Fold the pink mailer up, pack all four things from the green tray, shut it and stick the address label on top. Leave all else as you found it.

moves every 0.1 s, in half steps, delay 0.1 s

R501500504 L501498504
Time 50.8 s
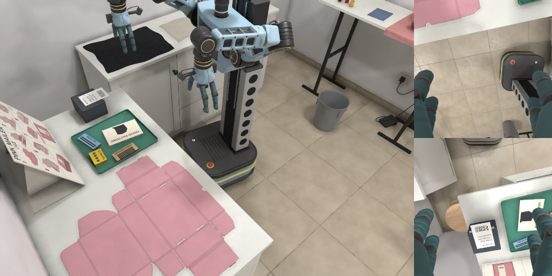C547 R420675546500600500547500412112t519434631i519566631m481566631r481434631e454648609 L502682469500600500453500588112t519566631i519434631m481434631r481566631e569641504

R501496504 L501494504
R501486504e500490497 L501486504e497486500
R504472505e500472500 L501472502e499472498
R504456505e500456500 L501456502e499456498
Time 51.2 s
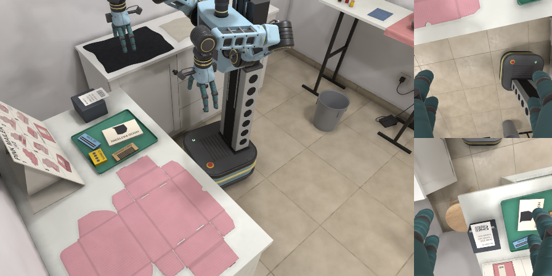C547 R420673546500600500547500412112t519434631i519566631m481566631r481434631e455646608 L502680469500600500453500588112t519566631i519434631m481434631r481566631e569639504

R504444505e501458492 L502442503e496448498
R501434504e504464482 L501434504e494444499
R501436504e504462482 L501434504e494444499
R501442504e503456490 L500440503e497444500
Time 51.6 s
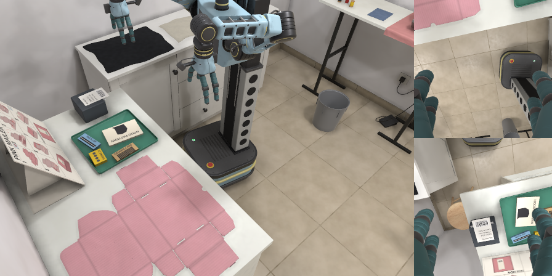C547 R420662546500600500547500412112t519434631i519566631m481566631r481434631e455638607 L502669469500600500453500588112t519566631i519434631m481434631r481566631e568630504

R502448503e500450497 L501444502e497446500
R504446505e501452494 L502444503e497446500
R502448506e500448500 L502448503e499448498
R502448506e500450497 L501446504e499448498
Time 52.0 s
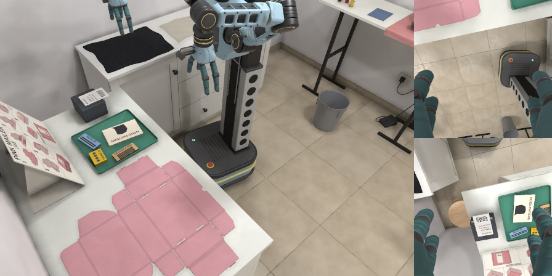C547 R420653546500600500547500412112t519434631i519566631m481566631r481434631e455629606 L502659469500600500453500588112t519566631i519434631m481434631r481566631e568620504

R501448504e500452497 L501446504e497448500
R501448504e500452497 L501446504e497448500
R501450504e499450498 L502448503e499448498
R504450505e498446501 L502448503e499448498
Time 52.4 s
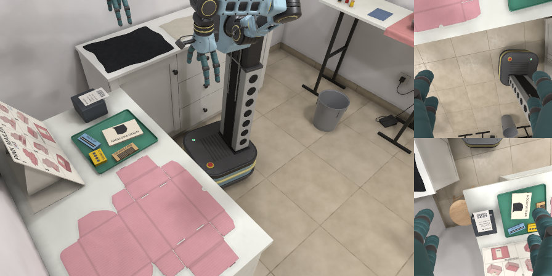C547 R420644546500600500547500412112t519434631i519566631m481566631r481434631e455620606 L502650469500600500453500588112t519566631i519434631m481434631r481566631e568611504

R504454505e496440508 L502454503e500450497
R502464506e495444514 L501464504e499458496
Re496464511 Le499474496
hold
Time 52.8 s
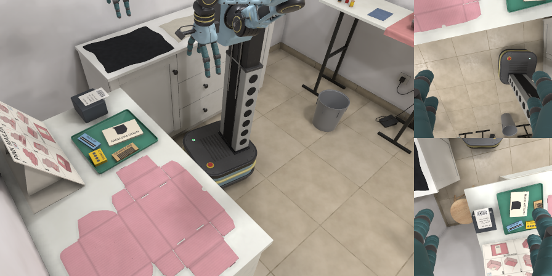C547 R420637546500600500547500412112t519434631i519566631m481566631r481434631e454610608 L502644469500600500453500588112t519566631i519434631m481434631r481566631e569604504

L500496503
hold
hold
hold
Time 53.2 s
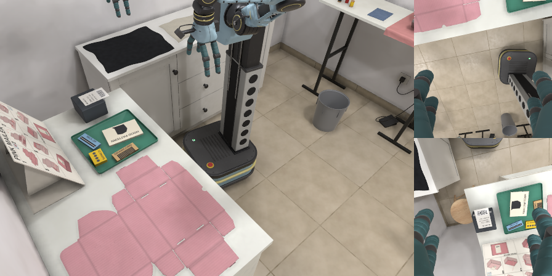C547 R420637546500600500547500412112t519434631i519566631m481566631r481434631e454610609 L502644469500600500453500588112t519566631i519434631m481434631r481566631e569603504

hold
B501503501
B502508502
B503514503
B504520504
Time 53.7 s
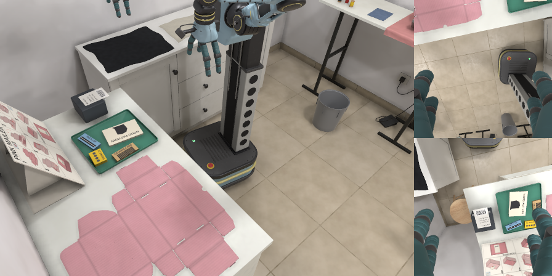C547 R421637543500600500548500412112t519434631i519566631m481566631r481434631e455610605 L503643466500600500452500588112t519566631i519434631m481434631r481566631e570603501

B505526506
B506531508
B507537509
B508542510
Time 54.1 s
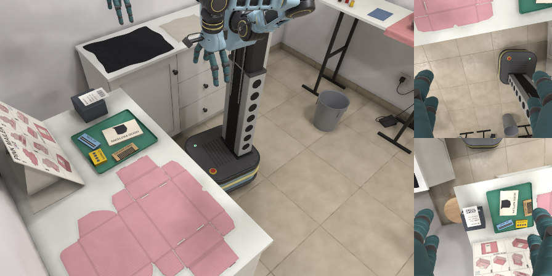C547 R426637528500600500550500413112t519434631i519566631m481566631r481434631e459610591 L510644453500600500450500587112t519566631i519434631m481434631r481566631e576604489

B509546511
B509549512
B510553512
B511556513
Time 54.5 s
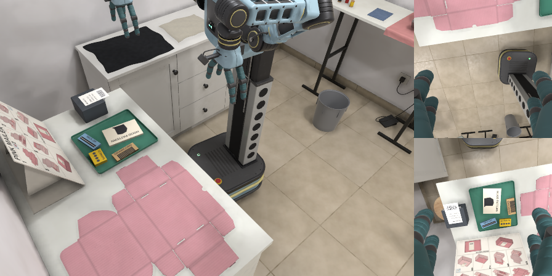C547 R436637503500600500553500415112t519434631i519566631m481566631r481434631e467610568 L522644432500600500447500585112t519566631i519434631m481434631r481566631e587604470

B511558514
B511559514
B511560514
B512561515
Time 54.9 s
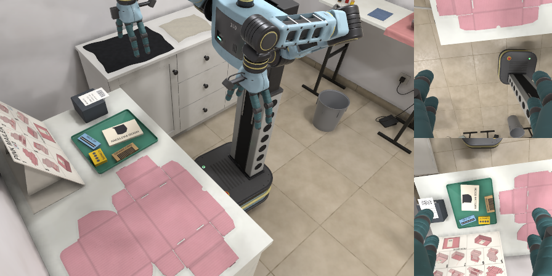C547 R448637475500600500556500417112t519434631i519566631m481566631r481434631e476610541 L538644406500600500444500583112t519566631i519434631m481434631r481566631e601604448

B512561515
B511560514
B511558514
B511556513
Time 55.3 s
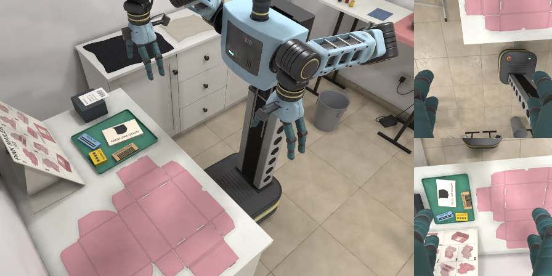C547 R462637446500600501560500420112t519434631i519566631m481566631r481434631e487610514 L554644382500600500440500580112t519566631i519434631m481434631r481566631e615603427

B510554513
B509551512
B509547511
B509542510
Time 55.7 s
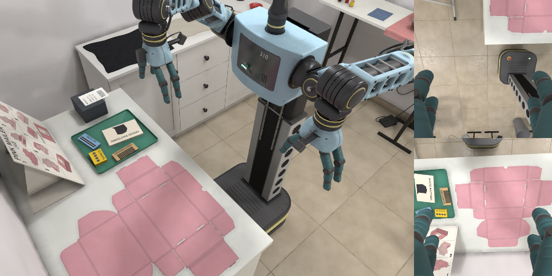C547 R475637422500600500562500422112t519434631i519566631m481566631r481434631e497610491 L570644362500600500438500578112t519566631i519434631m481434631r481566631e629603409

B508537509
B506532508
R500500509 B505527506
B504522505
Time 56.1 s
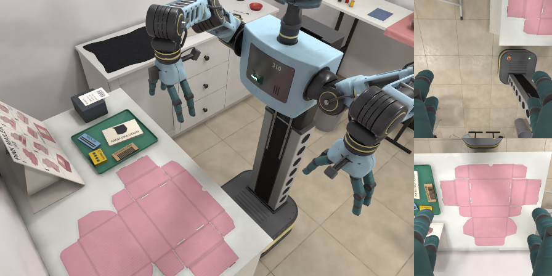C547 R484637407500600501564500423112t519434631i519566631m481566631r481434631e504610476 L580644349500600500436500577112t519566631i519434631m481434631r481566631e638603397

B503516504
B502509502
hold
hold
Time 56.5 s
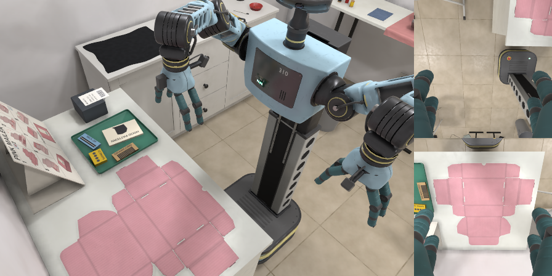C547 R487637402500600501565501424112t519434631i519566631m481566631r481434631e507610472 L583644344500600500435500576112t519566631i519434631m481434631r481566631e641603393

hold
hold
hold
hold
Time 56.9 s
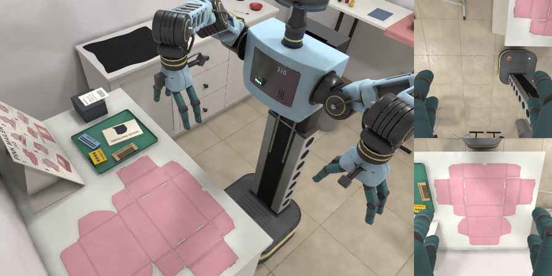C547 R486637403500600500565500424112t519434631i519566631m481566631r481434631e507610471 L583644345500600500435500576112t519566631i519434631m481434631r481566631e640603393

hold
hold
hold
hold
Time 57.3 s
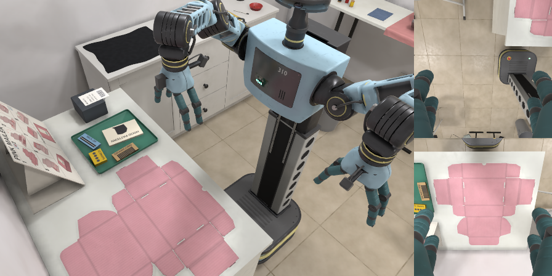C547 R486637403500600500565500424112t519434631i519566631m481566631r481434631e507610471 L583644345500600500435500576112t519566631i519434631m481434631r481566631e640603393

hold
hold
E497503
E479517
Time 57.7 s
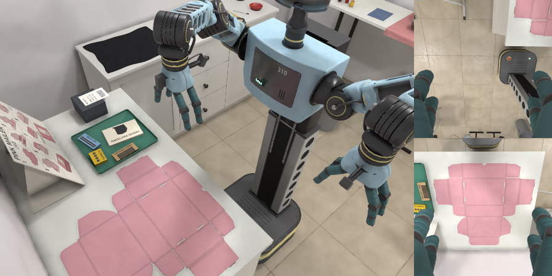C547 R487637403500600500565500424112t519434631i519566631m481566631r481434631e507610471 L583644345500600500435500576112t519566631i519434631m481434631r481566631e640603393

E450541
E422563
E411573
E423563
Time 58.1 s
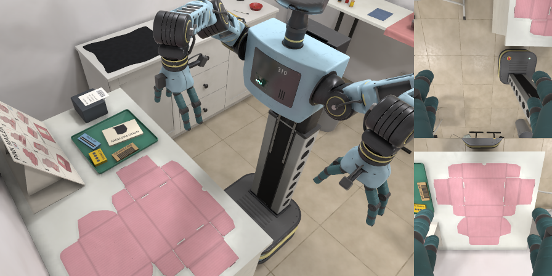C547 R486637403500600500565500424112t519434631i519566631m481566631r481434631e507610471 L583644345500600500435500576112t519566631i519434631m481434631r481566631e640603393

E451540
hold
hold
hold
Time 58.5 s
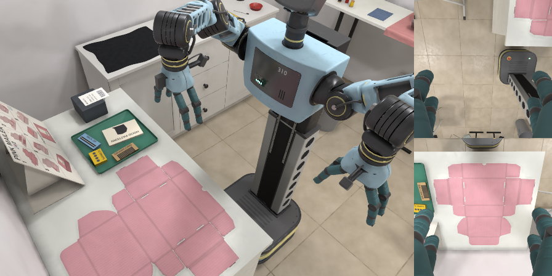C547 R486637403500600500565500424112t519434631i519566631m481566631r481434631e507610471 L583644345500600500435500576112t519566631i519434631m481434631r481566631e640603393

hold
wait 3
R504508498497496495500
R510526482490488487500
R520552462481476473500
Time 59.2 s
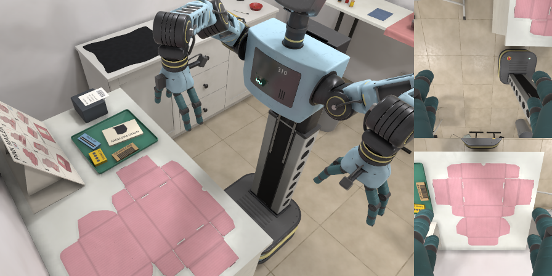C547 R487638401503600499567497426112t519434631i519566631m481566631r481434631e506611471 L583644345500600500435500576112t519566631i519434631m481434631r481566631e640603393

R535574440470464458500
R553586419456458444500
R572586403439458433500
R582570394423464421500
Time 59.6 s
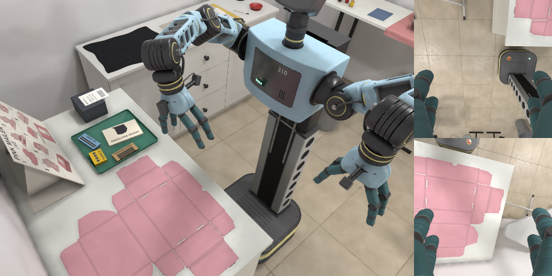C547 R496652388534592481575461447112t519434631i519566631m481566631r481434631e498618471 L583644345500600500435500576112t519566631i519434631m481434631r481566631e640603393

R580542390408478414500
R558510392398500410500
R513480398395528413500
R450466413401558419500e422630549
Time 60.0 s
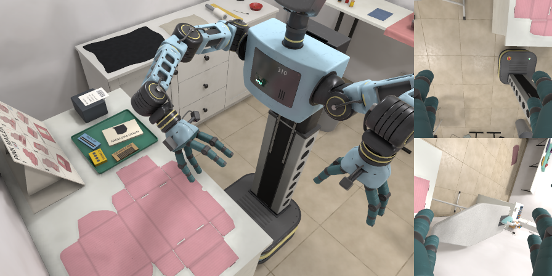C547 R508656367572542444544411489112t519434631i519566631m481566631r481434631e484636474 L583644345500600500435500576112t519566631i519434631m481434631r481566631e641603393

R380472437417586424500e430638564
R316502470441606434500e442648574
R268550508471618444500e456648589
R248604553503620453500e471644599
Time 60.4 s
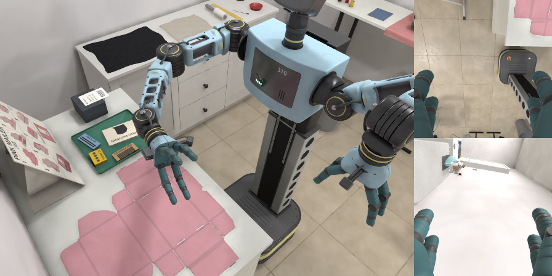C547 R481653358534488407507401515112t519434631i519566631m481566631r481434631e473659486 L583644345500600500435500576112t519566631i519434631m481434631r481566631e641603393

R255654597531612461500e485634608
R285686635551596467500e499622612
R327700663566578472500e510604611
R375696678575558474500e517584606
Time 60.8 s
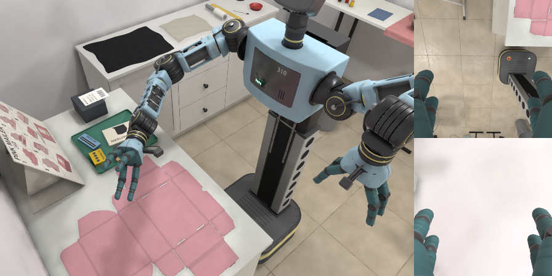C547 R441682377474511404489401492112t519434631i519566631m481566631r481434631e471680505 L583644345500600500435500576112t519566631i519434631m481434631r481566631e641604393

R417678681575540477500e521566599
R453650673569524480500e520548588
R479620655561512484500e519534576
R495592630551504486500e515522560
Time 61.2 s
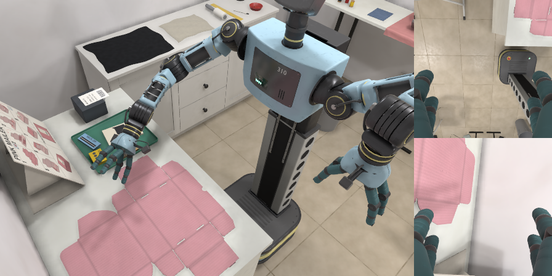C547 R429711407462551423473414457112t519434631i519566631m481566631r481434631e475689522 L583644345500600500435500576112t519566631i519434631m481434631r481566631e641604393

R502566599540500490500e513514543
R504540566528498492500e508508525
R504520535
hold
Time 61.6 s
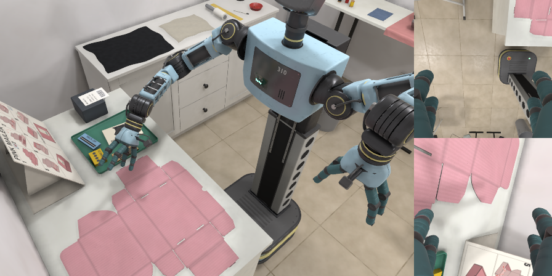C547 R430720420465566434469425441112t519434631i519566631m481566631r481434631e476691528 L583644345500600500435500576112t519566631i519434631m481434631r481566631e640604393

hold
R500498503
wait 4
R502498504
hold
hold
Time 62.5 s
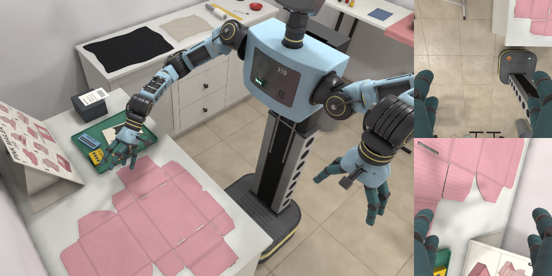C547 R430720421465567434469426441112t519434631i519566631m481566631r481434631e476691528 L583644345500600500435500576112t519566631i519434631m481434631r481566631e640604393

hold
hold
L497502503500498503500
L487512500504494511500
L470528495509486523500
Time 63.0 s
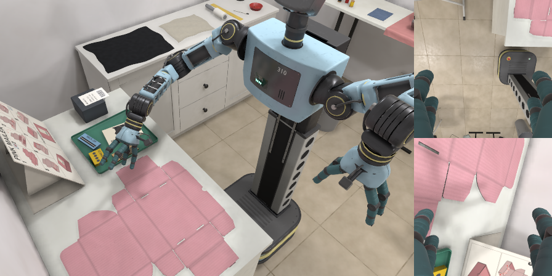C547 R430720421465567434469426441112t519434631i519566631m481566631r481434631e476691529 L582644345498600501434498575112t519566631i519434631m481434631r481566631e641604393

R502498501 L448544493514476539500
L423556492523464553500
L399560493537450568500
L377558493552436581500
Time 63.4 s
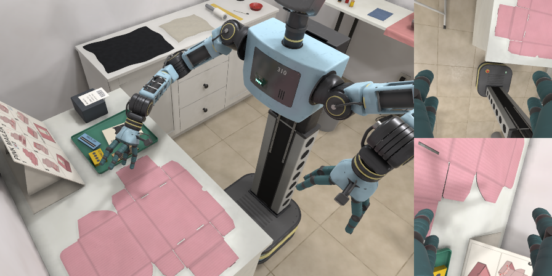C547 R430720421465567434469426441112t519434631i519566631m481566631r481434631e476691528 L569653343470595510426470560112t519566631i519434631m481434631r481566631e644612387

L360550494571422586500
L352534489593410592500e523636446
L352520482617402591500e514658449
L360510470642398589500e502670457
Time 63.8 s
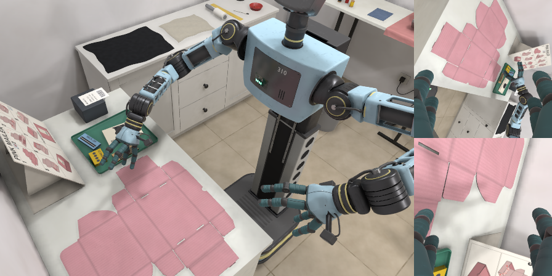C547 R430720421465567434469426441112t519434631i519566631m481566631r481434631e476691528 L543660342420556520442419493112t519566631i519434631m481434631r481566631e648633378

L373512458666400586500e485682469
L391530446687406580500e467688483
L405558445702414574500
L416596460711424567500
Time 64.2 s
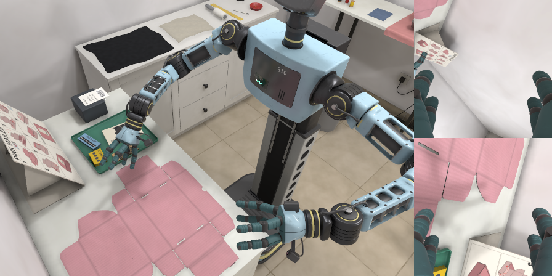C547 R430720421465567434469426441112t519434631i519566631m481566631r481434631e476691528 L522663332400499494506467406112t519566631i519434631m481434631r481566631e644664374

L423638482710432555500
L432680515699438538500e423648542
L442698543676444516500e424616540
L457676547643454493500e431570523
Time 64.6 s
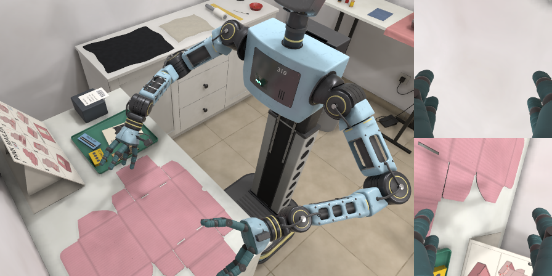C547 R430720421465567434469426441112t519434631i519566631m481566631r481434631e476691529 L510690330411507454535576446112t519566631i519434631m481434631r481566631e632690380

L467638545612470477500e436532501
L474604546587486469500e445504485
L480582554571498466500e452494480
L486562559558504468500e457490482
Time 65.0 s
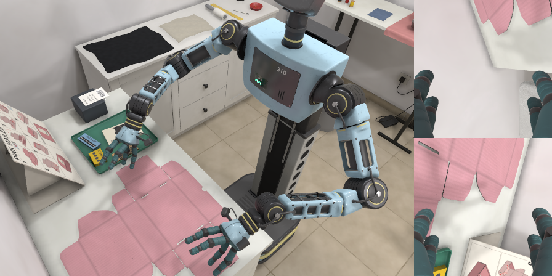C547 R430720421465567434469426441112t519434631i519566631m481566631r481434631e476691529 L505713338422547459551586502112t519566631i519434631m481434631r481566631e622694379

L490544558549506473500e465490486
L494530550535508480500
L497518537524506487500
hold
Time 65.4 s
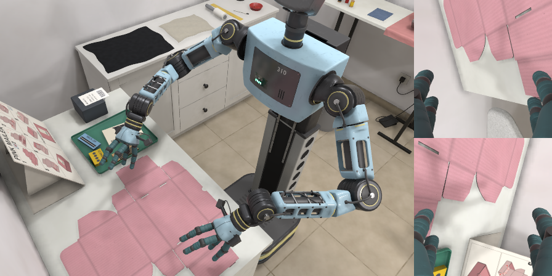C547 R430720421465567434469426441112t519434631i519566631m481566631r481434631e476691529 L503720347429565475562576519112t519566631i519434631m481434631r481566631e617693378

hold
hold
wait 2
L503498503
hold
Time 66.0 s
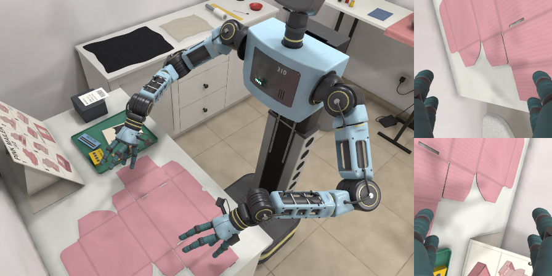C547 R430720421465567434469426441112t519434631i519566631m481566631r481434631e476691529 L503720348429567477564574521112t519566631i519434631m481434631r481566631e617693377

L503498503
hold
hold
R486506488 L477506481
R471514475 L451514459
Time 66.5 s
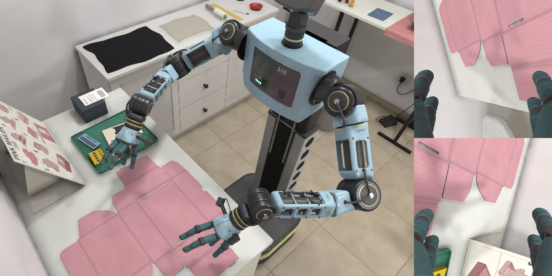C547 R429720421465567434469426441112t519434631i519566631m481566631r481434631e476691528 L503720348429567477563574521112t519566631i519434631m481434631r481566631e616693377

R457520464 L433520443
R454524461 L427522438
R456522462 L427520438
R460522466 L433520443
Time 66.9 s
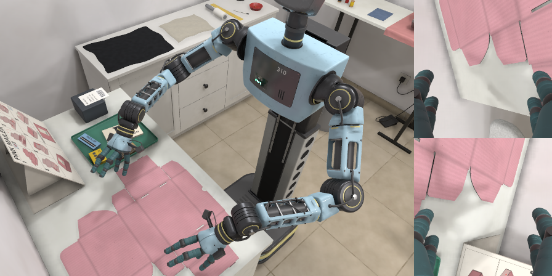C547 R421725414466567434469426441112t519434631i519566631m481566631r481434631e476691518 L490725337429567478564574521112t519566631i519434631m481434631r481566631e601693377

R474528478 L455528464
R491538489 L479536485
R504542498 L496540502
R512540502 L504538508
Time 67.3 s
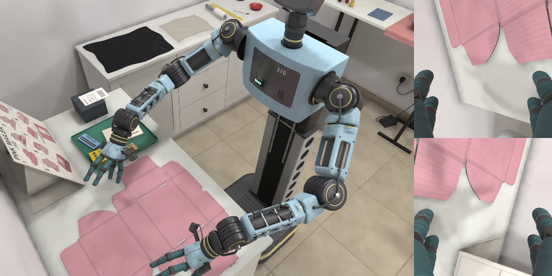C547 R418731411465567434468426441112t519434631i519566631m481566631r481434631e477691513 L484730332429567477564574521112t519566631i519434631m481434631r481566631e593692378

R512534502 L504534511
R509528502 L502528510
L500518506
R504506501
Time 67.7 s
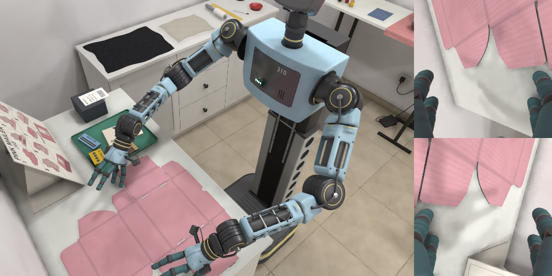C547 R419736411465567434469426441112t519434631i519566631m481566631r481434631e478693513 L484736333429567477563575521112t519566631i519434631m481434631r481566631e592694380

hold
hold
hold
R516500509t500498499r500498499 L512500513
R531500519 L525500526500500500500
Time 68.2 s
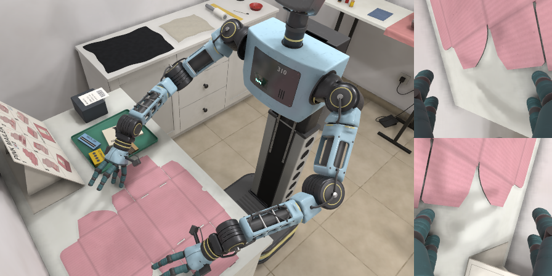C547 R420736411465567435469426441112t518436632i519566631m481566631r481435632e478693513 L485736334429567477564574521112t519565631i519434631m481434631r481565631e593694380

R544498532t500497499r500497499 L540498539t500502499r500502499
R552498541 L549498544
R555500547r500497499 L555498547
R555500547t501498499 L555498547
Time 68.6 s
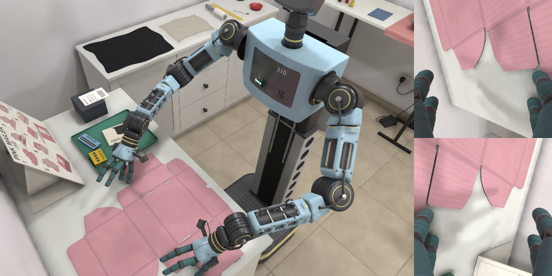C547 R428736417465567434469426441112t518434631i519566631m481566631r481434631e480696523 L492736340429567477564574521112t518566631i519434631m481434631r481566631e603697380

R553500545 L553500545
R555500544 L553500545r500499500
R555500544 L553500545
R555500547 L553500545
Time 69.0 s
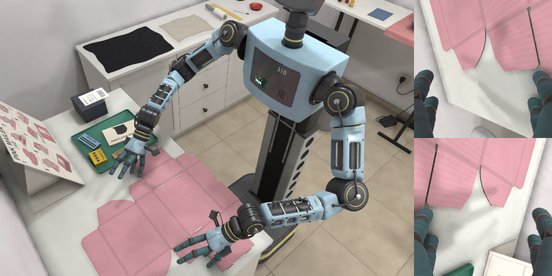C547 R437736424465567434469426441112t519434631i519566631m481566631r481434631e482697533 L501736348429567477564574521112t518566631i519434631m481434631r481566631e614698382

R555500547e512496554 L553500545
R555502547t500499500e512492554 L552500544e556490503
R555500544t499499500 L552500544
R553500543r500499500 L550500543
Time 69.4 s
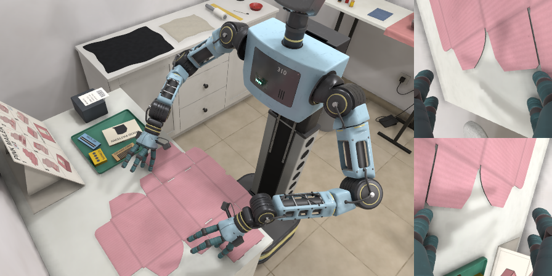C547 R446736432465567434469426441112t519434631i519566631m481566631r481434631e485696543 L511736356429567477564574521112t518566631i519434631m481434631r481566631e625697383

R544500538 L543498536t501501500
R534500528 L534498528
R521502518 L521500518
R512502510r500500499 L512500510
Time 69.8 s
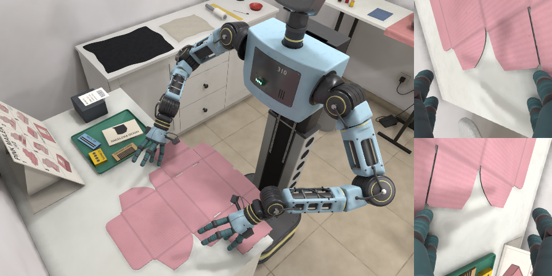C547 R452735437465567434469426441112t518434631i519566631m481566631r481434631e487695548 L517735361429567477564574521112t519566631i519434631m481434631r481566631e632695384

Lt499500500
R505500504 L503500503
R503500503t501498499
hold
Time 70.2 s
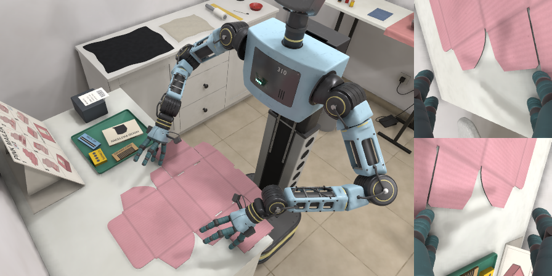C547 R453736438465567434469426441112t518435631i519566631m481566631r481434630e487695549 L517735362429567477564574521112t518566631i519434631m481434631r481566631e632695384

Rr500500501
R499498502 L500496500
R493484499t501497499 L497478497498504496500
R484470494496496502500 L493462502496510492500
R479464490487488502500t500500499 L493470533494524482500
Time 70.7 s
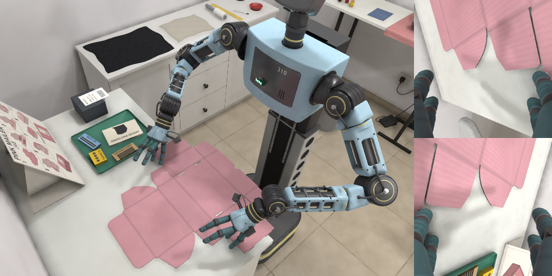C547 R452734437465567434469426441112t519432630i519566631m481566631r481434631e486694549 L517733361430568478566573519112t518566631i519434631m481434631r481566631e631693382

R479470488478478505500t499502501 L496490570492540469500
R482482487471472504500 L498510598490550463500
R483490489468470504500 L500518608488556458500
R486494488466470506500 L500522611489556457500
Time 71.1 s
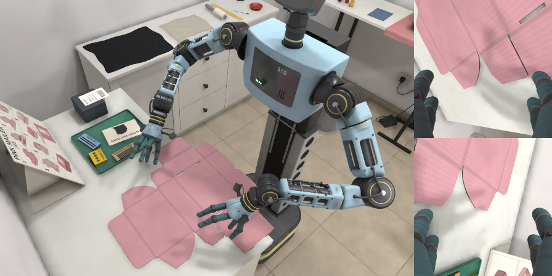C547 R449730435475555421479417449112t518434631i519566631m481566631r481434631e483689551 L516733375441580490581559496112t518566631i519434631m481434631r481566631e625692379

R486496488468470507500 L500522611489556457500
R483498489474476506500e489494491 L498520601490550460500
R480498496476480506500e526544488 L500518589490546465500
R488500495476480503500e550578482 L500516584492542467500
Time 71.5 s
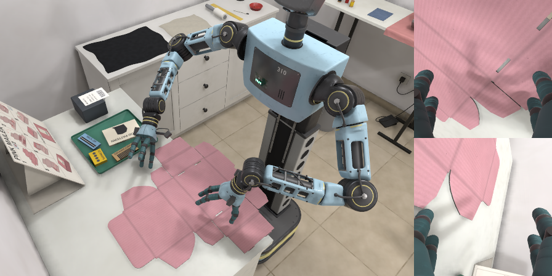C547 R446729432487541410489409460112t518434631i519566631m481566631r481434631e481687551 L516737393461592500587537466112t518566631i519434631m481434631r481566631e613695379

R490496494472476505500e554582467 L500518589492546467500
R488496490468474507500e548578449 L500520599490550463500
R488498487465472507500 L499522607490554460500
R488498487466472506500 L499522607490552460500
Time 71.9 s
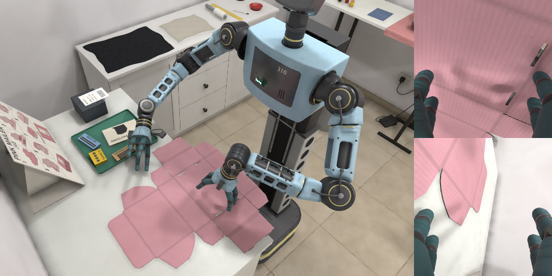C547 R444729430500524403496403476112t518434631i519566631m481566631r481434631e489700544 L517741410482598503579516440112t518566631i519434631m481434631r481566631e598697382

R491498489472476505500 L500518589490544465500
R496496492480482504500 L501512567494532474500
R501496496489490504500 L502506538496518486500
L503502515500508494500
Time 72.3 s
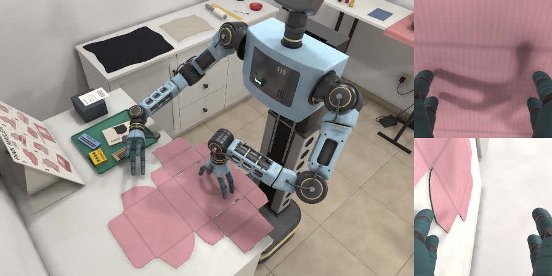C547 R442728429512511401501401489112t518434631i519566631m481566631r481434631e491704534 L516744422500600500565500424112t518566631i519434631m481434631r481566631e584698388

R504498498
hold
hold
hold
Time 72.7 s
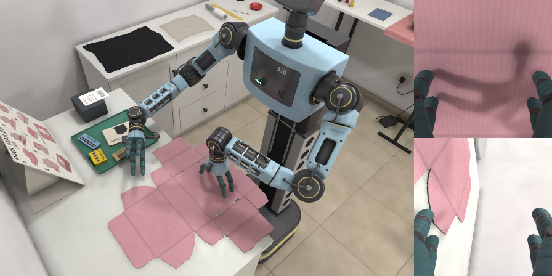C547 R443728429512510401501401490112t518434631i519566631m481566631r481434631e491704534 L517744423500600500564500423112t518566631i519434631m481434631r481566631e584698388

hold
hold
R504498498 L503500500
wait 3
R504500501 L504502501
R504502501 L506508502
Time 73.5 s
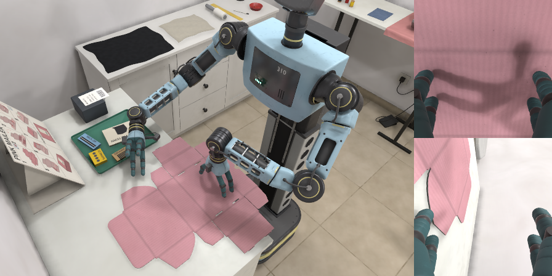C547 R443728428512510401501401490112t518434631i519566631m481566631r481434631e491704534 L517744423500600500564500423112t518566631i519434631m481434631r481566631e584698388

R506506502 L507516504
R505508504 L507522504
R503510503 L506524500499500502500
R503510500 L504516501494500508500
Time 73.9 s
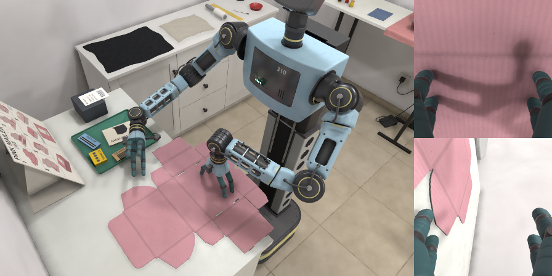C547 R443730429512510401501401490112t518434631i519566631m481566631r481434631e491705534 L517747423500600500564500423112t518566631i519434631m481434631r481566631e585699388

R503510500 L506510502487500515500
L506510502482500521500
L506510502479502524500t501499500
L506508502481502523500r500500501
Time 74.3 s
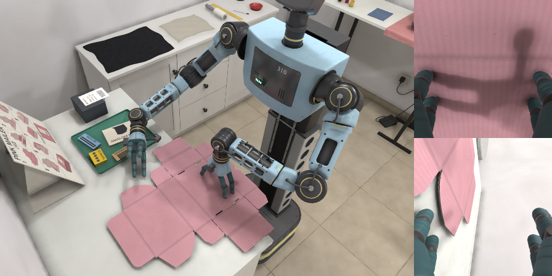C547 R443731429512510401501401490112t518434631i519566631m481566631r481434631e491705533 L518747424491599493564500423112t518567631i519433631m481434631r481566631e588700388

L506508502482500521500
L504508501488500514500t500498501i500501501
hold
hold
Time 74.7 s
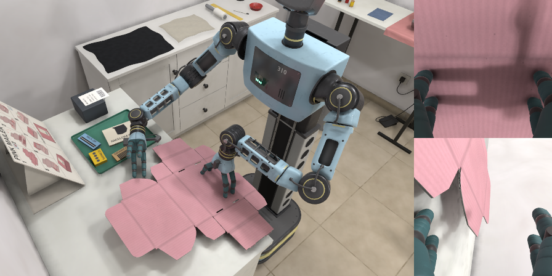C547 R443731429512510401501401490112t518434631i519566631m481566631r481434631e491705533 L518747424480597484564500423112t519567631i519433631m481434631r481566631e590700387

Li500502500
hold
Lt500498501
hold
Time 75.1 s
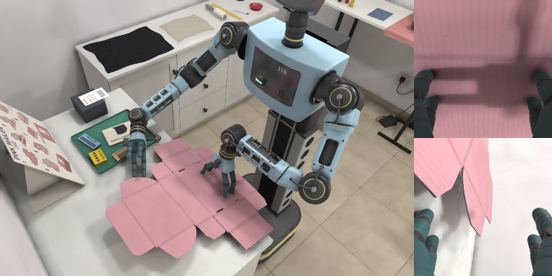C547 R443731429512510401501401490112t518434631i519566631m481566631r481434631e491705533 L518747424480597483564500423112t519567631i519434631m481434631r481566631e590700387

R503498484 Li500502501m500501500
R506498456 Lt500497501
R510500427
R511500410
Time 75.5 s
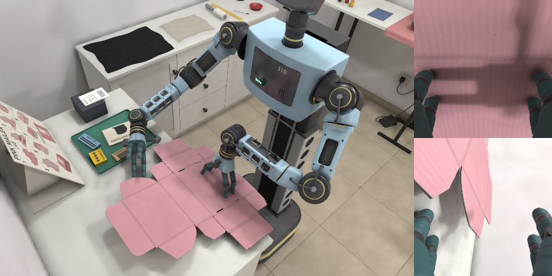C547 R444731425512510401501401490112t518434631i519566631m481566631r481434631e491706528 L518747424480597483564500423112t519567631i519434631m481434631r481566631e590700387

R514498407 Lr500499500
R513498411 Lt500497502i500502502m500500501
R511498425
R508498444
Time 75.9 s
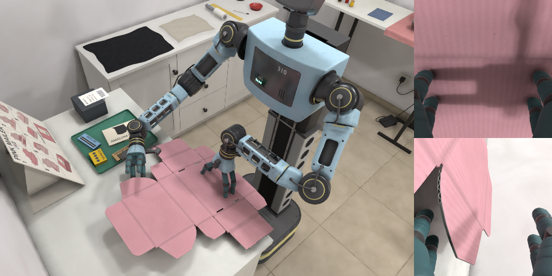C547 R446731409512510401501401490112t518434631i519566631m481566631r481434631e490705515 L518747424480597483564500423112t519566631i519433631m481434631r481566631e590700387

R505498463
Lt500497501i500503501m500501500
R504492495500500500500e493496502 L500510497501500498500
R506476505497496500500e491496516 L500508497504500495500
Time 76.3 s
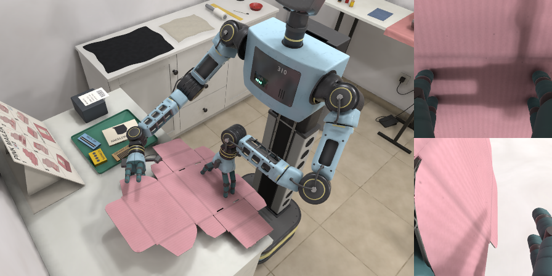C547 R447731403512510401501401490112t518434631i519566631m481566631r481434631e490704511 L518747424480596483564500423112t519566632i519434632m481433631r481566631e590700387

R509466508496494499500 L498510496509500489500t500497500
R511464509494492498500t500500499 L497514495516500482500i500503500
R518468516496490499500 L497520495521500476500
R530474526494484500500 L495526493523500470500i500502500m500502501
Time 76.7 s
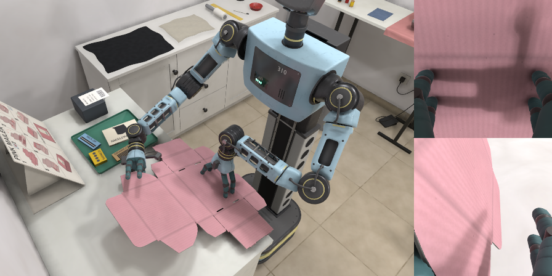C547 R448726404516508402501400492112t518434631i519566631m481566631r481434631e489704515 L518747424486598489564500423112t519565631i519434631m481433631r481567630e588700388

R541478538494476500500 L498528493520500473500
R547482543494468498500 Lt500499501r500497501
R552486544497458500500t501501501 L501528496506500490500
R559486542499446504500 Lt500500501m500503501r500496502
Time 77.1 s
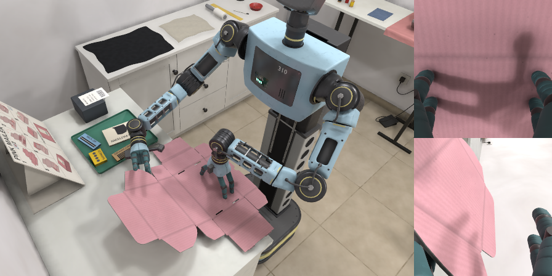C547 R455722411530504405502400496112t518432630i519566631m481566631r481434631e488704519 L517748424498600499564500423112t519565631i519435631m481433631r481568630e585699388

R566488543501436517500t501503502
R575488545498430533500e465468489
R582490551490438546500e476478516 Li500500501r500495502
R587492558479458553500t502498499 Lr500495502
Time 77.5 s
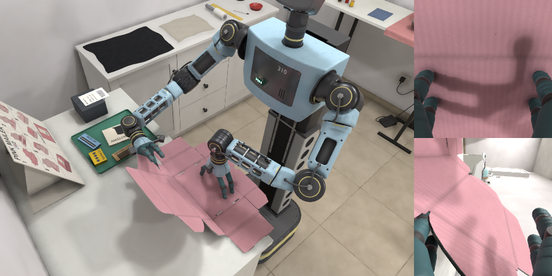C547 R467719419561510422517401501111t517438633i519566631m481566631r481434631e483699518 L517748424500600499564500423112t519566631i519434631m481434631r481567631e585699388

R587498564467476554500t503496498 Lt500499500m500502502
R583504566463490550500t503496499 Lm500503502r500495502
R576510562465500541500t503498499
R564518554470508527500
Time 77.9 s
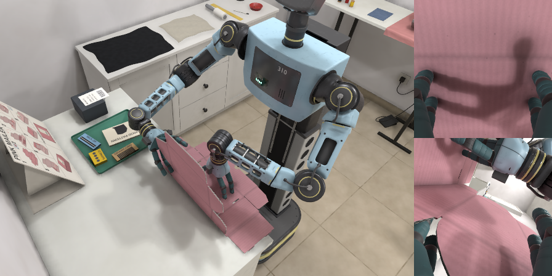C547 R481719430567517428546414523112t518433631i519566631m481566631r481434631e488702535 L517748424500600500564500423112t519566631i519434631m481433631r481567631e585699388

R547520540478512513500
R528518526489510501500t504502501 Lr500495502
R494508498510504485500
R453494463535496464500t505503501 Lm500504501
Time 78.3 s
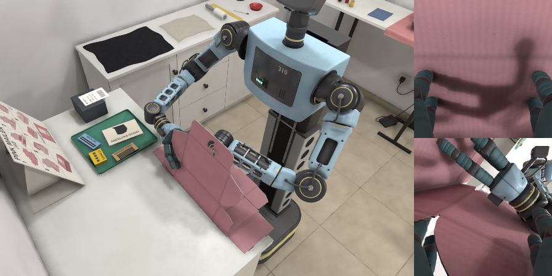C547 R488721436561514422557424531112t518431630i519566631m481566631r481434631e494704543 L517748424500600501564501423112t519566631i519433631m481433631r481567631e585699388

R436484446545492459500t504504501 Li500502500
R450488457536494470500 Lr500494503
Lm500504502
Rt501501500 L503526497500498500500r500493503
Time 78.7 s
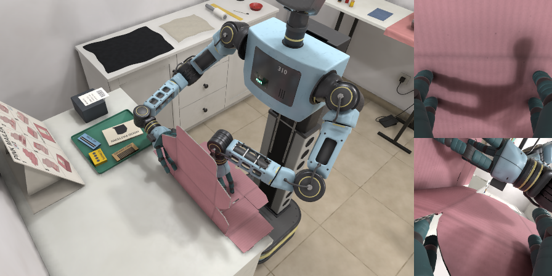C547 R480719429567517428541410518112t520435631i519566631m481566631r481434631e486702531 L517748424500600500563500423112t519566631i519433630m481433630r481567631e585699388

R498500499 Li500503501m500505502
Lm500505502
R485506487512506489500t499513501i500488500m500488500r500512500e489490491
R456514468529512472500 Li500503502m500505502r500492502
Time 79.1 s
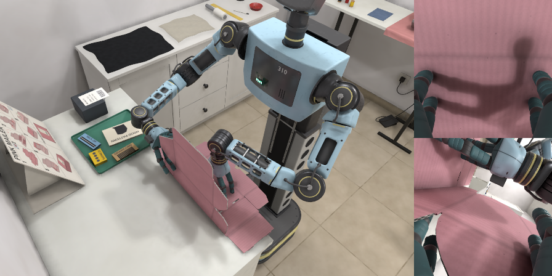C547 R480719429567517428540410516112t520434631i519565631m481566631r481434632e486701530 L517748424500600499564500423112t519566631i519434630m481433631r481567631e585699388

R437524454538522459500t499513500i500489499m500489499r500510499
R431532452537528453500t500512500i500490500m500489500r500509499
R438536465528532461500t500512500i500489500m500488500r500510499 Lt499499501r500492503
R448536484519530471500t500512500i500488500m500488500r500511500 Lm500506502
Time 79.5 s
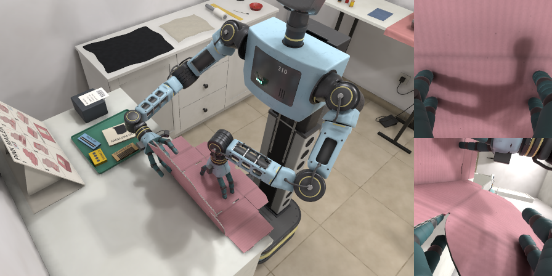C547 R470722422563516424519402495084t518450631i519551631m481551631r481448631e483700521 L517748424500600500564500423112t519566631i519434631m481433631r481567630e585699388

R445532516513528485500t500512500i500489500m500488500r500512500
R431526554508524494500t500511500i500489500m500494500r500512500 Lr500491503
R418520585507522501500t500505500i500496500m500503500r500510500 Lm500506503
R413516599506520502500t500499500i500495500r500505500e489482559
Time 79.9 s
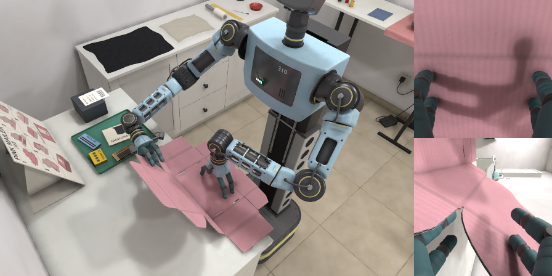C547 R459727427552516416509401486057t518464631i519538631m481540631r481462631e484700526 L517748424500600500564500423112t518566631i519434631m481433631r481567631e585699388

R452512603504514501500t500505499i500492499m500491499r500507499e502486581 L503520497
R519510608t500518496i500474494m500469495r500524494 L503510497
R583506610t500530491i500459485m500453486r500540485 L503500497t500499500
R619502614500498500500t500497501i500503501m500499501r500497501 L503490497r500491503
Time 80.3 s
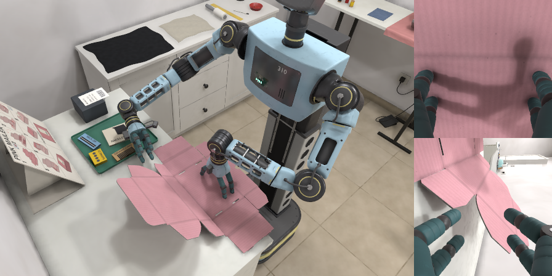C547 R454730445545519412508402483030t518476629i519522629m481525630r481478629e487698544 L517747424500600500564500423112t518566631i519434631m481434631r481566631e585699388

R630498616498496499500t500486503i500519504m500516503r500482504e567456644 L501484496m500506502r500493503
R633498615498494499500t500483504e566438629 L500482494
R631500614497494497500e570436612 L494486482t500501500i500499499m500499499r500503499
R631504614r500495501e590448595 L484494463500502500500i500498499m500496498r500507498
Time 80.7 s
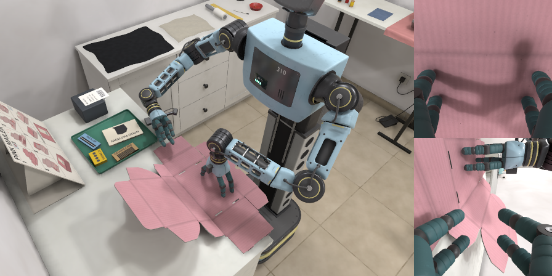C547 R475730465545519413509402483045t518468631i519530631m481530631r481470630e499689568 L517745423500600500564500423112t518565631i519436632m481439633r481559634e584699388

R625526606 L481502455m500495498
R616564596497496500500 L482508459
R609590564 L489516472r500502499
R609594519e556532495 L496524486
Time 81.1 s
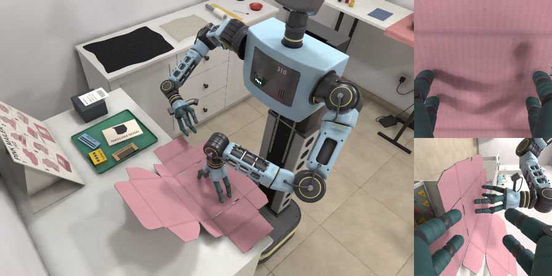C547 R495736483547518413508402484049t518468631i519533631m481533631r481467631e515686578 L514745416501600500563500423112t518566631i519435631m481435631r481565632e584697386

R614572465e543538484 L500526494
R614542418e531542476 L501526498
R606510393e522540474 L503526500
R592486392e511534478
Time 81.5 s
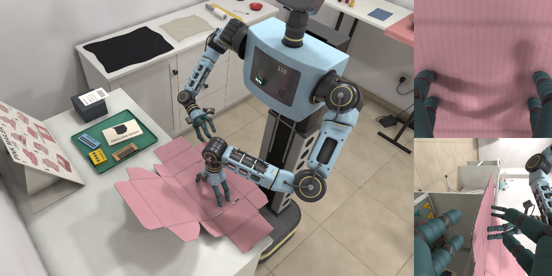C547 R515747477547517414508401486049t518468631i519533631m481533631r481467631e522693574 L513748415500600500563500423112t518567631i519434631m481434631r481567631e584697387

R564466415 Lt500498500
R533448449
R504436474
R486432480 Lt501498501
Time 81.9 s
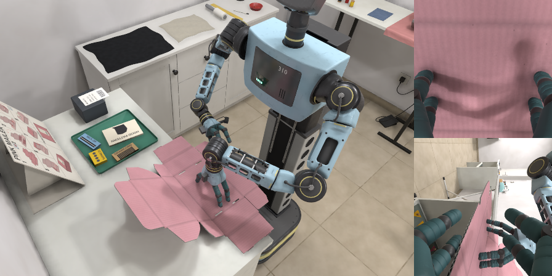C547 R525741464547517414509402485049t518468631i519533631m481533631r481465631e521693574 L513748415499600500563500423112t518567630i519434631m481434631r481567631e584697386

R472436474 Lt501497501
R462444465r500508499 Lt501497502r500498501
R453454460r500510499
R445466453r500511499e455512475
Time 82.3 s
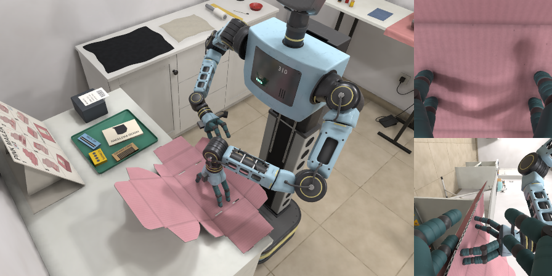C547 R521731461548518414508402484049t518468631i519533631m481533631r481461631e515692574 L513748415499600500563500423112t519567630i519434631m481434631r481567631e584697386

R442478451502500501500r500510499 Lt500496501r500497501
R443492449506500505500r500509499 Lt500496501
R449502452512502508500r500509499
R458508457517502511500 Lt500496502
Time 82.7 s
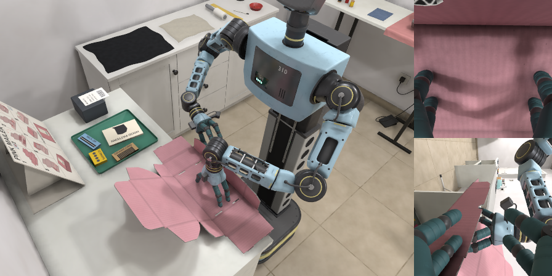C547 R513728453548520415509402482049t518468631i519533631m481533631r481467631e507694568 L513748415499600500563500423112t519567630i519434631m481434631r481567631e584697386

R468510467515502510500r500506500
R478510479r500503500 Lm500501500
R498506506505498504500r500500501 Li500501501
R518500541505494504500r500498501 Lt500495502m500501501
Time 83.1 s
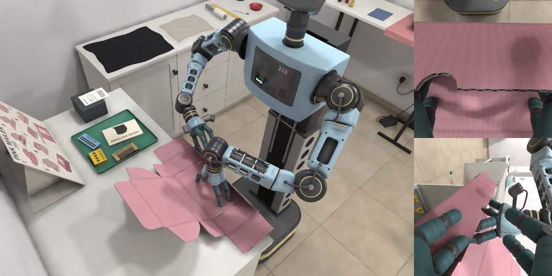C547 R508729448546529416513404475049t518468631i519533631m481533631r481474630e502694566 L513748415500600500563500423112t519567631i519433631m481433631r481566631e584697386

R522510576499492510500r500495501 Lr500497502
R513534603490494518500r500493501 Lm500502501
R500554608482498524500r500493501
R493558601479500524500r500494500e582482543
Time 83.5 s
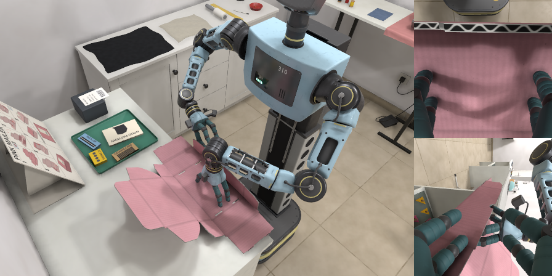C547 R511732462547530417521405477049t518468631i519533631m481533631r481471631e509686575 L513748415500600500563500423112t519566631i519433631m481433631r481566631e584697386

R491546576483500520500r500496500
R495528543r500499500
R497514516 Li500502501m500502501
hold
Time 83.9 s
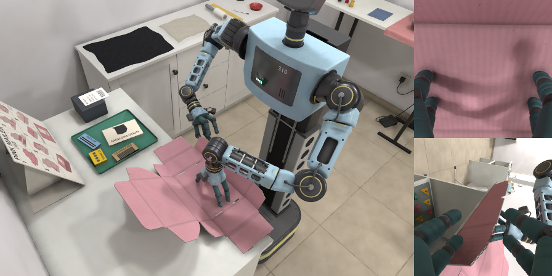C547 R510739474544527414531406486049t518468631i519533631m481533631r481466631e517685579 L513748415500600500563500423112t519567631i519434631m481434631r481567631e584697386

Lr500496501
hold
Lt500495502
hold
R495502496
R494502495
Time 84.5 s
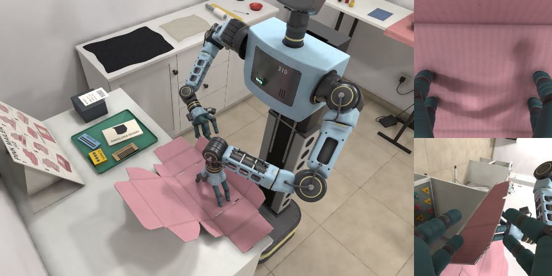C547 R510739474544527415531406486049t518468631i519533631m481533631r481467631e517686578 L513748415500600500563500423112t518566631i519433631m481433631r481566631e584697386

Lt501494502
Lm500503501
hold
Li500503500
Lm500503502
R498498496 Lt500494502
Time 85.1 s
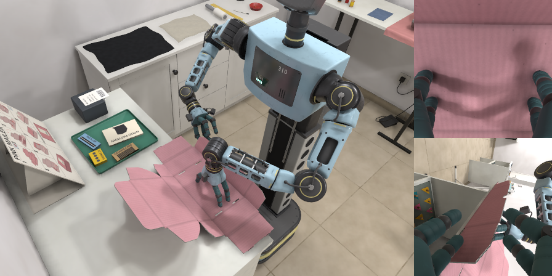C547 R510739474544527415531406486049t518468631i519533631m481533631r481467631e517686578 L513748415500600500563500423112t519566631i519433631m481434631r481566631e584697386

R494492495 Li500503501
R480478483504498498500
R456464468509494492500 Li500503502
R444458445518490489500 Lm500504501
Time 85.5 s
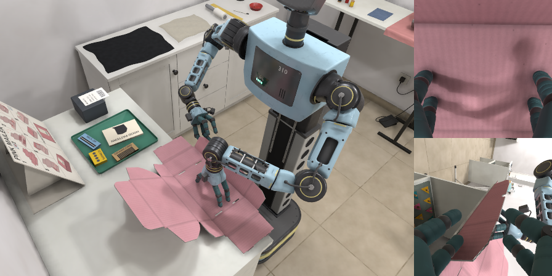C547 R508737473545528415531406485049t518468631i519533631m481533631r481467631e513685577 L513748415499600499563500423112t519566631i519434630m481433631r481566631e584697386

R446462425528486489500 Lr500496502
R463472414535486496500
R486482409538486501500
R506490416533490504500
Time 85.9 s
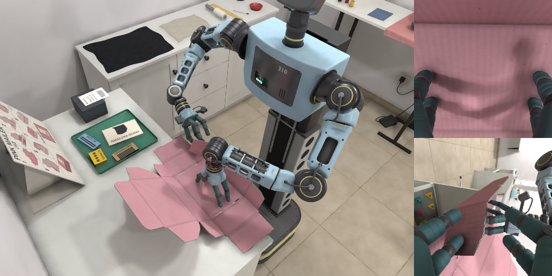C547 R500731460554539425527408472049t518468631i519533631m481533631r481467631e495686567 L513748415500600500563500423112t519566631i519434631m481434631r481567631e584697386

R520494427522496505500
R527498444512498505500 Lt500494503i500504502m500504502
R532500456505500504500
R534504463 Lr500495502
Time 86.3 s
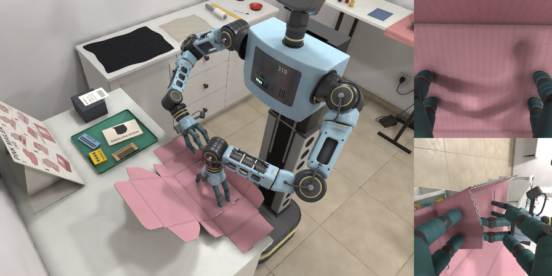C547 R504730449555550433531413461050t518467631i519533631m481533631r481467631e491691559 L513748415500600500563500423112t519567631i519434631m481434631r481567631e584697386

R538508464
R539514470t501501501
R537518479 Lt500493502
R530516486
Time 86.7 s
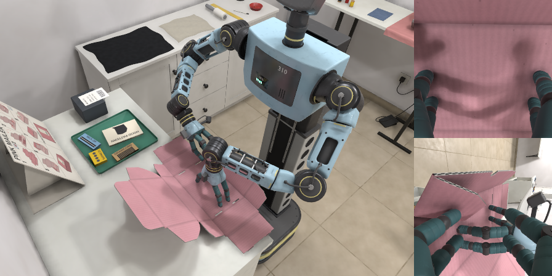C547 R510732444554550433532413461050t519467631i519533631m481533631r481467631e492695555 L513748415500600500563500423112t519567631i519434631m481434631r481566631e584697386

R519510493
R491504498t500499500
R455498501
R417496511 Lm500505501
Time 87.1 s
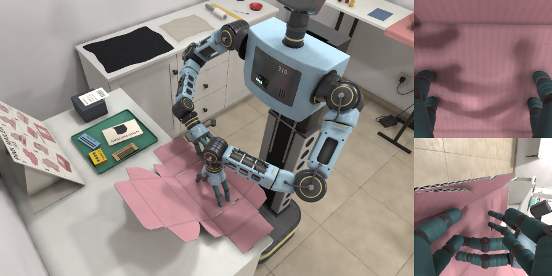C547 R512733443554550433532413461049t519468631i519533631m481533631r481467631e492696554 L513748415500600500563500423112t519566631i519433631m481433631r481566631e584697386

R393494524
R382496528497504497500
R378498520490510497500e488490498
R376504507485516496500
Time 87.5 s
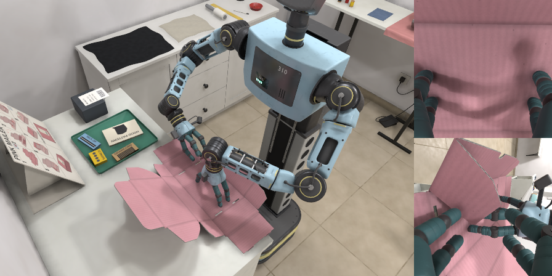C547 R494733447554549432530413462050t519467631i519533631m481533631r481467631e490693555 L513748415500600500563500423112t519566631i519433631m481434631r481566631e584697386

R375508502484518494500 Lr500494501
R374510500482520493500 Lm500505502
R374510500480520493500 Li500505501
R377512500481522494500 Lr500495502
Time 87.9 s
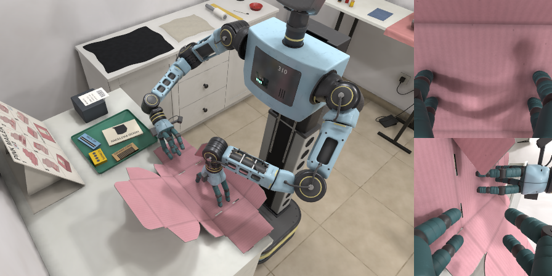C547 R472733447548539422523408468050t519467631i519533631m481533631r481467631e489697550 L513748415500600500563500423112t519566631i519433631m481434630r481566630e584697386

R383514495483522496500 Li500505502m500505503
R398514481485518496500
R414518459490514497500 Lr500494503
R452516436496504499500 Lt500493502
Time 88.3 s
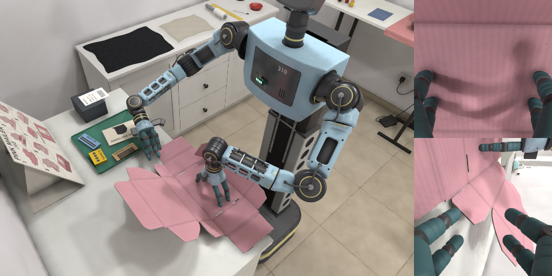C547 R452735446541529413517404476050t519467631i519533631m481533631r481467631e487700538 L513748415500600500563500423112t519566631i519434631m481434631r481566630e584697386

R503514419500490500500 Li500505502
R539508420502478501500
R545504438502478501500
R534502463502482501500 Lt499493503
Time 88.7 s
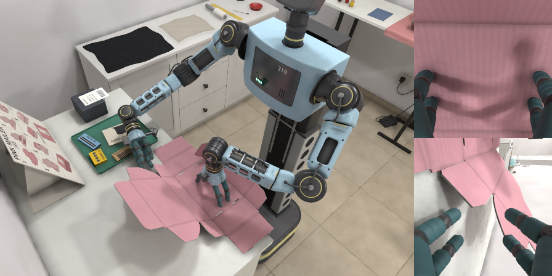C547 R453737434546527416518404479050t519467631i519533631m481533631r481467631e484700524 L513748415499600500563500423112t519566631i519434631m481434631r481566631e584697386

hold
Lm500506502
Lt500493503
R500500497
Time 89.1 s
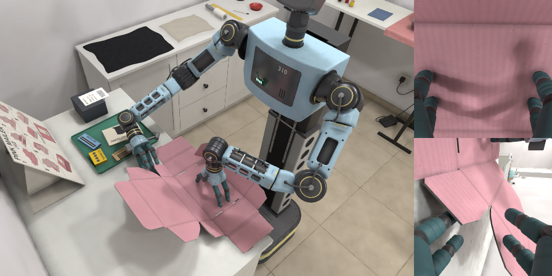C547 R456737431551528419520404480050t519467631i519533631m481533631r481467631e484700522 L513748415500600500563500423112t518566631i519434631m481434631r481566631e584697386

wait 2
R517484514503502497500e502500544
R539470528508504496500e509500582
R563466530518506500500e513492603
R580470520525506505500 Lt500492502
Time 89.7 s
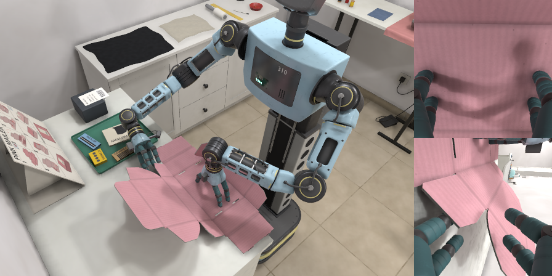C547 R459734433550530419518405476051t519466631i519533631m481533631r481467631e485700533 L513748415500600500563500423112t519566631i519434631m481434631r481566631e584697386

R587480500526506509500
R588488483525504511500 Li500505502m500506501
R580498468521502510500t499501499
R569506459515500507500 Lr500493503
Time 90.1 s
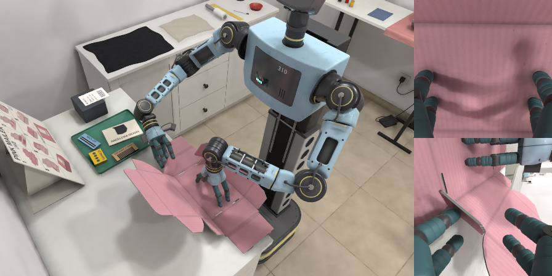C547 R474731434544545423523411461051t519466631i519533631m481533631r481467631e485697543 L513748415500600500563500423112t519566631i519434631m481434631r481566631e584697386

R553510459 Li500506502
R544514461t500501500
R534516463 Lt500493503
R525518461t501500501 Lm500505503
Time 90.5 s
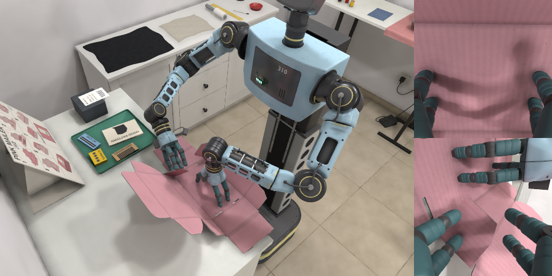C547 R483733427543550425525414456049t518467631i519533631m481533631r481466631e486699539 L513748415500600500563500422112t519566631i519434631m481434630r481567631e584697387

R517520462r500501500
R509522465
R504516477
Lr500492502
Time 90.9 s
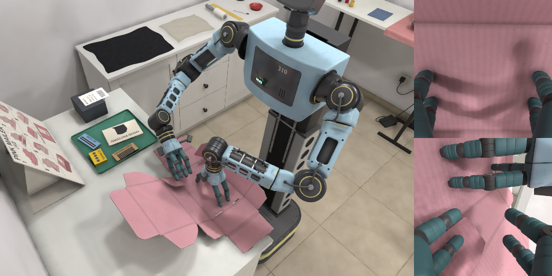C547 R486736421543550425525413457050t519467632i519533631m481533631r481467631e487701534 L513748415500600500563500423112t519566631i519434631m481434631r481566631e584697387

hold
hold
R509490521503500503500 L507504495t500491501i500509501m500509501r500490501
R519480540506498505500r500499500 L512480489502500501500t500487500i500513500m500513500r500486500
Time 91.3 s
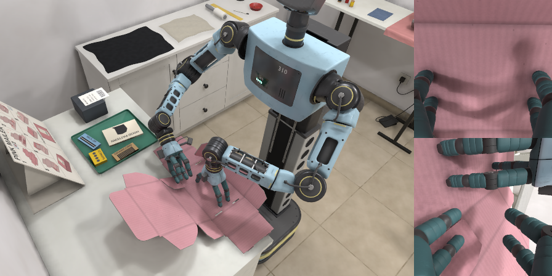C547 R486737421543550425525413457050t519467632i519533631m481533631r481468631e487701534 L513748415500600500563500423112t519565631i519434631m481434631r481566631e584697386

R525476545518492513500 L528444476512500510500
R530480533529486519500 L547412464527500523500t500490500i500512500m500511500r500489500
R531488516537484524500 L575416443546502536500t500490500i500511500m500511500r500489500
R531496503542484528500r500499500 L593440427559502545500t500489500i500512500m500511500r500489500
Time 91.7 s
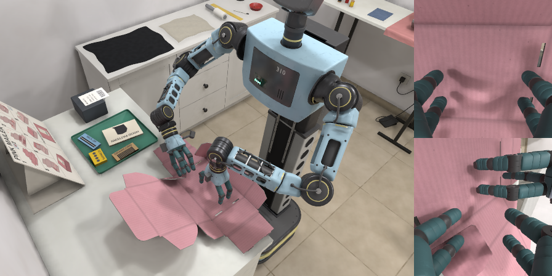C547 R490734428542562434534421449050t519467632i519533631m481533631r481467631e483696538 L518738411492599510563512423086t519551632i519448631m481448631r481551631e598695379

R532504493542486531500r500499500 L607464418565502553500t500490500i500512500m500511500r500489500
R532508490542488531500 L614476421566500556500t500490500i500511500m500511500r500489500
R532510490539492528500 L623492436559498560500t500491500i500510500m500511500r500491500
R531512492538494527500 L628506457549494563500t500489498i500518498m500517498r500482498e660352513
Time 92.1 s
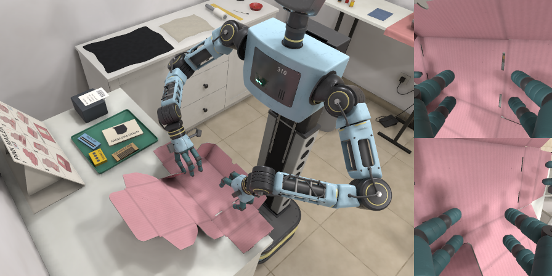C547 R495735427534583455550443435050t519467632i519533631m481533631r481466631e479694527 L536731398464582546551558436059t519537632i519462631m481461632r481538631e636682376

R525512495532496524500 L614516471536492557500t500497500i500504500m500505500r500496500e603356506
R520510496524498521500 L589520481523490544500e548390499
R513508498518500516500 L568520487517492536500t500502500
R511508496515500513500r500501500 L560520494514494530500m500498500r500503500
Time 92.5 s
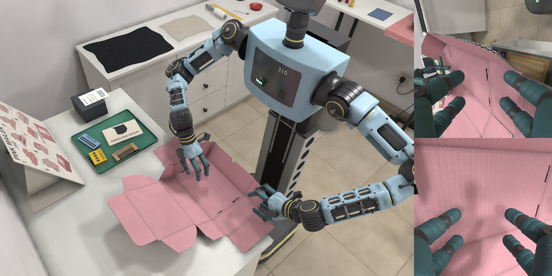C547 R499737426523593472558464427050t519467632i519533631m481533631r481466631e478694517 L554733394440555559530583453048t519533631i519469631m481468631r481531631e649661377

R513508498517500511500 L558518500514494530500e509488502
R515508497518500516500 L565520510514494530500e528522526
R522514495526500522500 L582524533515494531500e561556567
R525526495530500526500 L566522561514496527500e573576593
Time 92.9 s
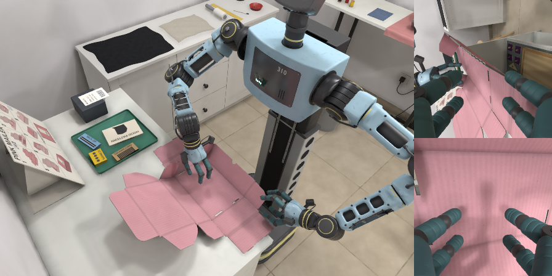C547 R501739425515597482561477424050t519467632i519533631m481533631r481467631e479694509 L563736394430538561516591462049t519533631i519468631m481467631r481533631e653662381

R525540495530500526500 L505510590e554582588
R517550499524500521500 L452498590e523572562
R506550500 L446492564
R500540500 L470494529500500500500
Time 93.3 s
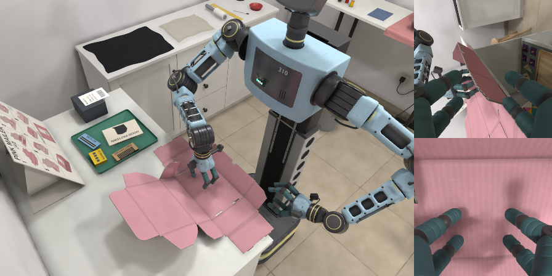C547 R505746424501600499563499422050t519467632i519533631m481533631r481467631e483694498 L565738407426527561507594466049t519533631i519468631m481467631r481533631e660674393

R502524501
R500524503
Rt499500500i500500501m500500501
Rm500501501
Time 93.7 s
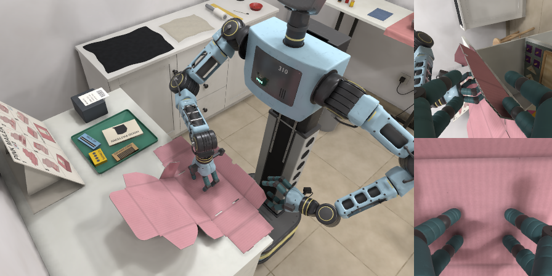C547 R505747424499600500562501422050t519466631i519533630m481532630r481466631e484694497 L563738410426527561507594467049t519533631i519468631m481467631r481533631e660675394

hold
hold
Rt499501501i500501502 L496500499
L493500499
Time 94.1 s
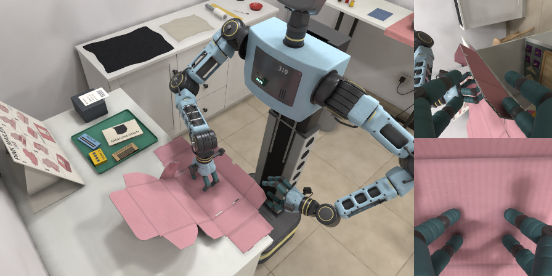C547 R505747424499600500562500422050t519466631i519532630m481532631r481466631e484694498 L563738410426527561507594466049t519533631i519468631m481467631r481533631e660675394

Ri500502502
Rt499502501m500502502 L493500499
R499524504500498500500r500502501
hold
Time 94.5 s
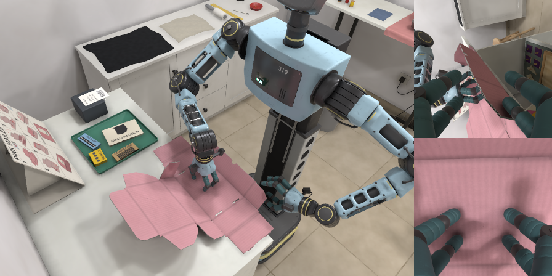C547 R505747424500600500562500422050t519466631i519532631m481532631r481467631e484694498 L562738409426527561507594466049t519533631i519468631m481467631r481533631e660675393

Rm500503501
Ri500503501
L486490488502502494500e492502491
Rt499502500m500503500 L468474467506506490500e479504475
Rr500501500 L441462461507512480500e461500451
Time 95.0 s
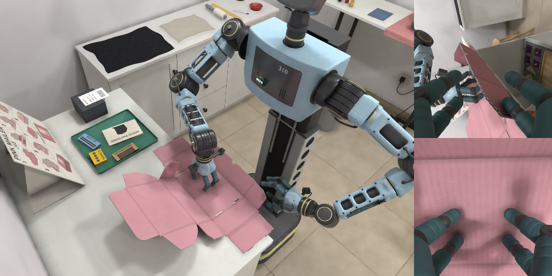C547 R505747424500600500562500422050t519467631i519533631m481533632r481467631e483694498 L560736408427528563509594468049t519533631i519468631m481467631r481533631e659676392

L421458467503512469500
L413466489497514463500
Ri500503501 L413476510491512464500
Rm500503500 L423484529491510471500r500499500
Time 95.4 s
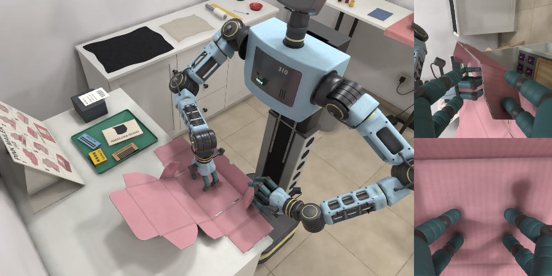C547 R505747424500600500562500422049t518467631i519533631m481533631r481467631e483694498 L547730405440541568524591466049t519533631i519468631m481467631r481534631e648678382

L436490538490506481500
L452496541493502489500
L465502541495500496500
L471508544
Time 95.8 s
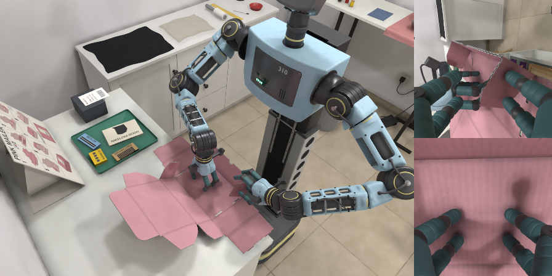C547 R505747424500600500562500422049t518467631i519532631m481533631r481467631e483694498 L538730411446550568532586461051t519535631i519468631m481467631r481533631e641683380

Rt500502500 L473514548
Ri500504501m500504501 L479518543
L486520538t500499501
Rm500503501 L492518528
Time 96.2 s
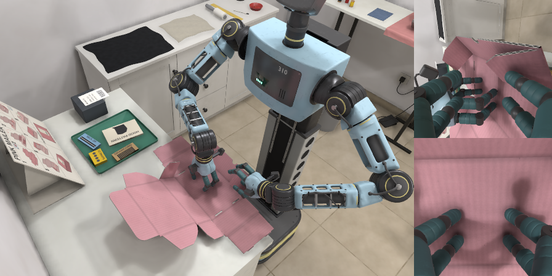C547 R504747424500600500562500422050t518467631i519533631m481533631r481467631e483694498 L535732419446550567531587461049t519533631i519468631m481467631r481533631e639688382

L497514516
L495506488
Rt500501501 L492500454t500501500
Rr500500501 L493494415t500502500
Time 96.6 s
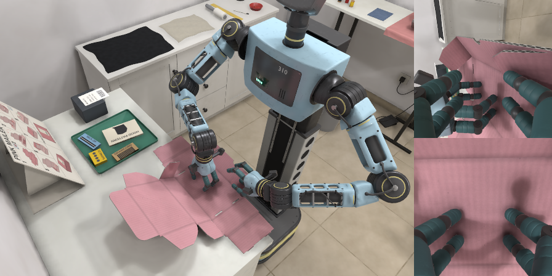C547 R504747424500600500562500422050t518468631i519533631m481533631r481468631e483694498 L534734418446550567531587461048t518532631i519468631m481467631r481533631e638689383

L504492388
Ri500503501 L501496375502496501500t500502500
Rr500499500 L490502373503490505500t500501500
L476508374504484508500
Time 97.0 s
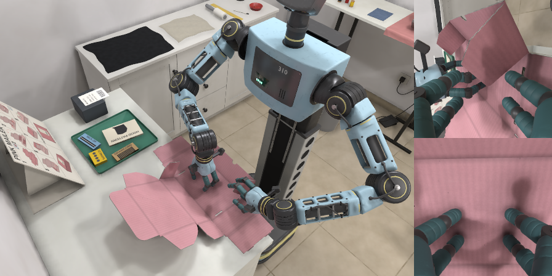C547 R504747424500600500562500422049t519467631i519533631m481533631r481467631e483694498 L534733398444549567531587463050t518534631i519468631m481467631r481533631e636688381

Rt500500501 L468512373504480511500e461520496
L468514373505480512500t500499500e454520495
L468514373505480512500
L465514378504480511500
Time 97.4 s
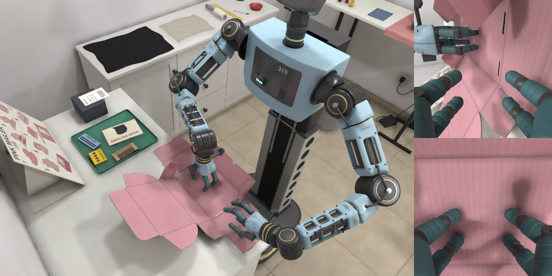C547 R504747424500600500563500422049t519467631i519533631m481533631r481467631e483694498 L529735376434542562528591469049t518533631i519468631m481467631r481533631e628692380

Rt499500500r500499500 L462514384504478511500
Rt499500500 L451514400504480508500
Rt499500500 L434514420502484504500
Rt500500501 L419512465500496503500
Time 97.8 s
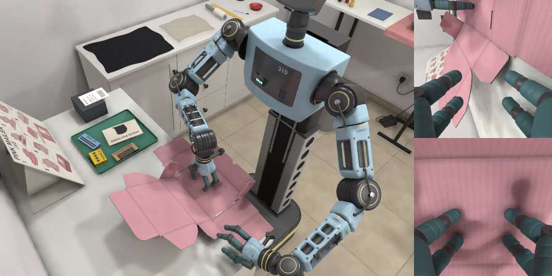C547 R505747424500600500562500422050t519467631i519533631m481533631r481467631e483694498 L521737357425536555526593475049t518533631i519468631m481467631r481533631e613695379

L412508520500512500500
L425504552498522499500
L448502553498522499500
L472500536498516499500
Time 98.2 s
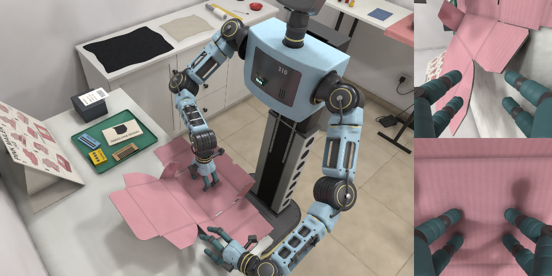C547 R505747424500600500563500422049t519467631i519533631m481533631r481467631e483694498 L508738362430536562523593472049t518533631i519468631m481467631r481533631e598695379

R500524503
hold
Rm500504501
Rt499500500
Ri500504501
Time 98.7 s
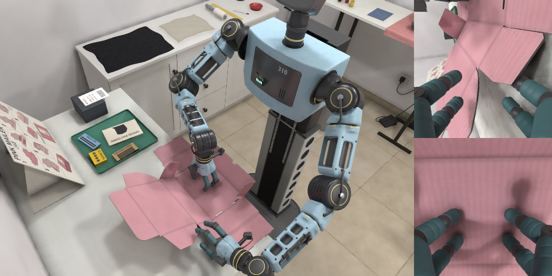C547 R505747424500600500563500422050t519467631i519533631m481533631r481467631e483694498 L507738365433536565522593471049t518533631i519468631m481467631r481533631e596695379

hold
Rr500500501
L500502500
Rt500500501
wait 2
L518484516500498497500
L537468534501496493500e592504494
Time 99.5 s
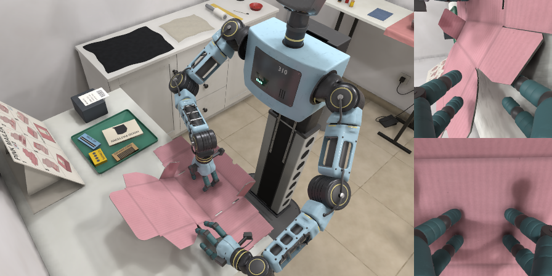C547 R505747424500600500563500422049t518467631i519533631m481533631r481467631e483694498 L507738365433536565523593471049t518533631i519468631m481467631r481533631e598695379

Ri500505501 L547462556502496491500e615502495
L543466570503496490500
Rm500505501 L522476582498496487500
L503484586490496484500t500500499
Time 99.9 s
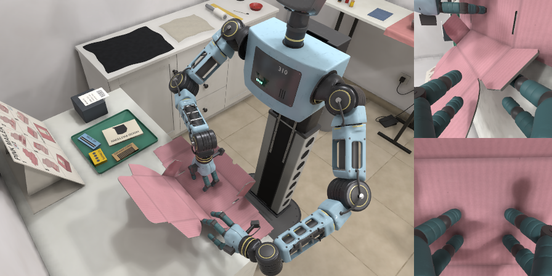C547 R505747424500600500563500422050t518467631i519533631m481533631r481467631e483694498 L514732374433540562529592472049t518533631i519468631m481467631r481533631e616695379

L486494585489496485500
L475502576491498489500
L473510563495500493500
L471514549
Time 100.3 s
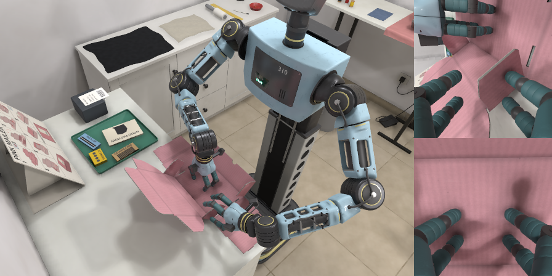C547 R505747424500600500563500422050t518467631i519533631m481533631r481467631e483694498 L512731388435550558537587467050t518533631i519468631m481467631r481533631e620694379

L471518541
L467522535t500500501r500499500
L468524525
Rr500501500 L473524516
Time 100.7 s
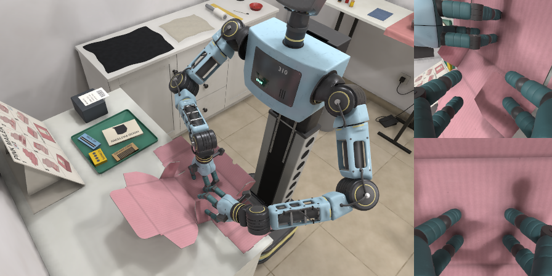C547 R504747424500600500563500422049t518467631i519533631m481533631r481467631e483694497 L507734395436550558538586466050t518533631i519468631m481467631r481533631e616697381

L482518509
Rt500499500
hold
Rr500500499 Lr500502501
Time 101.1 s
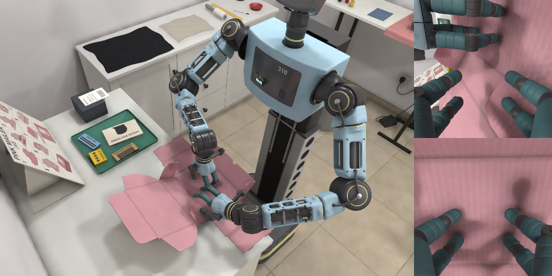C547 R504747424500600500563500422050t518467631i519533631m481533631r481467631e483694498 L505737397436550558537586466050t518533631i519468631m481467631r481532631e613698382

hold
L503500500
Rr500500501 L528498498r500503500
Rr500500501 L560496494
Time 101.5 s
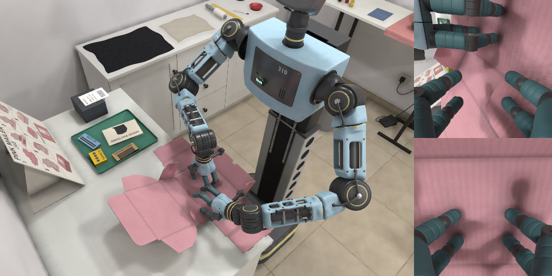C547 R504747424500600499563499422050t519467631i519533631m481533631r481467630e483694498 L505737397436550558537586466050t518533631i519468631m481467631r481532631e615698381

L595494481e587466490
L607488467497502497500e593450487
L581468461483508483500
Ri500505502 L541446458466514466500r500499500
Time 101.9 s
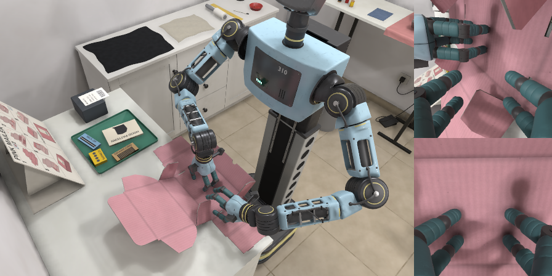C547 R504747424500600499563500422050t519467631i519533631m481533631r481467631e483694498 L521735393436552557538585465050t518533631i519468631m481467631r481534631e629690379

L512432458452518454500
Rm500506501 L499430457445518448500
Rm500506500 L493434465442516445500
Rt500499501 L483444477442512445500
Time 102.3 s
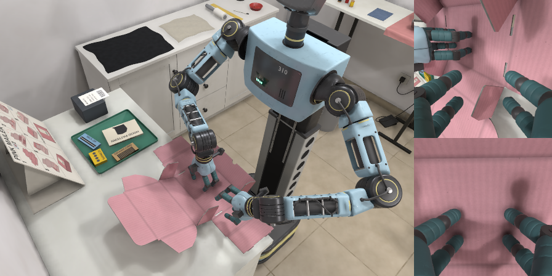C547 R505747424500600499563499422050t519467631i519533631m481533631r481467631e483694498 L524725386459580544553560440050t518533631i519467631m481467631r481534631e620682371

Ri500506501 L467466498440508447500
Rm500501500 L453492518441504449500
Rm500497500 L451526529447502457500
Rt500500501m500496500 L457550529458500467500
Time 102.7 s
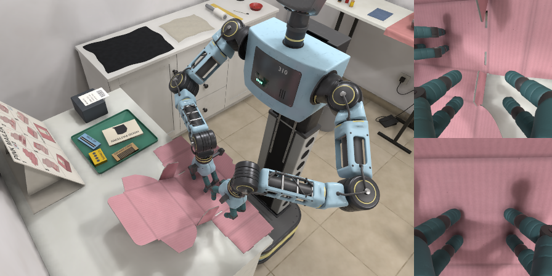C547 R505747424500600500563500422050t519467631i519532631m481537631r481466631e484694497 L520721385489598515562519424050t518533631i519467631m481467631r481533631e598680370

Rm500495500 L473546519474500481500
Rm500494500
Rm500493500
Ri500507501m500493500 L500502500
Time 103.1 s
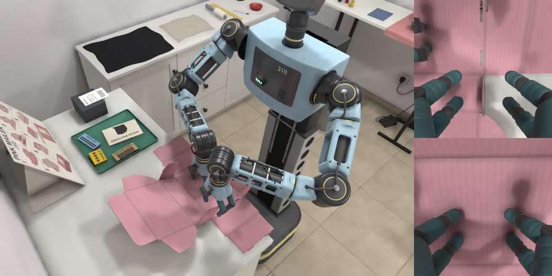C547 R505747424500600500563500422050t519467631i519533631m481537631r481467631e484694497 L516727388500600500563500422050t518533631i519467631m481467631r481533631e590681372

Ri500507501m500492499
L499506502
Rm500493499 L500522503
Rm500498500 L503540503
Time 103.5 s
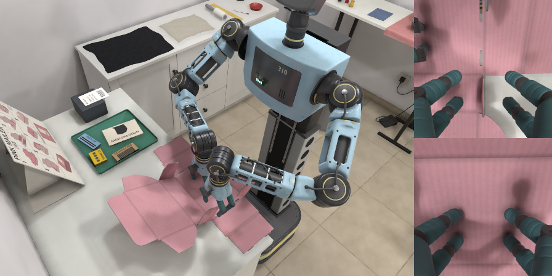C547 R504747424500600501563500422050t519467631i519533631m481531630r481467631e484694497 L516728388500600500563500422050t518533631i519467631m481467631r481533631e590682372

Rt500499500m500502500 L503536503
Rm500503500
Rm500503500 L500506500
Rm500503501
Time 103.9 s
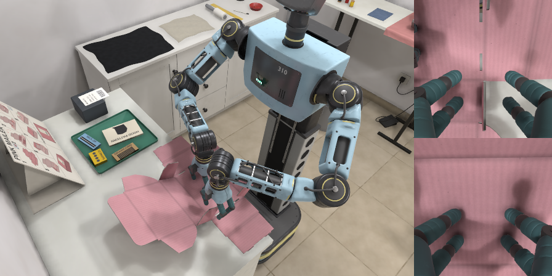C547 R504747424500600500563500422050t519467631i519533631m481531630r481467631e484694497 L516733388500600500563500422050t518533631i519467631m481467631r481533631e591683373

Rm500502501
Rr500500501 Lm500508500r500492500
Lm500508502r500492502
Lm500513499r500487499
Lm500514498r500486498
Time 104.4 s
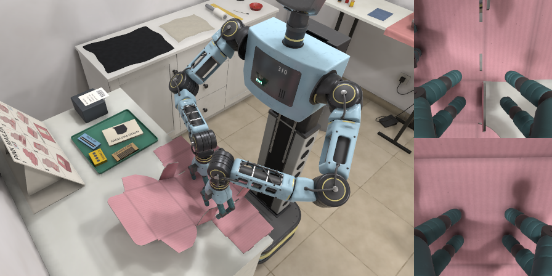C547 R504747424500600500563500422050t519467631i519533631m481532631r481467631e483694498 L516733388500600500563500422050t518533631i519467631m481473632r481527632e591683373

Lm500515497r500485497
Lm500513498r500487498
Rm500502501 Lm500512498r500488498
Lm500511497r500489497
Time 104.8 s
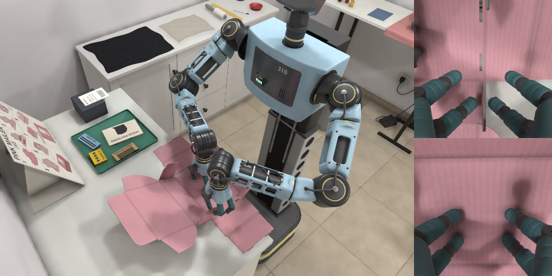C547 R504747424500600500563500422050t519467631i519533631m481532631r481467631e483694498 L516733388500600500563500422050t518533631i519467631m481489629r481511629e591683373

hold
Lm500512495r500487495
Rt500498501i500506502r500499501 Lm500514494r500486494
Rm500503501 Lm500515492r500485492
Lr500485492
Ri500507502 Lm500515492
L502502501
Rm500504500 L512504510
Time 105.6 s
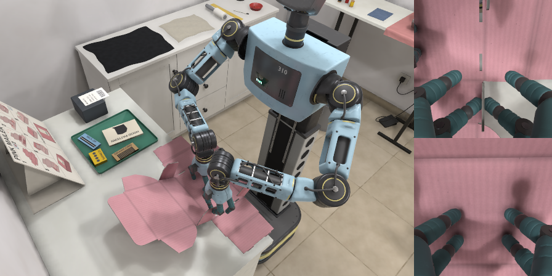C547 R505747424500600500563500422050t519467631i519533631m481532631r481467631e483694498 L516733388500600500563500422050t518533631i519467631m481493629r481507629e591683373

Ri500507501 L524506521
L535512527
Rm500501500 L538518530
L536526528
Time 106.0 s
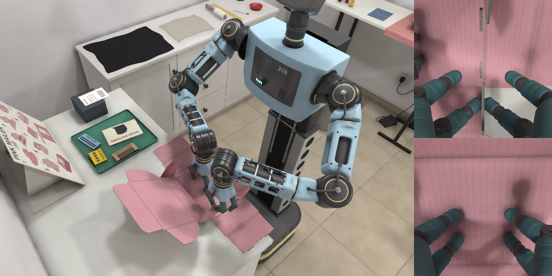C547 R505747424500600500563500422050t519467631i519533631m481535631r481467631e483694497 L521734392499600500563500422050t518533631i519467631m481493629r481507629e595685373

R500522503m500499500 L532532527
R500508503 L527538523
R502486504 L523540519
R508456506m500498500 L517538511
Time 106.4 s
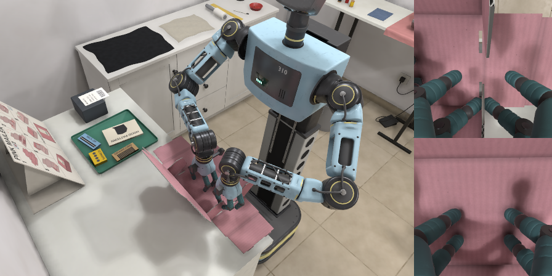C547 R504747424500600500563500422050t519467632i519533631m481534631r481467632e483694498 L526740396500600500563500422050t518533631i519467631m481493629r481507629e599687373

R518426510t500500499i500504500r500500499e485478496 L509532508
R543426523t500501499i500497499m500499500 L505522504
R568444537i500495499e490486497
R587464545i500495499e491488495
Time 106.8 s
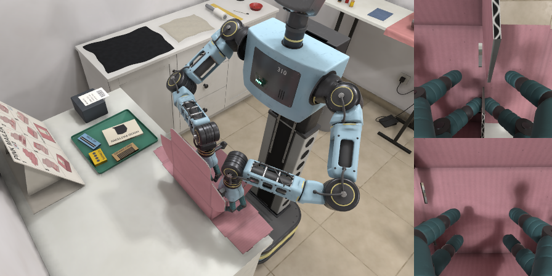C547 R509736427500600500563500422054t519466631i519537632m481533631r481467631e481691497 L527744397499600500563500422050t518533631i519467631m481494629r481507629e600688374

R593474548e489480488
R595478549e490474481
R596480550e494476476
R594486553e498476472
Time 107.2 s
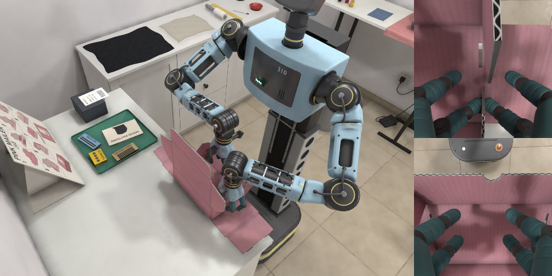C547 R525731435499600499563500422051t519467631i519533631m481533631r481467631e480688495 L527744397499600500563500422050t518533631i519467631m481494629r481507629e600688374

R590494555e505486473
R581514553
R569536548
R544566532
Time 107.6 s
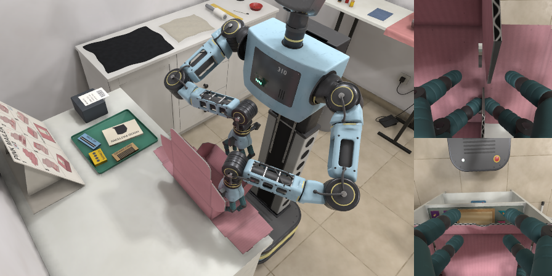C547 R539731443499600499563500422051t519467631i519533631m481533631r481467631e482688491 L527744397499600500563500422050t518533631i519467631m481494629r481507629e600688374

R518582516
R496566499
R483532489
R471494478
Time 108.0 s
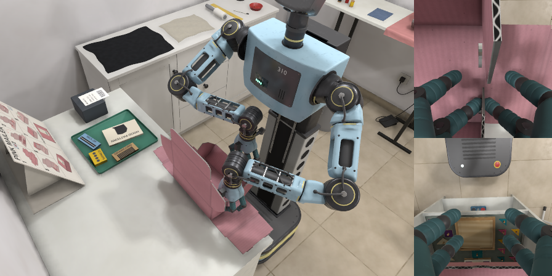C547 R542743446500600500563500422051t519467631i519533631m481533631r481467631e483691493 L527744397499600500563500422050t518533631i519467631m481494629r481507629e600688374

R462468470
R456458465
R453460463
R453472463
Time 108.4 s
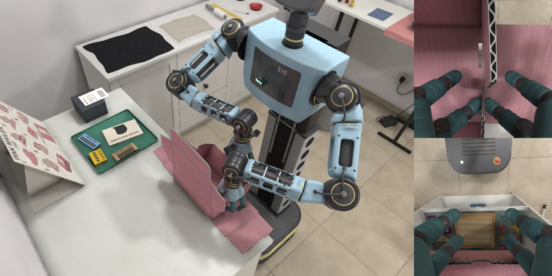C547 R536738441500600500563500422051t519467631i519533631m481533631r481467631e480687493 L527744397499600500563500422050t518533631i519467631m481494629r481507629e600688374

R455480464
R468490476r500500501
hold
hold
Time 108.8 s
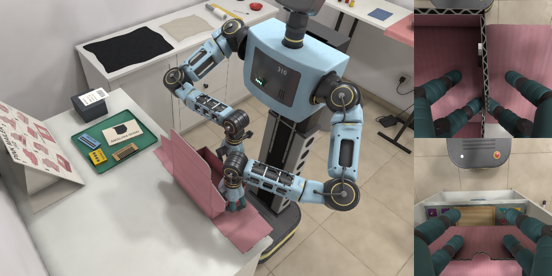C547 R529735435500600500563500422051t519467631i519533631m481533631r481467631e479685492 L527744397499600500563500422050t518533631i519467631m481494629r481507629e600688374

hold
Lt500491500i500509500m500507497r500492497
Lt500483501i500510501m500512495r500487495
Rr500501499 Lt500481499i500513499m500514494r500486494
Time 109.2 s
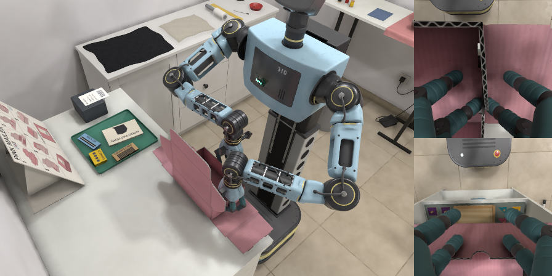C547 R529735435500600500563500422051t519467631i519533631m481533631r481467632e479685492 L527744397499600500563500422036t518525632i519473632m481493629r481507629e600688374

Rm500500499 Lt500480498i500514498m500514493r500485493
Lt500484497i500514497m500515492r500485492
Li500513498
Rm500501500 Lt500495498i500512497
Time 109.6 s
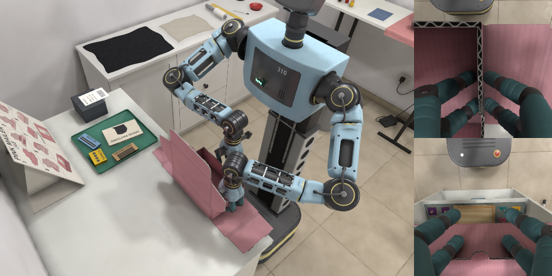C547 R529735435500600500563500422051t519467631i519533631m481532630r481468631e479685492 L527744397499600500563500422000t518505630i519488630m481493629r481507629e600688374

Li500512497m500515492r500485492
hold
Rm500502500r500499500 Lm500507498r500493498
Lt501493497m500512496r500489495
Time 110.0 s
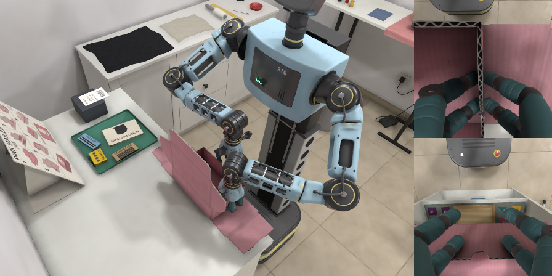C547 R529735435500600500563500422051t519467631i519533631m481533631r481467631e479685492 L527744397499600500563500422000t518506630i519491630m481493629r481507629e600688374

Lt501490495m500513494r500486493
Rm500501501 Lt501487494m500514493r500485492
Lt500485493m500515492
Lt500484491r500485492
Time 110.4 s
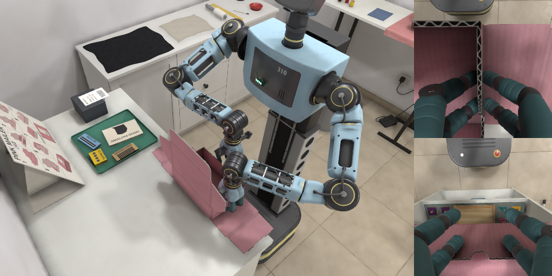C547 R529735435500600500563500422051t519467631i519533631m481533631r481467631e479685492 L527744397499600500563500422000t519503629i519490631m481493629r481507629e600688374

hold
hold
hold
Rm500500499
Rt500498501i500502501m500502500r500498501
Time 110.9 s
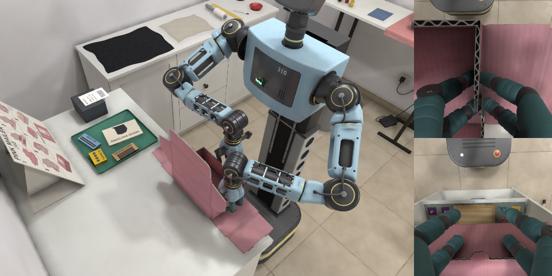C547 R529735435500600500563500422051t519467631i519533631m481533631r481467631e479685493 L528744397499600500563500422000t519502628i519488631m481493629r481507629e600688374

Rt500490502i500511502m500511502r500489502
Rt500478502i500522502m500523502r500478502
Rt500475500i500528500m500529500r500472500
Rt500478498i500523498m500524498r500477498
hold
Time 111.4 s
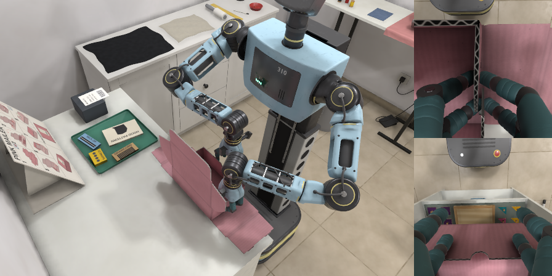C547 R529735435500600500563500422098t519443633i519557633m481555633r481444633e479685493 L528744397499600500563500422000t519501628i519488631m481493629r481507629e601688374

Rm500509497
Rm500506498
Rt500501500i500500499m500504499r500500499 Lt500501501m500506498r500494498
R506516508489500491500t500512500i500489500m500489500r500512500 L500506503t499502500m500511495r500489495
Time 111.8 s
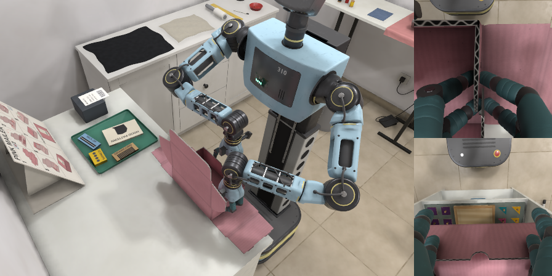C547 R529735435500600500563500422112t519434631i519565631m481565631r481435631e479685493 L528744397499600500563500422000t519502628i519488631m481493629r481507629e601688374

R517540523474498478500i500488500 L498510506t499503500m500514493r500486494
R517562533460498466500t500510499i500489499r500512500 L496514507t499499498m500515492r500486493
R508570531453498460500t500510499i500490499m500490499r500511499 L495516509t500495497m500515492r500485492
R491570529450500457500t500511497i500489498m500490499r500511496 L495520509t501490496m500515492
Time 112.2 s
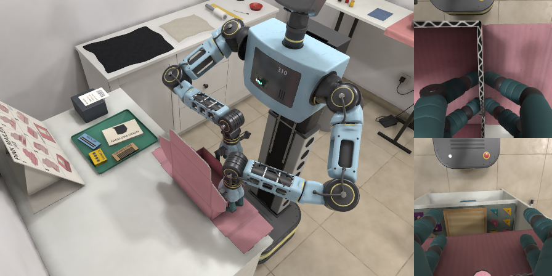C547 R532742438513598485562480424090t519447631i519553631m481554632r481448631e476690509 L527745398499600500563500422000t518507629i519492630m481494628r481508629e600689374

R477566530450500457500t500512490i500488491m500489496r500512490e493496657 L495522509r500485492
R459554549450500460500t500517483i500485486m500488488r500518483e494470658 L494524510
R442538571450498460500t500515484i500484483m500483482r500515484 L494526510m500504500r500488496
R429520589455500464500t500511489i500487487m500485484r500511488 L494522510m500505500
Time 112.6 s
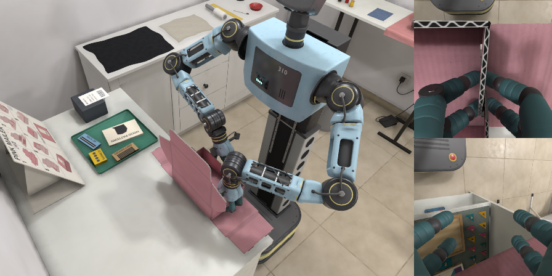C547 R528753443536583458553445436054t519466618i519537622m481540625r481466620e475687536 L527746398500600500563500423000t519505629i519491630m481497627r481510629e599689375

R420506597461502469500t500504496i500494494m500490489r500504495e510428627 Lm500507499
R416496596470504477500t500502498i500497496m500496495r500502497e525438613 Lm500511497
R414490595477504483500i500499500m500499500r500502500 Lm500513495
R417486595483502489500t500505497i500493497m500494498r500507497 Lm500515492
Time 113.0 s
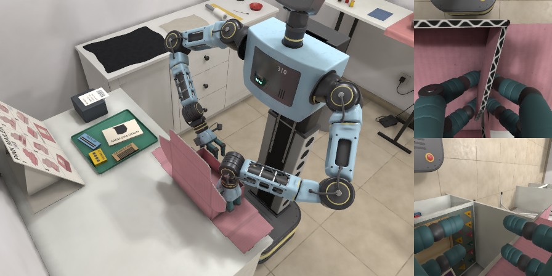C547 R515754460549565442541424450038t519474611i519528612m481527612r481473611e478675557 L526747400500600500563500422000t519505629i519491630m481495630r481509630e598690375

R421482593488502492500t500499500i500499499m500499499r500500499
R426482590492500494500t500499501
R430486585494500495500
R429488574
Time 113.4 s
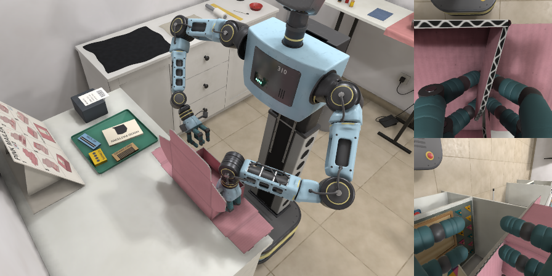C547 R501751476551559438537419455035t519474611i519526611m481526611r481474610e482666566 L526747400500600500563500422000t519505629i519491630m481496629r481510630e598690375

R421492559495500496500
R413494534
R407498505500500500500
R429502479
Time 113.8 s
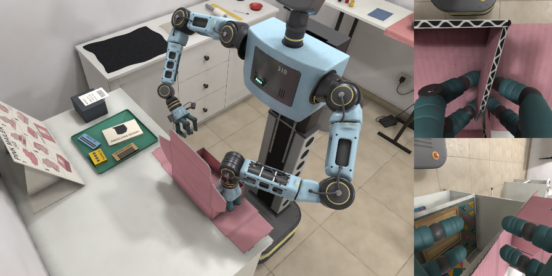C547 R487750486553556436536417456036t519474611i519526611m481526611r481474610e482664567 L526747400500600500563500422000t519505629i519491630m481496629r481510630e598690375

R474508462
R513512454
R535510453
R532506462
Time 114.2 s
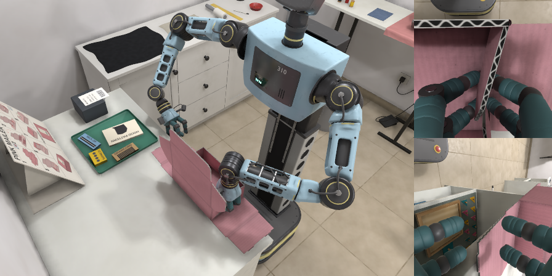C547 R482751479552557437536418456036t519474611i519526611m481526611r481474610e480669563 L526747400500600500563500422000t519505629i519491630m481496629r481510630e598690375

R522502477
R511500491
hold
hold
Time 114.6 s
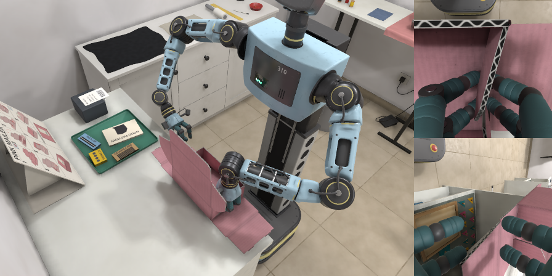C547 R486752476552557437536418456036t519474611i519526611m481526611r481474610e480670563 L526747400500600500563500422000t519505629i519491630m481496629r481510630e598690375

hold
hold
hold
R503498503
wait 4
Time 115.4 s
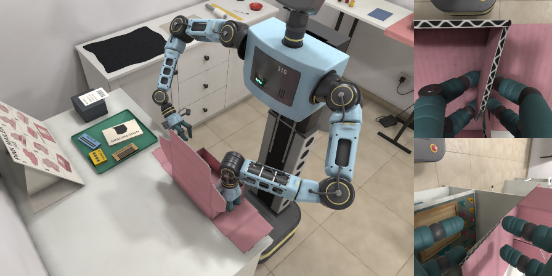C547 R486752476552557437536418456036t519474611i519526611m481526611r481474610e480669563 L526747400500600500563500422000t519505629i519491630m481496629r481510630e598690375

R503462497492500494500
R505424494483500486500
R503400487476500479500
R502396476473498477500
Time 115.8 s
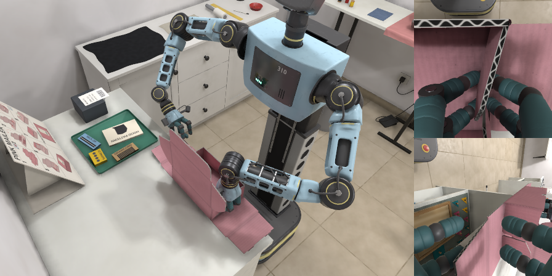C547 R487742475555549433531413462036t519474611i519526611m481526611r481474610e481666565 L526747400500600500563500422000t519505629i519490630m481496629r481510630e598690375

R498400462467498474500
R494406448464500472500e490508487
R495414438462500470500e493536478 L501514498
R496424431463500469500e499556476
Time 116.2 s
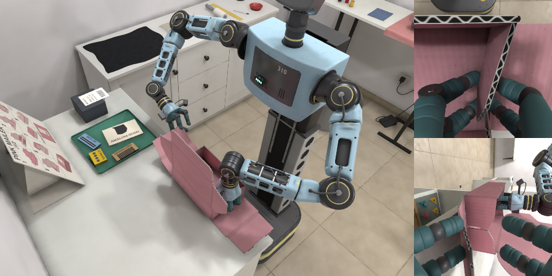C547 R486725467562525425516403481036t519474611i519526611m481526611r481474611e480666564 L526747400500600500563500422000t519505629i519491630m481496629r481510630e598690375

R501434428463500469500e509580471
R505442426465500470500e515590463 Lm500504497
R520452427466502472500e521590463 Lm500505496
R533462431470502474500e527584462
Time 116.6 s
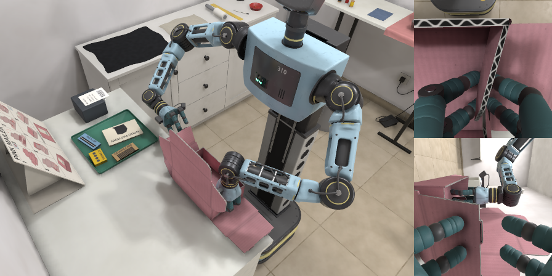C547 R486714455564498424499400501036t519474611i519526611m481526611r481474610e482681558 L526747400500600500563500422000t519505629i519491630m481495629r481510630e598690375

R547474435479502482500t500500499e530574468 Lm500509495
R553482435e530564471 Lm500512493
R552492439494500498500e530558471 Lm500515492
R544504448496502499500e529552469
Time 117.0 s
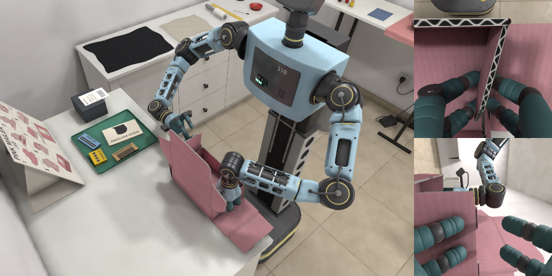C547 R495710444564485424491401511036t519474610i519526611m481526611r481474610e487693552 L526747400500600500563500422000t519505629i519490630m481495628r481509630e598690375

R526522470e532546475
R506542492t500499501r500499501e531540482 Lm500505498
R490560512502500501500e534536487 Lm500508497
R482570521505500504500e533532489 Lm500511495
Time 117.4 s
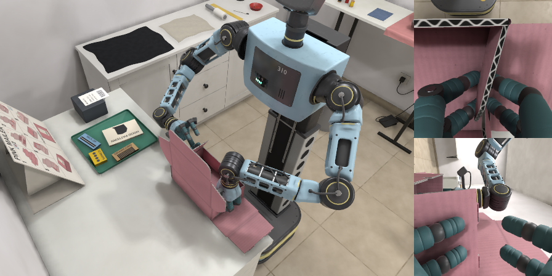C547 R497715441563484424490401513035t519475610i519526611m481526611r481475610e492700549 L526747400500600500563500422000t519505629i519490630m481495629r481509630e598690375

R483572523512500508500e522520493 Lm500514493
R490566515520500514500t500497502 Lm500515492
R494548500533500526500t500495502r500496502
R499528486546500539500
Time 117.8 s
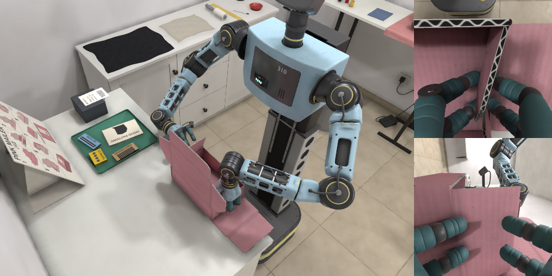C547 R494727444564497423498400502034t519476609i519526611m481526611r481476610e494701548 L526747400500600500563500422000t519505629i519491630m481496628r481510630e598690375

R499514476556500548500t500494503r500496502 L501510498
R498508472559500550500 L501508498
R496508473556500548500r500497501 L501502498
R495510475550502543500r500499500 L503498500
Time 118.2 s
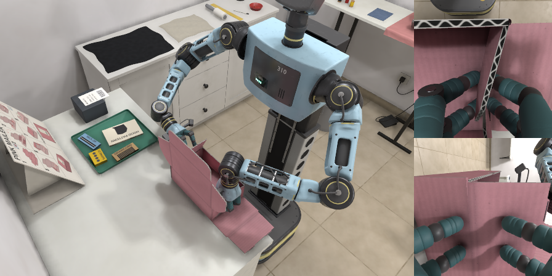C547 R493730441559540430525408469037t519473612i519526610m481526611r481473612e484691550 L526747400500600500563500422000t519505629i519490630m481496628r481510630e598690375

R498510480544502538500r500501499 L503494500
R500510487540502534500t500501500i500498500m500498499r500503499e463470469 L503490500m500503498
R504510493535500530500t500504498i500495499m500495498r500505498 Lm500505497
R505514497534500528500t500505498i500495499m500494498r500506499 Lm500508495r500488496
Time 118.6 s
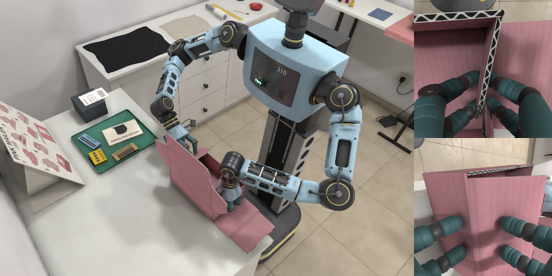C547 R493732438548566443542425449036t519473612i519525610m481524610r481475611e477686545 L526746399500600500563500422000t519504629i519490631m481494629r481509630e599689375

R504516498534500528500i500495498m500496498r500503498 Lm500512493
R504520498534500531500t500504498i500495498m500497498r500503498 Lm500514492
R504524498537500531500t500503497i500495498r500502498 Lm500515492
R504528498540502534500t500501498i500497499m500499499r500500499 L499498502m500515492
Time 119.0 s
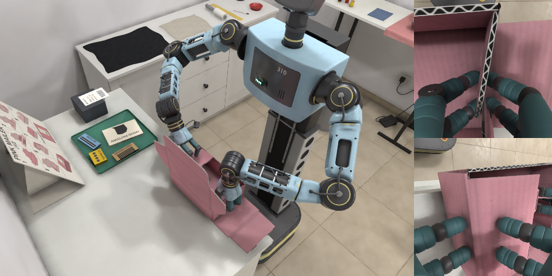C547 R493735438535584458554445436027t519477609i519521608m481521608r481479608e474686537 L526746399500600500563500422000t519505629i519490631m481495628r481510631e599689375

R504532498540502534500t500499500i500499500r500499500
R503534500538500532500t500498501i500501501m500501501r500498501
R503536500534500528500m500502502r500498501
R502536501530500526500i500502501m500502502
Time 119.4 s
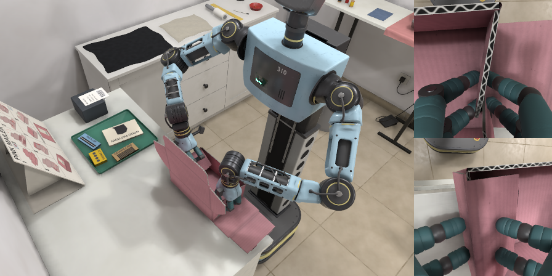C547 R493741438518596478561471426028t519476609i519520608m481521607r481478609e473687526 L526746399500600500563500422000t519505629i519490631m481496628r481510631e598689375

R500536503527500523500
R500532503523500519500r500499500
R502524504517500514500
Rt500500501m500500501
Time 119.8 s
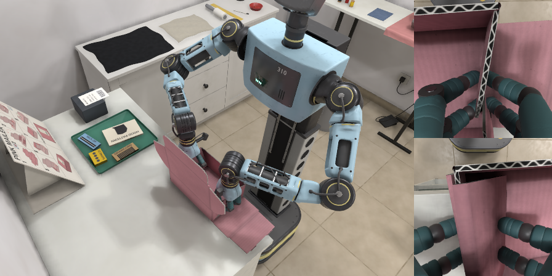C547 R492746438506599492564489424030t519475609i519522608m481523608r481476609e474688518 L526746399500600500563500422000t519505629i519490631m481496628r481510631e598689375

hold
hold
R500504503501500498500i500501501
hold
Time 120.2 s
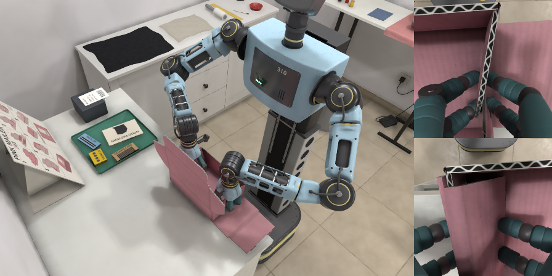C547 R492746438505600493564491423031t519474610i519522608m481523609r481476609e474689517 L526746399500600500563500422000t519505629i519490631m481496628r481510631e598689375

hold
R497506500500496500500t500502499i500498499m500498499r500502499
R491510498500494500500t500508496i500490495m500490495r500510495
R491512498502494501500t500509495i500489494m500489494r500512494
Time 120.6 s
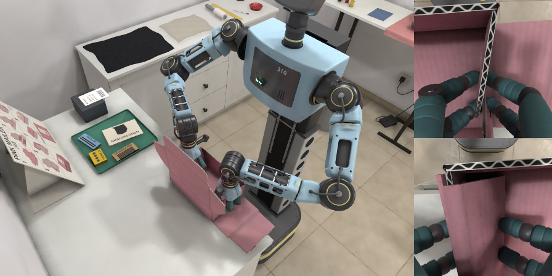C547 R492747438505600493565491425028t519476609i519520608m481521608r481478608e474689517 L526746399500600500563500422000t519505629i519490631m481496628r481510631e598689375

R493512502504496501500t500508495i500489494m500489494r500511494
R498510506506498502500t500507497i500492497m500491496r500509496
R496512507508500506500m500491497
R495514509508500506500t500507497i500493498r500509496
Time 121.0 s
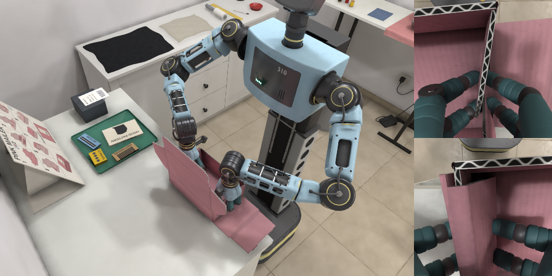C547 R491748438503600496566495425018t519480607i519515605m481516605r481482606e474688515 L526746399500600500563500422000t519504629i519490631m481496628r481511631e598689375

R494516510509500508500i500492497m500491497
R492518512512500508500t500507496m500490496r500510495
R491520513513500509500i500490495m500489495r500511494
R491522513513500509500
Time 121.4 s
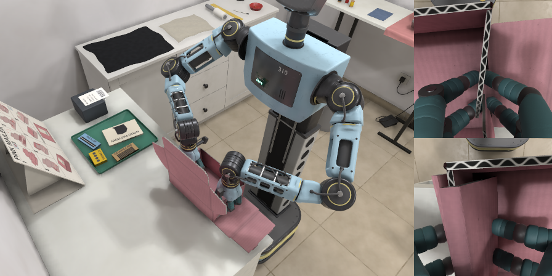C547 R490748438498600500567501426018t519480607i519514605m481516605r481482607e474688513 L526746399500600500563500422000t519504629i519490631m481496628r481511631e598689375

R491522513512502508500t500508494i500490494m500489494r500512492
R491522513509502505500
Rt500509494i500490495m500489495r500513491
hold
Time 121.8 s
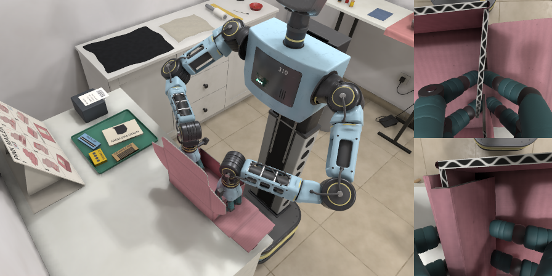C547 R490748439495600504566507426014t519482607i519512602m481514603r481484606e475688511 L526746399500600500563500422000t519504629i519490631m481496628r481511631e598689375

Rt500508494i500491496m500490496r500512492
Rt500508494r500512492
Ri500492497m500491496
hold
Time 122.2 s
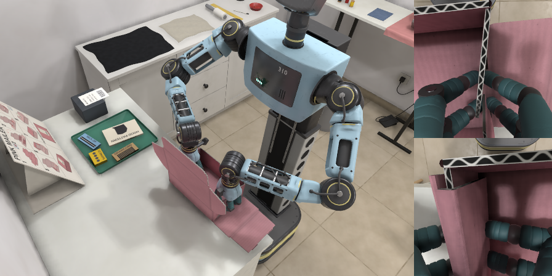C547 R489749440494600505566508425004t519486606i519507601m481508601r481488603e475688511 L526746399500600500563500422000t519504629i519490631m481496628r481511631e598689375

Rr500508495
Rt500505494
Rt500506494i500494498m500493497r500509496
Ri500494497m500493496r500509495
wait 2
R502514501t500505494i500495498m500494497r500508496
R501518498t500503496i500498500m500497499r500505499
R501524498t500502497i500500502m500499501r500503501
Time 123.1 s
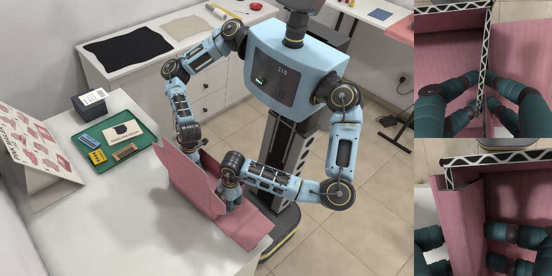C547 R489750439494600505566508425004t519486606i519506601m481508601r481488603e475689511 L526746399500600500563500422000t519504629i519490631m481496628r481511631e598689375

R501528498t500501498i500501503m500500502r500502500
R503526500t500501498i500502503m500501502
R504520501t500500499m500501502r500502499
R503520503m500501501r500502499
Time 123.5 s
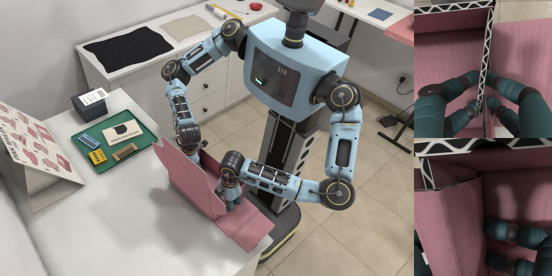C547 R489752439494600505566508425007t519484607i519507603m481509603r481487604e476689510 L526746399500600500563500422000t519504629i519490631m481496628r481511631e598689375

R503520503t500505498i500497500m500497500r500506499
Rm500497500
R503518503i500498500
Rt500504499m500498500r500505499
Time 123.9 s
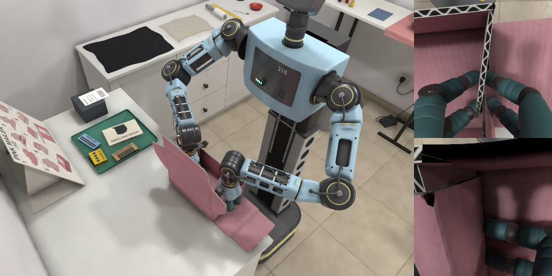C547 R489752439494600505566508425005t519485607i519507604m481508604r481487605e476689510 L526746399500600500563500422000t519504629i519490631m481496628r481511631e598689375

hold
Ri500499500m500498500
Rr500505499 Lt500493497m500502499
Lt500502501i500501500m500494502r500497499
Lt500524507i500480505m500474507r500519505
Lt500547506i500457504m500456506r500543504
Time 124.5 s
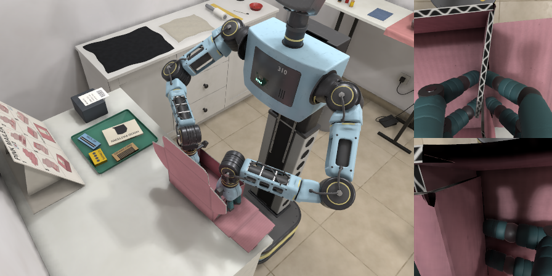C547 R489752439494600505566508425005t519485607i519507604m481508604r481487606e476689510 L526746399500600500563500422001t519507630i519489631m481492630r481510631e598689375

Lt499552500i500448499m500447500r500553499
Lt499538495i500461496m500460496r500540495
hold
Li500491497
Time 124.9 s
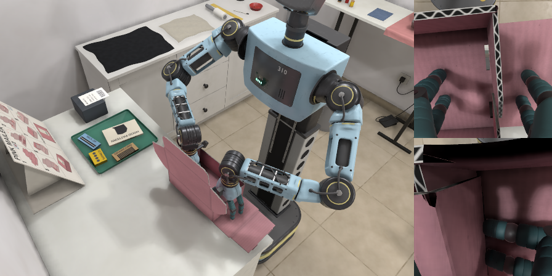C547 R489752439493600505566508425005t519485607i519507604m481508604r481487606e476689510 L526745400500600500563500422106t518562633i519439633m481440633r481560633e598689375

hold
Rt500504498r500506498 Lt500499500i500501500m500501500r500499500
R503520503t500508495i500493495m500492495r500511493 L501478496t500488500i500511500m500511500r500488500
R503522503t500512491i500488490m500488490r500516487 L505450491
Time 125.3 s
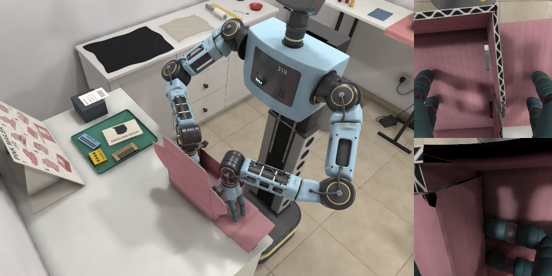C547 R489752439493600505566508425004t519486607i519506604m481508604r481488606e476689510 L526745399500600500563500422108t518561632i519438632m481438632r481562632e598689375

R503524503m500488490 L506426487t500490499i500510499m500510499r500489499
L504416485t500490499i500510499m500510499r500490499
L511416481505500504500t500489496i500511499m500511499r500489497
L524418475512498510500t500488490i500512494m500512493r500488491e546462474
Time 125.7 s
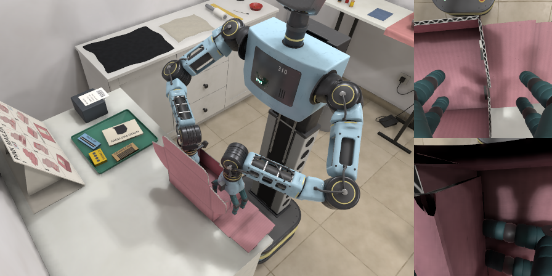C547 R489753439493600505566508425003t519486606i519505604m481507604r481488605e476689510 L527731397499600500563501422079t518546630i519451631m481451631r481548631e599685372

L545432465524498518500t500482483i500513488m500513487r500484485
L565450458535496527500t500485485i500517483m500516483r500484484
L579468454540496534500t499490489i500514485m500513485r500488487
L584480453541496535500t500497495m500509490r500495494
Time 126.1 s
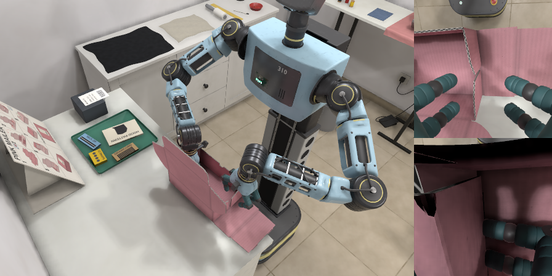C547 R489753439493600505566508425003t519486606i519505604m481507604r481488605e476689510 L536721391484597517563523426041t518527613i519470616m481469615r481529614e619677368

L586494458543496536500t500499498m500504495r500497496
L586510460543496536500i500501499m500501499r500499499
L586528463541494535500i500501499r500499499
L586544463538494535500
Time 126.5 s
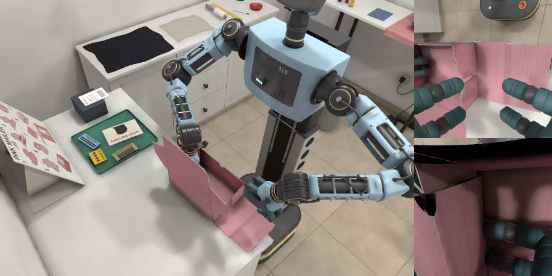C547 R489753439493600505566508425003t519486606i519505604m481507604r481488605e476689510 L551721386464584541555554437037t518526611i519473612m481473611r481527611e644658373

L582558465538492535500m500500499
L578570469537492534500
L566578478531494529500
L551588486523496522500
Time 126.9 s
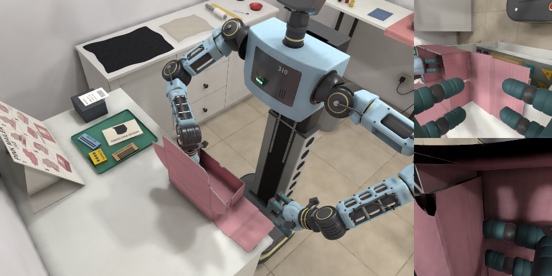C547 R489753439493600505566508425003t519486606i519505604m481507604r481488605e476689510 L565732381447564555545577454036t518526611i519474611m481474610r481526611e649651376

L528594498514498514500
L509598508
L488580521
L470552532
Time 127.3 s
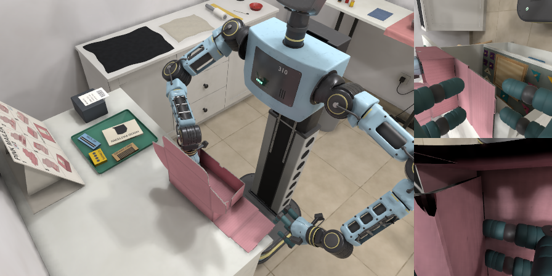C547 R489753439493600505566508425003t519486606i519505604m481507604r481488605e476689510 L568748381442557559540582459036t518526611i519474611m481474610r481526611e646663375

L459528539
L457514542
L467506532
hold
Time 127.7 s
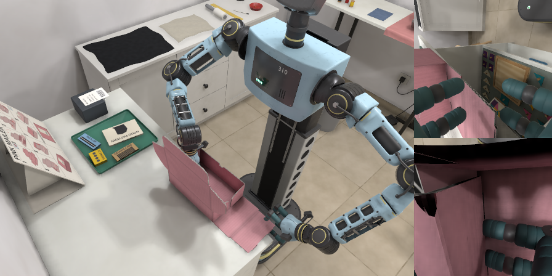C547 R489753439493600505566508425003t519486606i519505604m481507604r481488605e476689510 L562752388443557559540582459036t518526611i519474611m481474610r481526611e645668376

hold
L497500500
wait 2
L497474500506500505500
L496436502514500512500
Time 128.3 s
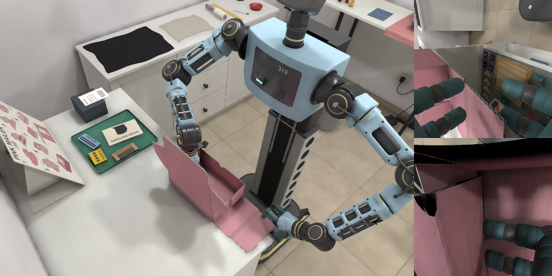C547 R489753439493600505566508425003t519486606i519505604m481507604r481488605e476689510 L561752389442557558540582459036t518526611i519474611m481474610r481526611e645668376

L489408504520500520500
L482398503525500524500
L467400501529500527500
L453404500534500531500
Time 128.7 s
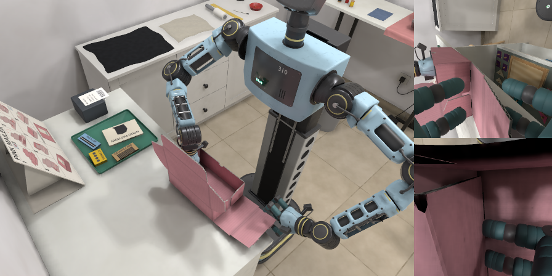C547 R489753439494600505566508425003t519486606i519505603m481507603r481488605e476690510 L559736390437544564531590469036t518526611i519474611m481474610r481527611e647662375

L442412500534500534500r500499499e489544504
L435422502534500534500e488566511
L431432507534500534500e483582517
L428442510534500534500e473590519
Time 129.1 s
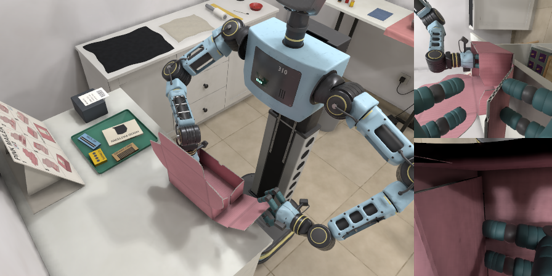C547 R489753439494600504566507425003t519486606i519505603m481507602r481488605e476690510 L549721390431518571513598487036t518526611i519474611m481474610r481526611e645671377

L431450523532500533500e469590524
L435460537529498530500e469592534
L439470550523498522500e475584539
L441480557e476574540
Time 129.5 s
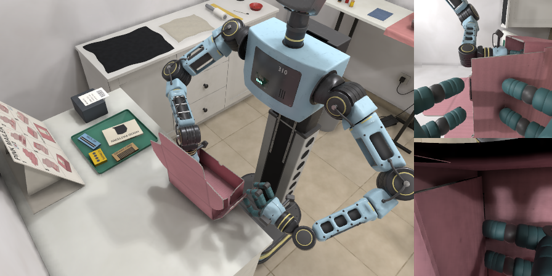C547 R489753439494600505566507425003t519486606i519505603m481507602r481488605e476690510 L537712394431491571494600506036t518526610i519474611m481474610r481526610e639687381

L442490556e475564539
L449500551503500503500e473558538
L466518534e476550537
L487538512e483542535
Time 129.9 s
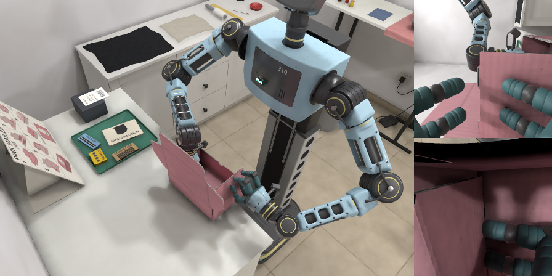C547 R489753439494600505566508425003t519486606i519505603m481507602r481488605e476690510 L528710404431485571490599511036t518526610i519474611m481474610r481526610e635697388

L506554492t500501501r500501501e487536536
L518568479498498499500e489536538
L521572478494498492500e492524528
L517572483486500486500t501503502
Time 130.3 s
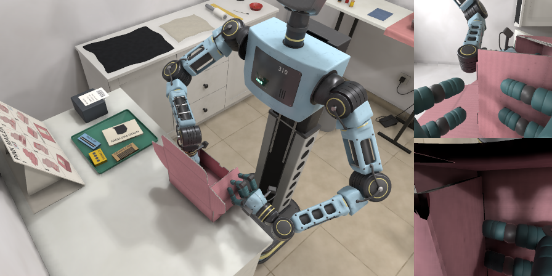C547 R489753439493600506566509426003t519486606i519505603m481507603r481488605e476690509 L529719402431485570490599510034t518524610i519474611m481474610r481525610e633703394

L504556493474500472500t501504502r500503502
L488536498460500461500r500504502
L476518501449500452500t499506503
L472510499446500446500t499505502r500501500
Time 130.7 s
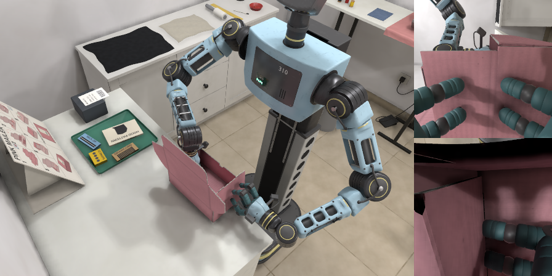C547 R489753439493600506566509425003t519486606i519505603m481507603r481488605e476689509 L530728401430509571507600494035t520525610i519474611m481474610r481526611e635698389

L470510498446500446500
L471510497446500449500i500499500
L477514499448500450500m500499501
L483516501451498453500t500502500
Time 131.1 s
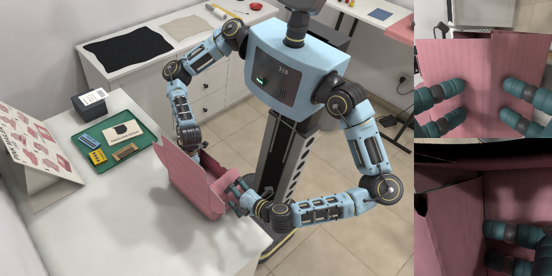C547 R489753439493600506566509425003t519486606i519505603m481507603r481488605e476689510 L526731400441551562536586463037t519528612i519474610m481474610r481527611e631689379

L490520502452498454500t500500499i500499501
L492522504455498457500
L493526502457500458500t500499499
L495528503458500459500i500499501
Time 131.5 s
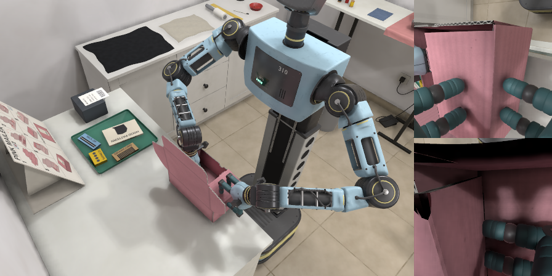C547 R489753439493600506566509425003t519486606i519505603m481507603r481488605e476689509 L525735400458579544556561443037t519527611i519474610m481474610r481527611e622687375

L496532502461500462500i500499501
L497534500463500463500m500499502
L498534499468500467500
L500534500471500470500m500499501
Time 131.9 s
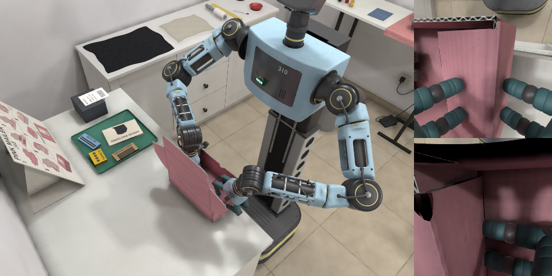C547 R489753439492599507566510426003t519486606i519505603m481507603r481488605e476689509 L524740400476594524566534433037t519527611i519473611m481473611r481527611e611690375

L500536500474500472500
L500536500475500476500
L503528500481500482500
Lr500499500
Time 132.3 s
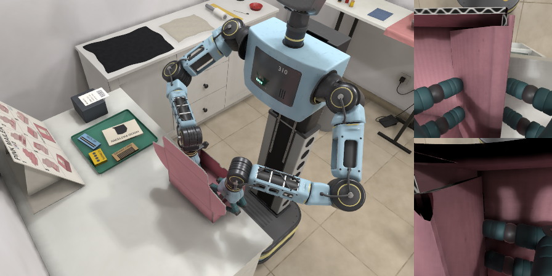C547 R489753439492599507566510426003t519486606i519505603m481507603r481488605e476689509 L525745400491599509569513429037t519527611i519473611m481473611r481527611e603692376

hold
L500504500
Lm500501500
Lt499499500i500501500
L500506497t500492496i500512494m500512494r500489494
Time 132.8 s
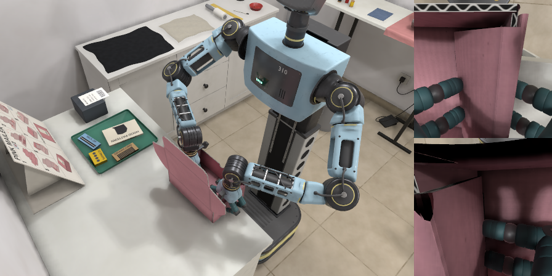C547 R489753439492599507566510426003t519486606i519505603m481507603r481488605e476689509 L525747400494600506570509429037t519527611i519473611m481473611r481526611e602692376

L498510496498502499500t500486492i500521488m500521488r500480488
L498512493t500484489i500523483m500524483r500476483
L497510497498502499500t500488493i500515491m500515491r500481488
L497510500497502495500t500491494i500509495m500510495r500484490
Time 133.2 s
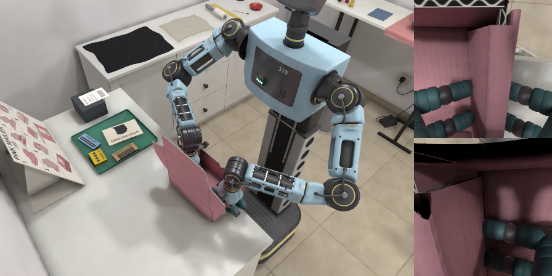C547 R489753439493600506566510425003t519486606i519505603m481507603r481488605e476689509 L525748398494600506569508429015t518518607i519487604m481487605r481518606e602692376

L497510500495502493500i500505499m500506498
L500508500492502494500t500494495i500503500m500503499r500489492
L501508498491500492500m500503500r500489493
L503510497489500491500
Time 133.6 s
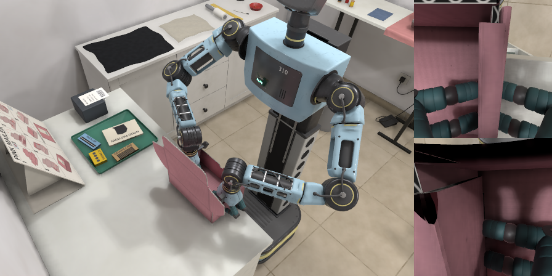C547 R489753439492600506566510425003t519486606i519505603m481506603r481487605e476689509 L526749397497600502569504428008t518515606i519491603m481490603r481514605e601692377

L505512494491500489500
L505512494491502489500
L505512494491502489500i500502500
L505512494r500492494
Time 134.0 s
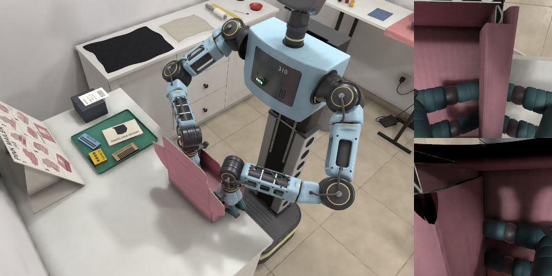C547 R489753439492600506566510425003t519486606i519505603m481506603r481488605e476689509 L527749396503600497569496428006t518513606i519491603m481491604r481512604e598692377

L504512495497500495500
Lt500488491i500512495m500512494r500485491
hold
hold
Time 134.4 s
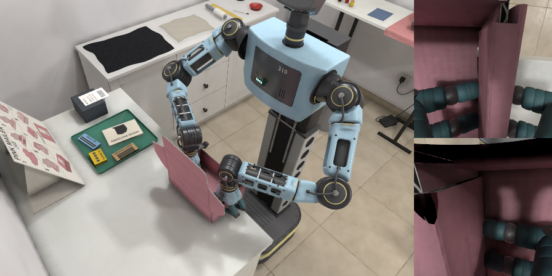C547 R489753439492599507566510425003t519486606i519505603m481506603r481488605e476689509 L527750396505600494569492428003t518510605i519491604m481491604r481510603e597692377

L501512498
L500518500t500492494i500509496m500509496r500489494
L500522500t500494495i500506498m500507498r500491496
L500526500t500496498i500506497m500507496r500492497
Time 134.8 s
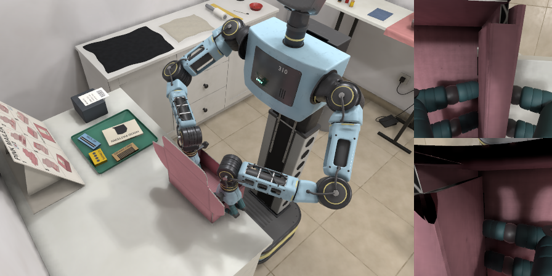C547 R489753439492599507566510425003t519486606i519505603m481506603r481488605e476689509 L527750396505600494569493428003t518510605i519491604m481491604r481510604e597692377

L500530500t500497499i500505498m500505498r500494498
L501534498i500504499m500504498
L501534498t500497499i500503500m500503500r500495499
L501528498t500497499i500502501
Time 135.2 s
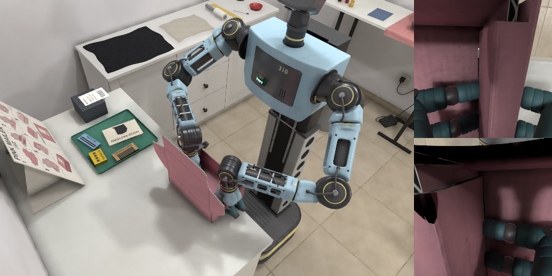C547 R489753439492599507566510425003t519486606i519505603m481506603r481488605e476689509 L527752396505600494569492428004t519511606i519491603m481491603r481511605e597693378

Lm500502501
Lt500498499
Lr500495499
Li500502501
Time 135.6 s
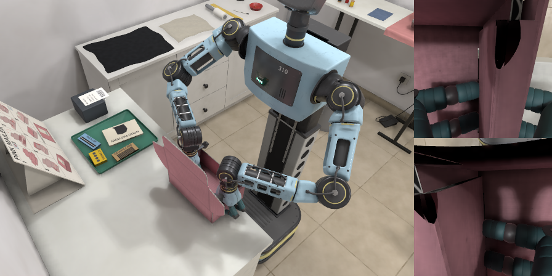C547 R489753439492599507566510425003t519486606i519505603m481506603r481488605e476689509 L527752396505600494569492428004t518511606i519491604m481491604r481511605e597693378

hold
Lt500498500
hold
Lm500502500
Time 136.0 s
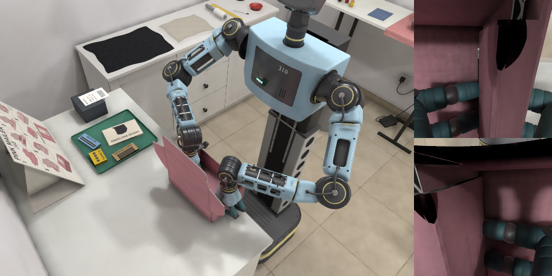C547 R489753439492599507566510425003t519486606i519505603m481506603r481488605e476689509 L527752396505600494569492428005t519512606i519491604m481490604r481511606e597693378

hold
hold
hold
R502514504496500492500t500509494i500492494m500492494r500514491 L500514500504500501500t500496498i500504499m500504499r500494497
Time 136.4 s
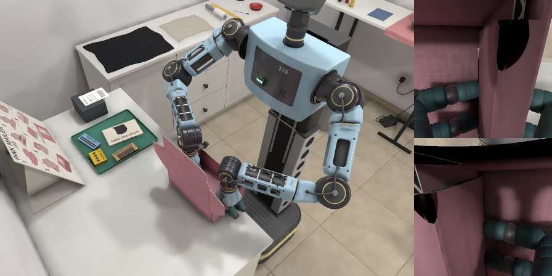C547 R489753439492599507566510425003t519486606i519505603m481506603r481488605e476689509 L527752396505600494569492428005t519512606i519491604m481490604r481511606e597693378

R500510506493500489500t500508495i500494496m500493496r500512493 L496508502506502502500i500504498r500493497
R495508512492502488500t500507496i500495497m500495497r500510494 L485506505507504504500
R486508520492506491500t500506497m500495498r500510495 L472504508505508504500r500493496
R481508526494508492500i500496497m500496498r500509495 L464506511504510501500
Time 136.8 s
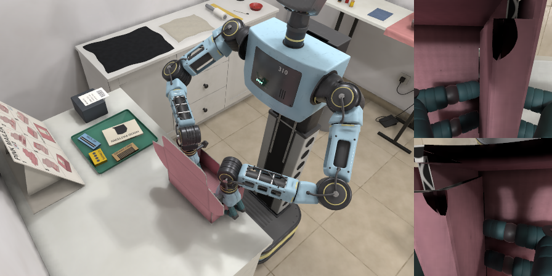C547 R488752439495600505565507424004t519486607i519506604m481507604r481487606e475689511 L525752396503600496568496427004t519512607i519491605m481491605r481511606e597693378

R479508527495508493500t500505497i500496497 L464506514503508500500m500504498
R485510521495506493500r500509495 L474506512503506500500
Ri500496497m500497497
Ri500497497r500508495
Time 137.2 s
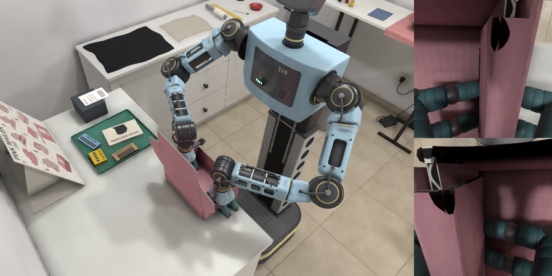C547 R485752442495600504562506421004t519486607i519506605m481507605r481487606e475689515 L520752398502600497565496424005t519512607i519491605m481491605r481511606e593693379

R500510506 L499506504
hold
Rt500504497 B501499500
B507493500
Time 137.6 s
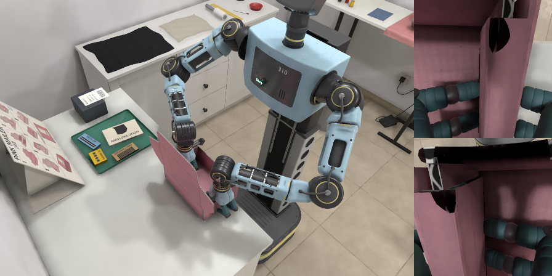C547 R485752442495600504562506421004t519486607i519507605m481507604r481487606e474689515 L520752398502600497565496424005t519512607i519491605m481491605r481511606e592693379

B517482500
B526472500
B529469500
B525474500
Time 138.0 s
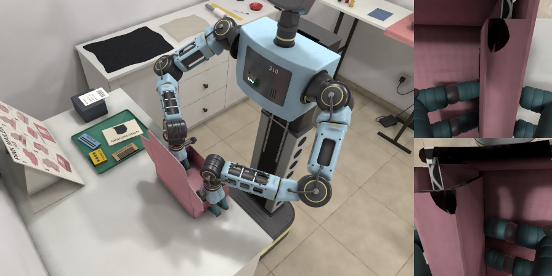C547 R471752444496600504562505421005t519486607i519506604m481507604r481487606e461689517 L507752400502600497565496424005t519512607i519491605m481491605r481511606e578693381

B515485500
Ri500497498m500497498r500508496
hold
hold
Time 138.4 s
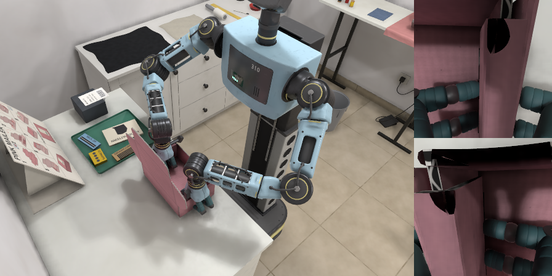C547 R466752445496600504561506421005t519486607i519506605m481507604r481487606e455689518 L501752400502600497565497424004t519512607i519491605m481490605r481511606e573693381

hold
hold
R497500500500500500500m500497498r500507496 L497500500500500500500m500505497r500494497
R499502502t500502499i500499499m500499499r500504498 Lt500498499i500502499m500502499r500497499
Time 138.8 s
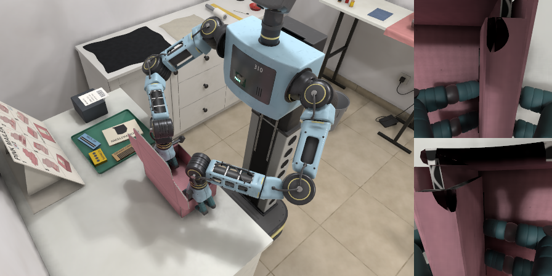C547 R466752445495600504562506421005t519486607i519507605m481507605r481487606e456689517 L501752400502600497565496424004t519512607i519491605m481490605r481511606e574693381

Rt500499500i500501500m500501500r500499500 L499502502t500501500i500499500m500499500r500501500
R502502501t500498500i500502500m500502500r500498500 L502502501t500502500i500498500m500498500r500502500
R502498501498498496500t500496500i500504500m500504500r500496500 L503498503t500504500i500496500m500496500r500504500
R500486503495496493500t500490502i500515502m500514502r500490502 L503484503503502503500t500511501i500487502m500488502r500511501
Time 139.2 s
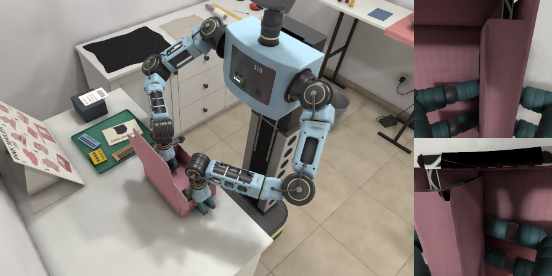C547 R466752444495600504562506421010t519483608i519509605m481510605r481484607e455689517 L501752400502600497565497424009t519514607i519489605m481488605r481513607e573693381

R500470503492496491500t500477514i500528515m500527515r500473516 L502468501505502504500t500523511i500475513m500475513r500525512
R502446504494496492500t500472521i500535525m500534525r500465523 L502446501505502504500t500526521i500470525m500470525r500529524
R500428503t500464518i500541521m500541521r500461519 L503428500t500536520i500461522m500460522r500539521
R496416502497498497500t500473509i500531512m500531512r500471509 L503416500t500530512i500466512m500466512r500533512
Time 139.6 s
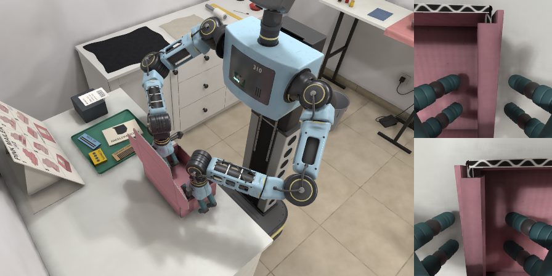C547 R466744445499600500564501423077t519451628i519544628m481544628r481450629e454686520 L501744400500600499564500423072t519546628i519457628m481457628r481544628e575691379

R486412504t500484503m500518504 L501412496506496500500m500478503
R467412517500502500500t500494500i500511500m500510500 L504418493515474497500t500508500i500489500m500490500
R449422535501504498500t500498500 L506426490527450496500t500503500
R433442554501506498500 L509444489535432496500
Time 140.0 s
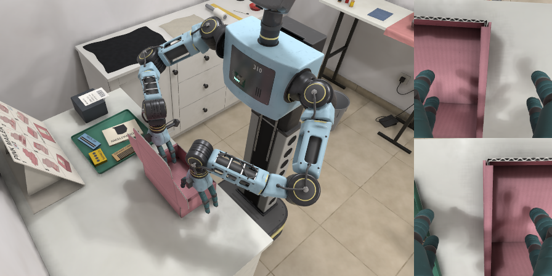C547 R461729447500600499563500422112t519434631i519565631m481564631r481434631e451680523 L501729399500600507574505432112t519566631i519434631m481435631r481566631e574688377

R423464566500506500500m500502500 L512460489541426495500
R418480575502508501500 L513476490542424497500
R416492578502508501500 L515484489542424497500
R414500579502508501500 L515492492541424495500
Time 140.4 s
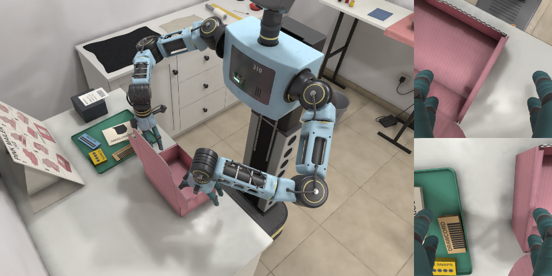C547 R447724459500600500560500420112t519434631i519566631m481566631r481434631e449675536 L503723398494595530595515474112t519566631i519434631m481434631r481566631e581689377

R413508581500508500500 L515498492541424495500
R410514581500508500500 L512506495541424495500
R411518580502508501500 L511512496542424497500
R413520581502508501500 L510522498541424498500
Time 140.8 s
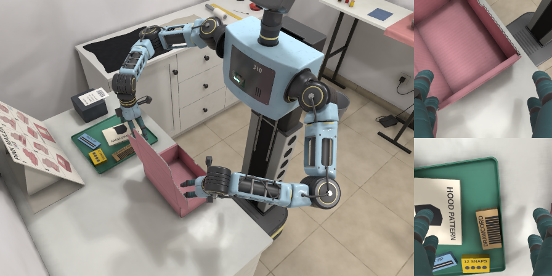C547 R431726473501600499556499417112t519434631i519566631m481566631r481434631e451670547 L504723397478586547597512523112t519566631i519434631m481434631r481566631e591693379

R416518578502508501500 L510528501539426497500
R430516567 L507528504534438497500
R447512550500504503500 L505522504525454498500
R471506528 L502514504514474499500
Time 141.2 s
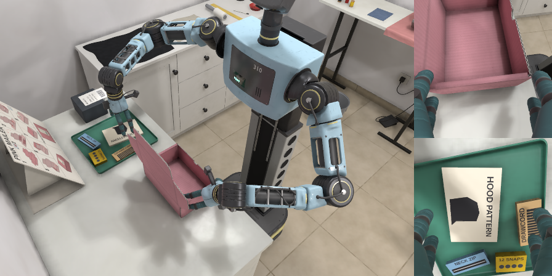C547 R418729485501600500553499415112t519434631i519566631m481566631r481434631e453668552 L505728397460576552580501560112t519566631i519434631m481434631r481566631e602696383

hold
R499500504500502500500
R502500501
hold
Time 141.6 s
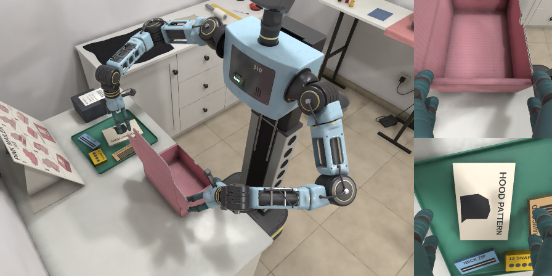C547 R416730486500600500552499415112t519434631i519566631m481566631r481434631e453668553 L505729397458574552577500564112t519566631i519434631m481434631r481566631e603696384

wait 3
R504498501 L504498501
hold
R504498501
hold
hold
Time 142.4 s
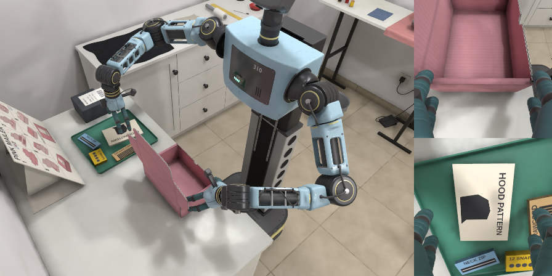C547 R416730486500600500552499414112t519434631i519566631m481566631r481434631e453668553 L505729397458575552577500564112t519566631i519434631m481434631r481566631e603696384

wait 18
R503534500t500501500i500499500m500499500r500501500
R501568498e497516485
R501586498
R500576500
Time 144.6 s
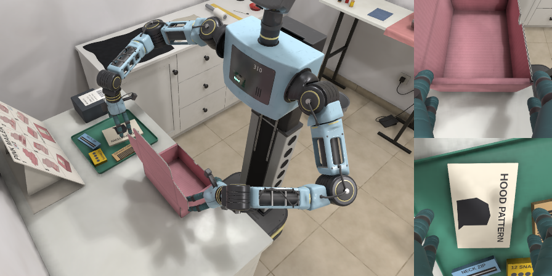C547 R416739486501600500552500414112t519435631i519565631m481565631r481435631e453670552 L505728397458575552577500564112t519566631i519434631m481434631r481566631e603696384

R503556500
R504538501
R503520503
hold
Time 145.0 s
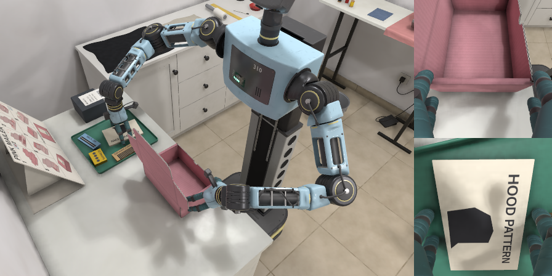C547 R416747486501600500552499414112t519435631i519565631m481565631r481434631e453672550 L505728397458575552577500564112t519566631i519434631m481434631r481566631e603696384

hold
hold
Rt500507500i500493500m500494500r500507500
Rt500513500i500487500m500488500r500513500
Rt500513500i500487500m500488500r500513500
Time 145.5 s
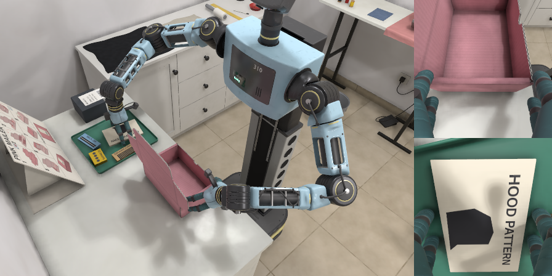C547 R416747486500600500552500414109t519438631i519563631m481563631r481437630e453672550 L505729397458575552577500564112t519566631i519434631m481434631r481566631e603696384

Rt500512500i500488500m500488500r500513500
R503502500500498500500t500502501i500498501m500499501r500502501
R503502500t500505502i500492502m500494502r500507502
Rt500509502i500486503m500487503r500512503
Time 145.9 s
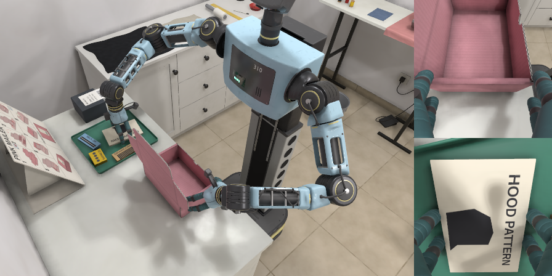C547 R416747486500600500552500415096t519444631i519556631m481557631r481444631e453673550 L505728397458575552577500564112t519566631i519434631m481434631r481566631e603696384

R502502501500500500500t500512501i500482502m500484502r500517502
R502502501i500483502r500516502
R502494501
R502480501
R502452501
R503430500
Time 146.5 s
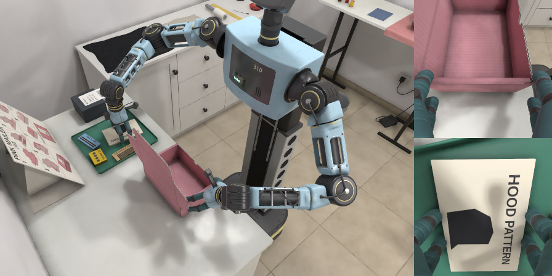C547 R416745486500600500552500415093t519446631i519556631m481556631r481446631e453671551 L505729397458575552577500564112t519566631i519434631m481434631r481566631e603696384

R504440501
hold
hold
hold
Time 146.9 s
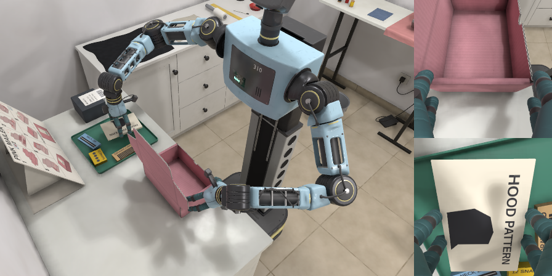C547 R417737486500600500552500415093t519446631i519556631m481556631r481446631e453669552 L505728397458575552577500564112t519566631i519434631m481434631r481566631e603696384

hold
R523482491500524500500
R550464482500552500500
R578444469500582500500
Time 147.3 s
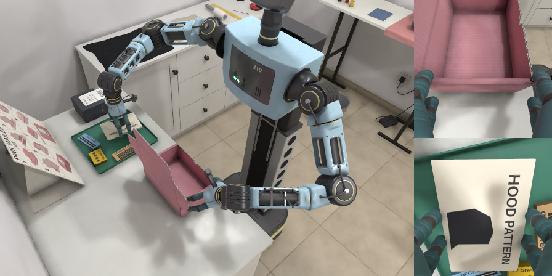C547 R418736485500600500546500411093t519446631i519556631m481556631r481446631e453669553 L505729397458575552577500564112t519566631i519434631m481434631r481566631e603696384

R596436458500598500500
R609440433500600500500
R618452411500592497500
R619466388500576497500
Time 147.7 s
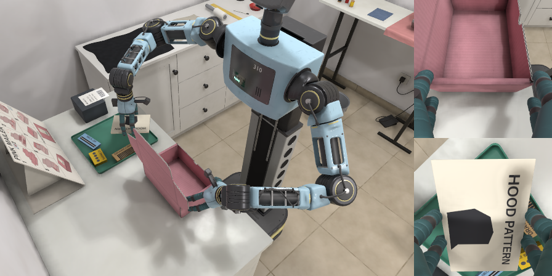C547 R434726477499600500492500400093t519446631i519556631m481556631r481446631e452670549 L505728398458575552577500564112t519566631i519434631m481434631r481566631e603696384

R616478376498562499500e482548382
R614486369500554500500e488546366
R614490369500550500500
R614490369498548499500e511532352
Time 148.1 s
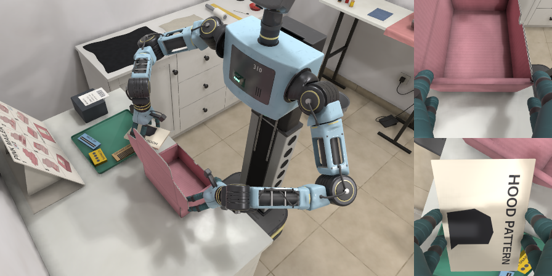C547 R454722455500600501455500411093t519446631i519556631m481556631r481446631e450678527 L505729397458575552577500564112t519566631i519434631m481434631r481566631e603696384

R614494371498548499500e518514352
R612502372497548500500e531508356
R605520379497546500500e546514369
R580568408497532500500e552530408
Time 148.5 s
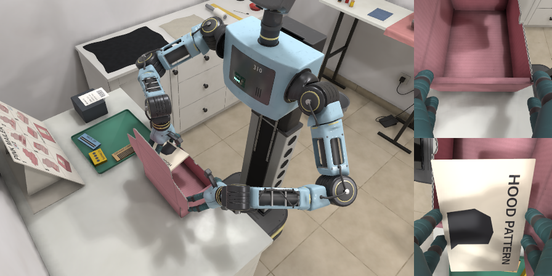C547 R473722432500600501431501427093t519446631i519556631m481556631r481446631e455681501 L505729397458575552577500564112t519566631i519434631m481434631r481566631e603696384

R555616442497518500500e547542451
R526628475
R507610495
R497574503
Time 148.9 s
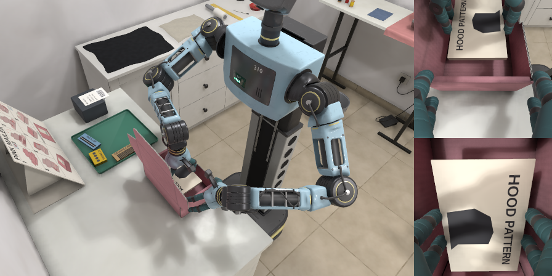C547 R483739421500600501423500436093t519446631i519556631m481556631r481446631e462688495 L505729397458574552577500564112t519566631i519434631m481434631r481566631e603696384

R496546505
R499522504498500499500
hold
hold
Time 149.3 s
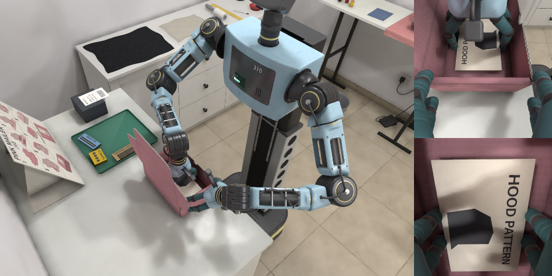C547 R482747422500600500423500436093t519446631i519556631m481556631r481446631e463690496 L505729397458574552577500564112t519566631i519434631m481434631r481566631e603696384

hold
Rt500505501i500492501m500492501r500507501
R499498502t500501500i500501500m500501500r500501500
Rt500498500i500502500m500502500r500498500
Rt500496500i500504500m500504500r500496500
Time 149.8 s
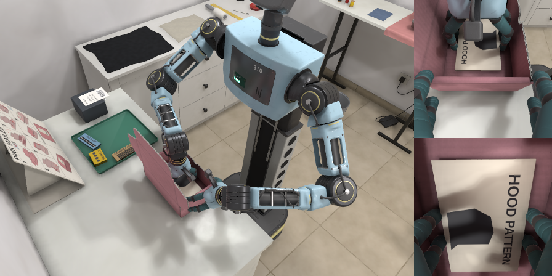C547 R482747422500600500423500436097t519445630i519558630m481558631r481445631e463690496 L505729397458574552577500564112t519566631i519434631m481434631r481566631e603696384

R500498503t500492500i500506500m500506500r500493500
R500496503m500506500r500493500
R500484503t500497500i500501500m500503500r500497500
R500464503m500498500
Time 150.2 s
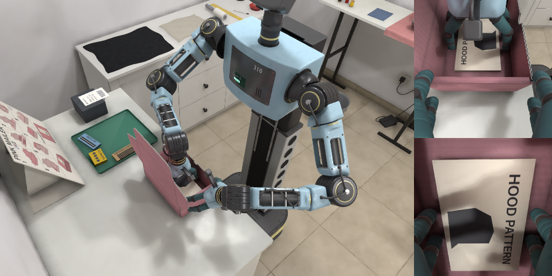C547 R482746422500600500423500436110t519438630i519563630m481564631r481438631e463690496 L505729397458574552577500564112t519566631i519434631m481434631r481566631e603696384

R500430503
R500404503
R502396501
R500408503
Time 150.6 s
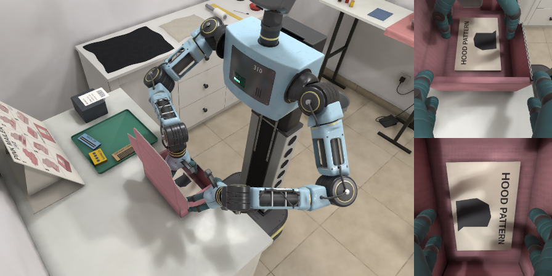C547 R482732422500600499423500436108t519438631i519562631m481561631r481439631e460686495 L505729397458574552577500564112t519566631i519434631m481434631r481566631e603696384

R500440503
hold
hold
hold
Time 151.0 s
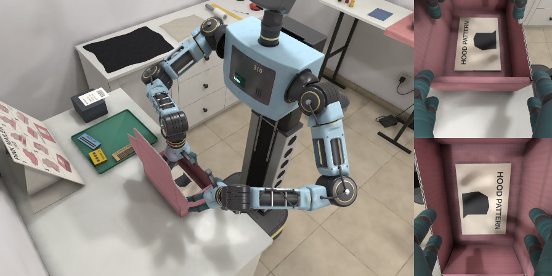C547 R482725422500600500423500436108t519438631i519562631m481561631r481439631e459683494 L505729397458574552577500564112t519566631i519434631m481434631r481566631e603696384

hold
hold
hold
R499498504
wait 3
R480498530t500507500i500493500m500493500r500506500
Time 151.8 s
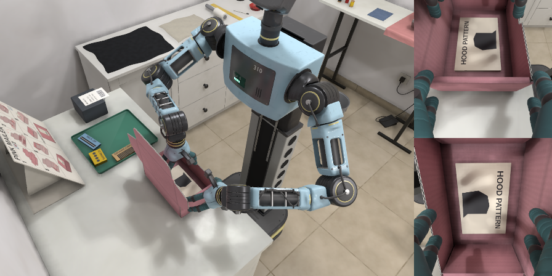C547 R482725422500600500423500436108t519438631i519562631m481561631r481439631e459683494 L505729397458574552577500564112t519566631i519434631m481434631r481566631e603696384

R454498561500496500500t500513500i500487500m500487500r500512500e469492561
R425498594500494500500t500513500i500487500m500488500r500512500
R407496613500494500500t500513500i500487500m500488500r500511500
R399496625500494500500t500513500i500487500m500488500r500511500
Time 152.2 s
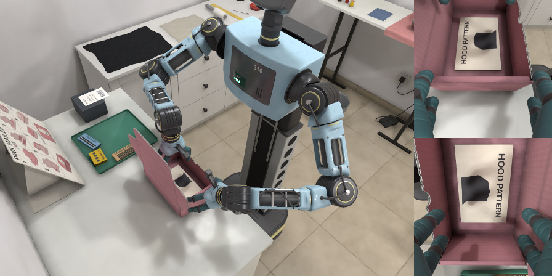C547 R473724432500600499425500434083t519451631i519550631m481550631r481449631e453682509 L505729397458574552577500564112t519566631i519434631m481434631r481566631e603696384

R397496628502494501500t500513500i500487500m500488500r500512500
R397496628502492501500t500507500i500488500m500488500r500511500
R397496628503492500500t500505500i500495500m500495500r500510500
R397496628503492500500t500504500i500496500m500495500r500505500
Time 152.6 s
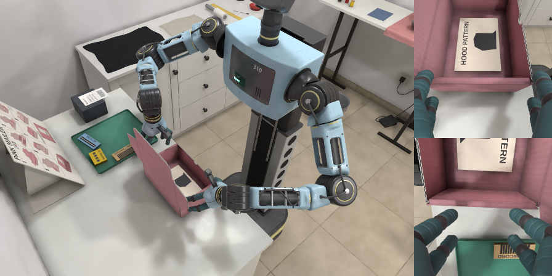C547 R455724454500600499427499431055t519464631i519536631m481536631r481462631e450677533 L505729397458574552577500564112t519566631i519434631m481434631r481566631e603696384

R397496628502492501500t500501500m500498500r500501500
R395496626502492501500t500504500i500492499m500492499r500506499
R392496615502492501500t500500501i500499500m500499500r500501500
R377502577502492501500t500505499i500494499m500493499r500507499
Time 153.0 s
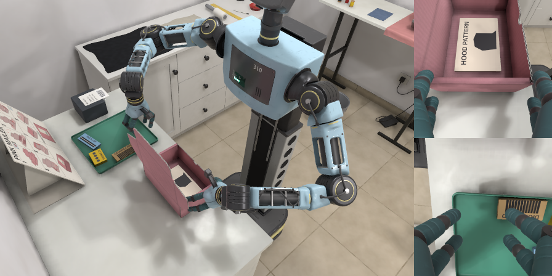C547 R437723475500600499431500428047t519468631i519531631m481531631r481467631e453668552 L505729397458574552577500564112t519566631i519434631m481434631r481566631e603696384

R362510533502490501500t500499500i500502500m500502500r500499500e488496480
R352518489502488501500t500499500r500499500
R348520463502486501500i500503501
R348522450500486503500
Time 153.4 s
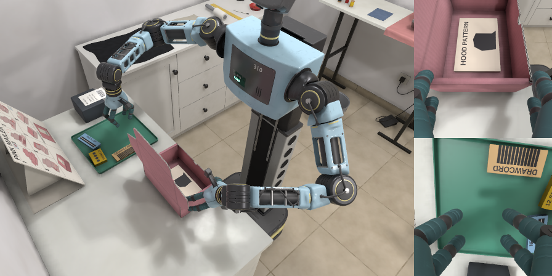C547 R413725481501600500436500423047t519468631i519531630m481532631r481468631e450669545 L505729398458575552577500564112t519566631i519434631m481434631r481566631e603696384

R355522448500488503500
R382518457500490503500
R415512467502492504500
R452504480
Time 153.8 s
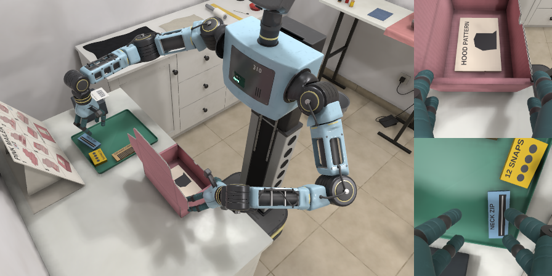C547 R388729473503600499441501419049t519468631i519533631m481533631r481468631e446670520 L505729397458575552577500564112t519566631i519434631m481434631r481566631e603696384

hold
L503498503
hold
hold
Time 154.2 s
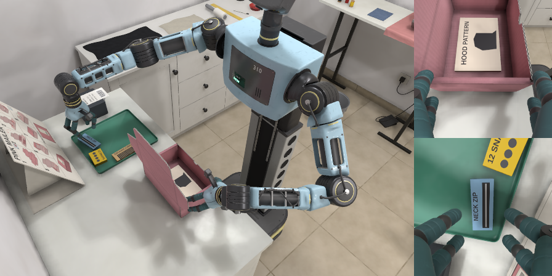C547 R384730472501600500442501418049t519468631i519533631m481533631r481468631e447668515 L505728397458575552577500564112t519566631i519434631m481434631r481566631e603696384

hold
hold
R506498500
R507498498
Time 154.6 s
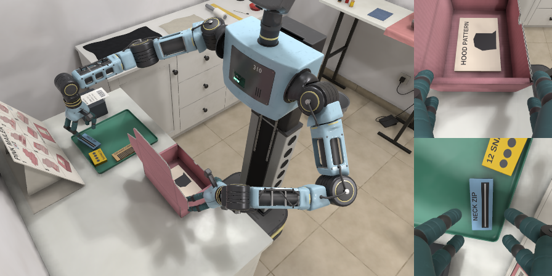C547 R384730471500600500442500418049t519468631i519533631m481533631r481468631e446669515 L505729397458575552577500564112t519566631i519434631m481434631r481566631e603696384

hold
hold
hold
R505534504
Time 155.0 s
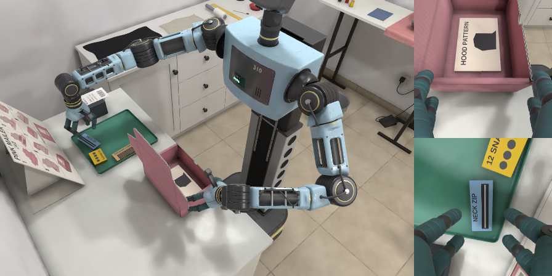C547 R384730471500600500442500418049t519468631i519533631m481533631r481468631e447669515 L505728397458575552577500564112t519566631i519434631m481434631r481566631e603696384

R508568506
R508584506
R505576504
R503556503499498502500
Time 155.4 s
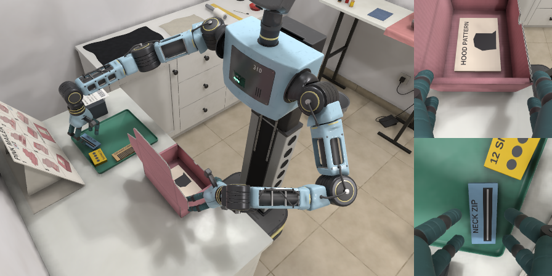C547 R385742472501600500442501418049t519468631i519533631m481533631r481468631e448673512 L505728398458575552577500564112t519566631i519434631m481434631r481566631e603696384

R503538503
R503520503
hold
hold
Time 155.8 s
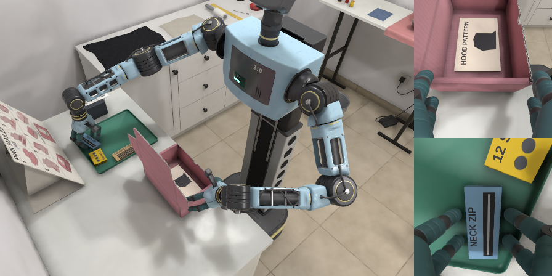C547 R385747472500600500443500418049t519468631i519533631m481533631r481468631e449674509 L506728398458574552577500564112t519566631i519434631m481434631r481566631e603696384

hold
Rt500506500i500494500m500494500r500506500
Rt500512500i500488500m500488500r500512500
Rm500488500
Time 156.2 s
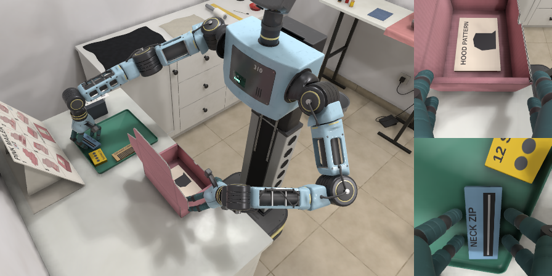C547 R385747472500600500443500418041t519472631i519530631m481528631r481471631e449674509 L505728397458574552577500564112t519566631i519434631m481434631r481566631e603696384

Rt500510500i500488500m500490500r500511500
Rt500501499i500496499m500496499r500504499
Rt500504498i500491497m500491497r500509497
Rt500507497i500487496m500487496r500513496
R502496501m500488496
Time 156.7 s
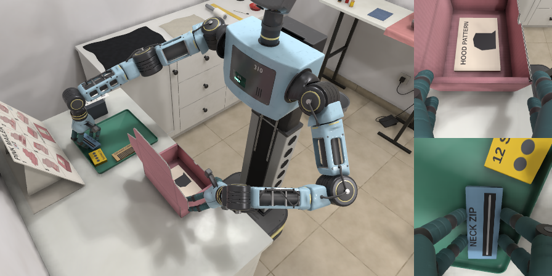C547 R385747471500600500443500418036t519475631i519527631m481525631r481474631e449674509 L505728397458574552577500564112t519566631i519434631m481434631r481566631e603696384

R500482500r500512497
R500454500
R502432501
R506440502
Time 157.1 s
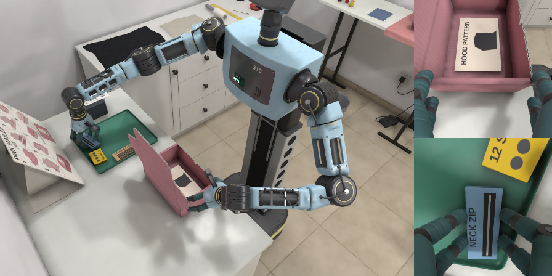C547 R384743471500600500443500418035t519475630i519526631m481525631r481474631e448673512 L505729397458575552577500564112t519566631i519434631m481434631r481566631e603696384

hold
hold
hold
hold
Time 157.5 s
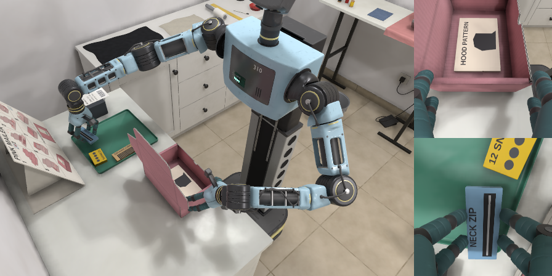C547 R384737471500600500443500418035t519475630i519526631m481525631r481474631e448672514 L505728398458575552577500564112t519566631i519434631m481434631r481566631e603696384

hold
hold
R503498503
R502498504
hold
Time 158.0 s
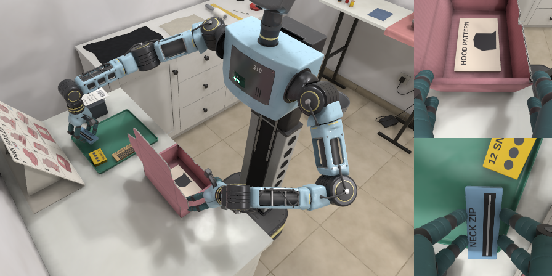C547 R384737471500600500443500418035t519475630i519526631m481525631r481474631e448672514 L505728398458575552577500564112t519566631i519434631m481434631r481566631e603696384

hold
hold
R535488511500504500500e497502553
R570478523500506500500
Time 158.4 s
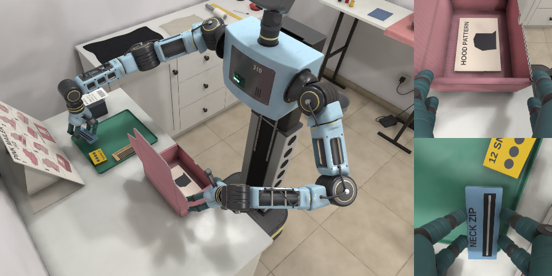C547 R385736471500600500443500418035t519475630i519526631m481525631r481474631e447672516 L505728397458574552577500564112t519566631i519434631m481434631r481566631e603696384

R610468538500510500500
R636462547498512499500
R649458550500512497500
R653458549501512496500
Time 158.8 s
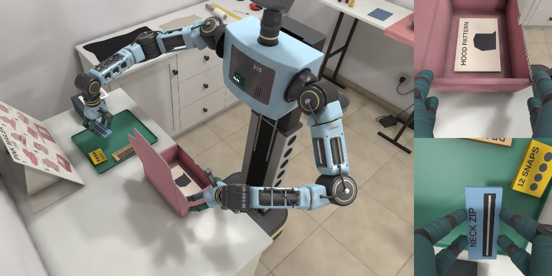C547 R405730478498600499437498422035t519475630i519526631m481525631r481474631e450671542 L505728398458574552577500564112t519566631i519434631m481434631r481566631e603696384

R653460533501512496500
R653464509501512496500
R640474464501510496500e502498507
R626486423501510496500e485522453
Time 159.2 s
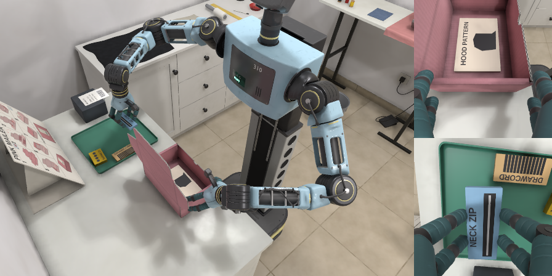C547 R431724481499600500432499426035t519475630i519526631m481525631r481474631e453667554 L505728398458575552577500564112t519566631i519434631m481434631r481566631e603696384

R612494393500508497500
R608496379500508497500
R606496378500506500500
R608496379500506500500
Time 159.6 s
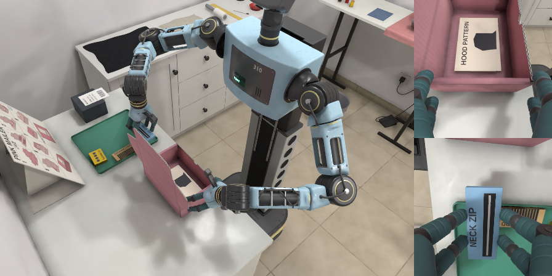C547 R449724461500600500429500430035t519475630i519526631m481525631r481474631e450675537 L505729397458575552577500564112t519566631i519434631m481434631r481566631e603696384

R607496381498506499500
R605496379498506499500
R604496378498506499500
R604498378497506500500e536512362
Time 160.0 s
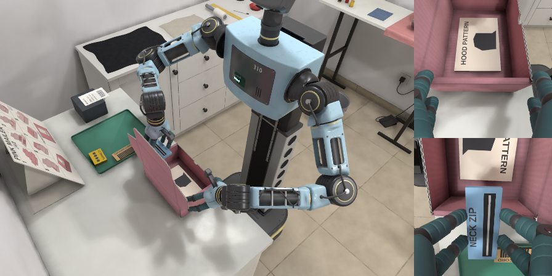C547 R468723439500600501426501433035t519475630i519526631m481525631r481474631e452682513 L505728397458575552577500564112t519566631i519434631m481434631r481566631e603696384

R604504381497508500500
R599514387
R579554410497506500500
R555594439
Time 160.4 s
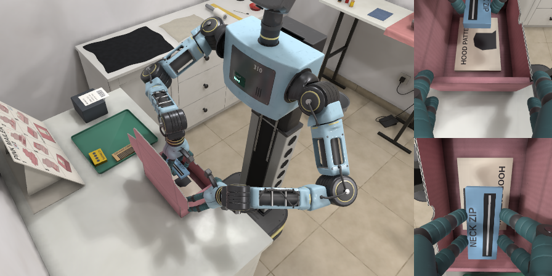C547 R485726419500600501424501436035t519475630i519526631m481525631r481474631e461683491 L505729397458574552577500564112t519566631i519434631m481434631r481566631e603696384

R529608469
R511592491
R500562500
R499540504
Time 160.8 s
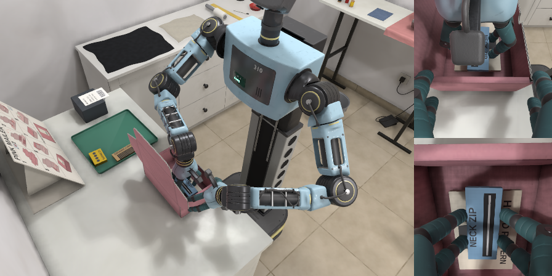C547 R488742415500600500423500436035t519475630i519526631m481525631r481474631e467689488 L505729397458575552577500564112t519566631i519434631m481434631r481566631e603696384

hold
hold
hold
hold
Rt500503500i500494499m500494499r500506499
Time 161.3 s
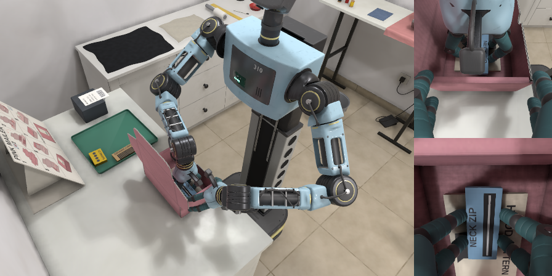C547 R488745415500600500423500436035t519475631i519526631m481525631r481474631e467689489 L505729397458574552577500564112t519566631i519434631m481434631r481566631e603696384

R499500502t500499500i500499500m500499500r500499500
Rt500498500i500502500m500502500r500498500
R500496503t500496500i500504500m500504500r500496500
R499482504t500490500i500511500m500511500r500490500
R499464504t500489500i500512500m500512500r500489500
R500436503t500492500i500508500m500508500r500492500e485476493
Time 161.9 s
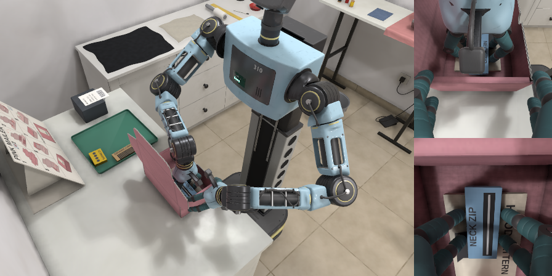C547 R488743415500600500423500436050t519467631i519533631m481532631r481467631e467689489 L505729397458574552577500564112t519566631i519434631m481434631r481566631e603696384

R500414503t500497500i500503500r500497500e482466487
R500408503
R500420503
R500448503
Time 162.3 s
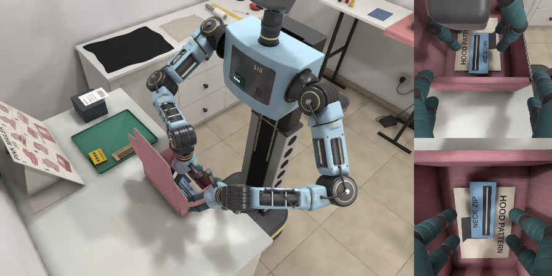C547 R488729415500600499423499436060t519462631i519538631m481537631r481462631e464683487 L505729397458574552577500564112t519566631i519434631m481434631r481566631e603696384

hold
hold
hold
hold
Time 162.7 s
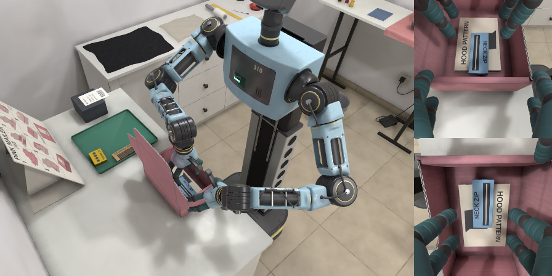C547 R488725415500600500423500436060t519462631i519538631m481537631r481462631e463682487 L505729397458574552577500564112t519566631i519434631m481434631r481566631e603696384

hold
hold
R497500503
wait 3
R476498532500488500500t500494500i500506500m500506500r500494500
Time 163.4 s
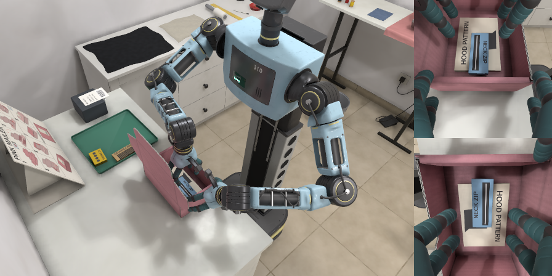C547 R488725415500600500423500436060t519462631i519538631m481537631r481462631e463682487 L505729397458574552577500564112t519566631i519434631m481434631r481566631e603696384

R451496561500476500500t500488500i500512500m500512500r500488500
R424496596500462500500
R410496615500456500500t500494500i500507500
R400496627501450498500
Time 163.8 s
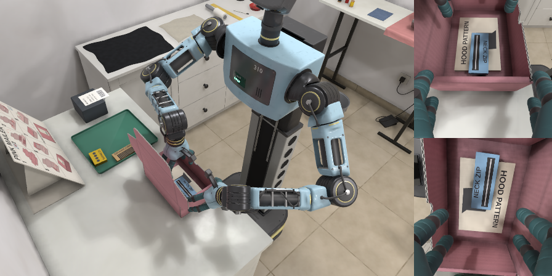C547 R477724428500600499436499423081t519451631i519549631m481548631r481452631e455682501 L505729397458574552577500564112t519566631i519434631m481434631r481566631e603696384

R397494630503448500500
R397494630503448500500
R397494630502448501500e479454639
R394496625502448501500
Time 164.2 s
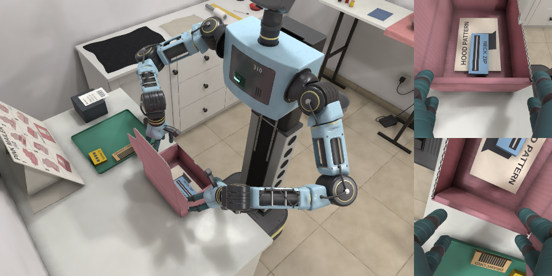C547 R459723450500600499463499407083t519450631i519549631m481549631r481451631e449677526 L505728397458574552577500564112t519566631i519434631m481434631r481566631e603696384

R387498614502444501500
R374504571503438500500
R360512523503432500500
R351518478502430501500
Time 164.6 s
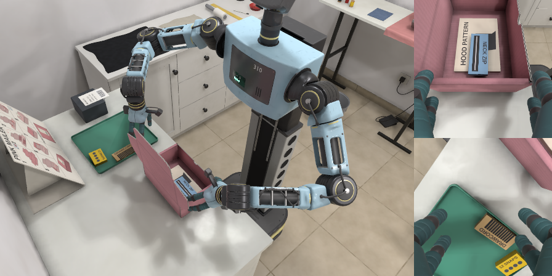C547 R437724464501600500498500400083t519450631i519549631m481549631r481451631e449671540 L505728398458575552577500564112t519566631i519434631m481434631r481566631e603696384

R349520456500428503500
R351520444500428503500
R355520445500430503500
R380518453500442503500
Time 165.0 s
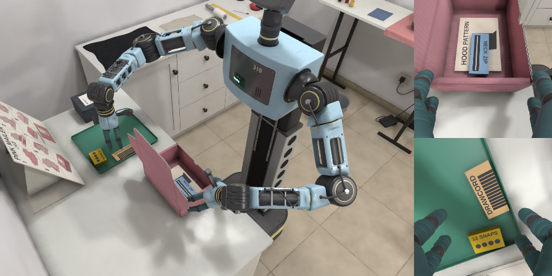C547 R411728456502600500540500408083t519450631i519549631m481549631r481451631e447671523 L505729397458575552577500564112t519566631i519434631m481434631r481566631e603696384

R410512463499456504500
R450506479499474504500
hold
hold
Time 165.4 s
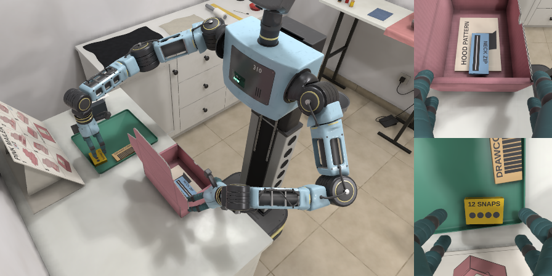C547 R399730451501600500558499418083t519450631i519549631m481549631r481451631e448669510 L505729397458575552577500564112t519566631i519434631m481434631r481566631e603696384

R500498500
hold
hold
R509500505m500501500
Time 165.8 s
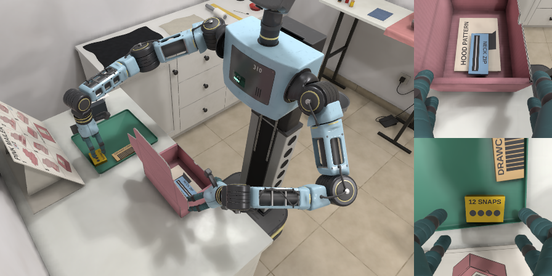C547 R399730451500600500558500418083t519450631i519549631m481549631r481451631e448669510 L505728397458575552577500564112t519566631i519434631m481434631r481566631e603696384

R515504510
R520534514
R521566515500502500500
R517582511
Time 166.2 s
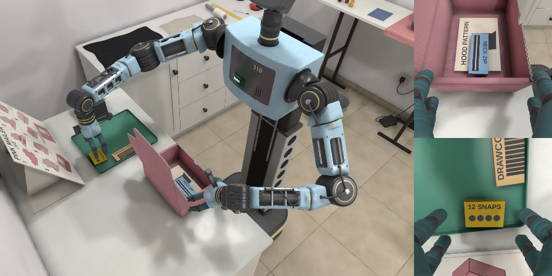C547 R401735453500600500557500418083t519450631i519549631m481550631r481451631e448672513 L505728398458574552577500564112t519566631i519434631m481434631r481566631e603696384

R509576505e510522488
R504558501
R502538501
R503520503
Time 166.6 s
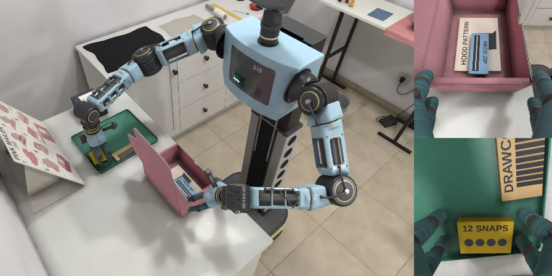C547 R402746453500600500557500418083t519450631i519549631m481550631r481451631e449675511 L505729397458575552577500564112t519566631i519434631m481434631r481566631e603696384

R503508503
hold
Rr500499500
Ri500501500
Rt500506500i500494500m500494500r500507500
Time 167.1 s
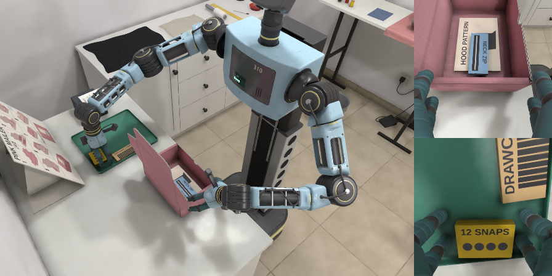C547 R402747453500600500557500418083t518450631i519550631m481550631r481450631e450676511 L505728397458574552577500564112t519566631i519434631m481434631r481566631e603696384

Rt500512500i500488500m500488500r500513500
Rt500512500m500488500
Rt500504500i500494500m500494500r500506500
Rt500506500i500489500m500489500r500511500
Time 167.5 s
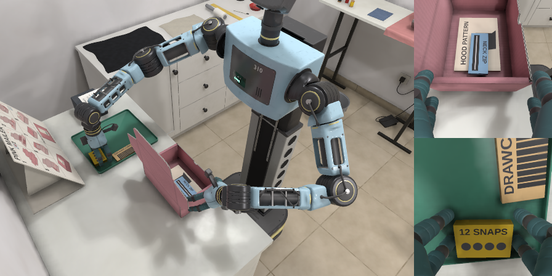C547 R402747453500600500557500418067t518459631i519542631m481543631r481459631e450676511 L506728397458574552577500564112t519566631i519434631m481434631r481566631e603696384

Rt500509499i500485499m500484499r500515499
R500504503
R500496503t500505500
R500482503t500496501i500505501m500496500r500504500
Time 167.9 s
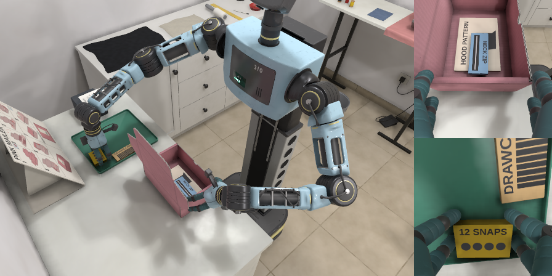C547 R402747453500600500557500418045t518468630i519530630m481541631r481460631e449676511 L505728397458574552577500564112t519566631i519434631m481434631r481566631e603696384

R500454503m500495500
R502440504r500505500
R503454503i500503500m500493500r500506500
Rr500507500
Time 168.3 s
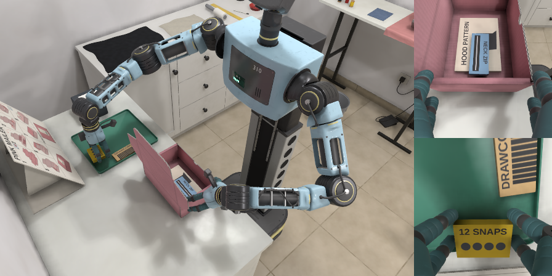C547 R402739453500600500557500418057t518463631i519537631m481541631r481459631e448673514 L505728397458575552577500564112t519566631i519434631m481434631r481566631e603696384

Rm500492500r500508500
R503498500m500491500r500509500
hold
Rm500490500r500510500
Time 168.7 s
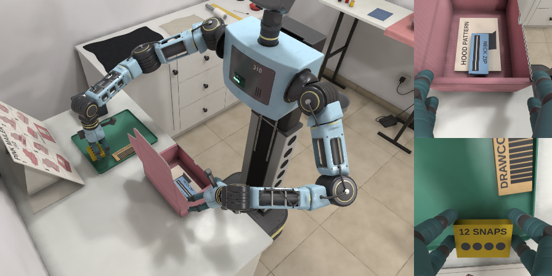C547 R402739453500600500557500418058t518463631i519537631m481541631r481459631e448673514 L505728397458574552577500564112t519566631i519434631m481434631r481566631e603696384

Rm500489500r500511500
R504492501m500488500
R507486501r500512500
R507484501499500502500m500487499r500513499
Rm500487499
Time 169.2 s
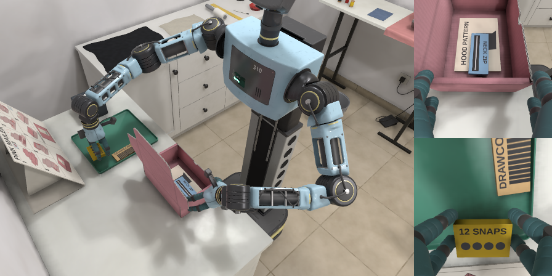C547 R403737453500600500557500418058t518463631i519537631m481540632r481459632e448672515 L505728397458575552577500564112t519566631i519434631m481434631r481566631e603696384

Rm500486499r500514499 L503498503
Rr500515499
Rm500485498
Rm500484498r500516498
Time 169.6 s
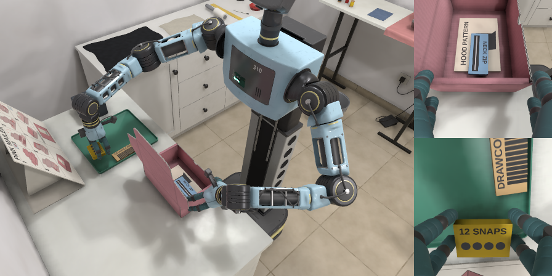C547 R403737453500600500557500418058t518463631i519537631m481540631r481460631e448672515 L505728398458575552577500564112t519566631i519434631m481434631r481566631e604696384

hold
Rm500484498r500517498
R503498500m500483498
Rm500482497r500518497
Rr500519497
Rm500481497
Rr500519497
Rm500480497r500520497
R512494505
R541486514500498500500m500479497r500521497
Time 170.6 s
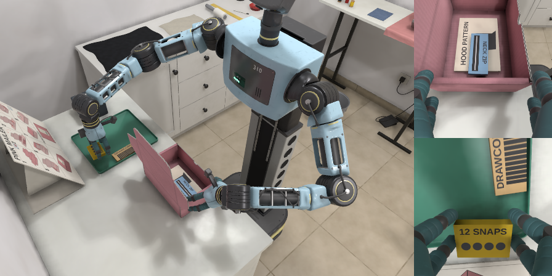C547 R403737453500600500557500418058t518463631i519537631m481540631r481460631e448672515 L505728398458575552577500564112t519566631i519434631m481434631r481566631e604696384

R575476527
R610466541500496500500m500478496r500522496
R633460547
R644456549500496497500m500477496r500523496
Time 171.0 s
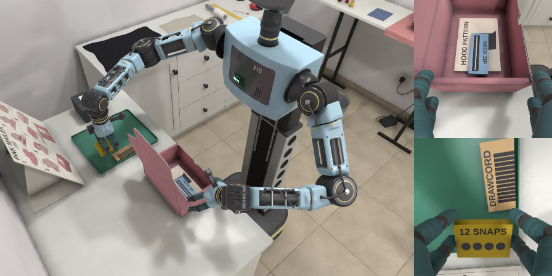C547 R416732457499600500558500419058t518463631i519537631m481540631r481460631e448672530 L505728398458574552577500564112t519566631i519434631m481434631r481566631e604696384

R648458545500496497500
R650462525501496496500m500476496r500524496e505488544
R646468495503496497500
R636478451503496497500m500475496
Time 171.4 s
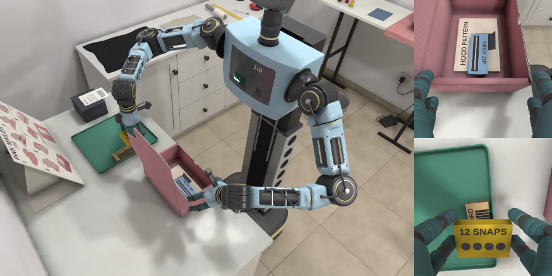C547 R441725463499600499560500420058t518463631i519537631m481540631r481460631e449671540 L505728398458574552577500564112t519566631i519434631m481434631r481566631e603696384

R625488415501496498500r500525496
R618494393500496497500m500474495
R614496387500496497500r500526495
R614496387m500473495
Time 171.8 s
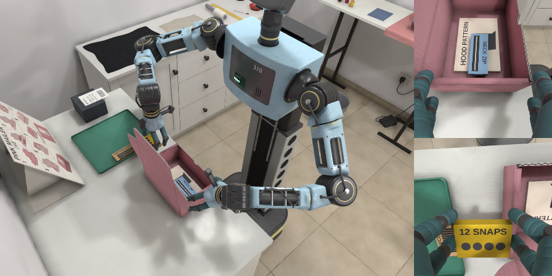C547 R462724449499600500562501421058t518463631i519537631m481540631r481460631e449676521 L505728397458575552577500564112t519566631i519434631m481434631r481566631e603696384

R613496389498496499500r500527495
R613498389m500472495
R605512395497496500500r500528495
R588550412m500471495 L502500501
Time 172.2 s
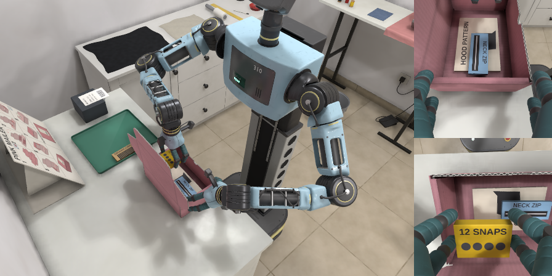C547 R482723429500600501563501422058t518463631i519537631m481540631r481460631e456680497 L505728397458575552577500564112t519566631i519434631m481434631r481566631e603696384

R564586437e550524438
R535594464m500471494r500529494
R513580488m500470494
R503556500r500530494
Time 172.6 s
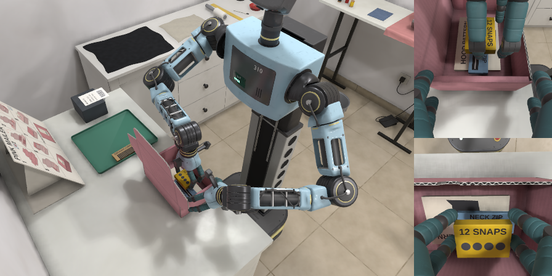C547 R492736418500600501564501423058t518463631i519537631m481539631r481460631e463684489 L506729397458574552577500564112t519566631i519434631m481434631r481566631e604696384

R500534503
Rm500469494r500531494
hold
R499500502500500500500m500468493r500532493
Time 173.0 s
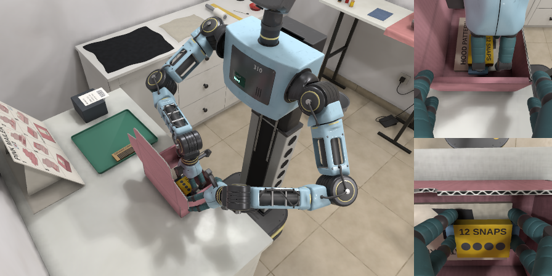C547 R493742418500600500564500423058t518463631i519537631m481539631r481460631e464685489 L506729397458574552577500564112t519566631i519434631m481434631r481566631e604696384

hold
hold
Rt500492500i500508500m500475496r500525496
R500498503t500484500i500516500m500484500r500516500
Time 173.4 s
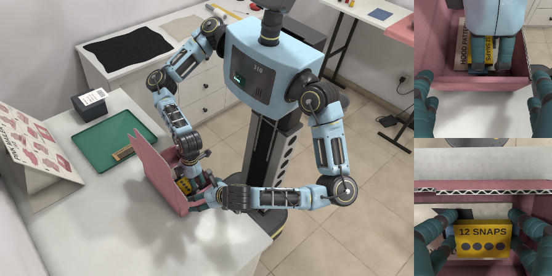C547 R492742418500600500564500423058t518463631i519537631m481539631r481460631e464685489 L506729397458574552577500564112t519566631i519434631m481434631r481566631e604696384

Rm500486501r500514501
R500496503m500489502r500511502
R500498503m500491501r500509501
R500498503m500493501r500507501
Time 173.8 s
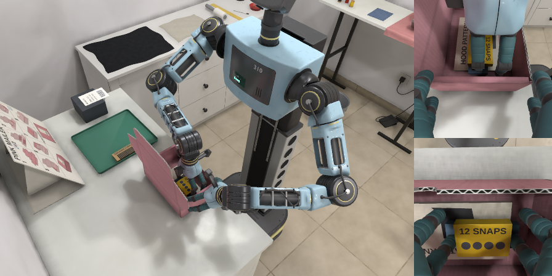C547 R492742418500600500564500423088t518447631i519552631m481540633r481460633e464685489 L506729397458574552577500564112t519566631i519434631m481434631r481566631e604696384

R500486503m500496500r500505500
R500466503m500498500r500502500
R500442503m500500499r500500499
R500424503m500502500r500498500
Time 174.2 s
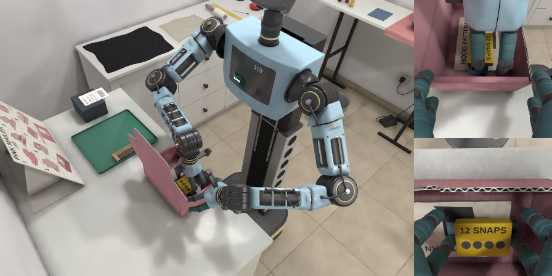C547 R492738418500600500564500423089t518447631i519553631m481542633r481459633e463684489 L506729397458574552577500564112t519566631i519434631m481434631r481566631e604696384

R500422503m500504499r500496499
R500432503m500505499r500494499
R500456503m500508499r500492499
Rm500508499r500492499
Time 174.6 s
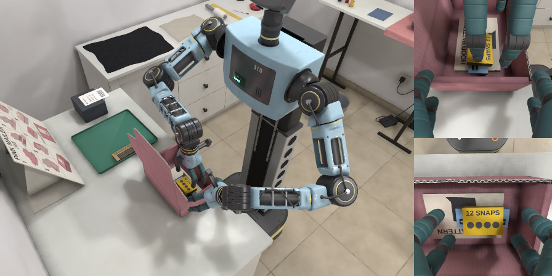C547 R492726418500600500564500423089t518447631i519553631m481546632r481454632e461680487 L506729397458574552577500564112t519566631i519434631m481434631r481566631e604696384

Rm500506499
hold
hold
hold
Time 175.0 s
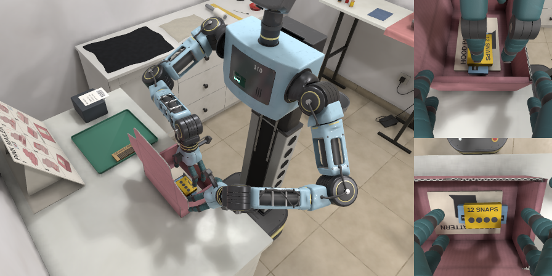C547 R492725418500600500564500423089t518447631i519553631m481553631r481447631e461679487 L506729397458574552577500564112t519566631i519434631m481434631r481566631e604696384

hold
R499500504
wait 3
R477498530500510500500t500494500i500507500m500506500r500494500
R449498557500522500500t500488500i500513500m500512500r500488500
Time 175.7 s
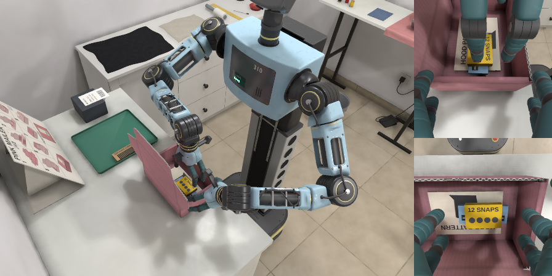C547 R491725419500600500563500422092t518446631i519554631m481554631r481446631e461680488 L506729397458574552577500564112t519566631i519434631m481434631r481566631e604696384

R419496589500536500500i500511500
R402494606500546500500
R393494617500550500500
R391494620500552500500r500499500e463484636
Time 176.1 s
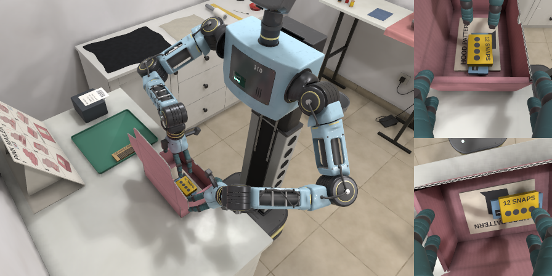C547 R476724435500600499542499409112t518435631i519565631m481565631r481436631e453680508 L505729397458574552577500564112t519566631i519434631m481434631r481566631e604696384

R389496621502552501500e473476637
R388494620503552500500e484468636
R389496618503552500500
R387496611503558500500
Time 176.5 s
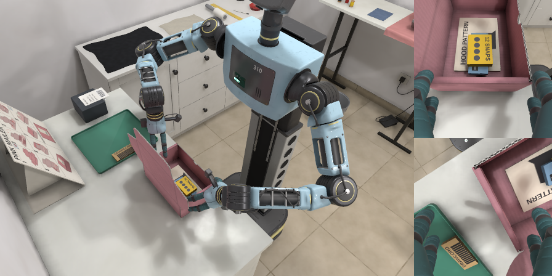C547 R457723456500600499512499401112t518435631i519565631m481565631r481435631e449676532 L506728397458574552577500564112t519566631i519434631m481434631r481566631e604696384

R382506581502572501500
R377516543502588501500
R380526506500600500500
R388530484500602500500
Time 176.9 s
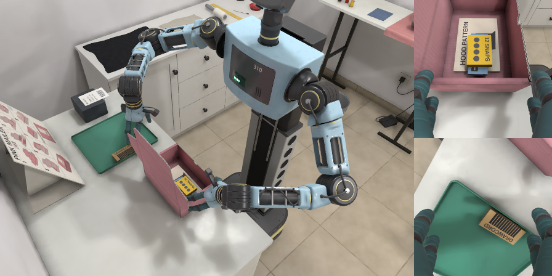C547 R436725466501600500464500407112t518435631i519565631m481565631r481435631e450673541 L505728398458575552577500564112t519566631i519434631m481434631r481566631e603696384

R410526476502586501500
R436518477500566503500
R463510485500538503500
hold
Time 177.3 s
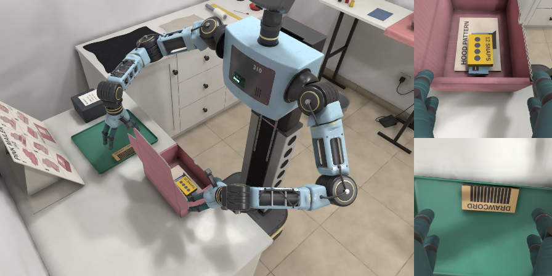C547 R422729462501600500428501430112t518435631i519565631m481565631r481435631e449676534 L505729397458575552577500564112t519566631i519434631m481434631r481566631e604696384

hold
hold
R503500500499500502500
hold
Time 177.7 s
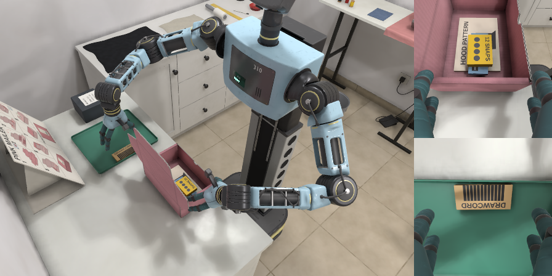C547 R422730462500600500427500432112t518435631i519565631m481565631r481435631e449676533 L505729398458575552577500564112t519566631i519434631m481434631r481566631e604696384

hold
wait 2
R503498500
R504498498
hold
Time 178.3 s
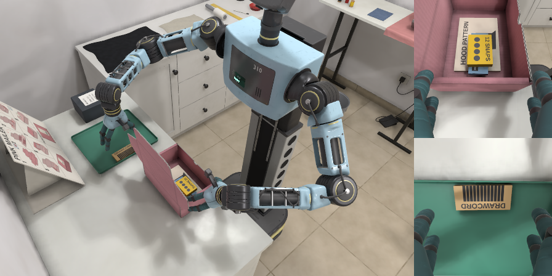C547 R422730461500600500427500432112t518435631i519565631m481565631r481435631e449676533 L505729398458575552577500564112t519566631i519434631m481434631r481566631e604696384

hold
R502498501
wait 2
R502534501
R503568500
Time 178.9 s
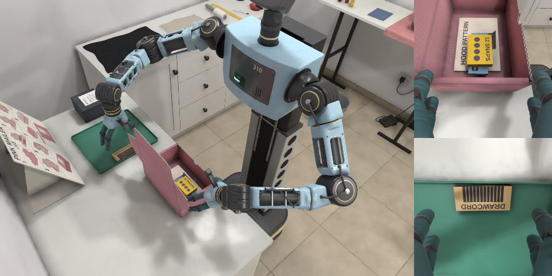C547 R422730461500600500427500432112t518435631i519565631m481565631r481435631e449676533 L505729398458575552577500564112t519566631i519434631m481434631r481566631e604696384

R503586500500498500500
R502576501e506520490
R502556501
R503540503
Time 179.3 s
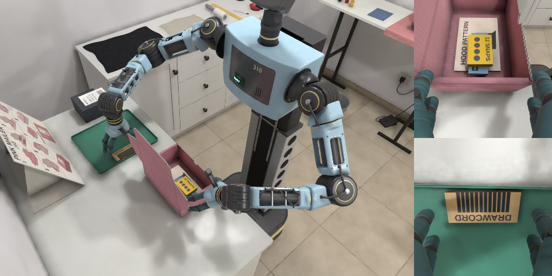C547 R422743461500600500427500431112t518435631i519565631m481565631r481435631e451680532 L505729397458575552577500564112t519566631i519434631m481434631r481566631e604696384

hold
hold
R502502501
hold
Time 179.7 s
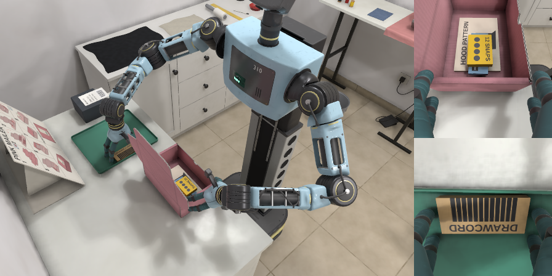C547 R422747461500600500427500431112t518435631i519565631m481565631r481435631e451681531 L506729398458575552577500564112t519566631i519434631m481434631r481566631e604696384

hold
R502500501t500506500i500494500m500494500r500505500
Rt500512500i500488500m500488500r500512500
Rt500512500i500488500m500488500
Rt500501501i500497501m500497501r500503501
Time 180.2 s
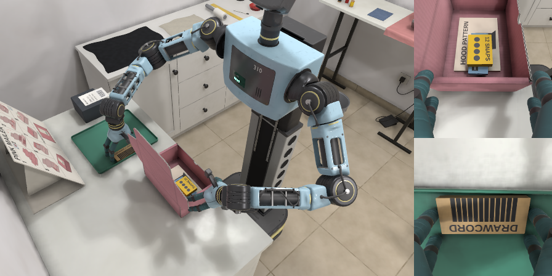C547 R422747461500600500427500431097t518444631i519558631m481556631r481443631e451681531 L506729397458574552577500564112t519566631i519434631m481434631r481566631e604696384

Rt500504501i500492502m500494502r500506502
Rt500508502i500486503m500490503r500511503
R502500501t500510501i500485502m500488502r500513502
R502492501m500489501
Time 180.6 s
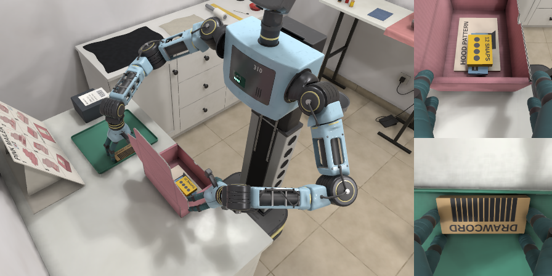C547 R422746461500600500427500431095t518445632i519556632m481552633r481447633e451681531 L506728398458574552577500564112t519566631i519434631m481434631r481566631e604696384

R502480501t500510501i500485502m500492500r500508501
R502454501i500484502m500497500r500503500
R502432501t500508501i500486502m500496500r500504500
R503442503
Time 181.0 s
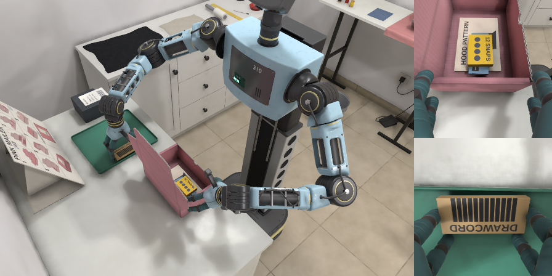C547 R422740461500600500427500431094t518445631i519556632m481544633r481454633e450679533 L505729397458575552577500564112t519566631i519434631m481434631r481566631e604696384

hold
R502490501
hold
hold
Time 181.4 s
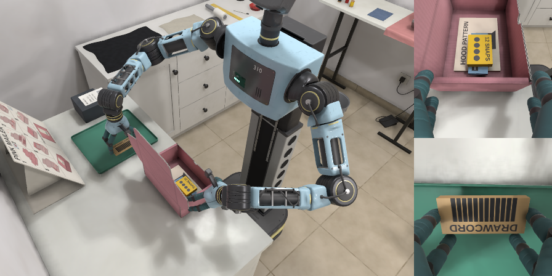C547 R422736461500600500427500431094t518445631i519556632m481542633r481457634e450678533 L505729397458575552577500564112t519566631i519434631m481434631r481566631e604696384

R531480513500502500500
R565462526
R603440530500504500500
R627432521500504500500
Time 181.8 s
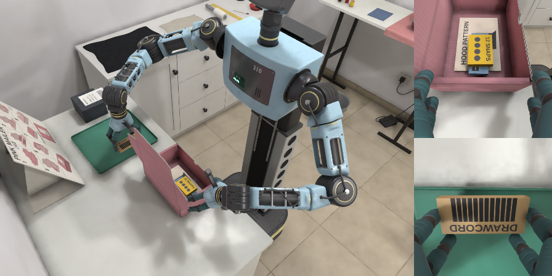C547 R431731464499600499426499432094t518445631i519556632m481542633r481457634e451676539 L505729398458574552577500564112t519566631i519434631m481434631r481566631e604696384

R639438484501506498500
R639452442e492514441
R629468400501504498500
R621482377
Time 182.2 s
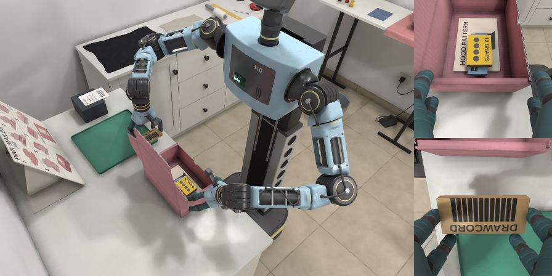C547 R454722457499600500425499434094t518445631i519556632m481542633r481457634e450678532 L505728398458575552577500564112t519566631i519434631m481434631r481566631e603696384

R613496370500504497500
R604512378e520516362
R579556410e522512403
R549600445e523520448
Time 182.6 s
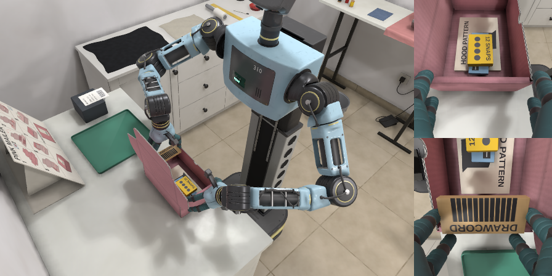C547 R471725436500600501423501436094t518445631i519556632m481542633r481457634e453682509 L506729397458574552577500564112t519566631i519434631m481434631r481566631e603696384

R517614483497500500500
R498602506
R491570513
R494544510
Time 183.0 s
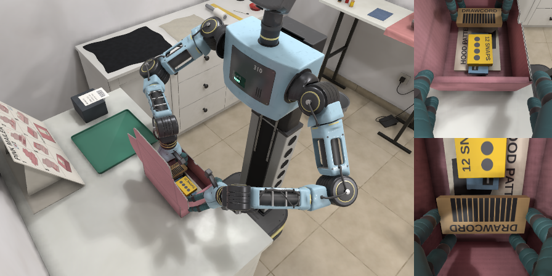C547 R473742434500600500423500436094t518445631i519556632m481542633r481457634e456686508 L505729397458575552577500564112t519566631i519434631m481434631r481566631e604696384

hold
hold
hold
R502500501
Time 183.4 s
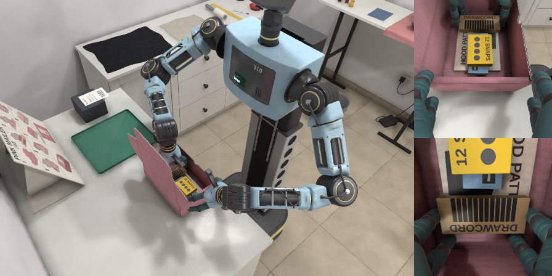C547 R473745434500600500423500436094t518445631i519556632m481542633r481457634e456687509 L506729397458574552577500564112t519566631i519434631m481434631r481566631e604696384

hold
Rt500507501i500490501 Lt500494500i500506500m500506500r500494500
R500498503t500502500i500497500 Lt500492501i500505501m500505501r500495501
Rt500499500i500501500m500501500r500499500 Lt500495501i500508502m500508502r500492502
R500496503t500497500i500503500m500504500r500496500 Lt500497499i500504499m500504499r500496499
Rt500495501i500504501m500506501r500494501 Lt500498499m500503499r500497499
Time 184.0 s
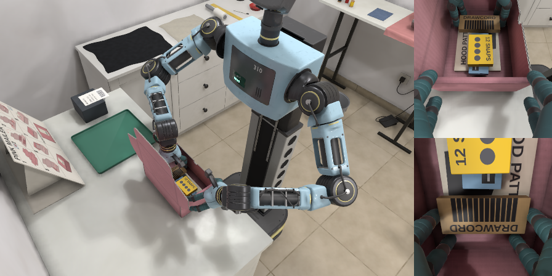C547 R473745434500600500423500436098t518444631i519558631m481542633r481457634e456687509 L506729397458574552577500564103t519559632i519440632m481441632r481560632e604696384

Rt500493500i500506500m500515499r500487499 Lt500498499i500501499m500502499r500498499
R502496501t500497500i500503500m500515499r500487499 Lt500496500i500504500m500504500r500496500
R500484503i500500499m500512498r500489498 Li500505501m500505501r500495501
R500464503i500498500m500507498r500493498 Lt500492501i500513502m500512502r500488502
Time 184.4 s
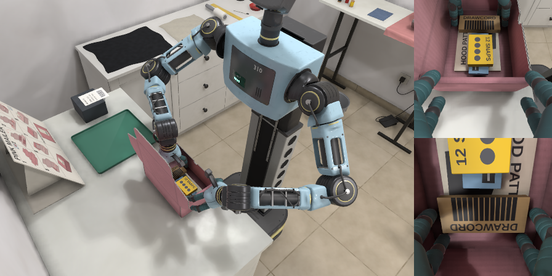C547 R473744434500600500423500436109t518438631i519563631m481556633r481444633e456687509 L506729397458574552577500564096t519555631i519444631m481444631r481556631e604696384

R500436503 Lt500498500i500502500m500502500r500498500
R502414501 Lt500495500i500508500m500508500r500492500
R502410501 Lt500503499i500496498m500495498r500505498
R502420501 Li500496499m500495499
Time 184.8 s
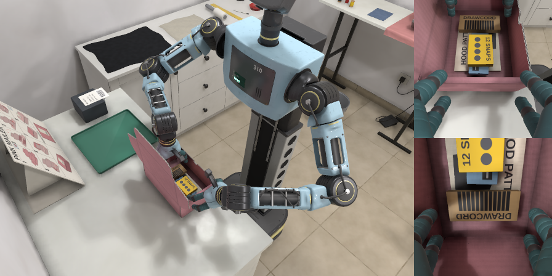C547 R473733434500600499423500436107t518439632i519561631m481561631r481439632e454683508 L506729397458574552577500564083t519550632i519451632m481452632r481548632e604696384

R502448501
hold
Lr500501500
hold
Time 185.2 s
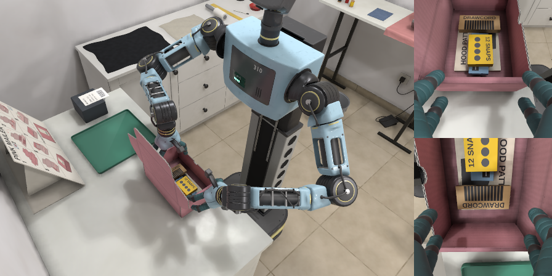C547 R473725434500600500423500436106t518439632i519561631m481561631r481439632e453681507 L506729397458574552577500564091t519554631i519447631m481446631r481554631e604696384

R500498503
hold
hold
L500498503
hold
R500500503
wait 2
R483490530479506488500t500511500i500489500m500489500r500511500
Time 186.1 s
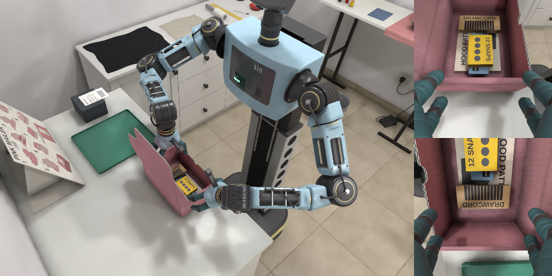C547 R473725434500600500423500436106t518439632i519561631m481561631r481439632e453681507 L505728397458574552577500564091t519554631i519447631m481446631r481554631e603696384

R465480557458514475500e482496645
R443472588433520461500t500510499i500489499m500489499r500510499e495480729
R430466604418524451500t500510499i500490499m500490499r500510499
R416464602411524448500t500511500i500489500m500489500r500510500 L500498506
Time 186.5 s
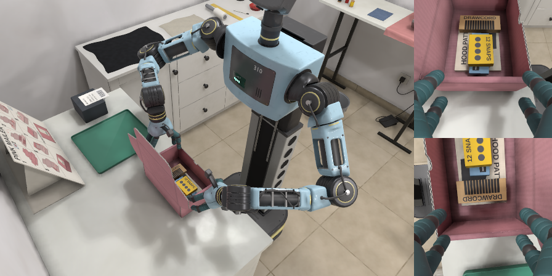C547 R465721445519592467417496444080t518452631i519548631m481548631r481452631e452679540 L505728397458574552577500564091t519554631i519447631m481446631r481554631e604696384

R401464586409526446500t500512500i500488500m500488500r500512500
R376468557409528449500t500511500i500488500m500488500r500512500
R349474529406534449500t500503500i500496500m500495500r500504500
R334480498405534451500t500503500i500497500m500497500r500503500
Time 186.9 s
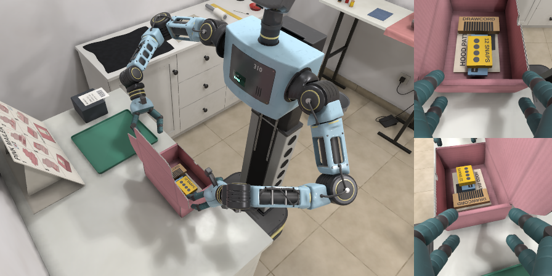C547 R447714456535553423409499459055t518465631i519536631m481536631r481464631e461668565 L506728398458574552577500564091t519554631i519447631m481446631r481554631e603696384

R338484475405534451500t500503500i500495500m500496500r500504500e529658425
R386490443429524463500t500508499i500489499m500489499r500511499e528664393
R442498417457516477500t500502500i500497500m500497500r500503500e525630384
R485500425t500499500i500501500m500501500e514574415
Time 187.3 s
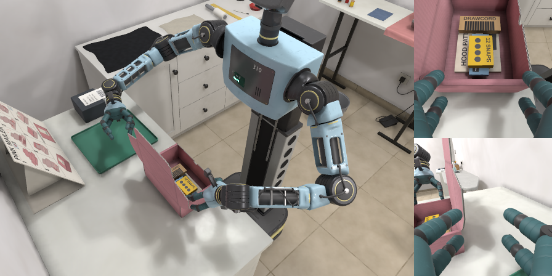C547 R425711448529506405404506471043t518470631i519529631m481529631r481470631e465692550 L505728398458575552577500564091t519554631i519447631m481446631r481554631e603696384

R500498453r500497500
R503500484498502499500t500498500
hold
R502500501
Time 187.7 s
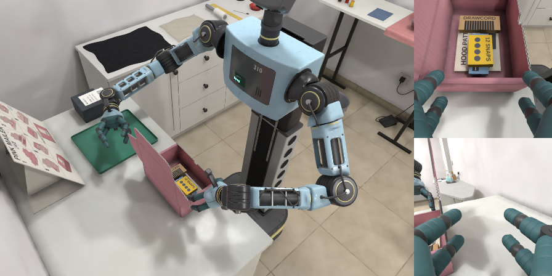C547 R424711442528503404404507473049t518467631i519532631m481532631r481467631e466696545 L505728398458575552577500564091t519554631i519447631m481446631r481554631e603696384

hold
hold
hold
R504500498
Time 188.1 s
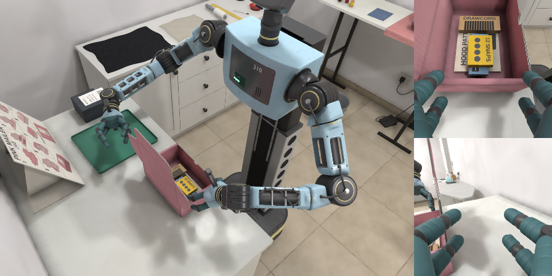C547 R424711441528503404404507473049t518467631i519533631m481532631r481467631e466696545 L505728398458575552577500564091t519554631i519447631m481446631r481554631e603696384

hold
hold
hold
L502510501
R506498500 L502518501
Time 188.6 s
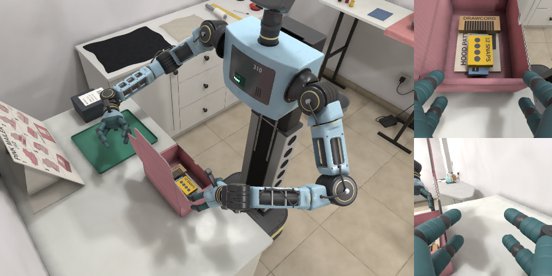C547 R425711441528503404404507473049t518467631i519533631m481532631r481467631e466696545 L505729398458575552577500564091t519554631i519447631m481446631r481554631e603696384

R519496490497500503500 L502522501
R536494483495500506500 L502520501499498502500
R549492495490500512500 L500518503
R556492514486500517500 L502516504i500499500
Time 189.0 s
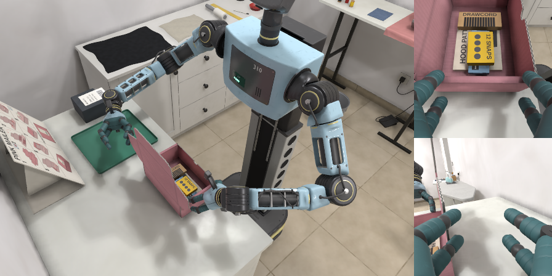C547 R429711439527501404404503473049t518467631i519533631m481532631r481467631e468697546 L505732398457574551577501564091t519554631i519447631m481446631r481554631e604697385

R560496525486500517500 L502516504
R563500522490498512500 L502516501
R562502508496488505500 L502516501
R557502491503478497500r500499500 Lt499501501
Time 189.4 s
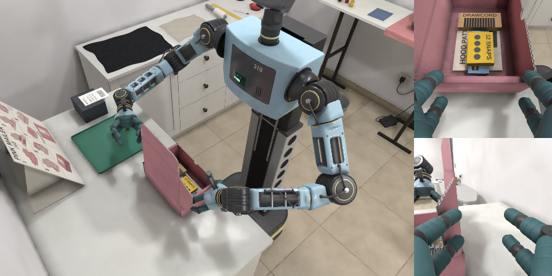C547 R440710443529497404404494471049t518468631i519533631m481532631r481468631e474699552 L505732398456574552577501564091t520554631i519446631m481446631r481554631e604697385

R550500475506470492500
R545498465511466491500 Lt498501501
R539496457512464489500r500498500
R533496455510466488500t500498501r500497501e462494439 Li500499500
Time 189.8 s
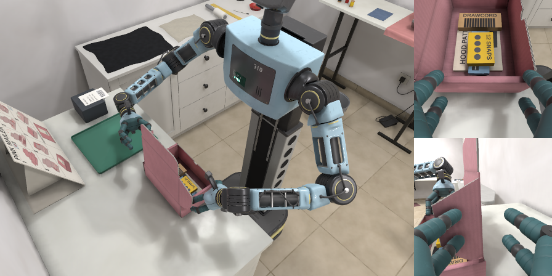C547 R448710439547500412412500453049t518468631i519533631m481533631r481469631e470699546 L505732398456573552577501564092t520555631i519446631m481446631r481554631e604697385

R521496466508476491500
R511498481 Lt497500500
Lt497499500
Li500498500
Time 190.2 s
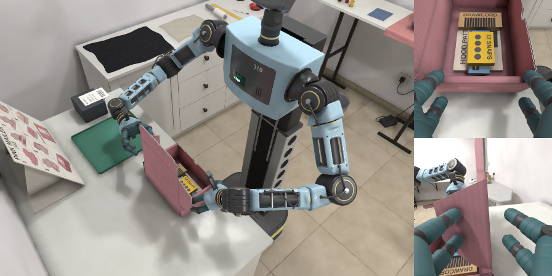C547 R451710435556500417417506444050t518467632i519533631m481533631r481466632e466698540 L505732398456573552577500564092t519555631i519447631m481446631r481554631e604697385

Rt500499500
R504498495t500505500i500495500m500495500r500505500
R509500484501498498500
R516500472503496497500t500506499i500495500m500495500r500505499
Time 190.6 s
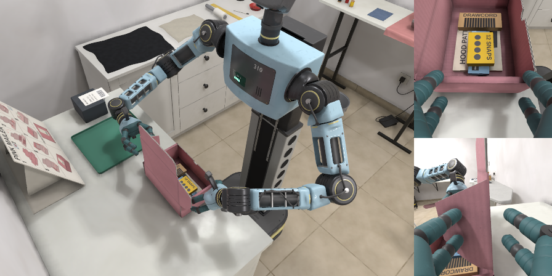C547 R451710434556500417417506444043t518470632i519530631m481530631r481469632e466698539 L505732398456573552577500564092t519554631i519446631m481446631r481554631e604697385

R521500463t500506499i500495500m500495500r500506499
R524500460503500497500t500505500i500495500m500495500r500506500 Lt497499500
R522500461503500497500t500504500i500495500m500495500r500505500
R520500464504500495500t500499500i500495500m500495500r500505500
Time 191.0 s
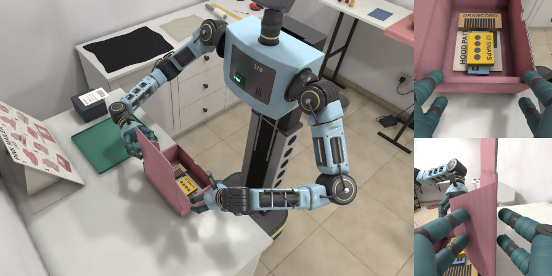C547 R455710428558500418418508443032t518476631i519524631m481524631r481475631e466700535 L505732398456573552577500564092t519554631i519446631m481446631r481554631e604697385

R514498468505500497500i500495500m500495500r500499500
R511500472507502495500i500495500m500495500 Lt497499501
R504500477507502495500i500495500m500495500 Li500498501
R500500482505502494500i500495500m500495500
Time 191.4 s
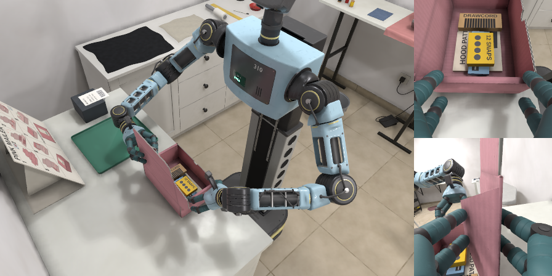C547 R456710423557501418419513443028t518474631i519519631m481519631r481474631e466700532 L505732398456573552576500564092t519554631i519446631m481446631r481554631e604697385

R496500486504500495500i500495500m500495500
R495502488504500495500i500495500m500495500
R492502491i500495500m500501500
R492502491503500497500t500499500i500495500m500502500 L502516501497502497500
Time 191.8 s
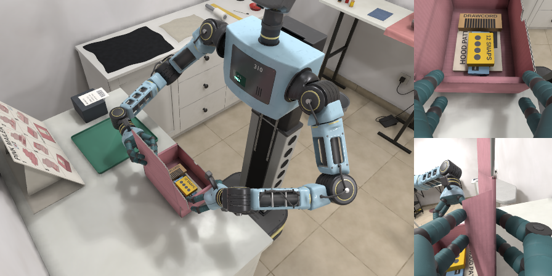C547 R456710421557501418419516443023t518474631i519513631m481515631r481474631e465700530 L505732398456573552576500565092t519554631i519446632m481446631r481554631e604697385

Ri500495500m500502500
Rt500505499i500494497m500491497r500508498 Li500498499
Rt500515496i500483491m500478491r500522493
Rt500523492i500473483m500469483r500533486
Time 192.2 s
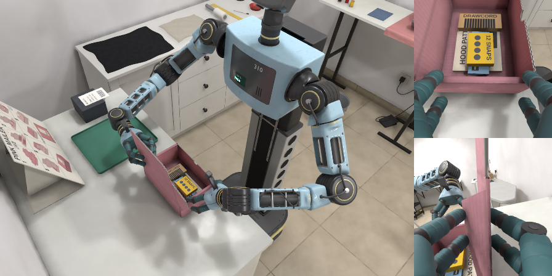C547 R455711421558501418419517444013t519478630i519507629m481509629r481480630e465700529 L505732398456573552577500564092t519554631i519446631m481446631r481554631e604697385

Rt500520492i500474482m500473483r500529486
Rt500515494i500480487m500477485r500522489 Lt497499500i500499500
hold
Rt500511496i500485491m500482490r500516493 Lt499494500i500506500m500505500r500493500
Rt500504499i500495497m500494497r500506498 Lt500488500i500513500m500511500r500487500
R502500501t500499500i500501500m500501500r500499500 Lt500487500m500511499r500487500
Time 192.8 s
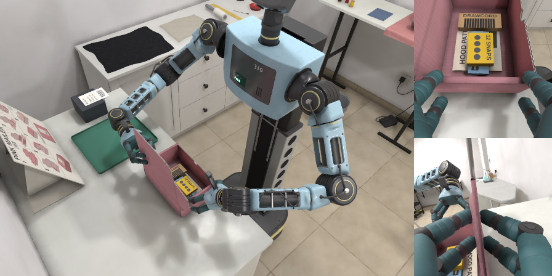C547 R455711420558502418419517443004t518482628i519502627m481506628r481486628e465700529 L505732398456573552577500564092t519554631i519446630m481448631r481551631e604698385

R503500503t500497500i500503500m500503500r500497500 Lt500486501i500515501m500511500r500487500
R505500504t500495500i500504500m500505500r500495500 Lt499487500i500516501m500512500r500489500
R514498514494500508500t500480502i500530502m500527502r500480502 Lt499488500i500516501m500505500r500495500
R521496525488500514500t500471502i500541502m500534502r500471502 Lt499494500i500516502m500505500r500495500
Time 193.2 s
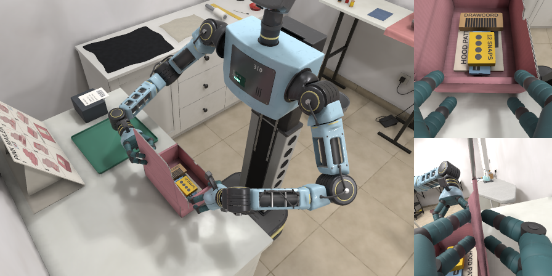C547 R455711421557501418419517444014t518477629i519507628m481511628r481481629e465700530 L505732398455573551576502564078t520541631i519447629m481462631r481536631e604698385

R514496533490500512500t500479501i500530502m500526502r500470500 Lt499495500i500516502m500504500
R500498534t500495500i500514500r500477498 L504510501t499495500
R482498543t500505500i500503500r500490499 L504496501r500499500
R469498552499500502500r500505501e494484532 L505480497t499495500i500504501
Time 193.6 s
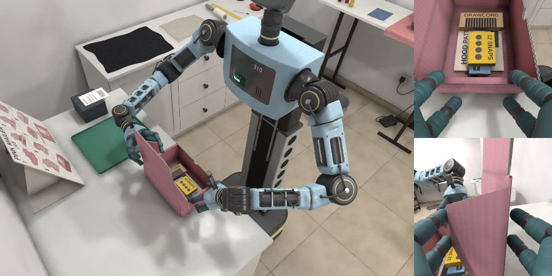C547 R457710427557501418418509443070t518454631i519540631m481540631r481449630e467700536 L505732398455574551576502564073t520538631i519448630m481466631r481533631e604697385

R458500564t500505501r500510502e491480535 L518468476t499495500i500511501m500509499r500491499
R458500572t500504500r500510501e493480536 L529458451504498501500t500483497i500527497m500527493r500473493
R482508577i500501500 L530456421515490513500t500473492i500544489m500540484r500461484
R515520578505498504500 L521456405528480529500t500504500i500504500m500491501r500509501
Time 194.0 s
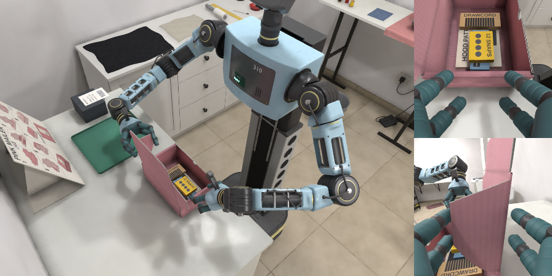C547 R450710437557501418418508443064t518460631i519540631m481540631r481457631e466697543 L508727393456573552576500565039t519524630i519470631m481482628r481518628e607694383

R540532571522496521500t500499500 L502460399540470542500t500514503m500478505
R547540559540492536500 L488466403547464550500i500482504
R543540539555488549500 L478472408551460554500
R537538521561486555500t500499500 L470474414551458554500
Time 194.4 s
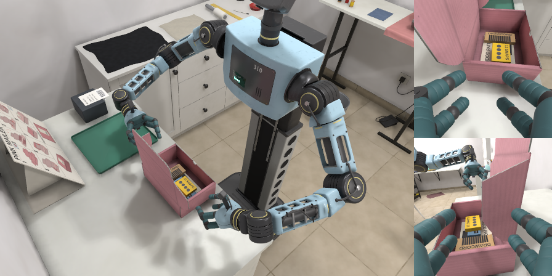C547 R456716449557521421418506442065t518460631i519541631m481540631r481459631e466689556 L507719376432546557564500577047t519532631i519469631m481470631r481530631e609698387

R533536507563486559500 L454474421548460551500
R531538497560488556500 L437472436541466545500
R525540489546492544500 L429474460527478530500
R519538484529494530500 L434478486514488514500
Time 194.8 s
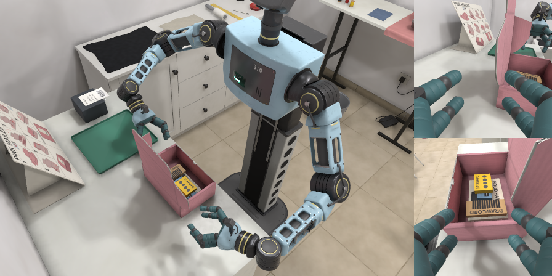C547 R461724450549565441422501437066t518459631i519541631m481540631r481459631e460682554 L499714362412509547547494588049t519533631i519467631m481467631r481533631e598705392

R512526489 L455486501
hold
R504504501502500501500
hold
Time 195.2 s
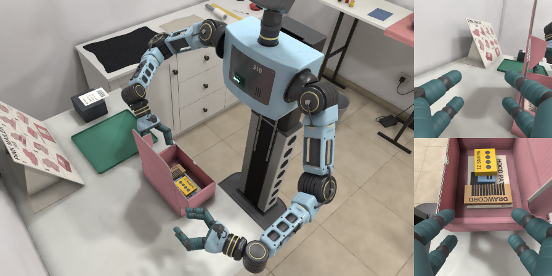C547 R463729449543574448423500436066t518459631i519541631m481540631r481459631e459683551 L491712361411504545544492589049t519533631i519467631m481467631r481533631e594705392

hold
hold
L500498503
L500498503
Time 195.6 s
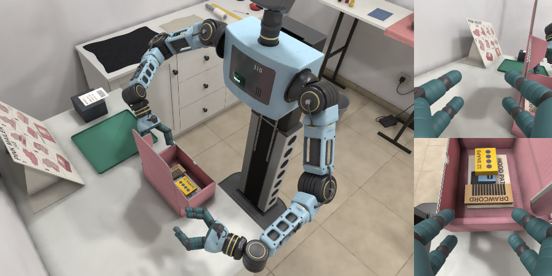C547 R463729449543574448423500436066t518459631i519541631m481540631r481459631e459683551 L491712361411504544544492589049t519533631i519467631m481467631r481533631e594705392

R500500503
hold
hold
hold
R496500499500498500500 L504500501500498500500
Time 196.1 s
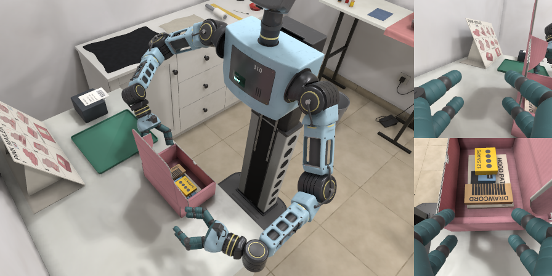C547 R463729449543574448423500436066t518459631i519541631m481540631r481459631e459683551 L491711362411504544544492589049t519533631i519467631m481467631r481533631e594705392

R493502496500496500500 L504500501500496500500
R493508496
R497514500 L502498504499498502500
R500518500 L494496519497498503500
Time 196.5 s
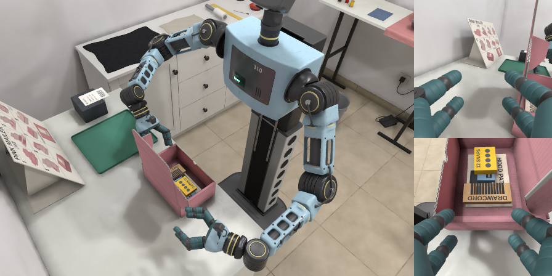C547 R461730448544574449424500435066t518459631i519541631m481540631r481459631e459684550 L491712361410504543543492590049t519533631i519467631m481467631r481533631e595706392

R503518500 L490494536494500508500
R503516500 L503494549490500512500
R504518501 L523492551486500517500
Ri500500501 L533496554486500517500
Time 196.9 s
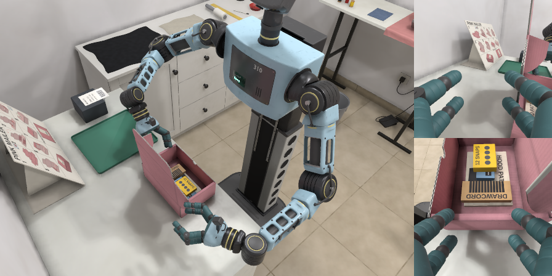C547 R461732448544573449425500434066t519459631i519541631m481540631r481459631e459685549 L491711367409501542542498591049t519533631i519467631m481467631r481532631e598708397

L530498557491502513500
R503518500 L516500561498512506500t500501500
L502500559503522497500t500502500r500502501
L486500554505530491500
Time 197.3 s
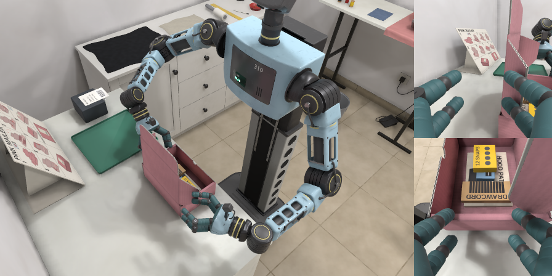C547 R461732448545573448425499434066t519459631i519541631m481540631r481459631e459685549 L496710377411498545545505589048t519532631i519467631m481467631r481532631e602710402

L475500547509534487500r500502501
Rt499500501 L464498543512536486500r500503500
L459498539512534489500t500502500
Ri500500501 L470496527508524491500
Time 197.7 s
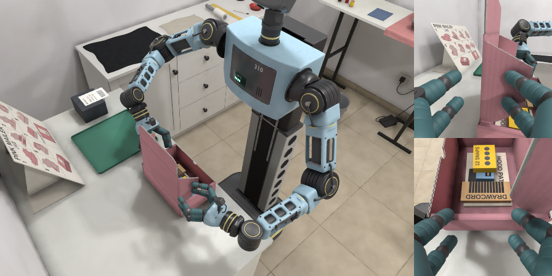C547 R461732448545573448425499434066t519459631i519541631m481540631r481459631e459685549 L492710386422500562562497578050t519533631i519467631m481467631r481532631e594709396

Rt498500501 L484498513504512495500
hold
Ri500501501 Lr500500501
Lr500499500
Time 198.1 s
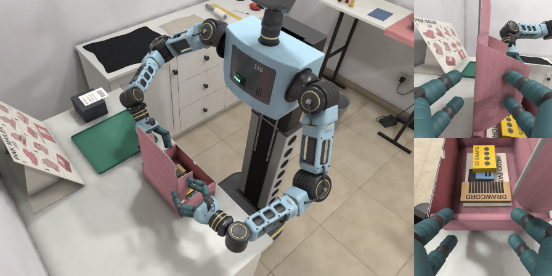C547 R461732448545573448424500434066t519458631i519540631m481540631r481459631e459685549 L489710388427501569568493573050t519534631i519467631m481467631r481534631e591708395

R504518501i500501501 L497500503t500496500i500505500m500505500r500495500
Rt498501501 L487500510501502498500r500495500
L476500519503504497500t500495500i500505500m500505500r500495500
Ri500501501 L468500525t500495500i500505500m500505500r500495500
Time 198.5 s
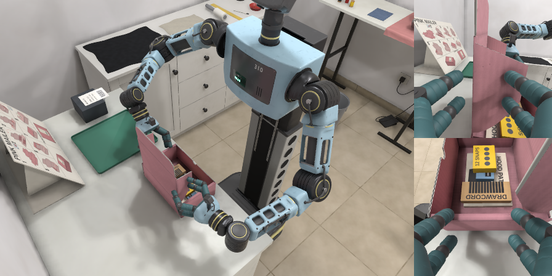C547 R461732448545573448424500435066t519459631i519541631m481540631r481459631e459685549 L488710389428501569569493572044t519531631i519471631m481471631r481531631e589708395

L467502530503500497500t500495500i500505500m500505500r500495500
L468500528503500497500t500495500i500505500m500505500r500495500
L468500525503500497500t500499500i500505500m500505500r500495500
L472500518504500495500t500502500i500505500m500505500r500501500
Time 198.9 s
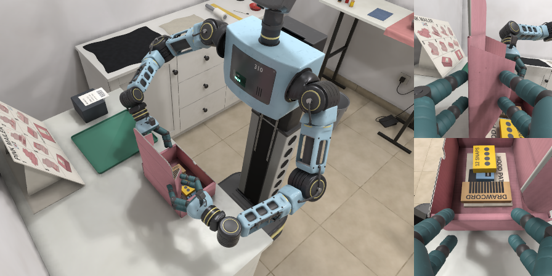C547 R461732448545573448424500435066t519459632i519541631m481540631r481459631e459685549 L483710394429501570570490571033t519525631i519476631m481476631r481525631e586709396

Rt498500500 L474500512504498495500i500505500m500505500r500502500
Ri500501500 L479502506505498494500i500505500m500505500
L483502501i500505500m500505500
L487502497504500495500i500505500m500505500
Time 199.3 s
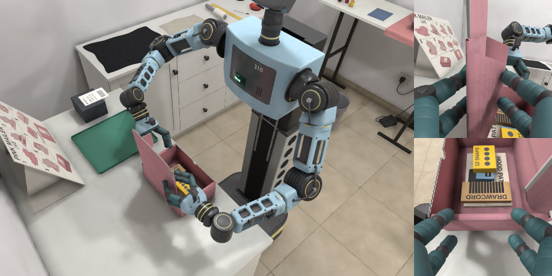C547 R461732448545573448424500435066t519459631i519541631m481540631r481459631e459685549 L479710396428501570569486571030t519528631i519482631m481482631r481527631e583709396

L490502494504500495500i500505500m500505500
L490502494i500505500m500505500
L490502494i500505500m500505500
L493500496501500498500i500505500m500505500
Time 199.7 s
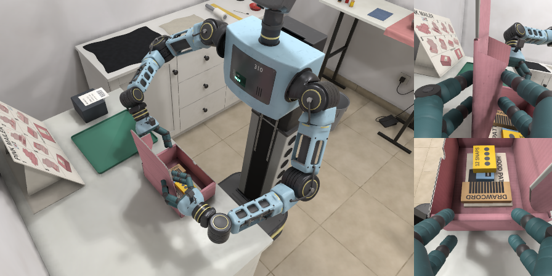C547 R461732448545573448424500435066t519459631i519541631m481540631r481459631e459685549 L477710395429501570569484571024t519528631i519488631m481487631r481527631e581708396

Ri500502501 L497500497i500505500m500505500
Li500505500m500501500
Li500503500m500502499r500499500
Lt500491498i500512494m500514493r500486496
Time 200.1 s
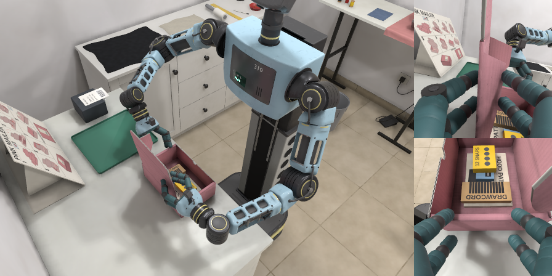C547 R461732448545573448424500435066t519459631i519541631m481540631r481459631e459685549 L476710395429501570569483570020t519529631i519492632m481490632r481527631e580708396

Lt500482495i500523486m500526486r500472490
Lt500476491i500529479m500531479r500466484
Ri500502500 Lt500481493i500520486m500526482r500476489
R504506501 Lt500483493
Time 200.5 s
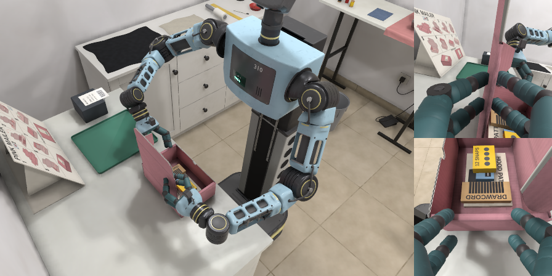C547 R461732448545573448424500435066t519459631i519541631m481540631r481459631e459685549 L476710395429501570569483570004t519521629i519501627m481497629r481516629e580708396

R502488501
R480464512
R448436527 Lr500477489
R421414528501508493500t501500499i500499500 L504504501
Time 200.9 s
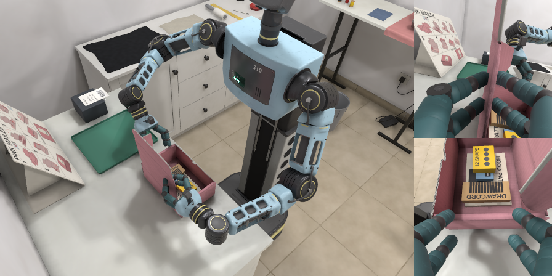C547 R458727449544574449424500435067t517459632i519542631m481540631r481459631e458683550 L476710394429501570569483570004t519521629i519501627m481497629r481517629e581708396

R407406513501522480500 L504508501
R412406483503536466500t502500500 L503510503
R420410455503546453500
R431414436504552446500e477500441
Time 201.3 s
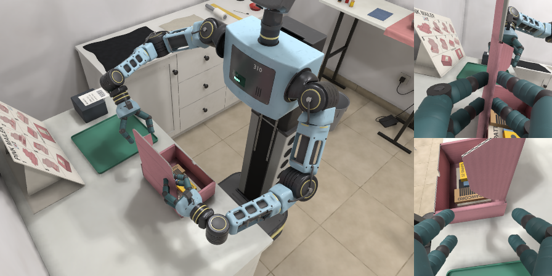C547 R442711449547567442415515449066t519459631i519542631m481540631r481459631e455680546 L476711395429501570569483570004t519521629i519501627m481497629r481517629e580708396

R435418429504556443500
R437420428504558443500
R439422430504558443500
R446422428504558443500
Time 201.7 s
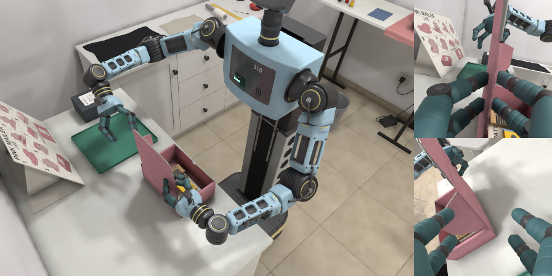C547 R431696436546552428414547479066t519459631i519541631m481540631r481459631e451679536 L476711395429501570569483570004t519521629i519501627m481497629r481517629e580708396

R454422427504558446500 Li500519487
R481428421503548456500
R514436415502534470500
R554460412500518484500
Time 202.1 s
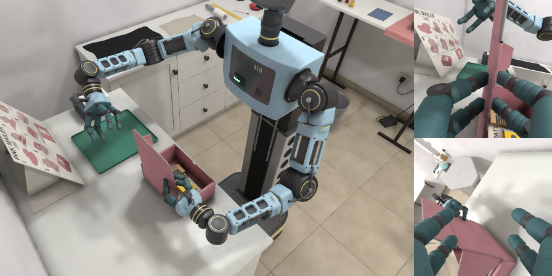C547 R426683423537543417428570504066t519459631i519541631m481540631r481459631e449677528 L476711395429501570569483570004t519521629i519501627m481497629r481517629e581708396

R585488415
R579504438e503508481
R550508466 Lt500483493i500518488
hold
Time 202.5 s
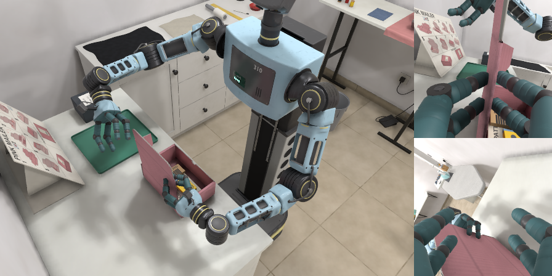C547 R438682411535542416430572506066t519459631i519541631m481540631r481459631e449678524 L476711395429501570569483570004t519521629i519501627m481497629r481517629e580708396

hold
hold
R518504510496498505500
R533508520492496509500
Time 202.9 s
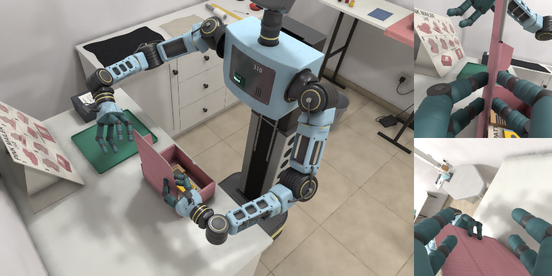C547 R439682411535541416430571506066t519459631i519541631m481540631r481459631e450678525 L476711395429501570569483570004t519521629i519501627m481497629r481517629e580708396

R539508528491496511500
R539504531489498509500
R541510535489496509500
R549520539488490508500 Li500517489
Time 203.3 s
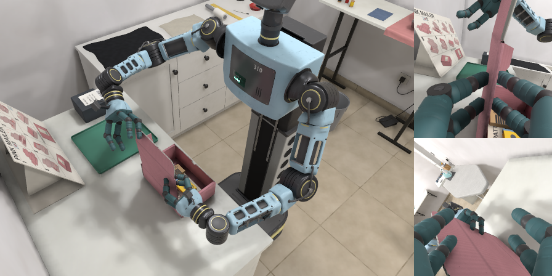C547 R445683416534538414426567500066t519459631i519541631m481540631r481458631e451681533 L476711395429501570569483570004t519521629i519501627m481497629r481517629e581708396

R547534535488482505500
R543546526489476504500 Li500515490
R531552513492470501500r500503501
R522554505496466499500r500504501
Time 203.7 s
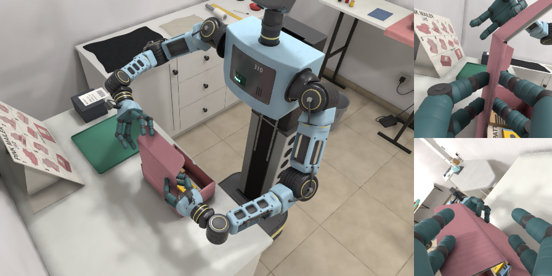C547 R453689421543534416425565487066t519459631i519541631m481540631r481456631e455685538 L476711395429501570569484570004t519522629i519502627m481497629r481517629e580708396

R514550499500468494500
R510546495505472491500r500506501
R507534495508480491500r500507500
R504524495509486492500r500508500
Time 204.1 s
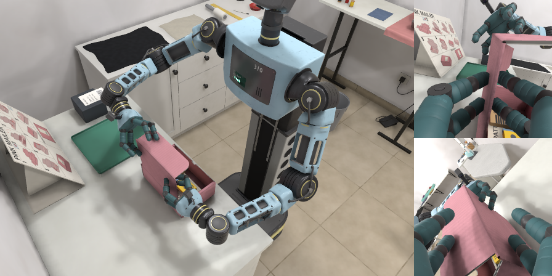C547 R455696421558532425432569476066t519459631i519541631m481540631r481455631e455688531 L476711395429501570569483570004t519521629i519501627m481497629r481517629e580708396

R503512497507492495500r500508500
Rr500508500
Rr500509500
R500504500 Lt499482493i500515491r500476488
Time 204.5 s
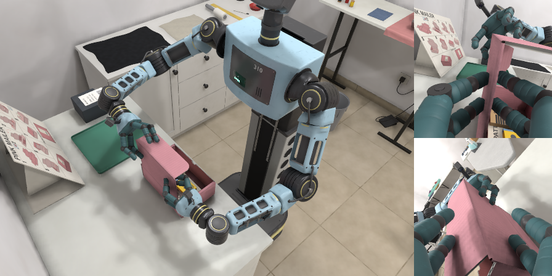C547 R455697421562532428434572476066t519459631i519541631m481541631r481457631e455688528 L476711395429501570569483570004t519521629i519501627m481497629r481517629e580708396

Rr500509500
Rr500509500
Rr500509500
Rr500509500
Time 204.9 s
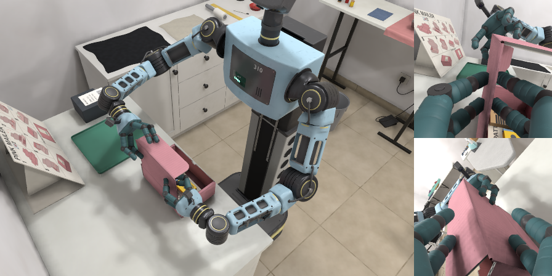C547 R455698421562533428434571476066t519459631i519541631m481541631r481458631e455688528 L476711395429501570569483570004t518521629i519501628m481497629r481516629e580708396

hold
Rr500510499 Lt500491497i500508496m500514492r500487495
Lt500501500i500501500m500501500r500501500
L503510503t500502500i500498500m500498500r500502500e507498495
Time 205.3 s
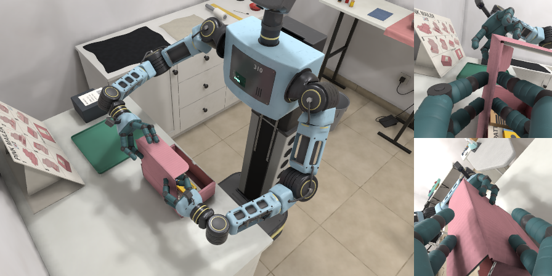C547 R456698421562533428434571476066t519459631i519541631m481541631r481459631e455688528 L476711395429501570569483570005t518522629i519500628m481496629r481517629e580708396

L505508504t500504500i500496500m500496500r500504500e508498496
L513500509493498505500t500511501i500482501m500483500r500511501
L530490517482496519500t500527502i500456501m500460500r500527502
L538488517479496524500t500529501i500456501m500460500r500535500
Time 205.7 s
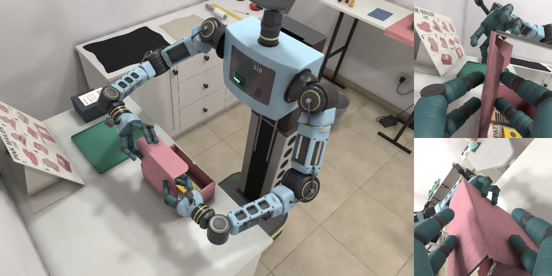C547 R455698420562533428434572476066t519459631i519541631m481541631r481460631e455688528 L478711396428501569569488572037t518535630i519482630m481479631r481530630e584709396

L540492505t500515500i500471500m500474500r500533497
L539496486t501500500i500489500m500490500r500515499
Rr500507500 L544498467t500494500r500496500
L553500453r500490501
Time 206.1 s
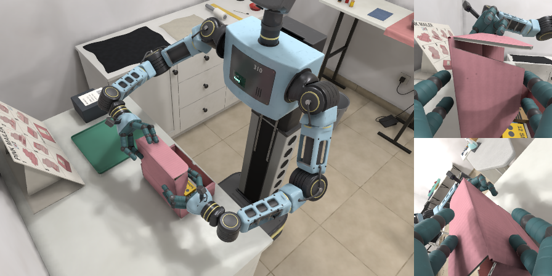C547 R455698421562533428434571476066t519459631i519541631m481541631r481460631e455688528 L485710394427500568568498573077t519548631i519454631m481454631r481555630e590709397

L562500445t500498500r500491501
L569504459r500495501
Rr500507500 L573512488498500499500
L570524520486502488500
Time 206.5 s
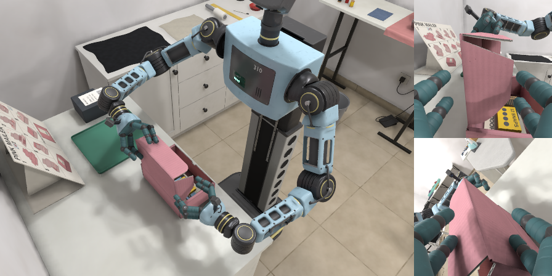C547 R455698420562533428434571476066t519459631i519541631m481541631r481460631e455688529 L496711387427500568568497573075t519546631i519454631m481454631r481547631e597708396

L561534536468506470500
L546538539451510456500
Rr500506500 L528536535443510446500
L512536529439510443500
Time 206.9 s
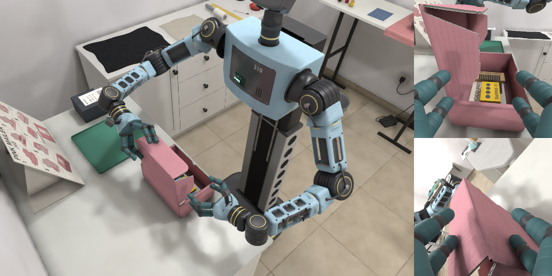C547 R456698421562533428434571476066t519459631i519541631m481541631r481460631e455688528 L505718393433532567571499571075t519546631i519454631m481454631r481546631e609703393

L502536528437510441500
L499538523445508451500
L497542519462506465500
L498536512477504481500
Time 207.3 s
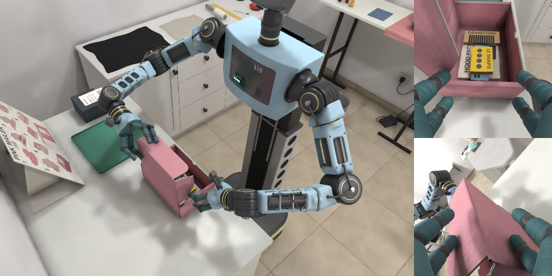C547 R455698420562533428434571476066t519459631i519541631m481541631r481459631e455688528 L505726397452570553574500567075t519546631i519454631m481454631r481546631e606696384

Rr500506500 L499522507489502491500
hold
hold
hold
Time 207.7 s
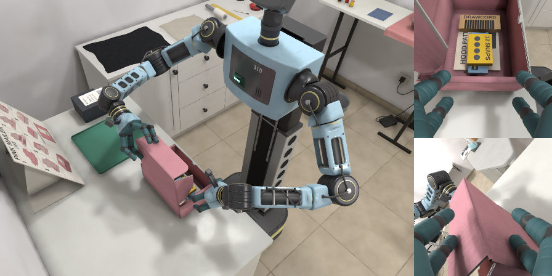C547 R455698420562533428434571476066t519459631i519541631m481541631r481459631e455688528 L505729397455574550575500567075t519546631i519454631m481454631r481546631e605696384

R513510509498490506500 L500500500
R525518516495482512500r500505500 L497502497500502500500
R539526525489482525500 L497508497
R544530532482486537500 L498514499
R545532536477490543500 L500516503
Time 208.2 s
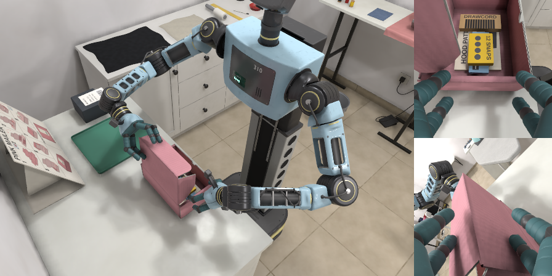C547 R460701423564535432430564468066t519459631i519541631m481541631r481458631e456689532 L505730397456574550575500566075t519546631i519455631m481454631r481546631e604697384

R546532536477490546500 L500514503i500499500
R542534533475492547500 L500512503
R539532531477494546500r500507500e515494557 L499512502
R529524522483496533500
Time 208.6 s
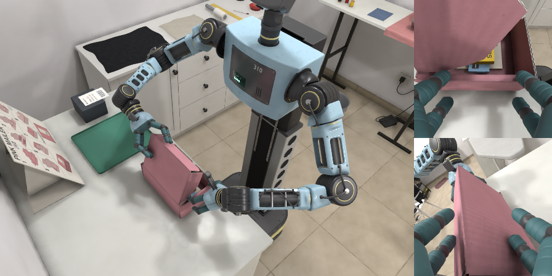C547 R467705429557542429418537457066t519459631i519541631m481543631r481458631e459689542 L505732397456574550575501566075t519546631i519455631m481454631r481546631e604697385

Rm500495500
R508512506499498504500m500491500
Rm500488501
Rm500486501r500504500 L502510501t499499501i500498500
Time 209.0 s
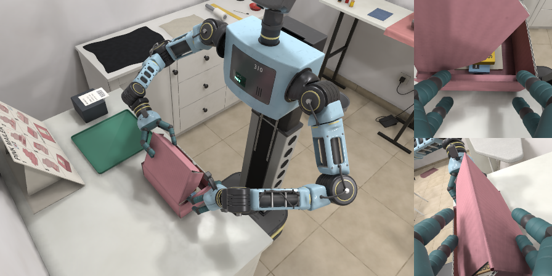C547 R469707431552544427415524453066t519459631i519541631m481549630r481461631e460689545 L504732397455574551576501565075t519547631i519455631m481454631r481546631e604697385

Rm500485501 Lt499496501i500502500m500503500r500498500
R494502498510502485500m500484500r500503500 Lt499491500i500513500m500513500r500488500
R483490489517504470500m500483500 Lt499478498i500532495m500532496r500468496
R474482481522506458500m500482500r500503500 Lt499465493i500550485m500546486r500453486
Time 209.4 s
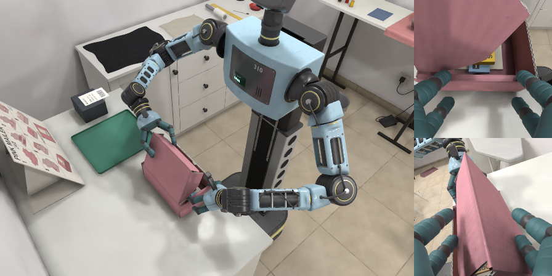C547 R469707430554543428416528454066t519459631i519541631m481546631r481460631e459689543 L504732397455574551576501565072t519544631i519456631m481461631r481540631e604697385

R470480477523506457500m500484500 Li500543487m500536487r500463487
R477484481518506466500m500486500 L508500499t500490498i500515496m500509497r500490497
R488490487 L515484495t500515505i500474509m500474508r500526508
L523462483t500532506i500461510m500465508r500535508
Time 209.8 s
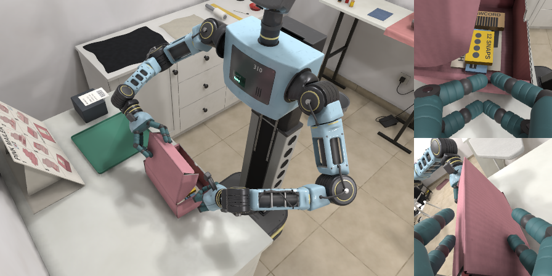C547 R464704427561539431423551462066t519459631i519541631m481538631r481457631e457689536 L505732397456574551575500566005t519517626i519495622m481492624r481508624e605697384

Rm500492499 L524458481t500524503
Rm500494499r500507500 L516470487t500510500
Lt500500499i500493500
Rm500496500r500508500 Lt500498500
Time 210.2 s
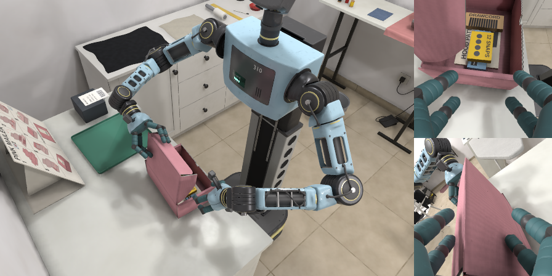C547 R464703427561539431424553462066t519459631i519541631m481536631r481457631e457689536 L508727394456574550575500566066t519543631i519460631m481460631r481539631e607694383

Rm500497500
Rm500498500 L504494498
R499500502m500499500r500508500 L509484489
R497502503m500499500 L511466478506498500500
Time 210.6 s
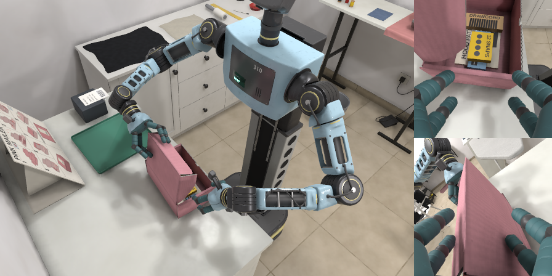C547 R464703427561539431424553462066t519459631i519541631m481537631r481458631e457689536 L508726394456574550575500566066t519541631i519459631m481459631r481541631e607694383

Rm500500499r500509500 L507444467513494498500
Rm500501500r500509499 L494426466525488495500
Rm500501500 L473418480539482494500
Rm500502500 L453416494549476492500
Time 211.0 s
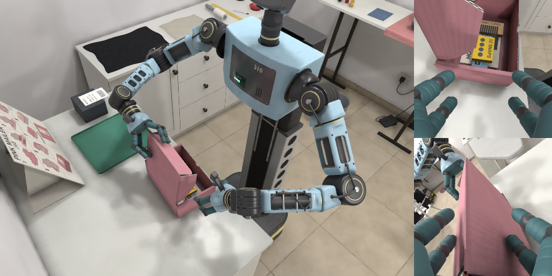C547 R463704427561539431424553463066t519459631i519541631m481538631r481460631e457689536 L509716388455570555572492569066t519541631i519459631m481459631r481541631e604692380

L441418505553472493500
Rm500502500 L437422509555472491500
Rr500505500 L434426512555472491500
L432440521551474493500
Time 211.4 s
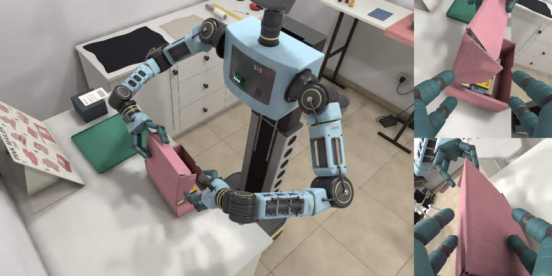C547 R463704427561539431424553463066t519459631i519541631m481540631r481461631e457689536 L498702389448553567559466573066t519541631i519459631m481459631r481541631e594693379

Rm500501500 L431462538538480495500
Rr500504500 L433494554525486498500
L443524567
Rr500503500 L460544563
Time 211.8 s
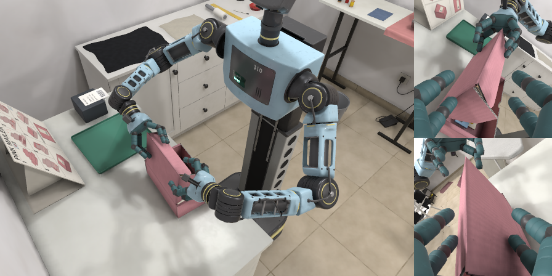C547 R463704427561539431424553463066t519459631i519541631m481541631r481461631e457689536 L486696395442539571550448569066t519541631i519459631m481459631r481541631e586697382

L482542545
L502530525
Rr500503500 L511520512
L510512506m500502500
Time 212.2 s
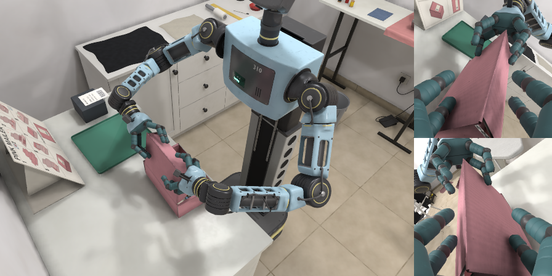C547 R463704427561539431424553462066t519459631i519541631m481541631r481460631e457689536 L483702403441539571550448569066t519541631i519459631m481457631r481541631e587700385

Lm500503500
hold
Lm500503500
Lm500504500
hold
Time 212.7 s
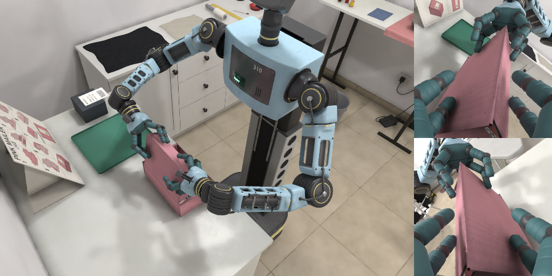C547 R463704427561539431424553462066t519459631i519541631m481542631r481459631e457689536 L483703403441539571550448569066t519541631i519459631m481458631r481541631e587700385

R500496497t500495500i500505500m500504501r500498501
R497488495m500505501r500497501
R488478498i500504500m500504500r500497501
R475466511r500498500
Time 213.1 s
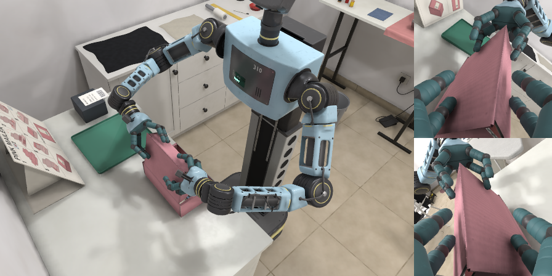C547 R463703426561539431424553463074t519455631i519545631m481545632r481456632e457689535 L483703403441539571550448569066t519541631i519459631m481458631r481543631e587700385

R462462533 Lm500504501
R448464561500498503500 L502500501r500496500
R449482582500494513500
R462516591500484531500 Lr500495500
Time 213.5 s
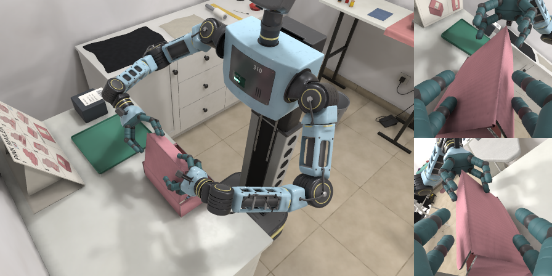C547 R455697433561540431423552462075t519454631i519546631m481546631r481454632e455685540 L484703403441539571550448569066t519541631i519459631m481459632r481544631e587700385

R483550591501476548500 Lm500503500r500494500
R501572582501470561500 Lr500493500
R511584577500466565500
R516590574501466567500 Lm500503499r500493499
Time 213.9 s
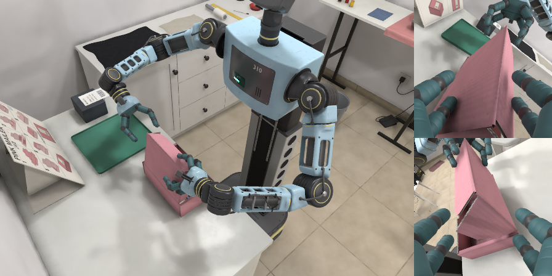C547 R452706448556556439417529452075t519454631i519546631m481546631r481454632e457680551 L484703403441539571550448569066t519541631i519459631m481459632r481544631e587700385

R523594556502470559500 Lr500492499
R533596523502478544500 Lm500504499
R540582490501486527500 Lr500492500
R540552468
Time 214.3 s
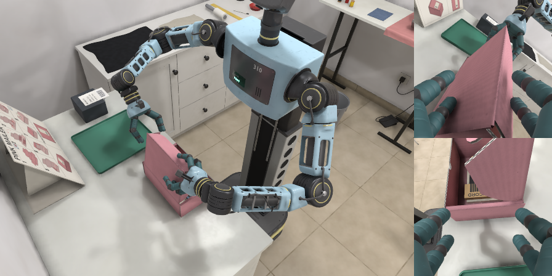C547 R456722456544573447421502438075t519454631i519546631m481546631r481454632e460680556 L484703403441539571550448569066t519541631i519459631m481458631r481542630e587700385

R535522464
R529506469
R522502477 Lr500493500
R513500488 Lm500504501
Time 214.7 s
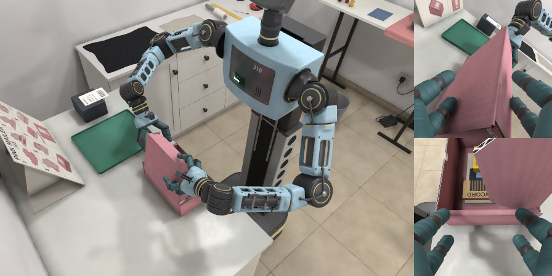C547 R461728450542574448423500437075t519454631i519546631m481546631r481454632e460684552 L483703403441539571550448569066t519541631i519459631m481459630r481541631e587700385

hold
hold
R503498500
Lm500505500
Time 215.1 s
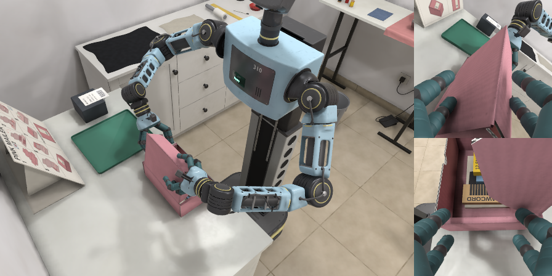C547 R462728449542574448422500437075t519454631i519546631m481546631r481454632e460684551 L483703403441539571549448569066t519541631i519459631m481459631r481541631e587700385

Lr500493501
hold
hold
hold
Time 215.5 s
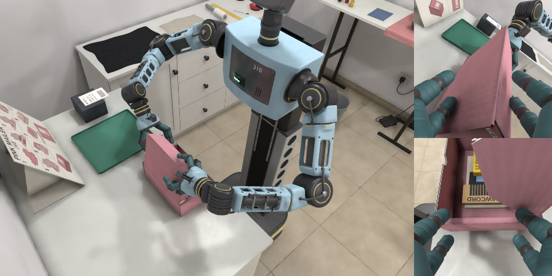C547 R462728449542574448422500437075t519454631i519546631m481546631r481454632e460684551 L483703403441539571549448569066t519541631i519459631m481459631r481541631e587700385

R503498500
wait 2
R503500500500498500500 L514508514489502507500r500494499
R502502501 L526518528479506516500
R502508501i500501499 L537526537466506524500
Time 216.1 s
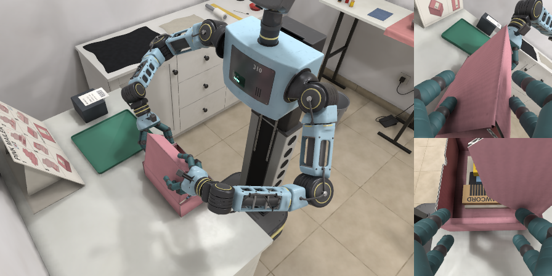C547 R462728449543574448423500437075t519454631i519545631m481546631r481454632e460684551 L485704404441540570552454572066t519541631i519459631m481459631r481541631e590701386

R500514503i500502499 L540532539460506529500m500505500
R500520503 L540536539456506533500
R499522504i500501500 L539542538453504534500
R500520503 L534544534454502532500
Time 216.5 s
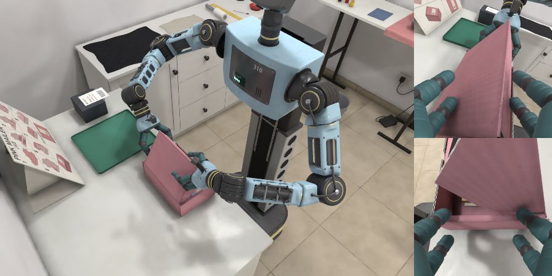C547 R462731449543574448423500436076t519454631i519547630m481546631r481454632e460685551 L491710410434545560560484578066t519541631i519459631m481459631r481541631e601702389

R502518501 L529544530457502529500
Ri500499501 L520532520472502521500
hold
L503508503
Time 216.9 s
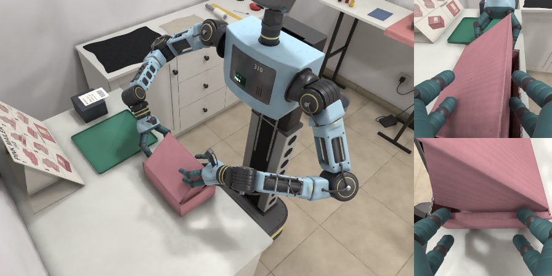C547 R462732450543574448423500436076t519454631i519547631m481546631r481454632e461686551 L495715414428547551562509578066t519541631i519459631m481458631r481541631e610702393

Rt499499500
Lm500506500
L502504501500500500500
Rt498500500 L505512504495500503500r500495500
Ri500499501 L508520509488498508500m500507500
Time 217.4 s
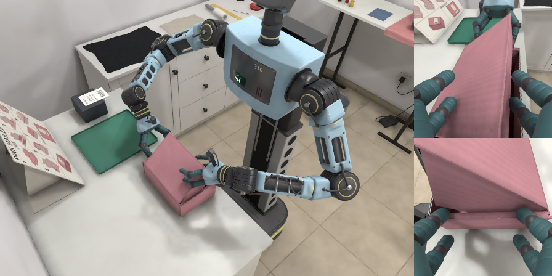C547 R462732450543573447423499436076t519454631i519546631m481546631r481454632e461686551 L495716414428547551562511578066t519541631i519459631m481458631r481541631e610702393

L509526511482498511500
L511530512478498513500
L512530513479498516500
R502510501 L512528513481498516500
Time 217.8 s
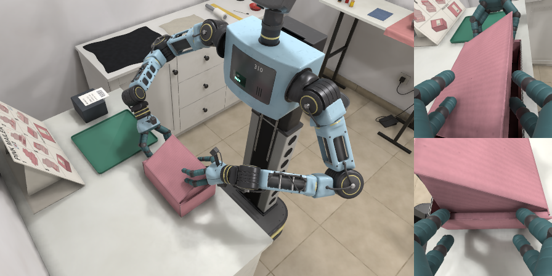C547 R462732449543573447423500437076t519454631i519546631m481546631r481454632e461686551 L497720416423546544559525577066t519541631i519459631m481458631r481541631e615702396

R500500503 L512516520494500500500r500495501
R496490507i500498500 L511502525507498482500m500508500
R490484515e492480509 L509498523517498470500m500510500
R483478523i500499500 L507500516523498467500r500495500
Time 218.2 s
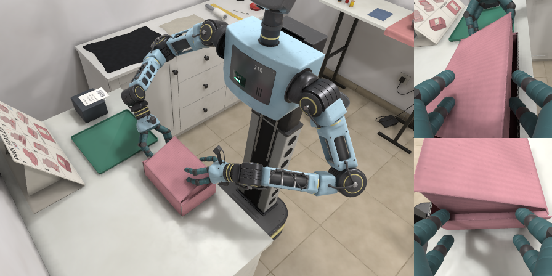C547 R461731450543574448423500436075t517454631i519545631m481546631r481454632e460685552 L499722419425550543560522577066t519541631i519459631m481456631r481541632e616702396

R477474533t501500500i500501500 L505508510523500470500m500511500
R472470536 L505514507522500474500m500512500
R469466539 L505516504517500480500
R469462539 L503518503513500485500m500511500
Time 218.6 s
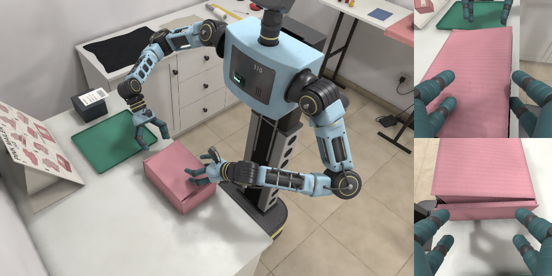C547 R456726456543574448423500436076t518454631i519546631m481546631r481454632e459679556 L499724420433555550561503579066t519541631i519459631m481460631r481540632e612703395

R474464533 L502518501
R480468527 L502516501m500505500r500501499
R489480517 Lm500502500r500504500
Lm500500501r500504500
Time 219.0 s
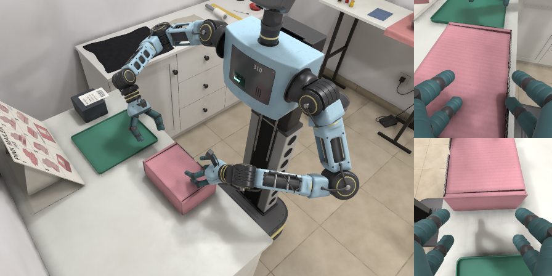C547 R452720461543574448423500436076t518454631i519546631m481546631r481454632e459674560 L499725420435556551561499579066t519541631i519459631m481465631r481538631e611703395

Lm500499500
Lm500498501
Lm500497500
Lm500496501
Lm500494501
R503494500t500512500i500489500m500488500r500510500 L503502500t500495500i500505500m500505500r500495500
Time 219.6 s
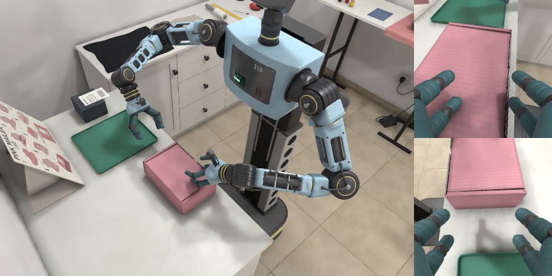C547 R452720462543574448423500436076t518454631i519546631m481546631r481454632e459674559 L500725421435556551561500579066t519541631i519459631m481465631r481540631e611703395

R501486498 L503490500
R501478498t500512500i500489500m500489500r500511500 L503474500t500495500i500505500m500505500
R503470500t500512500i500489500m500488500r500511500 L502458501t500495500i500505500m500505500r500495500
R503468503t500512500i500488500m500488500r500512500 L503448500t500495500i500505500m500505500r500495500
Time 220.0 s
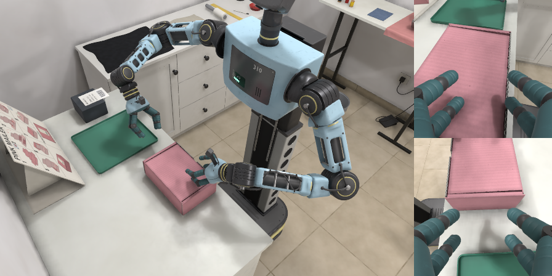C547 R452717461543574448423500436049t518469631i519534632m481533631r481466632e459673560 L499722420435556551561499579055t519535631i519464631m481469631r481536631e611703394

R503472503t500510500i500488500m500488500r500513500 L503444503t500495500i500505500m500505500r500495500
R502482501i500494500m500494500r500506500 L502454501t500495500i500505500m500505500r500495500
Rt500501500i500497499m500498499r500503499 L502472501t500495500i500505500m500505500r500495500
Rt500506498i500491497m500491497r500509497 Lt500495500i500505500m500505500r500494500
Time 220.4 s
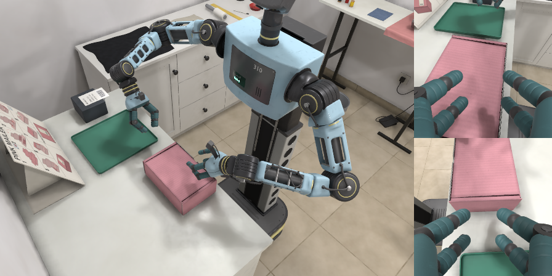C547 R452713461543574449423500436029t518478631i519524632m481523631r481476632e459672560 L500714421435557551561499579043t519529631i519470631m481475631r481530631e610702392

Rt500501500i500498500m500499500r500502500 Lt500495500i500505500m500505500r500494500
R504498501t500504499i500493498m500494499r500507498 Lt500495500i500505500m500505500r500494500
Rt500498501i500502501m500502501r500499501 Lt500495500i500505500m500505500r500494500
Lt500495500i500505500m500505500r500494500
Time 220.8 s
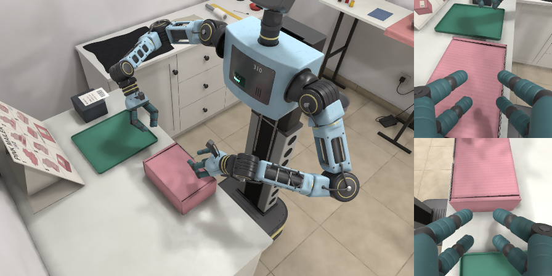C547 R452713461543574448423500436021t518481630i519518630m481519630r481482630e459672560 L500714421435556551561498579031t519523631i519476631m481480631r481523631e610701391

Ri500503501m500502501r500497501 Lt500495500i500505500m500505500r500494500
L501500498t500495500i500505500m500505500r500494500
Lt500495500i500505500m500505500r500494500
Lt500495500i500505500m500505500r500494500
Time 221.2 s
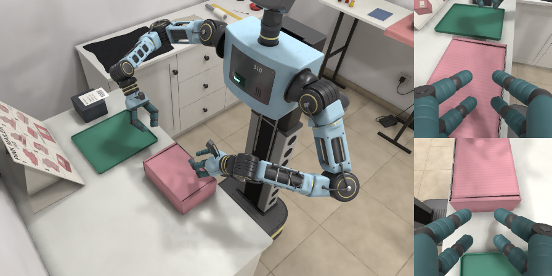C547 R452713461543574448423500436025t518479631i519521631m481521631r481479631e459672560 L500714420435556552562498579019t519517631i519481631m481486631r481516631e610701391

Lt500495500i500505500m500505500r500494500
Lt500495500i500505500m500505500r500494500
Lt500495500i500505500m500505500r500494500
Lt500495500i500505500m500505500r500494500
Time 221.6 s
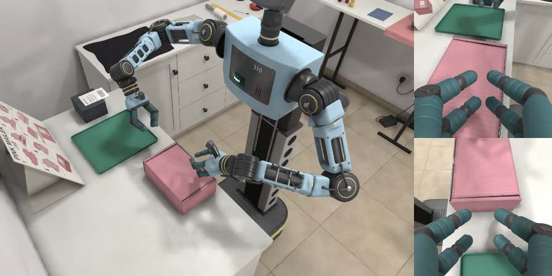C547 R452713461543574448423500436025t518479631i519521631m481521631r481479631e459672560 L500714420435556551561498579007t519510631i519487631m481492631r481509632e609701391

Lt500495500i500505500m500504500r500495500
R496502499500502503500 Lt500495500i500505500
R479510500499506510500e497490503 Li500505500r500497499
R455522501497514521500e498476509 Lt500497498i500504498m500506497r500493497
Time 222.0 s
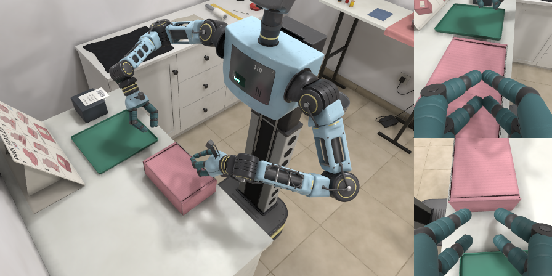C547 R450714461541575448422499437026t518479631i519521631m481521631r481479631e459672560 L500714420435556551561498579000t519505632i519492632m481493632r481507632e609701391

R423532508496524533500e499460517 Lt500489495i500516492m500518491r500482491
R388536520492532546500e502446525 Lt500493496i500510495m500512494r500488494
R357534541490538558500e508436533 Lt500497499i500505498m500507497r500493497
R331522569487540571500e519426545 Li500504498m500506497r500494497
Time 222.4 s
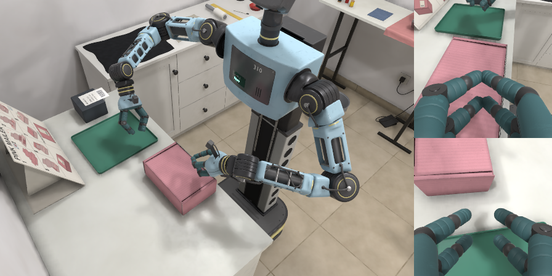C547 R433720464513579441416477451026t518479631i519521631m481521631r481479631e459664564 L500714420435556552561498579000t519504631i519493631m481494631r481506632e610702391

R317504601485542582500 Lt500498499
R318478637483538591500e546420557 Lm500506497r500494497e497500500
R335454670482534592500e559426563
R367432694481528594500e573432565 Li500504498
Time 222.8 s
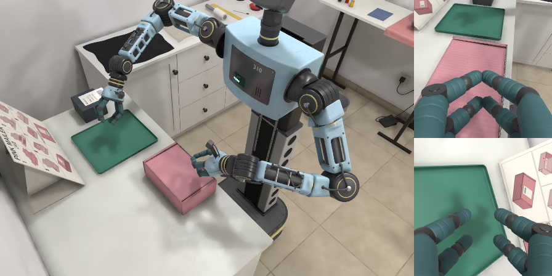C547 R400718484461567436430434474026t518479631i519521631m481521631r481479631e466650573 L499714420435556552562498579000t519505631i519492631m481494631r481506632e610701391

R409420706482522589500e584448561 Lm500505498
R456416706483514582500e591458556 Lr500495497
R497420695482510574500e595474552
R535434672482506564500e596486545
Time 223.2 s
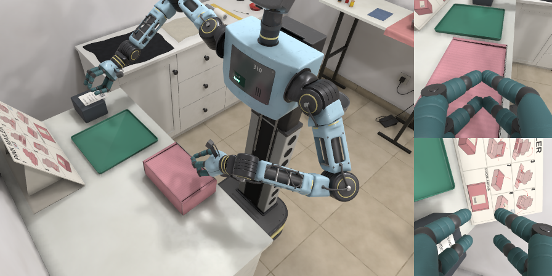C547 R388704518430532436468406488026t518479631i519521631m481521631r481479631e481642583 L499714420435556552562498579000t519505631i519492631m481494631r481506631e609701392

R558446641483504554500e590498537 Lt500498499
R569460611485500542500e575504527
R563472580487500531500e560506519
R550484553490498521500e538506511 Lr500495498
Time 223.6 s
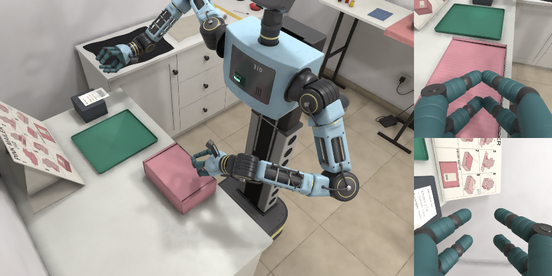C547 R398696540424506436495400497026t518479631i519521631m481521631r481479631e495641589 L500714421435556552562498579000t519505631i519492631m481494631r481507631e609702391

R529490527 Lm500504498
R514496512498500506500
hold
hold
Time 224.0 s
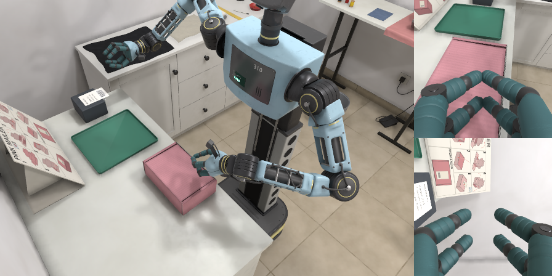C547 R401695543424500435500400500026t518479631i519521631m481521631r481479631e498642589 L499714420435556551561498579000t519505631i519492631m481494631r481507631e609701391

Lt500498499m500504498r500496498
hold
hold
Li500503498
R503498497
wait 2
Lm500503498
hold
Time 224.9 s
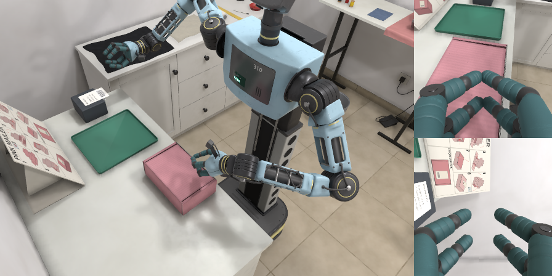C547 R401695543424500435500400500026t518479631i519521631m481521631r481479631e498642589 L499714420435556551561498579000t519505630i519492630m481494631r481507631e609701391

hold
R501532498
R498568496
R495594493 L503500500
R494602492
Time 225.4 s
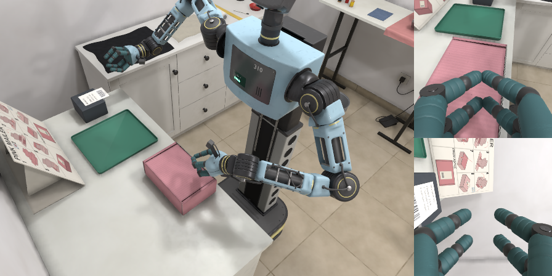C547 R401704542424500435500400500026t518479631i519521631m481521631r481479631e492647588 L500714420435556551561499579000t519505630i519492630m481493630r481506631e609701391

R494602492e413542463
R494602492e399536449
R494600492e388538431
R494596492e394548421
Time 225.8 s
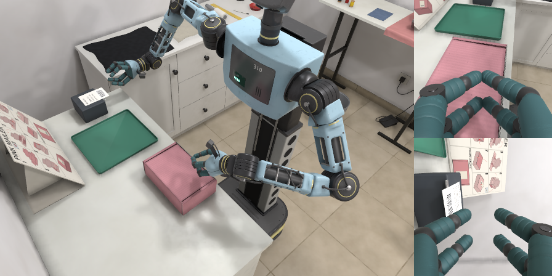C547 R399722541424499435500400500026t518479631i519521631m481521631r481479631e475654580 L500714420435556551561499579000t519505630i519492630m481493630r481506631e610701392

R490572487e424544432
R483544480e455534454 Lr500497498
R475518474e479520475
R469506471e487514484
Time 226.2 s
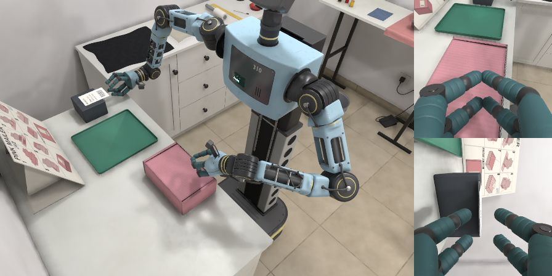C547 R396732538424500435500400500026t518479631i519521631m481521631r481479631e464660571 L499714420435556551561498579000t519505630i519492630m481494630r481507630e610702391

R469500471e493510489
R472500474
R483498483
R492498491
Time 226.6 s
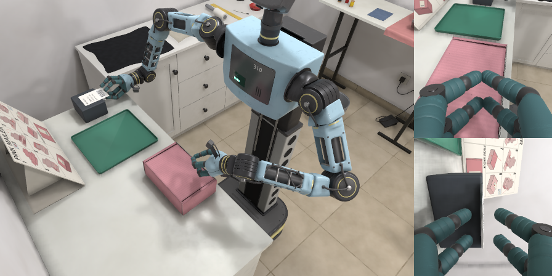C547 R390732534424500435500400500026t518479631i519521631m481521631r481479631e463662569 L500714420435556551561498579000t519505630i519492630m481494630r481507630e610701392

hold
hold
hold
Rt500505500i500495500m500495500r500505500
hold
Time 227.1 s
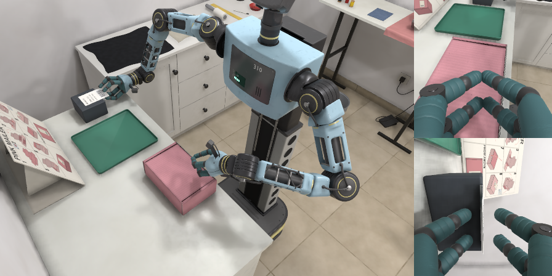C547 R390732533424500435500400500024t518480631i519520631m481520631r481480631e462662569 L500714420435556551561498579000t519505630i519492630m481494630r481507630e610701392

Rt500505500i500495500m500495500r500505500
Rt500505500i500495500m500495500r500505500
Rt500505500i500495500m500495500r500505500
Rt500505500i500495500m500495500r500505500
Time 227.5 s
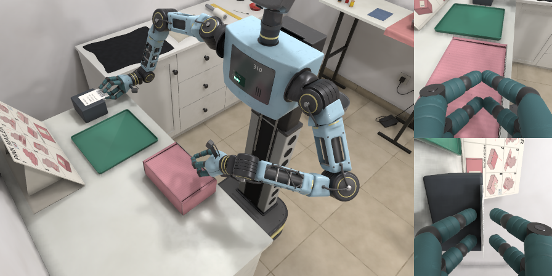C547 R390732533424500435500400500011t518487631i519514631m481514631r481486631e462662569 L500714420435556551561498579000t519505630i519492630m481494630r481507630e610701392

Rt500505500i500495500m500495500r500505500
Rt500505500i500495500m500495500r500505500
Rt500505500i500495500m500495500r500505500
Rt500504500i500495500m500495500r500505500
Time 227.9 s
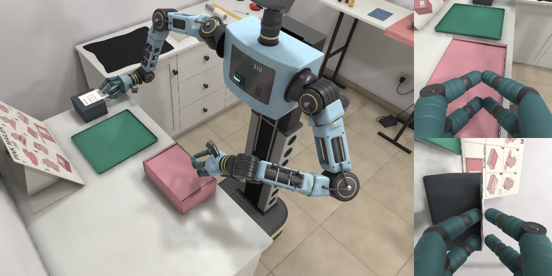C547 R390732533424500435500400500000t518493631i519508631m481508631r481492631e462662569 L500714420435556551561498579000t519505630i519492630m481494630r481507630e610701392

Rt500503499i500497499m500496499r500503499
Rt500507496i500490495m500489495r500510495
Rt500511493i500483490m500483490r500516490
R503490500t500512493i500482490m500481489r500518490
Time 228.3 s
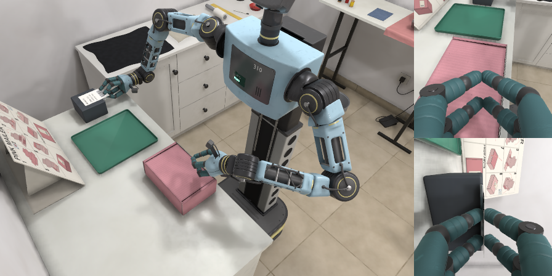C547 R390732533424500436500400500000t518494631i519507631m481507631r481494631e462662569 L500714420435556551561498579000t519505630i519492630m481494630r481507630e610701392

R504480501
R504464501m500483490r500517491
R504454501t500511495
R504462501m500483491 Li500504499
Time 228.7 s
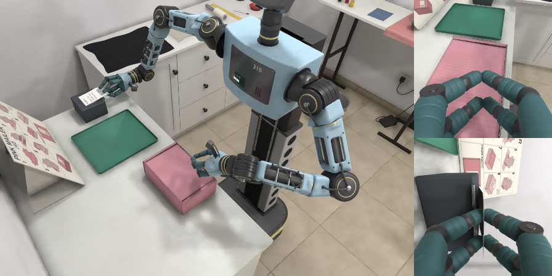C547 R390728533423500436500400500000t518495630i519506630m481506630r481494630e465658572 L500714420435556551562498579000t519505630i519492630m481494630r481507630e610701392

hold
hold
hold
hold
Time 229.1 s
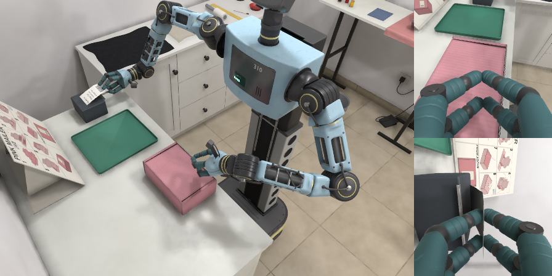C547 R390725533424500436500400500000t518495630i519506630m481506630r481494630e466657573 L499714420435556552562498579000t519505631i519492631m481494630r481507630e610701392

R504496501
R504488501e500492500 L504490501e498492499
R503474500e500476500 L503474500e498478499
R503456500e500460500 L503456500e498460499
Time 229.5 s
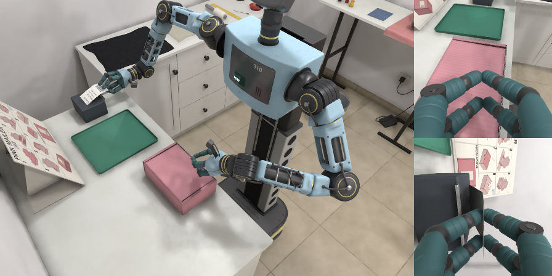C547 R390724533424500435500400500000t518495630i519506630m481506630r481494630e467655574 L500712421435556551561498579000t519505631i519492631m481494630r481507630e610700391

R503440500e503446503 L503442500e497450497
R503434500e505442504 L503438500e497446497
R503438500e503444503 L503440500e497446497
R503444500e500448500 L503446500e498448499
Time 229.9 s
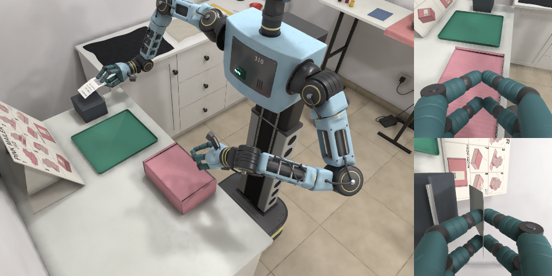C547 R390714534424500436500400500000t518495630i519506630m481506630r481494630e467646575 L499702420435556551561498579000t519505631i519492631m481494630r481507630e609691391

R503446500e500450500 L503448500e500450500
R503448500e498452499 L503450500e500450500
R503454500e495454496 L503454500e500450503
R503466500e492466491 L504468501e503458505
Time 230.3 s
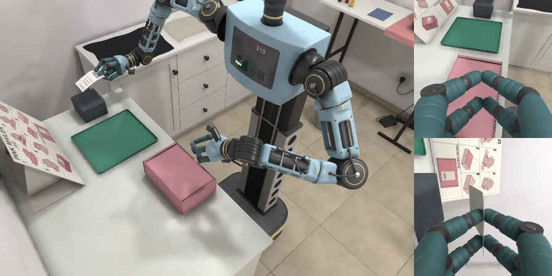C547 R390705534424500436500400500000t518495630i519506630m481506630r481494630e467637574 L499693420435556551561498579000t519505631i519492631m481494630r481507630e609682391

hold
hold
R503498500
hold
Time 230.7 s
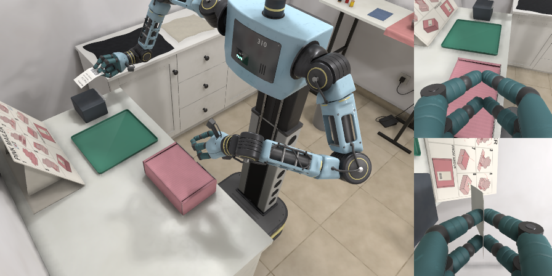C547 R390703533424500435500400500000t518495630i519506630m481506630r481494630e466634573 L500692421435556551562498579000t519505631i519492631m481494630r481507630e610679392

hold
R529500472 L496502499494502495500t500499499
R558504441501500498500 L487506500489504488500
R589508408503498497500 L476512501483504483500
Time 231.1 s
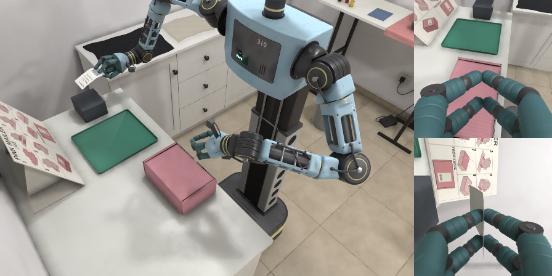C547 R394703530423500436500400500000t518495630i519506630m481506630r481494630e467634574 L498692421438560551562499578000t519505630i519492630m481494630r481507630e607679391

R609510388503498497500 L472516499478506479500
R619510375503498497500 L467516501475506476500
R624512372503498497500 L467518501475506474500t500498499
R623512371503498497500 L467518501475506474500
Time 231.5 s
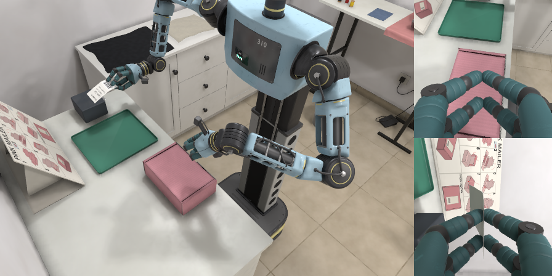C547 R413706509423503436497400498000t518495630i519506630m481506630r481494630e467634574 L493696421448574544565500576000t519506630i519492630m481494630r481507630e593680388

R624514372503496497500 L467518501474506475500
R624514372503496497500e460556445 L466516503474506475500
R624512372504496495500 L468516504474506475500
R623512371 L466518503475506476500
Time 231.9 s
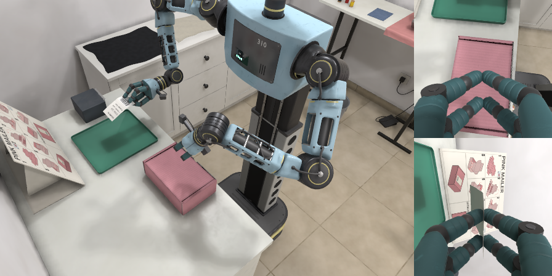C547 R434708487424506435495400496000t518495630i519506630m481506630r481494630e461643565 L487699421463587533568501573000t519505630i519492630m481494630r481507630e578678387

R623512374504498495500 L466518503475506476500
R623514374504498495500e480596388 L466518503477506475500
R625514375505498494500e493598379 L468518504477506475500
R625512375505498494500e509598372 L468518504475508476500
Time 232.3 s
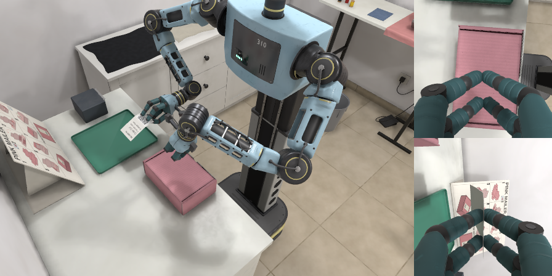C547 R454711465425509435493400494000t518495630i519506630m481506630r481494630e456660547 L481703421478595521571501570000t519505630i519492630m481494630r481507630e563674389

R626514376506498492500e529596373 L468520504474508475500
R626514376508498491500e546588371 L468518504474506475500
R625514381509498489500e558578376 L468518504475506476500
R605510401509498489500 L473514504479506482500
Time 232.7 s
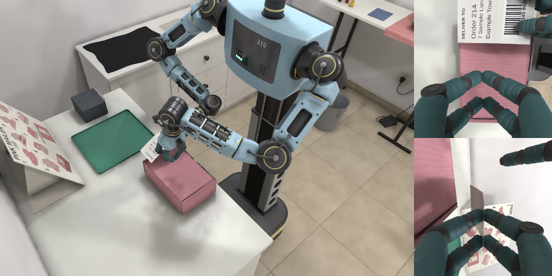C547 R476714443425516435488401490000t518495630i519506630m481506630r481494630e463676524 L475707421494600507574500567000t519505630i519492630m481494630r481507630e550669394

R581506427508498491500 L480510502485504487500
R548502456e534526469 L490504502491502492500
hold
hold
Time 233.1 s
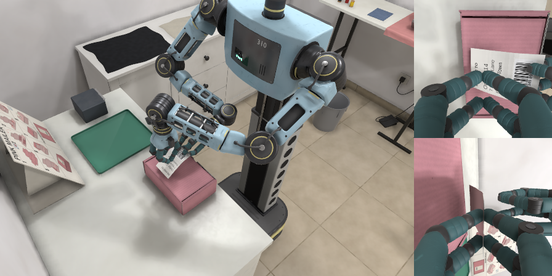C547 R486715433426521436484402486000t518495630i519506630m481506630r481494630e471682516 L472709421500600500575500566000t519505630i519492630m481494630r481507630e544666397

hold
R502500501
R502502501501500498500 L502502501
R503512503506500492500 L502514501
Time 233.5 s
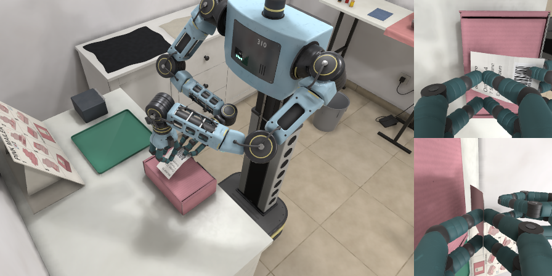C547 R486715433427521435484402486000t518495630i519506630m481506630r481494630e471682516 L472709421500600500575500566000t519505630i519492630m481494630r481507630e544666397

R505522507514500483500 L503526503
R506530508519500477500t500510496 L503540503
R508532506522498474500 L503548503
R509530508522500477500e506506518 L502556501
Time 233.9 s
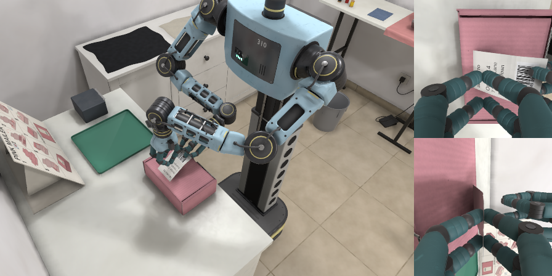C547 R487720434430536438473407477000t518495630i519506630m481506630r481494630e470682518 L472715422500600500575500566000t519505630i519492630m481494630r481507630e545668399

R510524506517500480500e509508521 L503560500
R508514506510500488500e508508515 L503558500
L504552501
L502542501
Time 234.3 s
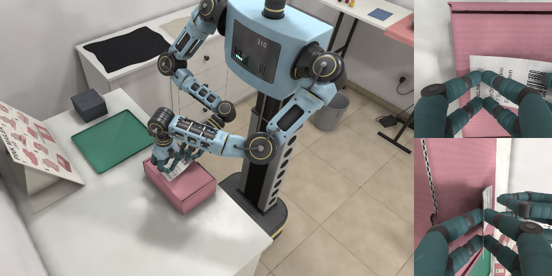C547 R488724435434547441465412469000t518495630i519506630m481506630r481494630e472684521 L472725422500600500575499566000t519505630i519492630m481494630r481507630e546671400

L502532501
L502522501
L504516501
Lt500493497i500510495m500510495r500489495
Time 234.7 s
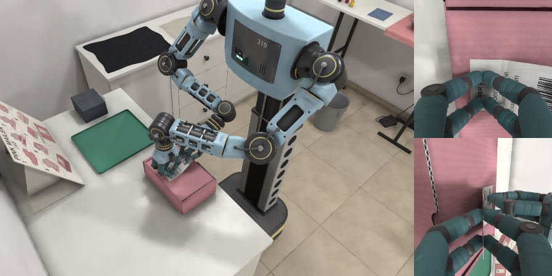C547 R488724435434547441465412469000t518495631i519506630m481506630r481494630e472683521 L472728422500600500575500566000t519506630i519493630m481494630r481507630e546671401

Lt500482491i500525485m500525484r500473484
Lt500474482i500537471m500537470r500462469
Lt500474482i500537470m500537469r500462468
Lm500537470r500462469
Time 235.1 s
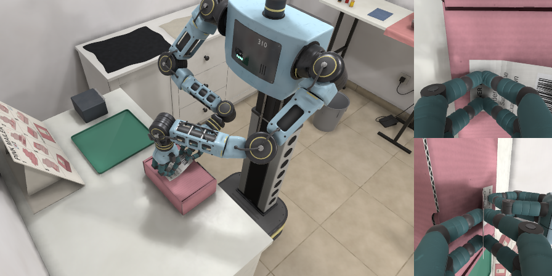C547 R488724435434547441465412469000t518495631i519506630m481506630r481494630e472683521 L472729422500600500575500566000t519503629i519494629m481496629r481505629e546671401

Rt501500500i500503500m500503500r500499500 Li500537471m500537470
Rt501500500r500499500 Lm500538470
Rt500501500i500503500m500503500r500501500 Lr500461469
Ri500503500m500503500r500501500
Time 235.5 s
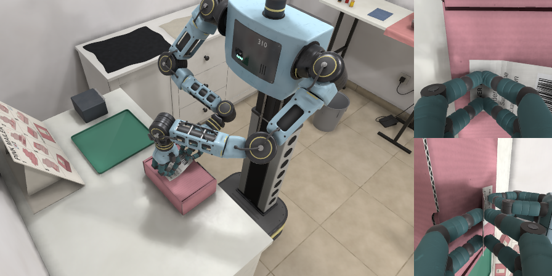C547 R488724435434547441465411469000t519494631i519509630m481508631r481494630e472683521 L472729422500600500575500566000t519503629i519494629m481496629r481505629e546671401

Rt499500500i500503500m500503500 Lt500474483m500538469
Ri500504500m500504500 L503514500
Ri500504500m500504500 Li500538471m500539469
hold
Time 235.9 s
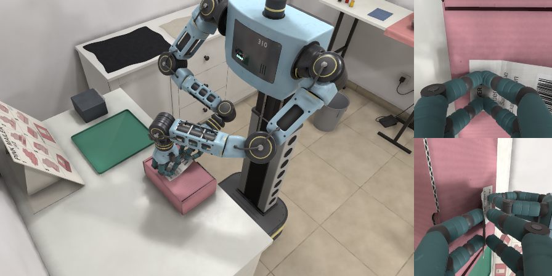C547 R488724436434547441465411469002t518494631i519513631m481512631r481494631e472683521 L472728422500600500575500566000t519503629i519494629m481496629r481505630e545671402

hold
Lr500460468
Li500537470
hold
Ri500505501m500506501
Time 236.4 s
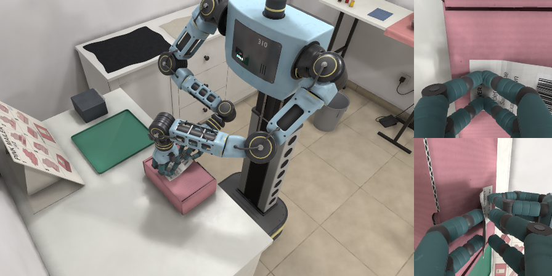C547 R488724436434547441465411469004t518494631i519515631m481514631r481494630e472683521 L472728422500600500575500566000t519503630i519494630m481496630r481505630e545671402

hold
Ri500505501m500506501
Ri500505500m500504500
R500500500m500503500
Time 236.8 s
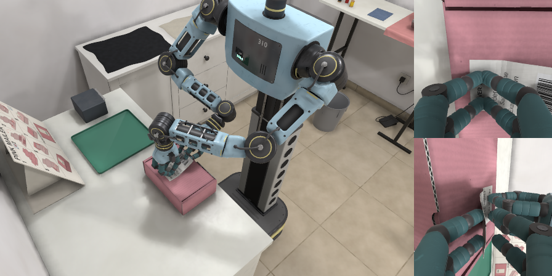C547 R488724435434547441465411469009t518494631i519520631m481520632r481494630e472683521 L472728422500600500575500566000t519503630i519494630m481496630r481505630e545671402

R498502499
Lt499479487i500531478m500533476r500466476
Lt499485491i500524485m500525484r500474483
R499500502 Lt500491495i500515492m500516491r500483491
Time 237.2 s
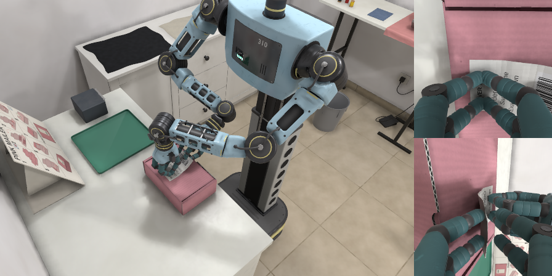C547 R488724435434547441465411469012t518495631i519522631m481522631r481494630e472683521 L472728422500600500575500566000t518504630i519494630m481496630r481505630e545671402

Lt500498499i500505498m500507497r500492497
Lt500488493i500519489m500520488r500479488
Lt500478485i500532476m500534474r500466474
R502500501 Lt500474482i500536470m500538468r500461468
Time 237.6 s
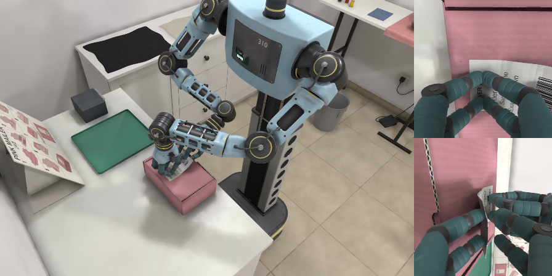C547 R488724436434547441465411469012t518494631i519522631m481522631r481495630e471683521 L472728422500600500575500566000t519504629i519494629m481495630r481505630e545671402

R503500503 Li500536470
R505500504 Lt500475483
R505500504 Lm500538469
R506498505 Li500537471r500461468
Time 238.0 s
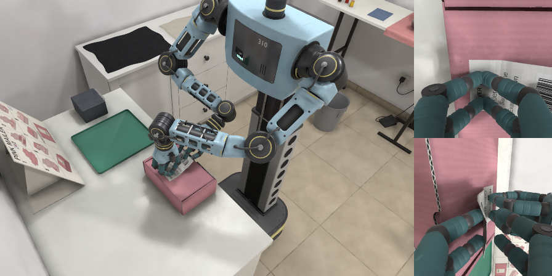C547 R488724436434547441465411469012t518494631i519522631m481522631r481494631e472684521 L472728422500600500575500566000t519504629i519494629m481496629r481505630e545671402

R508498506 Lt500474483m500539469r500460468
R508498506 Lt500477485i500534474m500535472r500464471
R508498506 Lt500482490i500527482m500528481r500471480
Lt500489494i500518489m500520488r500479487
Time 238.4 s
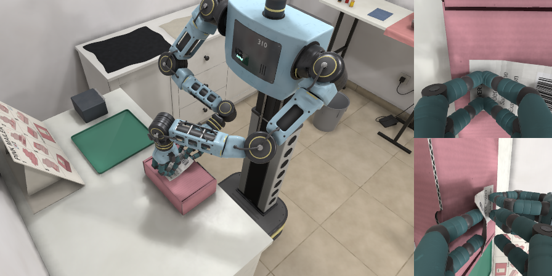C547 R488724436434546441465411469013t518493632i519522631m481522631r481493631e472684521 L472728422500600500575500566000t519504629i519494629m481496630r481505630e545671402

Lt500495497i500509495m500511494r500488494
Lt500501500i500499500m500501499r500498499
Lt500490495i500515492m500517491r500482490
Lt500479487i500529479m500531477r500468477
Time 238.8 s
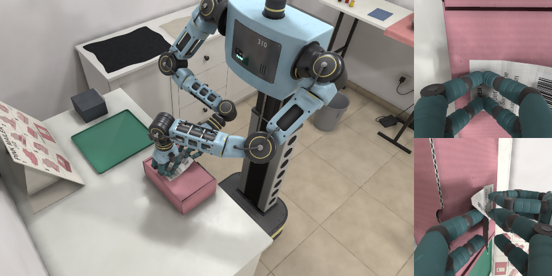C547 R489724437434546441465411469012t518494631i519522631m481522631r481494630e472684521 L472729422500600500575500566000t519505629i519494629m481495629r481506630e545671402

Lt500474482i500536471m500538469r500462468
L500500500500500500500t500502502i500499502m500499502r500500502
Lt500502502
Rm500501500 Lt500501502
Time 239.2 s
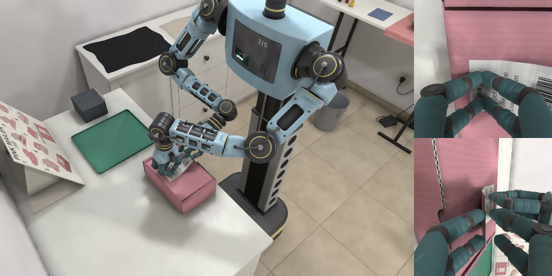C547 R489724437434547441465412469012t518494631i519522631m481522631r481494630e472684521 L472728422500600499575500566000t519506630i519493630m481494630r481507631e545671402

Li500502501m500501501
Lt500491495i500514493m500514493r500485492
Lt500480488i500529481m500529480r500470479
R509498508 L504508501t500472481i500538468m500539467r500460466
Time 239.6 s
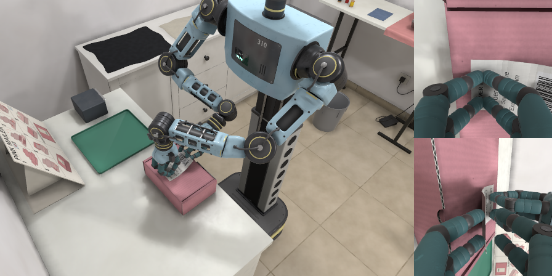C547 R489724437434547441465412469012t518494631i519522631m481523632r481494630e472684521 L472728422500600500575500566000t519505630i519494630m481495630r481505631e545671402

R521498515500502500500 L506512502t500474482m500538468r500461467
R527496533499502502500e521514528 L506514502i500537469
R525496550496502505500e521514544 Lr500462468
R513518574491500513500e513506559
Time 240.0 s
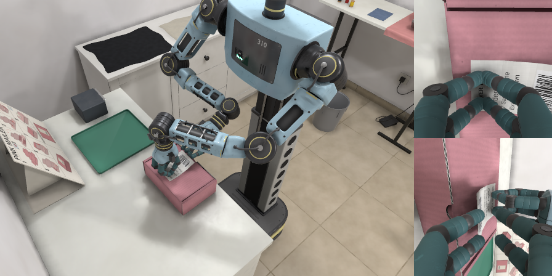C547 R493723442433546442465411470012t518494631i519522631m481523632r481494630e475686525 L472728422499600499575501566000t519504629i519495630m481496630r481505630e545671402

R501550595486500520500e507498563
R486576591484500518500e504496554 Lt500478486i500533475m500533474r500466474
R474584570 Lt500484490i500525483m500526482r500473482
R471574541 Lt500490494i500517490m500517489r500482489
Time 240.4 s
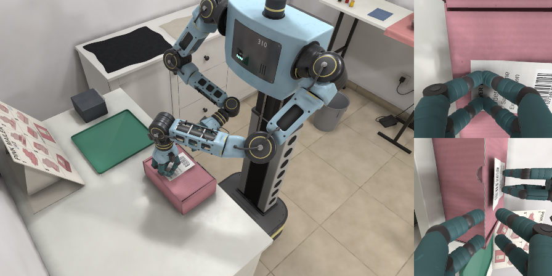C547 R491733456429534438474406478012t518494631i519522631m481523632r481494630e476685534 L472728422499600499575501566000t519504630i519495630m481495630r481505630e545671402

R474556518 Lt500497498i500507496m500508495r500492495
R482534503 L509514502t500502500i500500499m500500499r500499499
R490518497 L512514505t500499500i500502499m500503499r500497499
R495508496 L517514511t500488494i500519490m500520489r500480489
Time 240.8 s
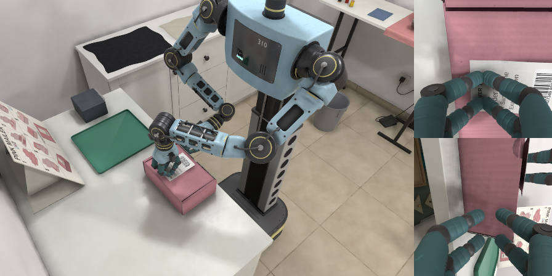C547 R487741458429534438474406478012t518494631i519522631m481523632r481494630e476685535 L472729422499600499575501566000t519506629i519493629m481493629r481505629e546672401

L524514518t500478486i500533476m500534476r500467475
L532514524t500475483i500537471m500538470r500464470
L539512528
L541512532r500464470
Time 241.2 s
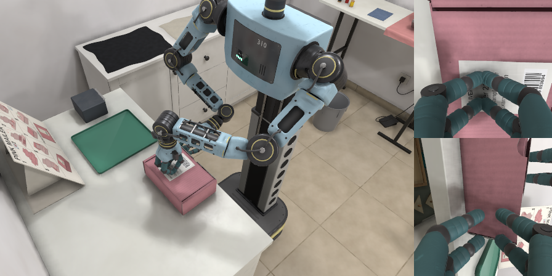C547 R487742458429534438474406478012t518494631i519522631m481523632r481494630e476685535 L476729425499600499575501566000t519504629i519494629m481494629r481503629e549674401

L541512532m500538470
L541514532m500538470r500465471
Ri500501500 L542514533t499475484i500537471m500539470r500464471
L541514532
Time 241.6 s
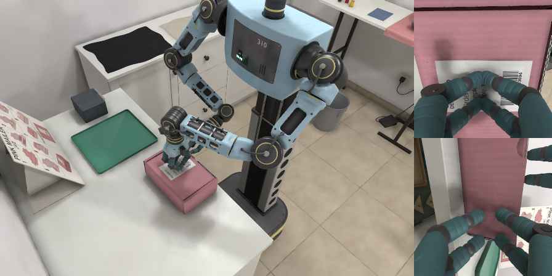C547 R487742458429534438474406478011t518494631i519522631m481523632r481494630e476685535 L482729430499600499576501565000t519503628i519494629m481494629r481503629e552677401

Ri500502500 L539512531
L535512527r500464470
Ri500503501m500500499 L532512524
L527514520t500477486i500535474m500537473r500466473
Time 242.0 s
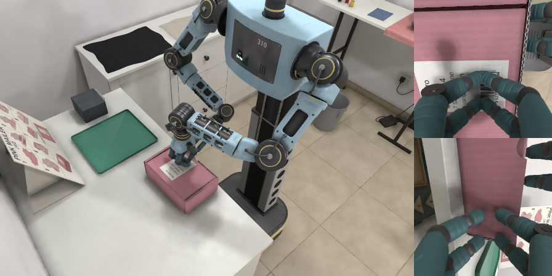C547 R487742458429534438474406478011t518494631i519522631m481523631r481494630e476685535 L487729435499600499576501565000t518503629i519494629m481494629r481503629e555679401

Lt500477485i500536473m500538472r500465472
Li500535472m500537471r500466471
Ri500504501 Lt500483489i500528481m500530480r500472480
Lt500489493i500520488m500522487r500481487
Ri500505501 Lt500495497i500511494m500513494r500490494
Lt500502500i500501499m500503499r500500499
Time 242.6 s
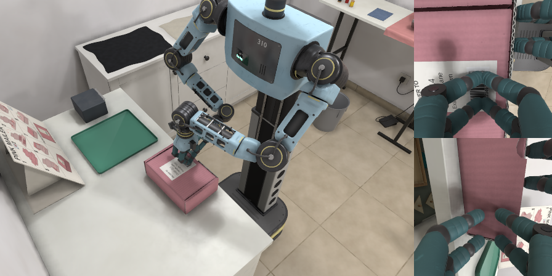C547 R487742458429534438474406478011t518494631i519522631m481523631r481494630e476685535 L488729436499600499576501566000t518505629i519494629m481494629r481504629e556679401

Rt500496500i500497501m500494501r500495501 L509512502t500502501i500499500m500501500r500501500
R502498504t501480500i500504500m500504500r500479500 L507502501t500506501i500495501m500497501r500505501
R505496512t501474500i500513500m500511500r500473500 L507488501t500518502i500484502m500484502r500517502
R502488525t501479500i500516500 L507468498503500500500t500527502i500474502m500473502r500528502
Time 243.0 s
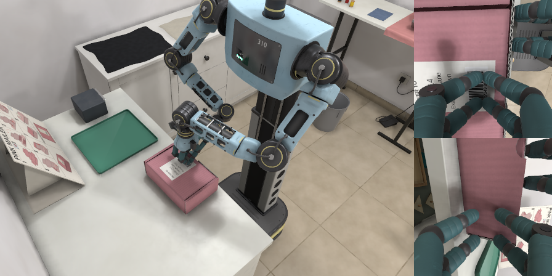C547 R487741459429534438474406478031t519478631i519525631m481525631r481479631e476685536 L489729436500600499576501565008t518512631i519489630m481489630r481510630e556679401

R493478536t500489500i500509500m500508500r500488500 L507446495t500524501i500475501m500474501r500526501e499486483
R478464547499500502500i500503500 L521440476506500505500t500513500i500484500m500484500e520486464
R463454553497500503500i500499500 L538448449512500510500i500493499r500507499
R449448548495500506500 L555462423517500514500i500498500m500498500
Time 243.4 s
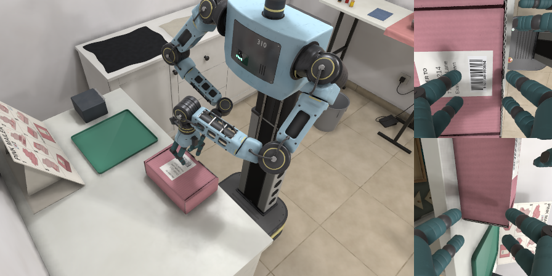C547 R484736466429534438474406478051t519467631i519534631m481532631r481467631e472680543 L491720433497600503576500565053t518535632i519465631m481465631r481535632e560678395

R441448539495500509500e461444543 L564472410518500516500t500499500r500500499
R434448531492500512500 L566478407518500516500i500501500m500501500r500499500
R430448527490502512500 L566482407518500516500
R427446527488502514500 L566482407518500516500
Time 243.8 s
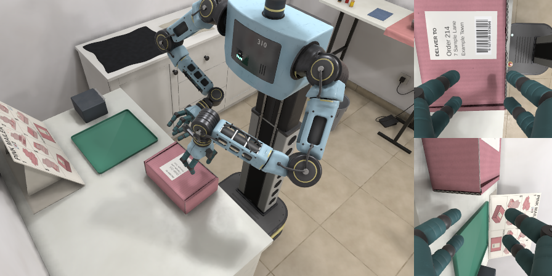C547 R473727472428528437479404482050t519467631i519533631m481532631r481467631e465670550 L502715417487598514576500566053t518534632i519465631m481465631r481535631e580676384

R427446527488502514500 L566482409518500516500i500501500r500499500
R437454522490500512500 L557484420517500514500t500499500i500501500m500501500r500499500
R452464517492500509500 L545488438512500510500
R470478511495500506500 L528492461508500506500i500501500
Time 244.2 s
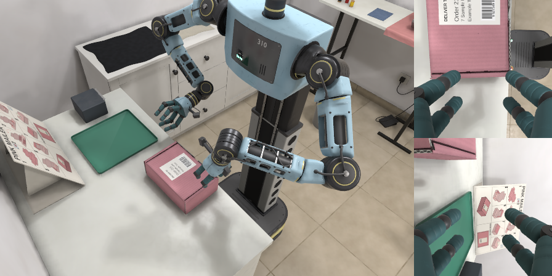C547 R461719476426519435486402487050t519467631i519533631m481532631r481467631e463661557 L512713403479595524576500566051t518534632i519466631m481466631r481534631e599670379

R485488505
hold
hold
L502500501
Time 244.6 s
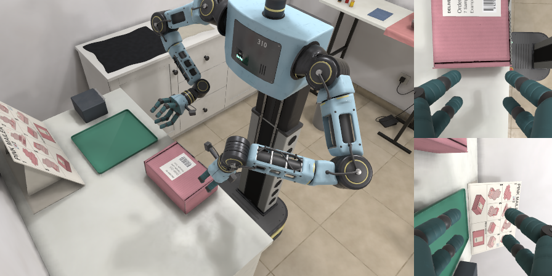C547 R459717477426517435487402489050t519467631i519533631m481532631r481467631e462659558 L513712401477594526576500566051t518533632i519467631m481466631r481534631e601668378

hold
hold
hold
R503500503
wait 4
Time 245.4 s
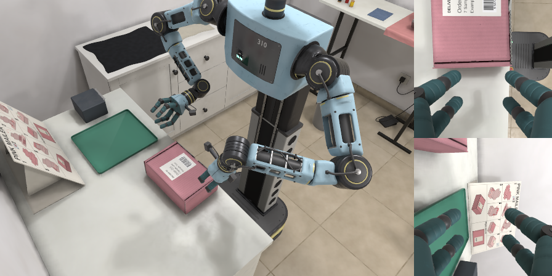C547 R459717477426517435487401489050t519467631i519533631m481532631r481467631e462660558 L513712401477594526576500566051t518533632i519467631m481466631r481534631e601668378

hold
hold
hold
hold
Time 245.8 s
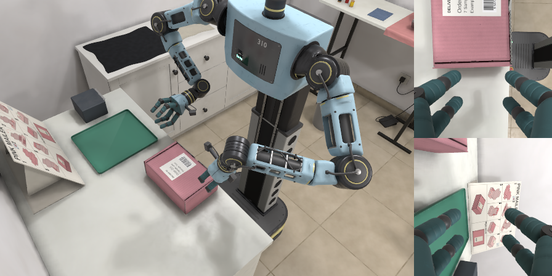C547 R459717477426517435487402489050t519467631i519533631m481532631r481467631e462660558 L513712401477594526576500566051t518533632i519467631m481466631r481534631e601668378

hold
hold
hold
hold
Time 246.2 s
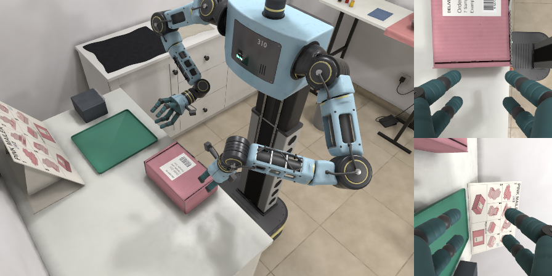C547 R459717477426517435487402489050t519467631i519533631m481532631r481467631e462660558 L513712401477594526576500566051t518533632i519467631m481466631r481534631e601668378

done
